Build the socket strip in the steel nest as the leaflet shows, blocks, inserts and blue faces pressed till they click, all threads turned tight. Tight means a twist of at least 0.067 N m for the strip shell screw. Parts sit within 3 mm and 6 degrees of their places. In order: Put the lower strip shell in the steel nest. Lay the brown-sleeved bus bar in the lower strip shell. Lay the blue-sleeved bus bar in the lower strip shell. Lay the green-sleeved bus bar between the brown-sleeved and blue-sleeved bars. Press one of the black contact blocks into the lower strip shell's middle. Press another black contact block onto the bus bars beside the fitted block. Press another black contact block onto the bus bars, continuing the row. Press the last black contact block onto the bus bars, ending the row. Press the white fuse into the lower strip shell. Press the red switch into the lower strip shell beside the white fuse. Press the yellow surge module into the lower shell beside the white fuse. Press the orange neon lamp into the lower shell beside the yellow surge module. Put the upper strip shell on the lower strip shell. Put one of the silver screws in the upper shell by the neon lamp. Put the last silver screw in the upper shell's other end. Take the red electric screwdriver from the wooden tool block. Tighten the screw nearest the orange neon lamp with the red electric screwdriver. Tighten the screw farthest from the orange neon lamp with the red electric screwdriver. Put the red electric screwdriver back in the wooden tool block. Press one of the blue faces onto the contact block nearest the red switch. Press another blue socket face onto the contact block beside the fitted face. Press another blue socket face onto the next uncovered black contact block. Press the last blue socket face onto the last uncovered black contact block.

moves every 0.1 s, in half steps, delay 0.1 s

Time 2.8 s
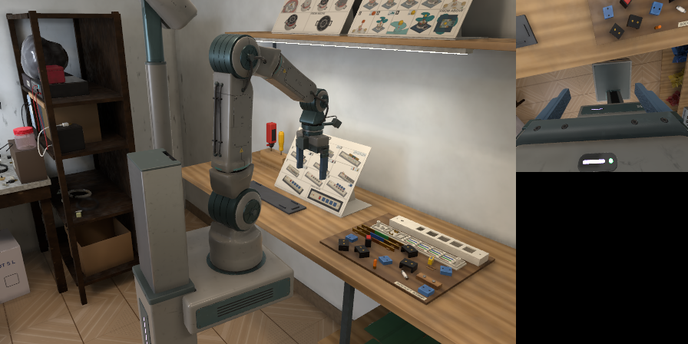C521 R543618556500600500549500413110e486522498

hold
R509504500500496500500
R521510499500490500460
R545520499500478500460
R571532501500466500473
R591540500500456500500
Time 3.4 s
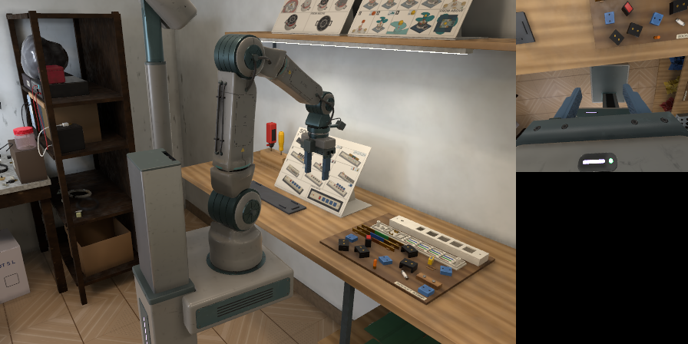C521 R551622556500600500562500422065e492523504

R598544499500450500500
R601546498501450498500
R603546499501450498500
R605546500501448498500
R605546500500448500500
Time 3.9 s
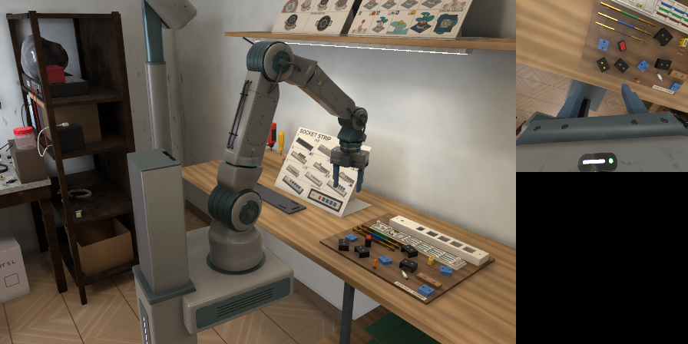C521 R578634555500600500590500457065e512529518

R603546499501448498500
R603546499501448498500
R603546499501450498500
R603546499501450498500
R605546500501448498500
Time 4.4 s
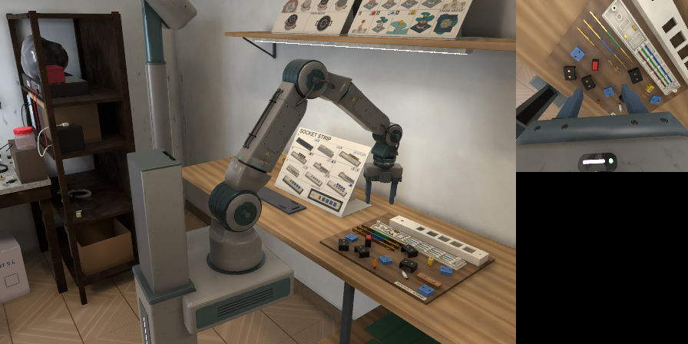C521 R605647555499600500600501502065e536542524

R603544499501448498500
R602546501501450498500
R600548500501450498500
R589546499501456498500
R573544500501464498500
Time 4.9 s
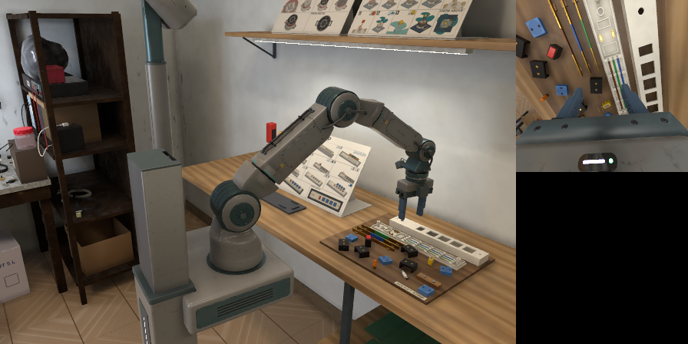C521 R631659554499600500589500545065e557561524

R552540503501474498500
R533536501498484499500
R517524502500492500500
R506510501
hold
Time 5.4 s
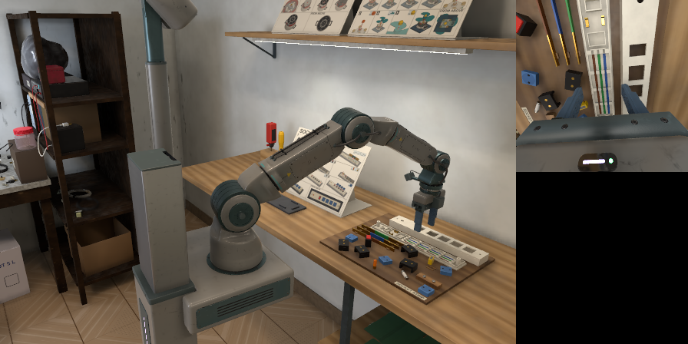C521 R639667554499600500582501557065e564572524

hold
R500502500
R503514495
R506528487
R510548478501498498500
R512560475
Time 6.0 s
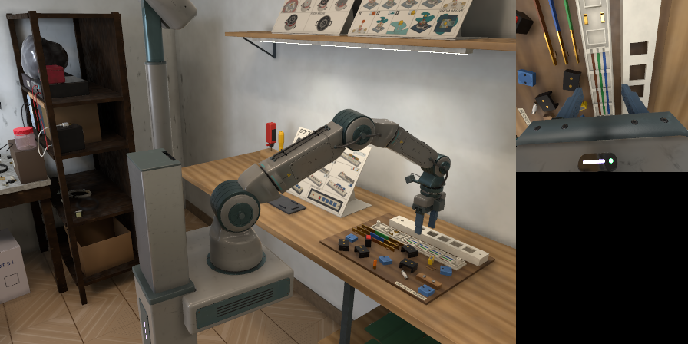C521 R640671552500600500582500558065e566575523

R506560483
R503552495
R500534500
R501520498
hold
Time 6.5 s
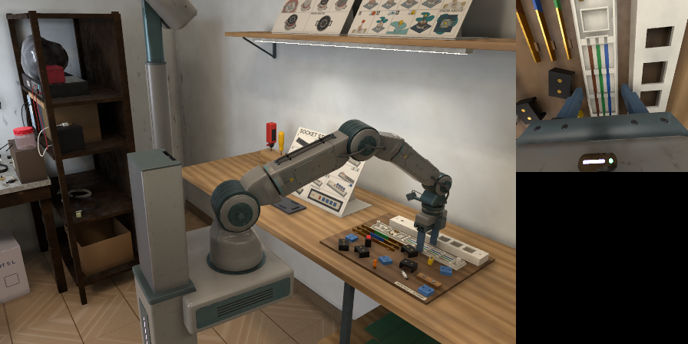C521 R641684549500600501581500558065e569581522

R500502500
R499500502500500500460
R500500500500500500460
R500500500500500500460
R500500500500500500490
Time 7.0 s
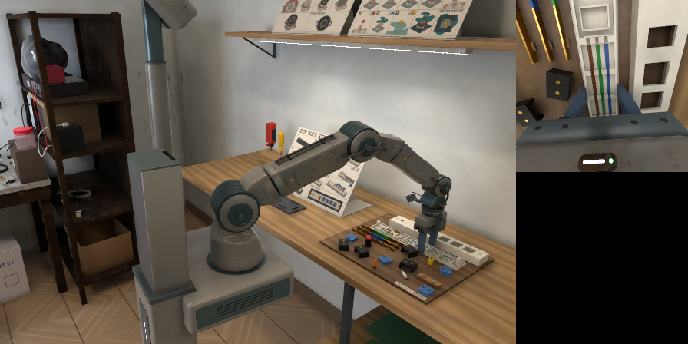C521 R641684549500600501581499558050e569581523

R500496500500500500490
R500480500500500500490
R497460501
R489440504
R473436509
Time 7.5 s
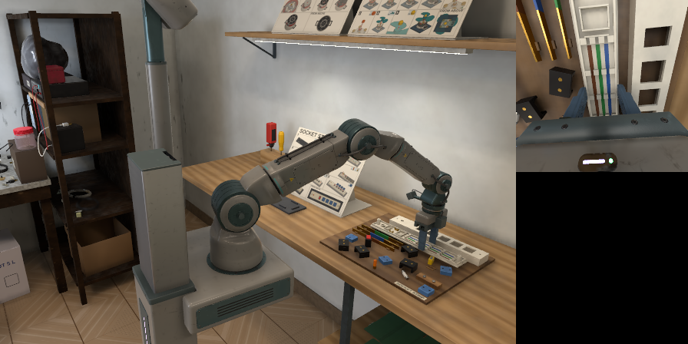C521 R641679549501600501581499558050e567576522

R440458522
R408484533
R394498540
R392498539
R395500542
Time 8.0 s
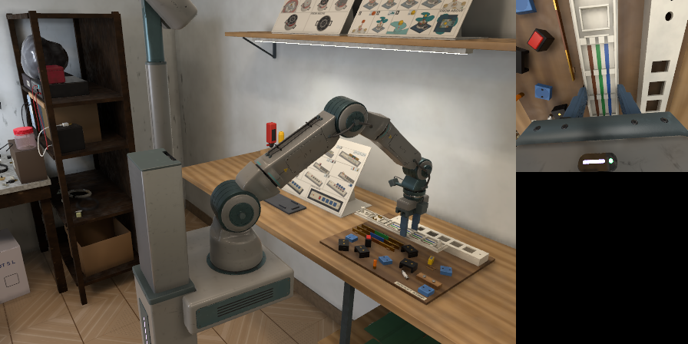C521 R621672557501600501581499558050e555559525

R397500548e448458533
R400500554
R402500559
R408500566
R413498573
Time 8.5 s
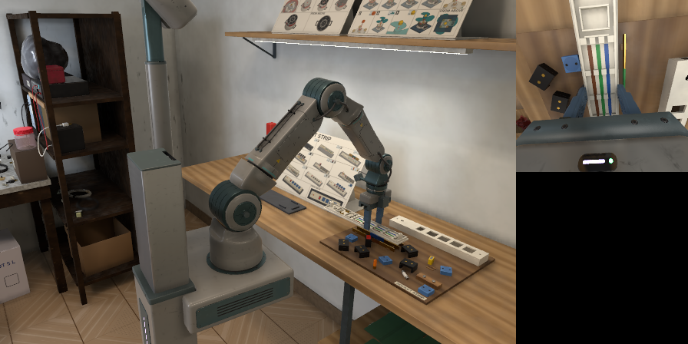C521 R595672571501600501581499558050e542551534

R418498578
R420498581
R425498586
R429500588
R433500592501498503500
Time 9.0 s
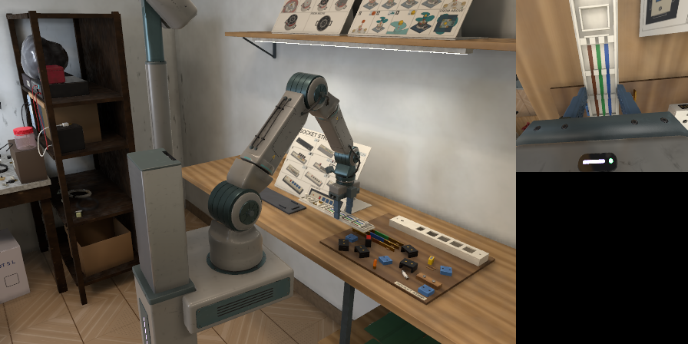C521 R574672592501600500581499558050e532550546

R435498593
R438498595500498500500
R438498595e460524554
R439500597
R439498597
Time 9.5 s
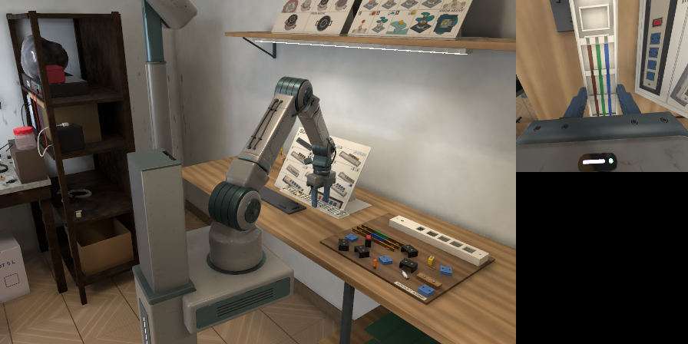C521 R557672617500600500581500559050e523557560

R442498596502500501500
R445498591
R453500573
R467498550
R485498526
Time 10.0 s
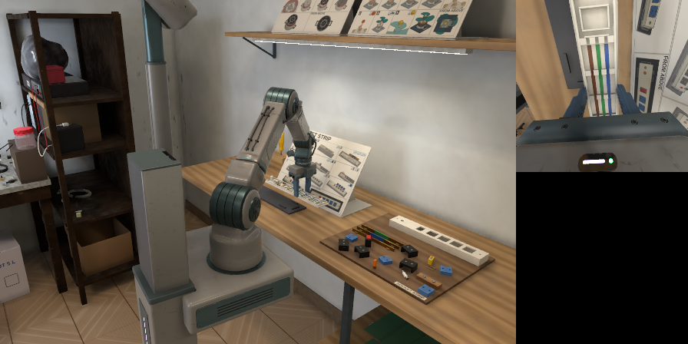C521 R544672640500600500581500559050e517566570

hold
hold
hold
hold
hold
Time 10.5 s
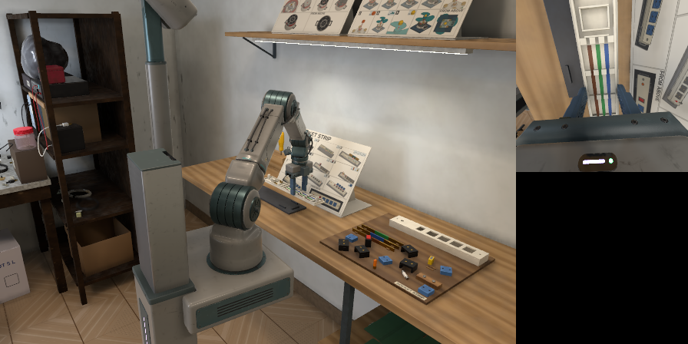C521 R542672642500600501581500559050e516566571

R484498510
R464498523
R438498541
R423500554
R421506553
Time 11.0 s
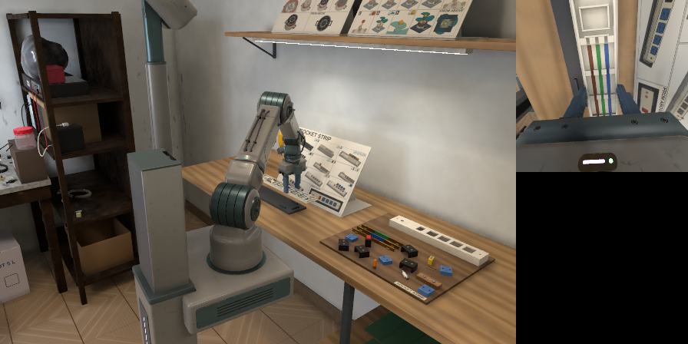C521 R531672650500600500581500559050e511569575

R433514547
R453520533502500501500
R472526522
R484528510
R494528504
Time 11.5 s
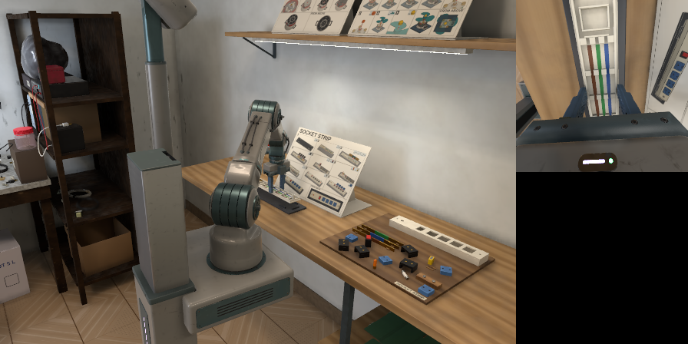C521 R520678658500600501581500559050e505577581

R498518499
hold
R500498500
hold
hold
R502504501
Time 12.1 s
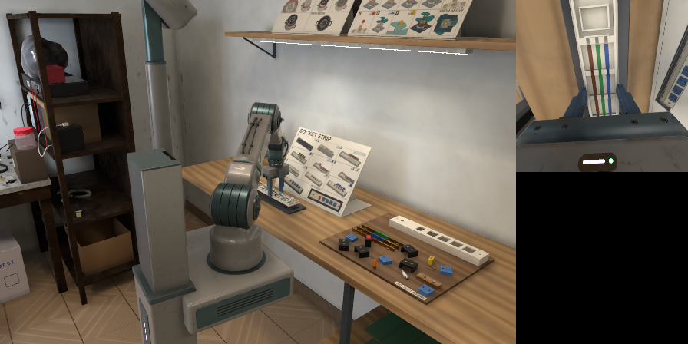C521 R520680658500600501581500559050e505578581

R502508501
R502510501
R500508500
R500510500
R500514500
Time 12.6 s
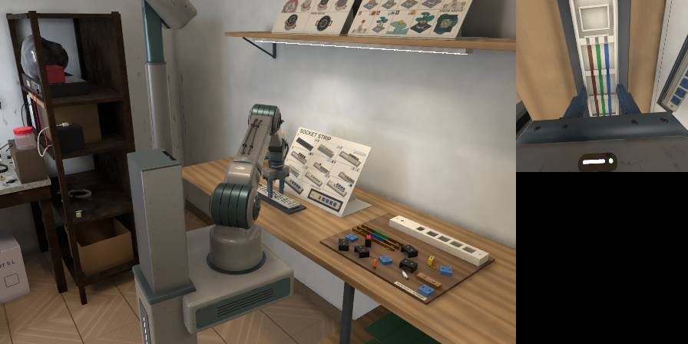C521 R520683658500600502581499559050e505580582

hold
hold
R502496496
R502488496497500496500
R502486496
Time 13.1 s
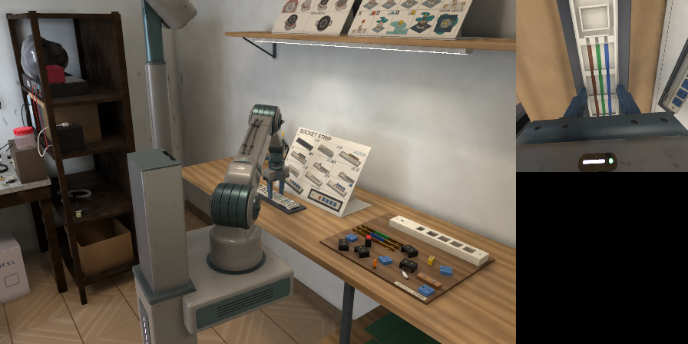C521 R520683658500600501581499559050e505579582

R498492499
R500502500
R500506500
R500510500
R500512500
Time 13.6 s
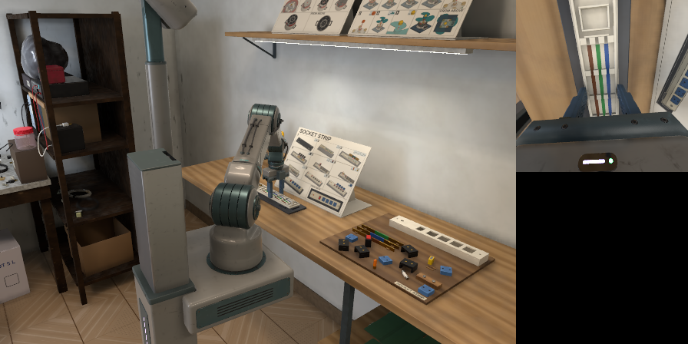C521 R520683658501600501581499559050e505579582

R500510500
hold
hold
R500504500502502501511
hold
R500504500500500500500
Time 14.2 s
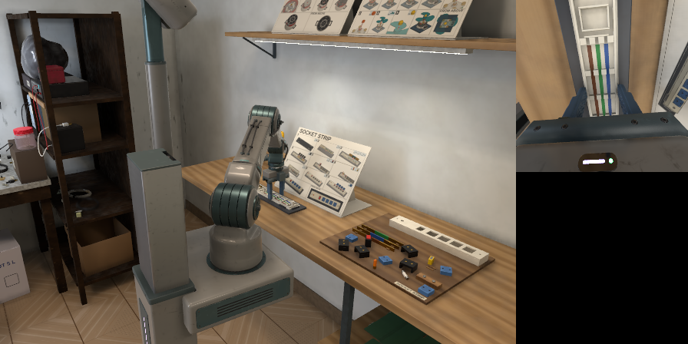C521 R520684658501600501581499558061e505580582

hold
R500492496
R504474491
R519456478
R539452457e513444469
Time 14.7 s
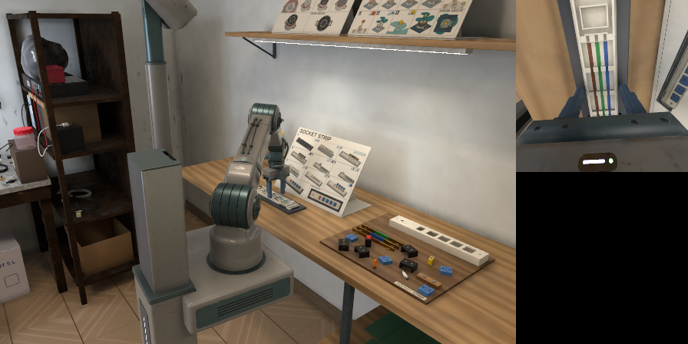C521 R521679656501600501581499559061e506576580

R558462435500500500460e523438458
R570478421500500500460e533442454
R575492414499500502460e541452453
R577498415
R575500414
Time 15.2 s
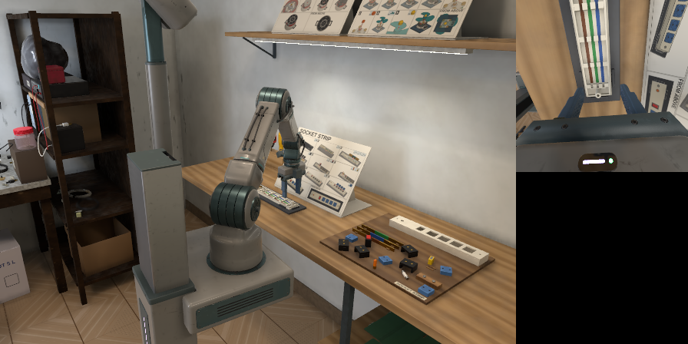C521 R539674636500600501581499559043e514562569

R576500412500502500471
R576500412
R578500413
R577502415498500499500
R575500414
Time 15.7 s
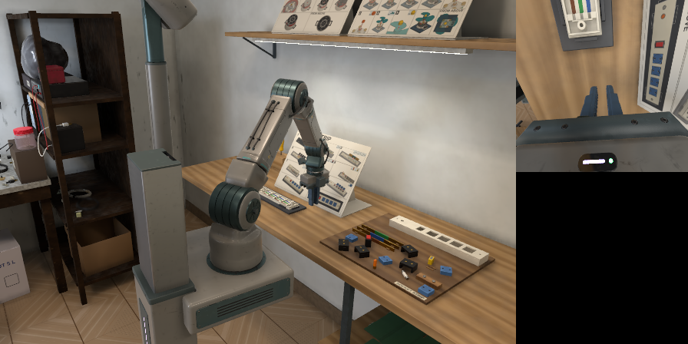C521 R559674613500600501581499558014e525555556

R575500414
R576500412
R576502412
R577500415
R577500415
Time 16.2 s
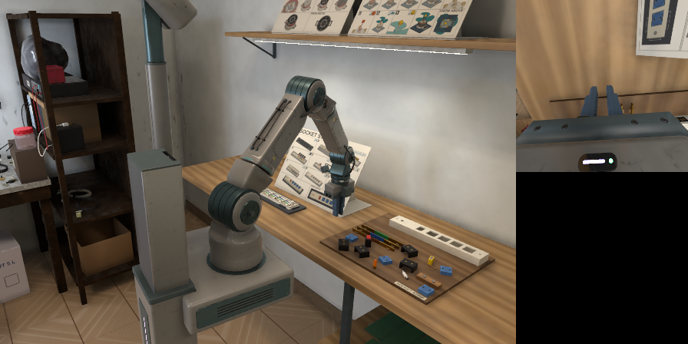C521 R579674591500600501581499558014e536552544

R575500414e534500458
R575500414
R575500414
R568500424
R550500442
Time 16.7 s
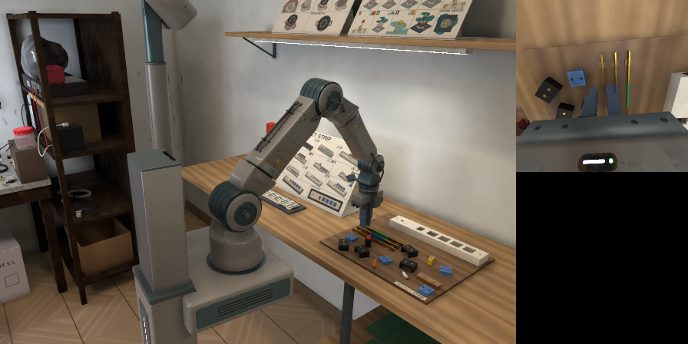C521 R598674568500600501581499558014e546553532

R529500467
R513500486
hold
hold
hold
R500514500
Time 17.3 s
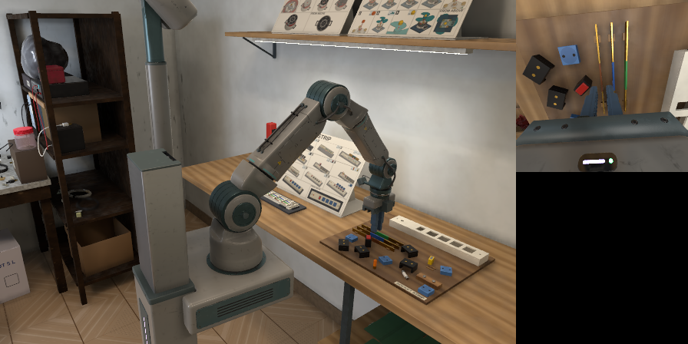C521 R602674564500600500581499558014e547554529

R501530498
R502540496
R502540496
R501532498
R500520500
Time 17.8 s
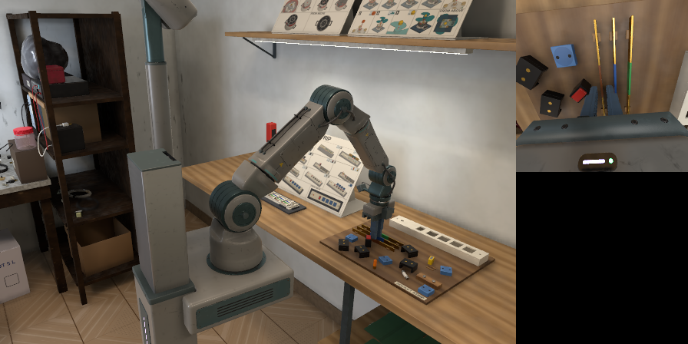C521 R602682563500600500581500558014e551559531

hold
hold
R500498500500500500486
R500500500
hold
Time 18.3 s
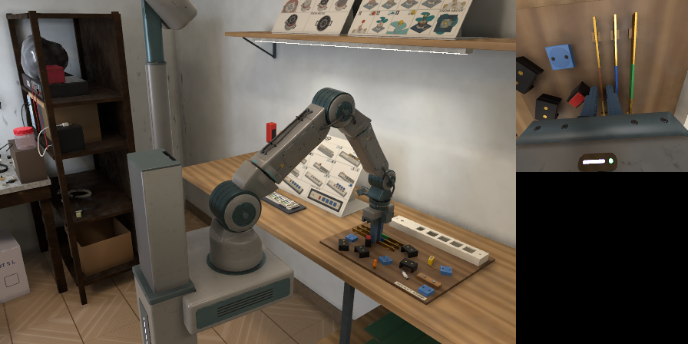C521 R602684563500600500581499558002e552559531

hold
R500496500
R500480500
R496462503
R481448517
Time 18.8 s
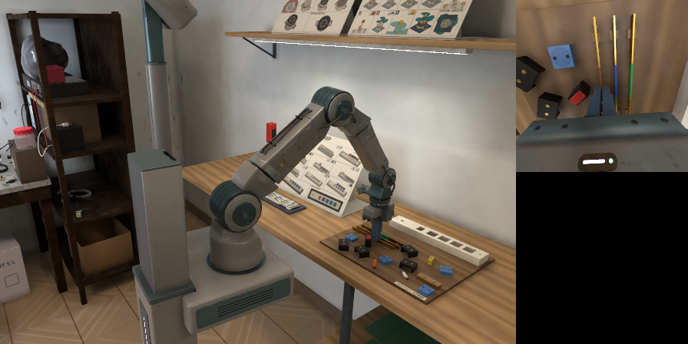C521 R602680564501600500581499558002e550557530

R462446537
R444460560
R430478575
R425492581
R425498581e459496549
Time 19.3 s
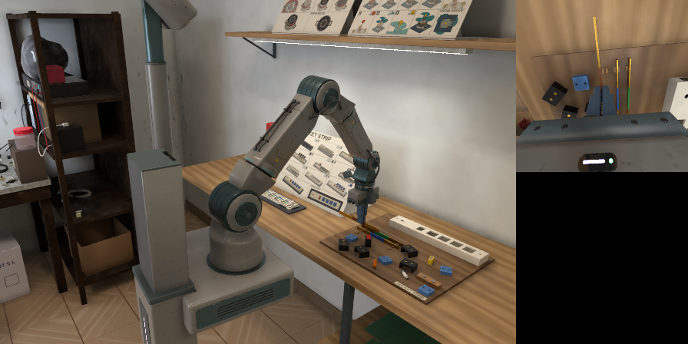C521 R587672579501600500581499558002e540551537

R425500581e458498551
R422500582
R422498582
R423498580
R425500581
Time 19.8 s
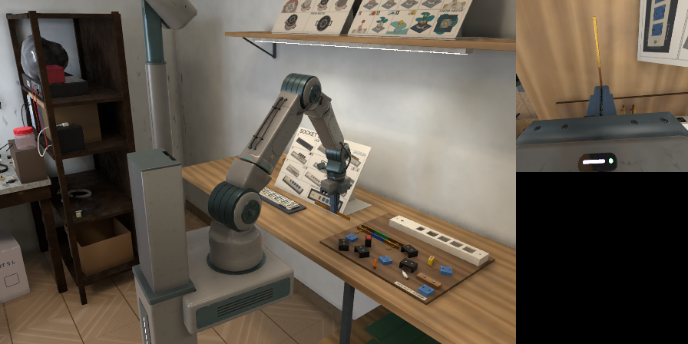C521 R567671601501600500581499558002e529551549

R425500581
R425500581
R423498580
R422500582
R422500582
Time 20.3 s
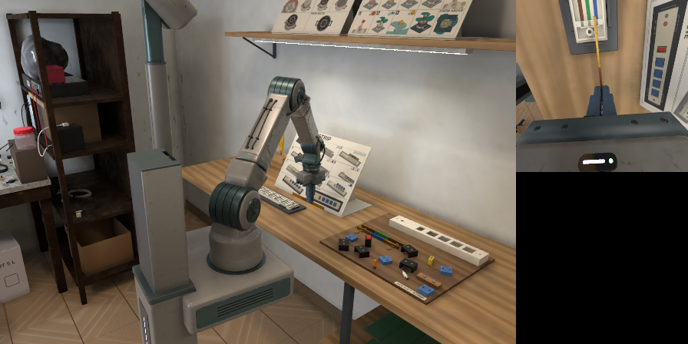C521 R547672623500600500581500558002e519556561

R425498581
R425498581
R423500580e456534545
R426500580e454538544
R436502567
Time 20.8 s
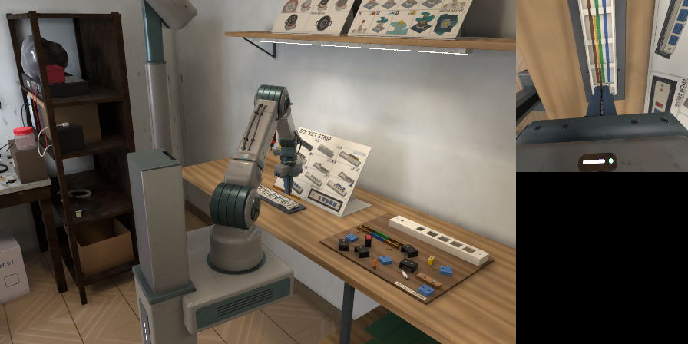C521 R527672644501600500581500558002e508564572

R453508551502500501500
R474520530
R489530514
R496534503
R500530500
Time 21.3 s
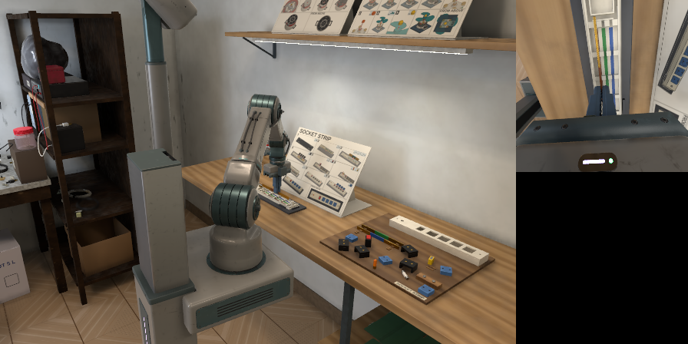C521 R521677652500600500581500558002e505571578

R501518498
hold
R501500498
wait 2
R500502500
R498504499
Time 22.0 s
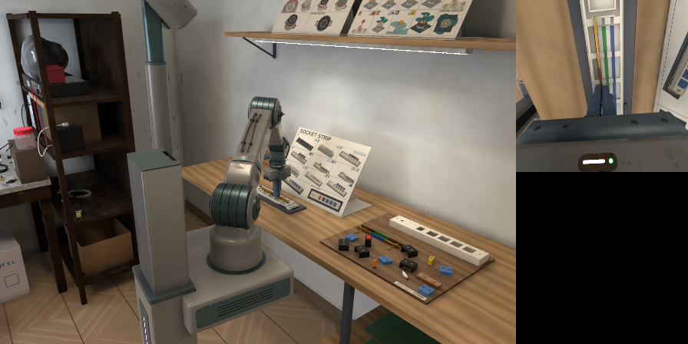C521 R521680652500600501581500558002e505573578

R498506499
R498506499
R500510500
R501512498
R501510498
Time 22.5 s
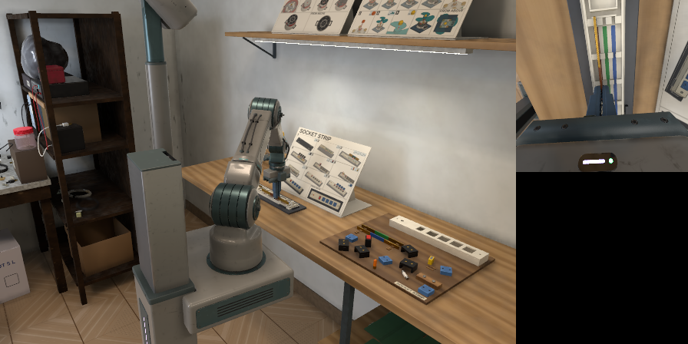C521 R520682652500600501581500558002e505574579

hold
hold
R500504500498500499511
hold
hold
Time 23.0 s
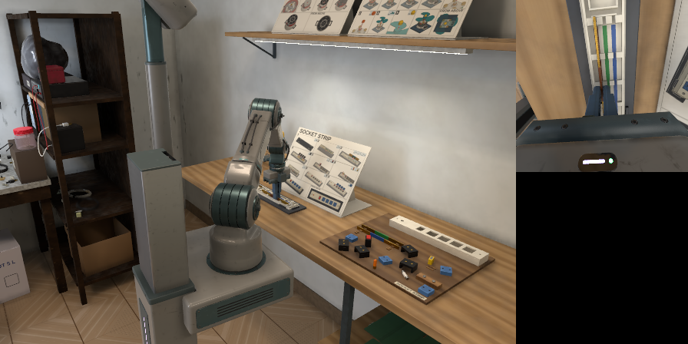C521 R521682652500600500581500558012e505574579

hold
R501494498
R502476496
R517460484
R540456459
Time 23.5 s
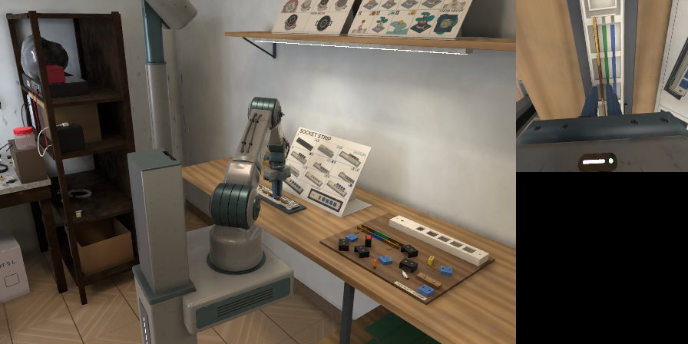C521 R522678650501600500581500558013e506571577

R563468439
R574482429
R579494425
R581498421
R581500419
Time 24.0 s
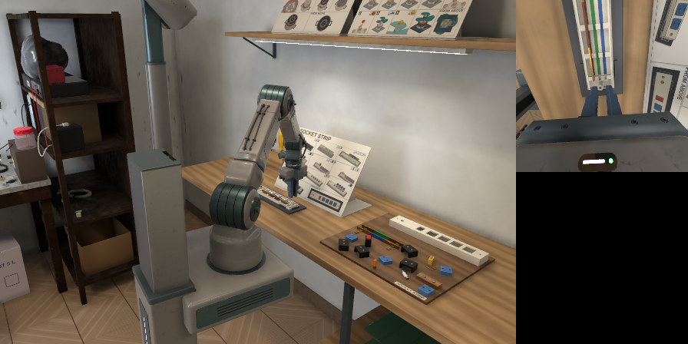C521 R540674632500600500581499558013e516560566

R580500421
R581500424
R580502421
R580500421e537486460
R580500421e536490462
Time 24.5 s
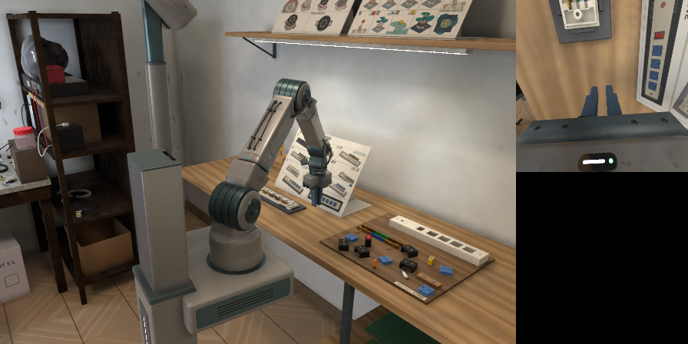C521 R562674611500600500581500558013e527555555

R581500424e539492461
R582500422
R580500421
R580500421
R581500424
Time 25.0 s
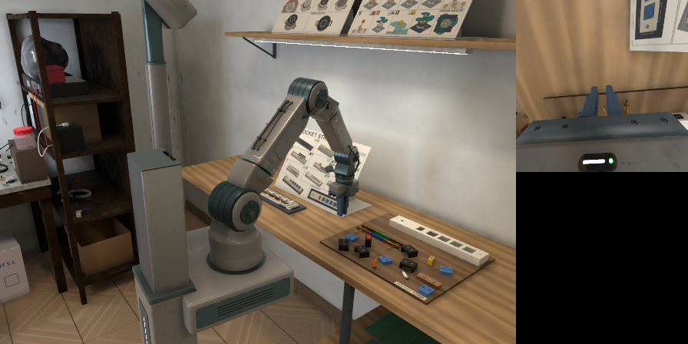C521 R583674591500600500581500558013e538554544

R582502422
R580502421
R580500421
R571498432
R553500450
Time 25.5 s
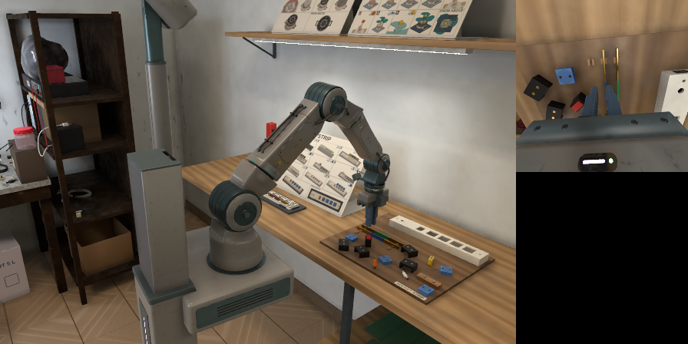C521 R603674571500600500581500558013e549556533

R530500470
hold
hold
hold
R500500500
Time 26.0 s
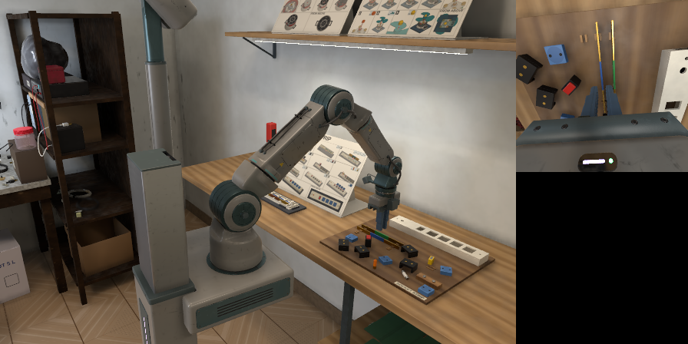C521 R607674567500600500581500558013e550557530

R500502500
R500514500
R500528500
R500540500
R500542500
R500532500
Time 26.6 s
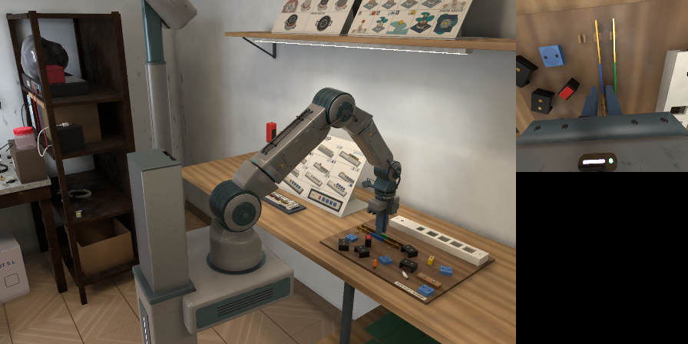C521 R607680567500600500581500558013e553561532

R500520500
R502508501
hold
hold
R498500499500500500487
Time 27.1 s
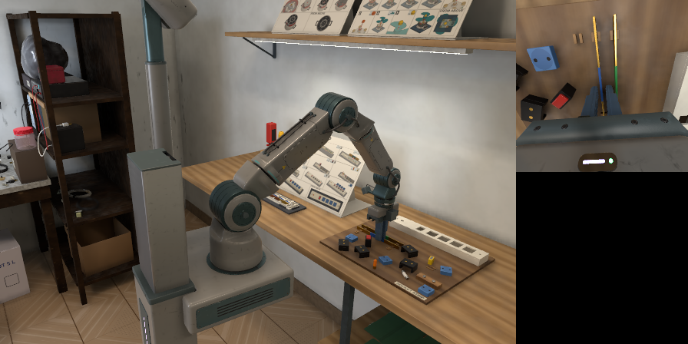C521 R607684567500600500581500558013e554563533

hold
hold
hold
R501496498
R500480500
R496462503
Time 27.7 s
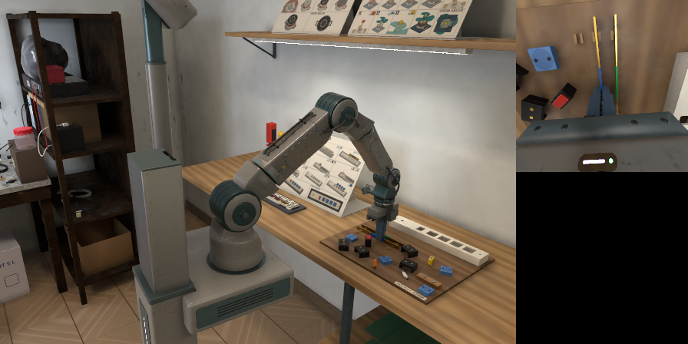C521 R607684567500600500581500558002e554562532

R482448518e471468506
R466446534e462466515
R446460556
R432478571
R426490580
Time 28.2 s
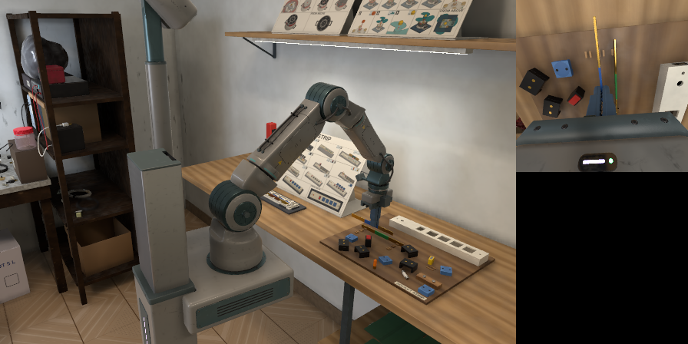C521 R599672576501600500581499558002e544554537

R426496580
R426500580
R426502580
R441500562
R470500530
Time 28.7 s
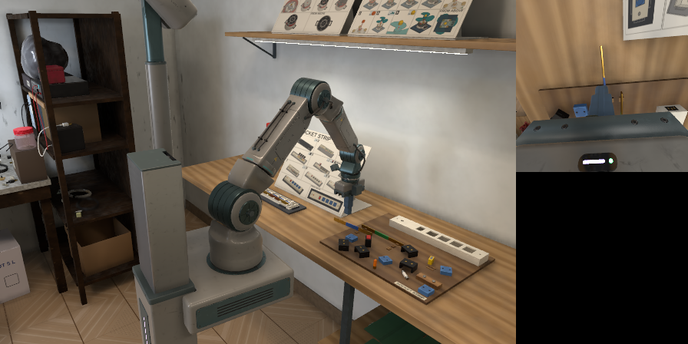C521 R580672597501600500581500558000e535554547

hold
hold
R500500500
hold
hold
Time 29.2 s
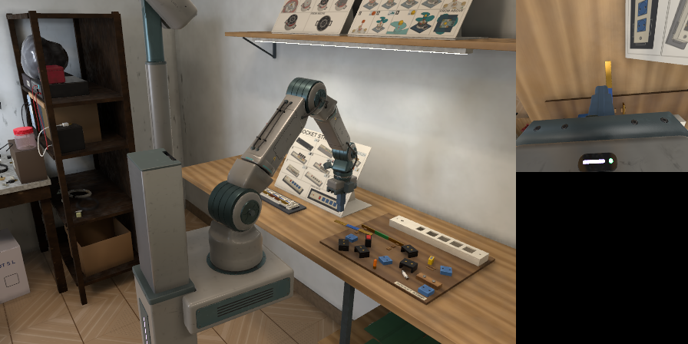C521 R578672599501600500581500558000e535554548

R511508492496500498524
R522518482495502496500
R540532468492502494500
R551542458490502493500
R543548466492502494500
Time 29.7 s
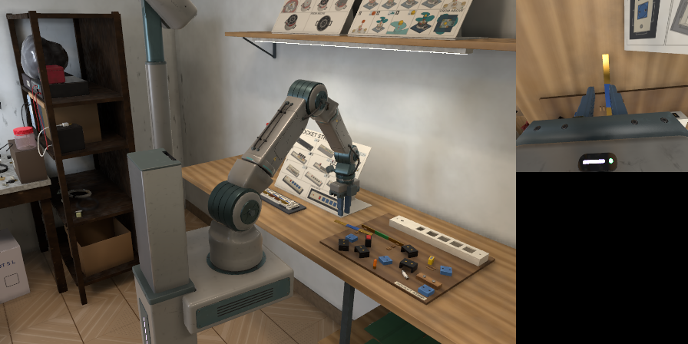C521 R583677594504600495582500558024e538558549

R526544479495500496500
R511530492496500498500
R504518497
R500508500
hold
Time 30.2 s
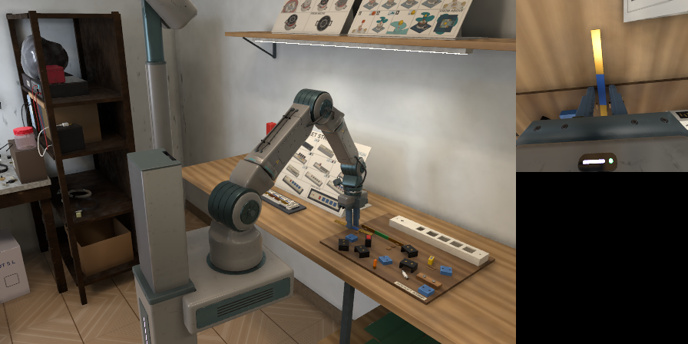C521 R588685590506599492582500557024e541563552

hold
R500500500500500500476
hold
hold
hold
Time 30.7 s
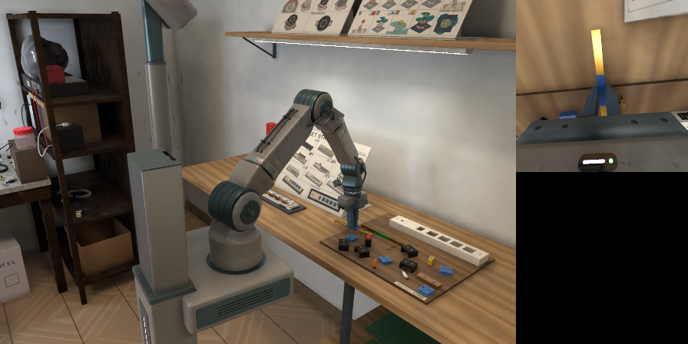C521 R588685590506599492582500557012e540563552

R500498500502500501500
R499490502507498503500
R502484496514498509500
R524484465512498508500
R548488434508498506500
R562494414
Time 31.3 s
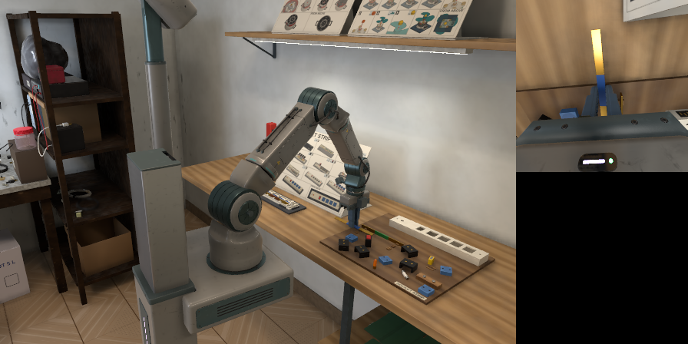C521 R591683586502600499581499558012e546560542

R561498412
R547502431
R530506457
R514512480
R505514494
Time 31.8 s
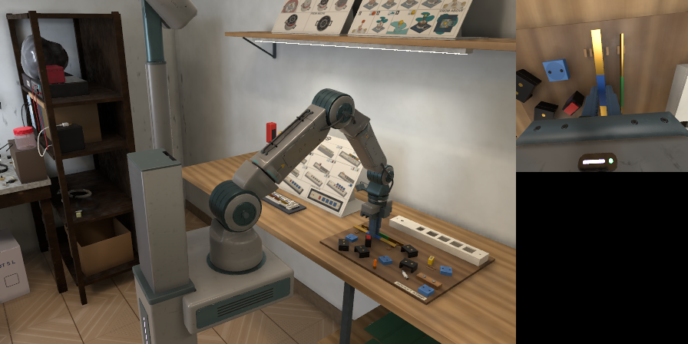C521 R603683569500600500581500558012e553561533

hold
R500502500
hold
hold
R500502500500500500511
hold
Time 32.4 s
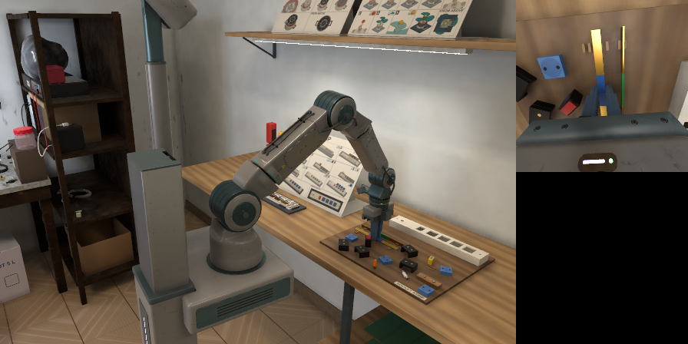C521 R603685568500600500581500558014e553562533

hold
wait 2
R500502500
R500504500
R500504500
R500504500
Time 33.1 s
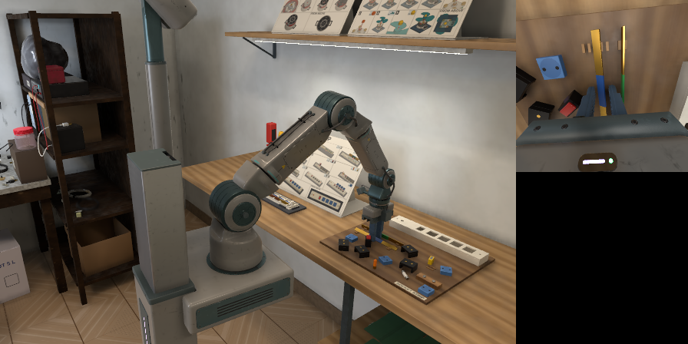C521 R603685568500600500581500558023e553562533

R502502501
R502502501500500500496
R504502502
hold
R504502502
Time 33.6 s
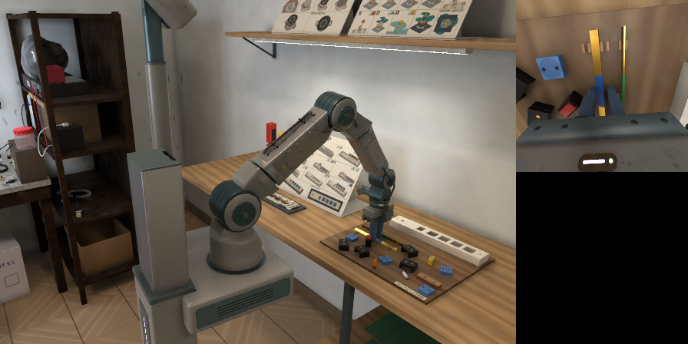C521 R604686568500600500581500558019e554562533

R504502502500500500496
R504502502
R504502502
R504502502
R504502502
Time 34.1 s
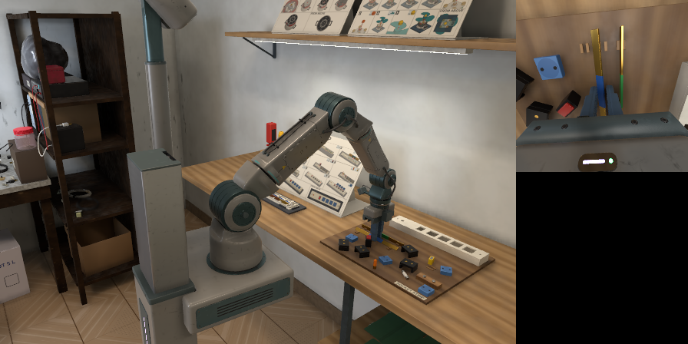C521 R604686569500600500581500558015e554563533

R504502502
R504502502500500500497
hold
R498502499
R496500498
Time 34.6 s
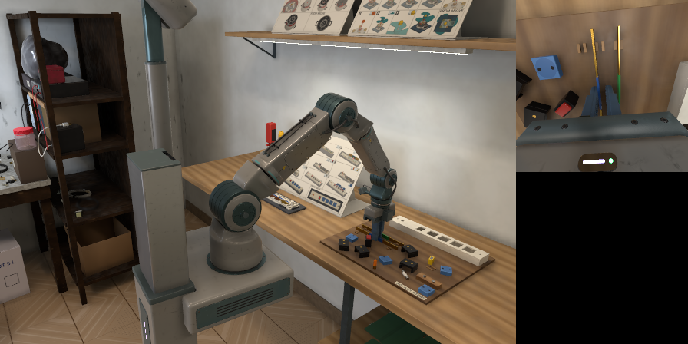C521 R605686569500600500581500558012e554563533

R494496495
R494490495
R497476496
R498458499
R500450500
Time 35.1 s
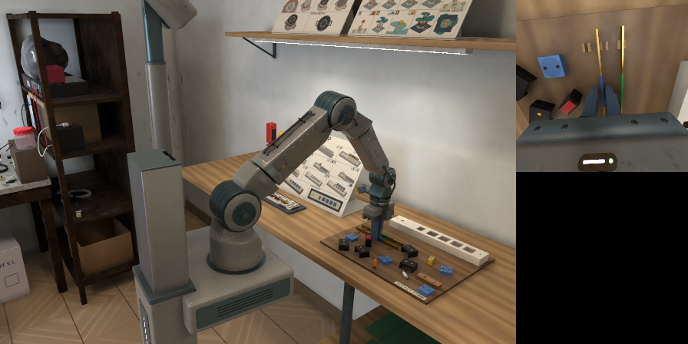C521 R604682568500600500581500558012e552560532

R498456499
R500472500
hold
hold
R500500500
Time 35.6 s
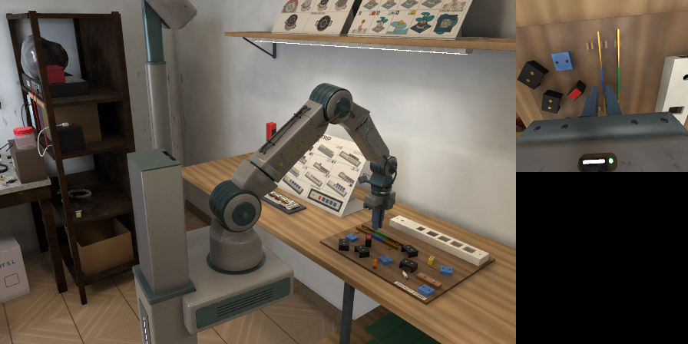C521 R604674568500600500581500558012e550556530

hold
R504504495500500500503
R511512486500502500500
R515526483
R510542489
R504546497
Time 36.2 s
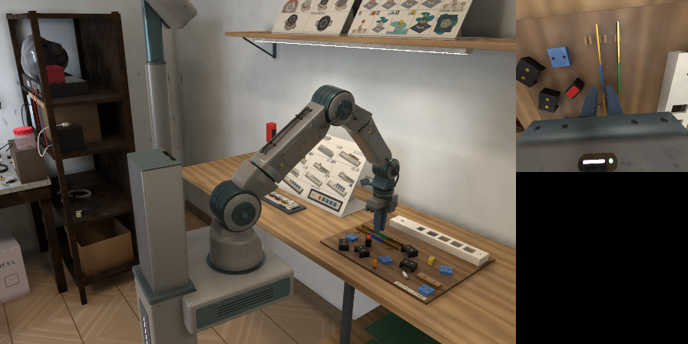C521 R606678566500600500582500558015e553559530

R500532500e507516512
R500516500
hold
hold
R500498500501500498485
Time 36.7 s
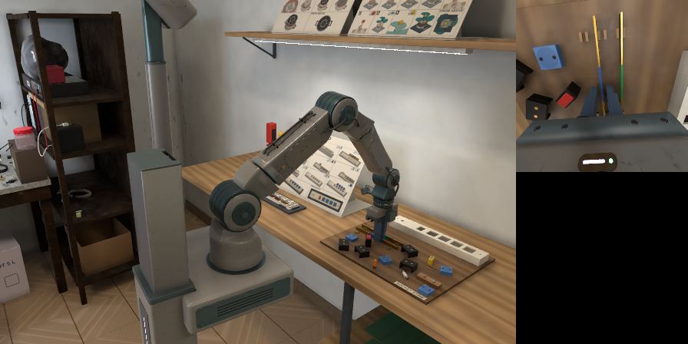C521 R606684566500600500582500558015e554562532

hold
R500500500500500500500
hold
R499496502
R499482502
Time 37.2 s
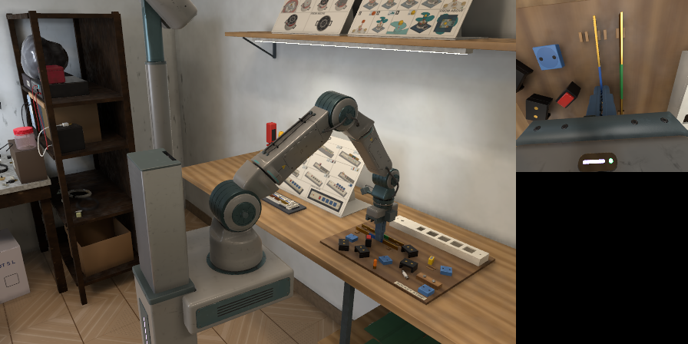C521 R606684566500600500582500558002e554562532

R496462503
R483448516
R467446535
R447460559
R434478572
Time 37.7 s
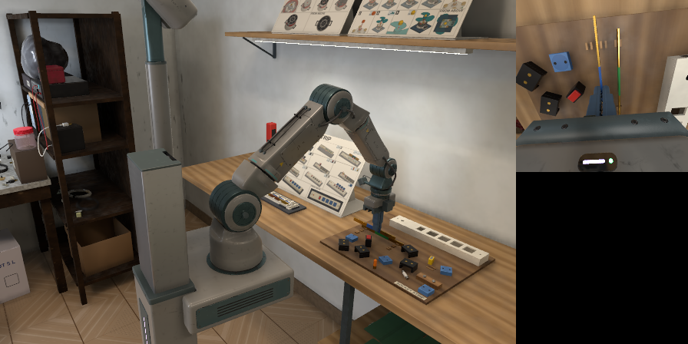C521 R602673571501600500582499558002e547554533

R427492578
R426496580
R426500580
R428500580
R428500580
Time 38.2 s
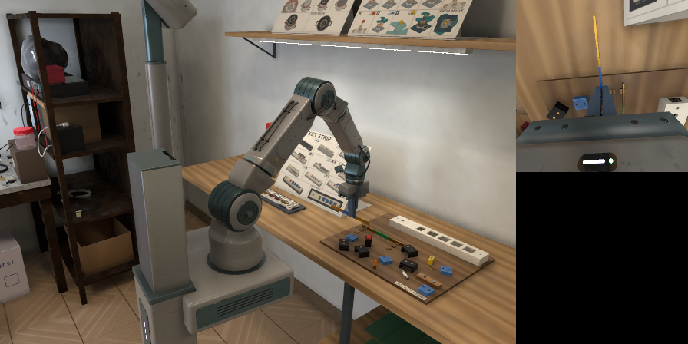C521 R582672592501600500582500558002e537553544

R425500581
R425500581e459508547
R428498580e459512547
R428498580e460514545
R428500580502498501500
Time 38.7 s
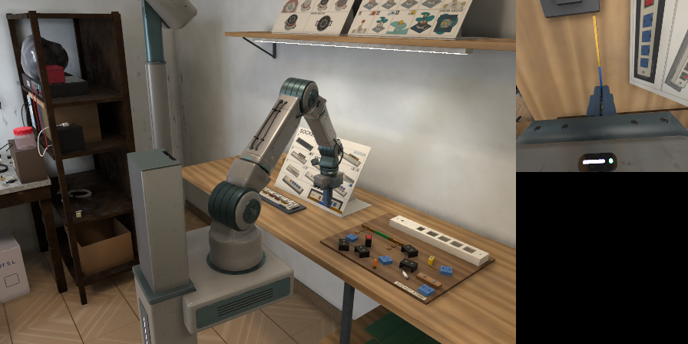C521 R563672613500600500582500558002e527556556

R426500580
R426498580
R425498581
R425500581
R428502580
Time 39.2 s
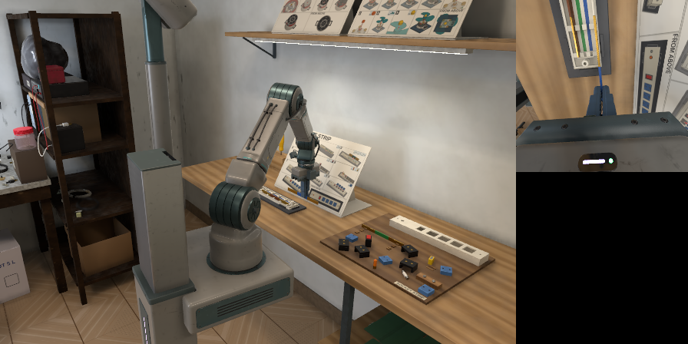C521 R544672635500600500581500558002e517563568

R429504577
R442510565
R453516551
R467520535
R477522524
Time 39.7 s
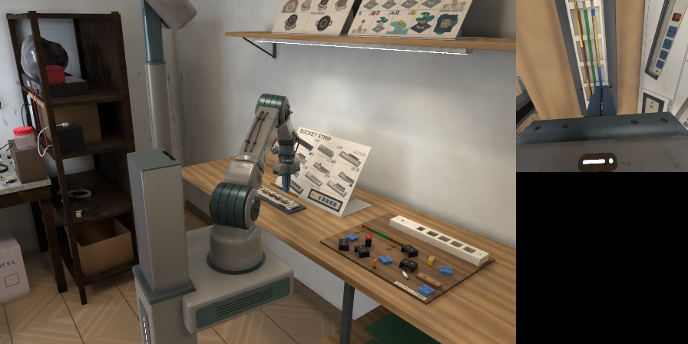C521 R528674652500600500581500558002e510573577

R486526515
R494526508
R498516504
R500506500
hold
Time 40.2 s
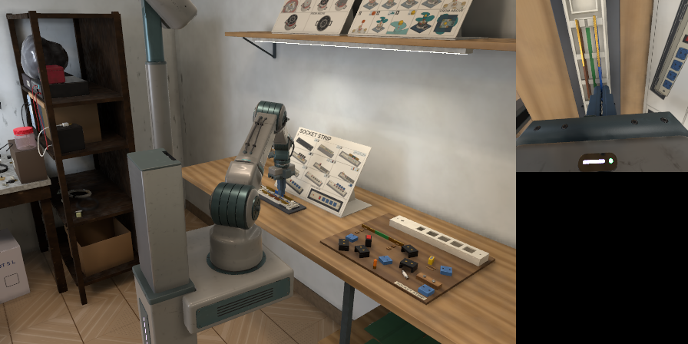C521 R526680655500600500581500558002e509577580

hold
R500500500
R499504497
R499506497
R500508500
R500510500
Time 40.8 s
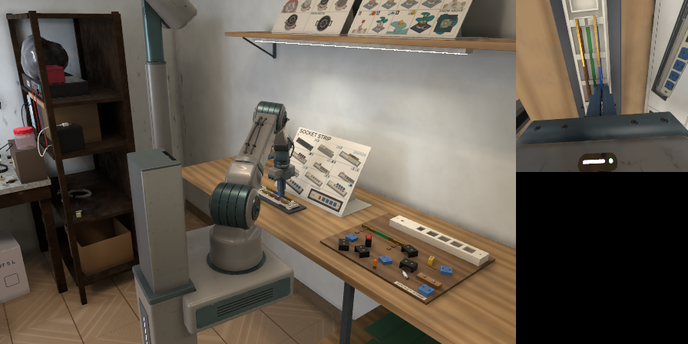C521 R526681655500600501581500558002e510577580

R500512500
R501508498
hold
hold
R500504500500500500511
hold
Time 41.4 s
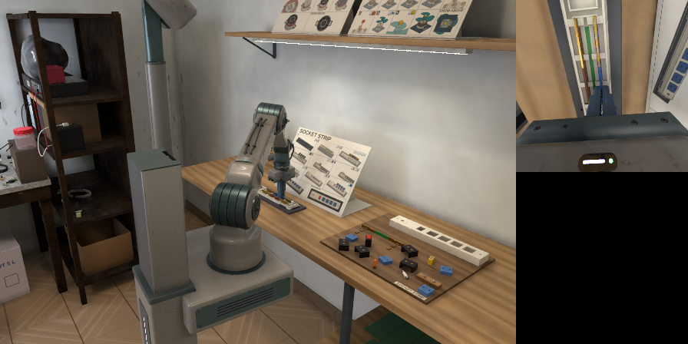C521 R526682655500600501581500558002e510578580

hold
hold
R499494497
R502476496
R517460484
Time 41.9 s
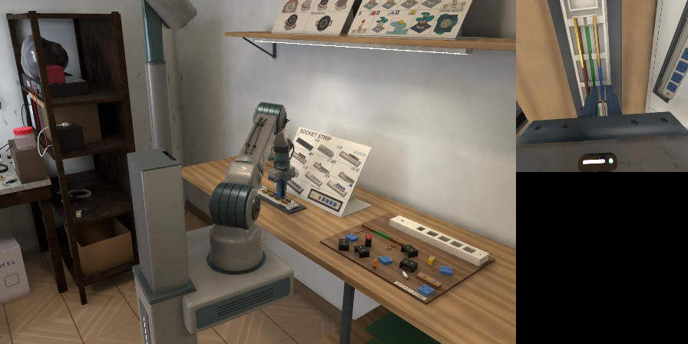C521 R526681655500600500581500558013e510577579

R540456459
R563468439
R574484429
R579494425e534464461
R580498421
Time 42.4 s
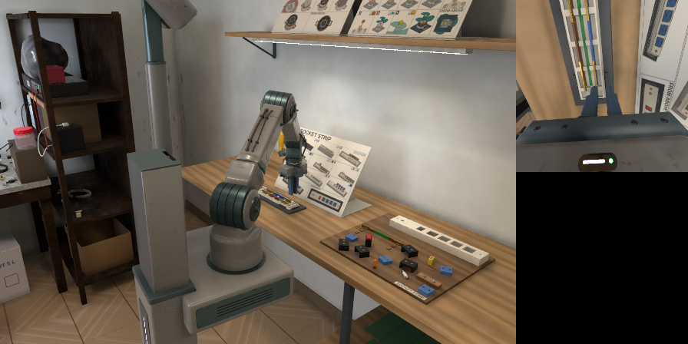C521 R541674640500600501581499558013e517565570

R580500421
R582500422
R582500422
R582500422
R580502421
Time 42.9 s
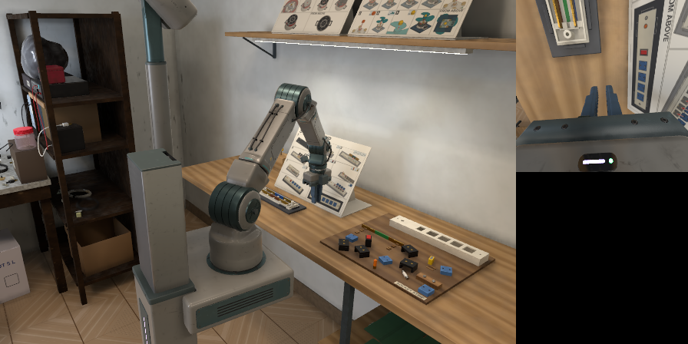C521 R562674619500600501581500558013e528559558

R581500424
R580500421
R580500421
R582500422498502499500
R581500424
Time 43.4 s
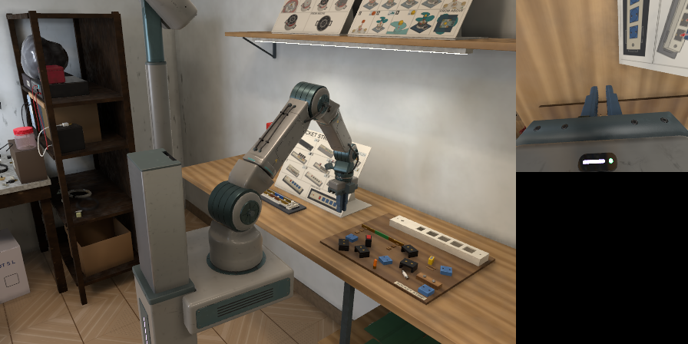C521 R584674598500600500581500558013e539558547

R581500424
R580500421
R581500421
R580502423
R571500432
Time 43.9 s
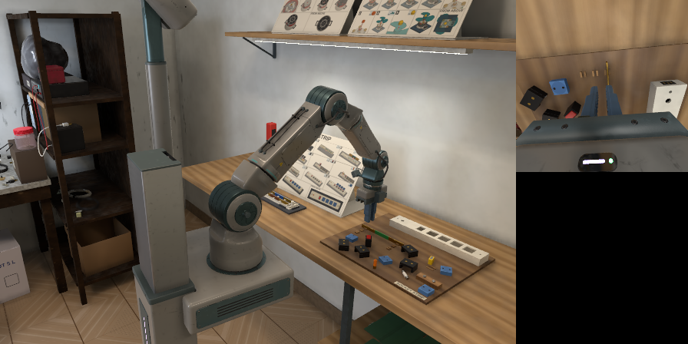C521 R605674578500600500582500558013e550560535

R553500450e522510477
R532500471e512506490
R512500488
hold
hold
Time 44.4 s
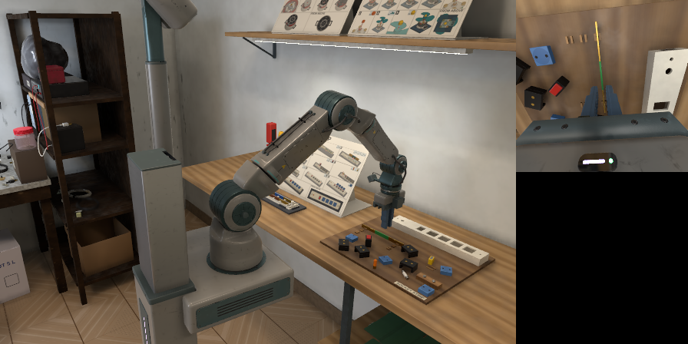C521 R613674570500600500582500558013e553561532

hold
hold
R500514500
R500528500
R502538501
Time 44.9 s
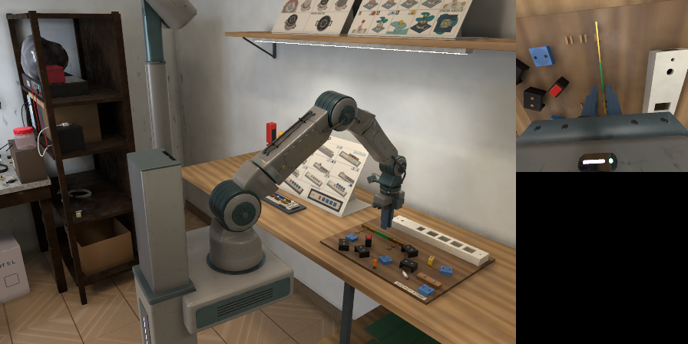C521 R612677570500600500582500558013e554563532

R502538501
R500530500
R500518500
hold
R500502500
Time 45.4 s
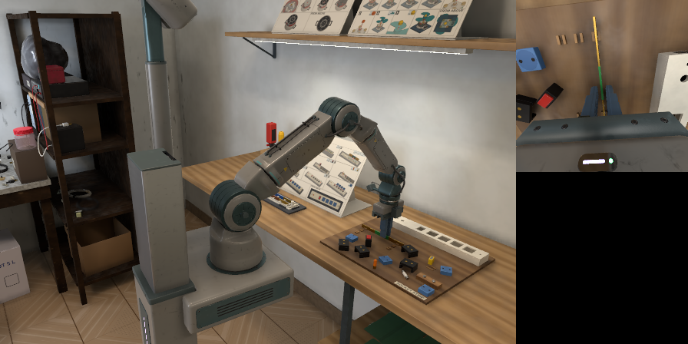C521 R613683571500600500582500558013e556566534

R500500500500500500487
hold
hold
hold
R500496500
R500480500
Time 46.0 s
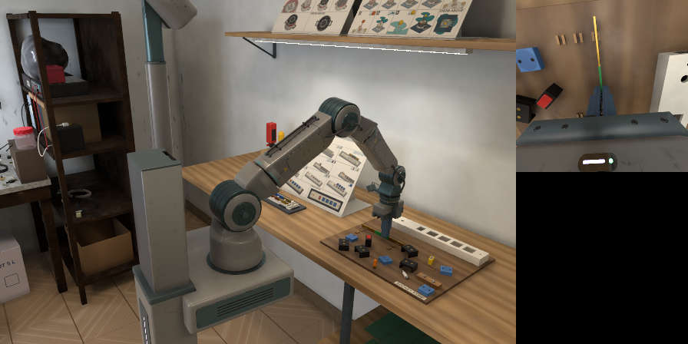C521 R613684571500600500582500558002e556566534

R496460505
R478446518
R458446535
R438460554
R425478568
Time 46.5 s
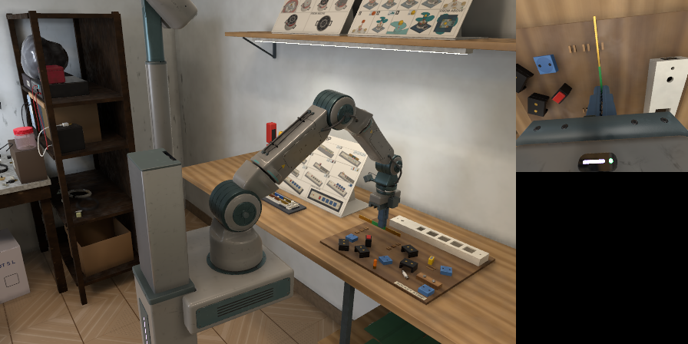C521 R607673576501600500582499558002e549558535

R419492576
R416498577
R417500575
R417500575
R417500575
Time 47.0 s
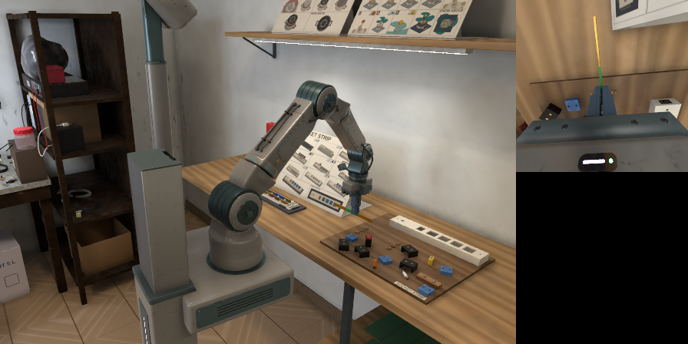C521 R586671596501600500582500558002e538556546

R417500575502498501500e456502545
R417500575
R416498577
R416498577
R417500575
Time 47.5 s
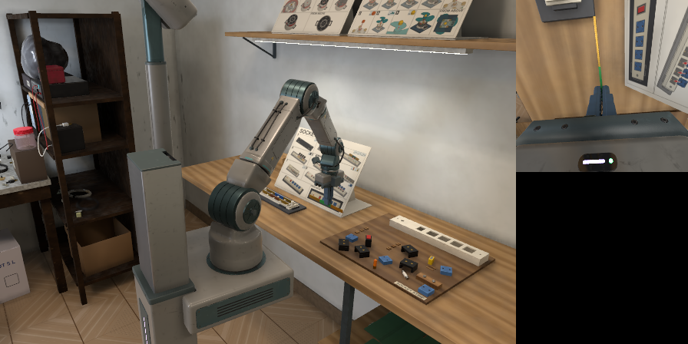C521 R564671616500600500581500558002e527557557

R417500575
R417500575
R417498575
R417498575
R417500575
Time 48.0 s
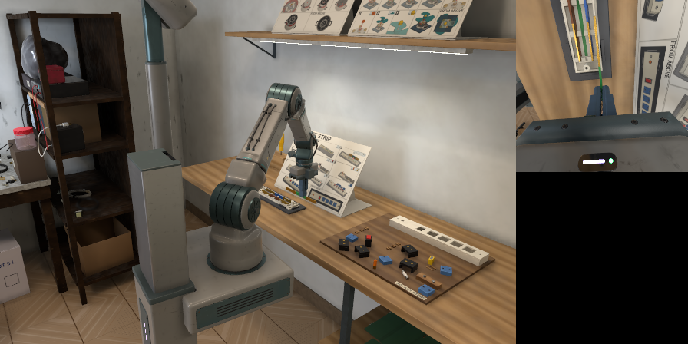C521 R542671636500600500581500558002e516562568

R419500574
R429502563
R445506549
R468518529
R488530512
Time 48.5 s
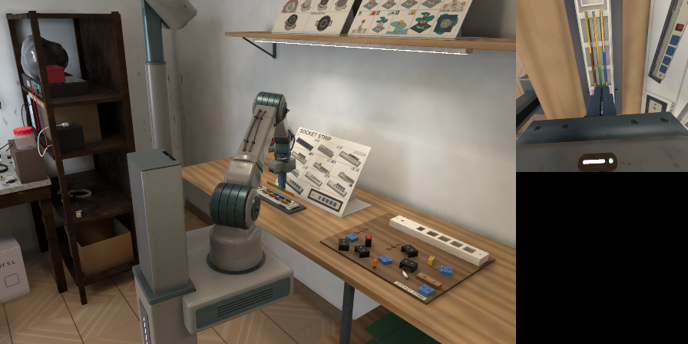C521 R524672652500600500581500558002e508571577

R498536504
R502530501
R500518500
hold
hold
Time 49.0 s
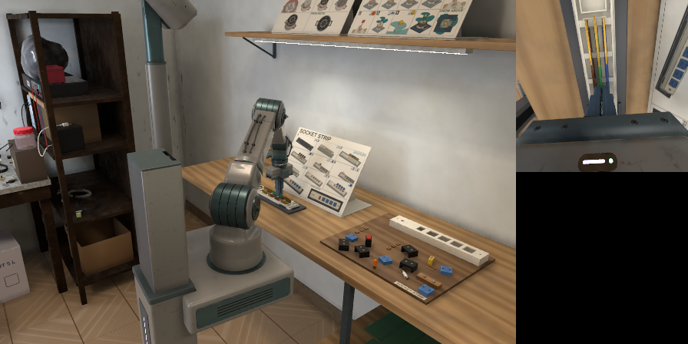C521 R523679653500600500581500558002e508574578

hold
R500502500
R501504498
R501506498
R500506500
R500506500
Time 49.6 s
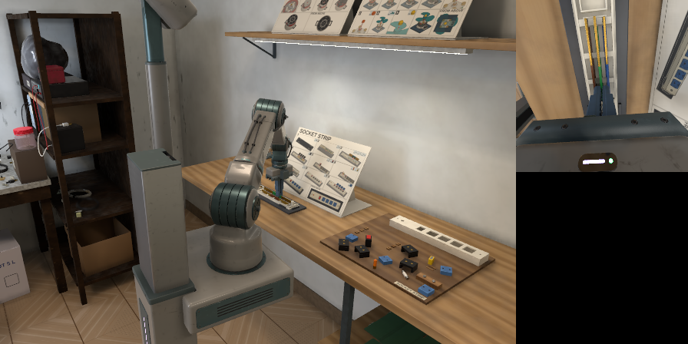C521 R523680653500600501581500558002e508575579

R500504500
hold
hold
R500504500500500500511
hold
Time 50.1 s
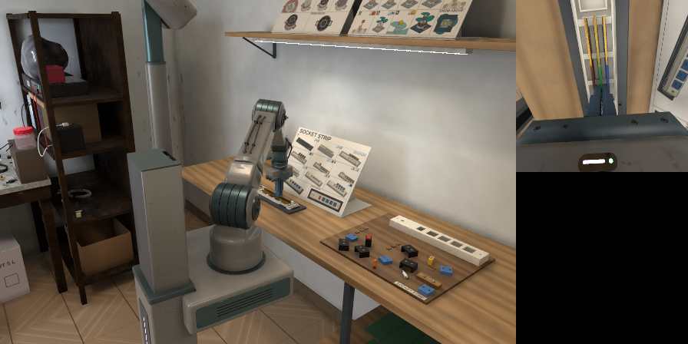C521 R523681653500600501581499558002e509575579

hold
hold
R500494496
R505478489500498500500
R515466469500492500540
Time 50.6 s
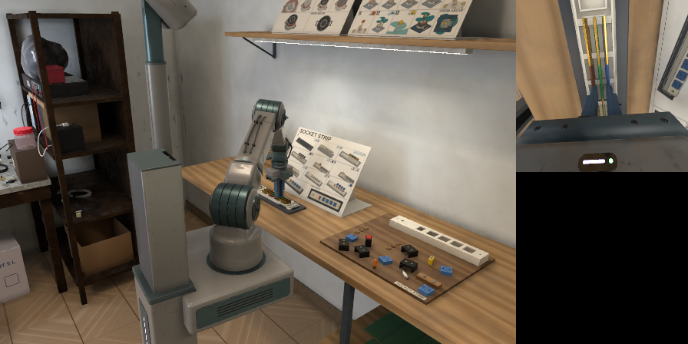C521 R523680653500600500581500558013e509573578

R531466442500486500540
R542476418500482500539
R548486406500480500500
R550494402497478501500e528448447
R553500401497478501500
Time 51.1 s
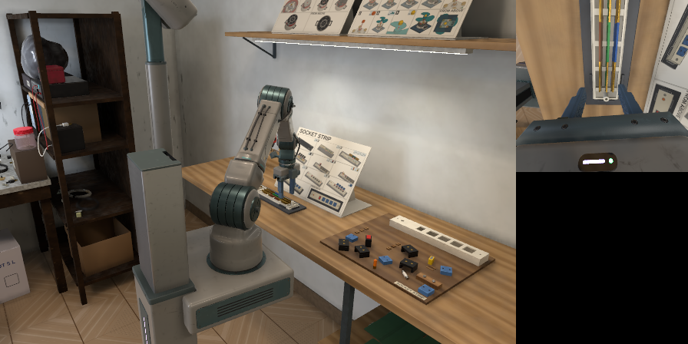C521 R532674634500600501572499570054e515559565

R553502401500478500500
R551500400500478500500
R551500400500478500500
R551500400498478499500
R551502400498478499500
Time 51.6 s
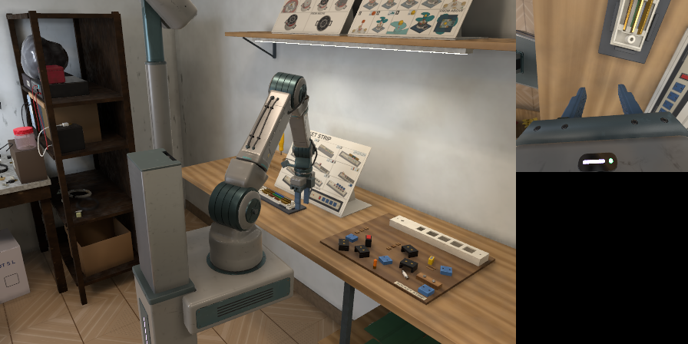C521 R546674608500600501556499583054e524549550

R550500402500478500500
R551500400500478500500
R551500400497478501500
R550500402497478501500
R550502402500478500500
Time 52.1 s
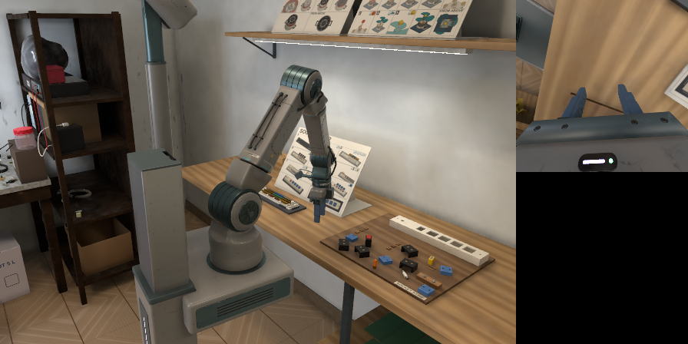C521 R559674582500600500538500592054e532544534

R550500402500478500500
R550500402500478500500
R543502416500480500500
R532502438500486500500
R519500465498492499500
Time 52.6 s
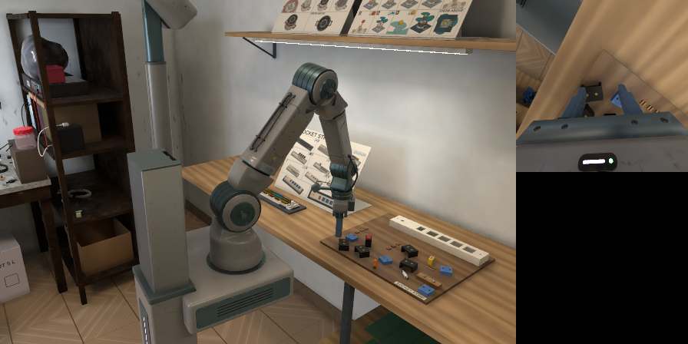C521 R571674558500600501520499598054e539542519

R509498486
hold
R500500500
hold
R500508500
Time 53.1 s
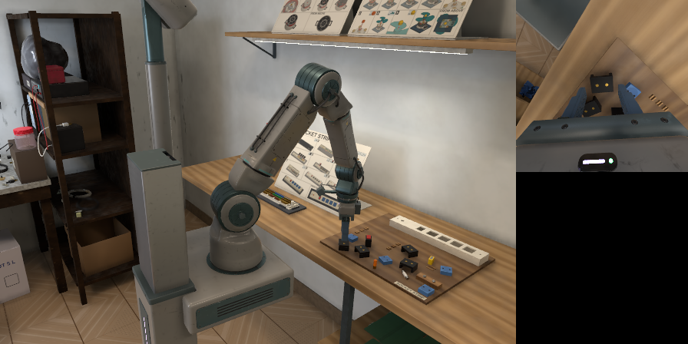C521 R573674555501600500518500598054e539542518

R500520500
R500532500
R500538500
R500534500e515518519
R500524500502500501500e511514514
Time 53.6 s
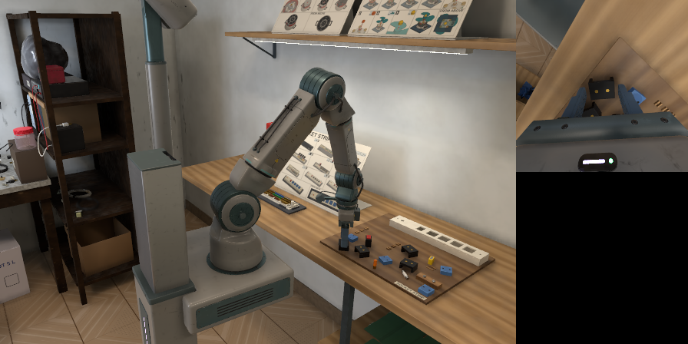C521 R573682555500600500518500598054e543546522

R500512500
hold
hold
R500500500500500500460
R500500500500500500460
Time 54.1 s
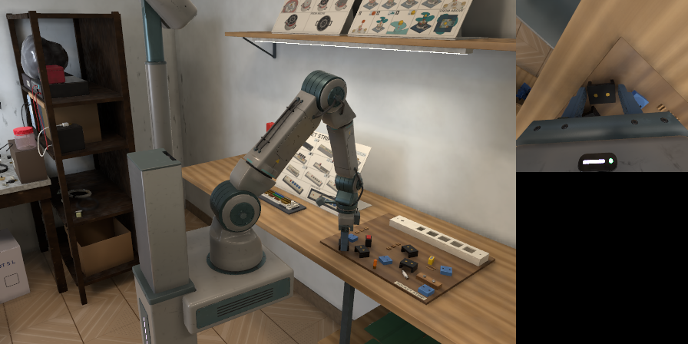C521 R573683555500600501518499598045e543547523

R500500500500500500460
R500500500500500500490
R498496499500500500490
R496480503500502500490
R493462510
R482450532500506500500
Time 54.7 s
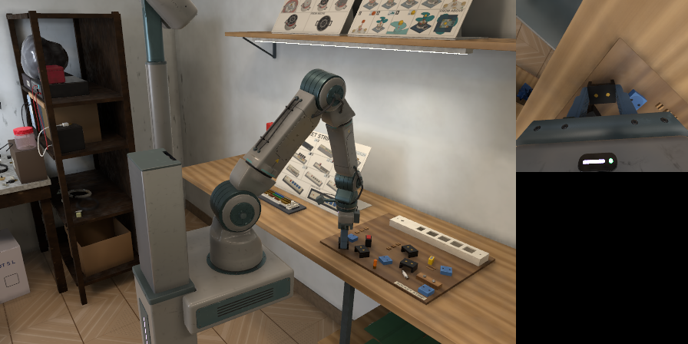C521 R572679556500600501518499598043e541544521

R468450556500512500500
R456464581500516500500
R449480595500518500500
R447494601499518502500
R447498601500518500500
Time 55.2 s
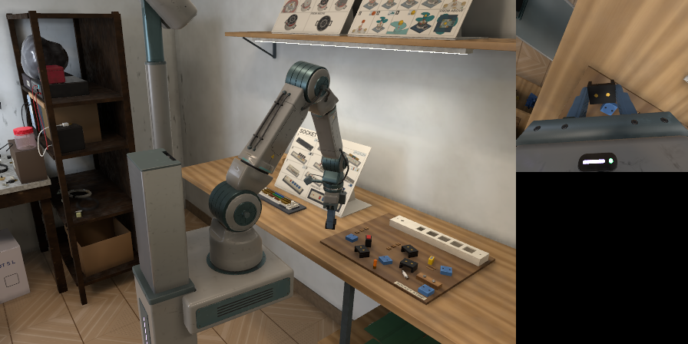C521 R561671577500600500532500595043e532542531

R445500600500520500500
R445500600500520500500
R447500601500520500500
R447498601502518501500
R445498600502518501500e464524560
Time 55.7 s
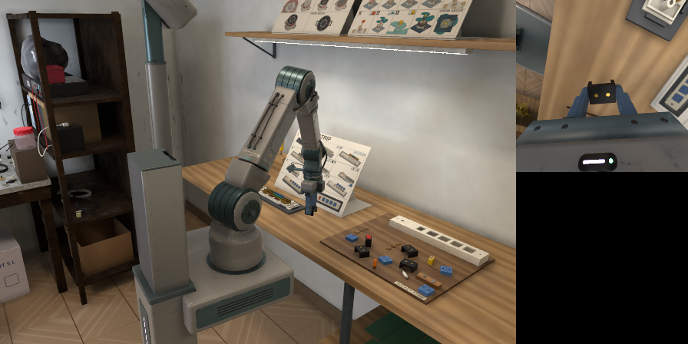C521 R547671603500600500548500588043e525547547

R445500600500520500500e460528563
R444500602501520498500
R447500601500520500500
R447498599502520501500
R445498600502520501500
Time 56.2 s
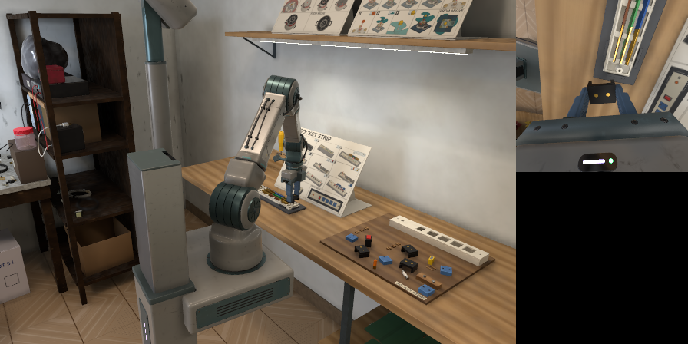C521 R533671630500600500563500577043e516556563

R445500600500518500500
R445500600500518500500
R447502601503520499500
R446502598503520499500
R454508585500516500500
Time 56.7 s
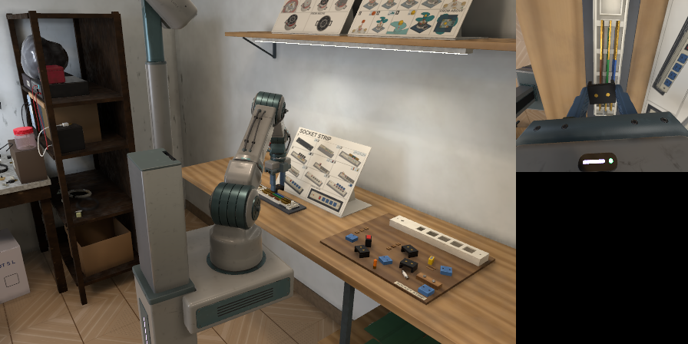C521 R518672656500600500576500565043e506573578

R463512567500512500500
R474518549502510501500
R481520535502506501500
R490526522
R494528513500502500500
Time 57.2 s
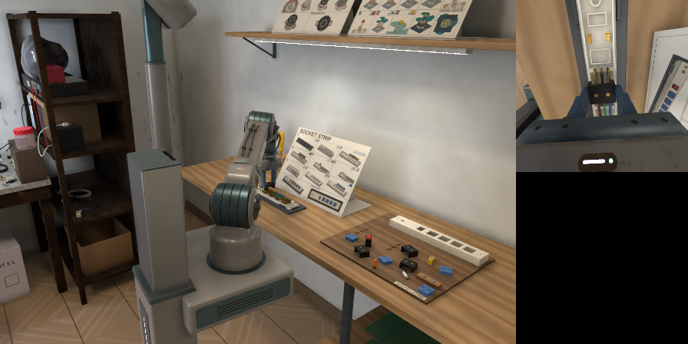C521 R512677669500600500581500559043e501588586

R497518505
hold
hold
hold
R501502498
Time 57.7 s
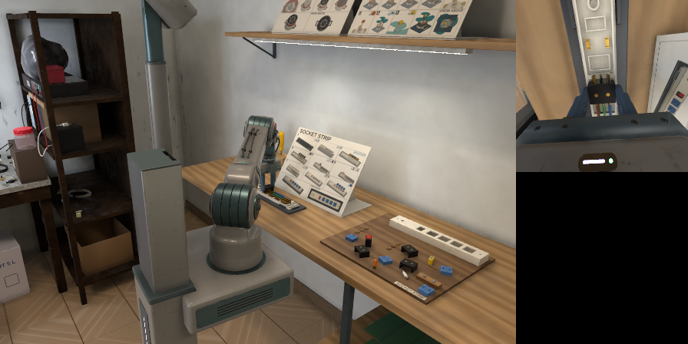C521 R511679669500600500581500558043e501590587

R501504498
R500506500
R500508500
R500510500
R501510498
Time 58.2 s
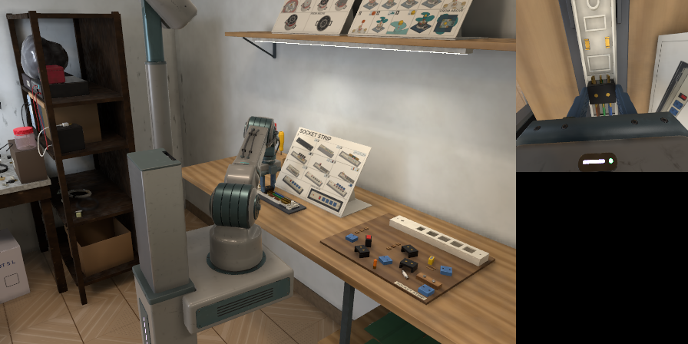C521 R511681669500600500581500558043e501591587

R501508498
hold
R500502500
hold
hold
R500510500
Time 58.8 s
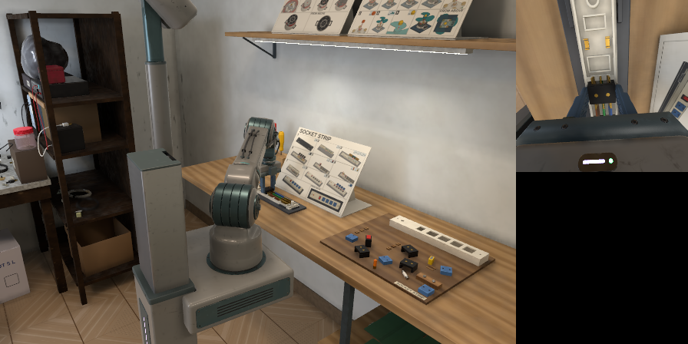C521 R511682669500600500581500558043e501592587

R500516500
R500518500
R500516500500500500500
R500510500
R501504498
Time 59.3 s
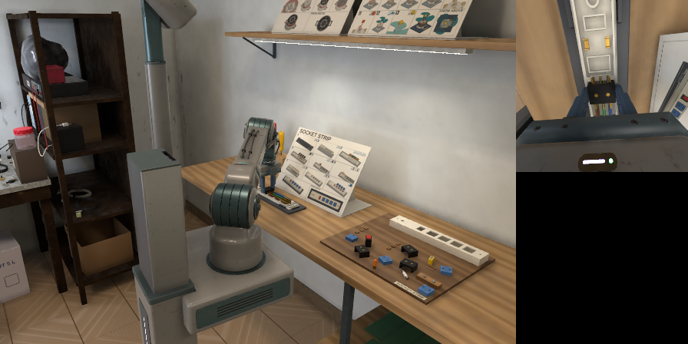C521 R511682669500600500581500558043e501592587

hold
hold
R500498500
R500492500
hold
hold
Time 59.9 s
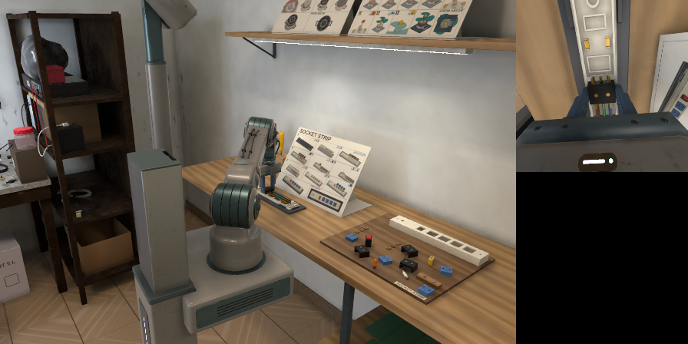C521 R511681669500600500581500558043e501591587

hold
hold
R500504500
R500508500
R500508500
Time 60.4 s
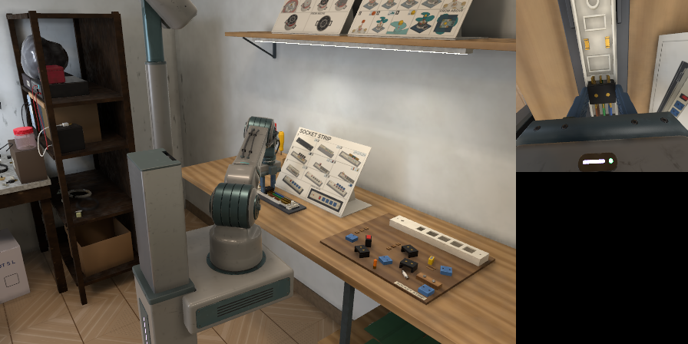C521 R511682669500600500581500558043e501592587

hold
hold
R501512498
R501520498
hold
hold
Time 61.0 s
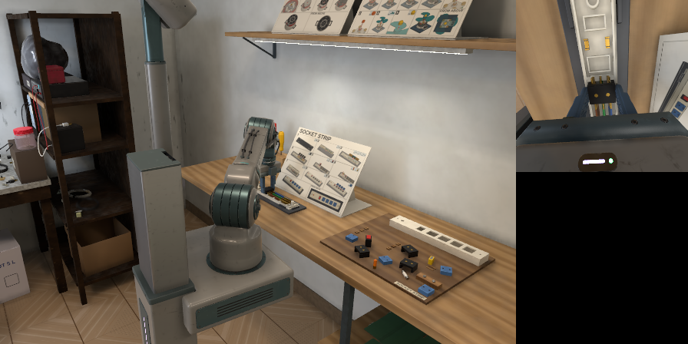C521 R511682669500600501581499558043e501592587

R500510500
R500504500
R500502500
hold
hold
R501502498500500500510
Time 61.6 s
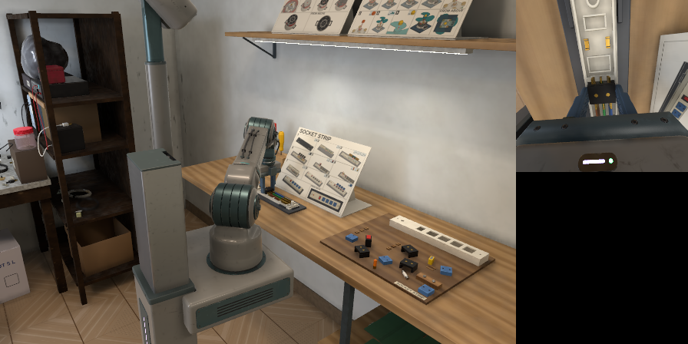C521 R511682669500600500581500558043e501592587

R501502498500500500508
hold
hold
R501490498500502500500
R505472494500504500500
R516460472500512500503
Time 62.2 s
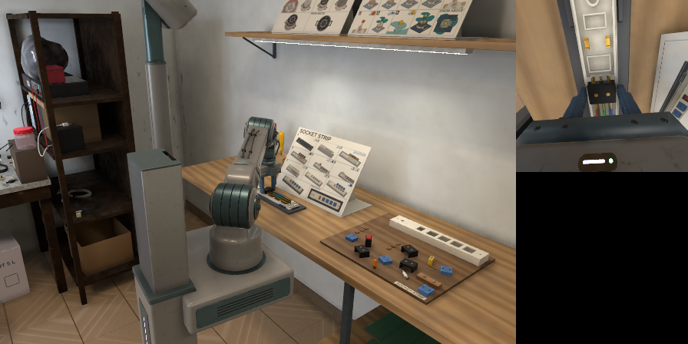C521 R512681669500600500582500558051e501589587

R532460444500524500500
R547470423500534500500
R555484409500540500500
R558494404499544502500
R559498402499546502500e513436455
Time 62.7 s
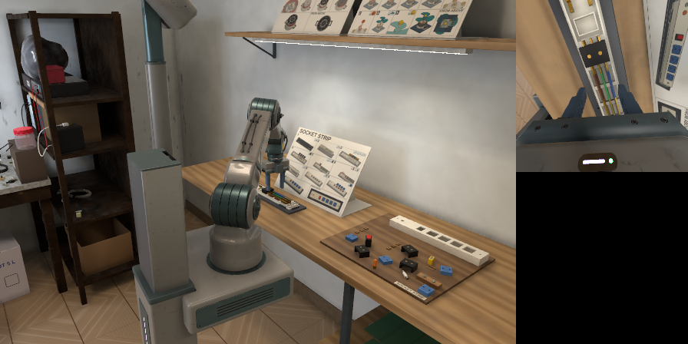C521 R522674652500600501594499534054e507568575

R558500404500544500500e510444456
R556500403500544500500e514450458
R559500402499544502500
R559500402497544501500
R556502403498544499500
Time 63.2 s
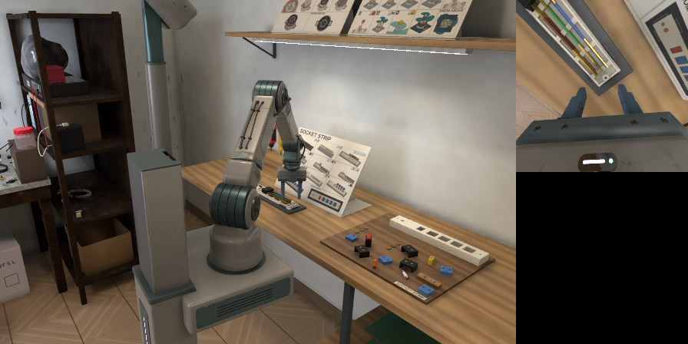C521 R537674626500600501600500493054e511555564

R558502404500544500500
R559500402500544500500
R561500403500544500500
R558500404500544500500
R558502404499546502500
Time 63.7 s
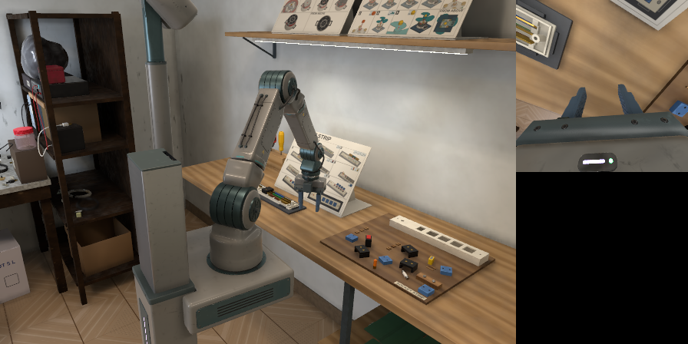C521 R552674600500600501589500454054e516547553

R559500402499544502500
R558500404498544499500
R558500404498544499500
R556502403500544500500
R559500402500544500500
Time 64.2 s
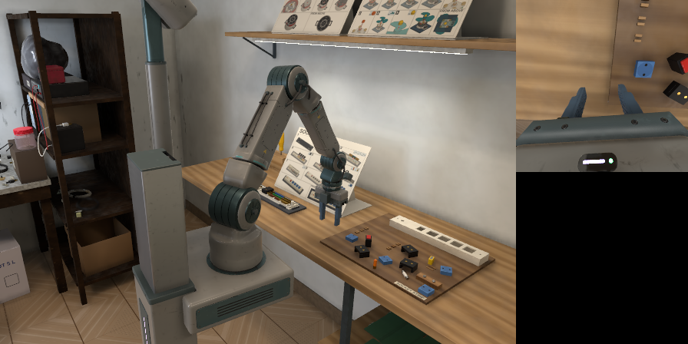C521 R567674575500600500563500423054e524544543

R559500402500544500500
R557500405500544500500
R555502409500542500500e527502476
R547500423500536500500
R532500447500524500500
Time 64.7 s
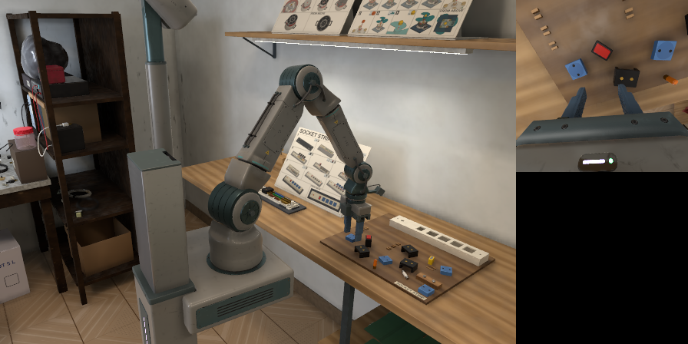C521 R582674549500600501529500404054e531544535

R518500471498514499500
R508500488
hold
hold
R500514500
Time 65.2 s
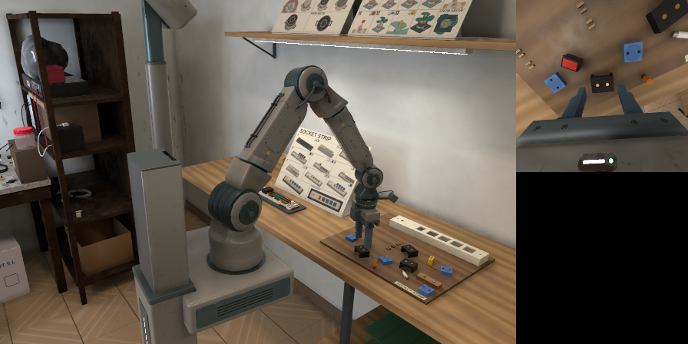C521 R586674544501600500520500402054e533544535

R501526498
R503536499
R503538499
R500530500
R500518500
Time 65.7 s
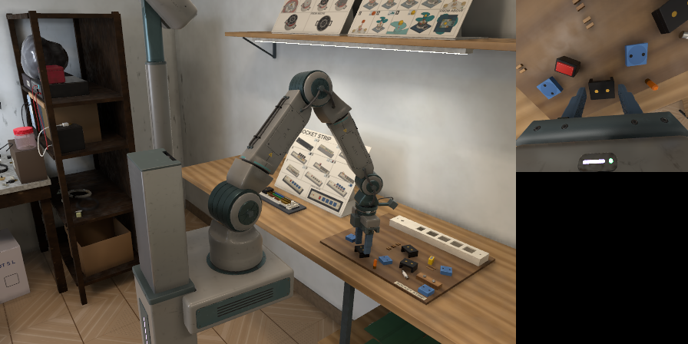C521 R586682544501600500520500402054e538549536

hold
R500502500
hold
R500500500500500500460
R500500500500500500460
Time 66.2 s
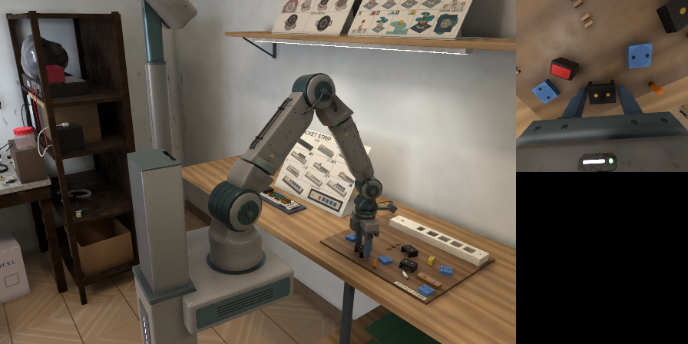C521 R586683544501600500520500402053e538549536

R500500500500500500460
R500500500500500500490
R499490502500500500490
R496472503500502500490
R488456516500506500500
R476450540500512500500
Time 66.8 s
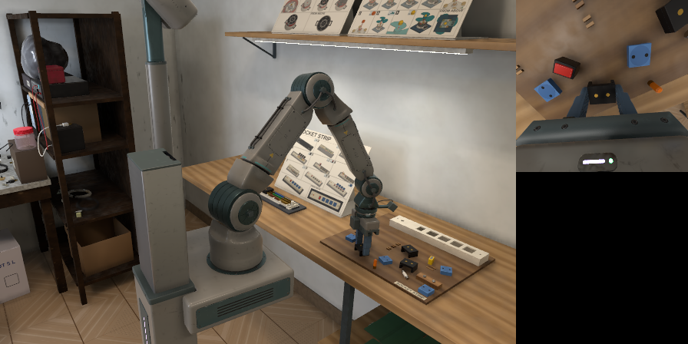C521 R586680544501600500519500402043e534546536

R462458564499516502500
R452472581499522502500
R446486589500526500500
R443494595500526500500
R443498595500526500500
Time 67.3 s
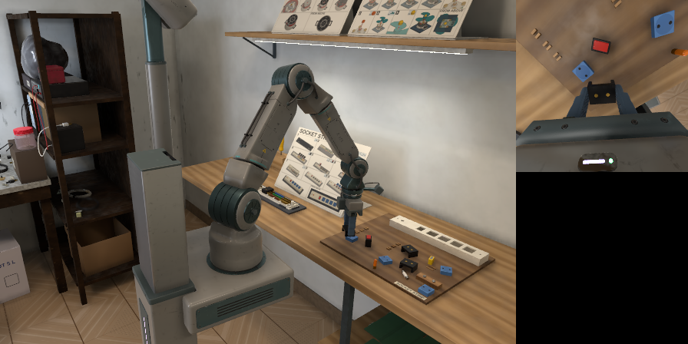C521 R574672564501600500501500400043e520544546

R445500595502526501500
R445500595502528501500
R444500593502528501500
R443500595500526500500e445520549
R443500595500526500500e443524548
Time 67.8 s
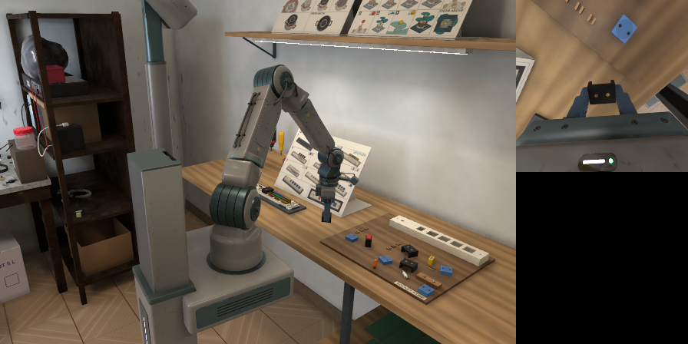C521 R560671589500600500476500403043e507548558

R443500595500526500500
R446500594502526501500
R446498594502526501500
R443498595500528500500
R443500595500528500500
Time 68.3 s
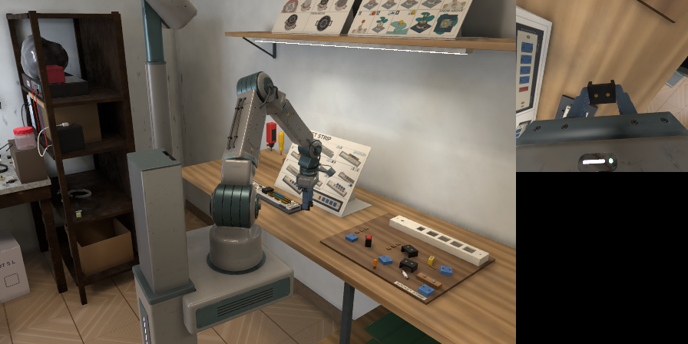C521 R545671614500600500453500411043e494555569

R443500595500526500500
R446500594502526501500
R446498594502526501500
R446500594500526500500
R446502594500526500500
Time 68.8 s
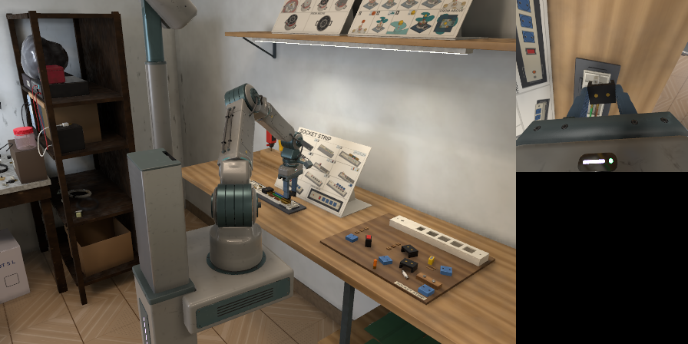C521 R531671639500600500433500426043e485568578

R450508585501524498500e473562533
R461510568503520499500e480556528
R469514550502514501500e490546520
R478518536502510501500e498538517
R485524526500508500500e500532513
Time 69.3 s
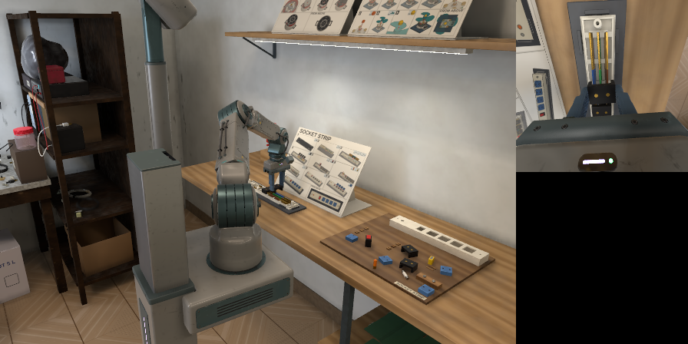C521 R520674657500600500421500439043e481582585

R492528516
R497522505500502500500
R499510502
hold
hold
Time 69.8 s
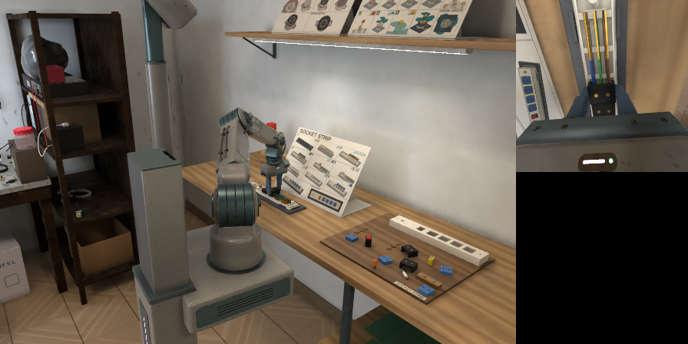C521 R518679660501600500419500441043e481586587

hold
R503502499
R503504499
R503508499
R501508498
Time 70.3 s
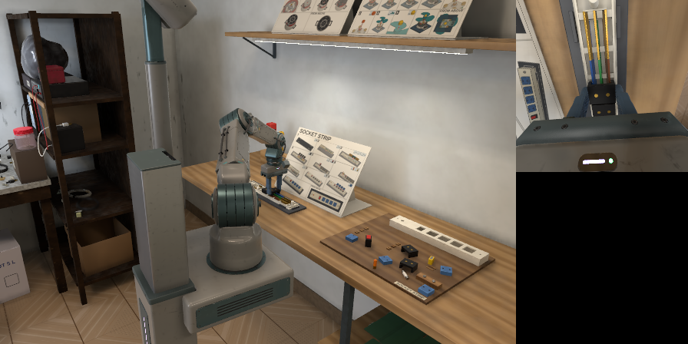C521 R518680660500600500419500441043e482586587

R500510500
R500510500
R500508500
hold
hold
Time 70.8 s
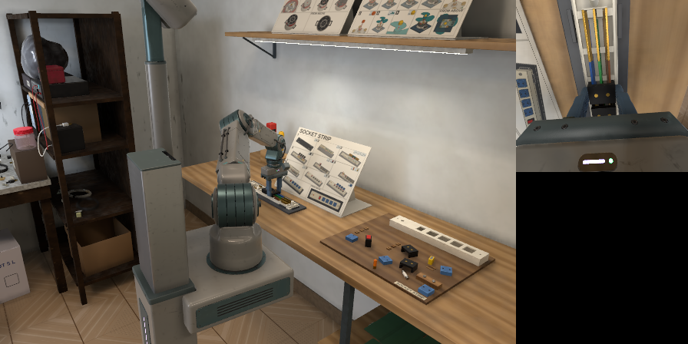C521 R518682660501600500419500441043e482587587

R500510500
R500516500
R500518500
hold
R500510500
R500502500
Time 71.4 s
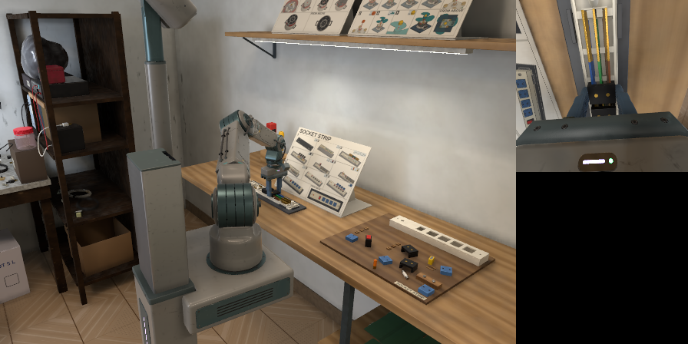C521 R518682660501600500419501441043e482587587

hold
hold
R500502500502500501510
R500502500502500501508
R500500500
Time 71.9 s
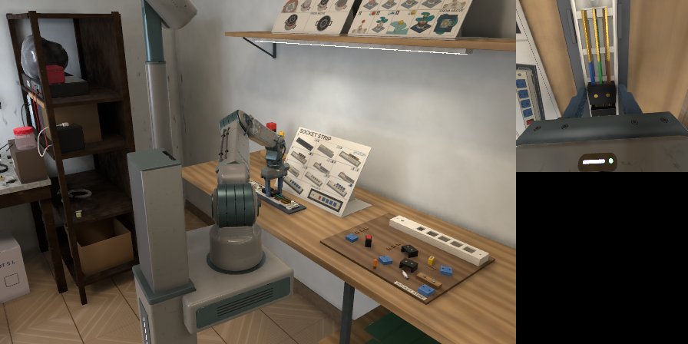C521 R518682660501600500419501441052e482587587

hold
R500496500
R501480498
R505462494500498500503
R527458471500492500500
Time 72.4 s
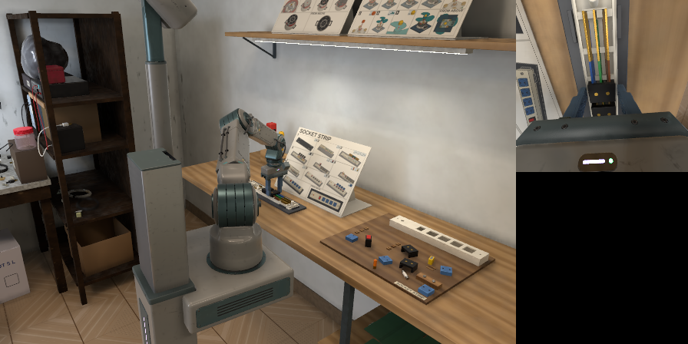C521 R519678660501600500419501441054e482584586

R550468447500484500500
R568482429500478500500
R572492420500476500500
R577498415500476500500
R577500415499476502500e539462475
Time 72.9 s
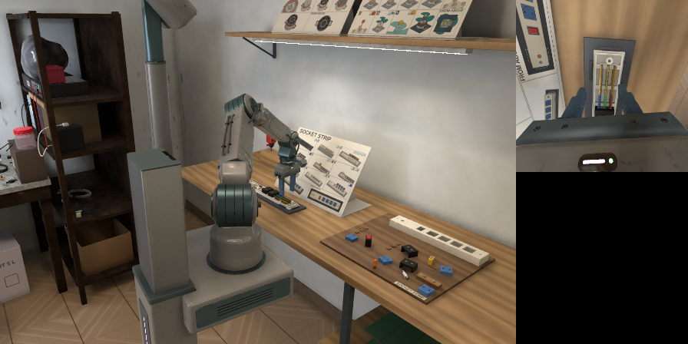C521 R535674642501600501432501427054e489570580

R579500416498474499500
R578502418498474499500
R578500418500476500500
R579500416500476500500
R576500417500476500500
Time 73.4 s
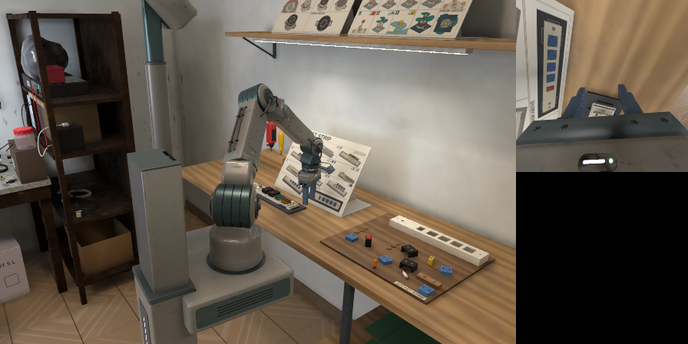C521 R556674620500600501450501413054e502562572

R576500417498474499500
R579500416498474499500
R579500416500476500500
R578500418500476500500
R578500418500476500500
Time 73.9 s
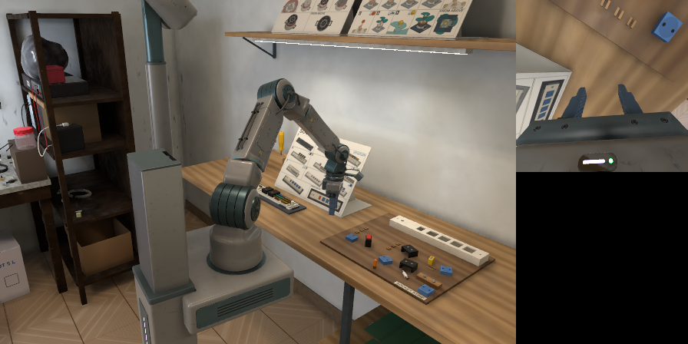C521 R576674598500600500471500404054e517557563

R578500418500476500500
R579500416500476500500
R579500416498474499500
R578500418498474499500e553504464
R578500418500476500500e554508462
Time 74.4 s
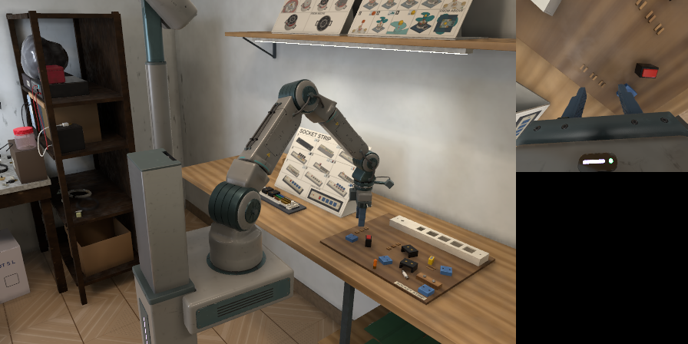C521 R596674576500600500494500400054e533557553

R576500417500476500500
R577500415500474500500
R578500418501474498500
R578500418501476498500
R573500422500478500500
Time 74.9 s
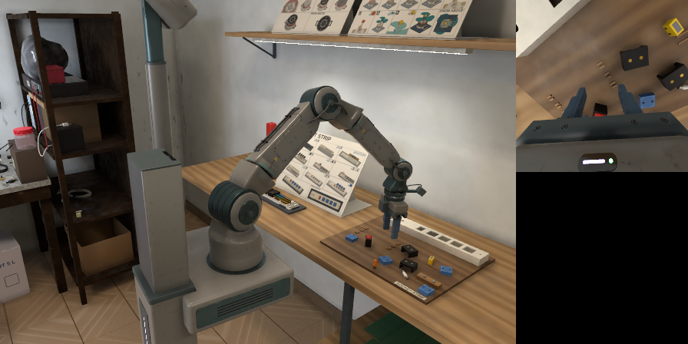C521 R616674554500600500517500401054e547560540

R557500439498482499500
R538500458498488499500
R518500482500494500500
hold
hold
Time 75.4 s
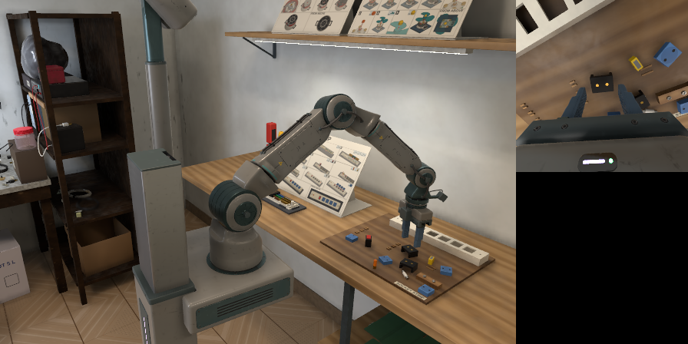C521 R625674544500600500527500404054e554563534

R500498500
hold
hold
R500514500500498500500
R500526500
R501538498500496500500
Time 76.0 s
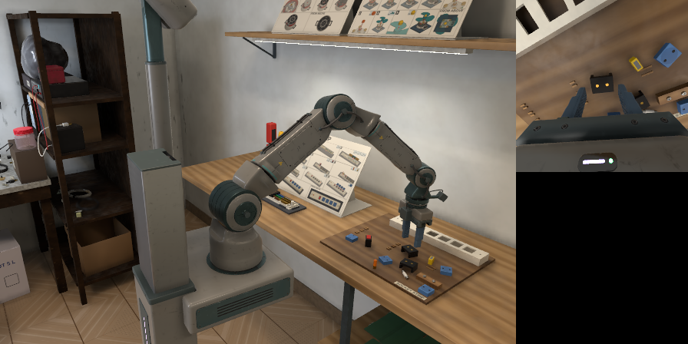C521 R625676544500600500528500404054e555565535

R501538498
R500530500500498500500
R500518500500498500460
R500508500500498500460
R500502500500500500460
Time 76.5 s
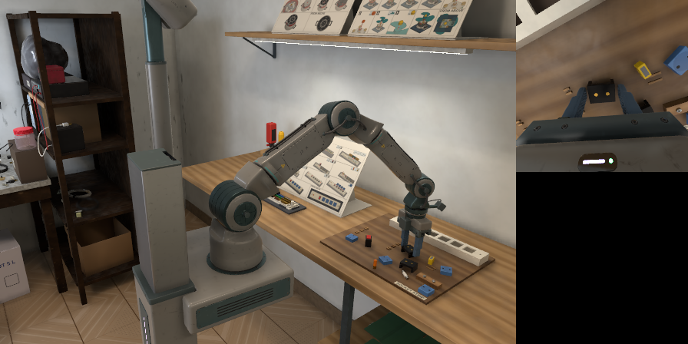C521 R625683544500600500530500405043e557568535

R500504500500500500490
R500500500500500500490
R496484503500498500490
R492466507500496500500
R475450524501488498500
R457450543500478500500
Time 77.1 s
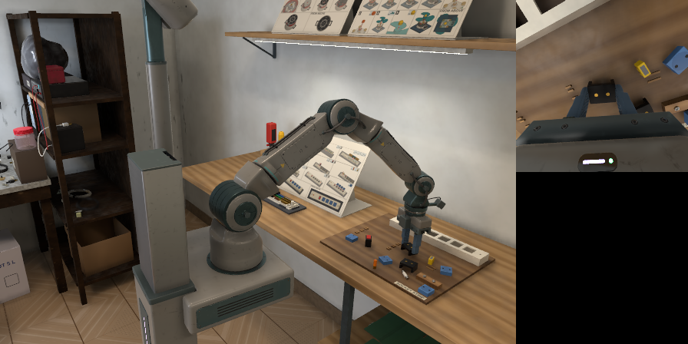C521 R624679545500600500532500405043e553564535

R438464563500468500500
R428480574498462499500e452468530
R424492579500460500500e453474533
R423496581499460502500
R423498580499460502500
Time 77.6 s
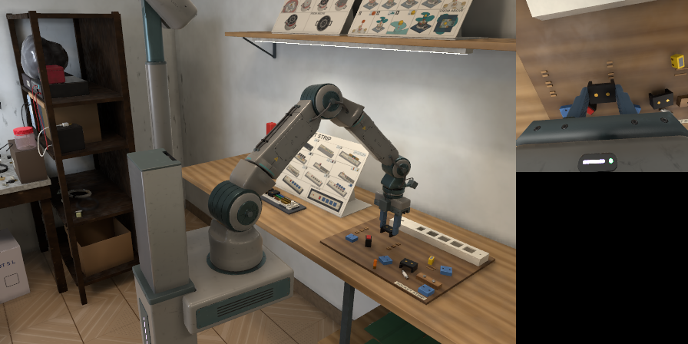C521 R607672563501600500559500420043e541555542

R423500580500458500500
R423500580500458500500
R423500580500460500500
R425500581500460500500
R423500580500458500500
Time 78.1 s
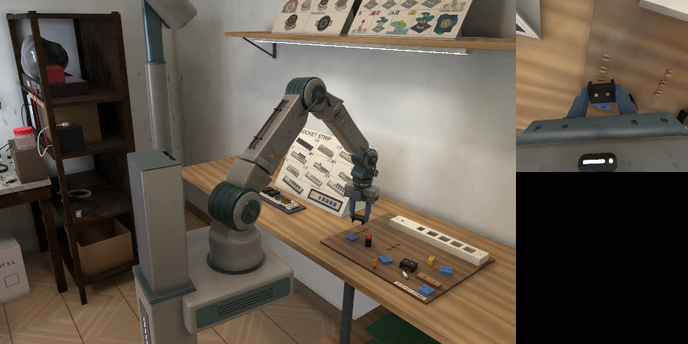C521 R587672585501600500585499447043e532552549

R423500580500458500500
R423500580502460501500
R423500580502460501500
R423498580500460500500
R423498580500458500500
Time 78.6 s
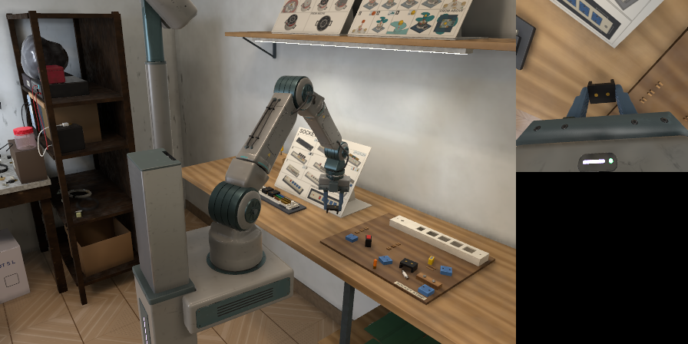C521 R567672606500600501598500482043e524553556

R423500580500458500500
R424500579500460500500
R423500580500460500500e466522537
R423500580500460500500e467526540
R425500581500458500500e471528537
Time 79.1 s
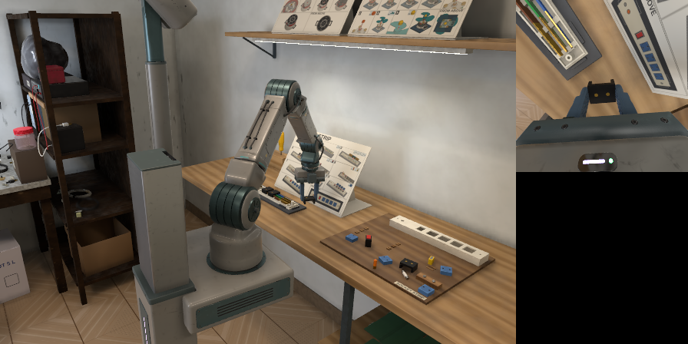C521 R547672627500600500598500520043e516559565

R426500580502458501500
R427502578502462501500
R437506565500468500500
R451510550500474500500
R467516535502482501500
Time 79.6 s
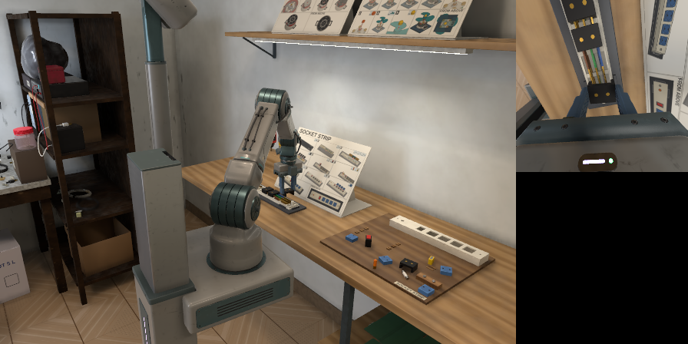C521 R529673647500600500586500551043e510568574

R476520526502486501500
R486528515
R495528506
R500518500
hold
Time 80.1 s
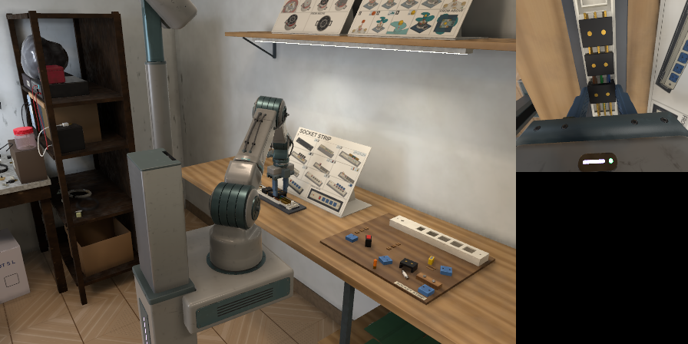C521 R524679652500600500581500558043e509573578

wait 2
R500500500
R500502500
R500504500
R500506500
R500510500
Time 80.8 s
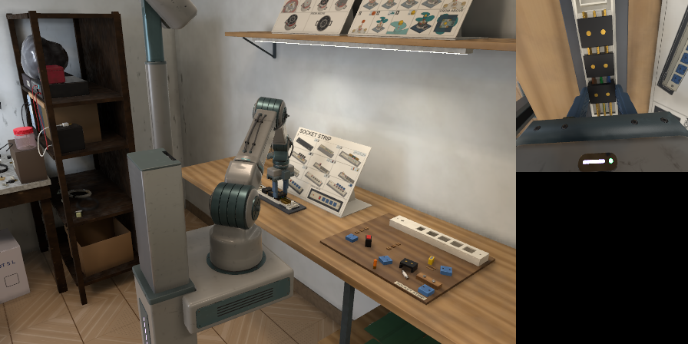C521 R524680652500600501581500558043e509573578

R500512500
hold
hold
R500510500
R500518500
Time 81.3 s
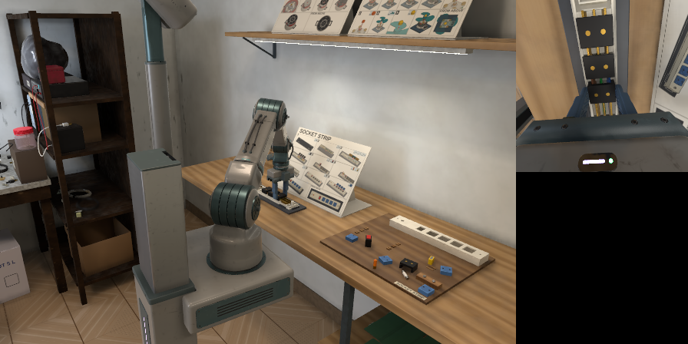C521 R524681652500600501581500558043e509574578

hold
hold
R500510500
R500504500
R500502500
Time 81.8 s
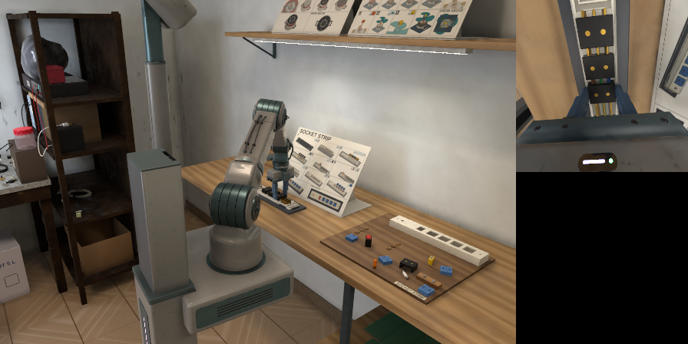C521 R524681652500600500581500558043e509575578

hold
hold
R500502500501500498510
R500502500501500498508
hold
hold
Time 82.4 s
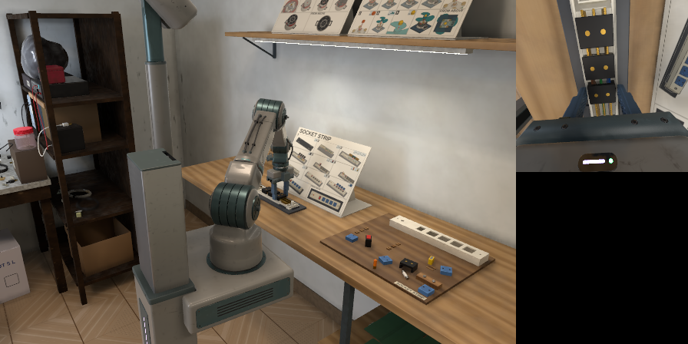C521 R524682652501600500581499558051e509575579

R502490496
R507474490500502500500
R520462472500508500503
R540464446499516502500
R556474425499524502500
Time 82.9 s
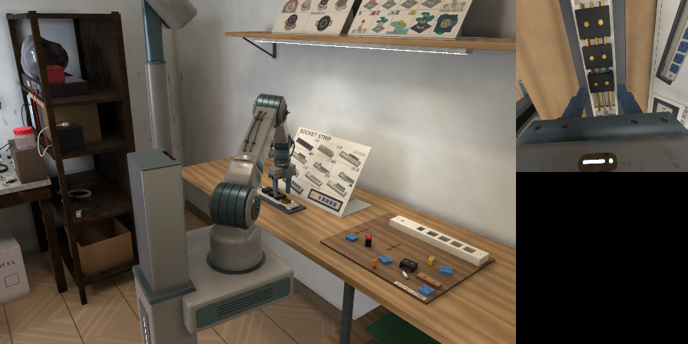C521 R528675646500600500585500553054e511567574

R564488413500528500500
R564496409500528500500
R565498407500528500500
R567500408500528500500
R567502408500528500500e521472461
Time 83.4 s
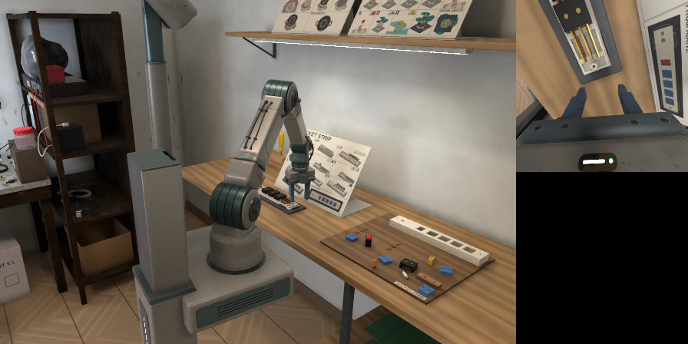C521 R545674622500600501595499530054e518555561

R567502408500530500500
R566500410498530499500
R567500408497528501500
R566500410499528502500
R567500408500528500500
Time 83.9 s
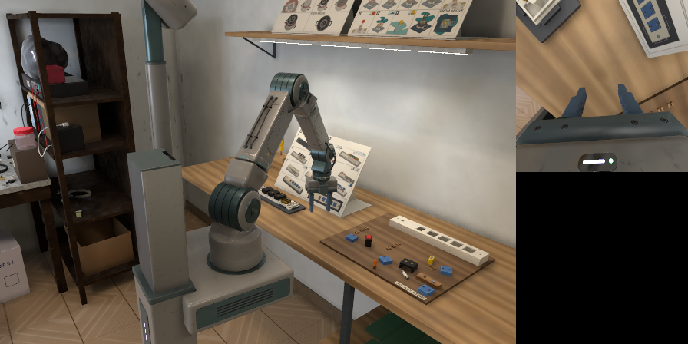C521 R563674598500600500600500504054e525550551

R567500408500528500500
R566500410500528500500
R566500410500528500500
R567500408500530500500
R567500408500530500500
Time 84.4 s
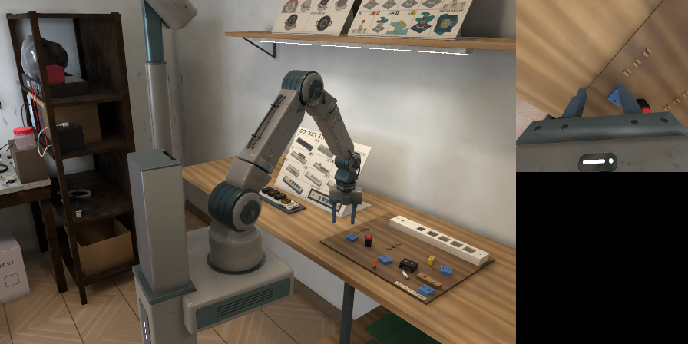C521 R580674574500600501598500478054e533547540

R567500408498528499500
R566500410498528499500
R566502410500528500500
R567502408500528500500e534510467
R569500409500528500500e533512469
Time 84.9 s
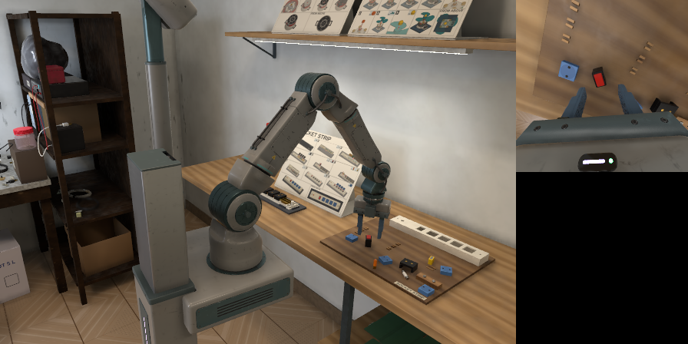C521 R598674550500600500588500453054e542549530

R565498412500530500500
R566500410500530500500
R566500410500528500500
R555500422500524500500
R540500446500518500500
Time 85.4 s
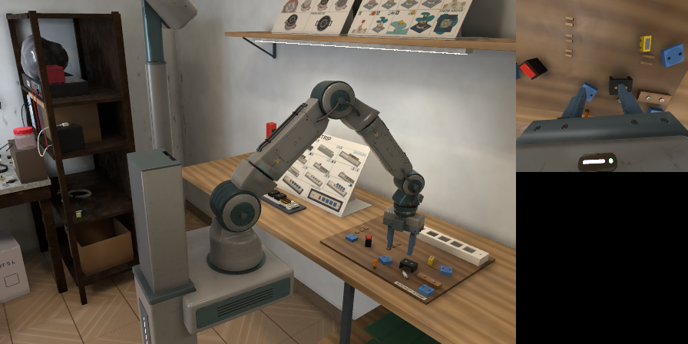C521 R614674527500600500574500433054e551553521

R524500469500510500500
R511500487
hold
hold
hold
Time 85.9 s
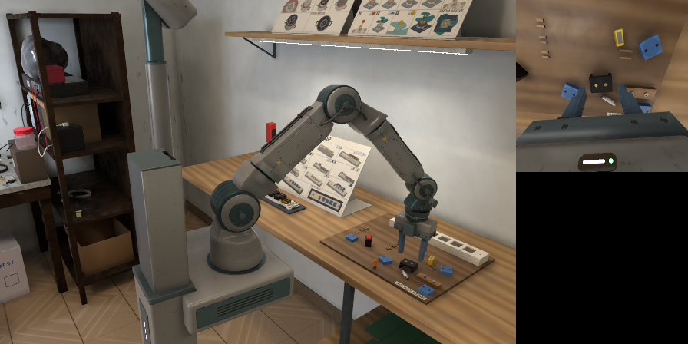C521 R617674523500600500571500429054e553554519

hold
R500512500
R499526502
R499538502
R499540502
R500530500
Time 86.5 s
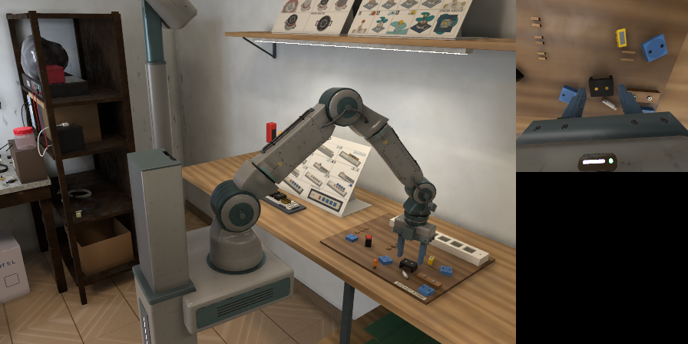C521 R617680523500600500571500429054e556558519

R500518500
hold
hold
R500500500498500499460
R500500500498500499460
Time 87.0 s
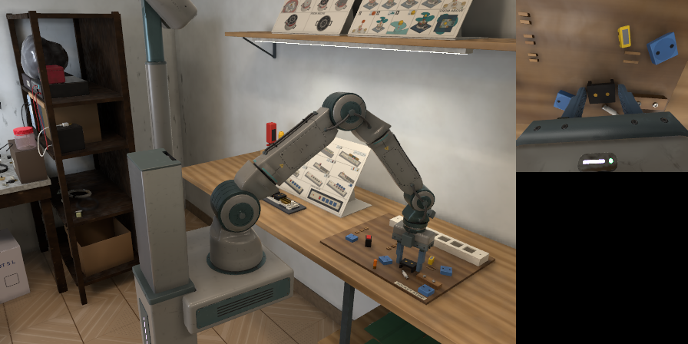C521 R617683523500600500571500429051e557559520

R499500502500500500460
R500500500500502500490
R500496500500500500490
R498480504500498500490
R494462508
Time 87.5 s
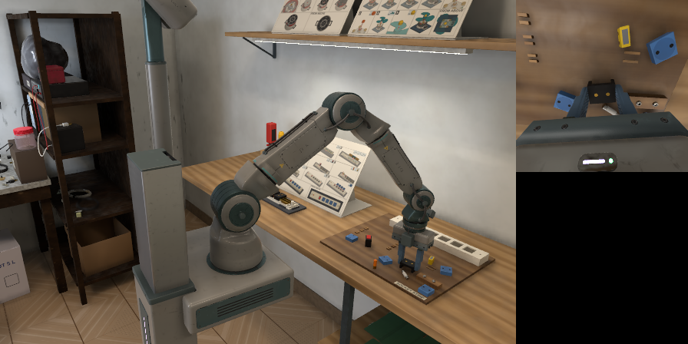C521 R617683523500600500571500429043e556558520

R478452527500492500500
R463452549500482500500
R447464572500474500500
R437480583500472500500
R435492588500470500500
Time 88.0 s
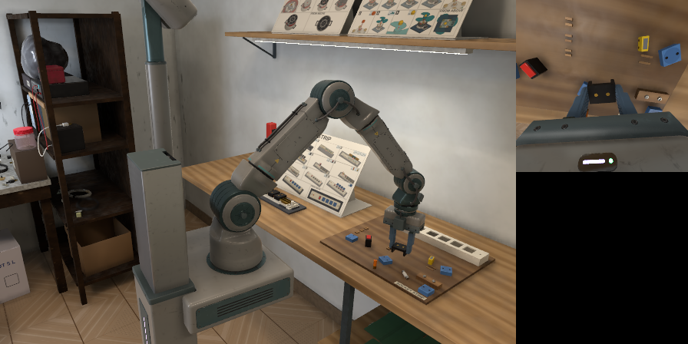C521 R608672535501600500580500440043e545549524

R434498590500470500500
R434500590499470502500e464490542
R434500590500470500500
R434500590500468500500
R434500590502468501500
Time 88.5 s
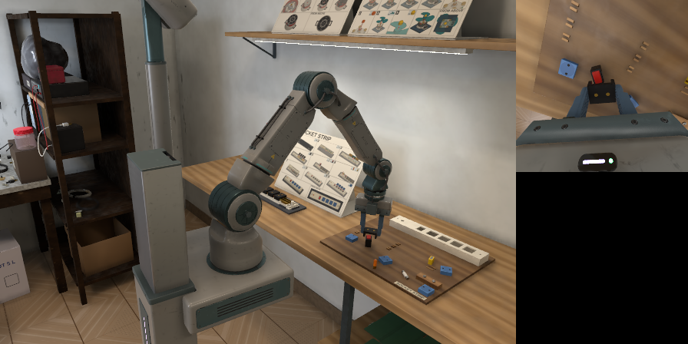C521 R591672559501600500593499464043e536546534

R434500590502470501500
R434500590500470500500
R434500590500470500500
R434500590500470500500
R434500590500470500500
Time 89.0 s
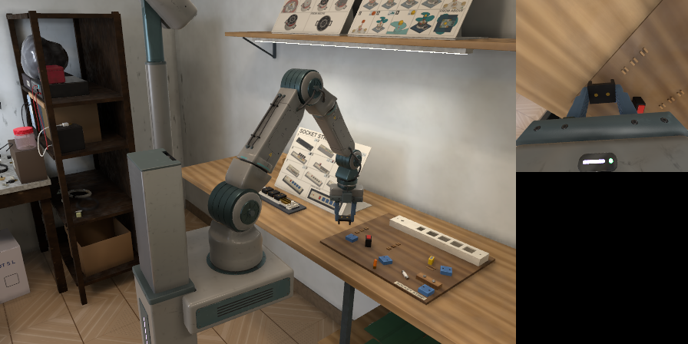C521 R574672583501600500600500492043e529547544

R434498590500470500500
R434500590500468500500
R435500588500468500500
R434500590502470501500e470520543
R434498590502470501500
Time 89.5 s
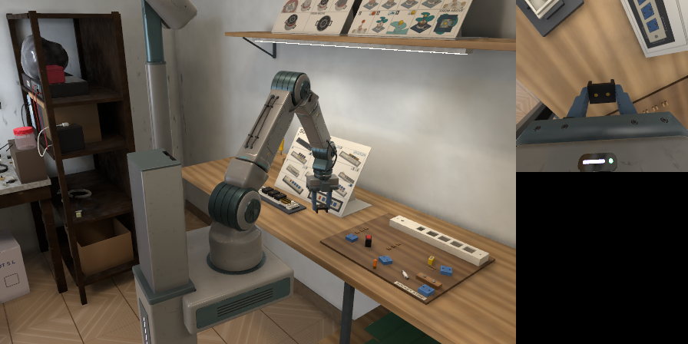C521 R557672607500600500598500520043e521551554

R434498590500470500500
R435500588500470500500
R434500590500470500500
R438500587502470501500
R446504574502474501500
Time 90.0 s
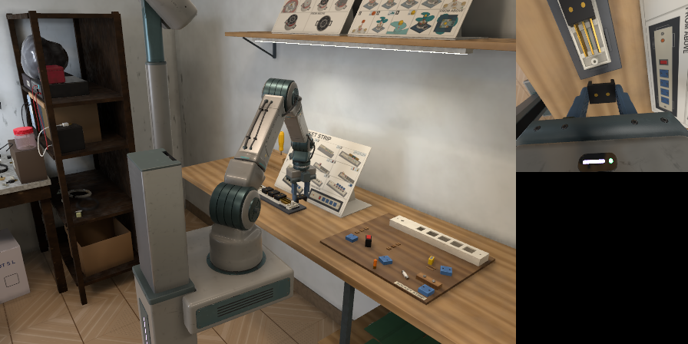C521 R539672631500600500589500546043e515559566

R459510556501480498500
R471516537501488498500
R481522526502492501500
R492528512
R500530504500498500500
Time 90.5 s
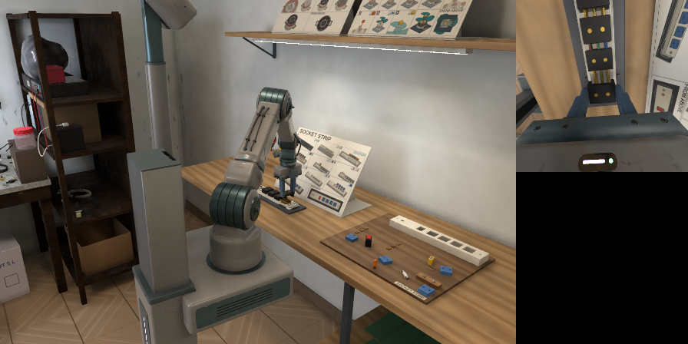C521 R530676643500600501581500558043e513566572

R501520498
R500506500
hold
hold
R501502498
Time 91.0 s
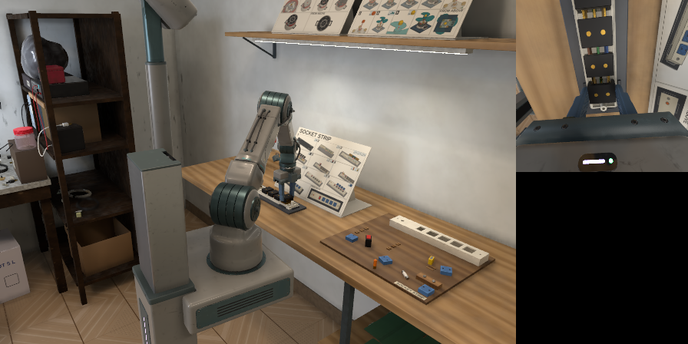C521 R531679643500600500581500558043e513568573

R501504498
R501506498
R500508500
R500510500
R500512500
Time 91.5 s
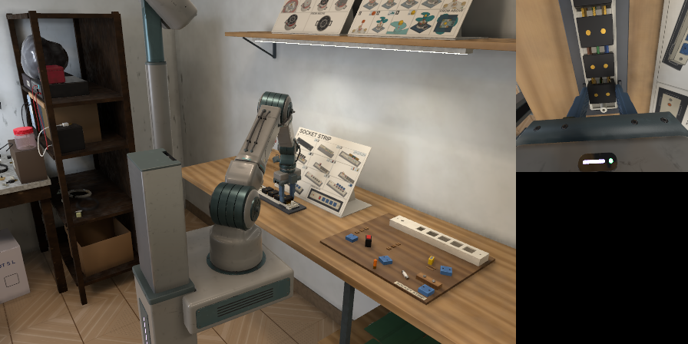C521 R531681643500600500581500558043e513569574

hold
hold
R500510500
R500516500
R500518500
hold
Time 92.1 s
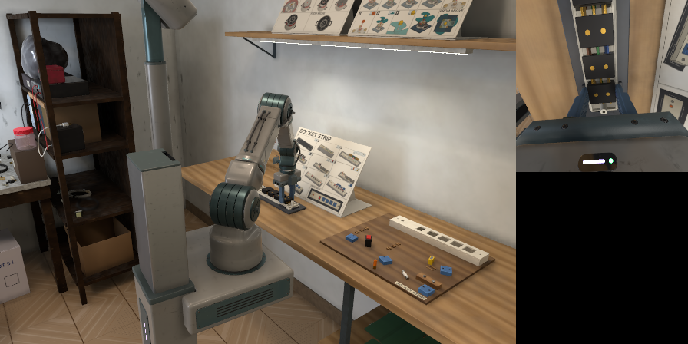C521 R531682643500600501581499558043e513569574

R500510500
R500504500
R500502500
hold
hold
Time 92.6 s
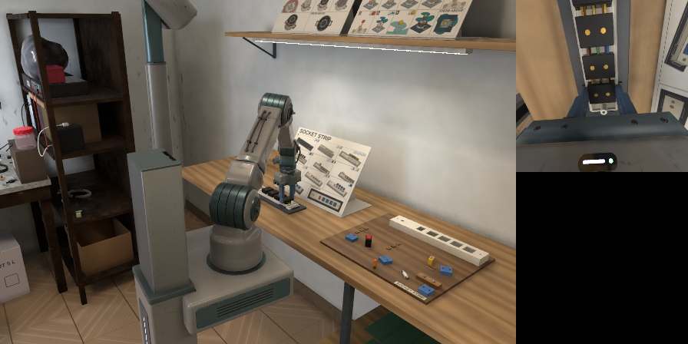C521 R531682643500600500581500558043e514569574

R500502500500500500510
R500502500500500500508
hold
hold
R501488498
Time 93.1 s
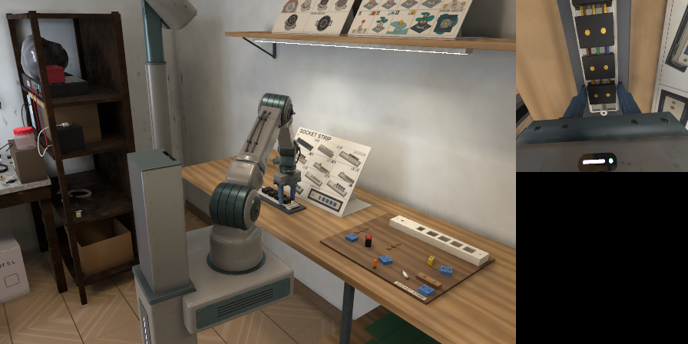C521 R531682643500600500581500558051e514569574

R502470496500502500500
R502452481500506500500
R504442460500514500500
R507444435500524500500
R511458410500532500500
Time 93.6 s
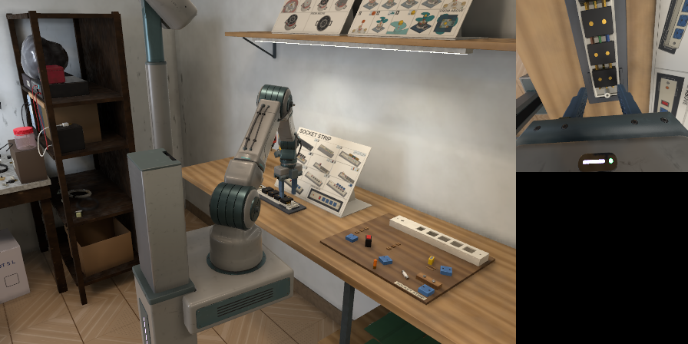C521 R532671635500600501587500550051e512558566

R511474394500538500500
R512486388500540500500
R514494389497540501500
R512496388497540501500
R515496387500542500500e485456448
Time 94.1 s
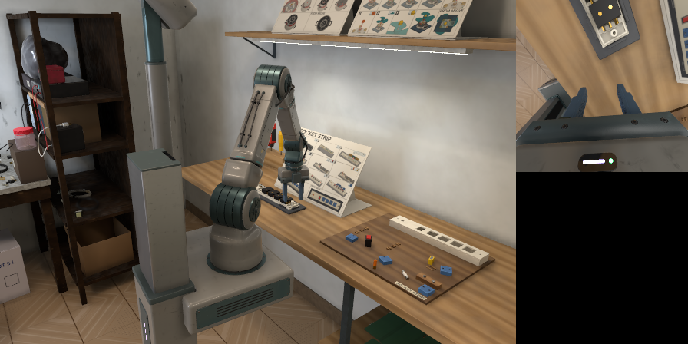C521 R535667606500600500599500516051e510543550

R513494386500542500500
R511496390499540502500
R512496393499538502500
R511496410497532501500
R506496436498524499500
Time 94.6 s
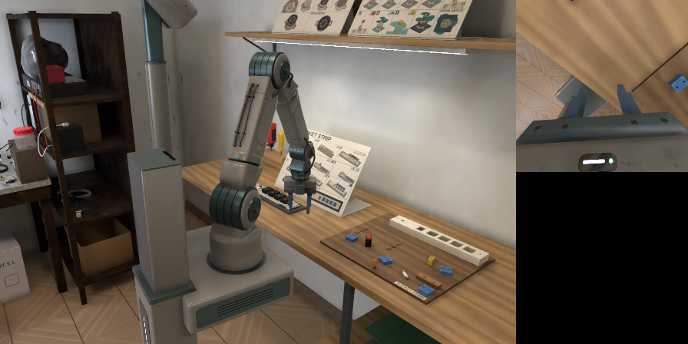C521 R538665578500600501598500481051e507534537

R504500464498514499500
hold
R502500496
hold
hold
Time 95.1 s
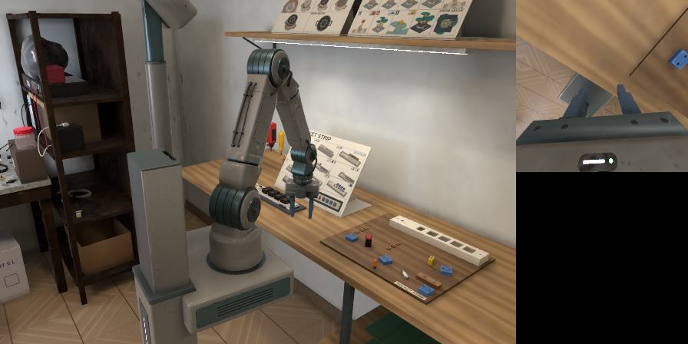C521 R538665574500600500597500475051e507533535

B497500504
B489500516
B477499534
R494498499 B465498551
B456497562
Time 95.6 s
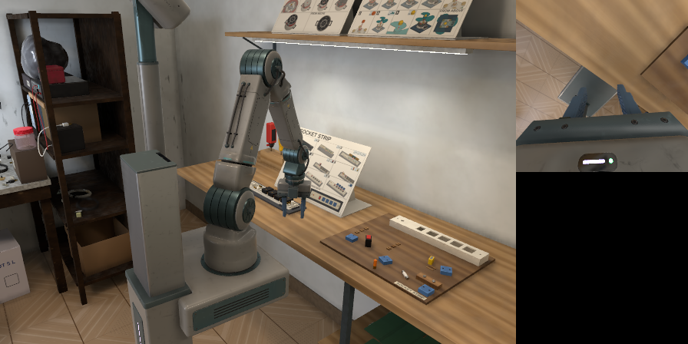C521 R524665575500600500599500483051e496533533

B451497567
R500500500 B450497569
B453497565
B459498557
B468498543
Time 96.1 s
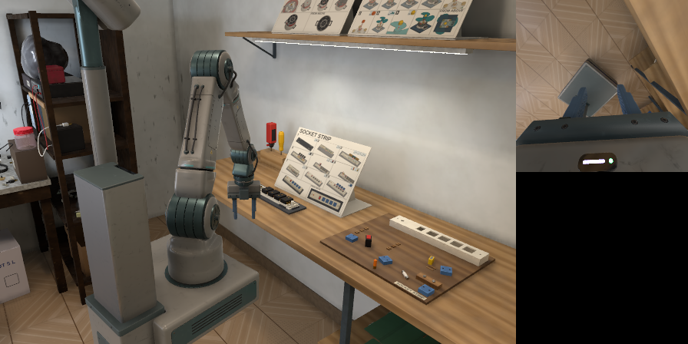C521 R482665570501600500600499507051e465533523

R504500499 B479499527
B493500512
R504500502 B506500510
R506502503 B519500524
B530501544
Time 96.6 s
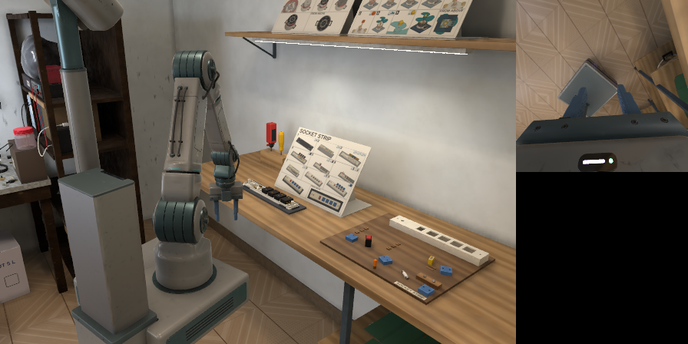C521 R473665571500600500599500515051e459533523

R497500503 B539502561
B545503570
B548503571
B546503568
B541502560
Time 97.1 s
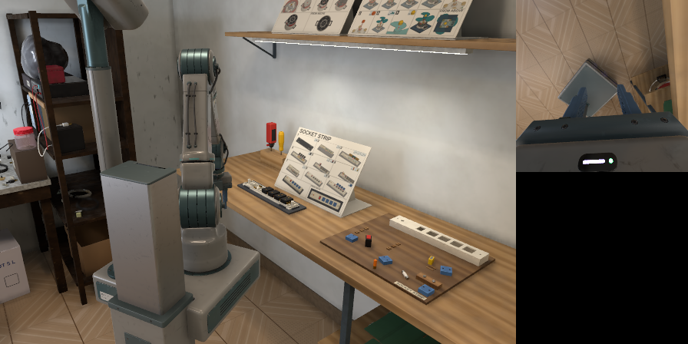C521 R459665594500600500593500538051e457533544

B533502549
B522501533
B510501514
R503498497 B504500495
B505500480
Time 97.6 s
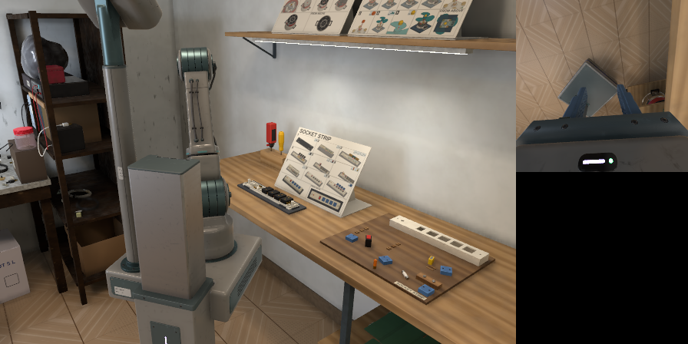C521 R452665604501600500588500547051e455533554

B511500466
B516500454
R503502501 B520499443
B523499434
B526499427
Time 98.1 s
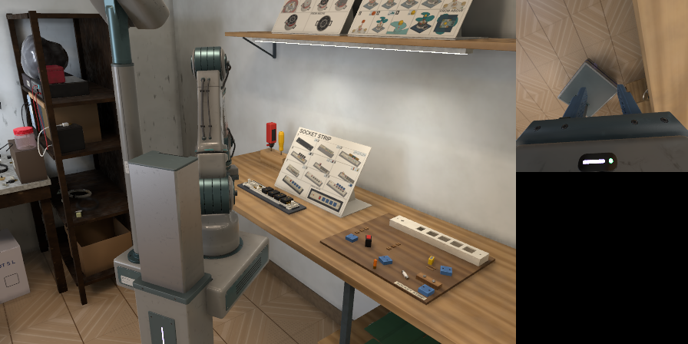C521 R474665611501600500595500531051e468533562

B528498423
B529498420
B528498420
B527498425
B525498430
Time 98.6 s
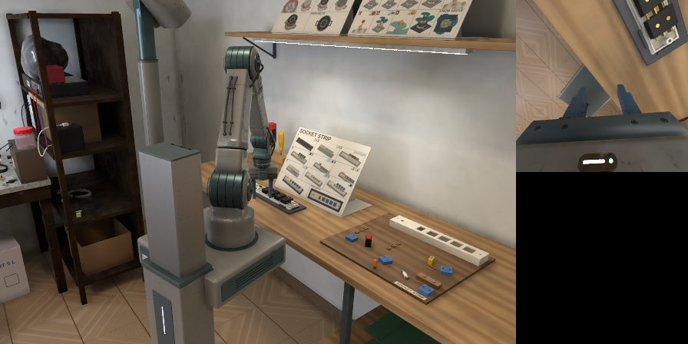C521 R512665616500600500600500504051e493533570

B522499439
B519499449
B515499461
B510500474
B504500488
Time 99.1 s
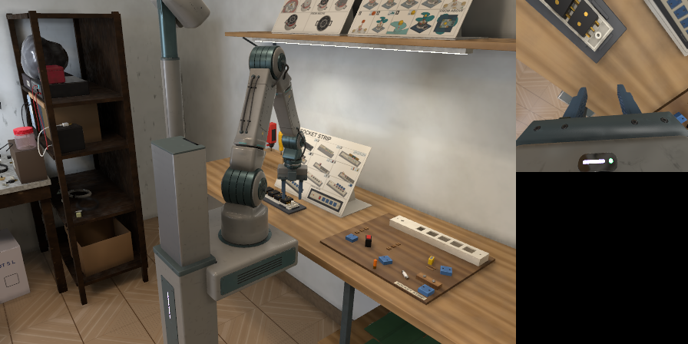C521 R535665613500600500599500486051e508533571

R496498500
hold
hold
R502500501
hold
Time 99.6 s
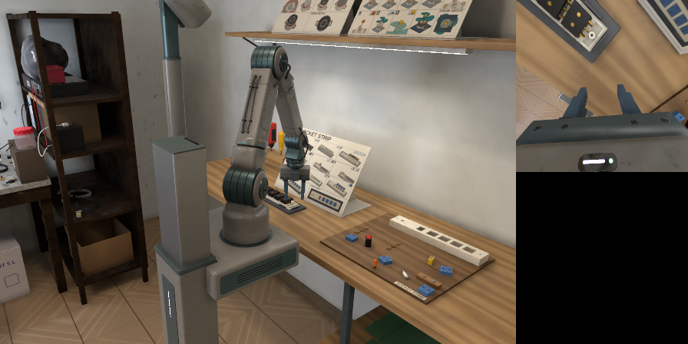C521 R535665613500600500599500486051e509533571

hold
hold
R512502484
R526502467500498500468
R545504441500496500500
R558506423500496500500
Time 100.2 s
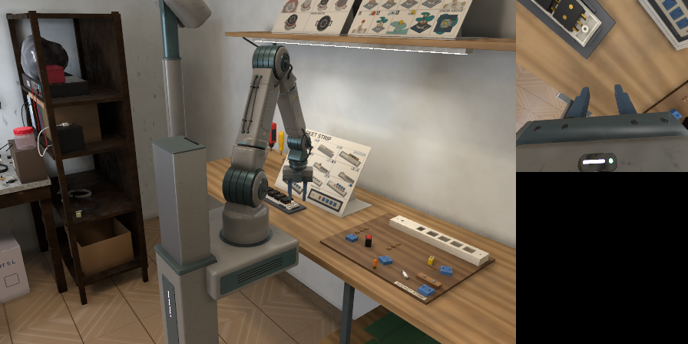C521 R540665607500600500599500488019e511532568

R564508413500496500500
R567510412500494500500
R567508412500494500500
R567508412500496500500
R567508412500496500500
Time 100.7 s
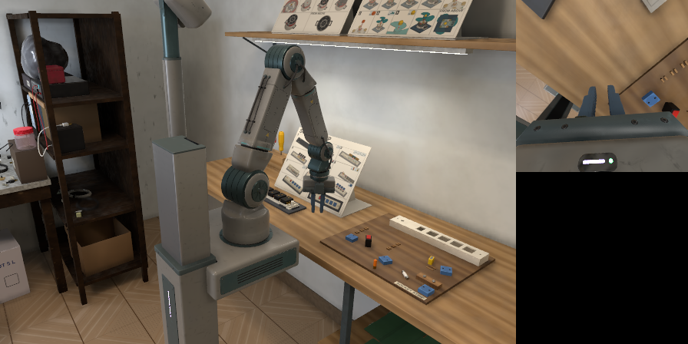C521 R558668584500600500600500492019e522531559

R565508411498494499500
R567508412
R567508412498496499500
R568508411500496500500
R565508411500494500500
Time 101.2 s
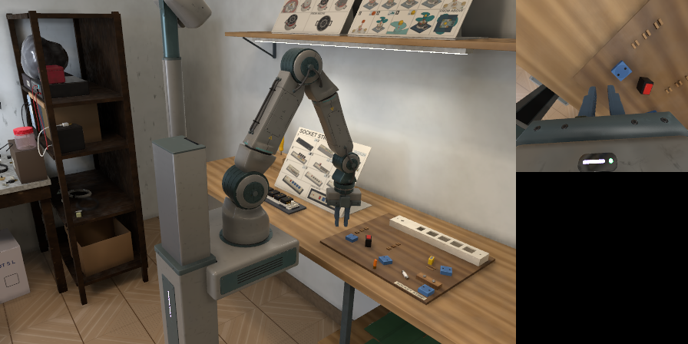C521 R575670560500600500600500496019e533534548

R565506411
R567506412499496497500
R567508412498494499500
R567508412500494500500
R569508413500496500500
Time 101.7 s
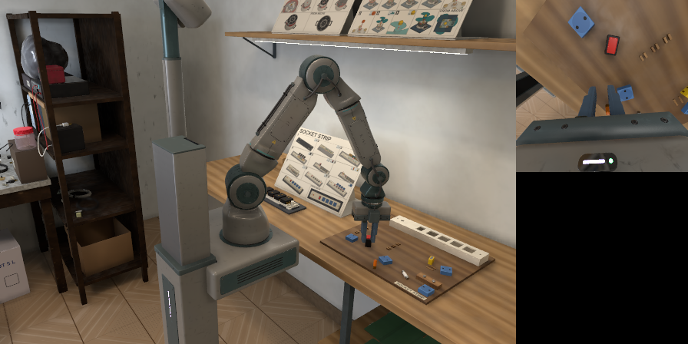C521 R592672537500600500600500501019e544539535

R567508412500496500500
R564508413498494499500
R562506416e534530460
R550504432501498498500e526524469
R536504454501498498500e518518478
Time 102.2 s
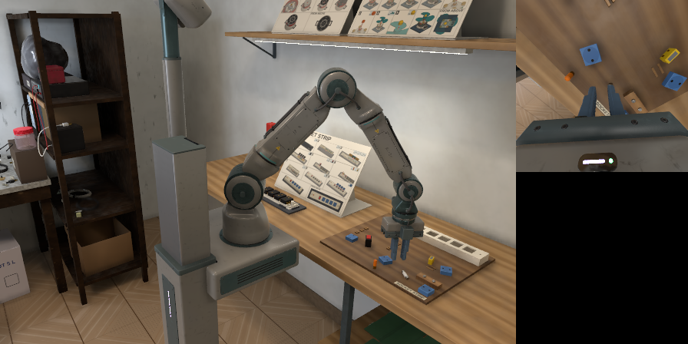C521 R608674515500600500600500505019e553546524

R518502478e509510489
Re502504497
hold
R500500500
R500502500
R500514500
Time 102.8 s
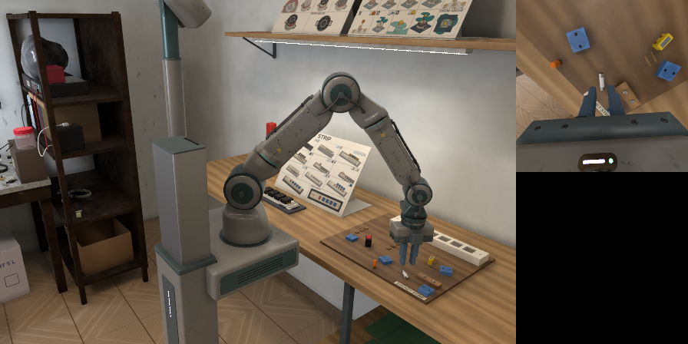C521 R611674512500600500600500505019e554547522

R499530502
R499542502
R500544500
R500534500
R500520500
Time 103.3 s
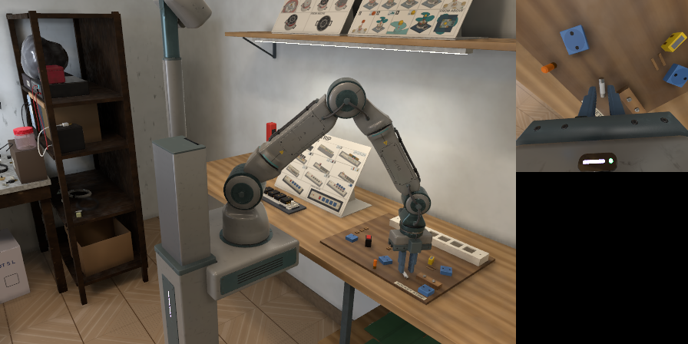C521 R611683512500600500600500505019e560552521

R502508501
hold
R500500500
R498500499499500502481
hold
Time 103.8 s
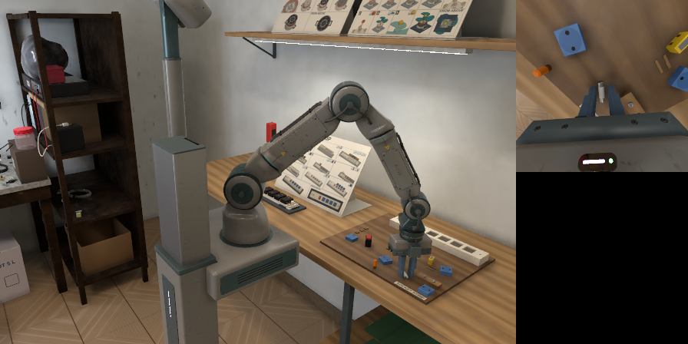C521 R611685512500600500600500505019e560553522

hold
hold
R499498502
R499480502
R497460505
R483448527501504498500
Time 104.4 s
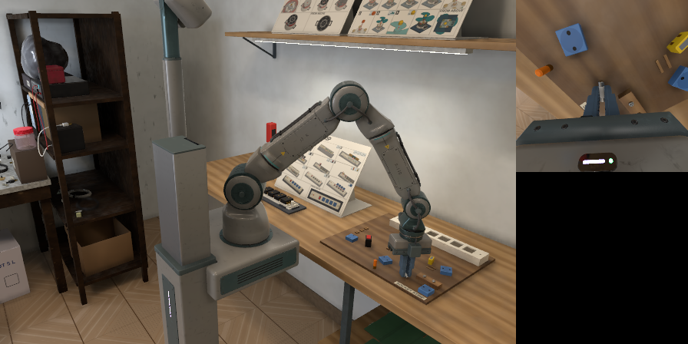C521 R611682512500600500600500505008e558551522

R465450551500508500500
R450466575500512500500
R442484589500516500500
R438496595500516500500
R436498597501516503500
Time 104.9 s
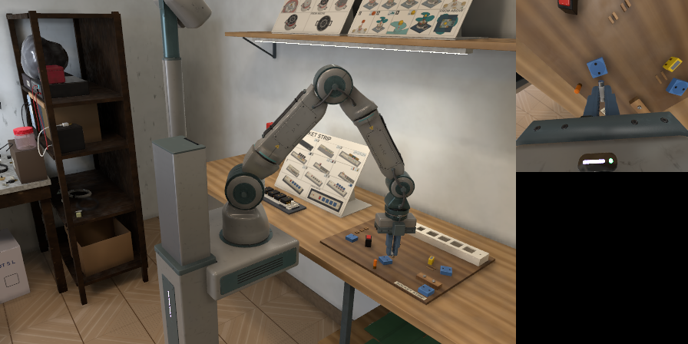C521 R600673529501600500600499495008e547541534

R436500597501516503500
R438500595502516501500
R436500597500516500500
R436500597500516500500
R436500597500516500500e463492562
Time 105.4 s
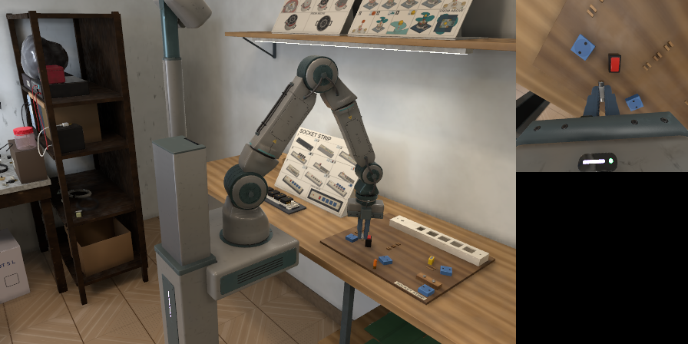C521 R583673555500600500598500481008e538537549

R438500595502516501500e462494561
R438500595502516501500
R438500595500516500500
R436500597500516500500
R436500597502516501500
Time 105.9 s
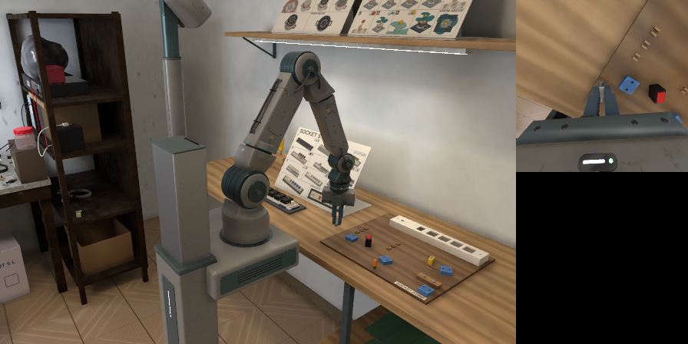C521 R567673581501600500594499466008e527536565

R439500596502516501500
R439500596500516500500
R436500597500516500500
R437500597502516501500
R438500595502516501500
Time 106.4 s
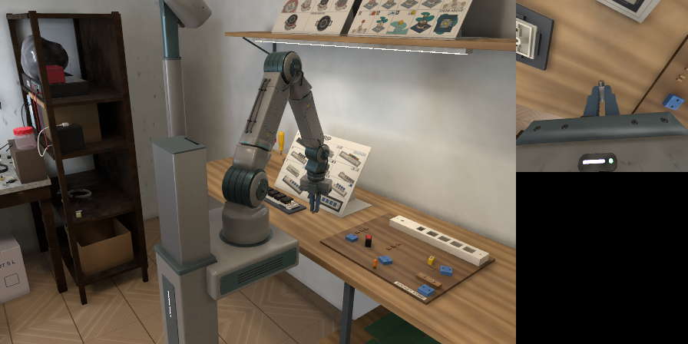C521 R550673606501600500588499453008e515538578

R438500595500516500500
R436498597500516500500e447520547
R438498595502516501500e448522545
R438498595502514501500
R438500595500516500500
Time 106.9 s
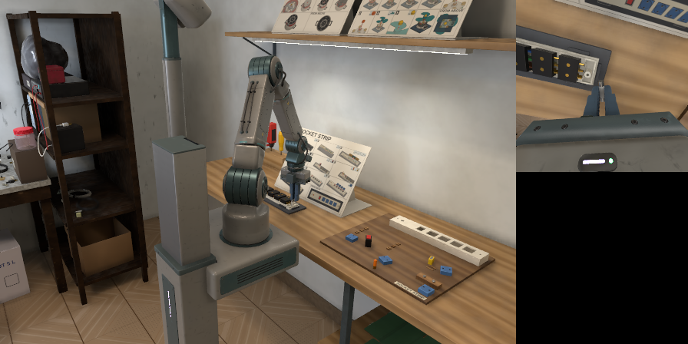C521 R534673632500600500580500440008e502543590

R436500597500516500500
R438500598502516501500
R439498596502516501500
R438500595500516500500
R438500595500516500500
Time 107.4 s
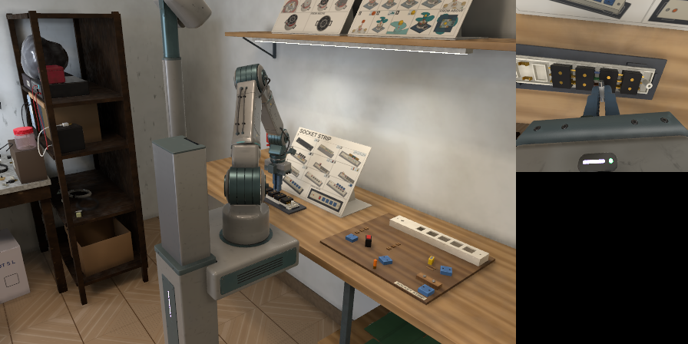C521 R518673658500600500570500429008e490553601

R439502594502516501500
R446504586502514501500
R452508576501512498500
R464514558501508498500e473544528
R474518538502506501500e482536522
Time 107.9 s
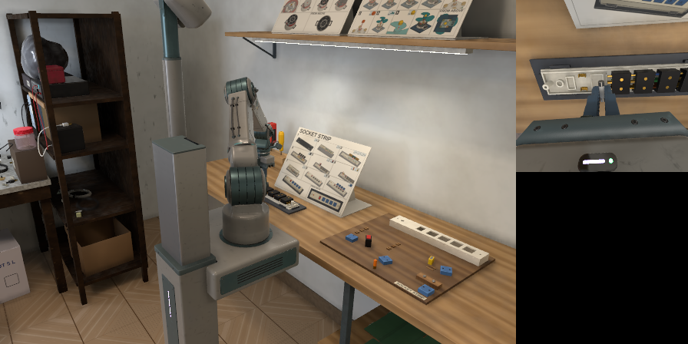C521 R503675680501600499561499421008e482566611

R485522524
R490522515502502501500
R496516507
hold
hold
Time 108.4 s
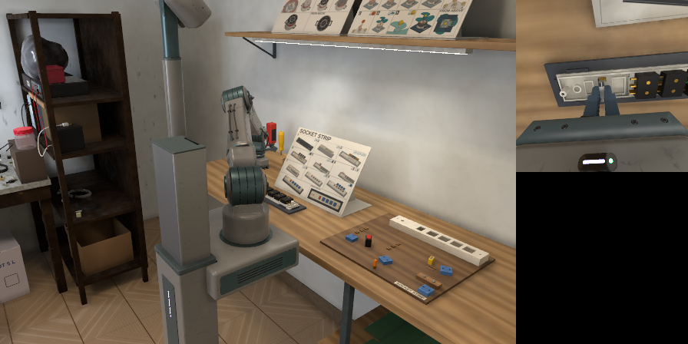C521 R500679685500600500559500419008e481571614

hold
R501502498
R501504498
R501506498
R500508500
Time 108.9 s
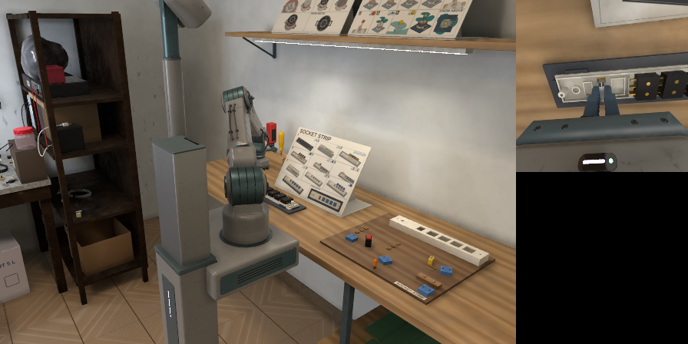C521 R500680685500600500559500419008e481571614

R500512500
R500514500
hold
hold
R500510500
R500518500
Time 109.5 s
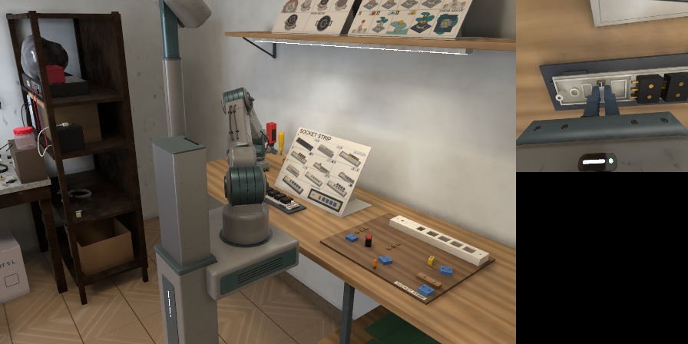C521 R500682685500600500559500419008e481572614

hold
hold
R500510500
R500504500
R501502498
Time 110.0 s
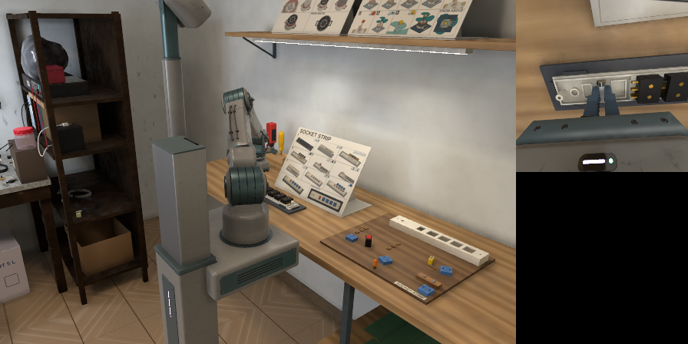C521 R500682685500600500559500419008e481572614

hold
hold
R500498500
R500492500
hold
hold
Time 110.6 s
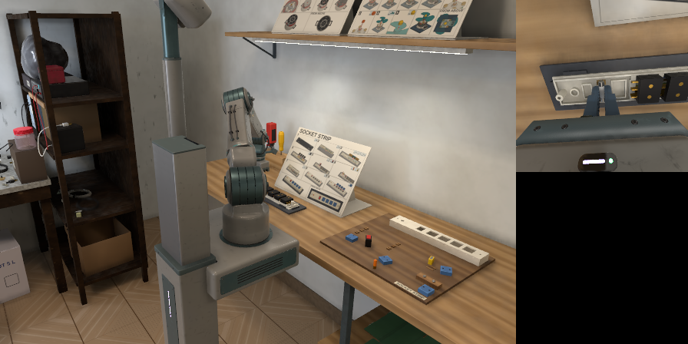C521 R500682685500600501559501419008e481571614

hold
R500502500
R501506498
hold
R500502500498500499510
R500502500500500500509
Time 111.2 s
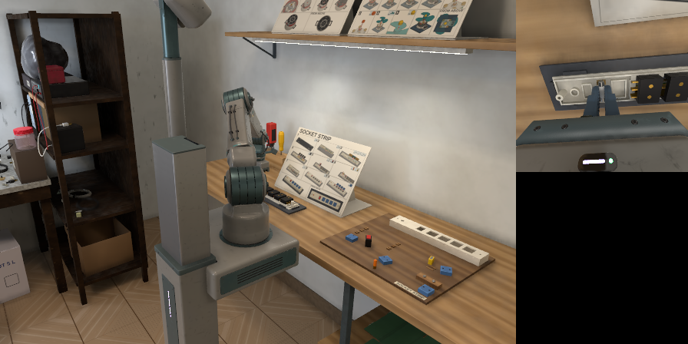C521 R500682685500600500559500419012e481572614

R501500498500500500500
R501482498
R503464495500502500523
R518456476500506500500
R536462450500510500500
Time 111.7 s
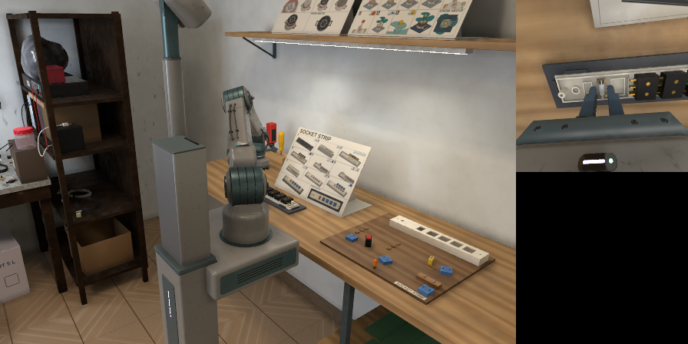C521 R501677684500600500558500419032e481567612

R555478428500514500500
R563492415500516500500
R569500409500518500500
R569500409500518500500
R570500407497518501500
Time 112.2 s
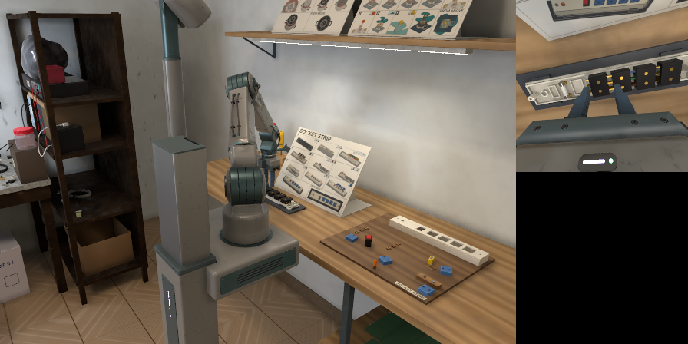C521 R516673664500600501546501411040e489554602

R569500409497520501500e530470471
R569502409500520500500e530472471
R568502408500518500500
R569500409498518499500
R569500409498518499500
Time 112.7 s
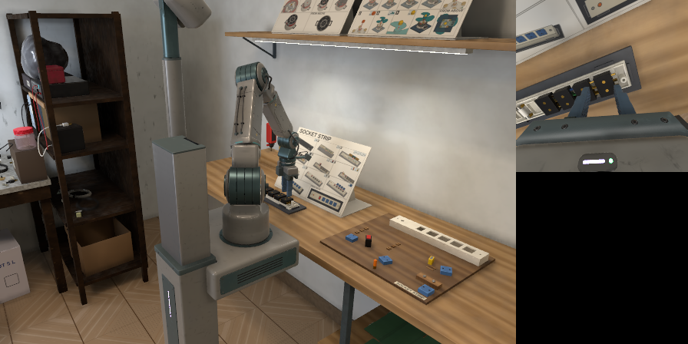C521 R534674639500600500531500405040e498546594

R569500409500518500500
R569500409500518500500
R569502409500518500500
R568502411498518499500
R569500409497518501500
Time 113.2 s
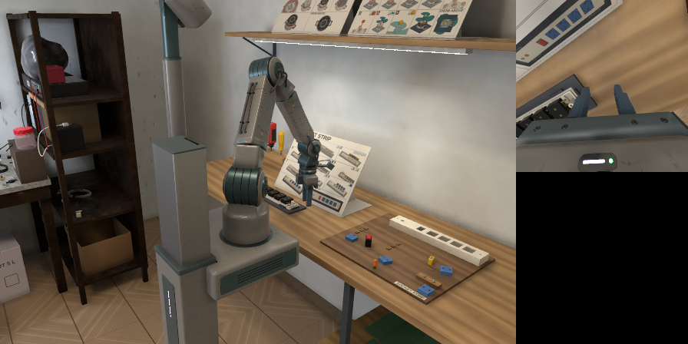C521 R552674615500600500514500401040e511542586

R569500409500518500500
R569500409500520500500
R569500409500520500500
R569500409498518499500
R569500409498518499500e547506475
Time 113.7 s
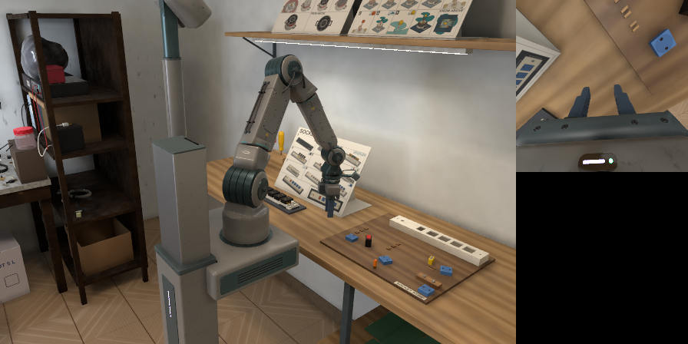C521 R570674591500600500497500400040e524541577

R569500409500518500500e547508475
R568500411500518500500e551510471
R569500409500518500500e551512468
R566500414500518500500e550514470
R553500431498514499500
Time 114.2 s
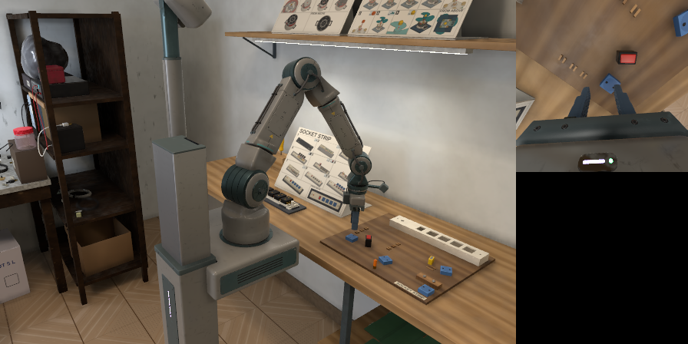C521 R588674567500600500481500402040e537544569

R536500454498510499500
R517500477
hold
hold
R500500500
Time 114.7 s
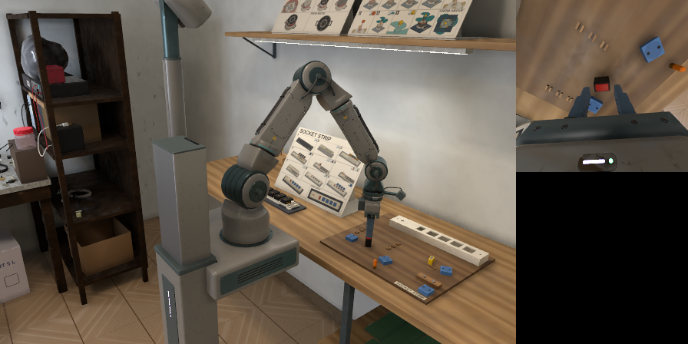C521 R595674558500600499475499403040e541545567

R500502500
R500512500
R500522500
R500528500
R501530498
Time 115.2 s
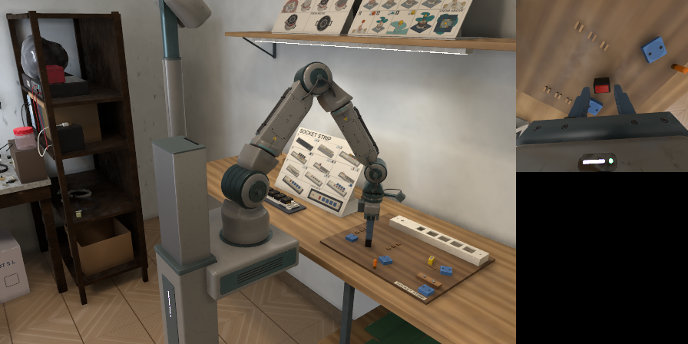C521 R595677558500600499475499403040e543547568

R500524500
R500516500
hold
R500502500
hold
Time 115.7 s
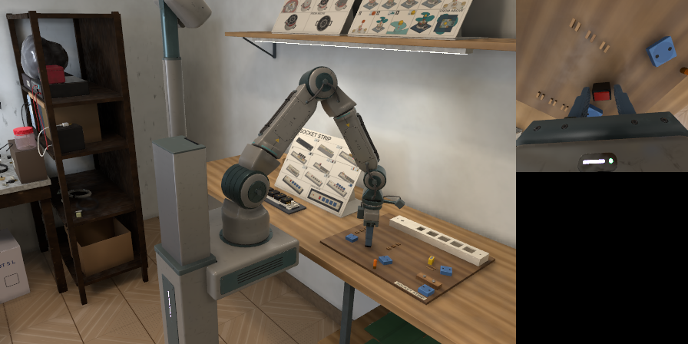C521 R595682558500600499475499403040e546549568

R500500500500500500460
hold
hold
hold
R499490502
R497470505
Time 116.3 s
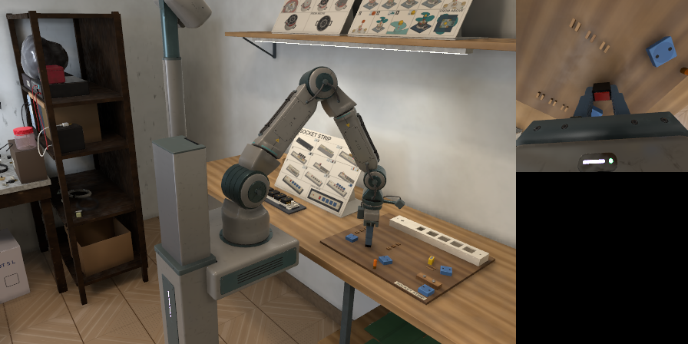C521 R595681558500600499475499403029e545548568

R486456519500502500500
R468450539500506500500
R452458562500510500500
R439472578500512500500
R434488586499514502500
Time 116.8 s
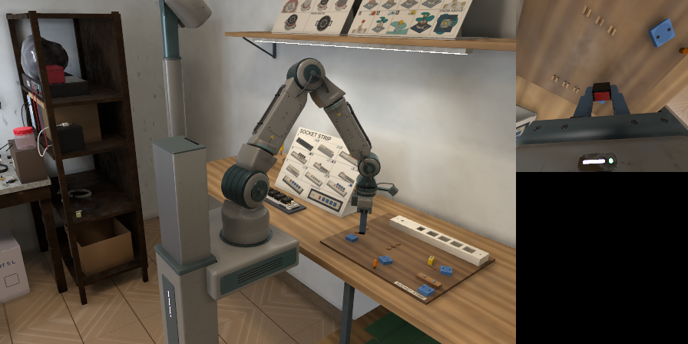C521 R587671568501600499470500405029e531541572

R432496589501516503500
R432500589502516501500
R432500589500514500500e438500539
R431500591500514500500e437504540
R431500591502514501500e439504537
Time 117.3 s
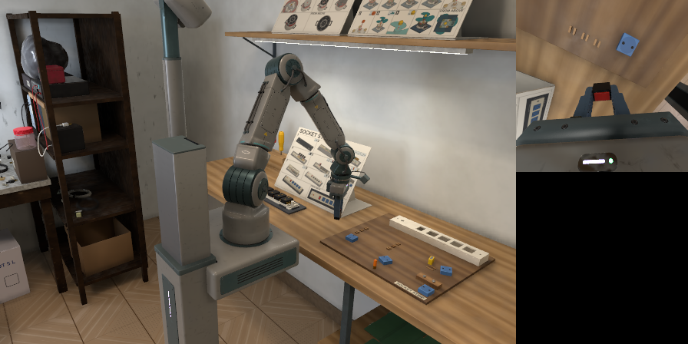C521 R570670592500600499457499410029e515541582

R432500589502516501500e441506534
R433500588500516500500
R432500589500514500500
R432500589500514500500
R432500589502514501500
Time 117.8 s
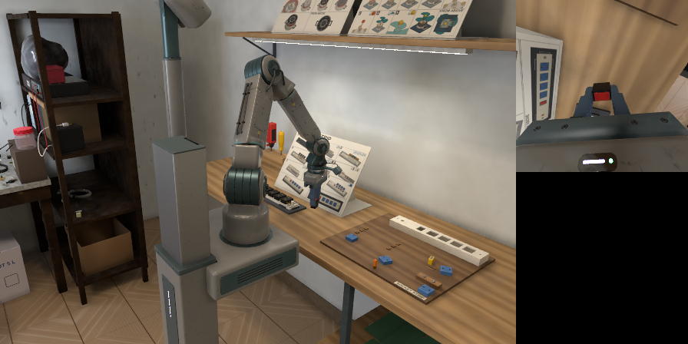C521 R552670616501600499445500416029e499543591

R432498589502514501500
R432498589500516500500
R432500589500516500500
R432500589500514500500
R434500591502514501500e446534530
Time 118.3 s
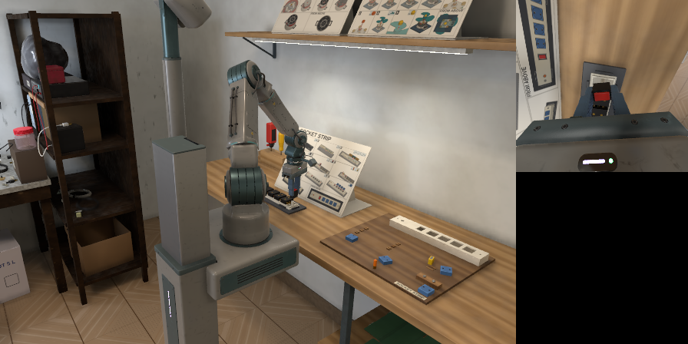C521 R534670640501600499434500425029e485550598

R432498589502514501500
R432500589500514500500
R435500589500516500500
R435500589500516500500
R439504582502514501500
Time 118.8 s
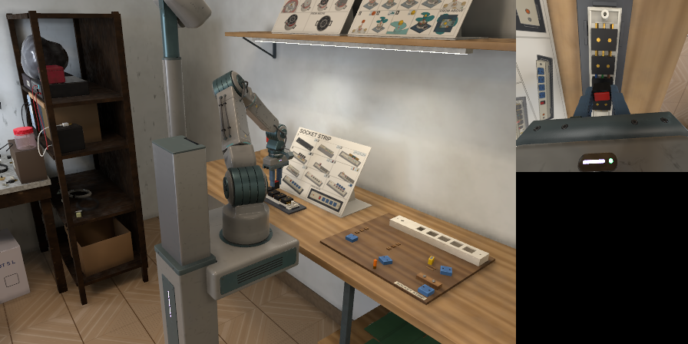C521 R516670664500600499424500435029e473561606

R448508567503510499500
R465514549503508499500
R474518533500506500500
R483524523
R493528512
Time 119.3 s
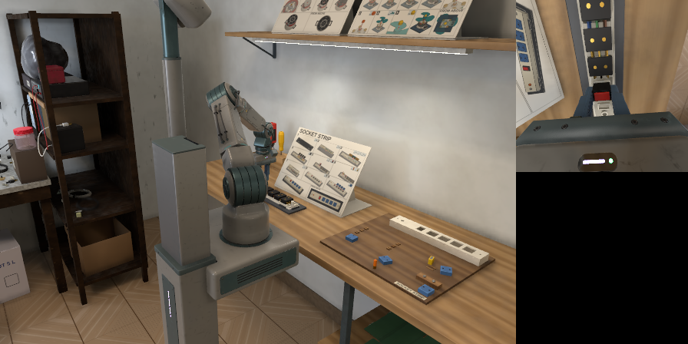C521 R505673678501600500419500441029e469570611

R499524502
hold
hold
R500500500
hold
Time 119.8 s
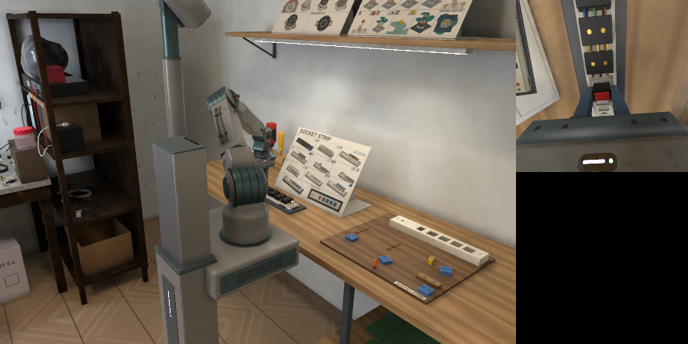C521 R505677679501600500419500441029e469572612

hold
R502502501
R502504501
R500506500
R500508500
R501512498
R501512498
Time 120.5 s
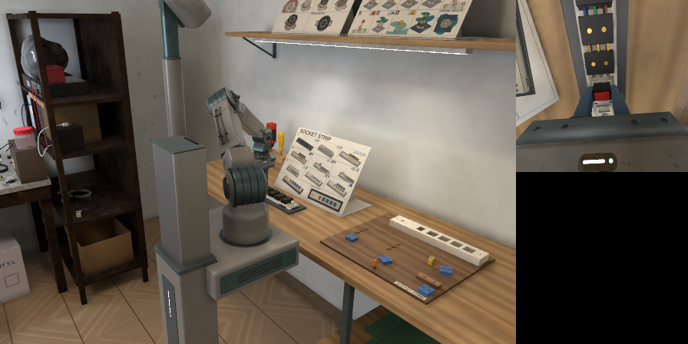C521 R505679679501600500419500441029e469572613

hold
hold
R501504498501502503500
R501496498
R502492501502500501500
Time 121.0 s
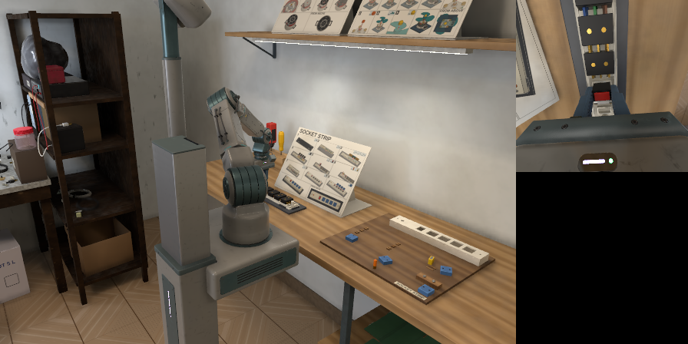C521 R505679679500600500419500442029e470572612

hold
R498502499
R500506500
R501510498
R501512498
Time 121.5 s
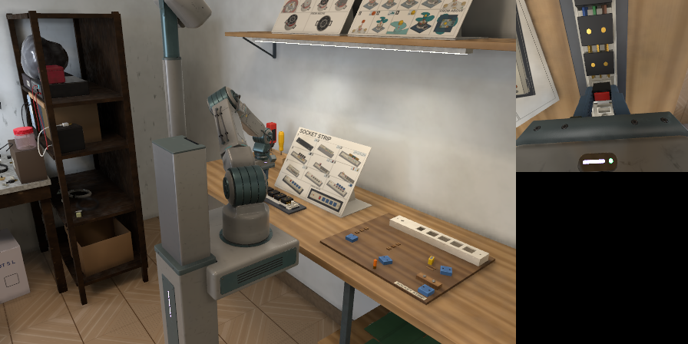C521 R505679679500600501419500441029e470572612

hold
hold
R500512500
R500516500
R500518500
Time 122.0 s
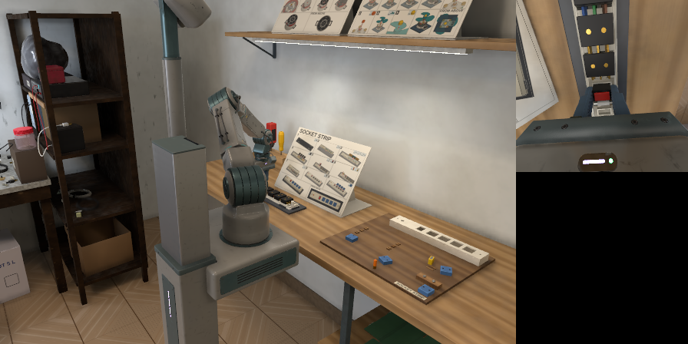C521 R505680679500600501419501441029e470573613

R500516500
R500510500502500501500
R500504500e496502500
R500502500
hold
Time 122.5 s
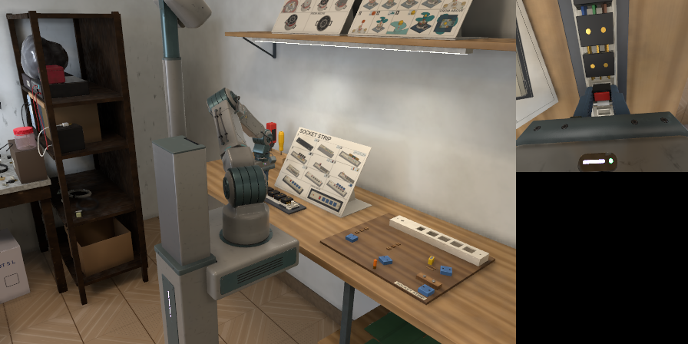C521 R505680679500600501419501441029e469573613

hold
R500502500502500501510
R500502500502500501508
hold
hold
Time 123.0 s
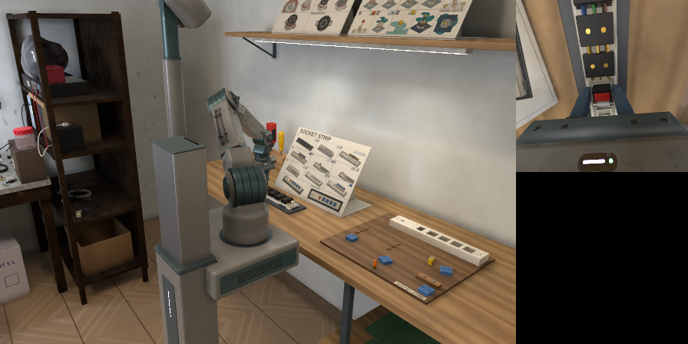C521 R505681679500600501419501441037e469573613

R501488498
R501470498
R512460484500496500500
R534462460500488500500
R557472439500482500500
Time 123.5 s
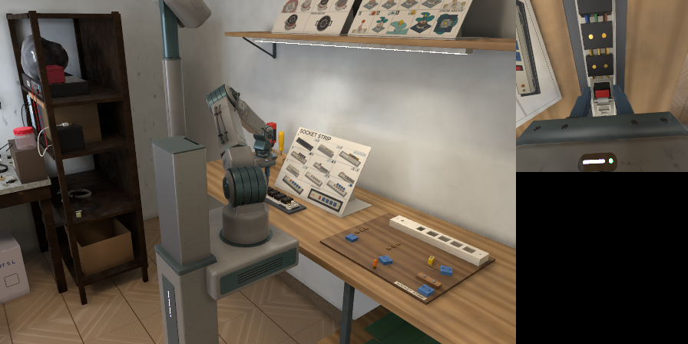C521 R508674675500600501421501438037e470567609

R570484426500478500500
R573496418500476500497
R574500417500474500500
R574500417500474500500
R574500417498474499500
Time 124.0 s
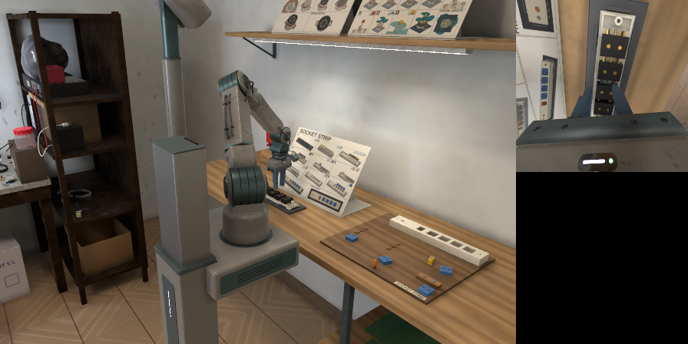C521 R527672654499600502437501423034e483554602

R576500418498476499500e551474480
R574500419500476500500e552476478
R576502418500476500500
R574500417500474500500
R574500417498474499500
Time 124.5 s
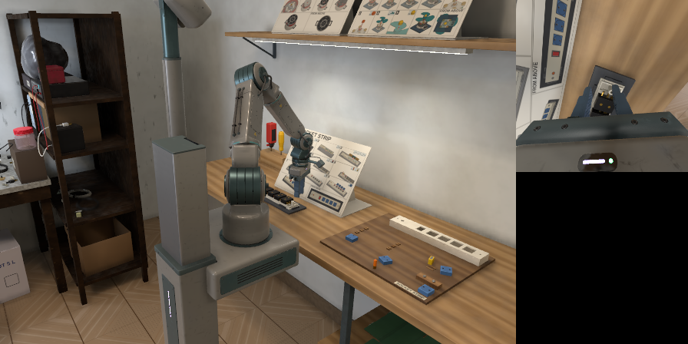C521 R546672632499600501456501410034e498548596

R576500418498474499500
R574500419500476500500
R576500418500476500500
R574500417500474500500
R576500418498474499500
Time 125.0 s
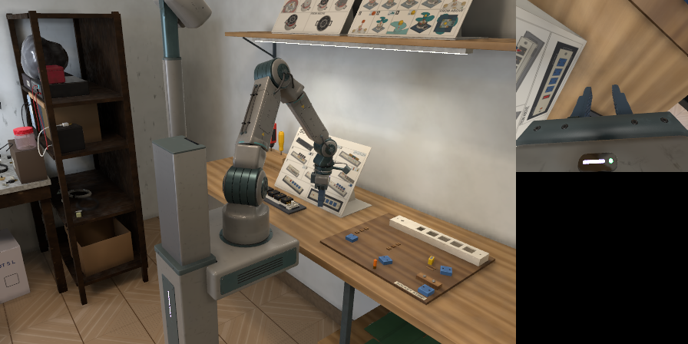C521 R566672610499600501478501402034e515544587

R576500418498476499500
R576500418500476500500
R576500418501474498500
R576500418499474497500
R574500417498476499500e554508468
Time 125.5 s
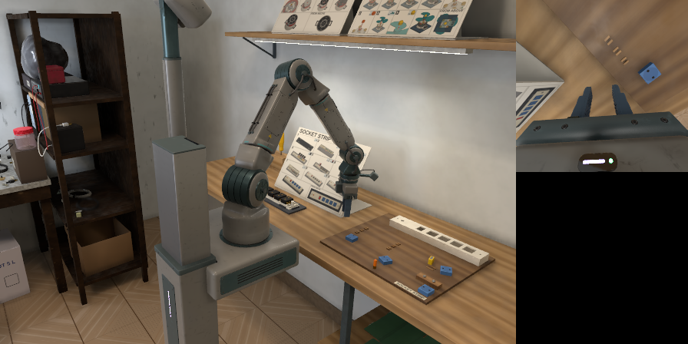C521 R586672588500600500501500400034e531544577

R573500418500476500500e555512466
R576500418500474500500
R576500418498474499500
R576500418498476499500
R576500418501476498500
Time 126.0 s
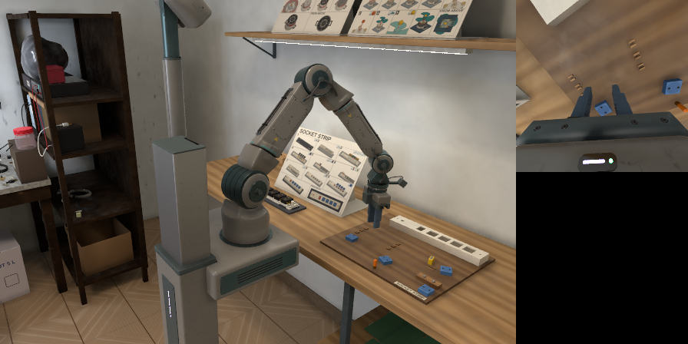C521 R605672566499600499524500403034e545548567

R576498418501476498500
R574500417498474499500
R573500418498474499500
R576500418501476498500
R572500420501478498500
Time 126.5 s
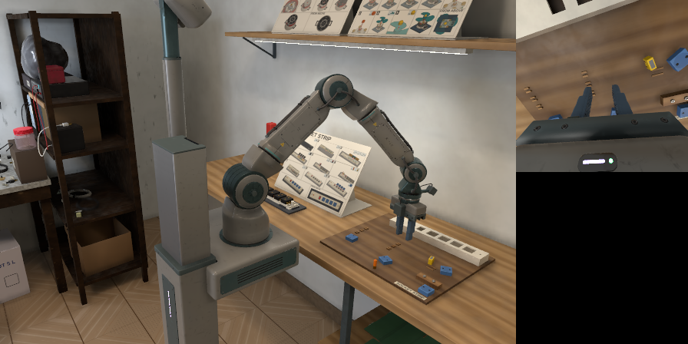C521 R625672545500600500545500411034e559554553

R565502427500478500500
R552506443498482499500
R537510460498488499500
R522510476501492498500
hold
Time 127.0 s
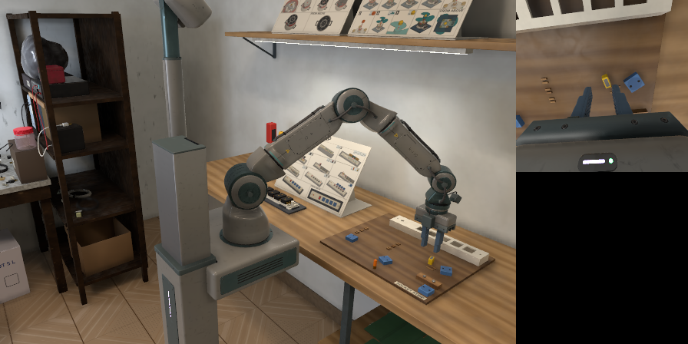C521 R637674531500600500558500418034e567562544

hold
hold
R500500500
R501500498500504500500
R501498498500512500500
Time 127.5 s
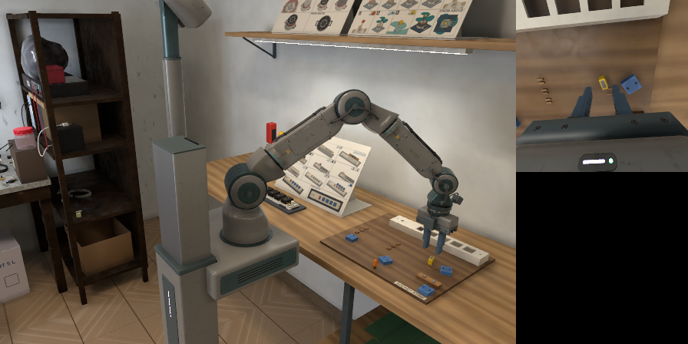C521 R637674531500600500557500418034e567562544

R500496500500526500500
R500498500500542500500e499506523
R500500500500554500500
R500500500499562502500
R501500498500566500500
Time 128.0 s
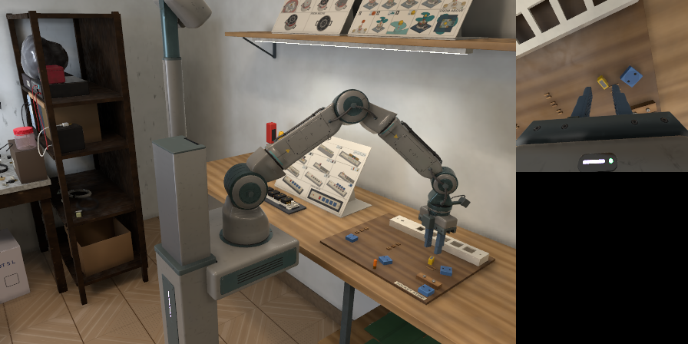C521 R637674531500600500521500402034e567563549

R501500498500566500500
R500500500500566500500
R501502498500566500500
R501502498500564500500
R501500498500560500500
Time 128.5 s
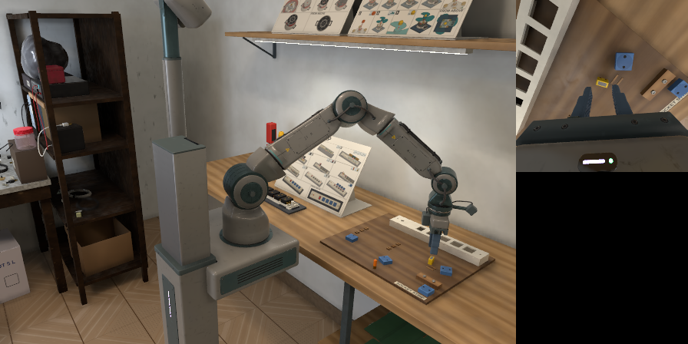C521 R637674530500600500462500407034e567565554

R502500501500550500500
R500500500500534500500
R500502500500518500500
hold
R500500500500502500500
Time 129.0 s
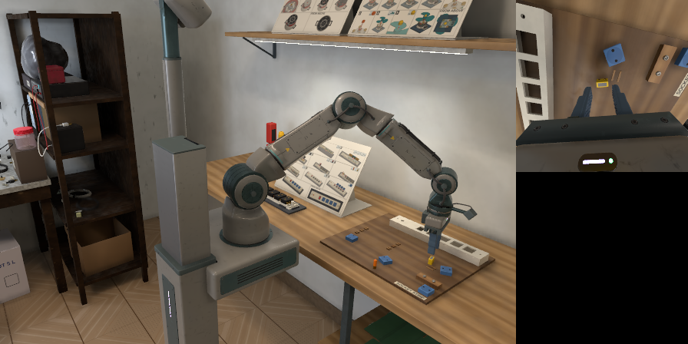C521 R637674530500600499438500421034e567567556

hold
hold
R500514500
R500528500
R498538499
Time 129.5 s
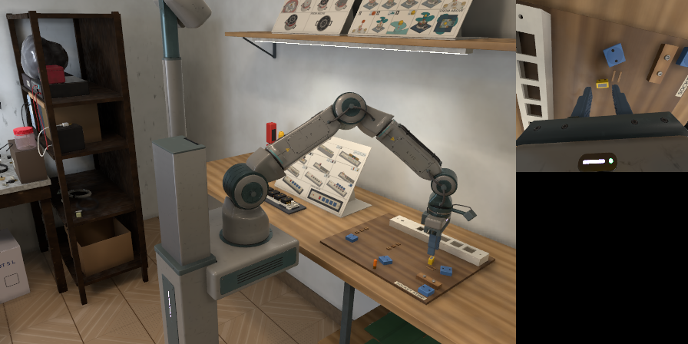C521 R637677530500600499438500422034e568568556

R500538500
R500532500
R500520500
hold
hold
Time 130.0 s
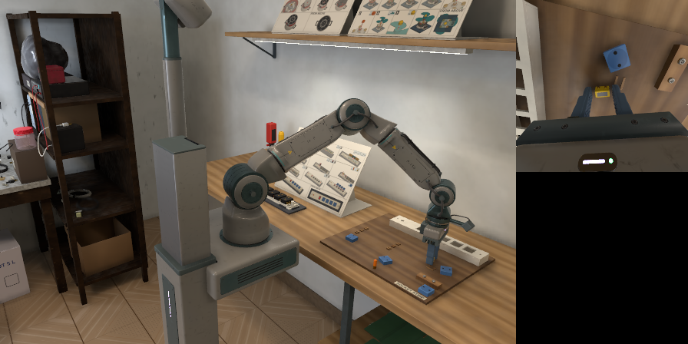C521 R637684530500600499438500422034e570572556

R500500500
R500500500500500500466
hold
R500500500
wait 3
R499480502
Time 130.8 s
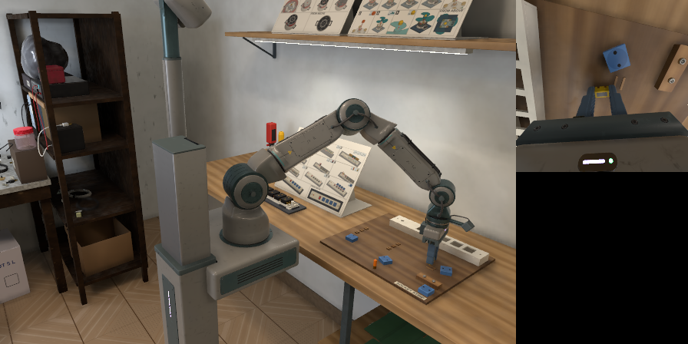C521 R637684530500600499438500422023e570572556

R493458507
R478442524500502500500e466460524
R460442545
R441456567499504502500
R429474578
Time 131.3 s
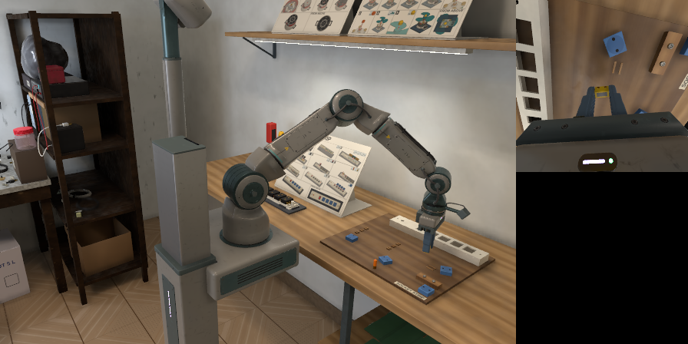C521 R632672537501600499437500422023e561561562

R423490584501504503500
R422498586502504501500
R422500586500504500500
R421500587500504500500
R421500587500504500500e439478544
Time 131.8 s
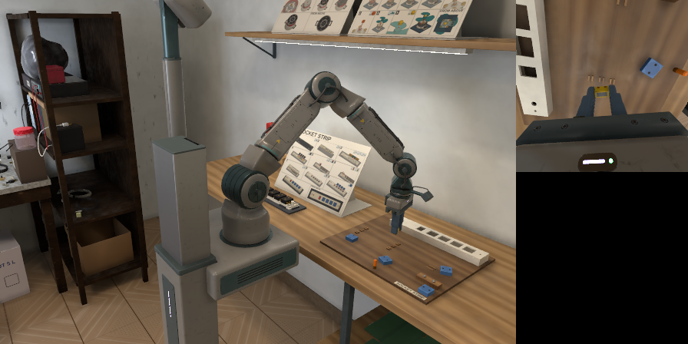C521 R612670559500600499434500425023e545551573

R421500587501504503500e437482543
R424500587501504503500
R422502586500504500500
R422500586500506500500
R421500587
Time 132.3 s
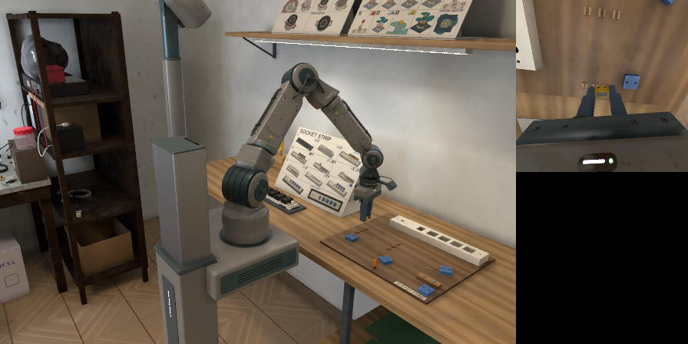C521 R591670582500600499431500427023e528547583

R424500587502504501500
R422500586502504501500
R422500586500504500500
R422500586500504500500e434504534
R422500586500504500500
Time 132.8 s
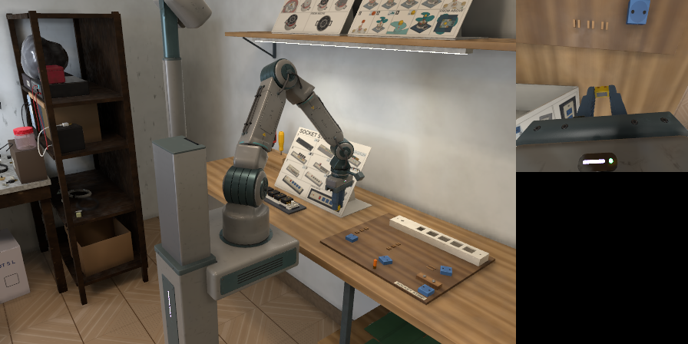C521 R571670605500600500428500430023e511546590

R422500586499504502500
R424500587500504500500
R424500587502504501500
R422500586502504501500
R422500586500504500500
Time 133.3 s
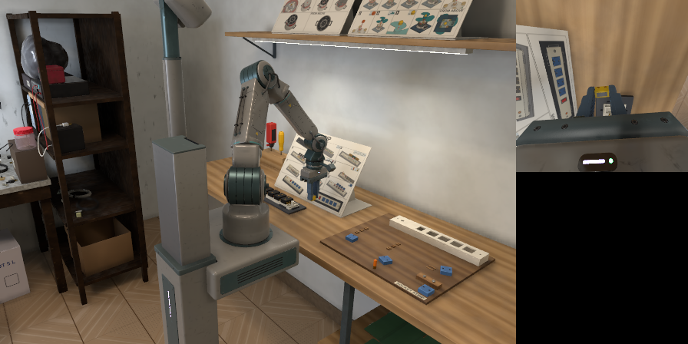C521 R551670628500600500426500433023e496548597

R424500587500504500500
R424498587500504500500
R424498587502504501500e445530524
R422500586502504501500e445534524
R422500586500504500500e453534522
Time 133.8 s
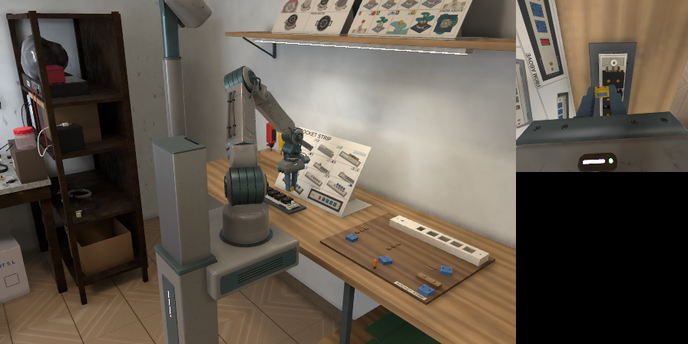C521 R531670651500600500423500436023e481556603

R422500586500504500500e458536521
R424498587500504500500
R424500587500504500500
R424502587502504501500
R427504582502504501500
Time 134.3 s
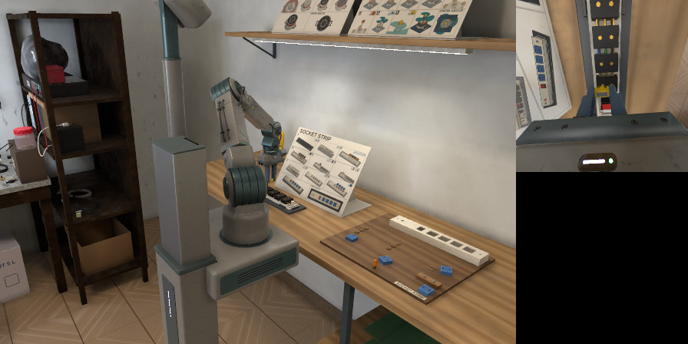C521 R511670674500600499421500439023e471567610

R440508566502504501500
R456516548
R473522532500502500500
R482528524
R490532512
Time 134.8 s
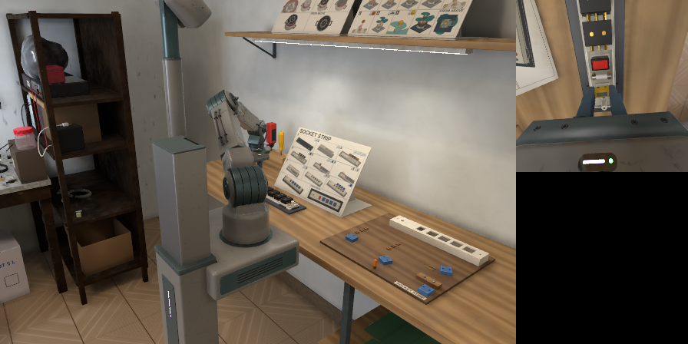C521 R498674689500600499419500441023e468577615

R498532503
R500518500
hold
hold
hold
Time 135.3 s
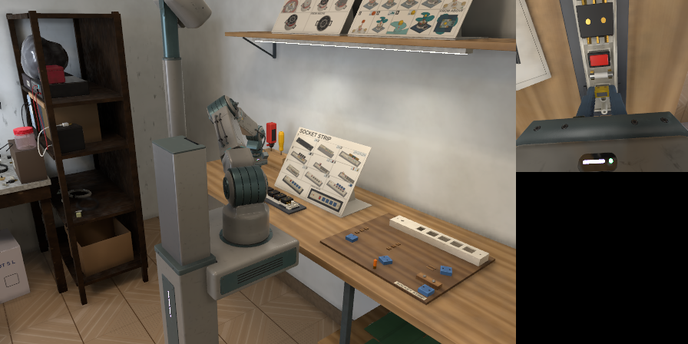C521 R497679690500600500419500441023e468580616

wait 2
R501502498
R501504498
R501506498
R500508500
R500512500
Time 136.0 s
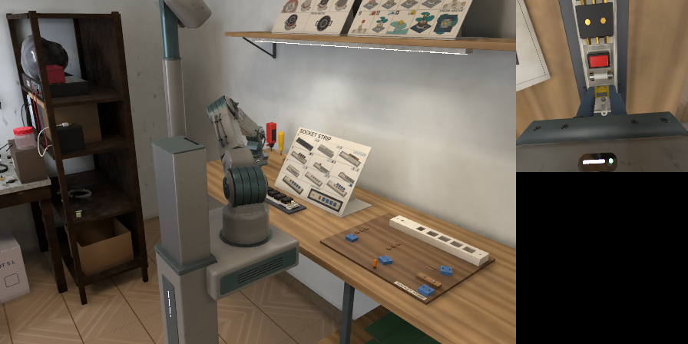C521 R497680690500600500419500441023e468580616

R502518501
R502522501
R500526500
hold
hold
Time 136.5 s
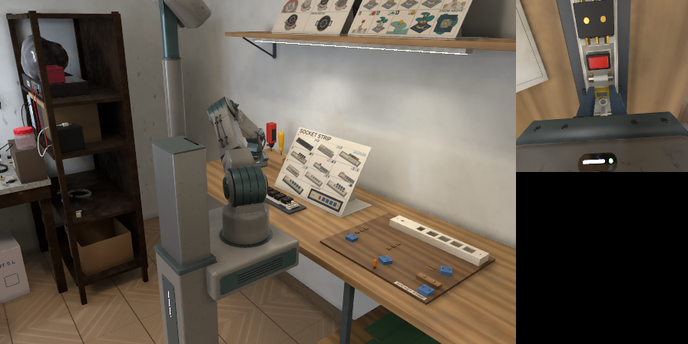C521 R497682690500600500419500441023e468582617

R500510500
R500504500
hold
hold
R500502500500500500510
R502502501500500500508
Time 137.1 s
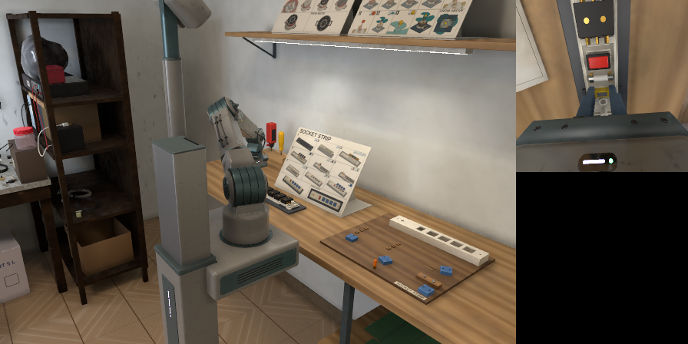C521 R497682690500600500419500441023e468581617

hold
R500502500
R500490500
R500470500e491488492
R506452487
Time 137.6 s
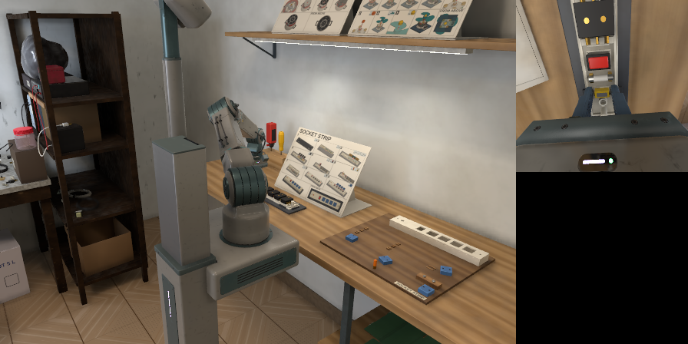C521 R497681690500600500419500441031e468580616

R517446466
R536458440500502500489
R548478417
R554494404500500500500
R557500399
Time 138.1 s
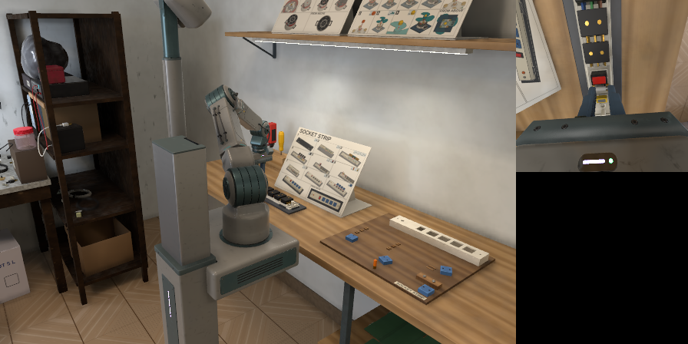C521 R505671676500600500419500442020e469565608

R558502397
R557502399
R556500400
R558500400e530460471
R557500399
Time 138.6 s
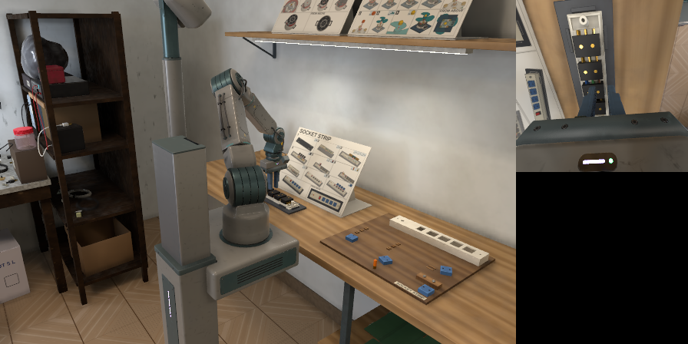C521 R520671649500600501419501442020e477552599

R557500399
R556500400
R558502400
R557502401
R557500399
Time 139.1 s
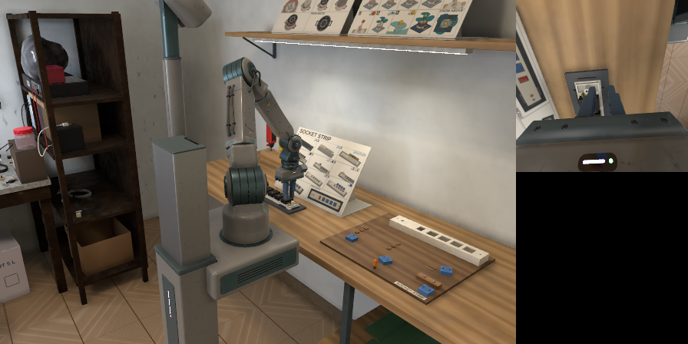C521 R535672622500600500419500442020e489543591

R557500399
R557500399
R557500401
R557500401
R558502400e556492471
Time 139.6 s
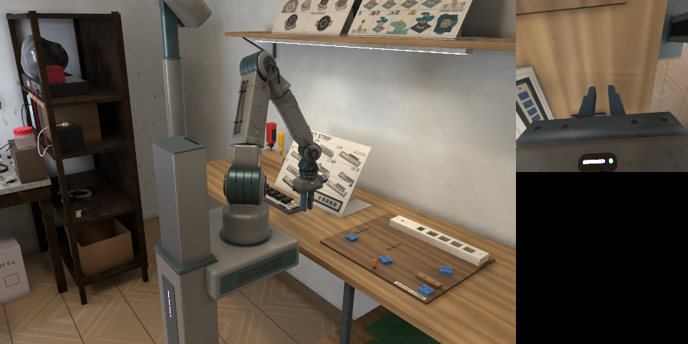C521 R550671596500600500419500442020e505538582

R558502400e554496470
R557500401e556496467
R557500399e558498464
R558500400e560500465
R558500400
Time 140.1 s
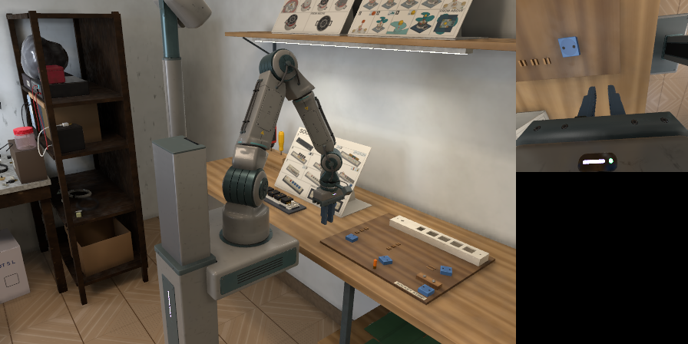C521 R564672569500600500419500442020e521537572

R557500401
R557500399
R558500400
R558500400
R555502405
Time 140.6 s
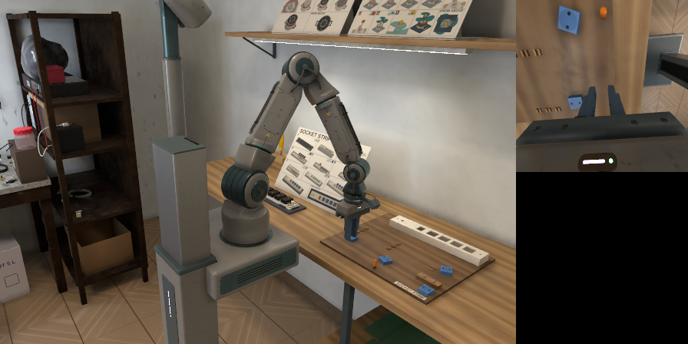C521 R579672543499600499419499442020e536539562

R551502412
R541506427
R531510446
R517510468
hold
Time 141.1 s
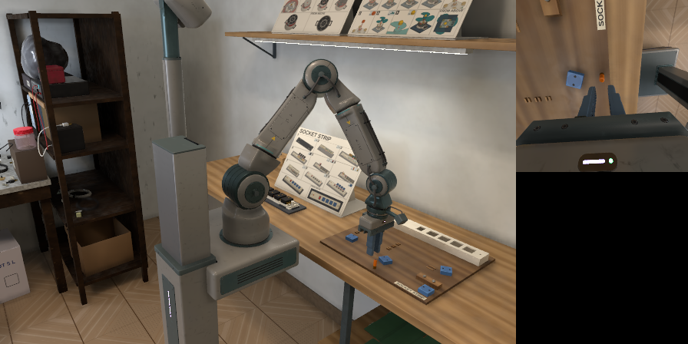C521 R590673523499600499419499442020e547544554

R502500497499500497500
R500500500
hold
hold
R500512500
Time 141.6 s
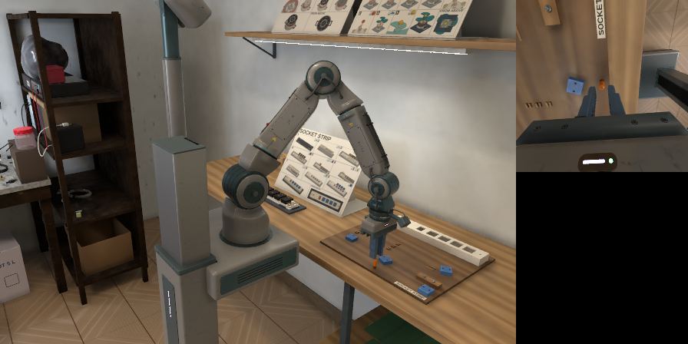C521 R590674522500600499419500442020e547544553

R500524500
R500532500
R500530500500502500500
R500524500
R502516501
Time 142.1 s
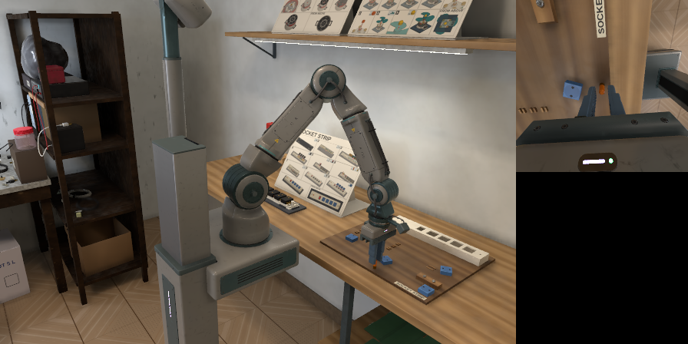C521 R590680522500600499418499442020e552547552

hold
R500502500
R498500499500500500480
hold
hold
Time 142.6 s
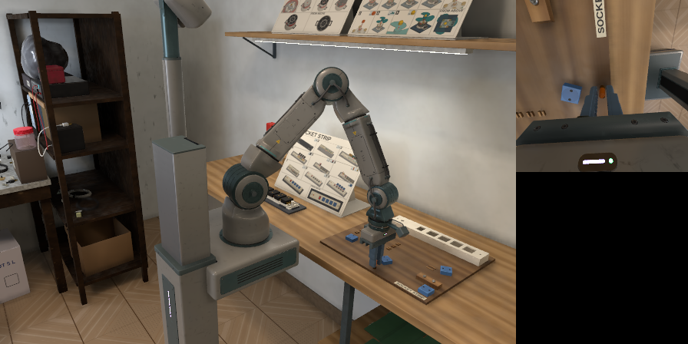C521 R590682523500600499418500442008e552548552

hold
R500496500
R499480502
R495460508
R485446528e450468527
R472444548e434464537
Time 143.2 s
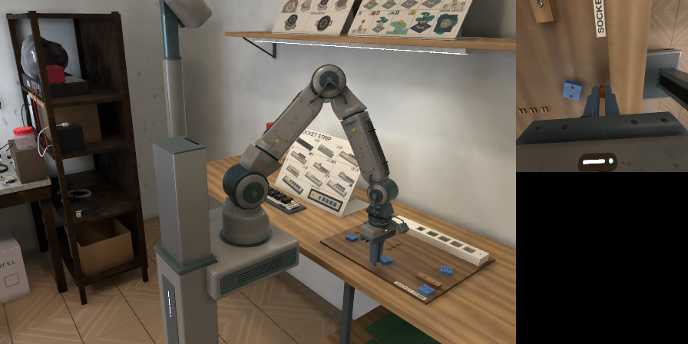C521 R590676524500600499418500442008e546543555

R457458572
R447474587
R444488597
R443496599
R443500599501498503500
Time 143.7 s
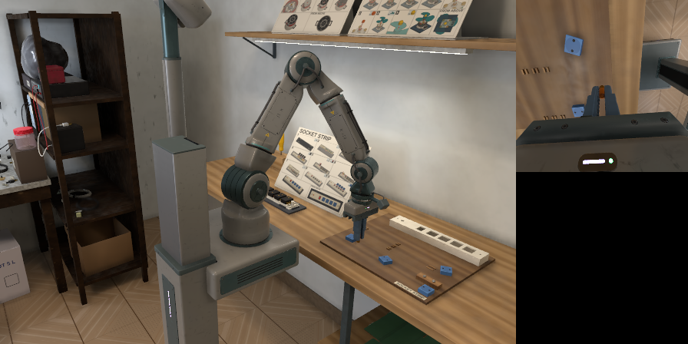C521 R578668545501600499418500442008e528536564

R443502599
R443502599
R443500599
R443500599e440500535
R443500599e442504536
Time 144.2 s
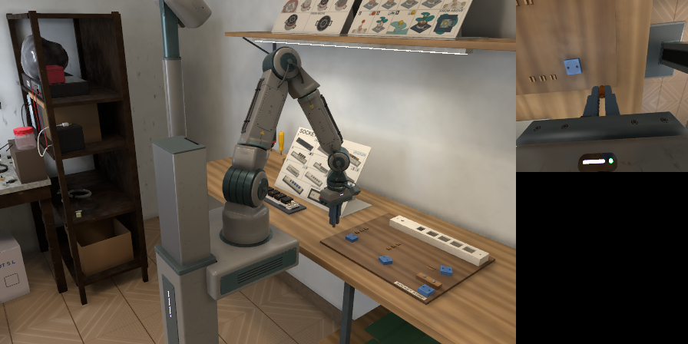C521 R563668571500600499419500442008e513535573

R443500599e443504535
R443498599
R443500599
R444500600
R443500599
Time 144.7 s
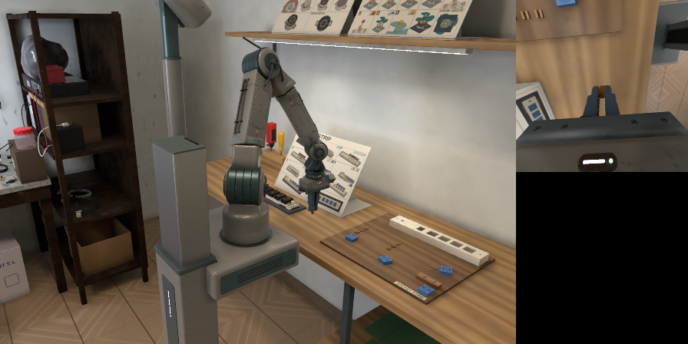C521 R548668598500600499419500442008e498537582

R443498599
R444498597
R445500598
R445500598e450530535
R444500600
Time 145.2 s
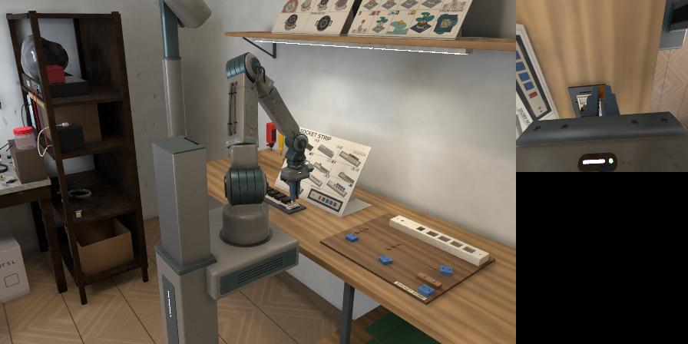C521 R534668624500600499419500442008e484543591

R443498599
R443498599
R444500600
R444500600
R445500598
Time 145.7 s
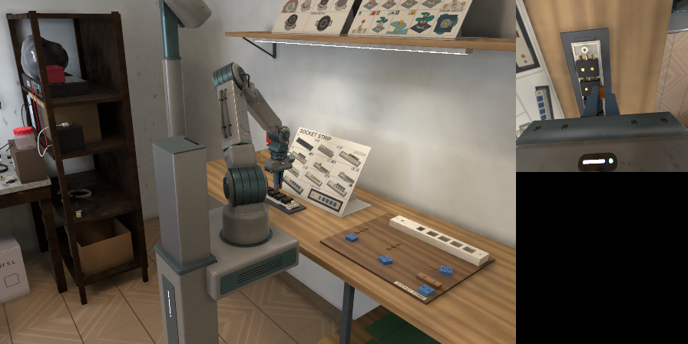C521 R519668650500600500419500442008e474553599

R444498597
R444498600
R444500600e475558536
R445504598
R446508594
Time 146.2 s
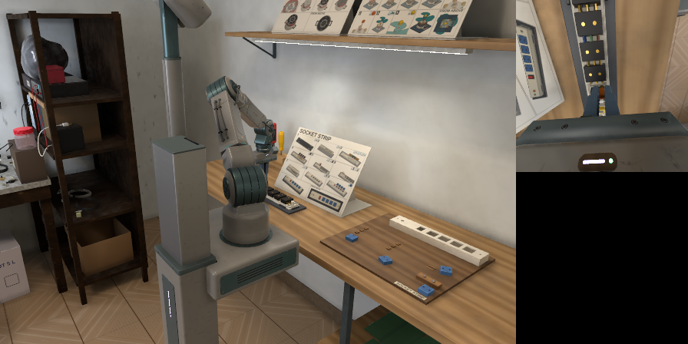C521 R504668676500600500419500442008e468567609

R456512577
R469518556
R481524538
R486528526
R492530516
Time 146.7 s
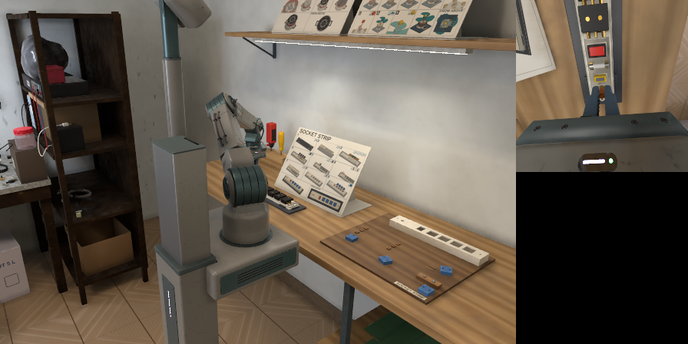C521 R495673693500600500419500442008e468580616

R496530510
R501518503
R500506500
hold
hold
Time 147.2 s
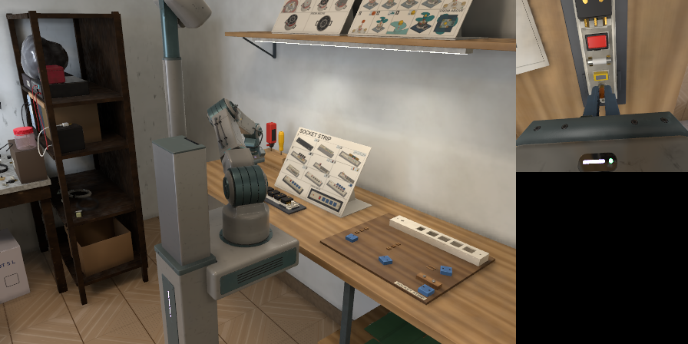C521 R494678694500600500419500442008e468583617

R500502500
R500504500
R500508500
R502508501
R503510499
R501510498
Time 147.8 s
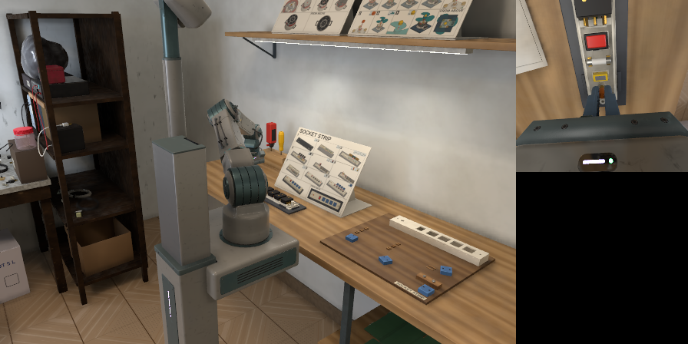C521 R494679695500600500419500442008e468584618

R500508500
hold
hold
R500510500
R500518500
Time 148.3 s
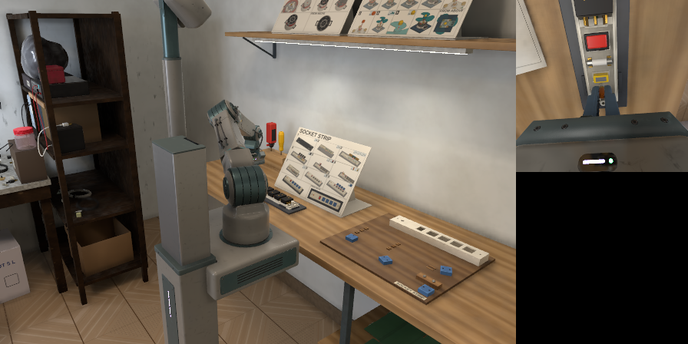C521 R494680695500600500419500442008e468584618

hold
hold
R500510500
R500504500
R500502500
hold
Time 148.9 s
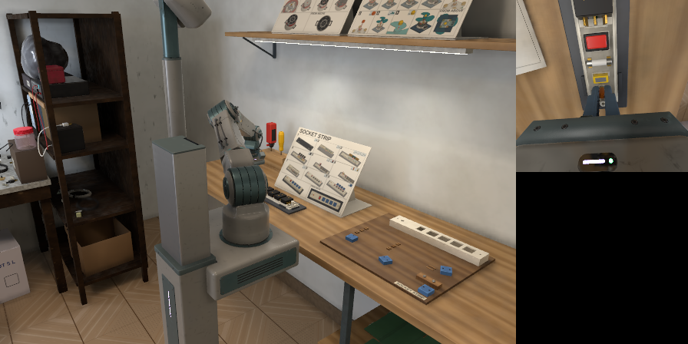C521 R494681694500600500419500442008e468584618

hold
R500502500500500500510
R500502500500500500509
hold
hold
R501488498
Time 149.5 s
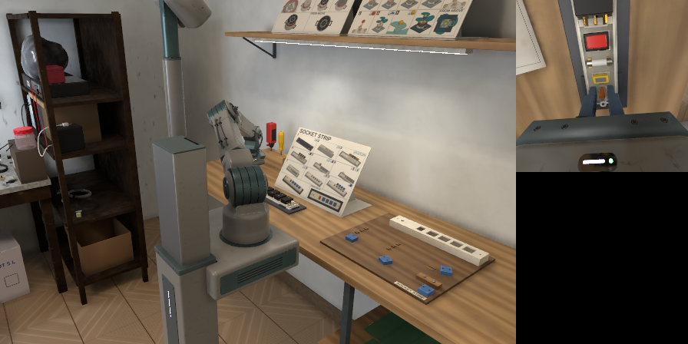C521 R494681695500600500419500442017e468585618

R501470498
R506454490500500500540
R519444474500500500540
R535454451500500500540e496444472
R552476429500500500514
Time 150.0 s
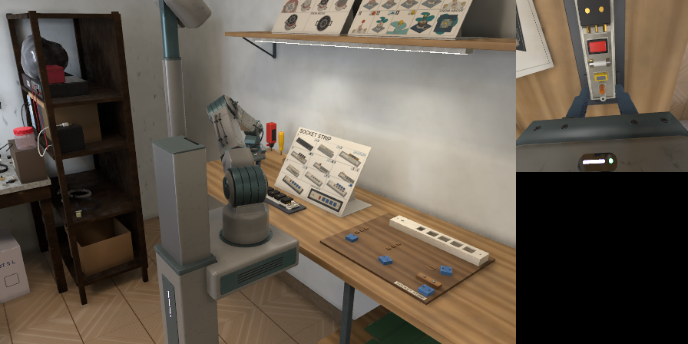C521 R497671691500600500419500442057e468575613

R563494415
R566500409
R568500408
R568500408
R568500411
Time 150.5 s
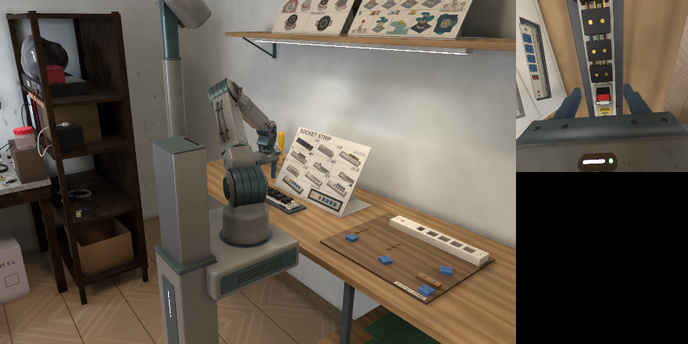C521 R513669668500600501419501442072e473560605

R566502409e529462476
R566502409e531466477
R568500411e537468478
R572500413
R573500414
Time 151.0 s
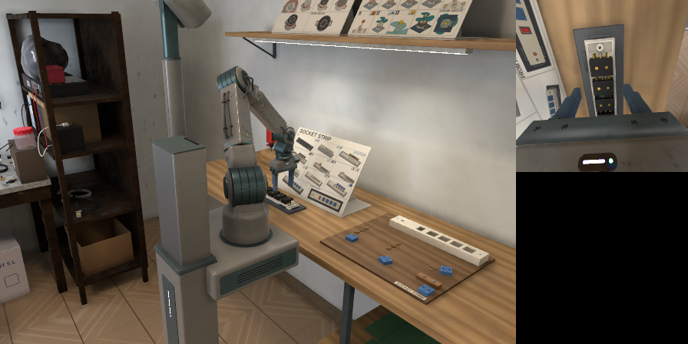C521 R531669645500600500419500442072e483550599

R572500415
R576500418
R578500421
R581502424
R583500425
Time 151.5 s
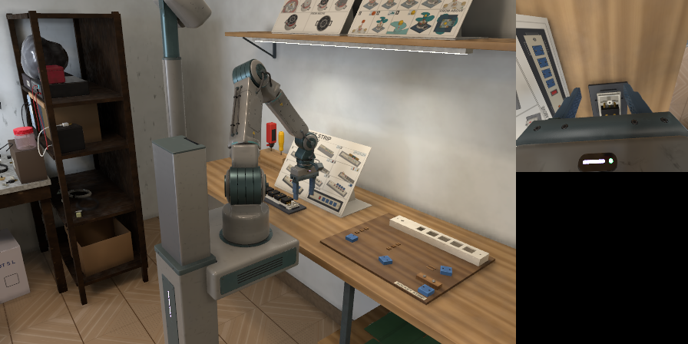C521 R550670623500600500419500442072e498546594

R585500426
R587500429
R589500433e560508491
R593500435e562514492
R595500439e565516491
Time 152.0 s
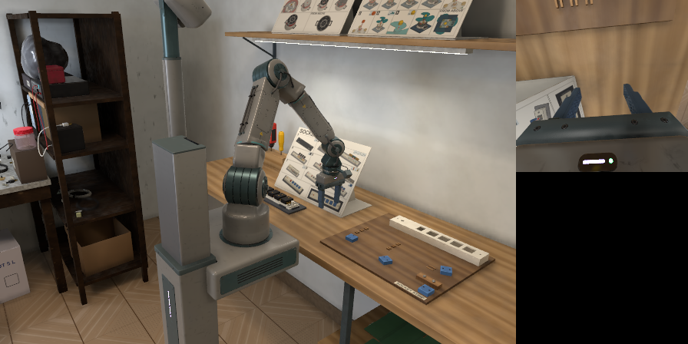C521 R573670604500600500419500442072e515547590

R596500442e569518489
R599500444e569522489
R600500450e569528489
R601500452e569532489
R603498456e570536487
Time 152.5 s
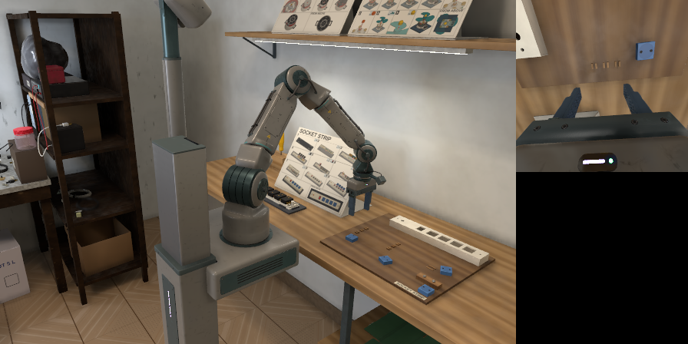C521 R599670589500600499419499442072e534554587

R605498457
R606500460
R607500461
R607500461
R607500461
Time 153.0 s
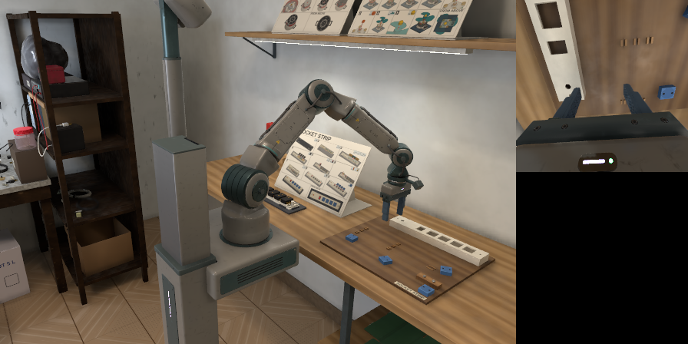C521 R626670578499600499419499442072e553566582

R599504463
R589508468
R569514477
R546522484499502497500
R525520490
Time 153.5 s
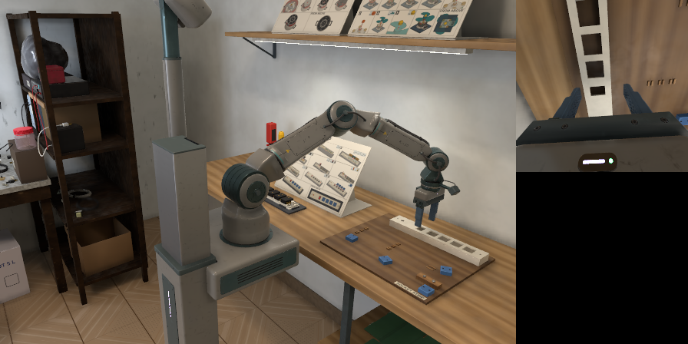C521 R649672570499600499419499442072e567580574

R511510497501500498500
hold
hold
hold
R498512499
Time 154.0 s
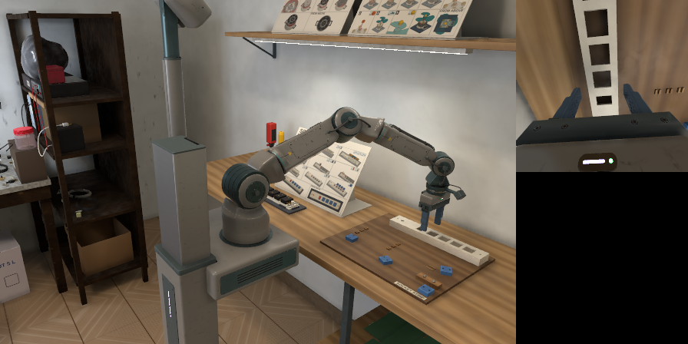C521 R651674569500600500419500442072e569582573

R498526499
R498538499
R500538500
R500528500
R500518500
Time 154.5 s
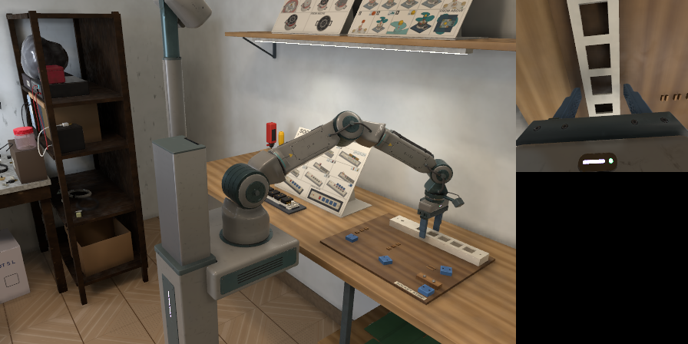C521 R651682569500600500419500442072e570586573

hold
hold
R500498500500500500460
R500500500500500500460
R500500500500500500460
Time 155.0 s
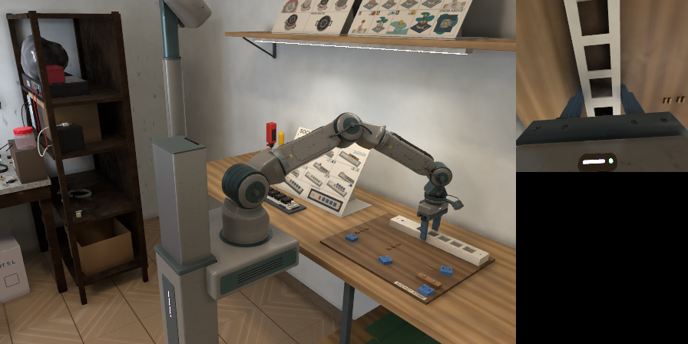C521 R651683569500600500419500442057e570586573

R500500500500500500490
R498496499500500500490
R498480499500500500490
R493462500e486476508
R473446502e472454515
R451440507
R426448508
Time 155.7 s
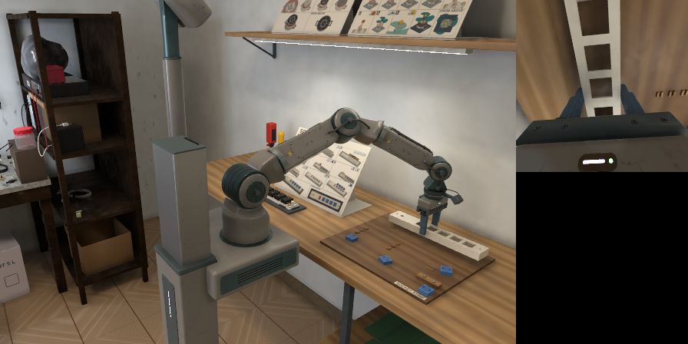C521 R647675569500600500418500442057e565577576

R404468510
R391486512
R388494512
R388498512
R390500513
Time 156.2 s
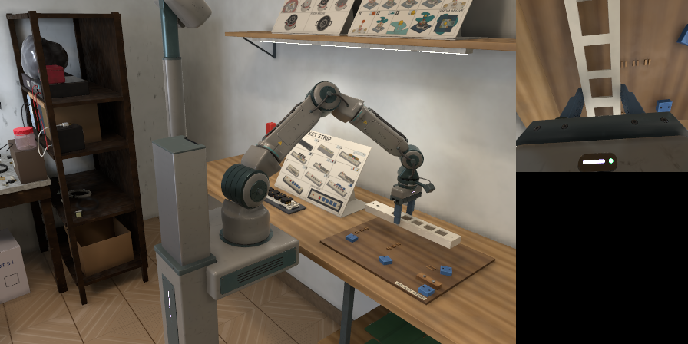C521 R621669572501600500419500442057e546558580

R389500518
R391500523e430458510
R393500532e430462510
R396500538e431466508
R399500548e432470507
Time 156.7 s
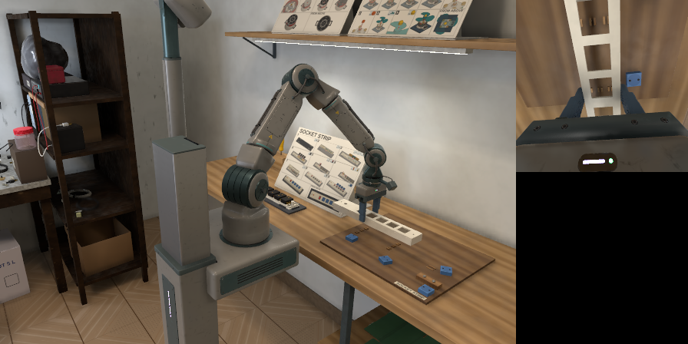C521 R593669579501600499418500442057e528546582

R403500552e433476510
R406500559e434482511
R408500563e434486511
R412498568e435490513
R417498571e437494514
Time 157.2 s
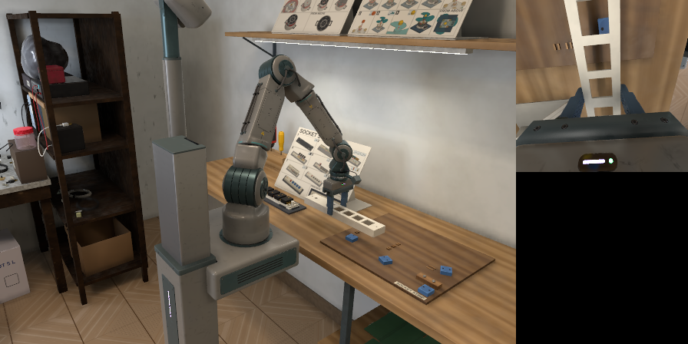C521 R568669594501600499418500442057e510541585

R422500576e440500517
R424500580e441506519
R426498583e442508520
R430498586e444512521
R433500588e447518524
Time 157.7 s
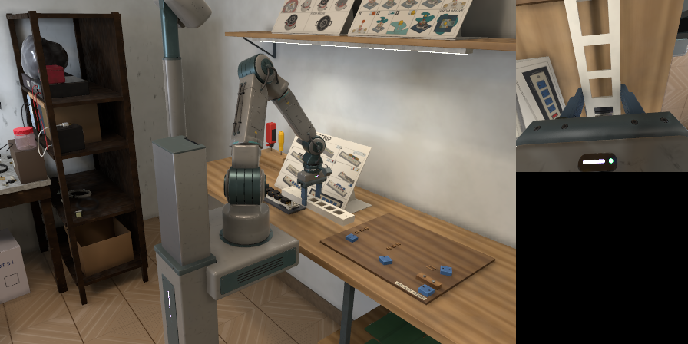C521 R548668615501600499418500442057e494543590

R436500590e449522525
R439498589e452524527
R441498590e455526526
R440498592e457530527
R440500592e460534527
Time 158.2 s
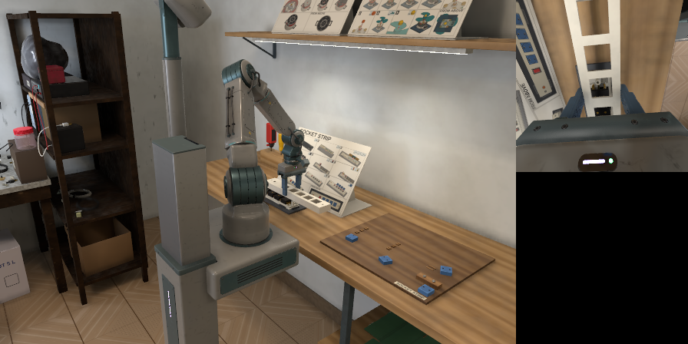C521 R531668639501600500418500442057e481549597

R440498592e461534528
R440498592e466538528
R440498592e469540527
R443500587e473542528
R456504569e481536523
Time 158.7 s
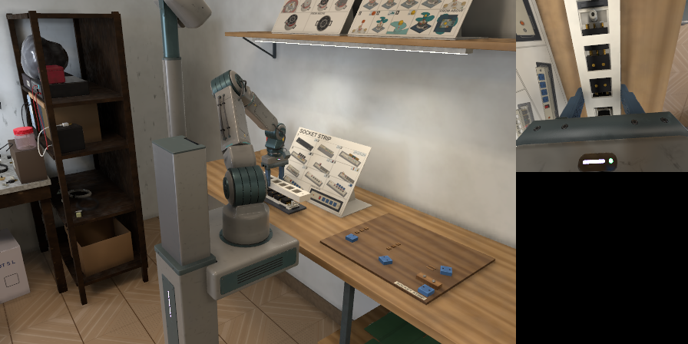C521 R516668663501600500418500442057e472560605

R470510547
R485522524
R495532508
R500536500
R503530499
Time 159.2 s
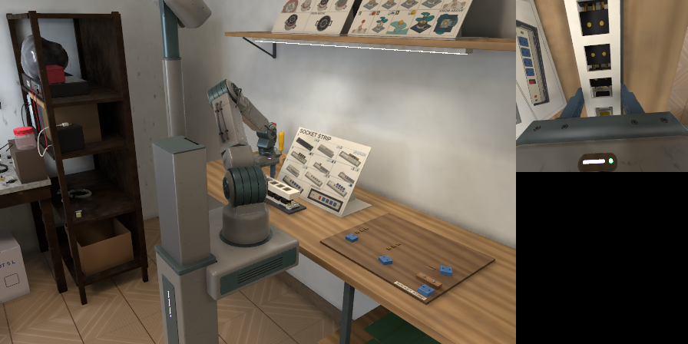C521 R510674672501600500418501442057e471566609

R501518498
hold
hold
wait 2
R500502500
R500504500
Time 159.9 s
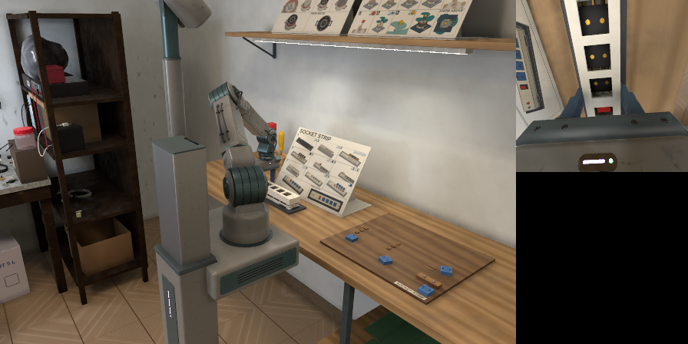C521 R510677672501600500419501442057e471568610

R500506500
R500508500
R501510498
R501512498
R501510498500498500500
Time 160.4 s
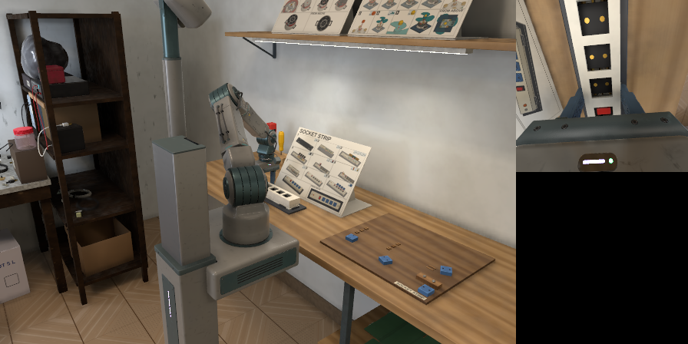C521 R510680672501600500419501442057e471569611

R501506498
R501506498500498500500
R501510498
R503506499
hold
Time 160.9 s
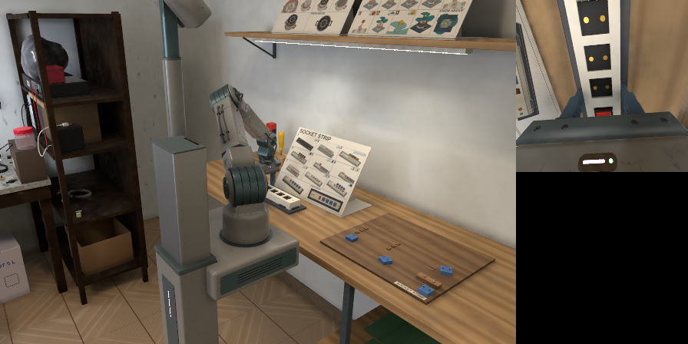C521 R510681672501600500419501441057e471570611

R500506500
R497506501
hold
R500506500
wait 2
R500506500500500500510
hold
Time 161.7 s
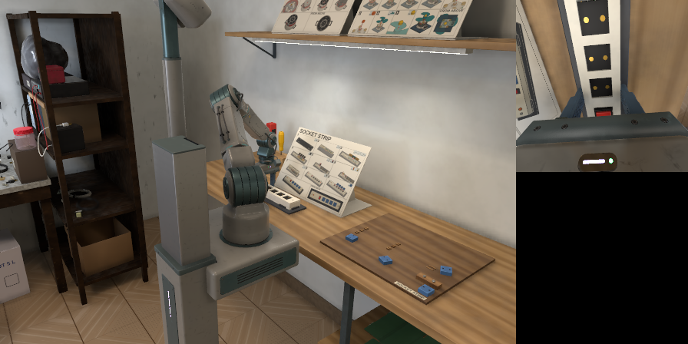C521 R510682672501600500419501441068e471570611

hold
hold
R503488495
R508472491
R521462471
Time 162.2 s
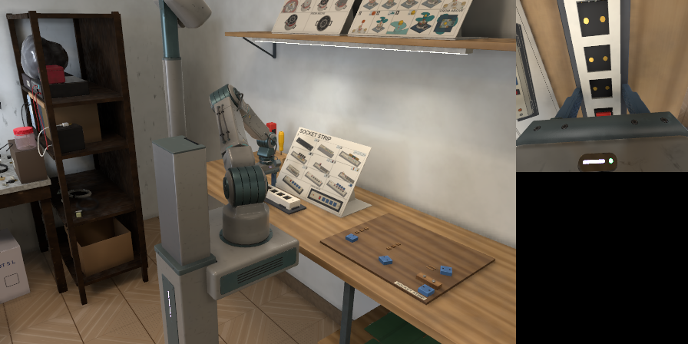C521 R511680671501600500419501441067e472568611

R538462444
R553472423
R561486411e528454470
R564496406500500500460e533460474
R565500404500500500460
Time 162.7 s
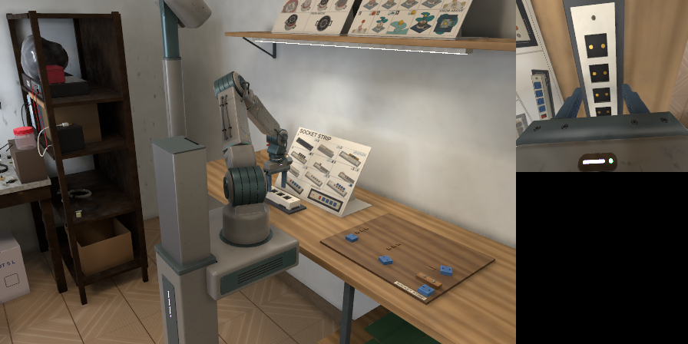C521 R524674652501600501419501441050e478555603

R567500405499500502468
R567500405
R566500407498500499500
R564500406
R565500404
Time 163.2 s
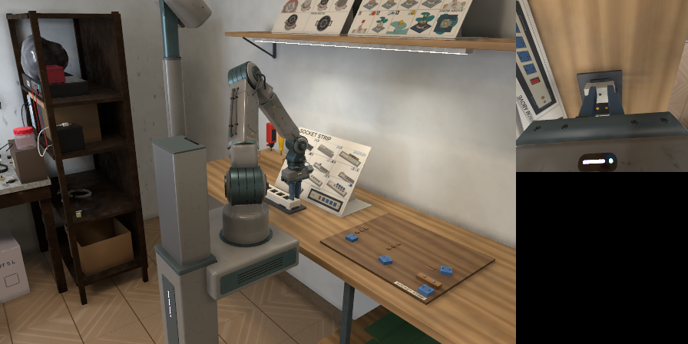C521 R541674627500600500419501441018e492547596

R567502405
R567502405
R567500405
R567500405e556490474
R566500407e556494474
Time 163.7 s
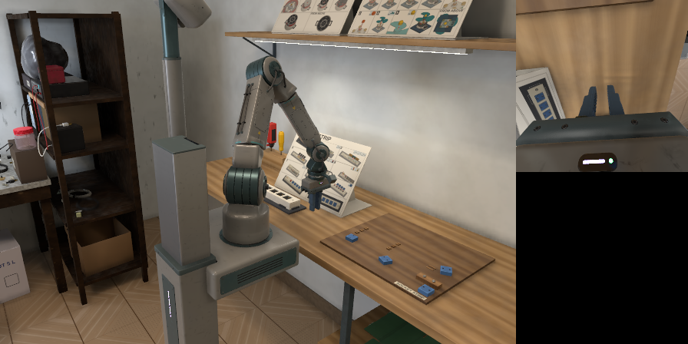C521 R558674601500600500419500441018e508543588

R566500407e560496469
R567500405e561496467
R567500405e561500467
R566500407e562502466
R565500404e562506466
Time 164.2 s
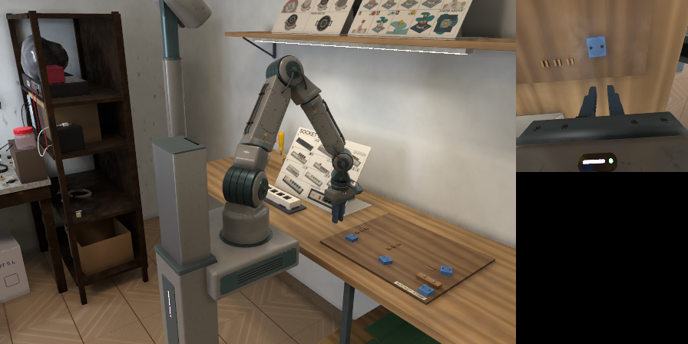C521 R575674576500600500419500441018e524542579

R565500404e560508465
R567500405e561510463
R567500405e559514462
R567500405e558516461
R567500405e556520460
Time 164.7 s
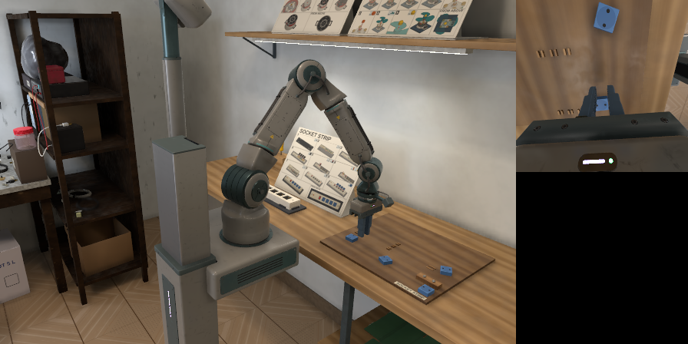C521 R593674551500600499419499441018e540546569

R566500407e556522460
R565500404e554524459
R565498404e554526456
R567498405e553530453
R567500405e553534453
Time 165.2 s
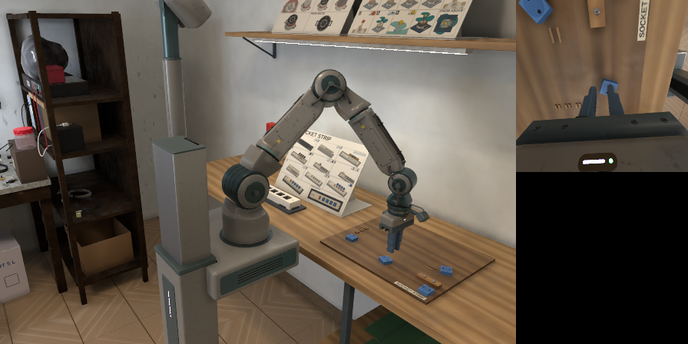C521 R610674526499600499419499441018e555553558

R567500405
R557500418
R542500437
R525500464499500497500
R511500486
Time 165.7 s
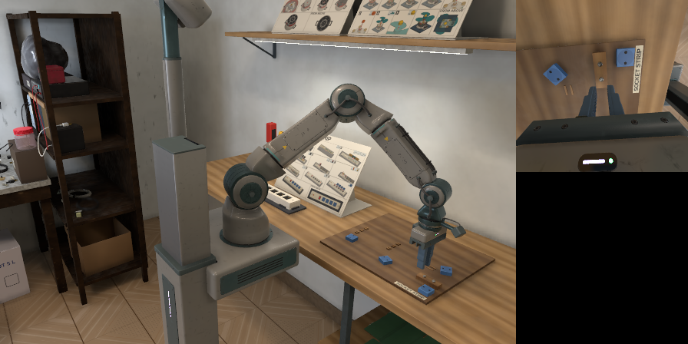C521 R622674507499600500419499441018e565560547

hold
hold
hold
hold
R500510500
R500524500
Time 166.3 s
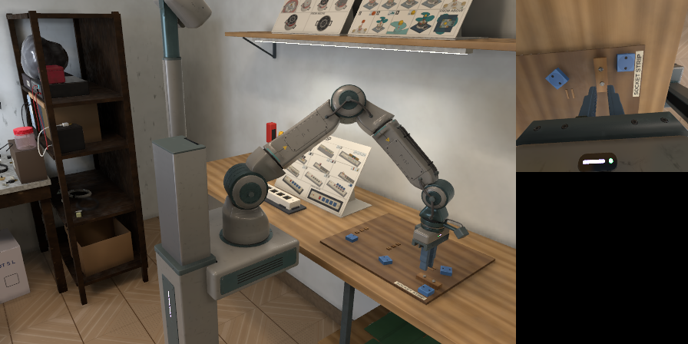C521 R623675507500600499419500441018e566561547

R500534500
R500534500
R500524500
R500516500
hold
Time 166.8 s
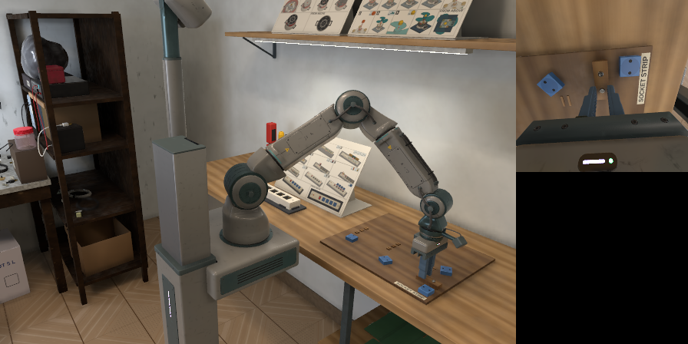C521 R623682507500600499419500441018e568564546

hold
hold
R498500499500500500482
hold
hold
hold
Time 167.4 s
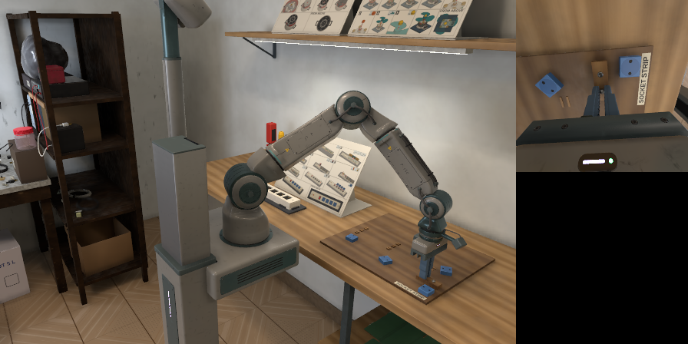C521 R623682506500600499419500441007e568564546

R500502500
hold
hold
R500482500
R499460502
R490442512
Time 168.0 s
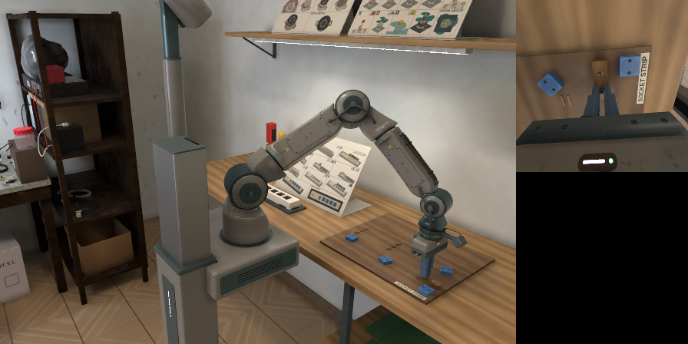C521 R623678507500600499419500441007e567562546

R480438528
R463456555
R445480579e449462551
R435496592
R434500593
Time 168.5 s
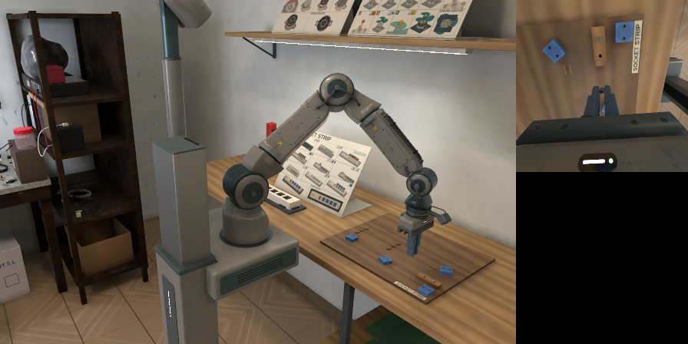C521 R612669522501600499419500441007e554551556

R435500592
R435500592
R434500593
R434500593
R435500592
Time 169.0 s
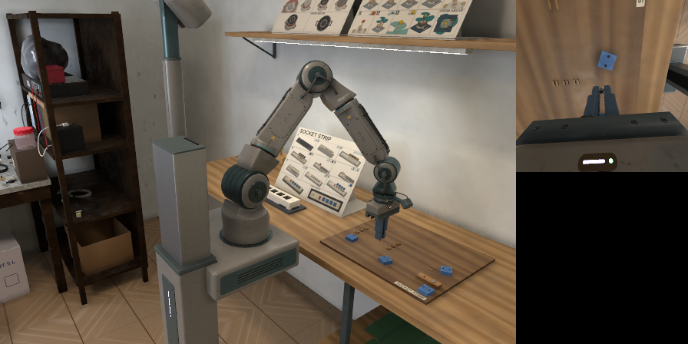C521 R595669547501600499419500441007e539544567

R435500592501500503500
R435500592e444488540
R435502592
R436502594
R434500593
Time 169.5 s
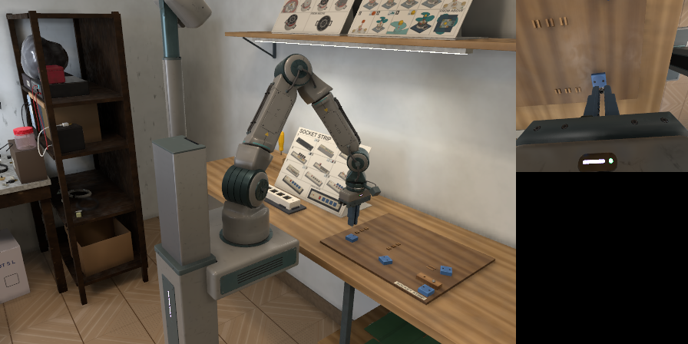C521 R579669571500600499419500441007e524540576

R435500592
R435500592
R435500592
R435500592
R435500592
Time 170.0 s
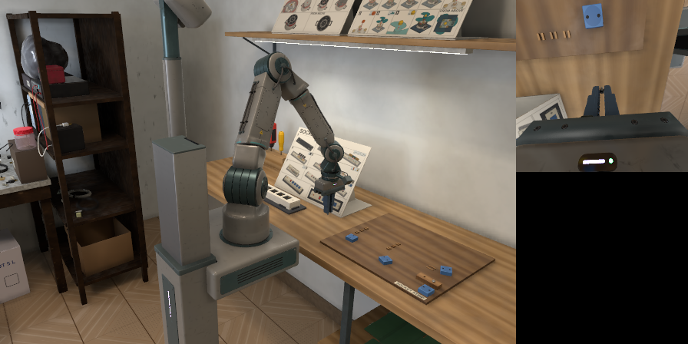C521 R562669596500600499419500441007e509540584

R437500593e440512531
R435500592e440514531
R435498592e442516528
R435498592
R435500592
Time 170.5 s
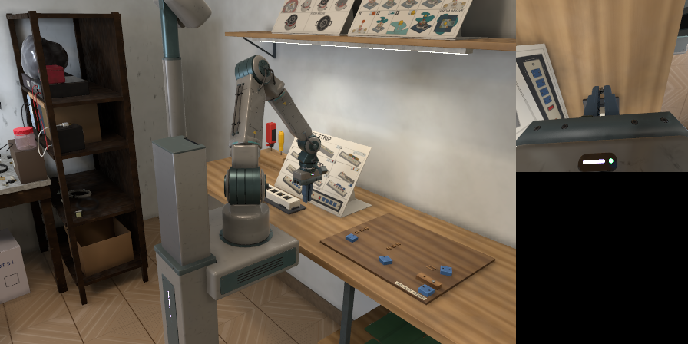C521 R545669620500600499419500441007e493544591

R437500593
R437500593
R435500592
R435500592
R435498592
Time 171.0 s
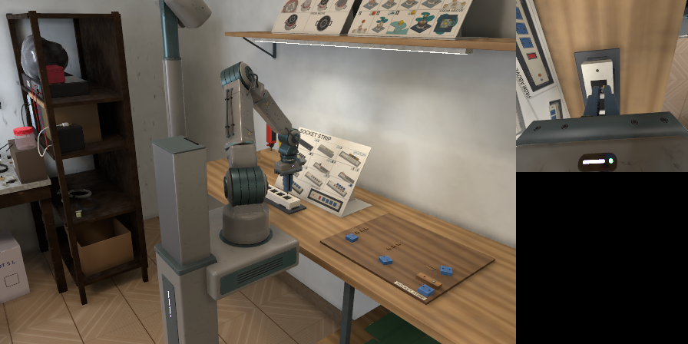C521 R528669645501600500419500441007e481551598

R437498593
R438500591e460542529
R438500591
R435500592
R435498592
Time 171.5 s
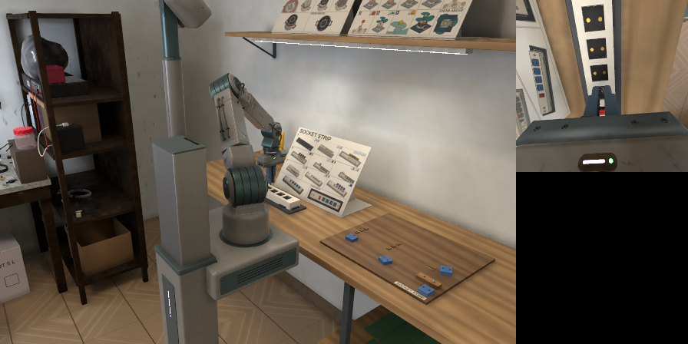C521 R511669669500600500419500441007e471562606

R437500593
R438500591
R440500588
R444502581
R459506562
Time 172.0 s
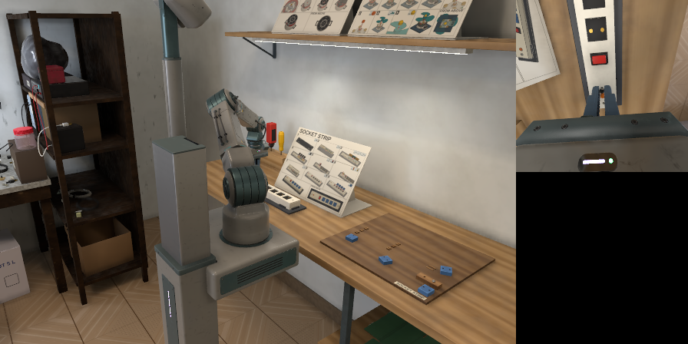C521 R495669693500600500419500441007e468577615

R473510542
R485516524
R492524509
R498518503500502500500
hold
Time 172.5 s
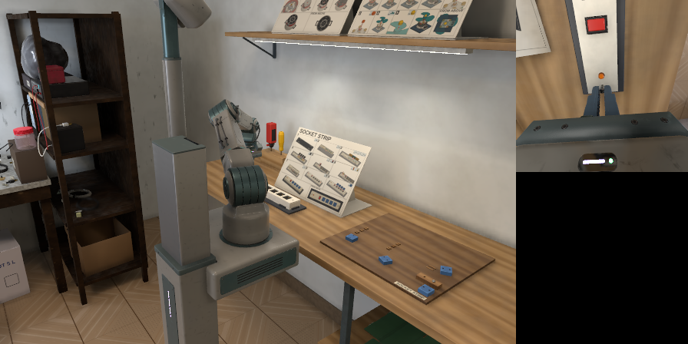C521 R491674699500600500419500442007e469585618

hold
R501500498
hold
R500502496
R500504496
hold
R501502498
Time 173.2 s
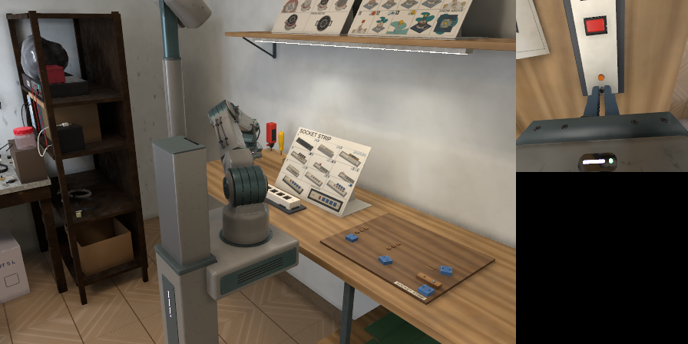C521 R491674698500600500419500442007e469585618

R501504498
R500506500
R500510500
R500512500
hold
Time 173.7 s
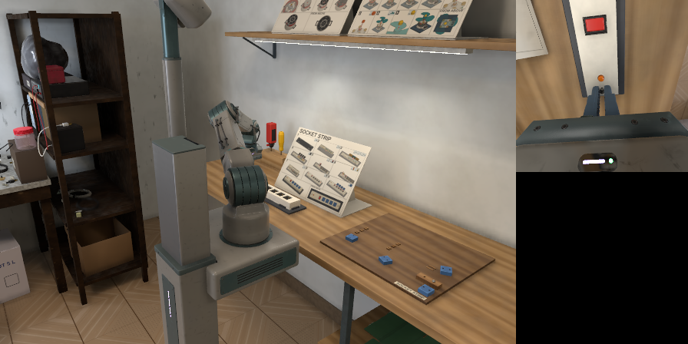C521 R491676698500600500419500442008e469585618

hold
R500508500500500500510
R500508500500500500508
hold
R501498498
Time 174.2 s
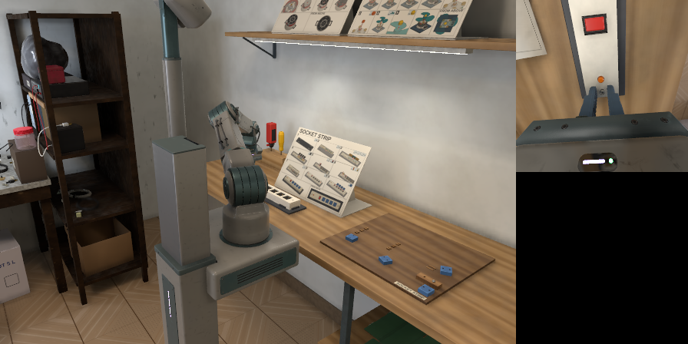C521 R491677698500600500419500442015e469586618

R501490498
R501472498
R512464481e490470486
R535478449500500500503
R556496419
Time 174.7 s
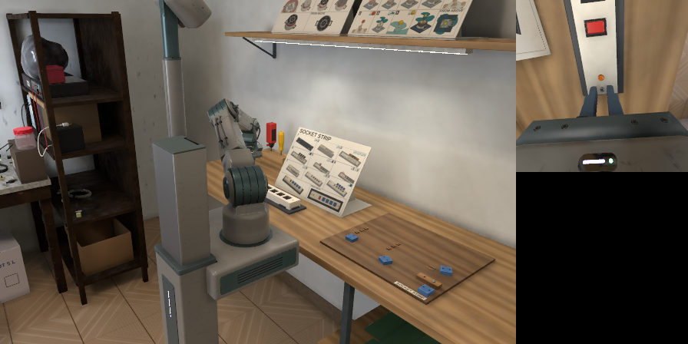C521 R493672696500600500419500442015e467579616

R566500407
R566500407
R563500407
R564502406
R566500407
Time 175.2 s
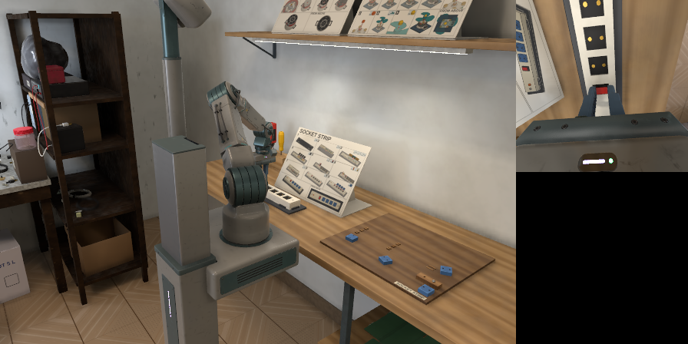C521 R509672672500600500419500442018e472562607

R566500407
R563500407e530462474
R563500407e532464475
R565500408500500500500e539466475
R568500408
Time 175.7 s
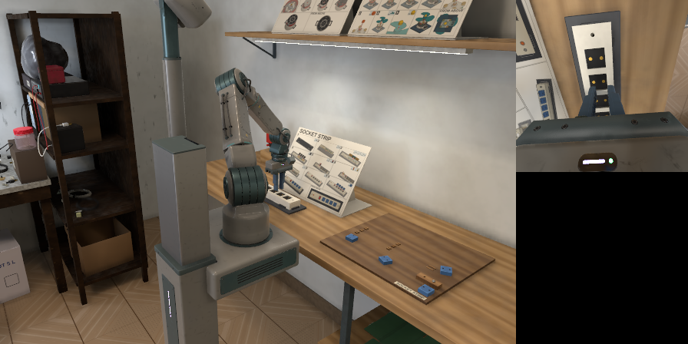C521 R526672647500600500419500442018e481552600

R566502407
R566500407
R564500406
R565500408
R565500408
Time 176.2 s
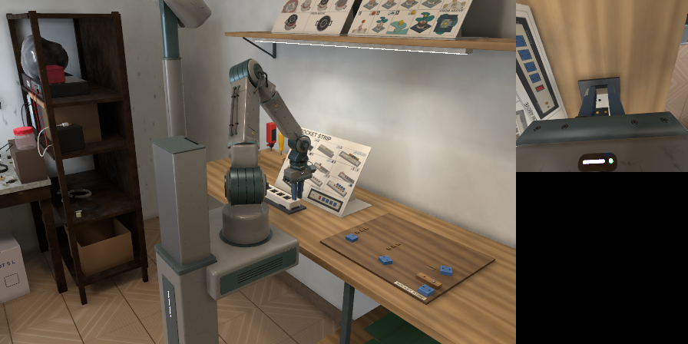C521 R543672622500600500419500442018e495544593

R565500408
R566502407
R565500408
R565500408
R566500407e554498475
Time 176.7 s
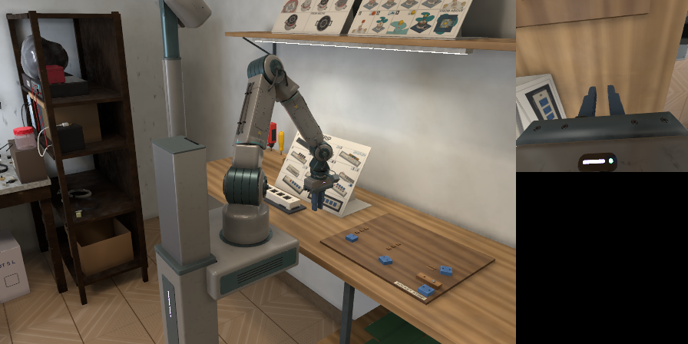C521 R560672598500600500419500442018e511541585

R566500407
R565500408
R565500408
R566500407
R566500407
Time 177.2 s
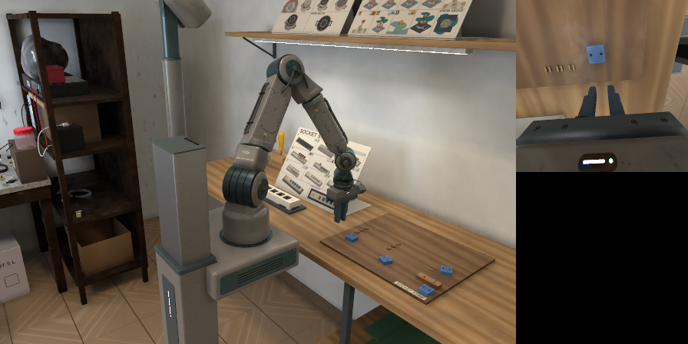C521 R577672573500600500419500442018e526542577

R565500408
R565500408
R566500407
R566500407
R566500407
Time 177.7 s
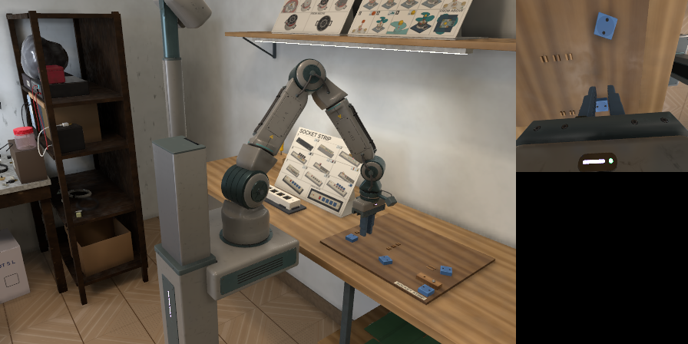C521 R594672549499600500419499442018e542545567

R566498407499500497500
R566498407e554528463
R566500407
R565500408
R565500408
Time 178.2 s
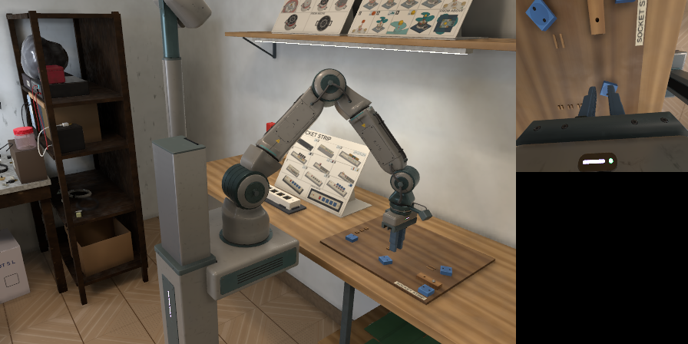C521 R611672524500600499419500442018e556553556

R562500409
R557502418
R548506431
R536510450
R522510469
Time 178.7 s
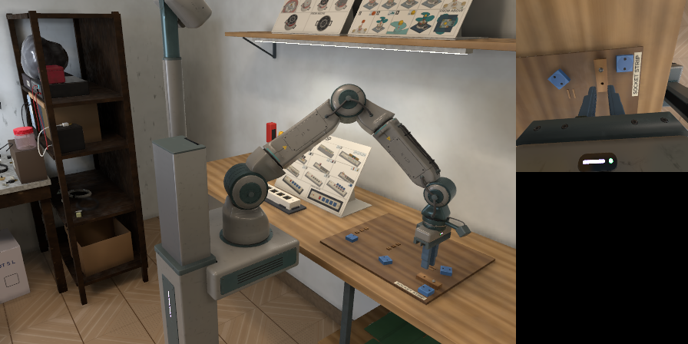C521 R625673503500600500419499442018e567562544

hold
hold
hold
hold
R500512500
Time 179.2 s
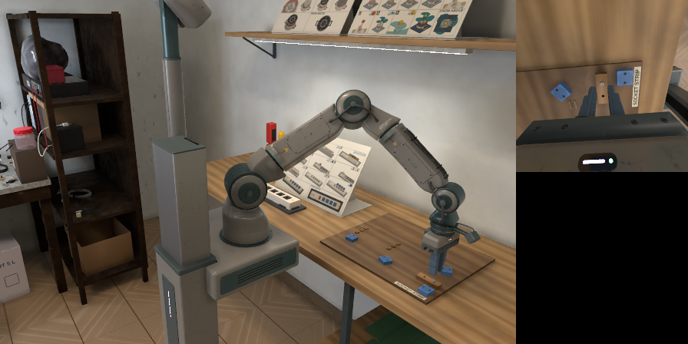C521 R627674500500600500419500442018e568563543

R500524500
R500534500
R502534501500502500500
R500526500
R500516500
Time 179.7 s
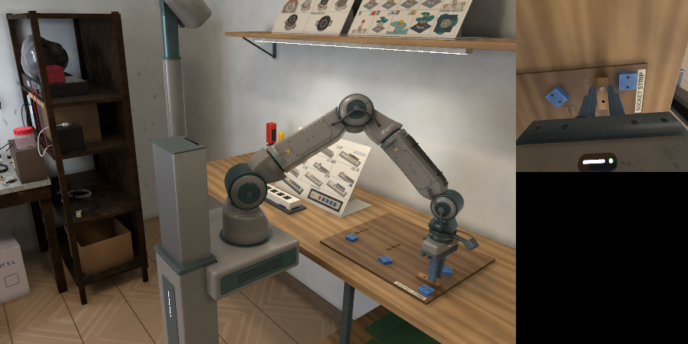C521 R627681500500600500418500442018e571567542

hold
hold
R500500500500500500481
hold
hold
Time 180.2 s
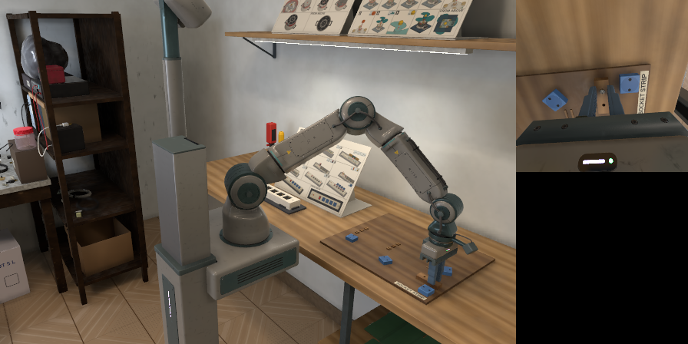C521 R627682500500600500418500442008e571568542

hold
R500498500
R500482500
R498462503
R489448514
R478448531e466460531
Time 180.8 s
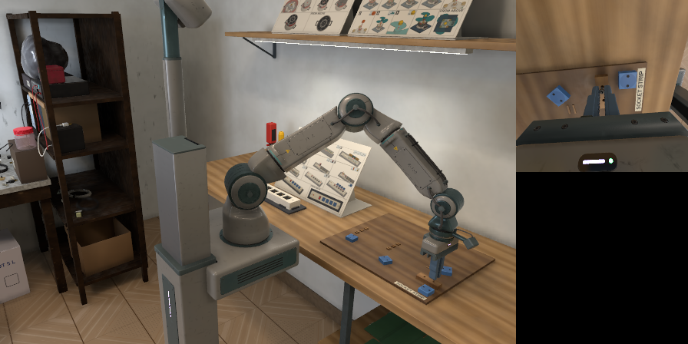C521 R626676501500600500418500443008e568563543

R459464557e460458545
R444486581
R438500591
R438502591
R438500591
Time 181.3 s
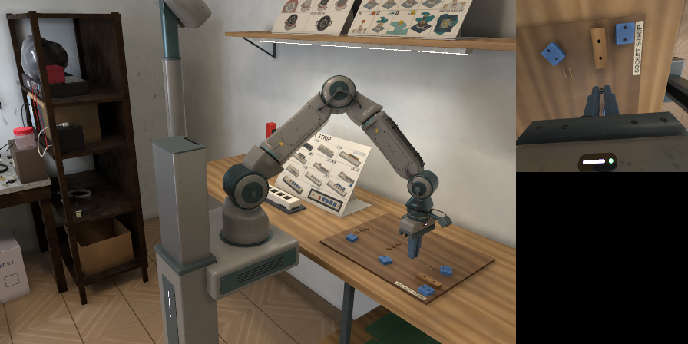C521 R613671521500600499418500442008e556553555

R438500591
R437500593
R438502591
R436500590502498501500
R436500590e445482543
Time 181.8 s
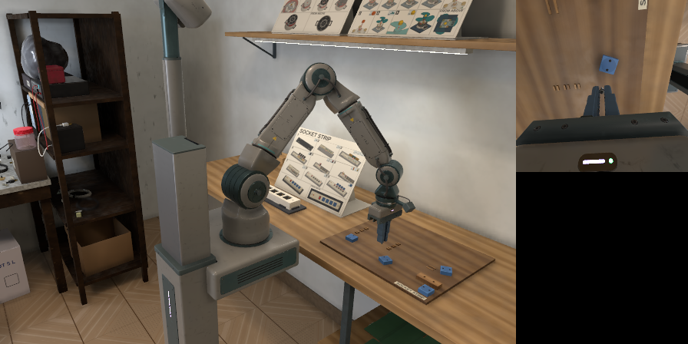C521 R597671545500600499419500442008e542545566

R438500591e443486545
R437500593e442486539
R438500591
R439500589
R439500589
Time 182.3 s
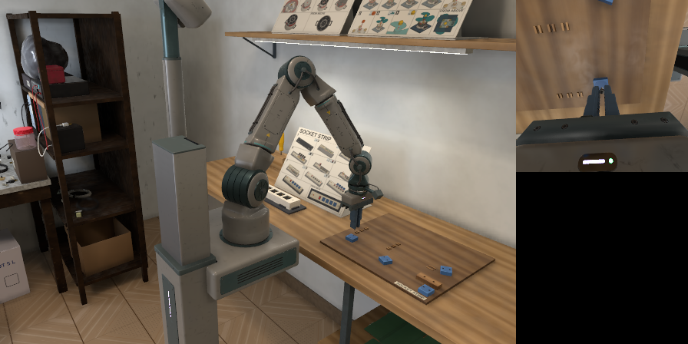C521 R581671569501600500419500442008e527542576

R438500591
R436500590
R436500590
R438500591
R438500591
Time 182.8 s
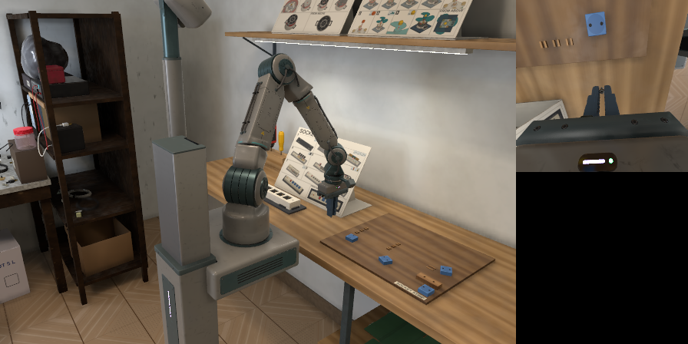C521 R565671594501600500419501442008e512541584

R438500591
R439500589e439514533
R439500589499498502500e439516533
R437500588
R440500588500500500500
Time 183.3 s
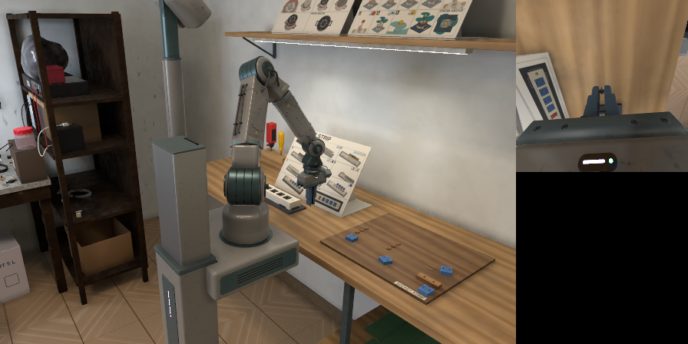C521 R548671618500600499419500441008e496545592

R443502582
R456504567
R467504548
R480506532
R483510523
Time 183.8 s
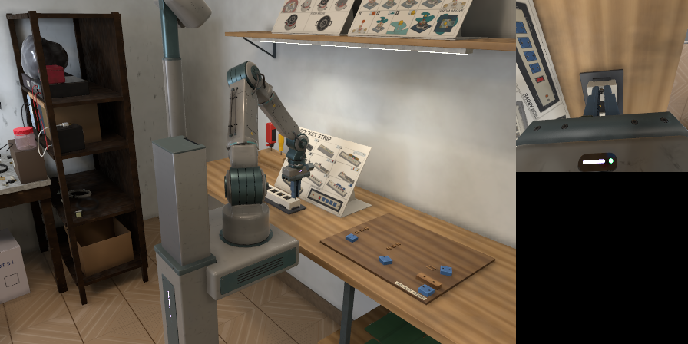C521 R538672633501600500419500442008e488549597

R491508514
hold
hold
hold
R501502498
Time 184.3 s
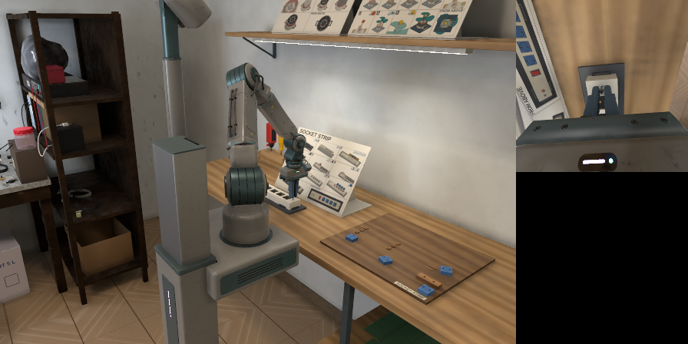C521 R537673635501600500419500441008e488550598

R501504498
R501506498
R500506500
R500510500
R500512500
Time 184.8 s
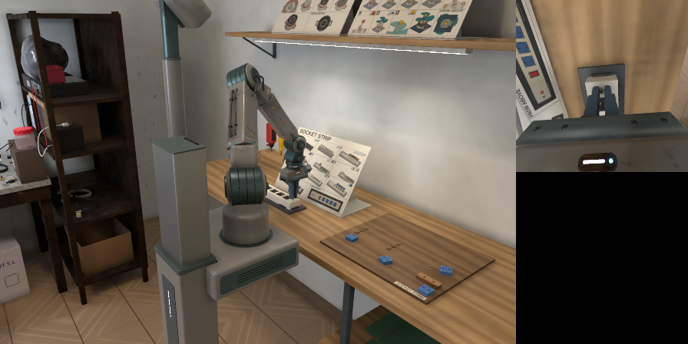C521 R537675635501600500419500441008e488551599

hold
hold
R500504500500500500510
R500504500500500500508
hold
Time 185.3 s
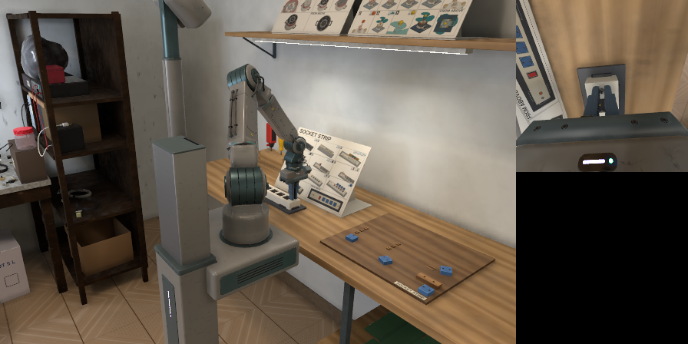C521 R537676635501600500419500441016e488551600

hold
R501492498500498500500
R500478496498494499500
R501464491498484496540
R501454479494464494540
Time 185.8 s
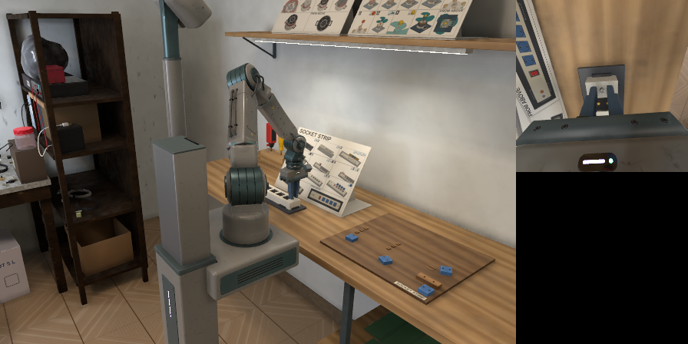C521 R537672634502600499422501437021e487549597

R502454471492448490540
R502460466490436486514
R502466466491432485500
R504472467491430485500
R504474467493432484500
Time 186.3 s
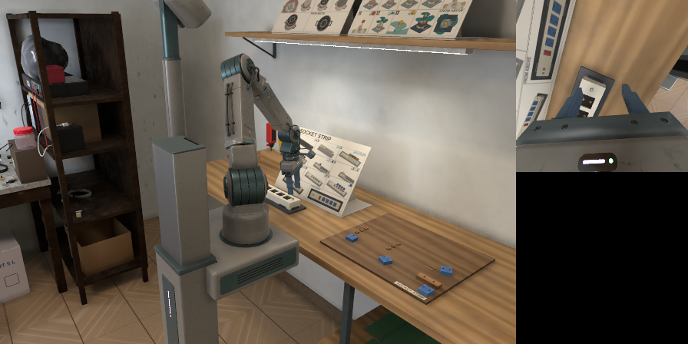C521 R537662626515599496468501405066e484540586

R503476469497432482500
R502476471500432481500
R502476471502430482500
R502476471503432483500
R502476475505436484500
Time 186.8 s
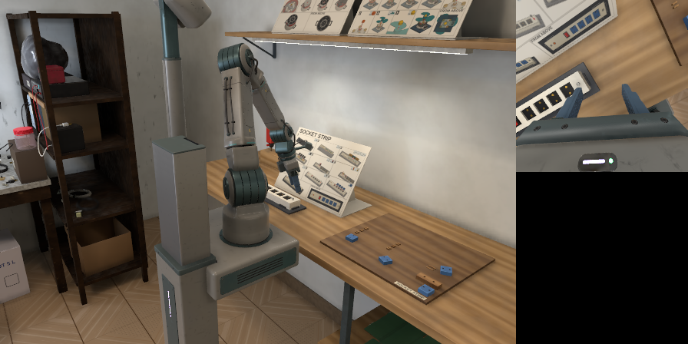C521 R538655619530595510531501405066e484530570

R499480478504446486500
R500486486504460490500
R501492491503476495500
hold
hold
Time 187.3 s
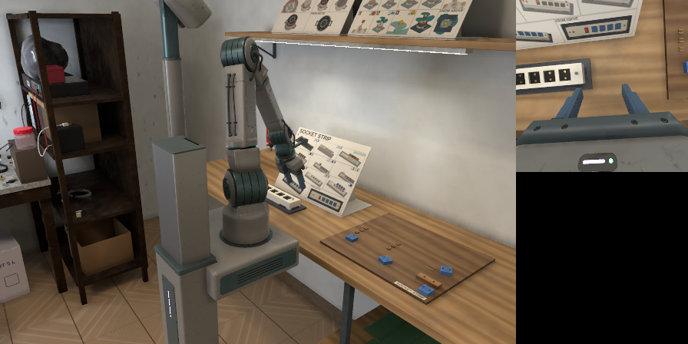C521 R538652615531592523559500420066e487526560

hold
R500500500 B499500502
B495500508
B488500520
B480499534
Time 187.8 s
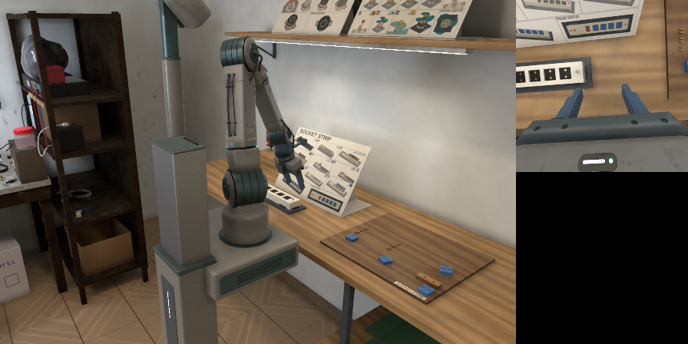C521 R534652615531592523560500420066e484526559

R496498499 B473499546
B466498556
B461498563
R498500499 B457497571
B454497576
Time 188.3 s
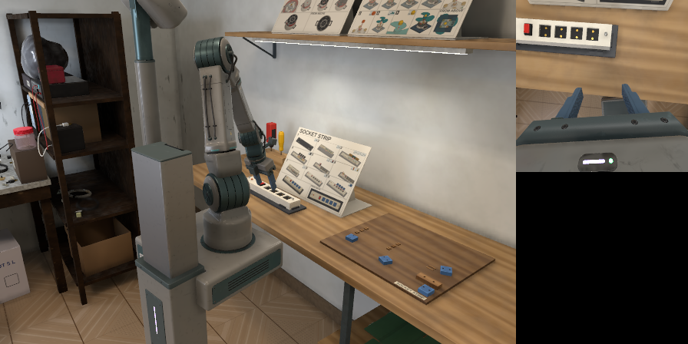C521 R501652613525592529575500434066e463526547

R500500500500498500500 B451496581
B449496582
B449496582
B451496579
B454496576
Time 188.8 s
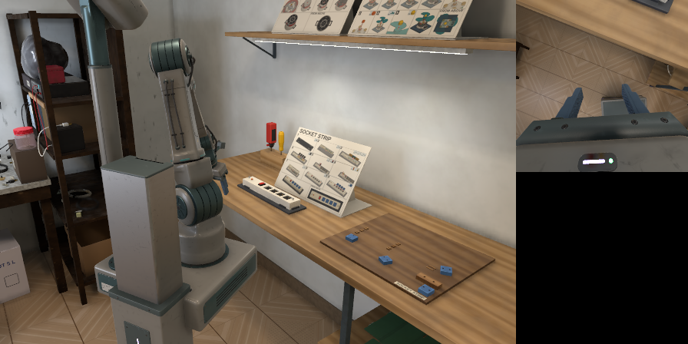C521 R454652597516592535592500460066e438526524

B457496569
B461497561
B466498551
B472498541
R503500501 B479499532
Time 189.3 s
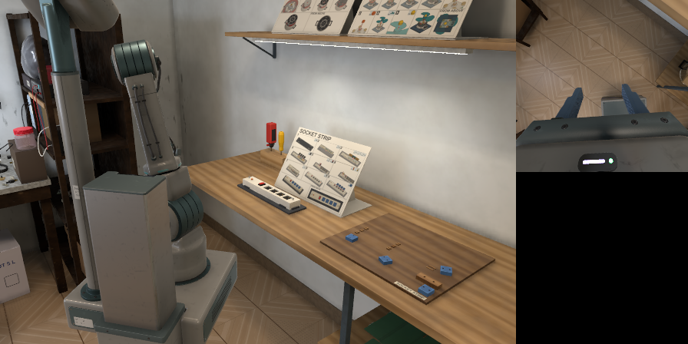C521 R424652577508592538598500480066e424526502

B487499521
R502500501500502500500 B495499509
B503499507
B512499515
B521500529
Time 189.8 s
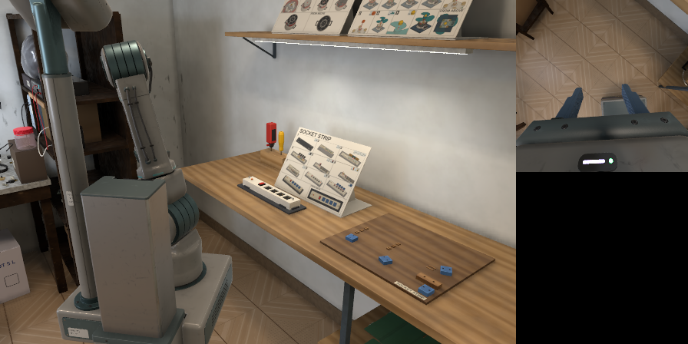C521 R419651574506592539599500484066e422526499

B529500544
B537501555
B545502564
R498502502500498500500 B551503573
B556504578
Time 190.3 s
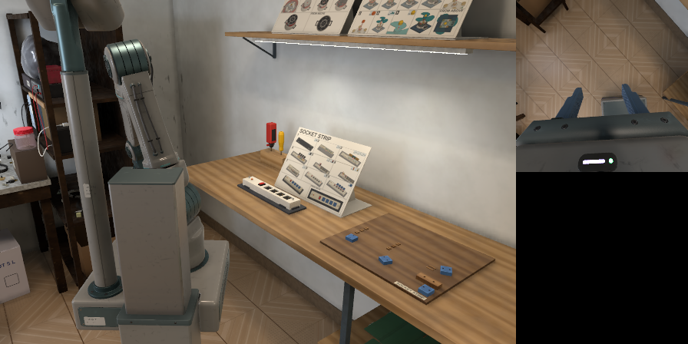C521 R401652589499592539600500503066e418526515

B559505583
B561505585
R500500500 B562506586
B563506584
B561506581
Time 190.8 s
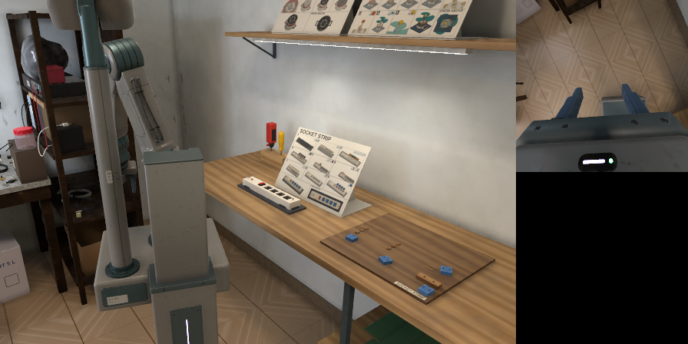C521 R368652603487592537594500533066e405526538

B557505574
B552505568
B547504559
B541503550
B533502539
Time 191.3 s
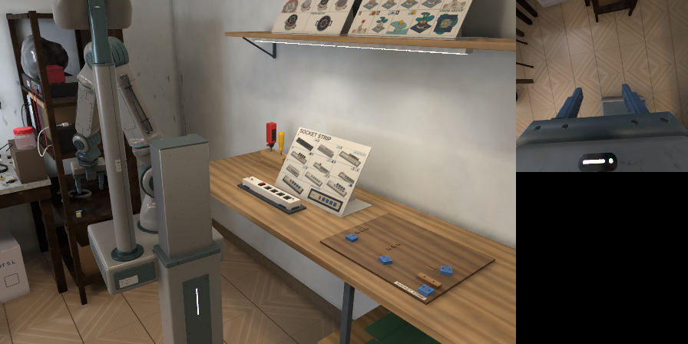C521 R338652607479592533584500555066e390526553

B524502529
R503498499 B515502518
R503498502500502500500
B502501497
B502501490
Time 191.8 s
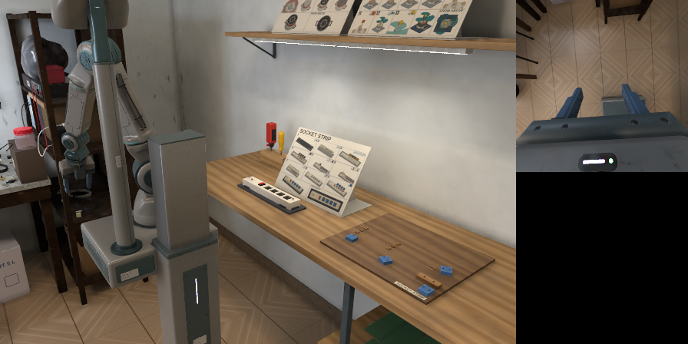C521 R330652608477592532581500558066e385526557

B504501484
B507501476
B509501468
B511501459
B513501451
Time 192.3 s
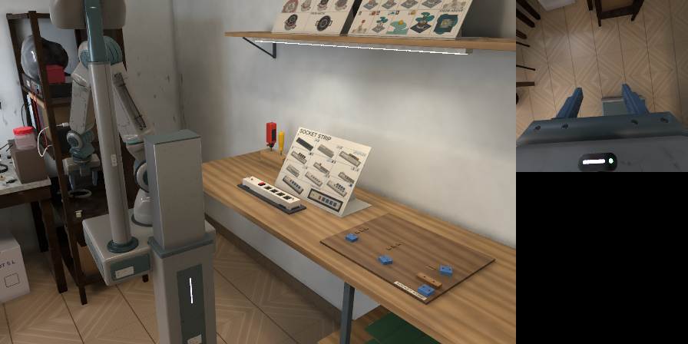C521 R334652619480592533586500551066e384526563

R502500501 B515501445
B516500438
B517500430
B519500424
B520499420
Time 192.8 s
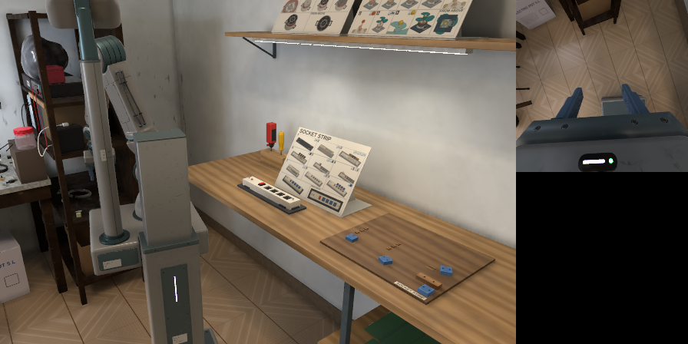C521 R346652643487592537595500533066e384526578

B522499415
R502500502 B523499410
B524499408
B524498403
B525498402
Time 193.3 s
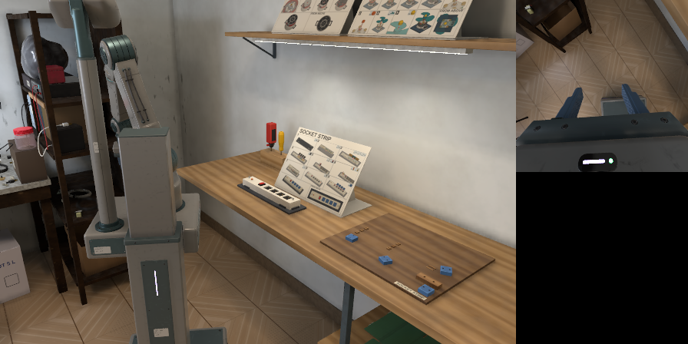C521 R371652672498592539600500504066e389526598

B525498401
B525497402
B525497401
B525497404
B525497407
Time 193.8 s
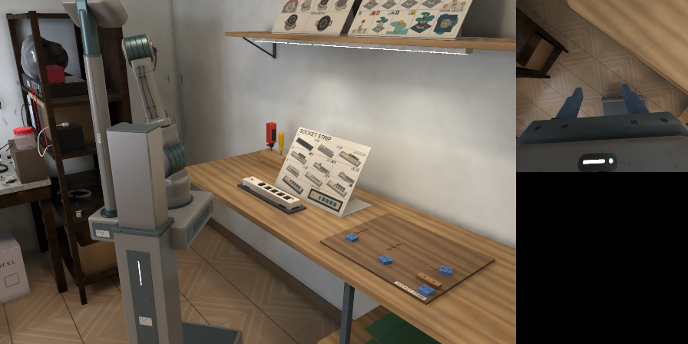C521 R407652693511592537596500472066e400526618

B524497409
B523497413
B522497418
B521497423
B520498429
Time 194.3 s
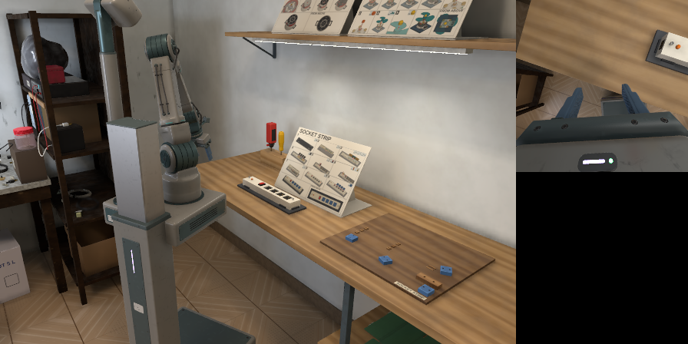C521 R445652702521592532583500445066e417526632

B519498435
R499500498 B517498441
B515498446
B513498453
B511498460
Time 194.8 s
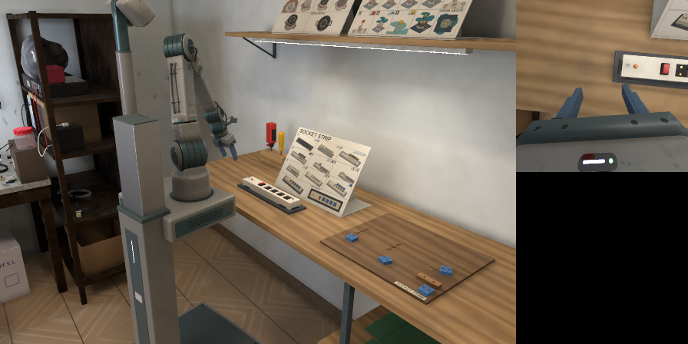C521 R473652701528592527570500428066e430526639

B510499468
B508499475
R499500502 B505499482
B503499488
R497498500
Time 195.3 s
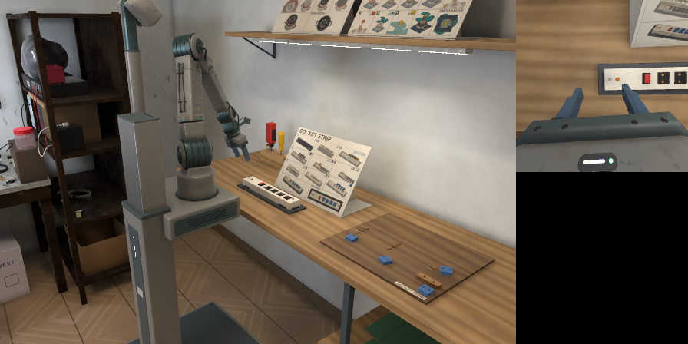C521 R484652699530592525563500423066e436527641

hold
hold
hold
hold
R504498518 B500500500
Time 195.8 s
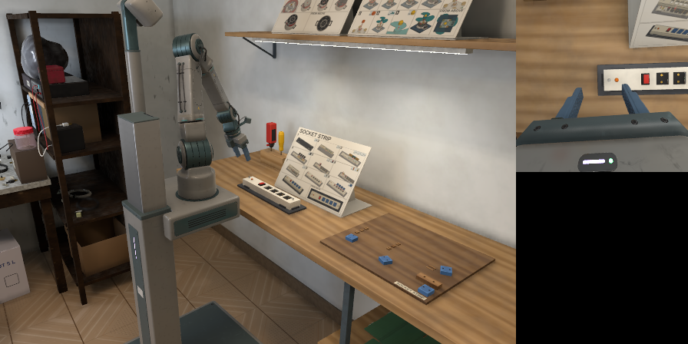C521 R484652699530592524563500422066e436526641

R511496540
R521496567500502500500
R528494589500504500500
R530492600500504500500
R529492604
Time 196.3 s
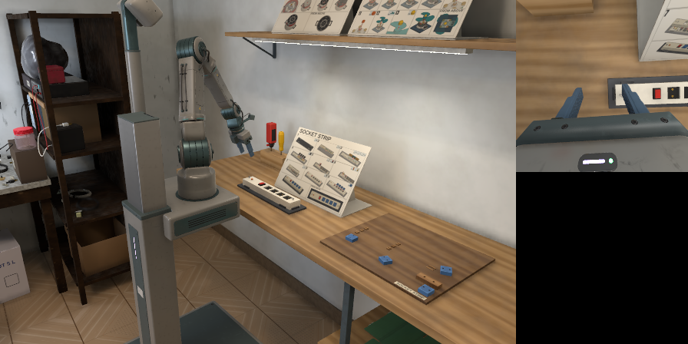C521 R490651717531592523561500421066e438531653

R529492604500502500500
R530492602501504498500
R530492602
R530492602502502501500
R532492604502504501500
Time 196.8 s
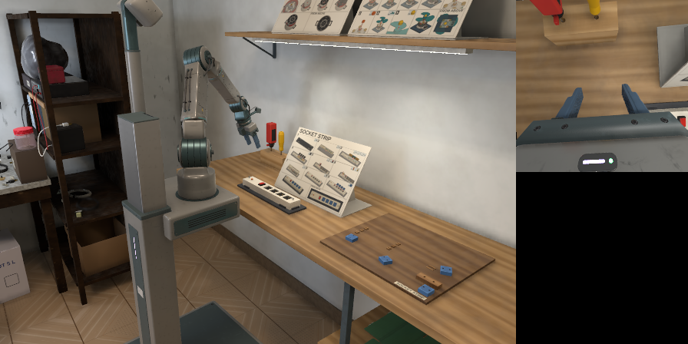C521 R498649744531592523559500420066e442541670

R532494604
R529492604501502498500
R529492597501502498500
R522494577
R515496552500502500500
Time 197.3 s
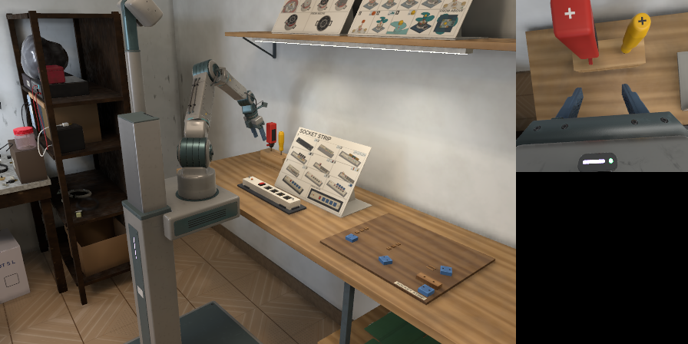C521 R505648769532592522557499418066e447556685

R509496526
hold
hold
hold
hold
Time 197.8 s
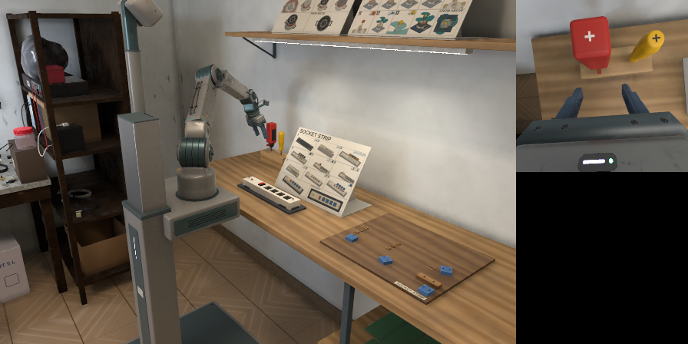C521 R506647773532592521557499418066e449559688

R514502512501498498500
R527504524501496498500
R538508532500496500500
R543506533
R542502530
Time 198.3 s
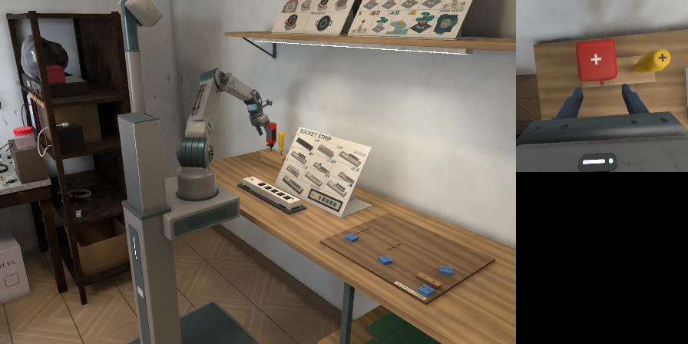C521 R513648779532592522559499419066e454566691

R538500529
R533500526
R528500520
R516500512
hold
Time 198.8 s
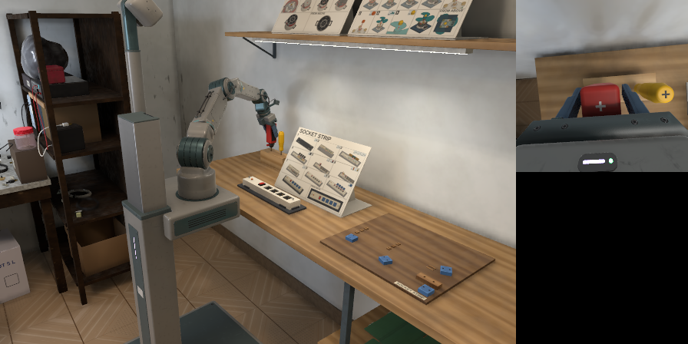C521 R521649784532592522559499419066e461574695

R500498500
R498498499500498500460
R500500500500498500460
R500500500500500500460
R500500500500500500460
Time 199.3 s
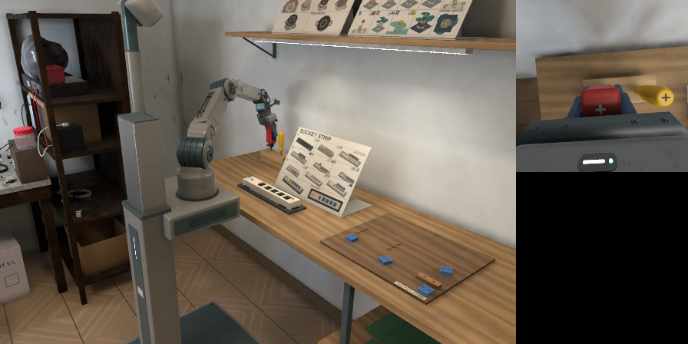C521 R521649785532592522559499419042e462574695

R500496500500500500490
R500478500500500500490
R500456500500500500490
R501428498503500500500
R500412497
R500406497
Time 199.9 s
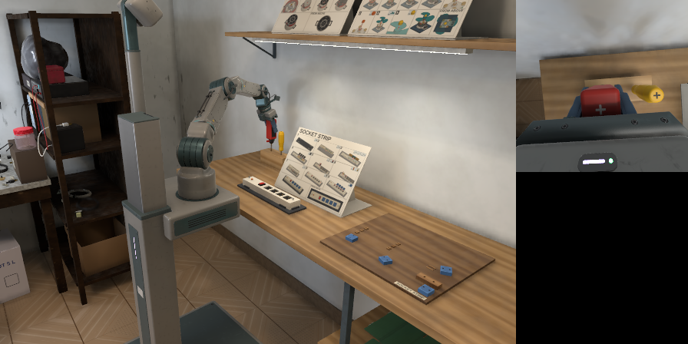C521 R521639785531592523559500419042e462571693

R495414494
R478446469
R455478439
R442496412
R444500399
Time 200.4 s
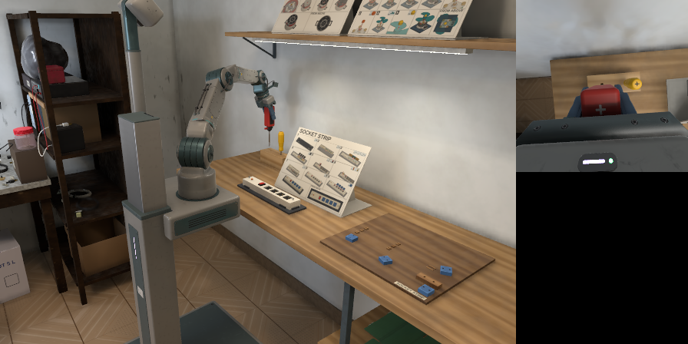C521 R515625776532592524559500419042e454554683

R453504393
R461504389
R466504390e465440421
R468504389
R471504389
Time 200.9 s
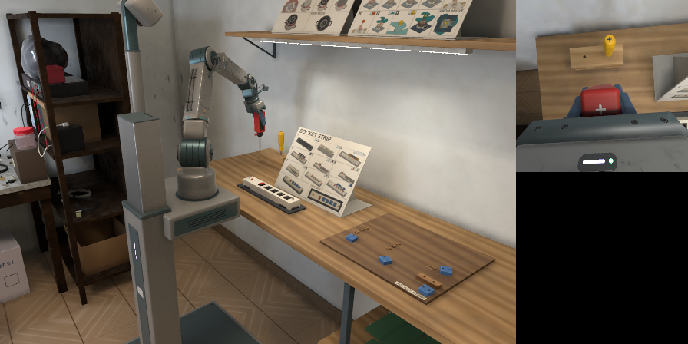C521 R504626748532592524559500419042e444535661

R475504387
R476504385
R475504387
R475506389
R479510395
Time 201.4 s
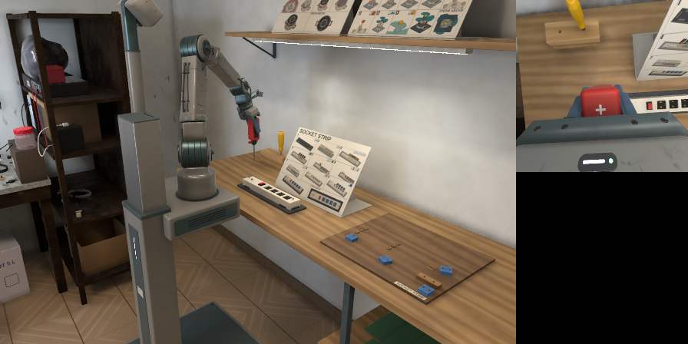C521 R496627719532592524559500420042e442525636

R484512415
R487514439
R492520463
R496524475
R499516487
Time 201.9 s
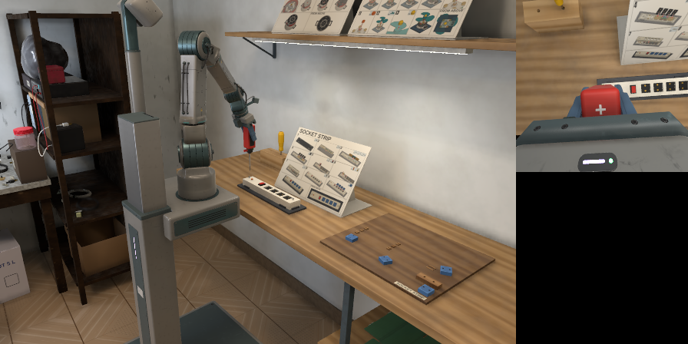C521 R493631701532592523559500419042e444523624

hold
R498500499
hold
hold
R498504499
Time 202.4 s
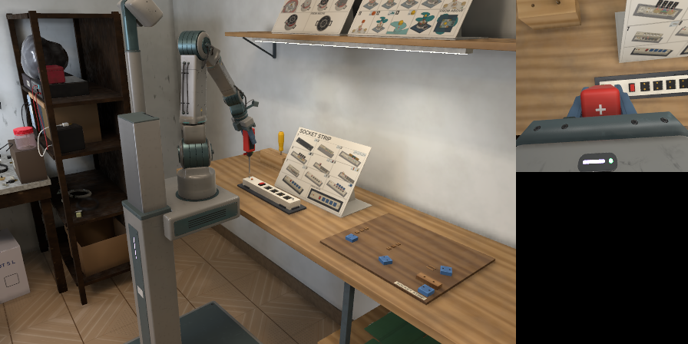C521 R492633700532592523559500419042e444523625

R497514498
R497516498
R498514499
R501510498
R501510498
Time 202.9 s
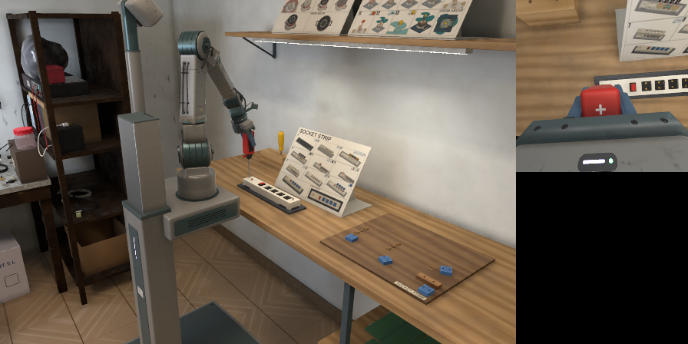C521 R492637700532592523559500419042e444523628

R500508500
hold
R500508500
hold
hold
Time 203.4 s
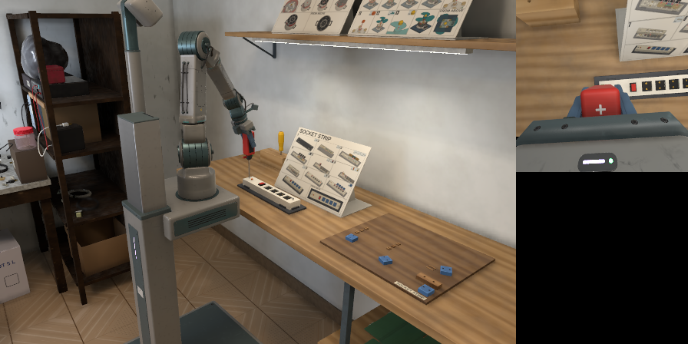C521 R492637700532592523559500419042e444523628

R500508500
R500510500
hold
hold
R500510500
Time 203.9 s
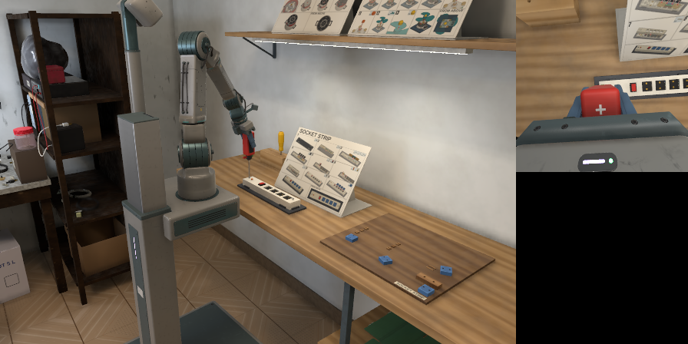C521 R492637700532592523559500419042e444523628

hold
R500510500
hold
hold
R500510500
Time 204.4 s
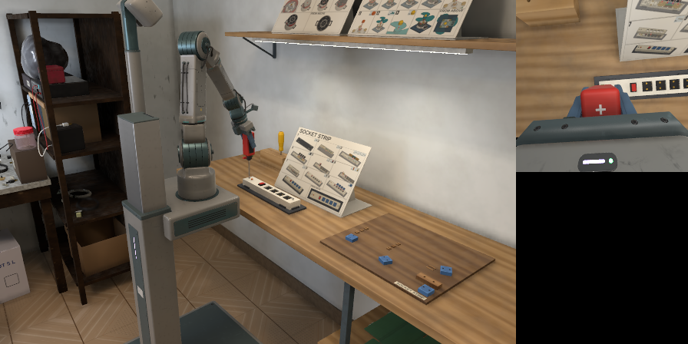C521 R492638700532592523559500419042e444524629

hold
hold
R501510498
hold
R500510500
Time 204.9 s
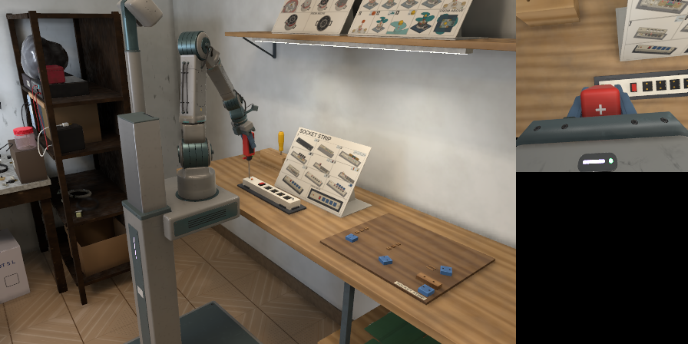C521 R492638700532592523559500419042e444524629

R500510500
hold
hold
R500510500
hold
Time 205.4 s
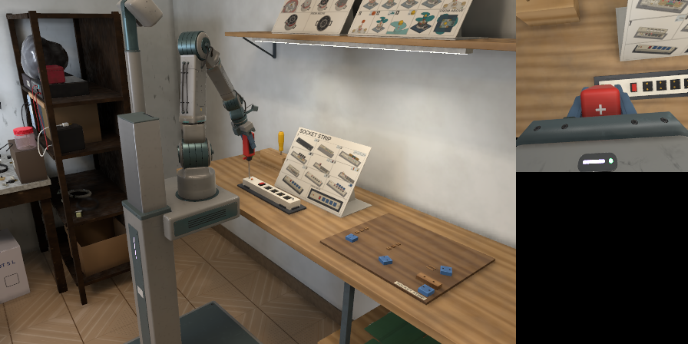C521 R492638700532592523559500419042e444524629

hold
R501510498
hold
hold
R501512498
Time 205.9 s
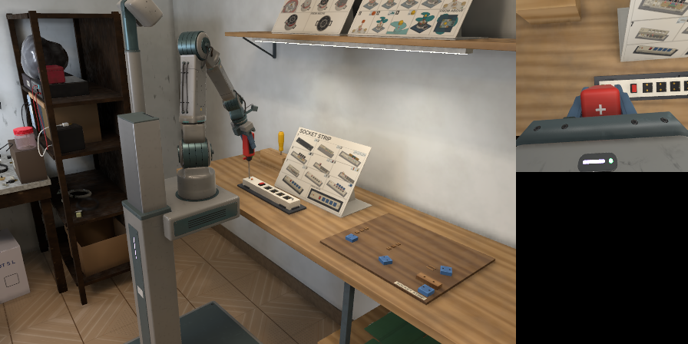C521 R492638700532592524561499421042e444524629

hold
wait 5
R501506498499504502500
R501502498499502502500
R500500497499500502500
R500498497500498500500
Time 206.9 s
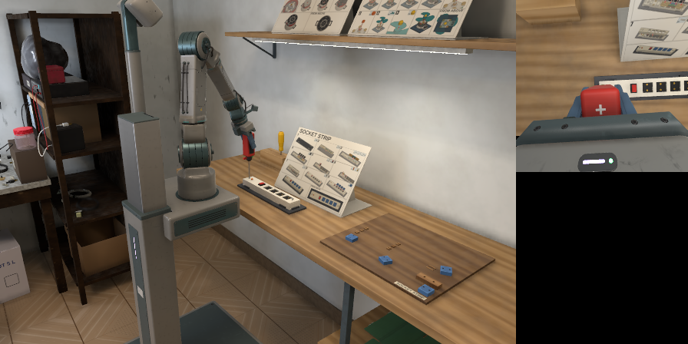C521 R492638700532592524561500421042e444524629

R498496499
R500494500499498502500
R500492500499496502500
R498490499
R498486499
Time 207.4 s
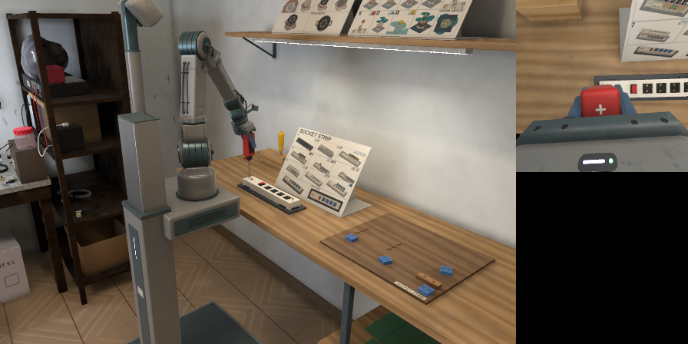C521 R492637700530592524563500422042e444523628

R500484500
R500488500
hold
hold
hold
R508490489
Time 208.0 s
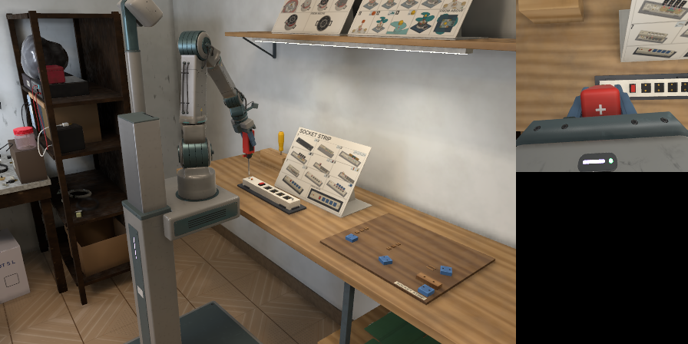C521 R492635700530592524563500422042e444523626

R519482474
R536480449
R553486429500502500500
R561492418
R562496416498502499500
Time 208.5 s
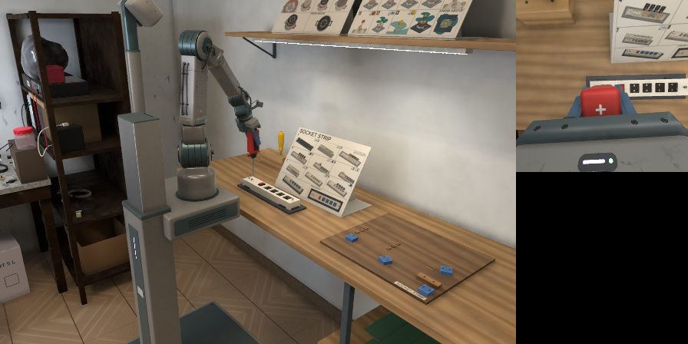C521 R501632689530592524563500422042e447522614

R562498416498502499500e514500453
R563498415e514502456
R563498415500502500500e512504459
R563498415500504500500e509506463
R562500416e513506465
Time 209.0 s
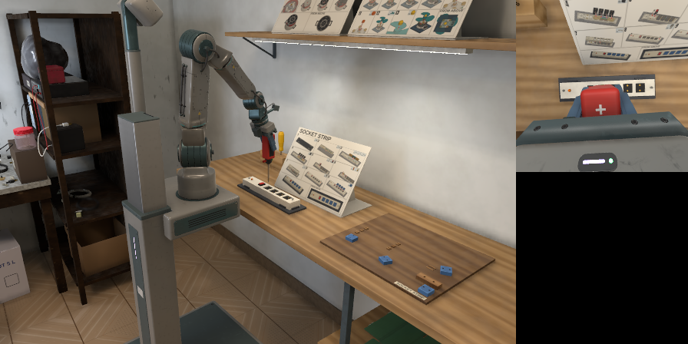C521 R517631666531592523561499421042e450523602

R565500416e516508467
R565498416499502502500e520508468
R561498421499504502500e523510467
R549500434e521510471
R538502451498502499500e517508476
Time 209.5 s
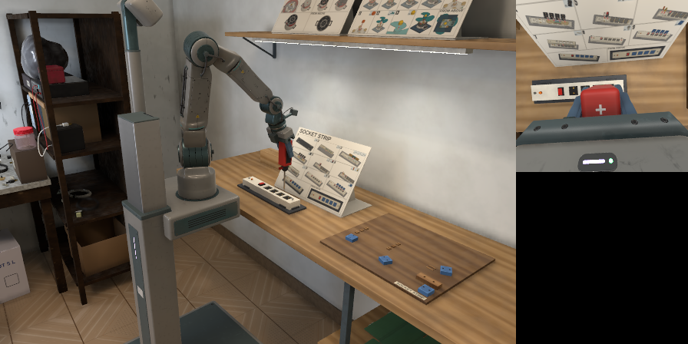C521 R533631644531592522559500420042e456525593

R527502465e514506483
R520504475
R510502485
hold
R500498500
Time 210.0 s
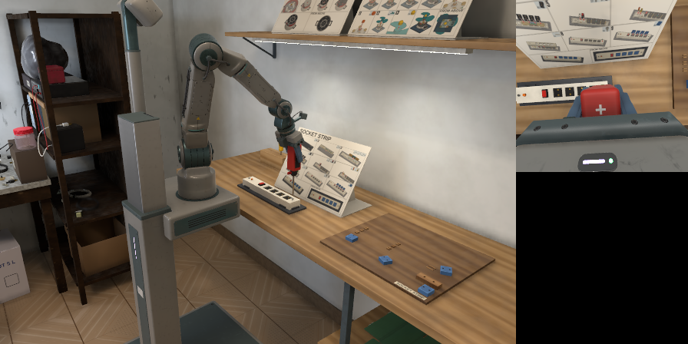C521 R539632637532592522559499419042e458526589

hold
hold
R498506499
R498514499
R498516499
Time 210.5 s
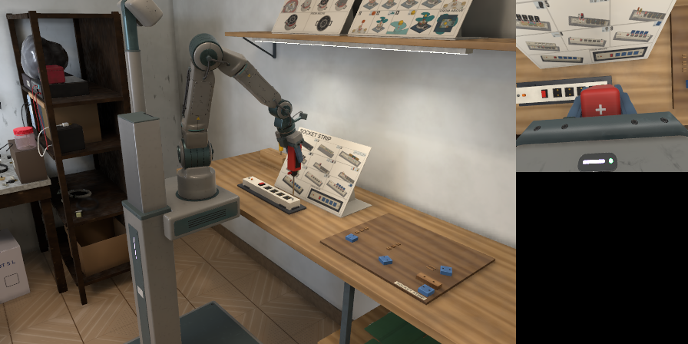C521 R539633636532592522559499419042e459526590

R500512500
R499512502
R499512502
hold
hold
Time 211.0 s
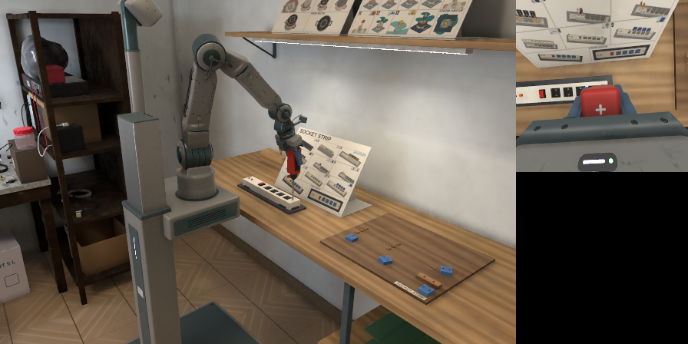C521 R539636637532592521559499419042e461526590

R498510499
R498512499
hold
R500512500
R500512500
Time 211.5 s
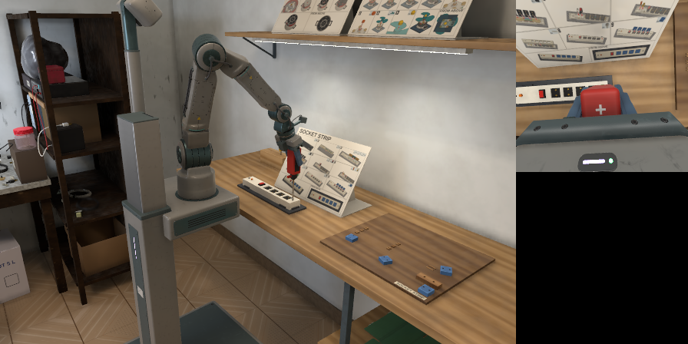C521 R539636637532592522559499419042e461527590

R500512500
hold
R500512500
hold
R498512499
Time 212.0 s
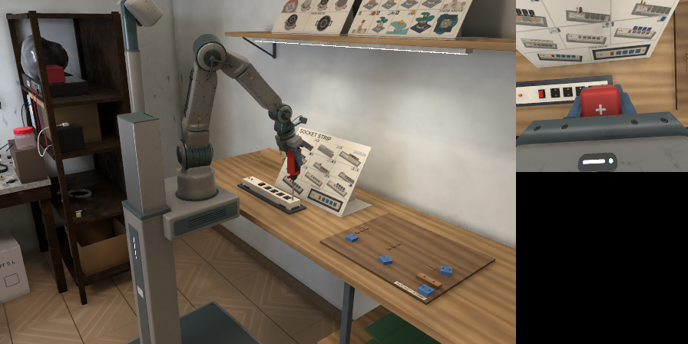C521 R539636637531592522559499419042e462527590

hold
R498512499
hold
R500512500
R500512500
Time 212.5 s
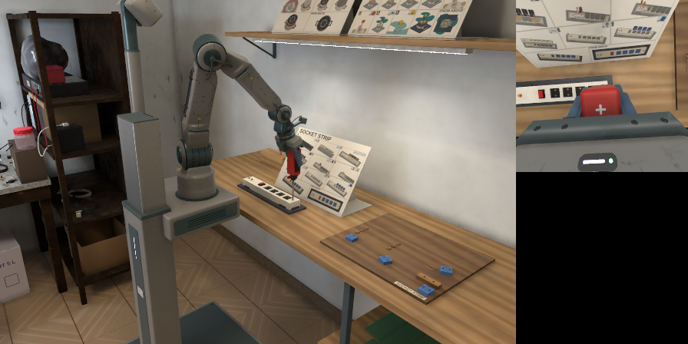C521 R539637637532592522559499419042e462527590

R500512500
hold
R498512499
hold
R500512500
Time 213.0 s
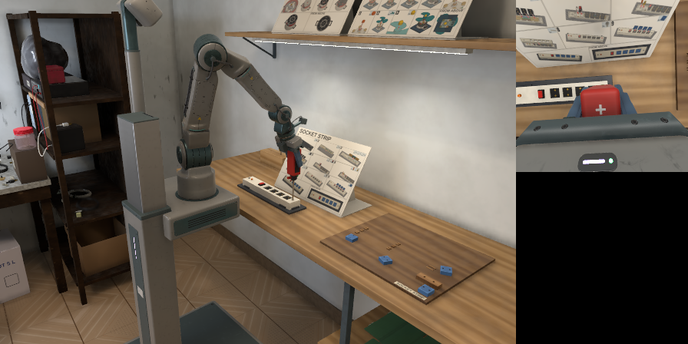C521 R539637637532592522559499419042e462527590

R500512500
hold
hold
hold
hold
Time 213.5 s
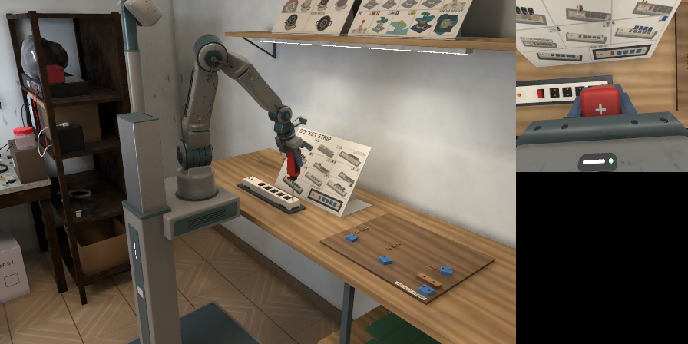C521 R539637637531592522560499420042e462527590

hold
hold
hold
hold
hold
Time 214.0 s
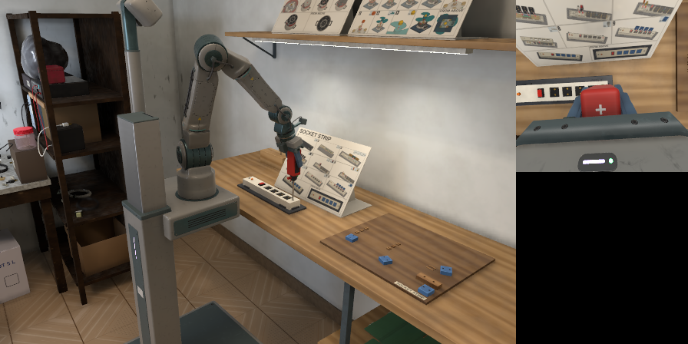C521 R539637637531592522561499420042e463527590

hold
R500506497500504500500
R498500499500502500500
R498498499500500500500
R500496500500498500500
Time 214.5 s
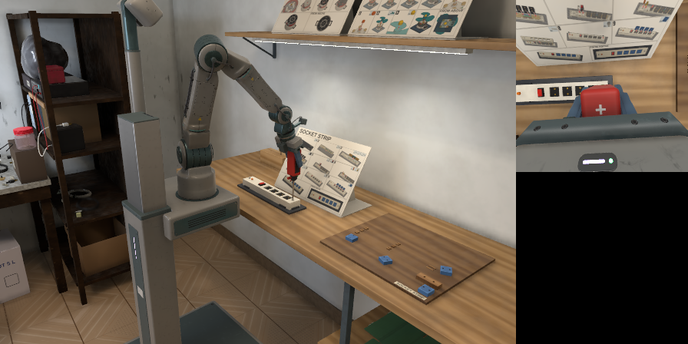C521 R539637637531592522561499421042e462527589

hold
R500494500500498500500
R498490499
R498488499500498500500
R500486500
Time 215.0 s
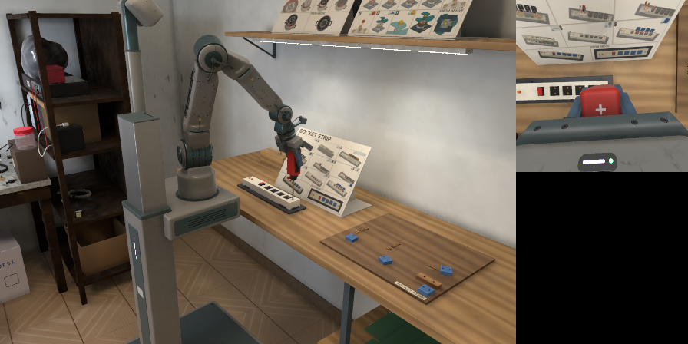C521 R539636637531592523562499422042e461527588

R500484500
hold
hold
hold
R500498500
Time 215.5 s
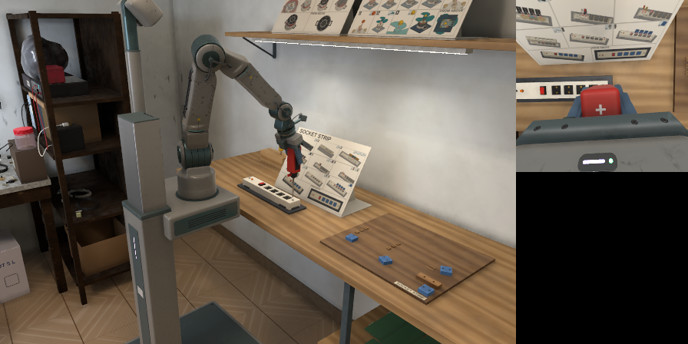C521 R539634637530592523563499422042e460527588

Re494496515
Re490490532
Re488488541
Re490490542
Re491492540
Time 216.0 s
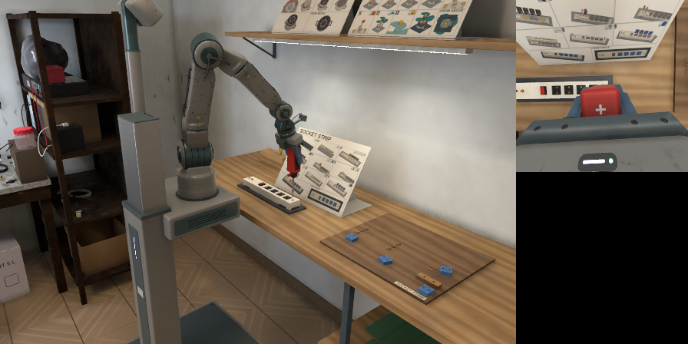C521 R539634637530593523563499422042e458525595

R497488510
R494474523501500498500
R485470548
R476474576
R471482600
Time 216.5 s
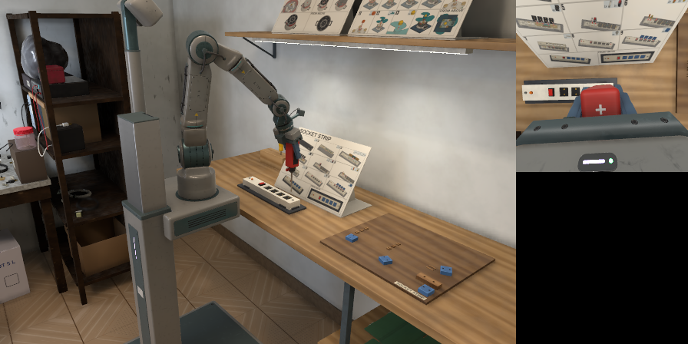C521 R536629646531592523563499422042e452523605

R469488606
R466492606502502501500
R467494609
R467494609
R467494609e471510582
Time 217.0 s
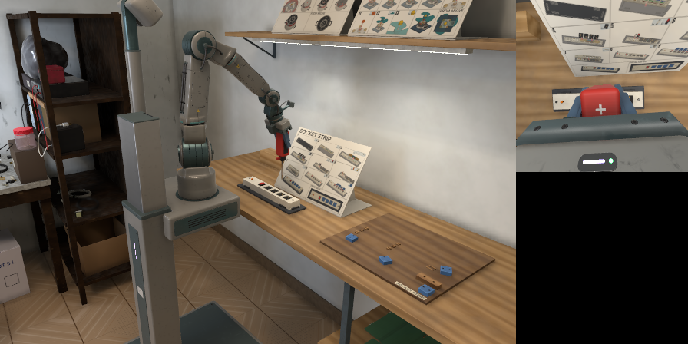C521 R527628675531592523562499421042e448523623

R468492607
R468492607
R468492607500502500500
R470492608
R470492608
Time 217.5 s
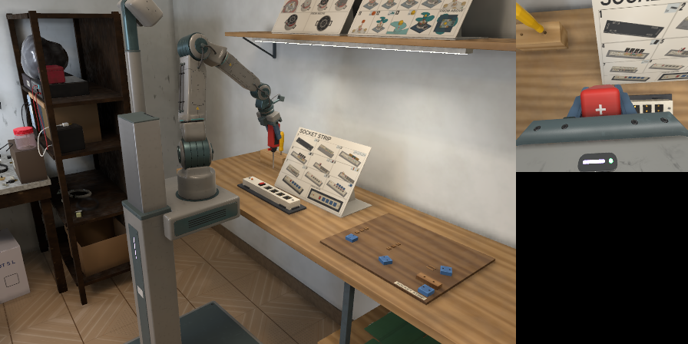C521 R519627704531592523561499421042e440528644

R470492608503500500500
R472492608
R472492608e475540573
R474492609500502500500
R476492610
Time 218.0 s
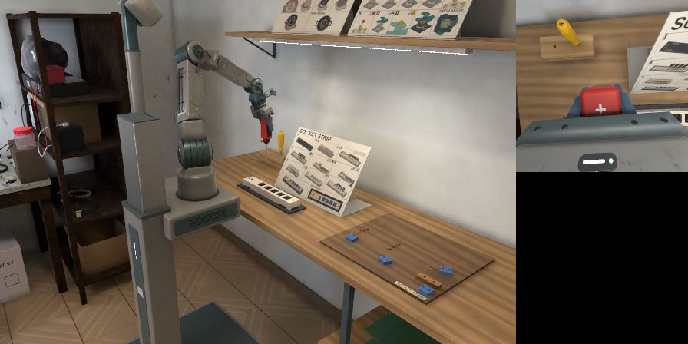C521 R512625733531592523560500420042e433537663

R478492610
R483492610503500500500
R487490611
R495490611
R515492606
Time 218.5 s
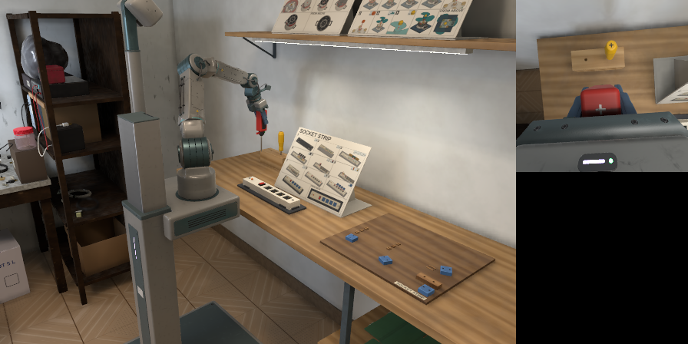C521 R507624762531592523560500420042e434552681

R540492599503502500500
R554494583
R559496566
R548500546
R535504530
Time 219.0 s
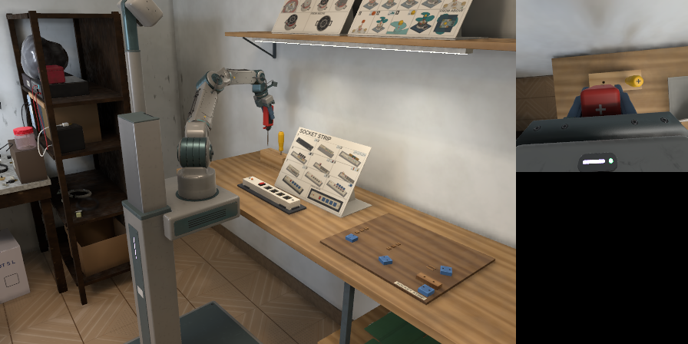C521 R519624783531592523559501419042e452571695

R517504514
R507500505
hold
hold
hold
hold
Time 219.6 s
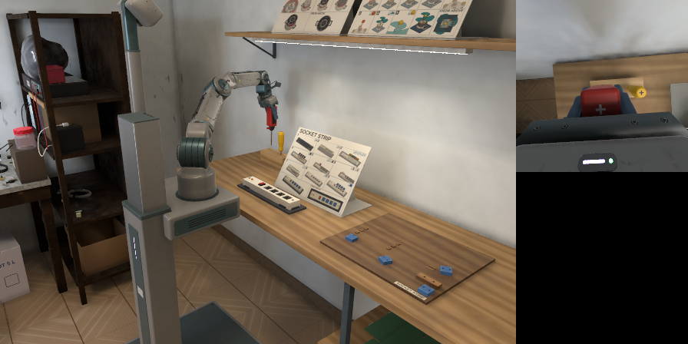C521 R521625785531592524559501419042e456574696

hold
R501494498
hold
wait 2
R497524498497502498500
R493544495495502497500
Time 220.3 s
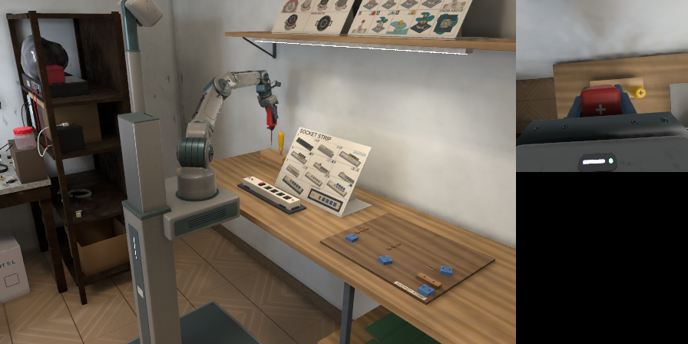C521 R521627785531592523559500419042e455574696

R495536497
R497512498
R502510497
R501520498
R500516500
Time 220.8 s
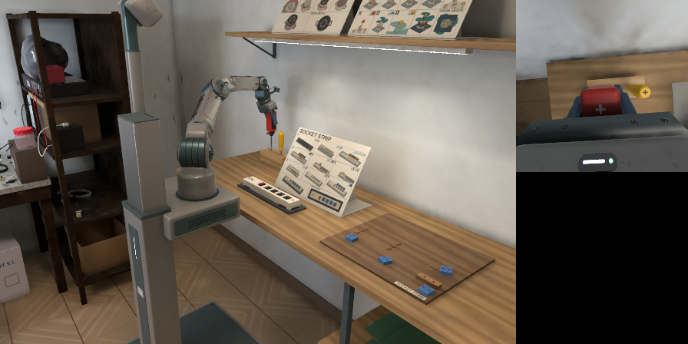C521 R521634784532592522559499419042e453576697

R498504499
hold
hold
R500510500
R501524498
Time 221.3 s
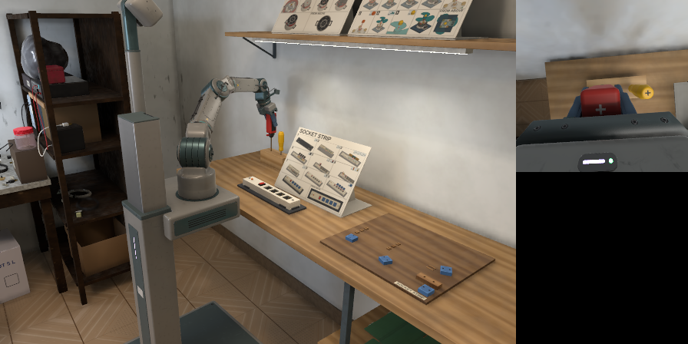C521 R521636784532592522559499419042e453576698

R500540497
R498546499
R498542499
R500532500
R498520499
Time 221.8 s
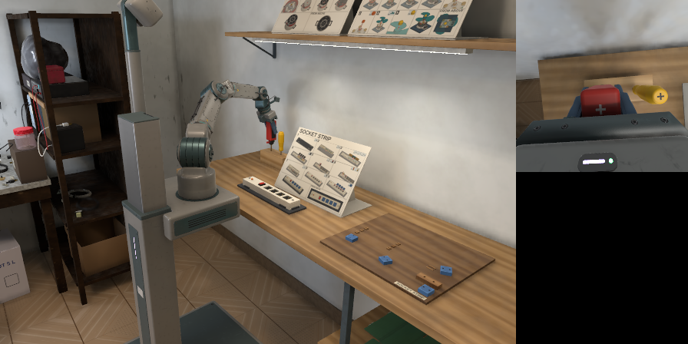C521 R521647784532592522559499419042e452579699

R500514497
hold
hold
R500498500
hold
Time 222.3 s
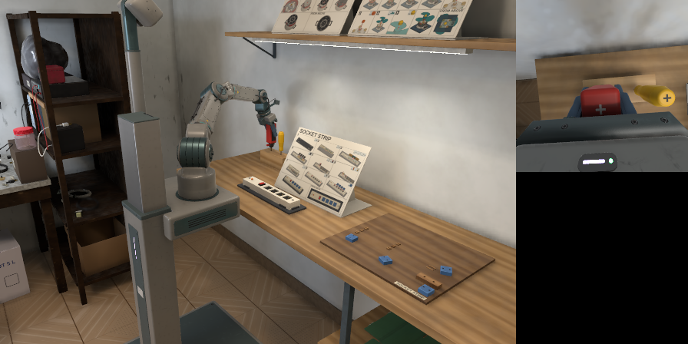C521 R521649784532592522559499419042e452580699

hold
R500500497500500500522
hold
hold
hold
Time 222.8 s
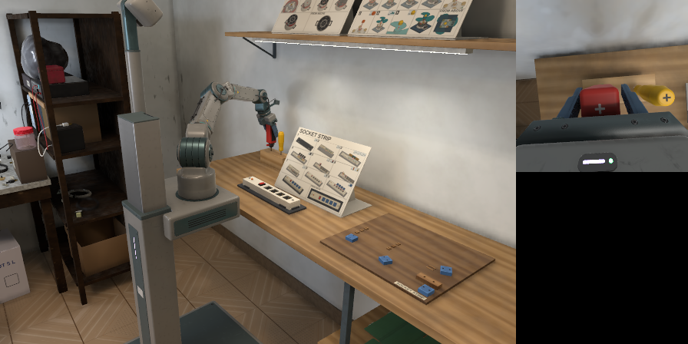C521 R521649784532592522559499419064e452580699

R498500499
R484498488
R466496476e455470490
R447494460
R437494450
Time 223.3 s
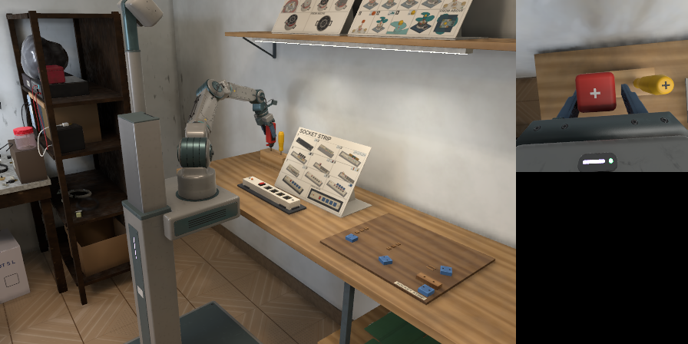C521 R514648780533592522559499419064e444574697

R437494440499504502500
R444494431499506502478
R463500417498510503500
R483506402498514503500e462452461
R509510394497518505500
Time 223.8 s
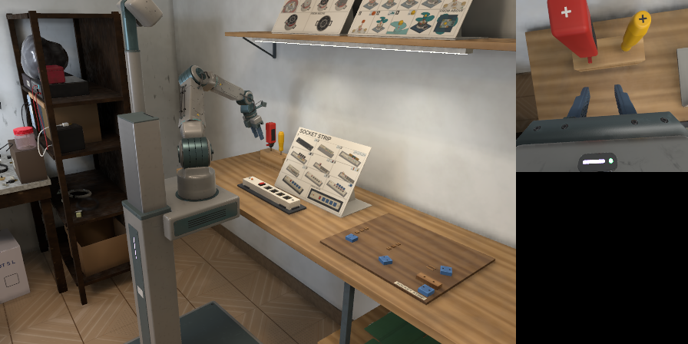C521 R503647760533593519553499415042e430559687

R523514391497522505500
R534516389495524507500
R536516391495522507500
R538514392497522505500
R536514391497524505500e515478479
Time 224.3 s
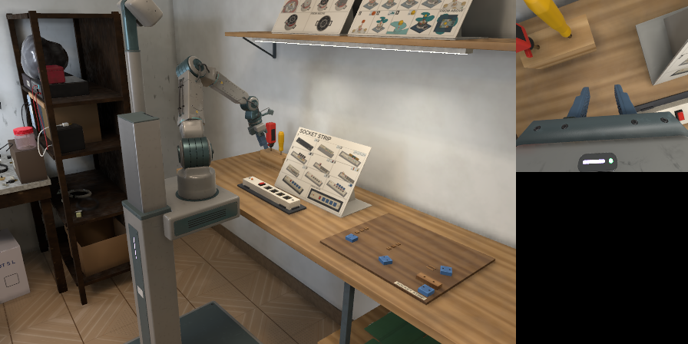C521 R510651731531594511535499406042e432549678

R536514391498524506500e518480481
R536516393498524506500e526480481
R539514393498524506500e536480481
R539516393498522506500e539484483
R540514396498522506500e542486483
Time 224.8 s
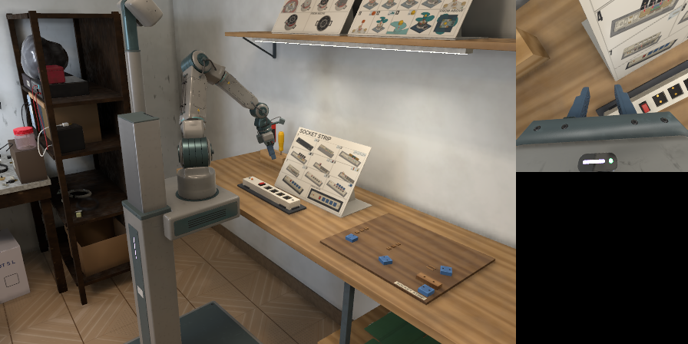C521 R520655703528596503515499401042e440544673

R541514394498524506500
R542514395498524506500
R542514395498522506500
R544514396500522507500
R544514396501524506500
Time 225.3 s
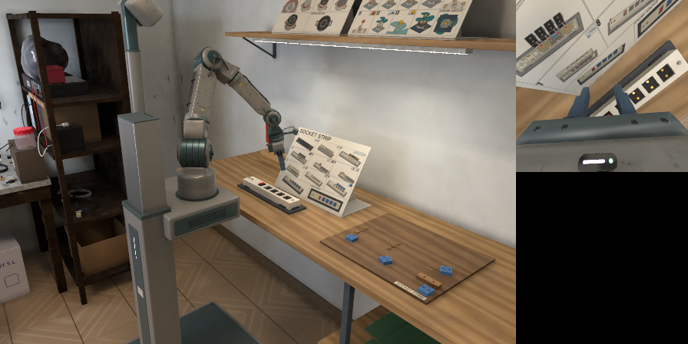C521 R531659675522598498494499400042e454541668

R546514398501524506500
R546514398501522506500e564506486
R546514398501522506500
R546514398501524506500
R547512399501524506500
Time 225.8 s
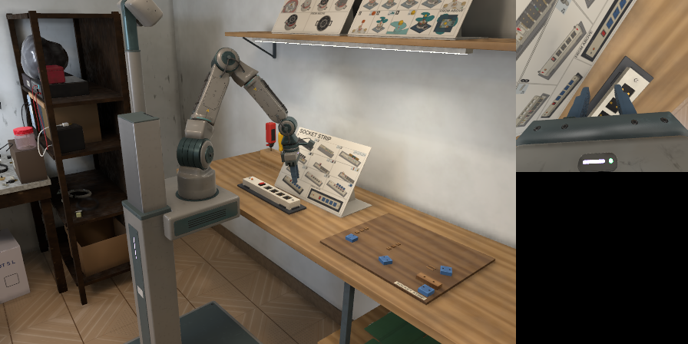C521 R543662648516599495473499404042e471542663

R549512400501522506500
R549514400502522504500
R549514400502524504500
R549514400502524504500e575532474
R551512401502522504500
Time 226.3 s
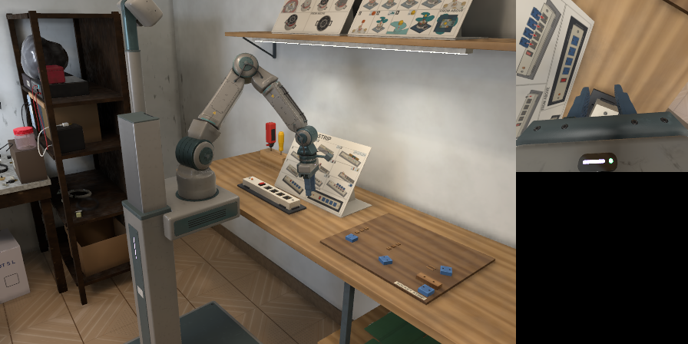C521 R555666621510599494453499412042e491548655

R551512401502522504500
R550512398504524505500
R550514398504524505500
R551514401504522505500
R551512401502522504500e564552447
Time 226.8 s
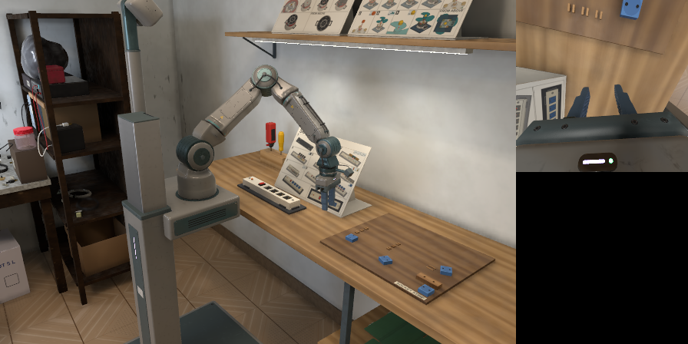C521 R568670594504600496436499423042e511559643

R549512400503522502500e562556444
R548514402503524502500
R547512406503522502500
R538510426503516502500
R525506451502512501500
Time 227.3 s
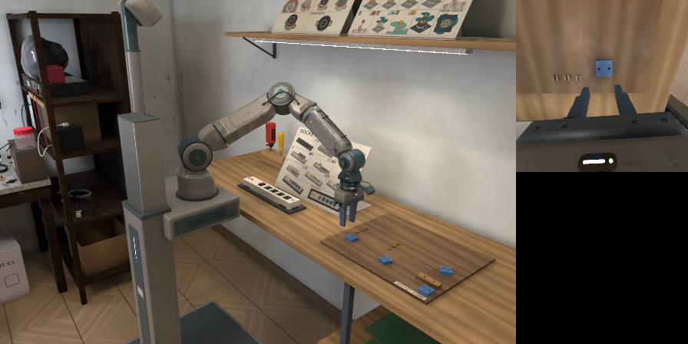C521 R580673570500600499422499437042e525573627

R512502476
hold
hold
hold
hold
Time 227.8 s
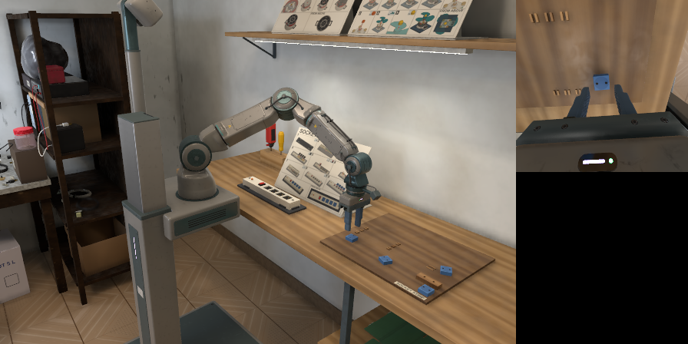C521 R582674567500600499421499439042e526575624

hold
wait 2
R500516500
R500530500
R500542500
R502544501
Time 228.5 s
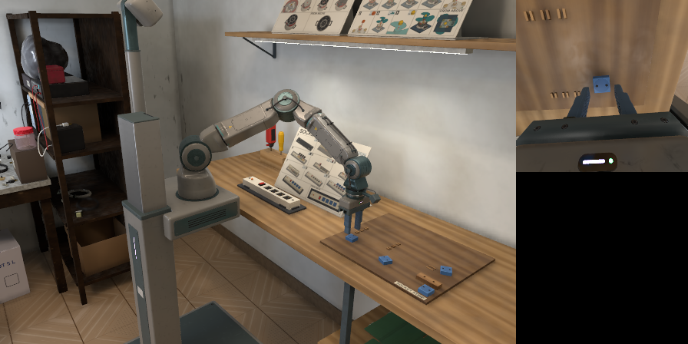C521 R582679567500600499421499439042e527577624

R500534500
R500520500
R500508500
hold
hold
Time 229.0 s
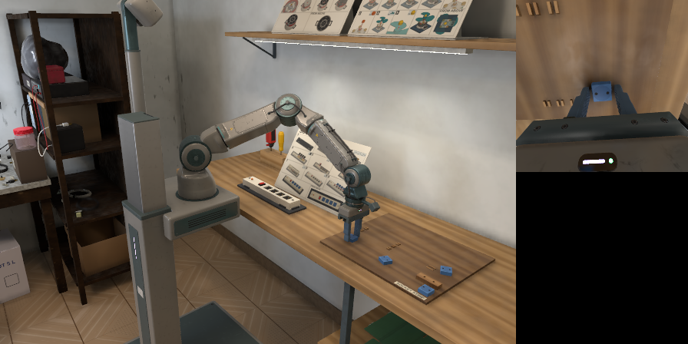C521 R582684567500600499421499439042e529580623

R499500502500500500460
R499500502500500500460
R500500500500500500464
hold
R499490502
R497472505
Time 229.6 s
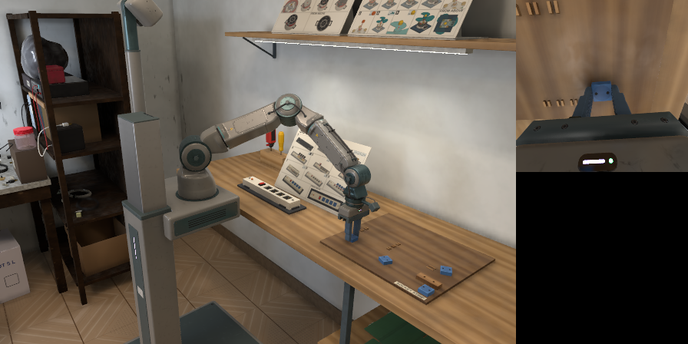C521 R582684567500600499421499439031e528579623

R486454520e482468522
R471448541e471454541
R456456562e461446555
R443472580502500501500e453446562
R435488589502502501500e449452565
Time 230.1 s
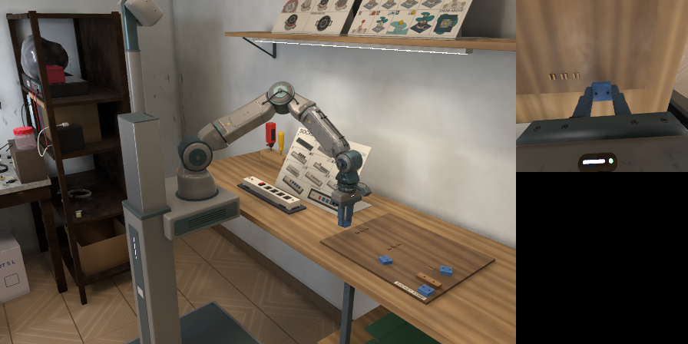C521 R573673580500600499421500439031e520567634

R435496591e448456563
R435500591e446460559
R435502591e443464555
R435502591e440466553
R435500591e439468552
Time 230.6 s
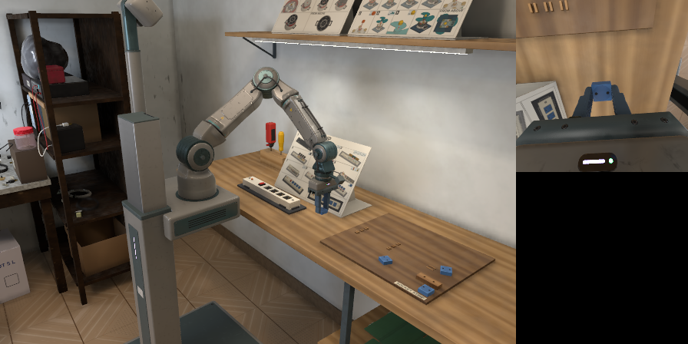C521 R556673604500600499420500440031e505557650

R435500591
R435500591
R435500591500502500500
R435500591
R435500591e429482541
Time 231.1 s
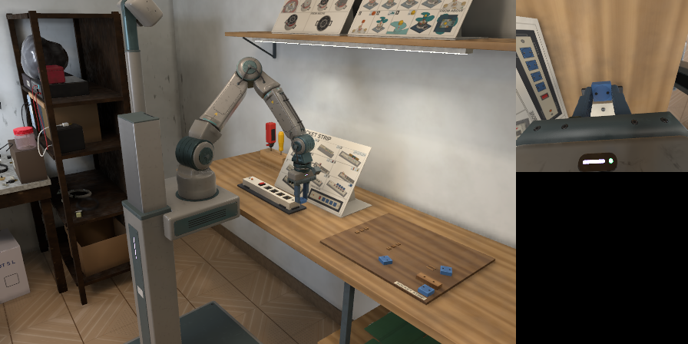C521 R540672628501600499420500441031e487549661

R435500591e428486540
R435500591e427488534
R435500591e428488530
R434502590502502501500e429492528
R435502589
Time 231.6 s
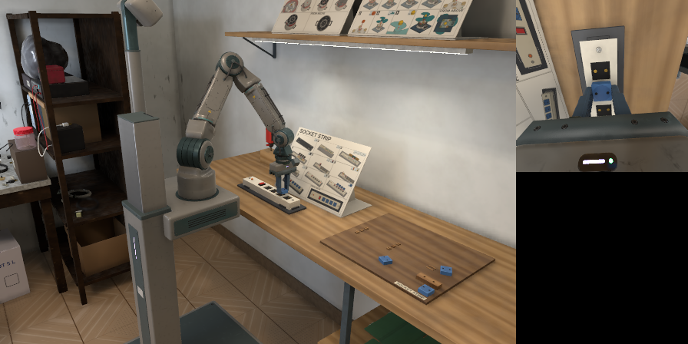C521 R523673652501600499419500441031e468546670

R444502578
R457502560
R471506541
R479508529
R486508520
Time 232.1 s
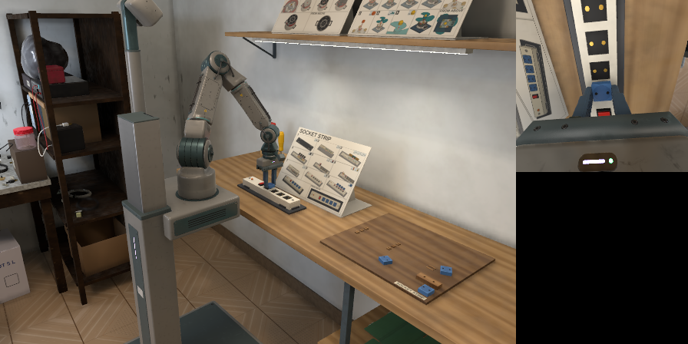C521 R512674667501600499419500441031e457546674

hold
hold
hold
hold
R500502500
R500504500
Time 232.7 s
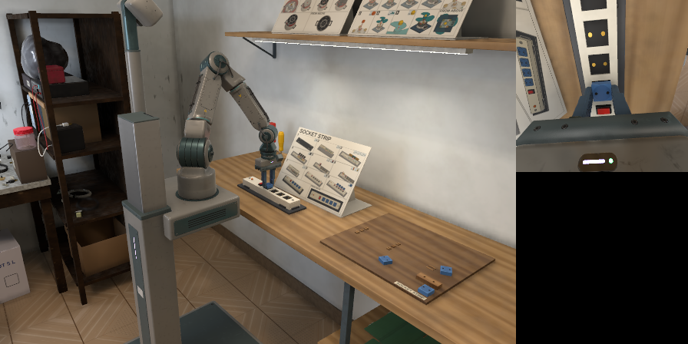C521 R512674668501600500419500441031e456546674

R500506500
R500508500
R500508500
R500508500
hold
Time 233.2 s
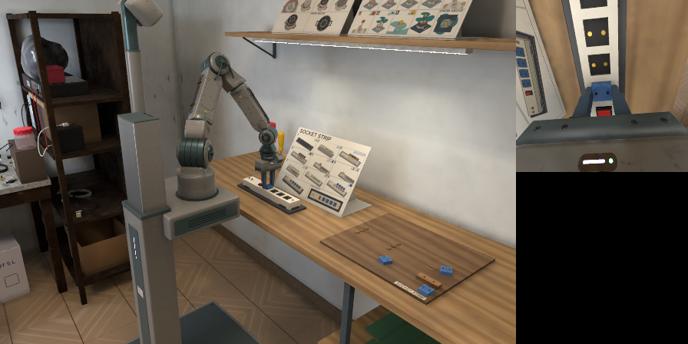C521 R512676668501600499419500441031e457547675

R500504500
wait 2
R500510500
R500516500
R500518500
hold
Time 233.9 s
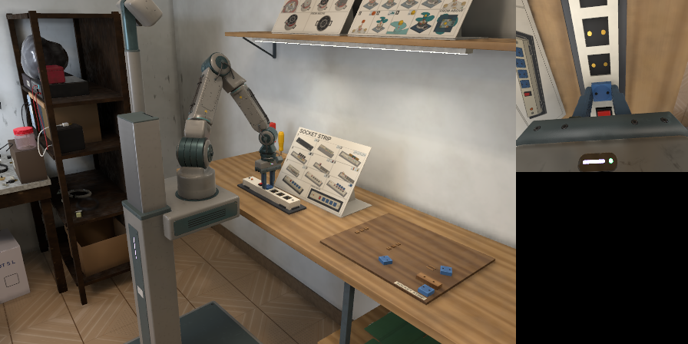C521 R511676668501600499419500441031e458547675

R500510500
R500504500
R500502500
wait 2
R500502500500500500510
R500502500500500500508
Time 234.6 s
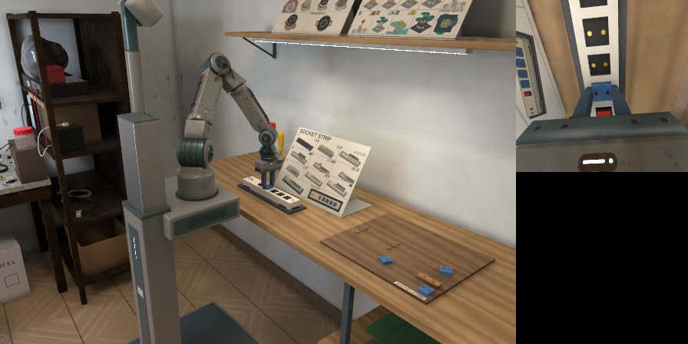C521 R511676668501600499419500441031e457547675

hold
hold
R505498493500498500500
R514490480500494500500e506496495
R530486458500490500503
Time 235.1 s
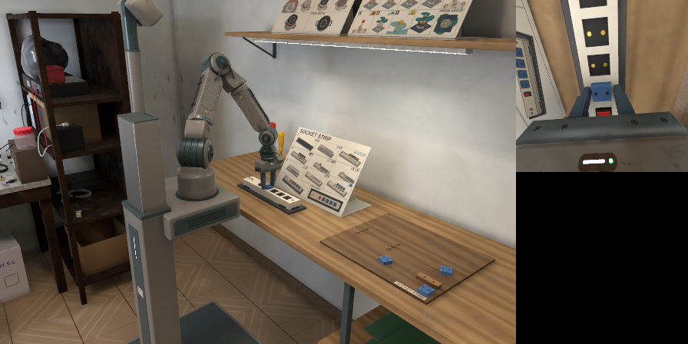C521 R512676667501600499420500441039e458547675

R546488432500484500500
R559492414500478500500
R563496408500476500500
R563498408501476498500
R562500406501476498500e573506459
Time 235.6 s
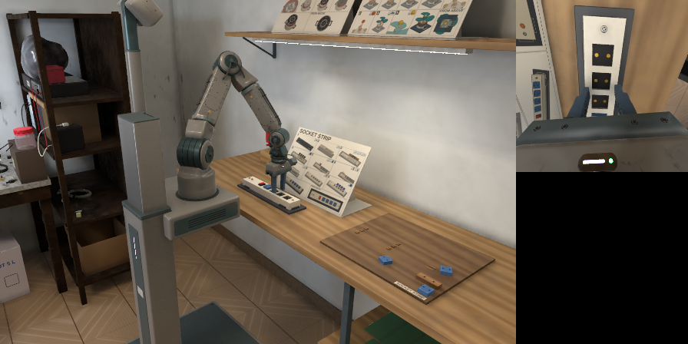C521 R525674648500600499431500428042e475545665

R563500405500476500500
R563500405498478499500
R564500406498478499500
R564500406500476500500
R564500406500476500500
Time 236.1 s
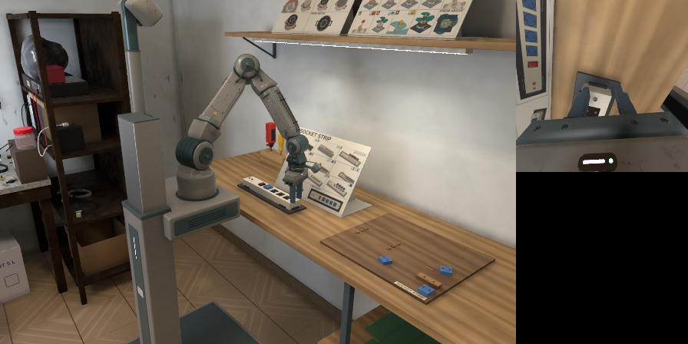C521 R541674623500600499448500415042e494549653

R563498405500476500500e560522450
R563500405498476499500e558526450
R564500406500476497500e557528444
R564500406501478498500
R563498405500478500500
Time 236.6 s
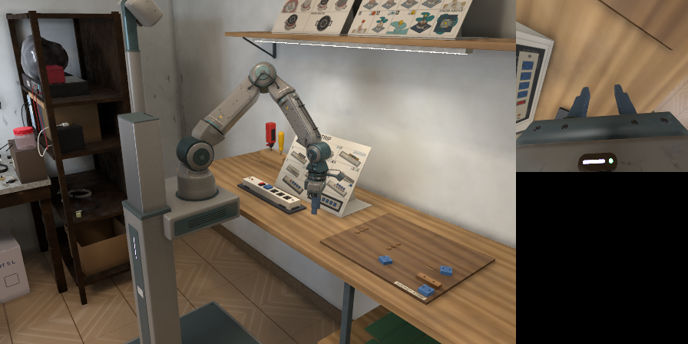C521 R558674598500600500468500405042e509555638

R562498406498476499500
R562500406498476499500
R563500405500476500500
R563500405500476500500e542548434
R563498405500478497500
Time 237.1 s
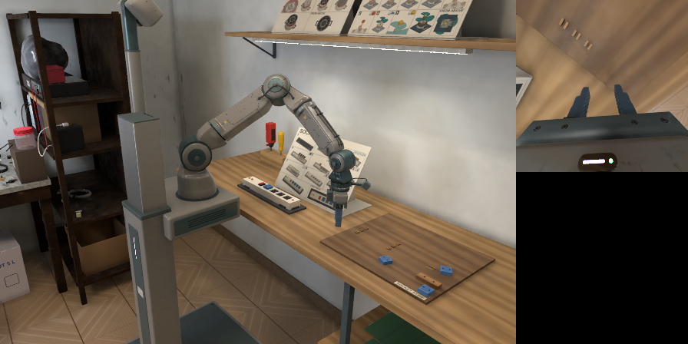C521 R574674573499600500489500401042e521566620

R562498406498478499500
R563498405498476499500
R563500405498476499500
R563500405500476497500
R562500406501478498500
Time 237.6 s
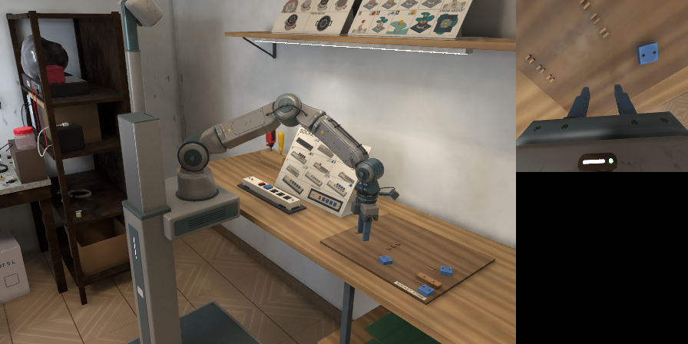C521 R590674548499600499511499401042e529582598

R553500418500480500500
R540500440498486499500
R525500469498492499500
R511498488
hold
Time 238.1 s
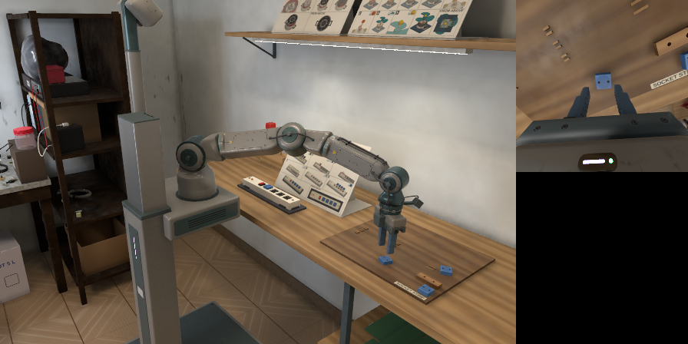C521 R601674532499600500524500403042e530599582

hold
hold
R500514500
R500530500
R500542500
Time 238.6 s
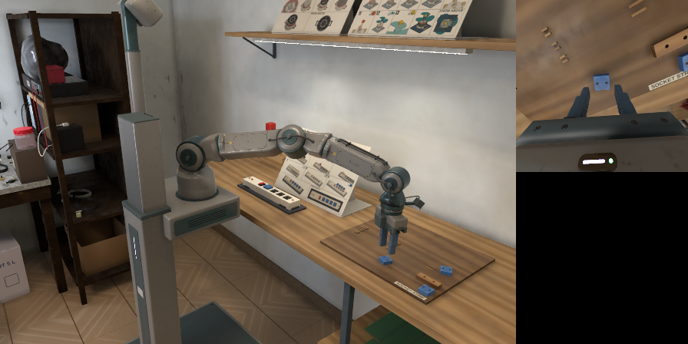C521 R601676532500600499524500403042e530600582

R500544500
R500534500
R500520500
R500508500
hold
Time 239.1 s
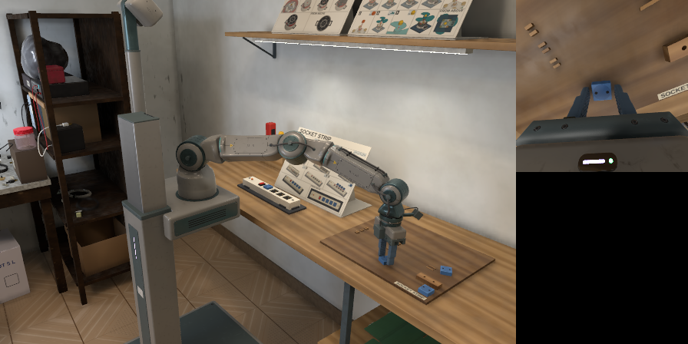C521 R601685532500600499524500403042e531604581

hold
R500500500500500500460
R500500500500500500460
R500500500500500500469
hold
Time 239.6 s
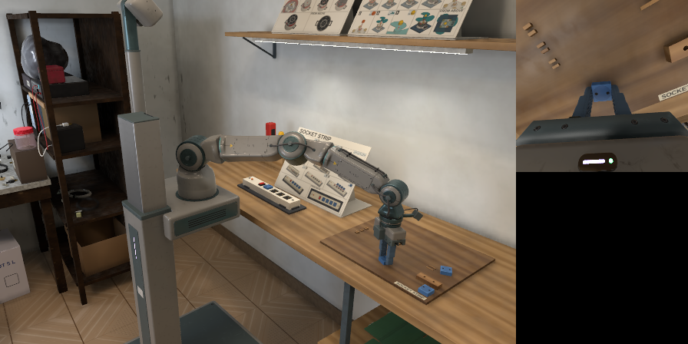C521 R601685532500600499524500403031e531604581

R499496502
R498480503
R495462507e500470517
R484448523500506500500e501442540
R472444544500512500500e498414562
R457452568500518500500e491400582
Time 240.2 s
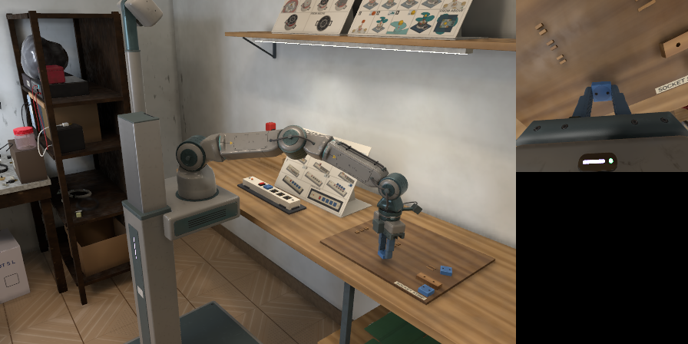C521 R599677535500600500521500402031e530592589

R447470582500522500500e484404592
R440488592502524501500e478416593
R438496594502524501500e475430587
R437500592502524501500e471440582
R437500592500524503500
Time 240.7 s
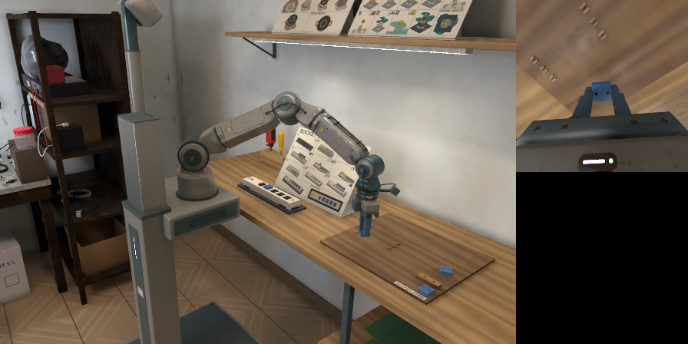C521 R585671557501600500501500400031e524570612

R438500594500524503500
R438500594500526500500
R438502594500526500500
R438502594502524501500e459464569
R440500592500524503500
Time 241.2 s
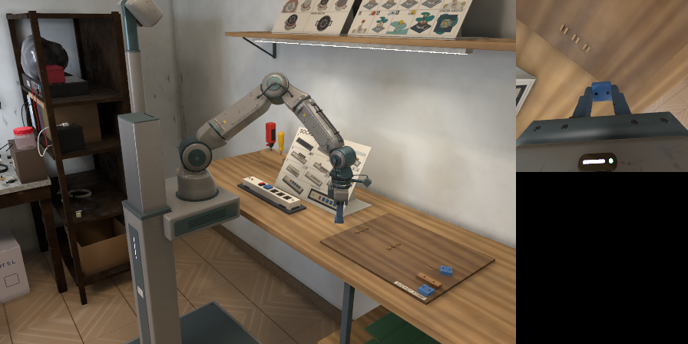C521 R568671581501600500478500402031e513558631

R440500592500524503500
R440500592500524500500
R440500592500524500500
R438502594502526501500e444476558
R438502594502526501500e442480557
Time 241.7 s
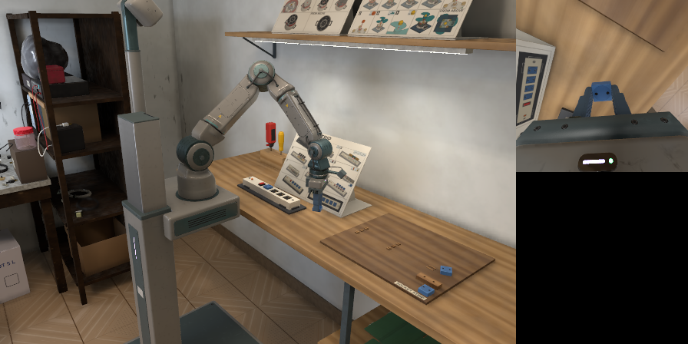C521 R553671606501600499457500410031e499550646

R440500592500524500500e439482555
R438500591499524502500
R437500592500524503500
R440502592502524501500
R440500592500524500500
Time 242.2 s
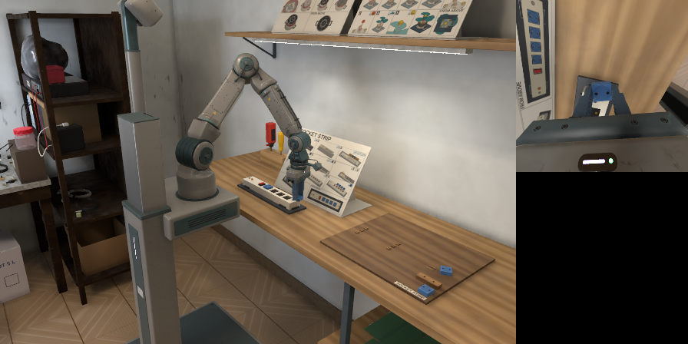C521 R537671630501600499438500422031e483545659

R438500591500526500500e428496547
R440502588499524502500e429500545
R445504581500522503500e436504538
R458506563502516501500
R470508545500512500500
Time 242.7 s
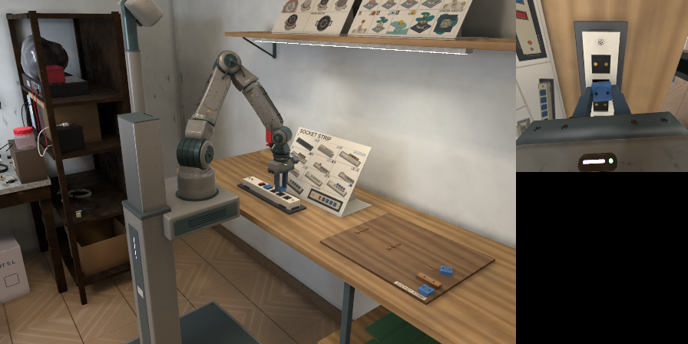C521 R522671653500600499422500437031e465545670

R482514529500508500500
R488516521500506500500
R492510511
hold
hold
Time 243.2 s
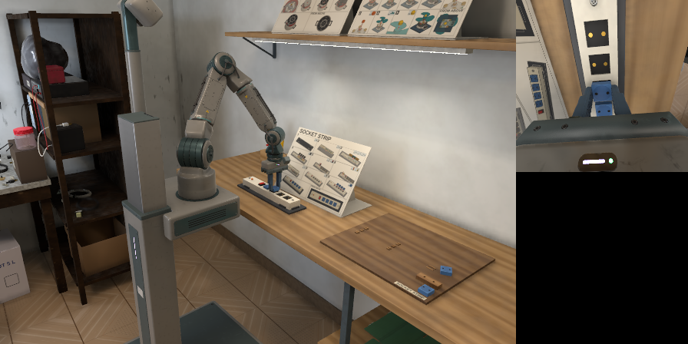C521 R518674659501600499419500442031e463547673

hold
hold
R500502500
R501504498
R501506498
R500508500
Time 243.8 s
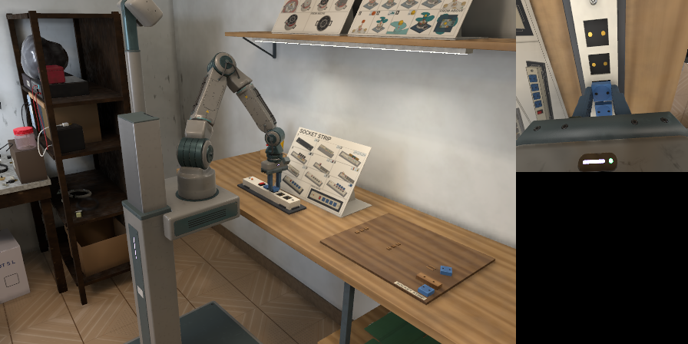C521 R518675659501600499419500441031e463547673

R500508500
R500508500
hold
R500504500
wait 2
R500510500
R500518500
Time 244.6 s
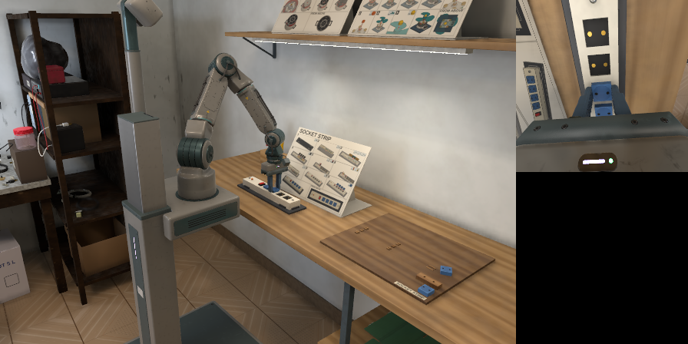C521 R518676659501600499419500441031e465548673

hold
hold
R500510500
R500504500
R500502500
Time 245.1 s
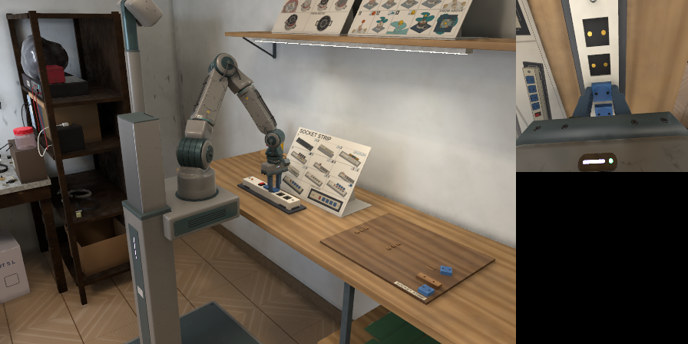C521 R518676659501600499419500441031e465548673

hold
hold
R500502500500500500510
R500502500500500500508
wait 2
R501494498
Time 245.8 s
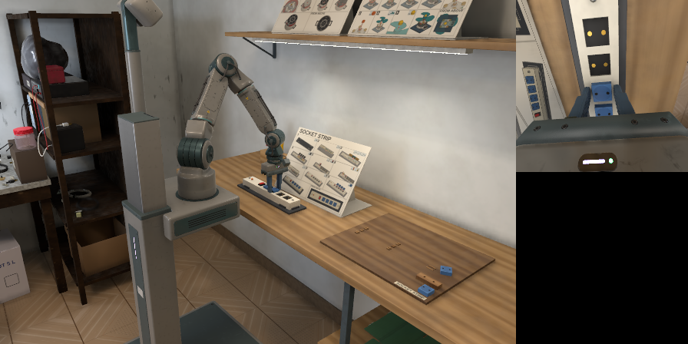C521 R518677659501600499419500441039e465548673

R500478497500498500500
R498464499500488500500
R495456497500472500500
R493460495502458501500
R493474493502448501500e492474467
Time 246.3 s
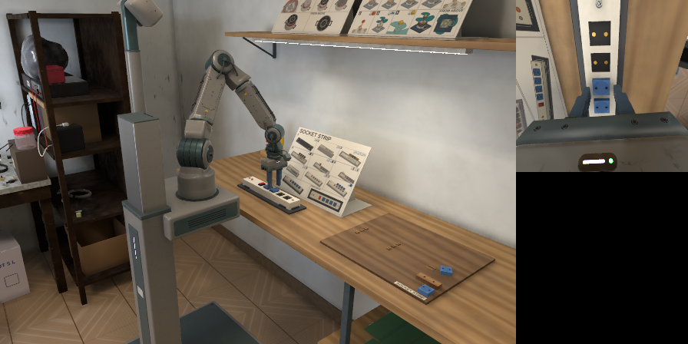C521 R517669659501600499428500431039e460541667

R495486494500444500500
R493492495500444500500
R492492494500446500500
R493492493500448500500
R493494495500456500500
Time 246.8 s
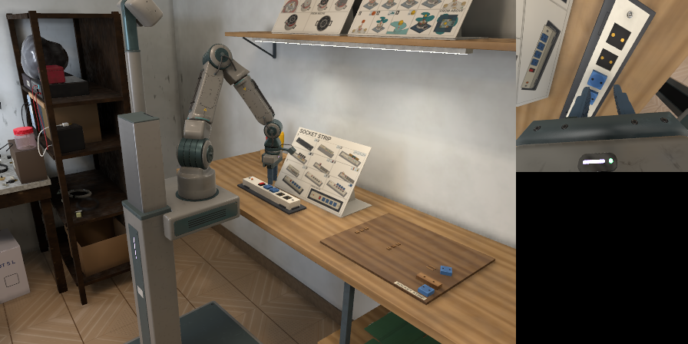C521 R516665657500600500470500405039e460537659

R497496498500470500500
R500498497500484500500
hold
hold
hold
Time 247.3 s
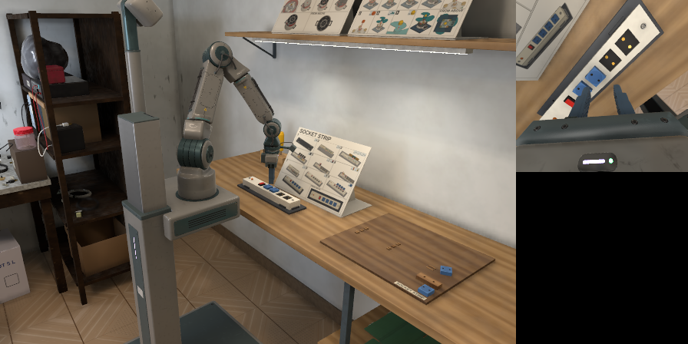C521 R515665657500600500489500401039e461535657

B494500494
B484500483
B472501470
B461502458
B451502449
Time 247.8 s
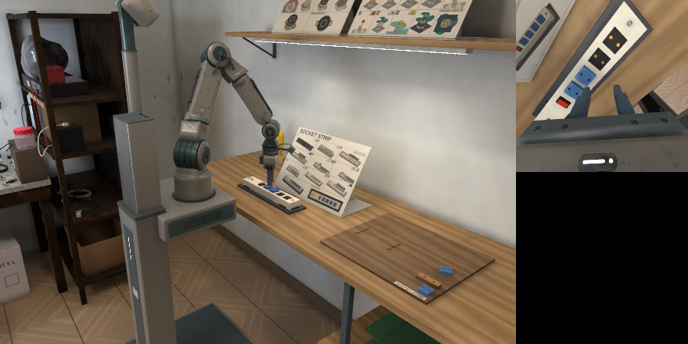C521 R512665647500600500483500402039e457535648

B443503442
B438504435
R499500497 B434504430
B432504430
B432504430
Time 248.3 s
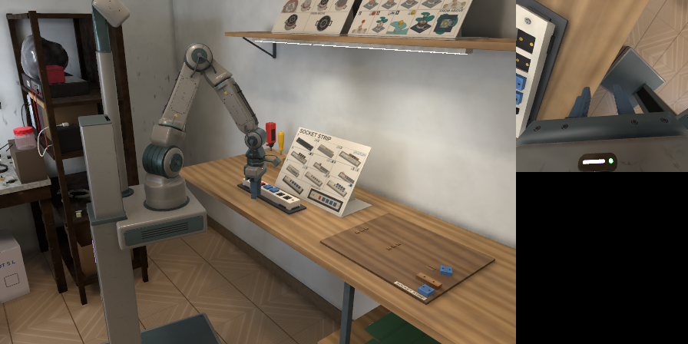C521 R493665610500600500461500408039e439535623

B435504431
B440504437
B446503444
B454503453
B464502464
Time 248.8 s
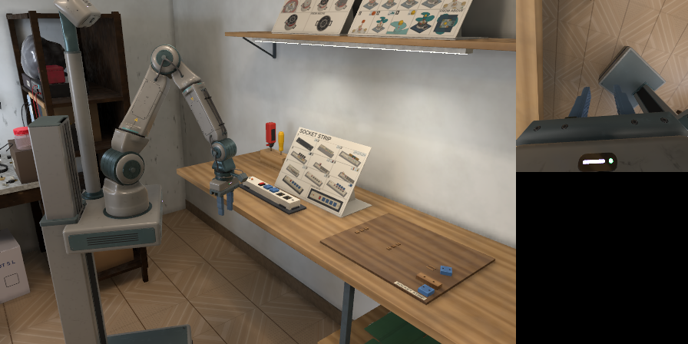C521 R466665577500600500440500420039e418535603

R502500502 B476501476
B488501490
B499501494
B509501487
B518500471
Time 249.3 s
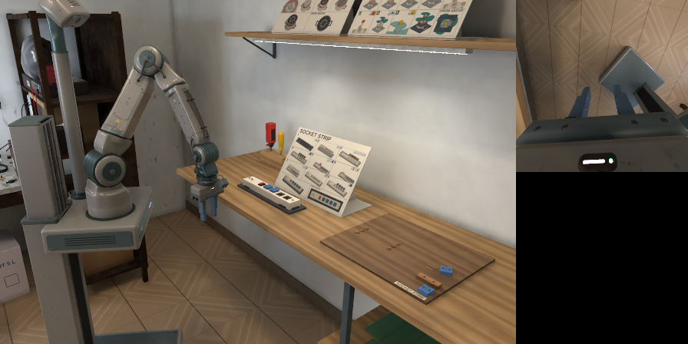C521 R458664570500600500435500424039e414535600

B526499454
B534499441
B540498433
B545497425
R502500498 B548496419
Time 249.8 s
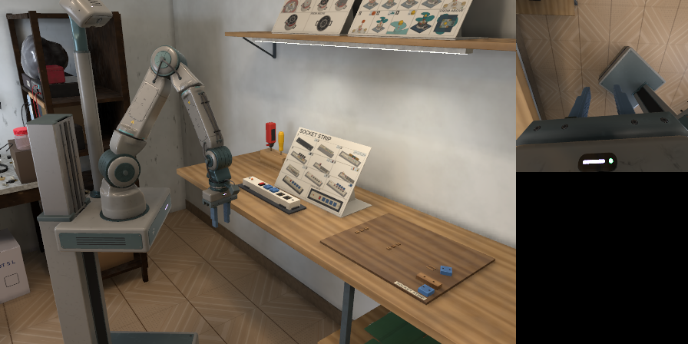C521 R472665553500600500423500436039e436535588

B550496418
R500500498 B550496418
B549496421
B546496426
B541497435
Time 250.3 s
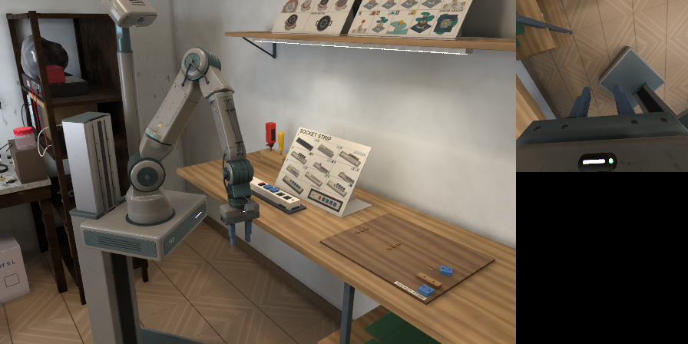C521 R488665520500600500408500460039e463535565

B535497445
B528498458
B520498471
R499500503 B511499486
B504499498
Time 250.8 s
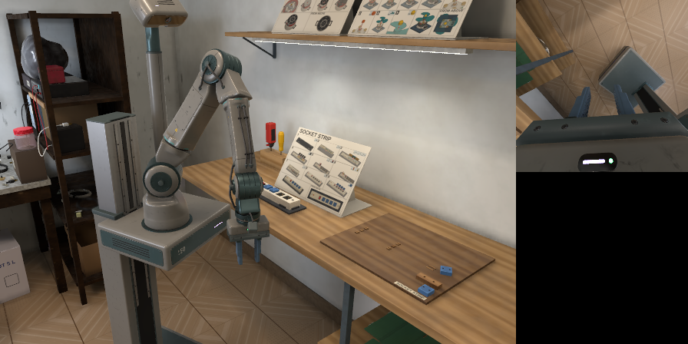C521 R493665499500600500403500476039e474535550

B502499509
B504499518
B508499527
R503500501 B512499536
B515500545
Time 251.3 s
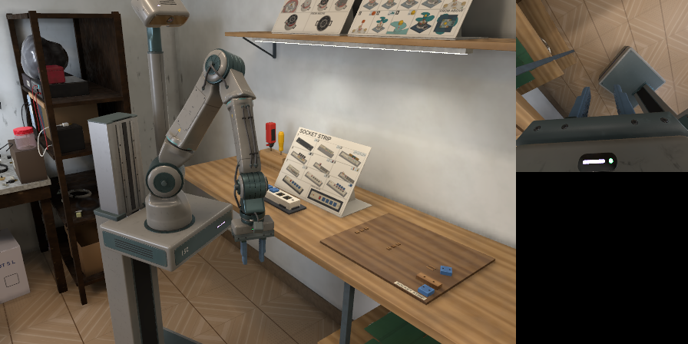C521 R498665502500600500404500471039e478535552

B517500554
R501500502 B519500562
B521500568
R501500502500498500500 B523501575
B524501581
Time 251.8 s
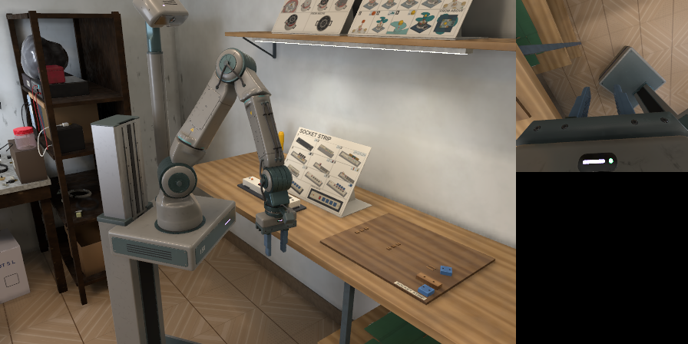C521 R517665517500600500412500453039e487535562

B526502586
B527502589
B528502592
B528502592
B528503592
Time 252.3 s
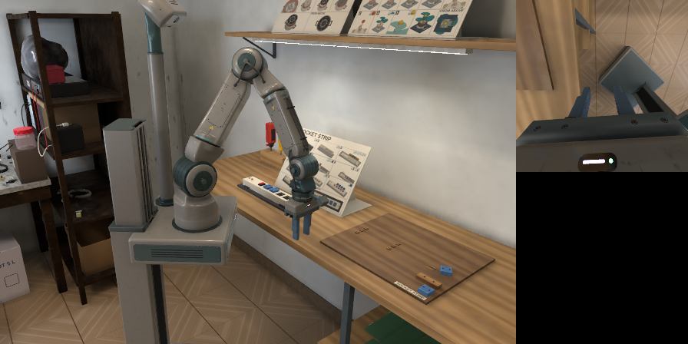C521 R538665544500600500430500429039e496535579

B528503591
B527503588
B526503583
B525503579
B524502573
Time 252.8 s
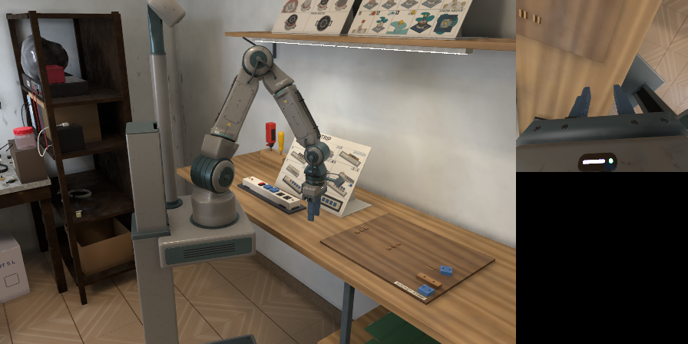C521 R550665577500600500455500411039e499535597

B522502566
B519502559
B517502552
R501500498 B514502543
R501500498 B512501534
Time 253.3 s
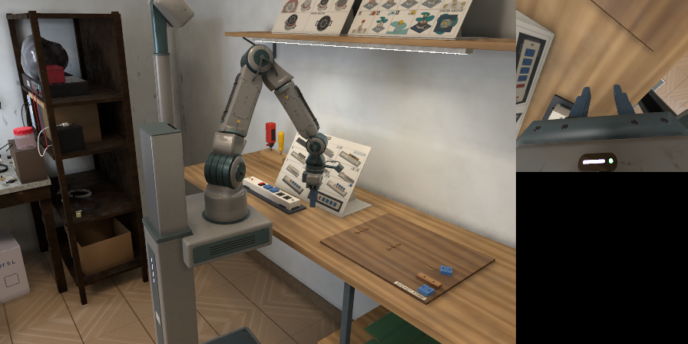C521 R552665603500600500476500403039e499535611

B509501525
B506501517
R501500498500502500500 B503501509
hold
hold
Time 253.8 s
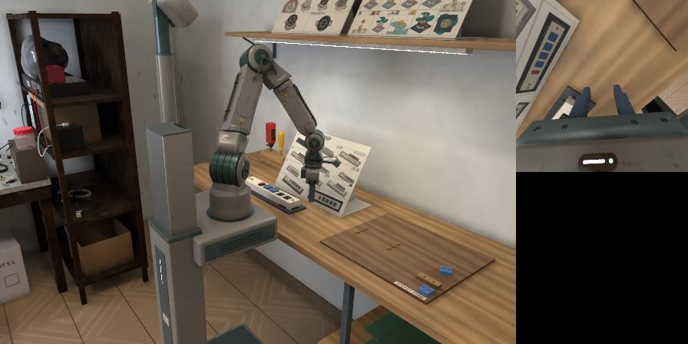C521 R552665611500600500482500402039e498535614

hold
hold
R511500490500506500500 B500500500
R524502477500512500503
R543504456500524500500
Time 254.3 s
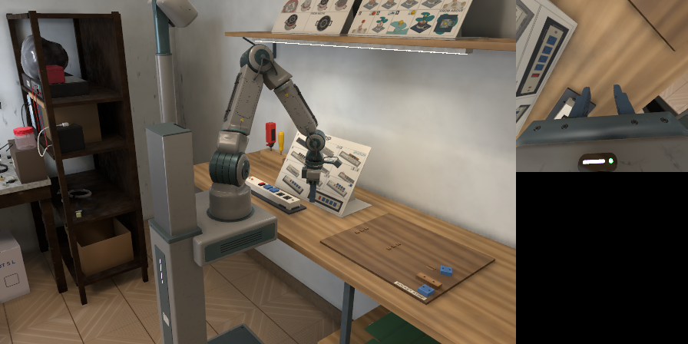C521 R554665608500600500478500403042e500536614

R558506440500532500500
R570508428500538500500
R575508424500542500500
R578508423500542500500e571536503
R578508423500542500500e572540502
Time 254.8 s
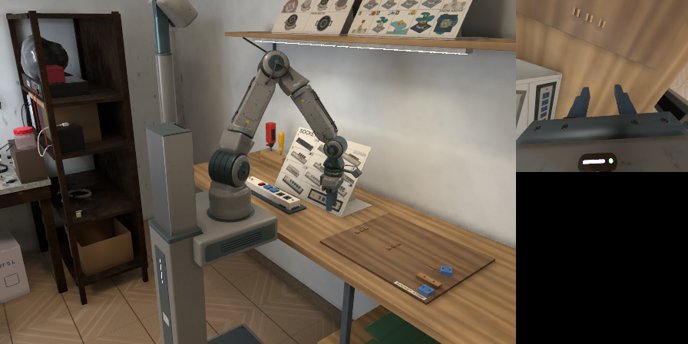C521 R572667590500600500446500416042e517543615

R576508422500542500500
R577506421498542499500
R577506421498542499500
R576508422501542498500
R576508422501542498500e568552476
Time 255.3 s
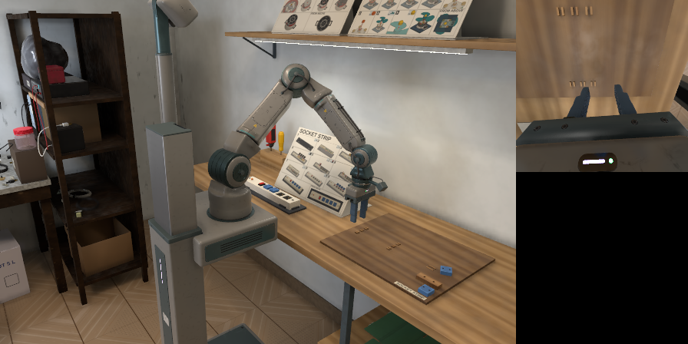C521 R592669570499600500418499442042e536555611

R576506422498542499500
R577506425498542499500
R576508422500542500500
R575508419500542500500
R576508422500542500500
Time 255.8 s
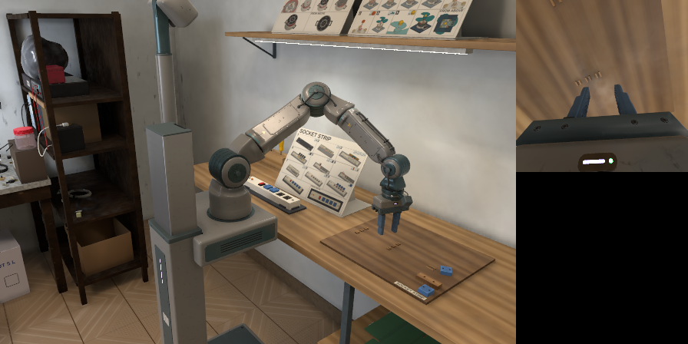C521 R612671549499600500403499477042e553570601

R576506422499542497500e553564444
R576506422499542497500e550568437
R576506422498542499500e545568427
R576506422498542499500e540568416
R572506425501540498500e533570408
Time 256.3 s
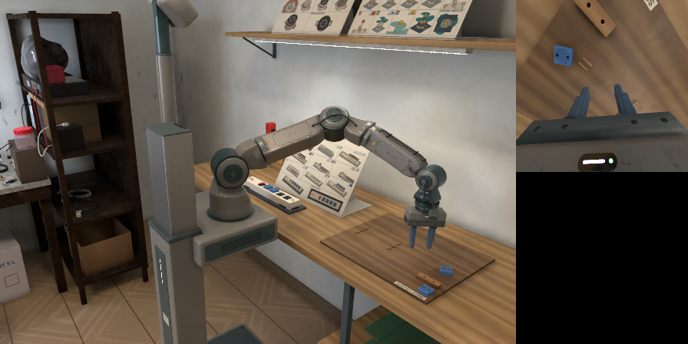C521 R631673528499600499401499516042e566588582

R568506431501536498500
R551506447499528497500
R533502466499518497500
R516498486
hold
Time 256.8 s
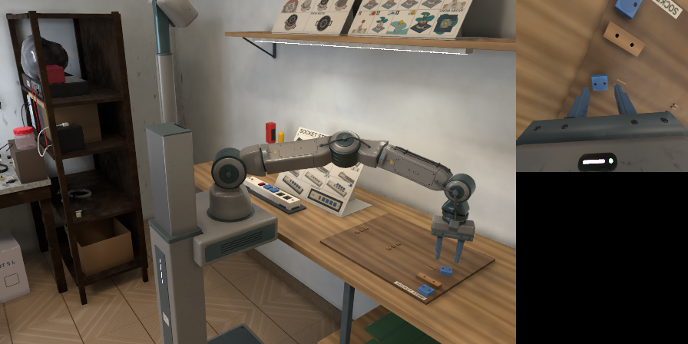C521 R642674516499600500407500537042e570600564

R502500501500500500500
hold
hold
R500514500
R502530501
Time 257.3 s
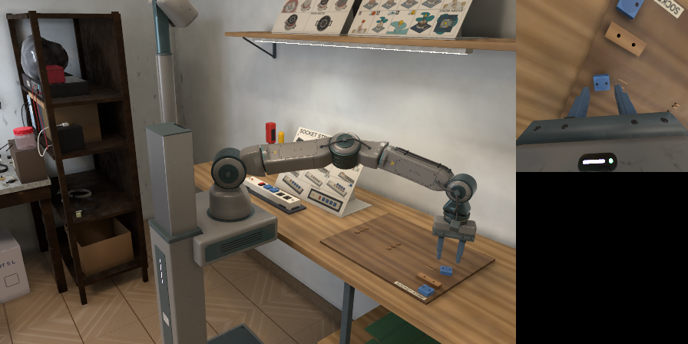C521 R643675517500600500407500537042e570601564

R502542501
R502542501
R500534500
R500520500
R500508500
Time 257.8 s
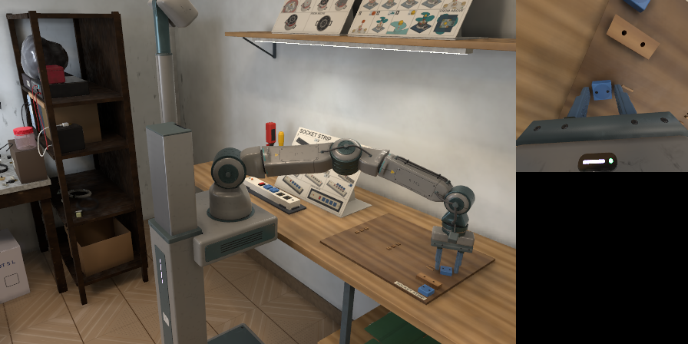C521 R643684517499600500407500537042e570606563

hold
hold
R500500500500500500460
R500500500500500500460
R500500500500500500464
hold
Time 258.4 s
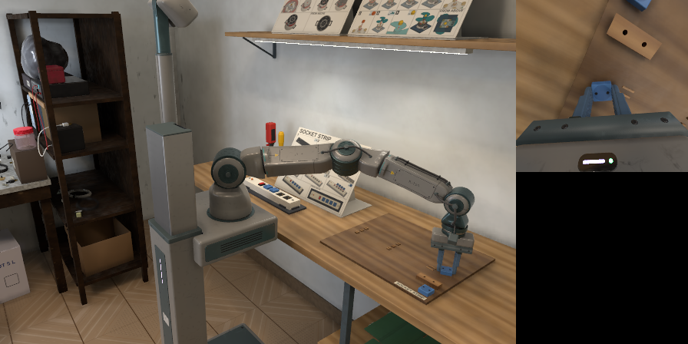C521 R643685517499600500407500537031e570606563

R500496500
R497480501
R493460507500498500500
R479446522500494500500
R465442542500492500500e488434573
R446454561500488500500e479426595
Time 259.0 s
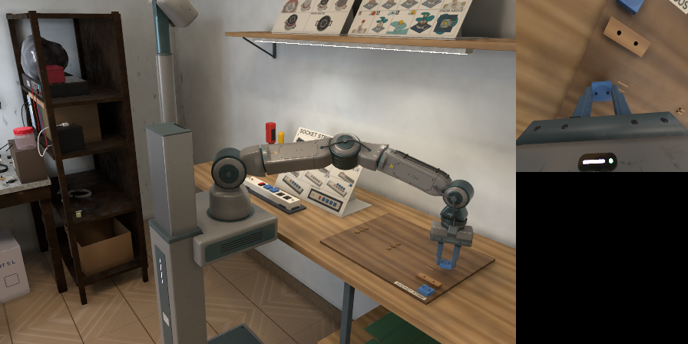C521 R640676519500600500406500535031e569596572

R432472576500484500500e470426606
R424488585499482502500
R423496587499482502500
R423502587499482502500
R424502585501482503500e450450577
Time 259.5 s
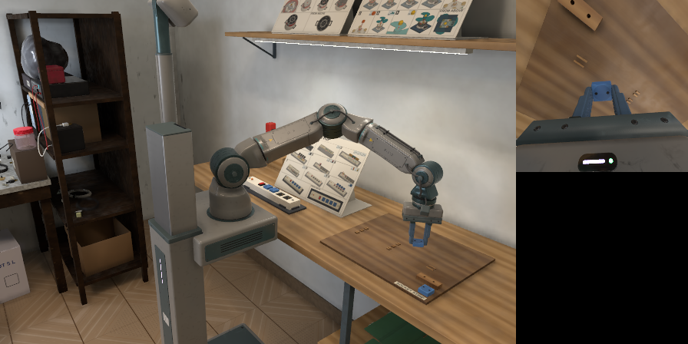C521 R623671540501600499402501521031e559578597

R424502585501480503500e446454573
R424502585500482500500e442454568
R424500585500482500500e438452563
R424500585502482501500e436454555
R424500585501482503500e434458551
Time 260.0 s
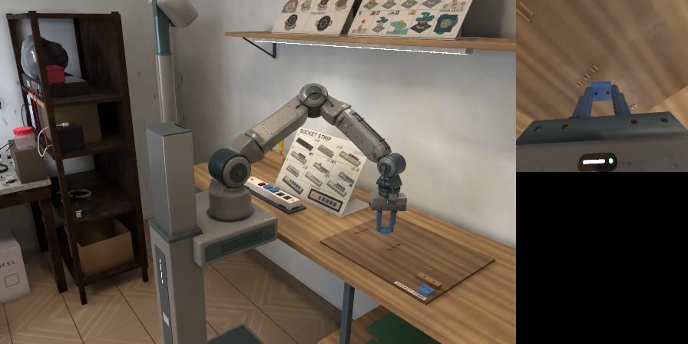C521 R603671562501600499400501504031e543565614

R424500585499482502500e431462547
R424500585500482500500e429462543
R423502584500482500500e428464538
R424502582501482503500e427468535
R425500583501482503500e425470531
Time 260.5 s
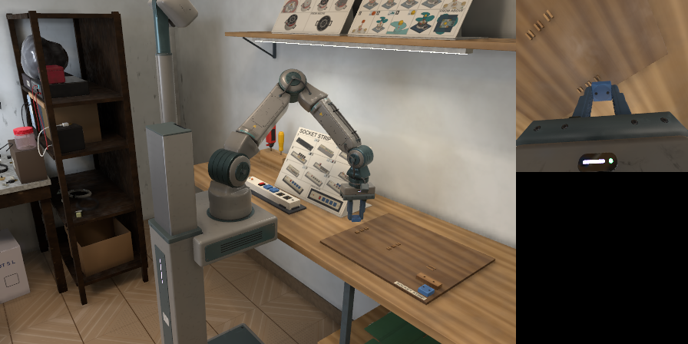C521 R583671584501600499401501487031e524555625

R425500583500482500500e422470527
R424500585500482500500e420472524
R423500584500482500500e422476520
R425500583499482502500e421480517
R425500583502482501500e423482514
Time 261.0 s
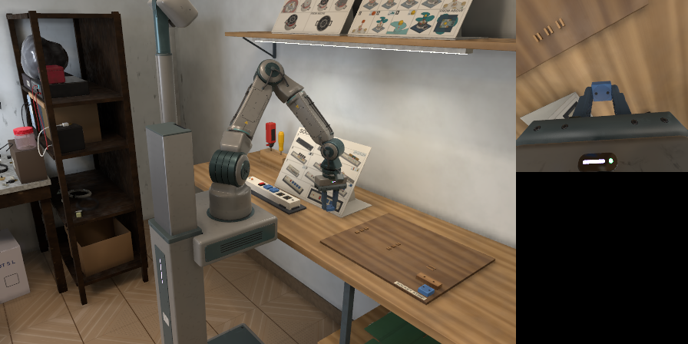C521 R564671607501600499404501471031e503548631

R425500583502482501500
R424500582500482500500
R424500582499482502500
R425500583499482502500
R425500583500482500500
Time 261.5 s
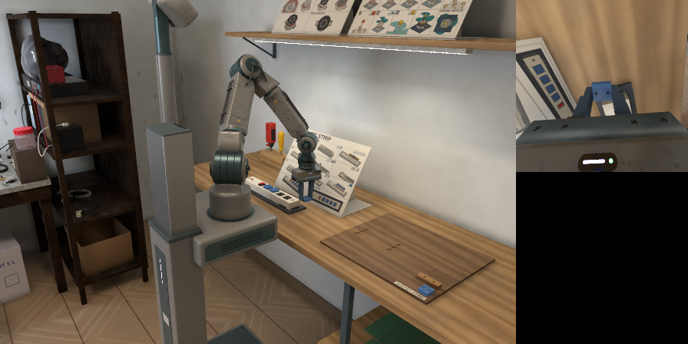C521 R544671629501600499410500456031e483546633

R428502580500482500500e431502505
R433504574502484501500e439506507
R448506557502488501500
R463508541502490501500
R477512526500494500500
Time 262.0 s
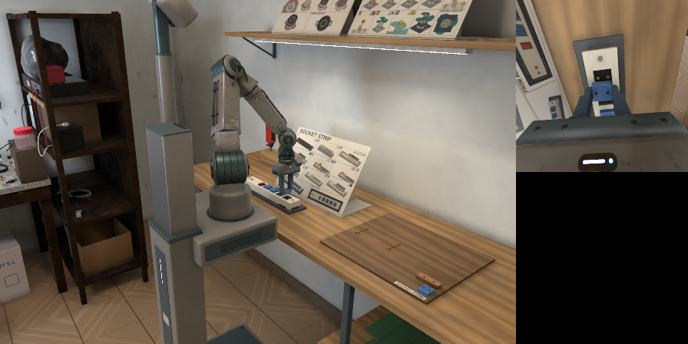C521 R528672648501600499417500444031e469547635

R484514518500496500500
R491510511
R498504503
hold
hold
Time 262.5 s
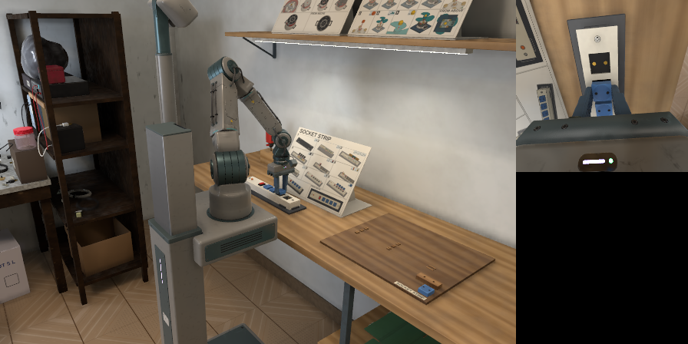C521 R525674651501600499419500442031e469548636

R500502500
R500504500
R500506500
R500508500
R501508498
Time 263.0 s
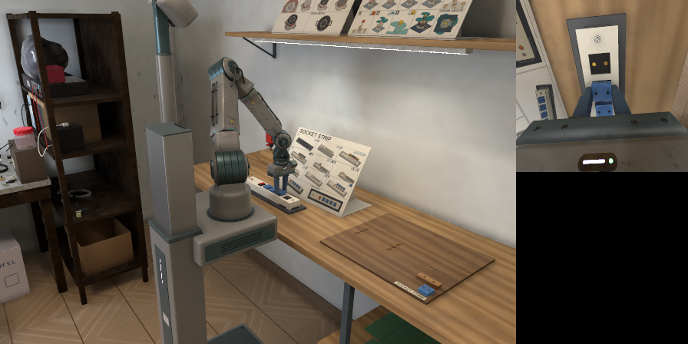C521 R525676651501600499419500442031e469549637

R501508498
hold
hold
R500510500
R500518500
R500518500
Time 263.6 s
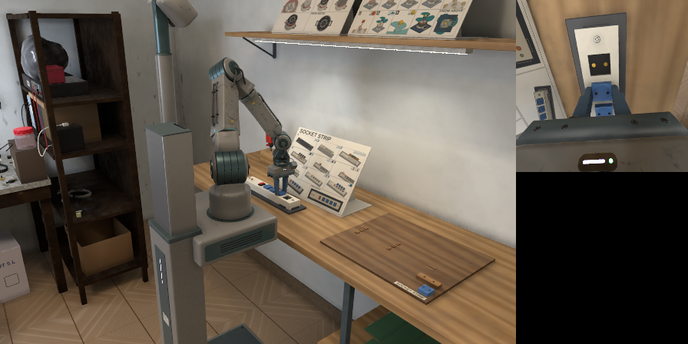C521 R525677651501600500419500442031e470549638

hold
R500510500
R500504500
R500502500
hold
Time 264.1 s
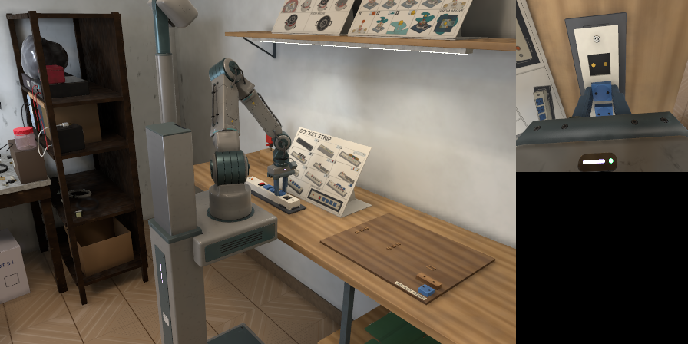C521 R525677651501600499419500442031e469549637

hold
R501502498500500500510
R501502498500500500508
hold
hold
R504498493500502500500
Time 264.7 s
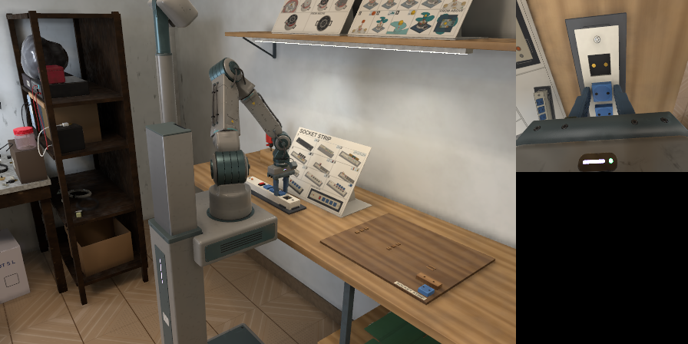C521 R525677651501600499419500442039e470549637

R512490481500504500500
R525484459500512500503
R539486432500520500500e532486487
R551492414500524500500e547488489
R558498406500526500500e558492489
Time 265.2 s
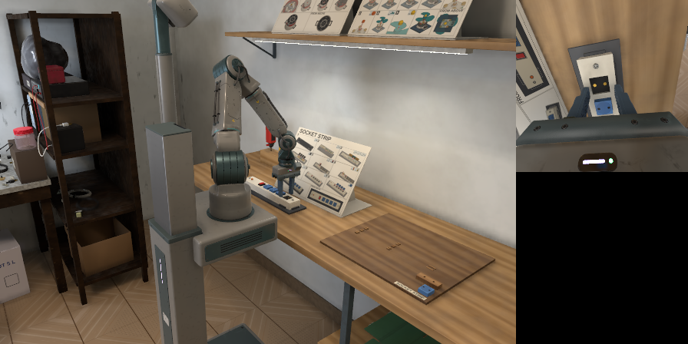C521 R532674638501600499412501452042e476546635

R559500405500528500500e566496489
R559500405500528500500e570498489
R557500403500528500500e572502490
R559500405500528500500
R559500405500528500500
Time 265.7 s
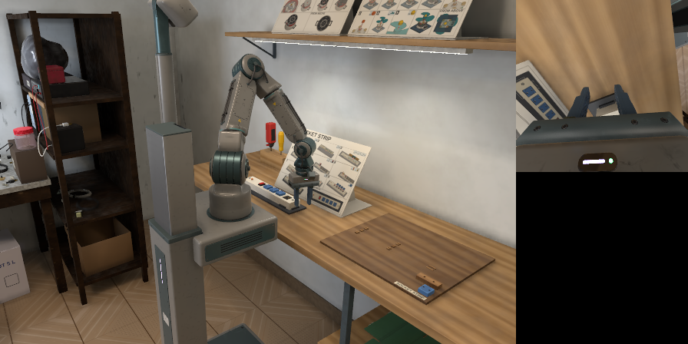C521 R547674612501600500403500476042e495546631

R559500405500528500500
R559500405498528499500
R559500405498528499500e576522483
R559500405500528500500e577526482
R559500405500528500500
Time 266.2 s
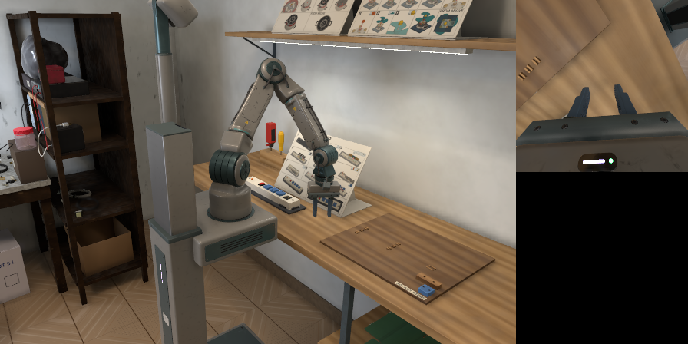C521 R562674587500600499400500502042e516550626

R557500404500528500500
R557500404498528499500
R559500405498528499500
R559500405500526500500e573538461
R558500402500526500500e571540457
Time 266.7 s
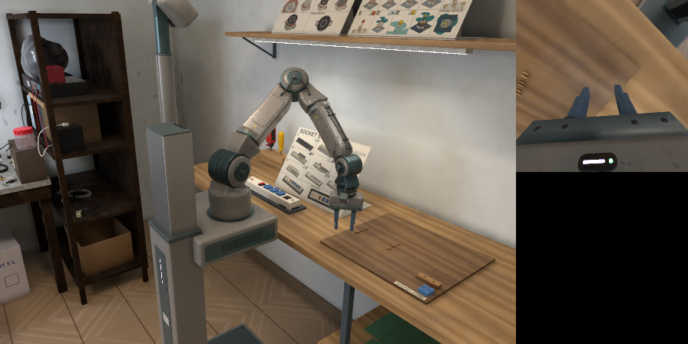C521 R577674562500600499404500527042e536558616

R560500403500528500500e567540452
R559498405498528499500e564540445
R557500404498528499500e561542443
R557500404499528497500e557544438
R557500404501528498500
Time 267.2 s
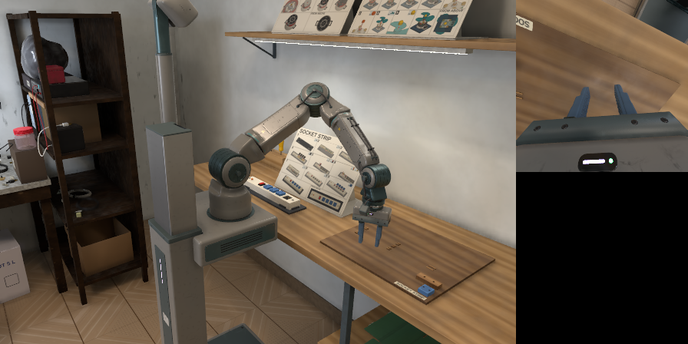C521 R592674536500600499414500550042e553570602

R557498404500528500500
R558498402500528500500
R560500403498528499500
R557500404498528499500e536554421
R556498405498526499500e531556418
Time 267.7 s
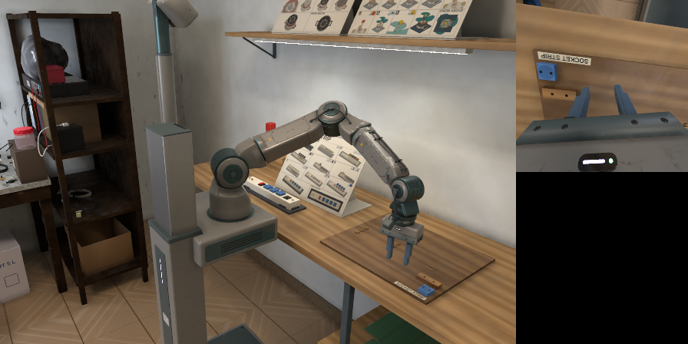C521 R607674511499600499429500571042e564582581

R556498405499526497500e524552407
R549500420501522498500e515546415
R536500442500516500500
R522500469498510499500
R508498486
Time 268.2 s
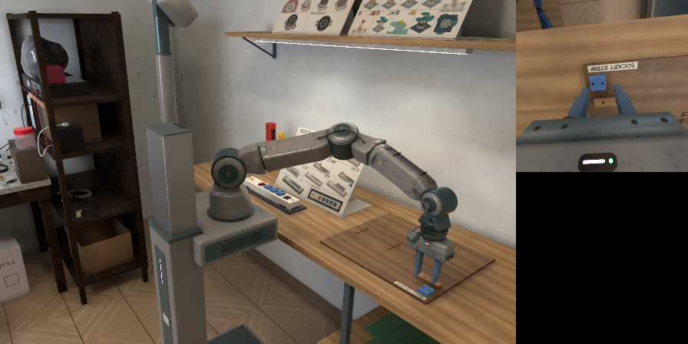C521 R618674493499600500443500582042e568593563

hold
hold
hold
R502514501
R502530501
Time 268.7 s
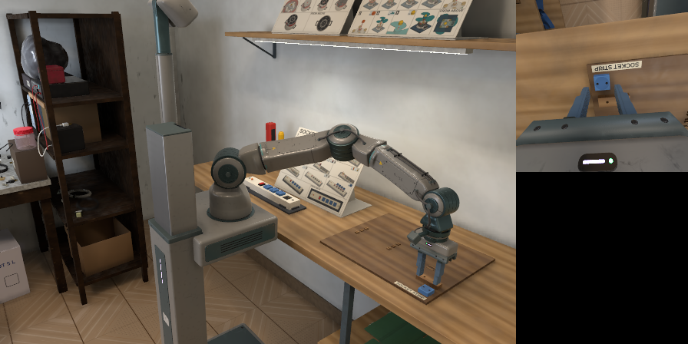C521 R618675492499600499443500582042e568594562

R500542500
R500542500
R500532500
R500520500
R500508500
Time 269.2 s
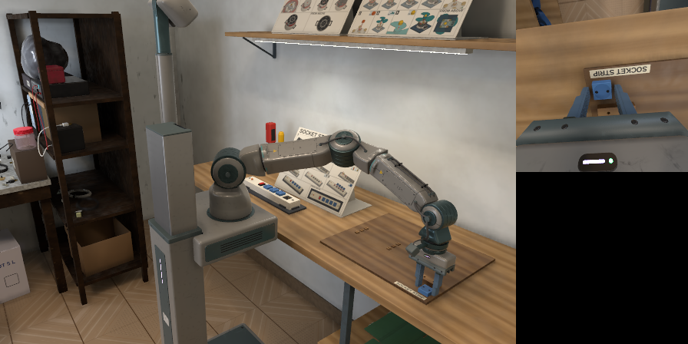C521 R618684492499600499443500582042e569598561

hold
hold
R500500500500500500460
R500500500500500500460
R500500500500500500469
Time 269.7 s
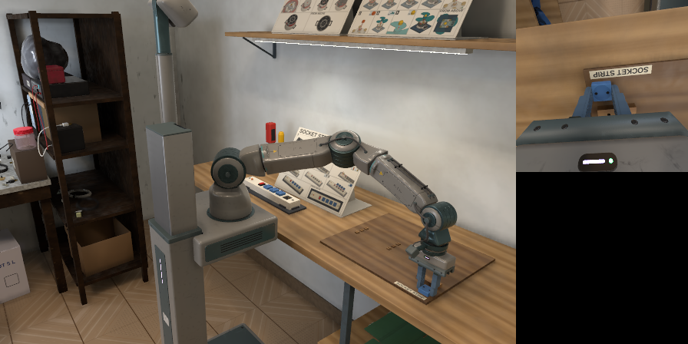C521 R618685492499600499443500582031e569598561

hold
R499488502
R497468505
R488450519500494500500
R476442539500488500500e491448546
R464448562500482500500e485440571
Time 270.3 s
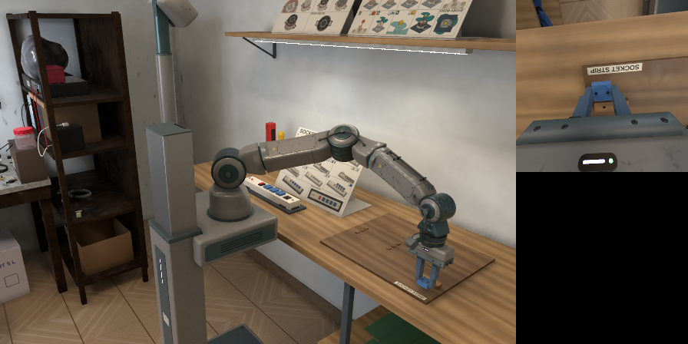C521 R616676496500600499440500580031e567591567

R452464583500476500500e479440588
R443484597502470501500e472442595
R440494602502468501500
R440500602499468502500
R438502601499470502500
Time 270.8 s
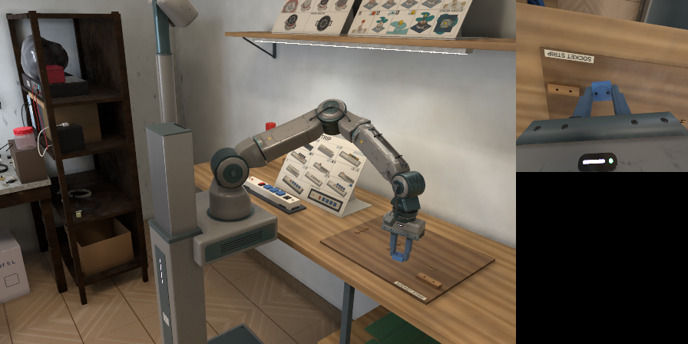C521 R602671520501600499421501562031e559575590

R440502602501470503500e450454577
R440500602502470501500e448458574
R440502602500468500500
R440500602500468500500
R440500602501470503500
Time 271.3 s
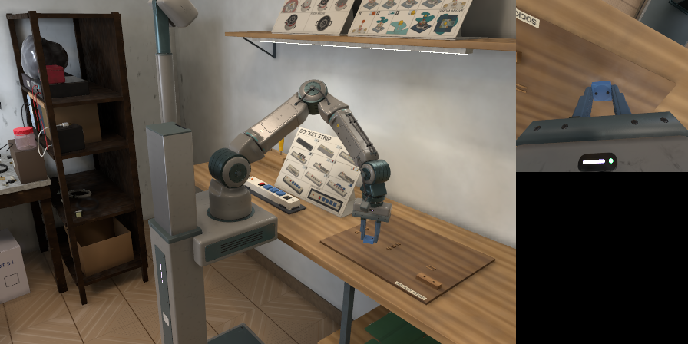C521 R586671547501600499407501537031e544562608

R441500600501470503500e432462554
R441502600500470500500e428466552
R441502600500470500500e424466547
R438500601502470501500e421466541
R438500601502468501500
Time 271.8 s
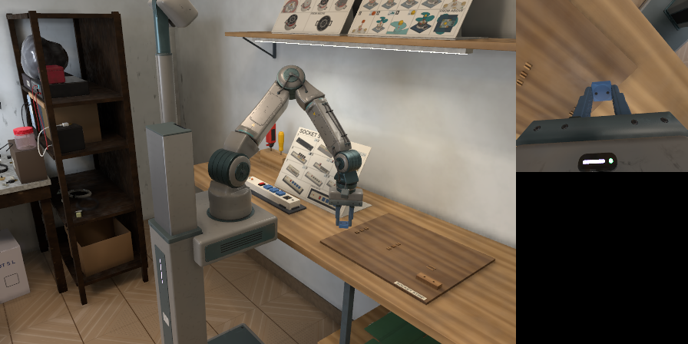C521 R571671573500600499401501510031e525553621

R441500600500470500500
R441500600499470502500
R441500600499470502500
R439500599500470500500e418482522
R439500599502470501500e420486519
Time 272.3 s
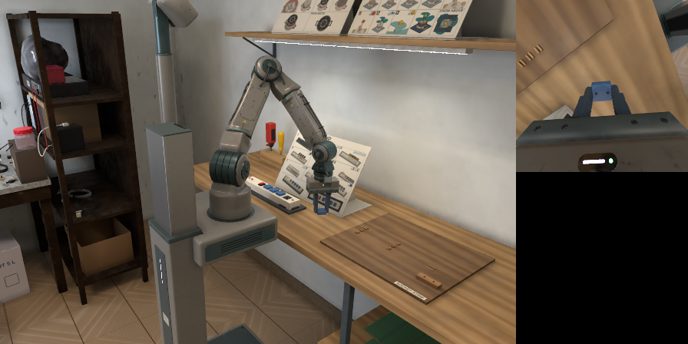C521 R556671600501600499402500483031e503546628

R439500599502468501500e422490516
R442500598500468500500
R442500598500470500500
R442500598500470500500
R444502595502470501500
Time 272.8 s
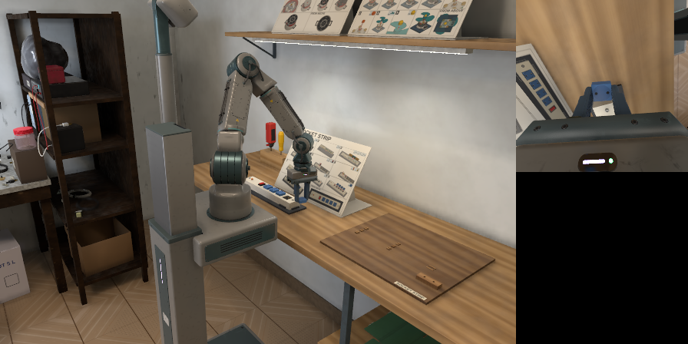C521 R540671626501600499410500456031e483544632

R451502580502476501500
R462504561500482500500e462510512
R475510541500488500500e477514514
R486518527500492500500e493514515
R493516515502496501500e503510511
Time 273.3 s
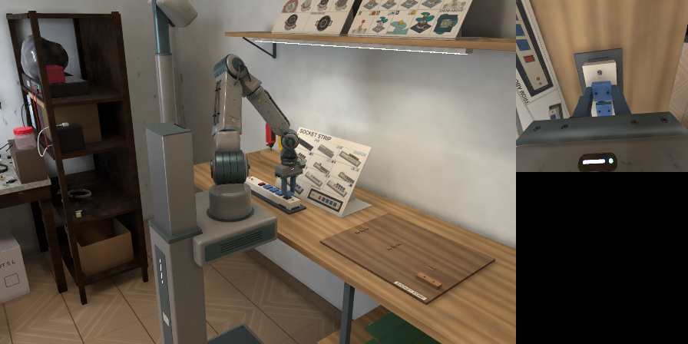C521 R531673641501600499418500442031e474546635

Re503504507
R498502499
hold
hold
R500502500
R500504500
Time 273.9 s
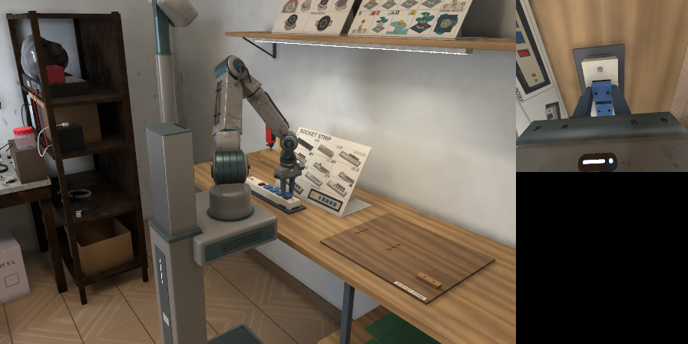C521 R531674642501600500419500442031e475547636

R500506500
R500508500
R500508500
R500508500
hold
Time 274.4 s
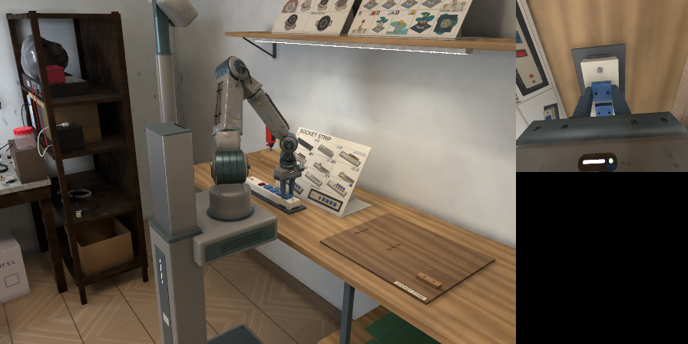C521 R531676642501600499419500442031e476548637

hold
R500510500
R500516500
R500518500
hold
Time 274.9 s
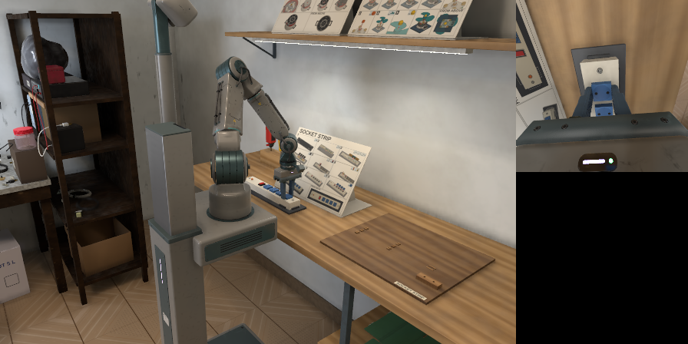C521 R531677642501600499419500442031e476548637

R500510500500498500500
R500504500
R500502500
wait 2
R500502500500500500510
R500502500500500500508
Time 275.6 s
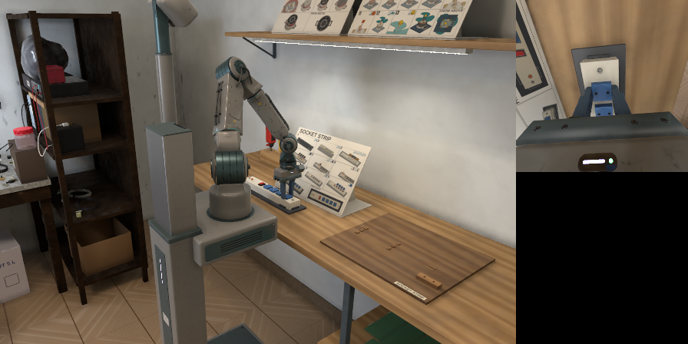C521 R531677642501600499419500442031e476548637

hold
hold
R500492500
R501476498
R501450498500498500521
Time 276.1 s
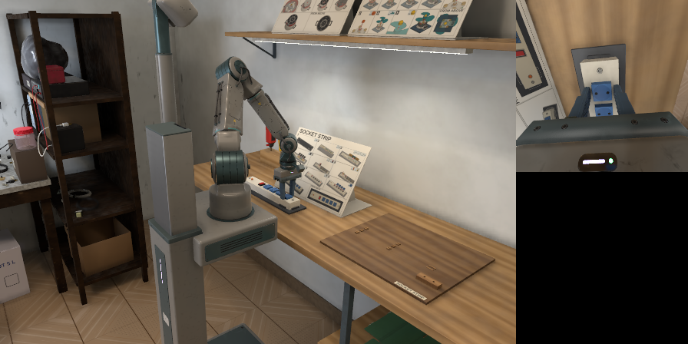C521 R531675642501600499419500442039e475547636

R499424497
R498408499
R498402499501500503500e460462438
R501412498
R501434498
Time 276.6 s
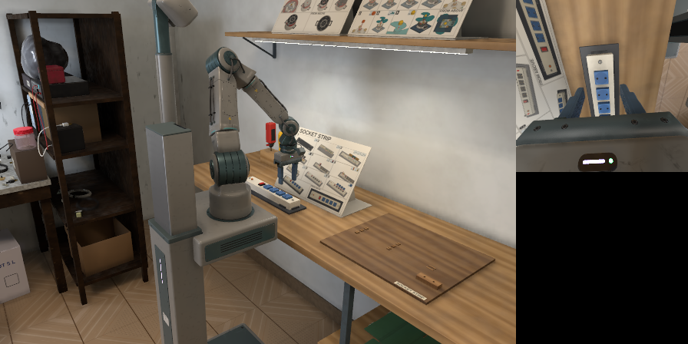C521 R531654642500600500419500441060e466537621

R500462500
R502484501
hold
hold
hold
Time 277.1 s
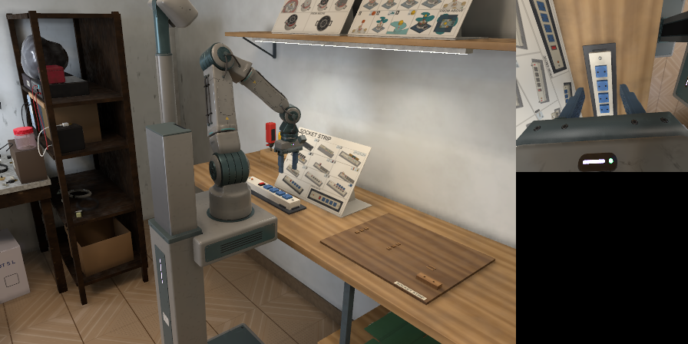C521 R531647642500600500419500441060e464535618

hold
hold
hold
hold
hold
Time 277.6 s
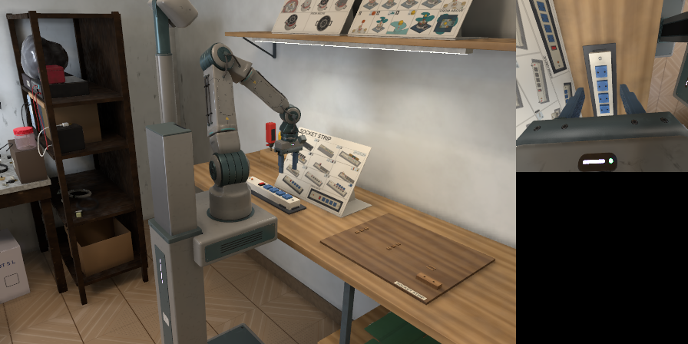C521 R531647642500600500419500441060e464535618

hold
hold
hold
hold
hold
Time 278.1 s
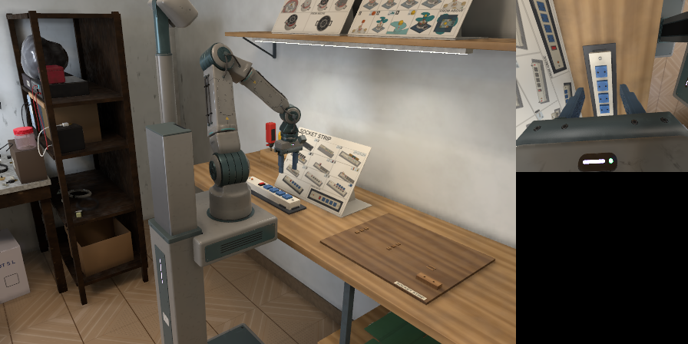C521 R531647642500600500419500441060e464535618

done
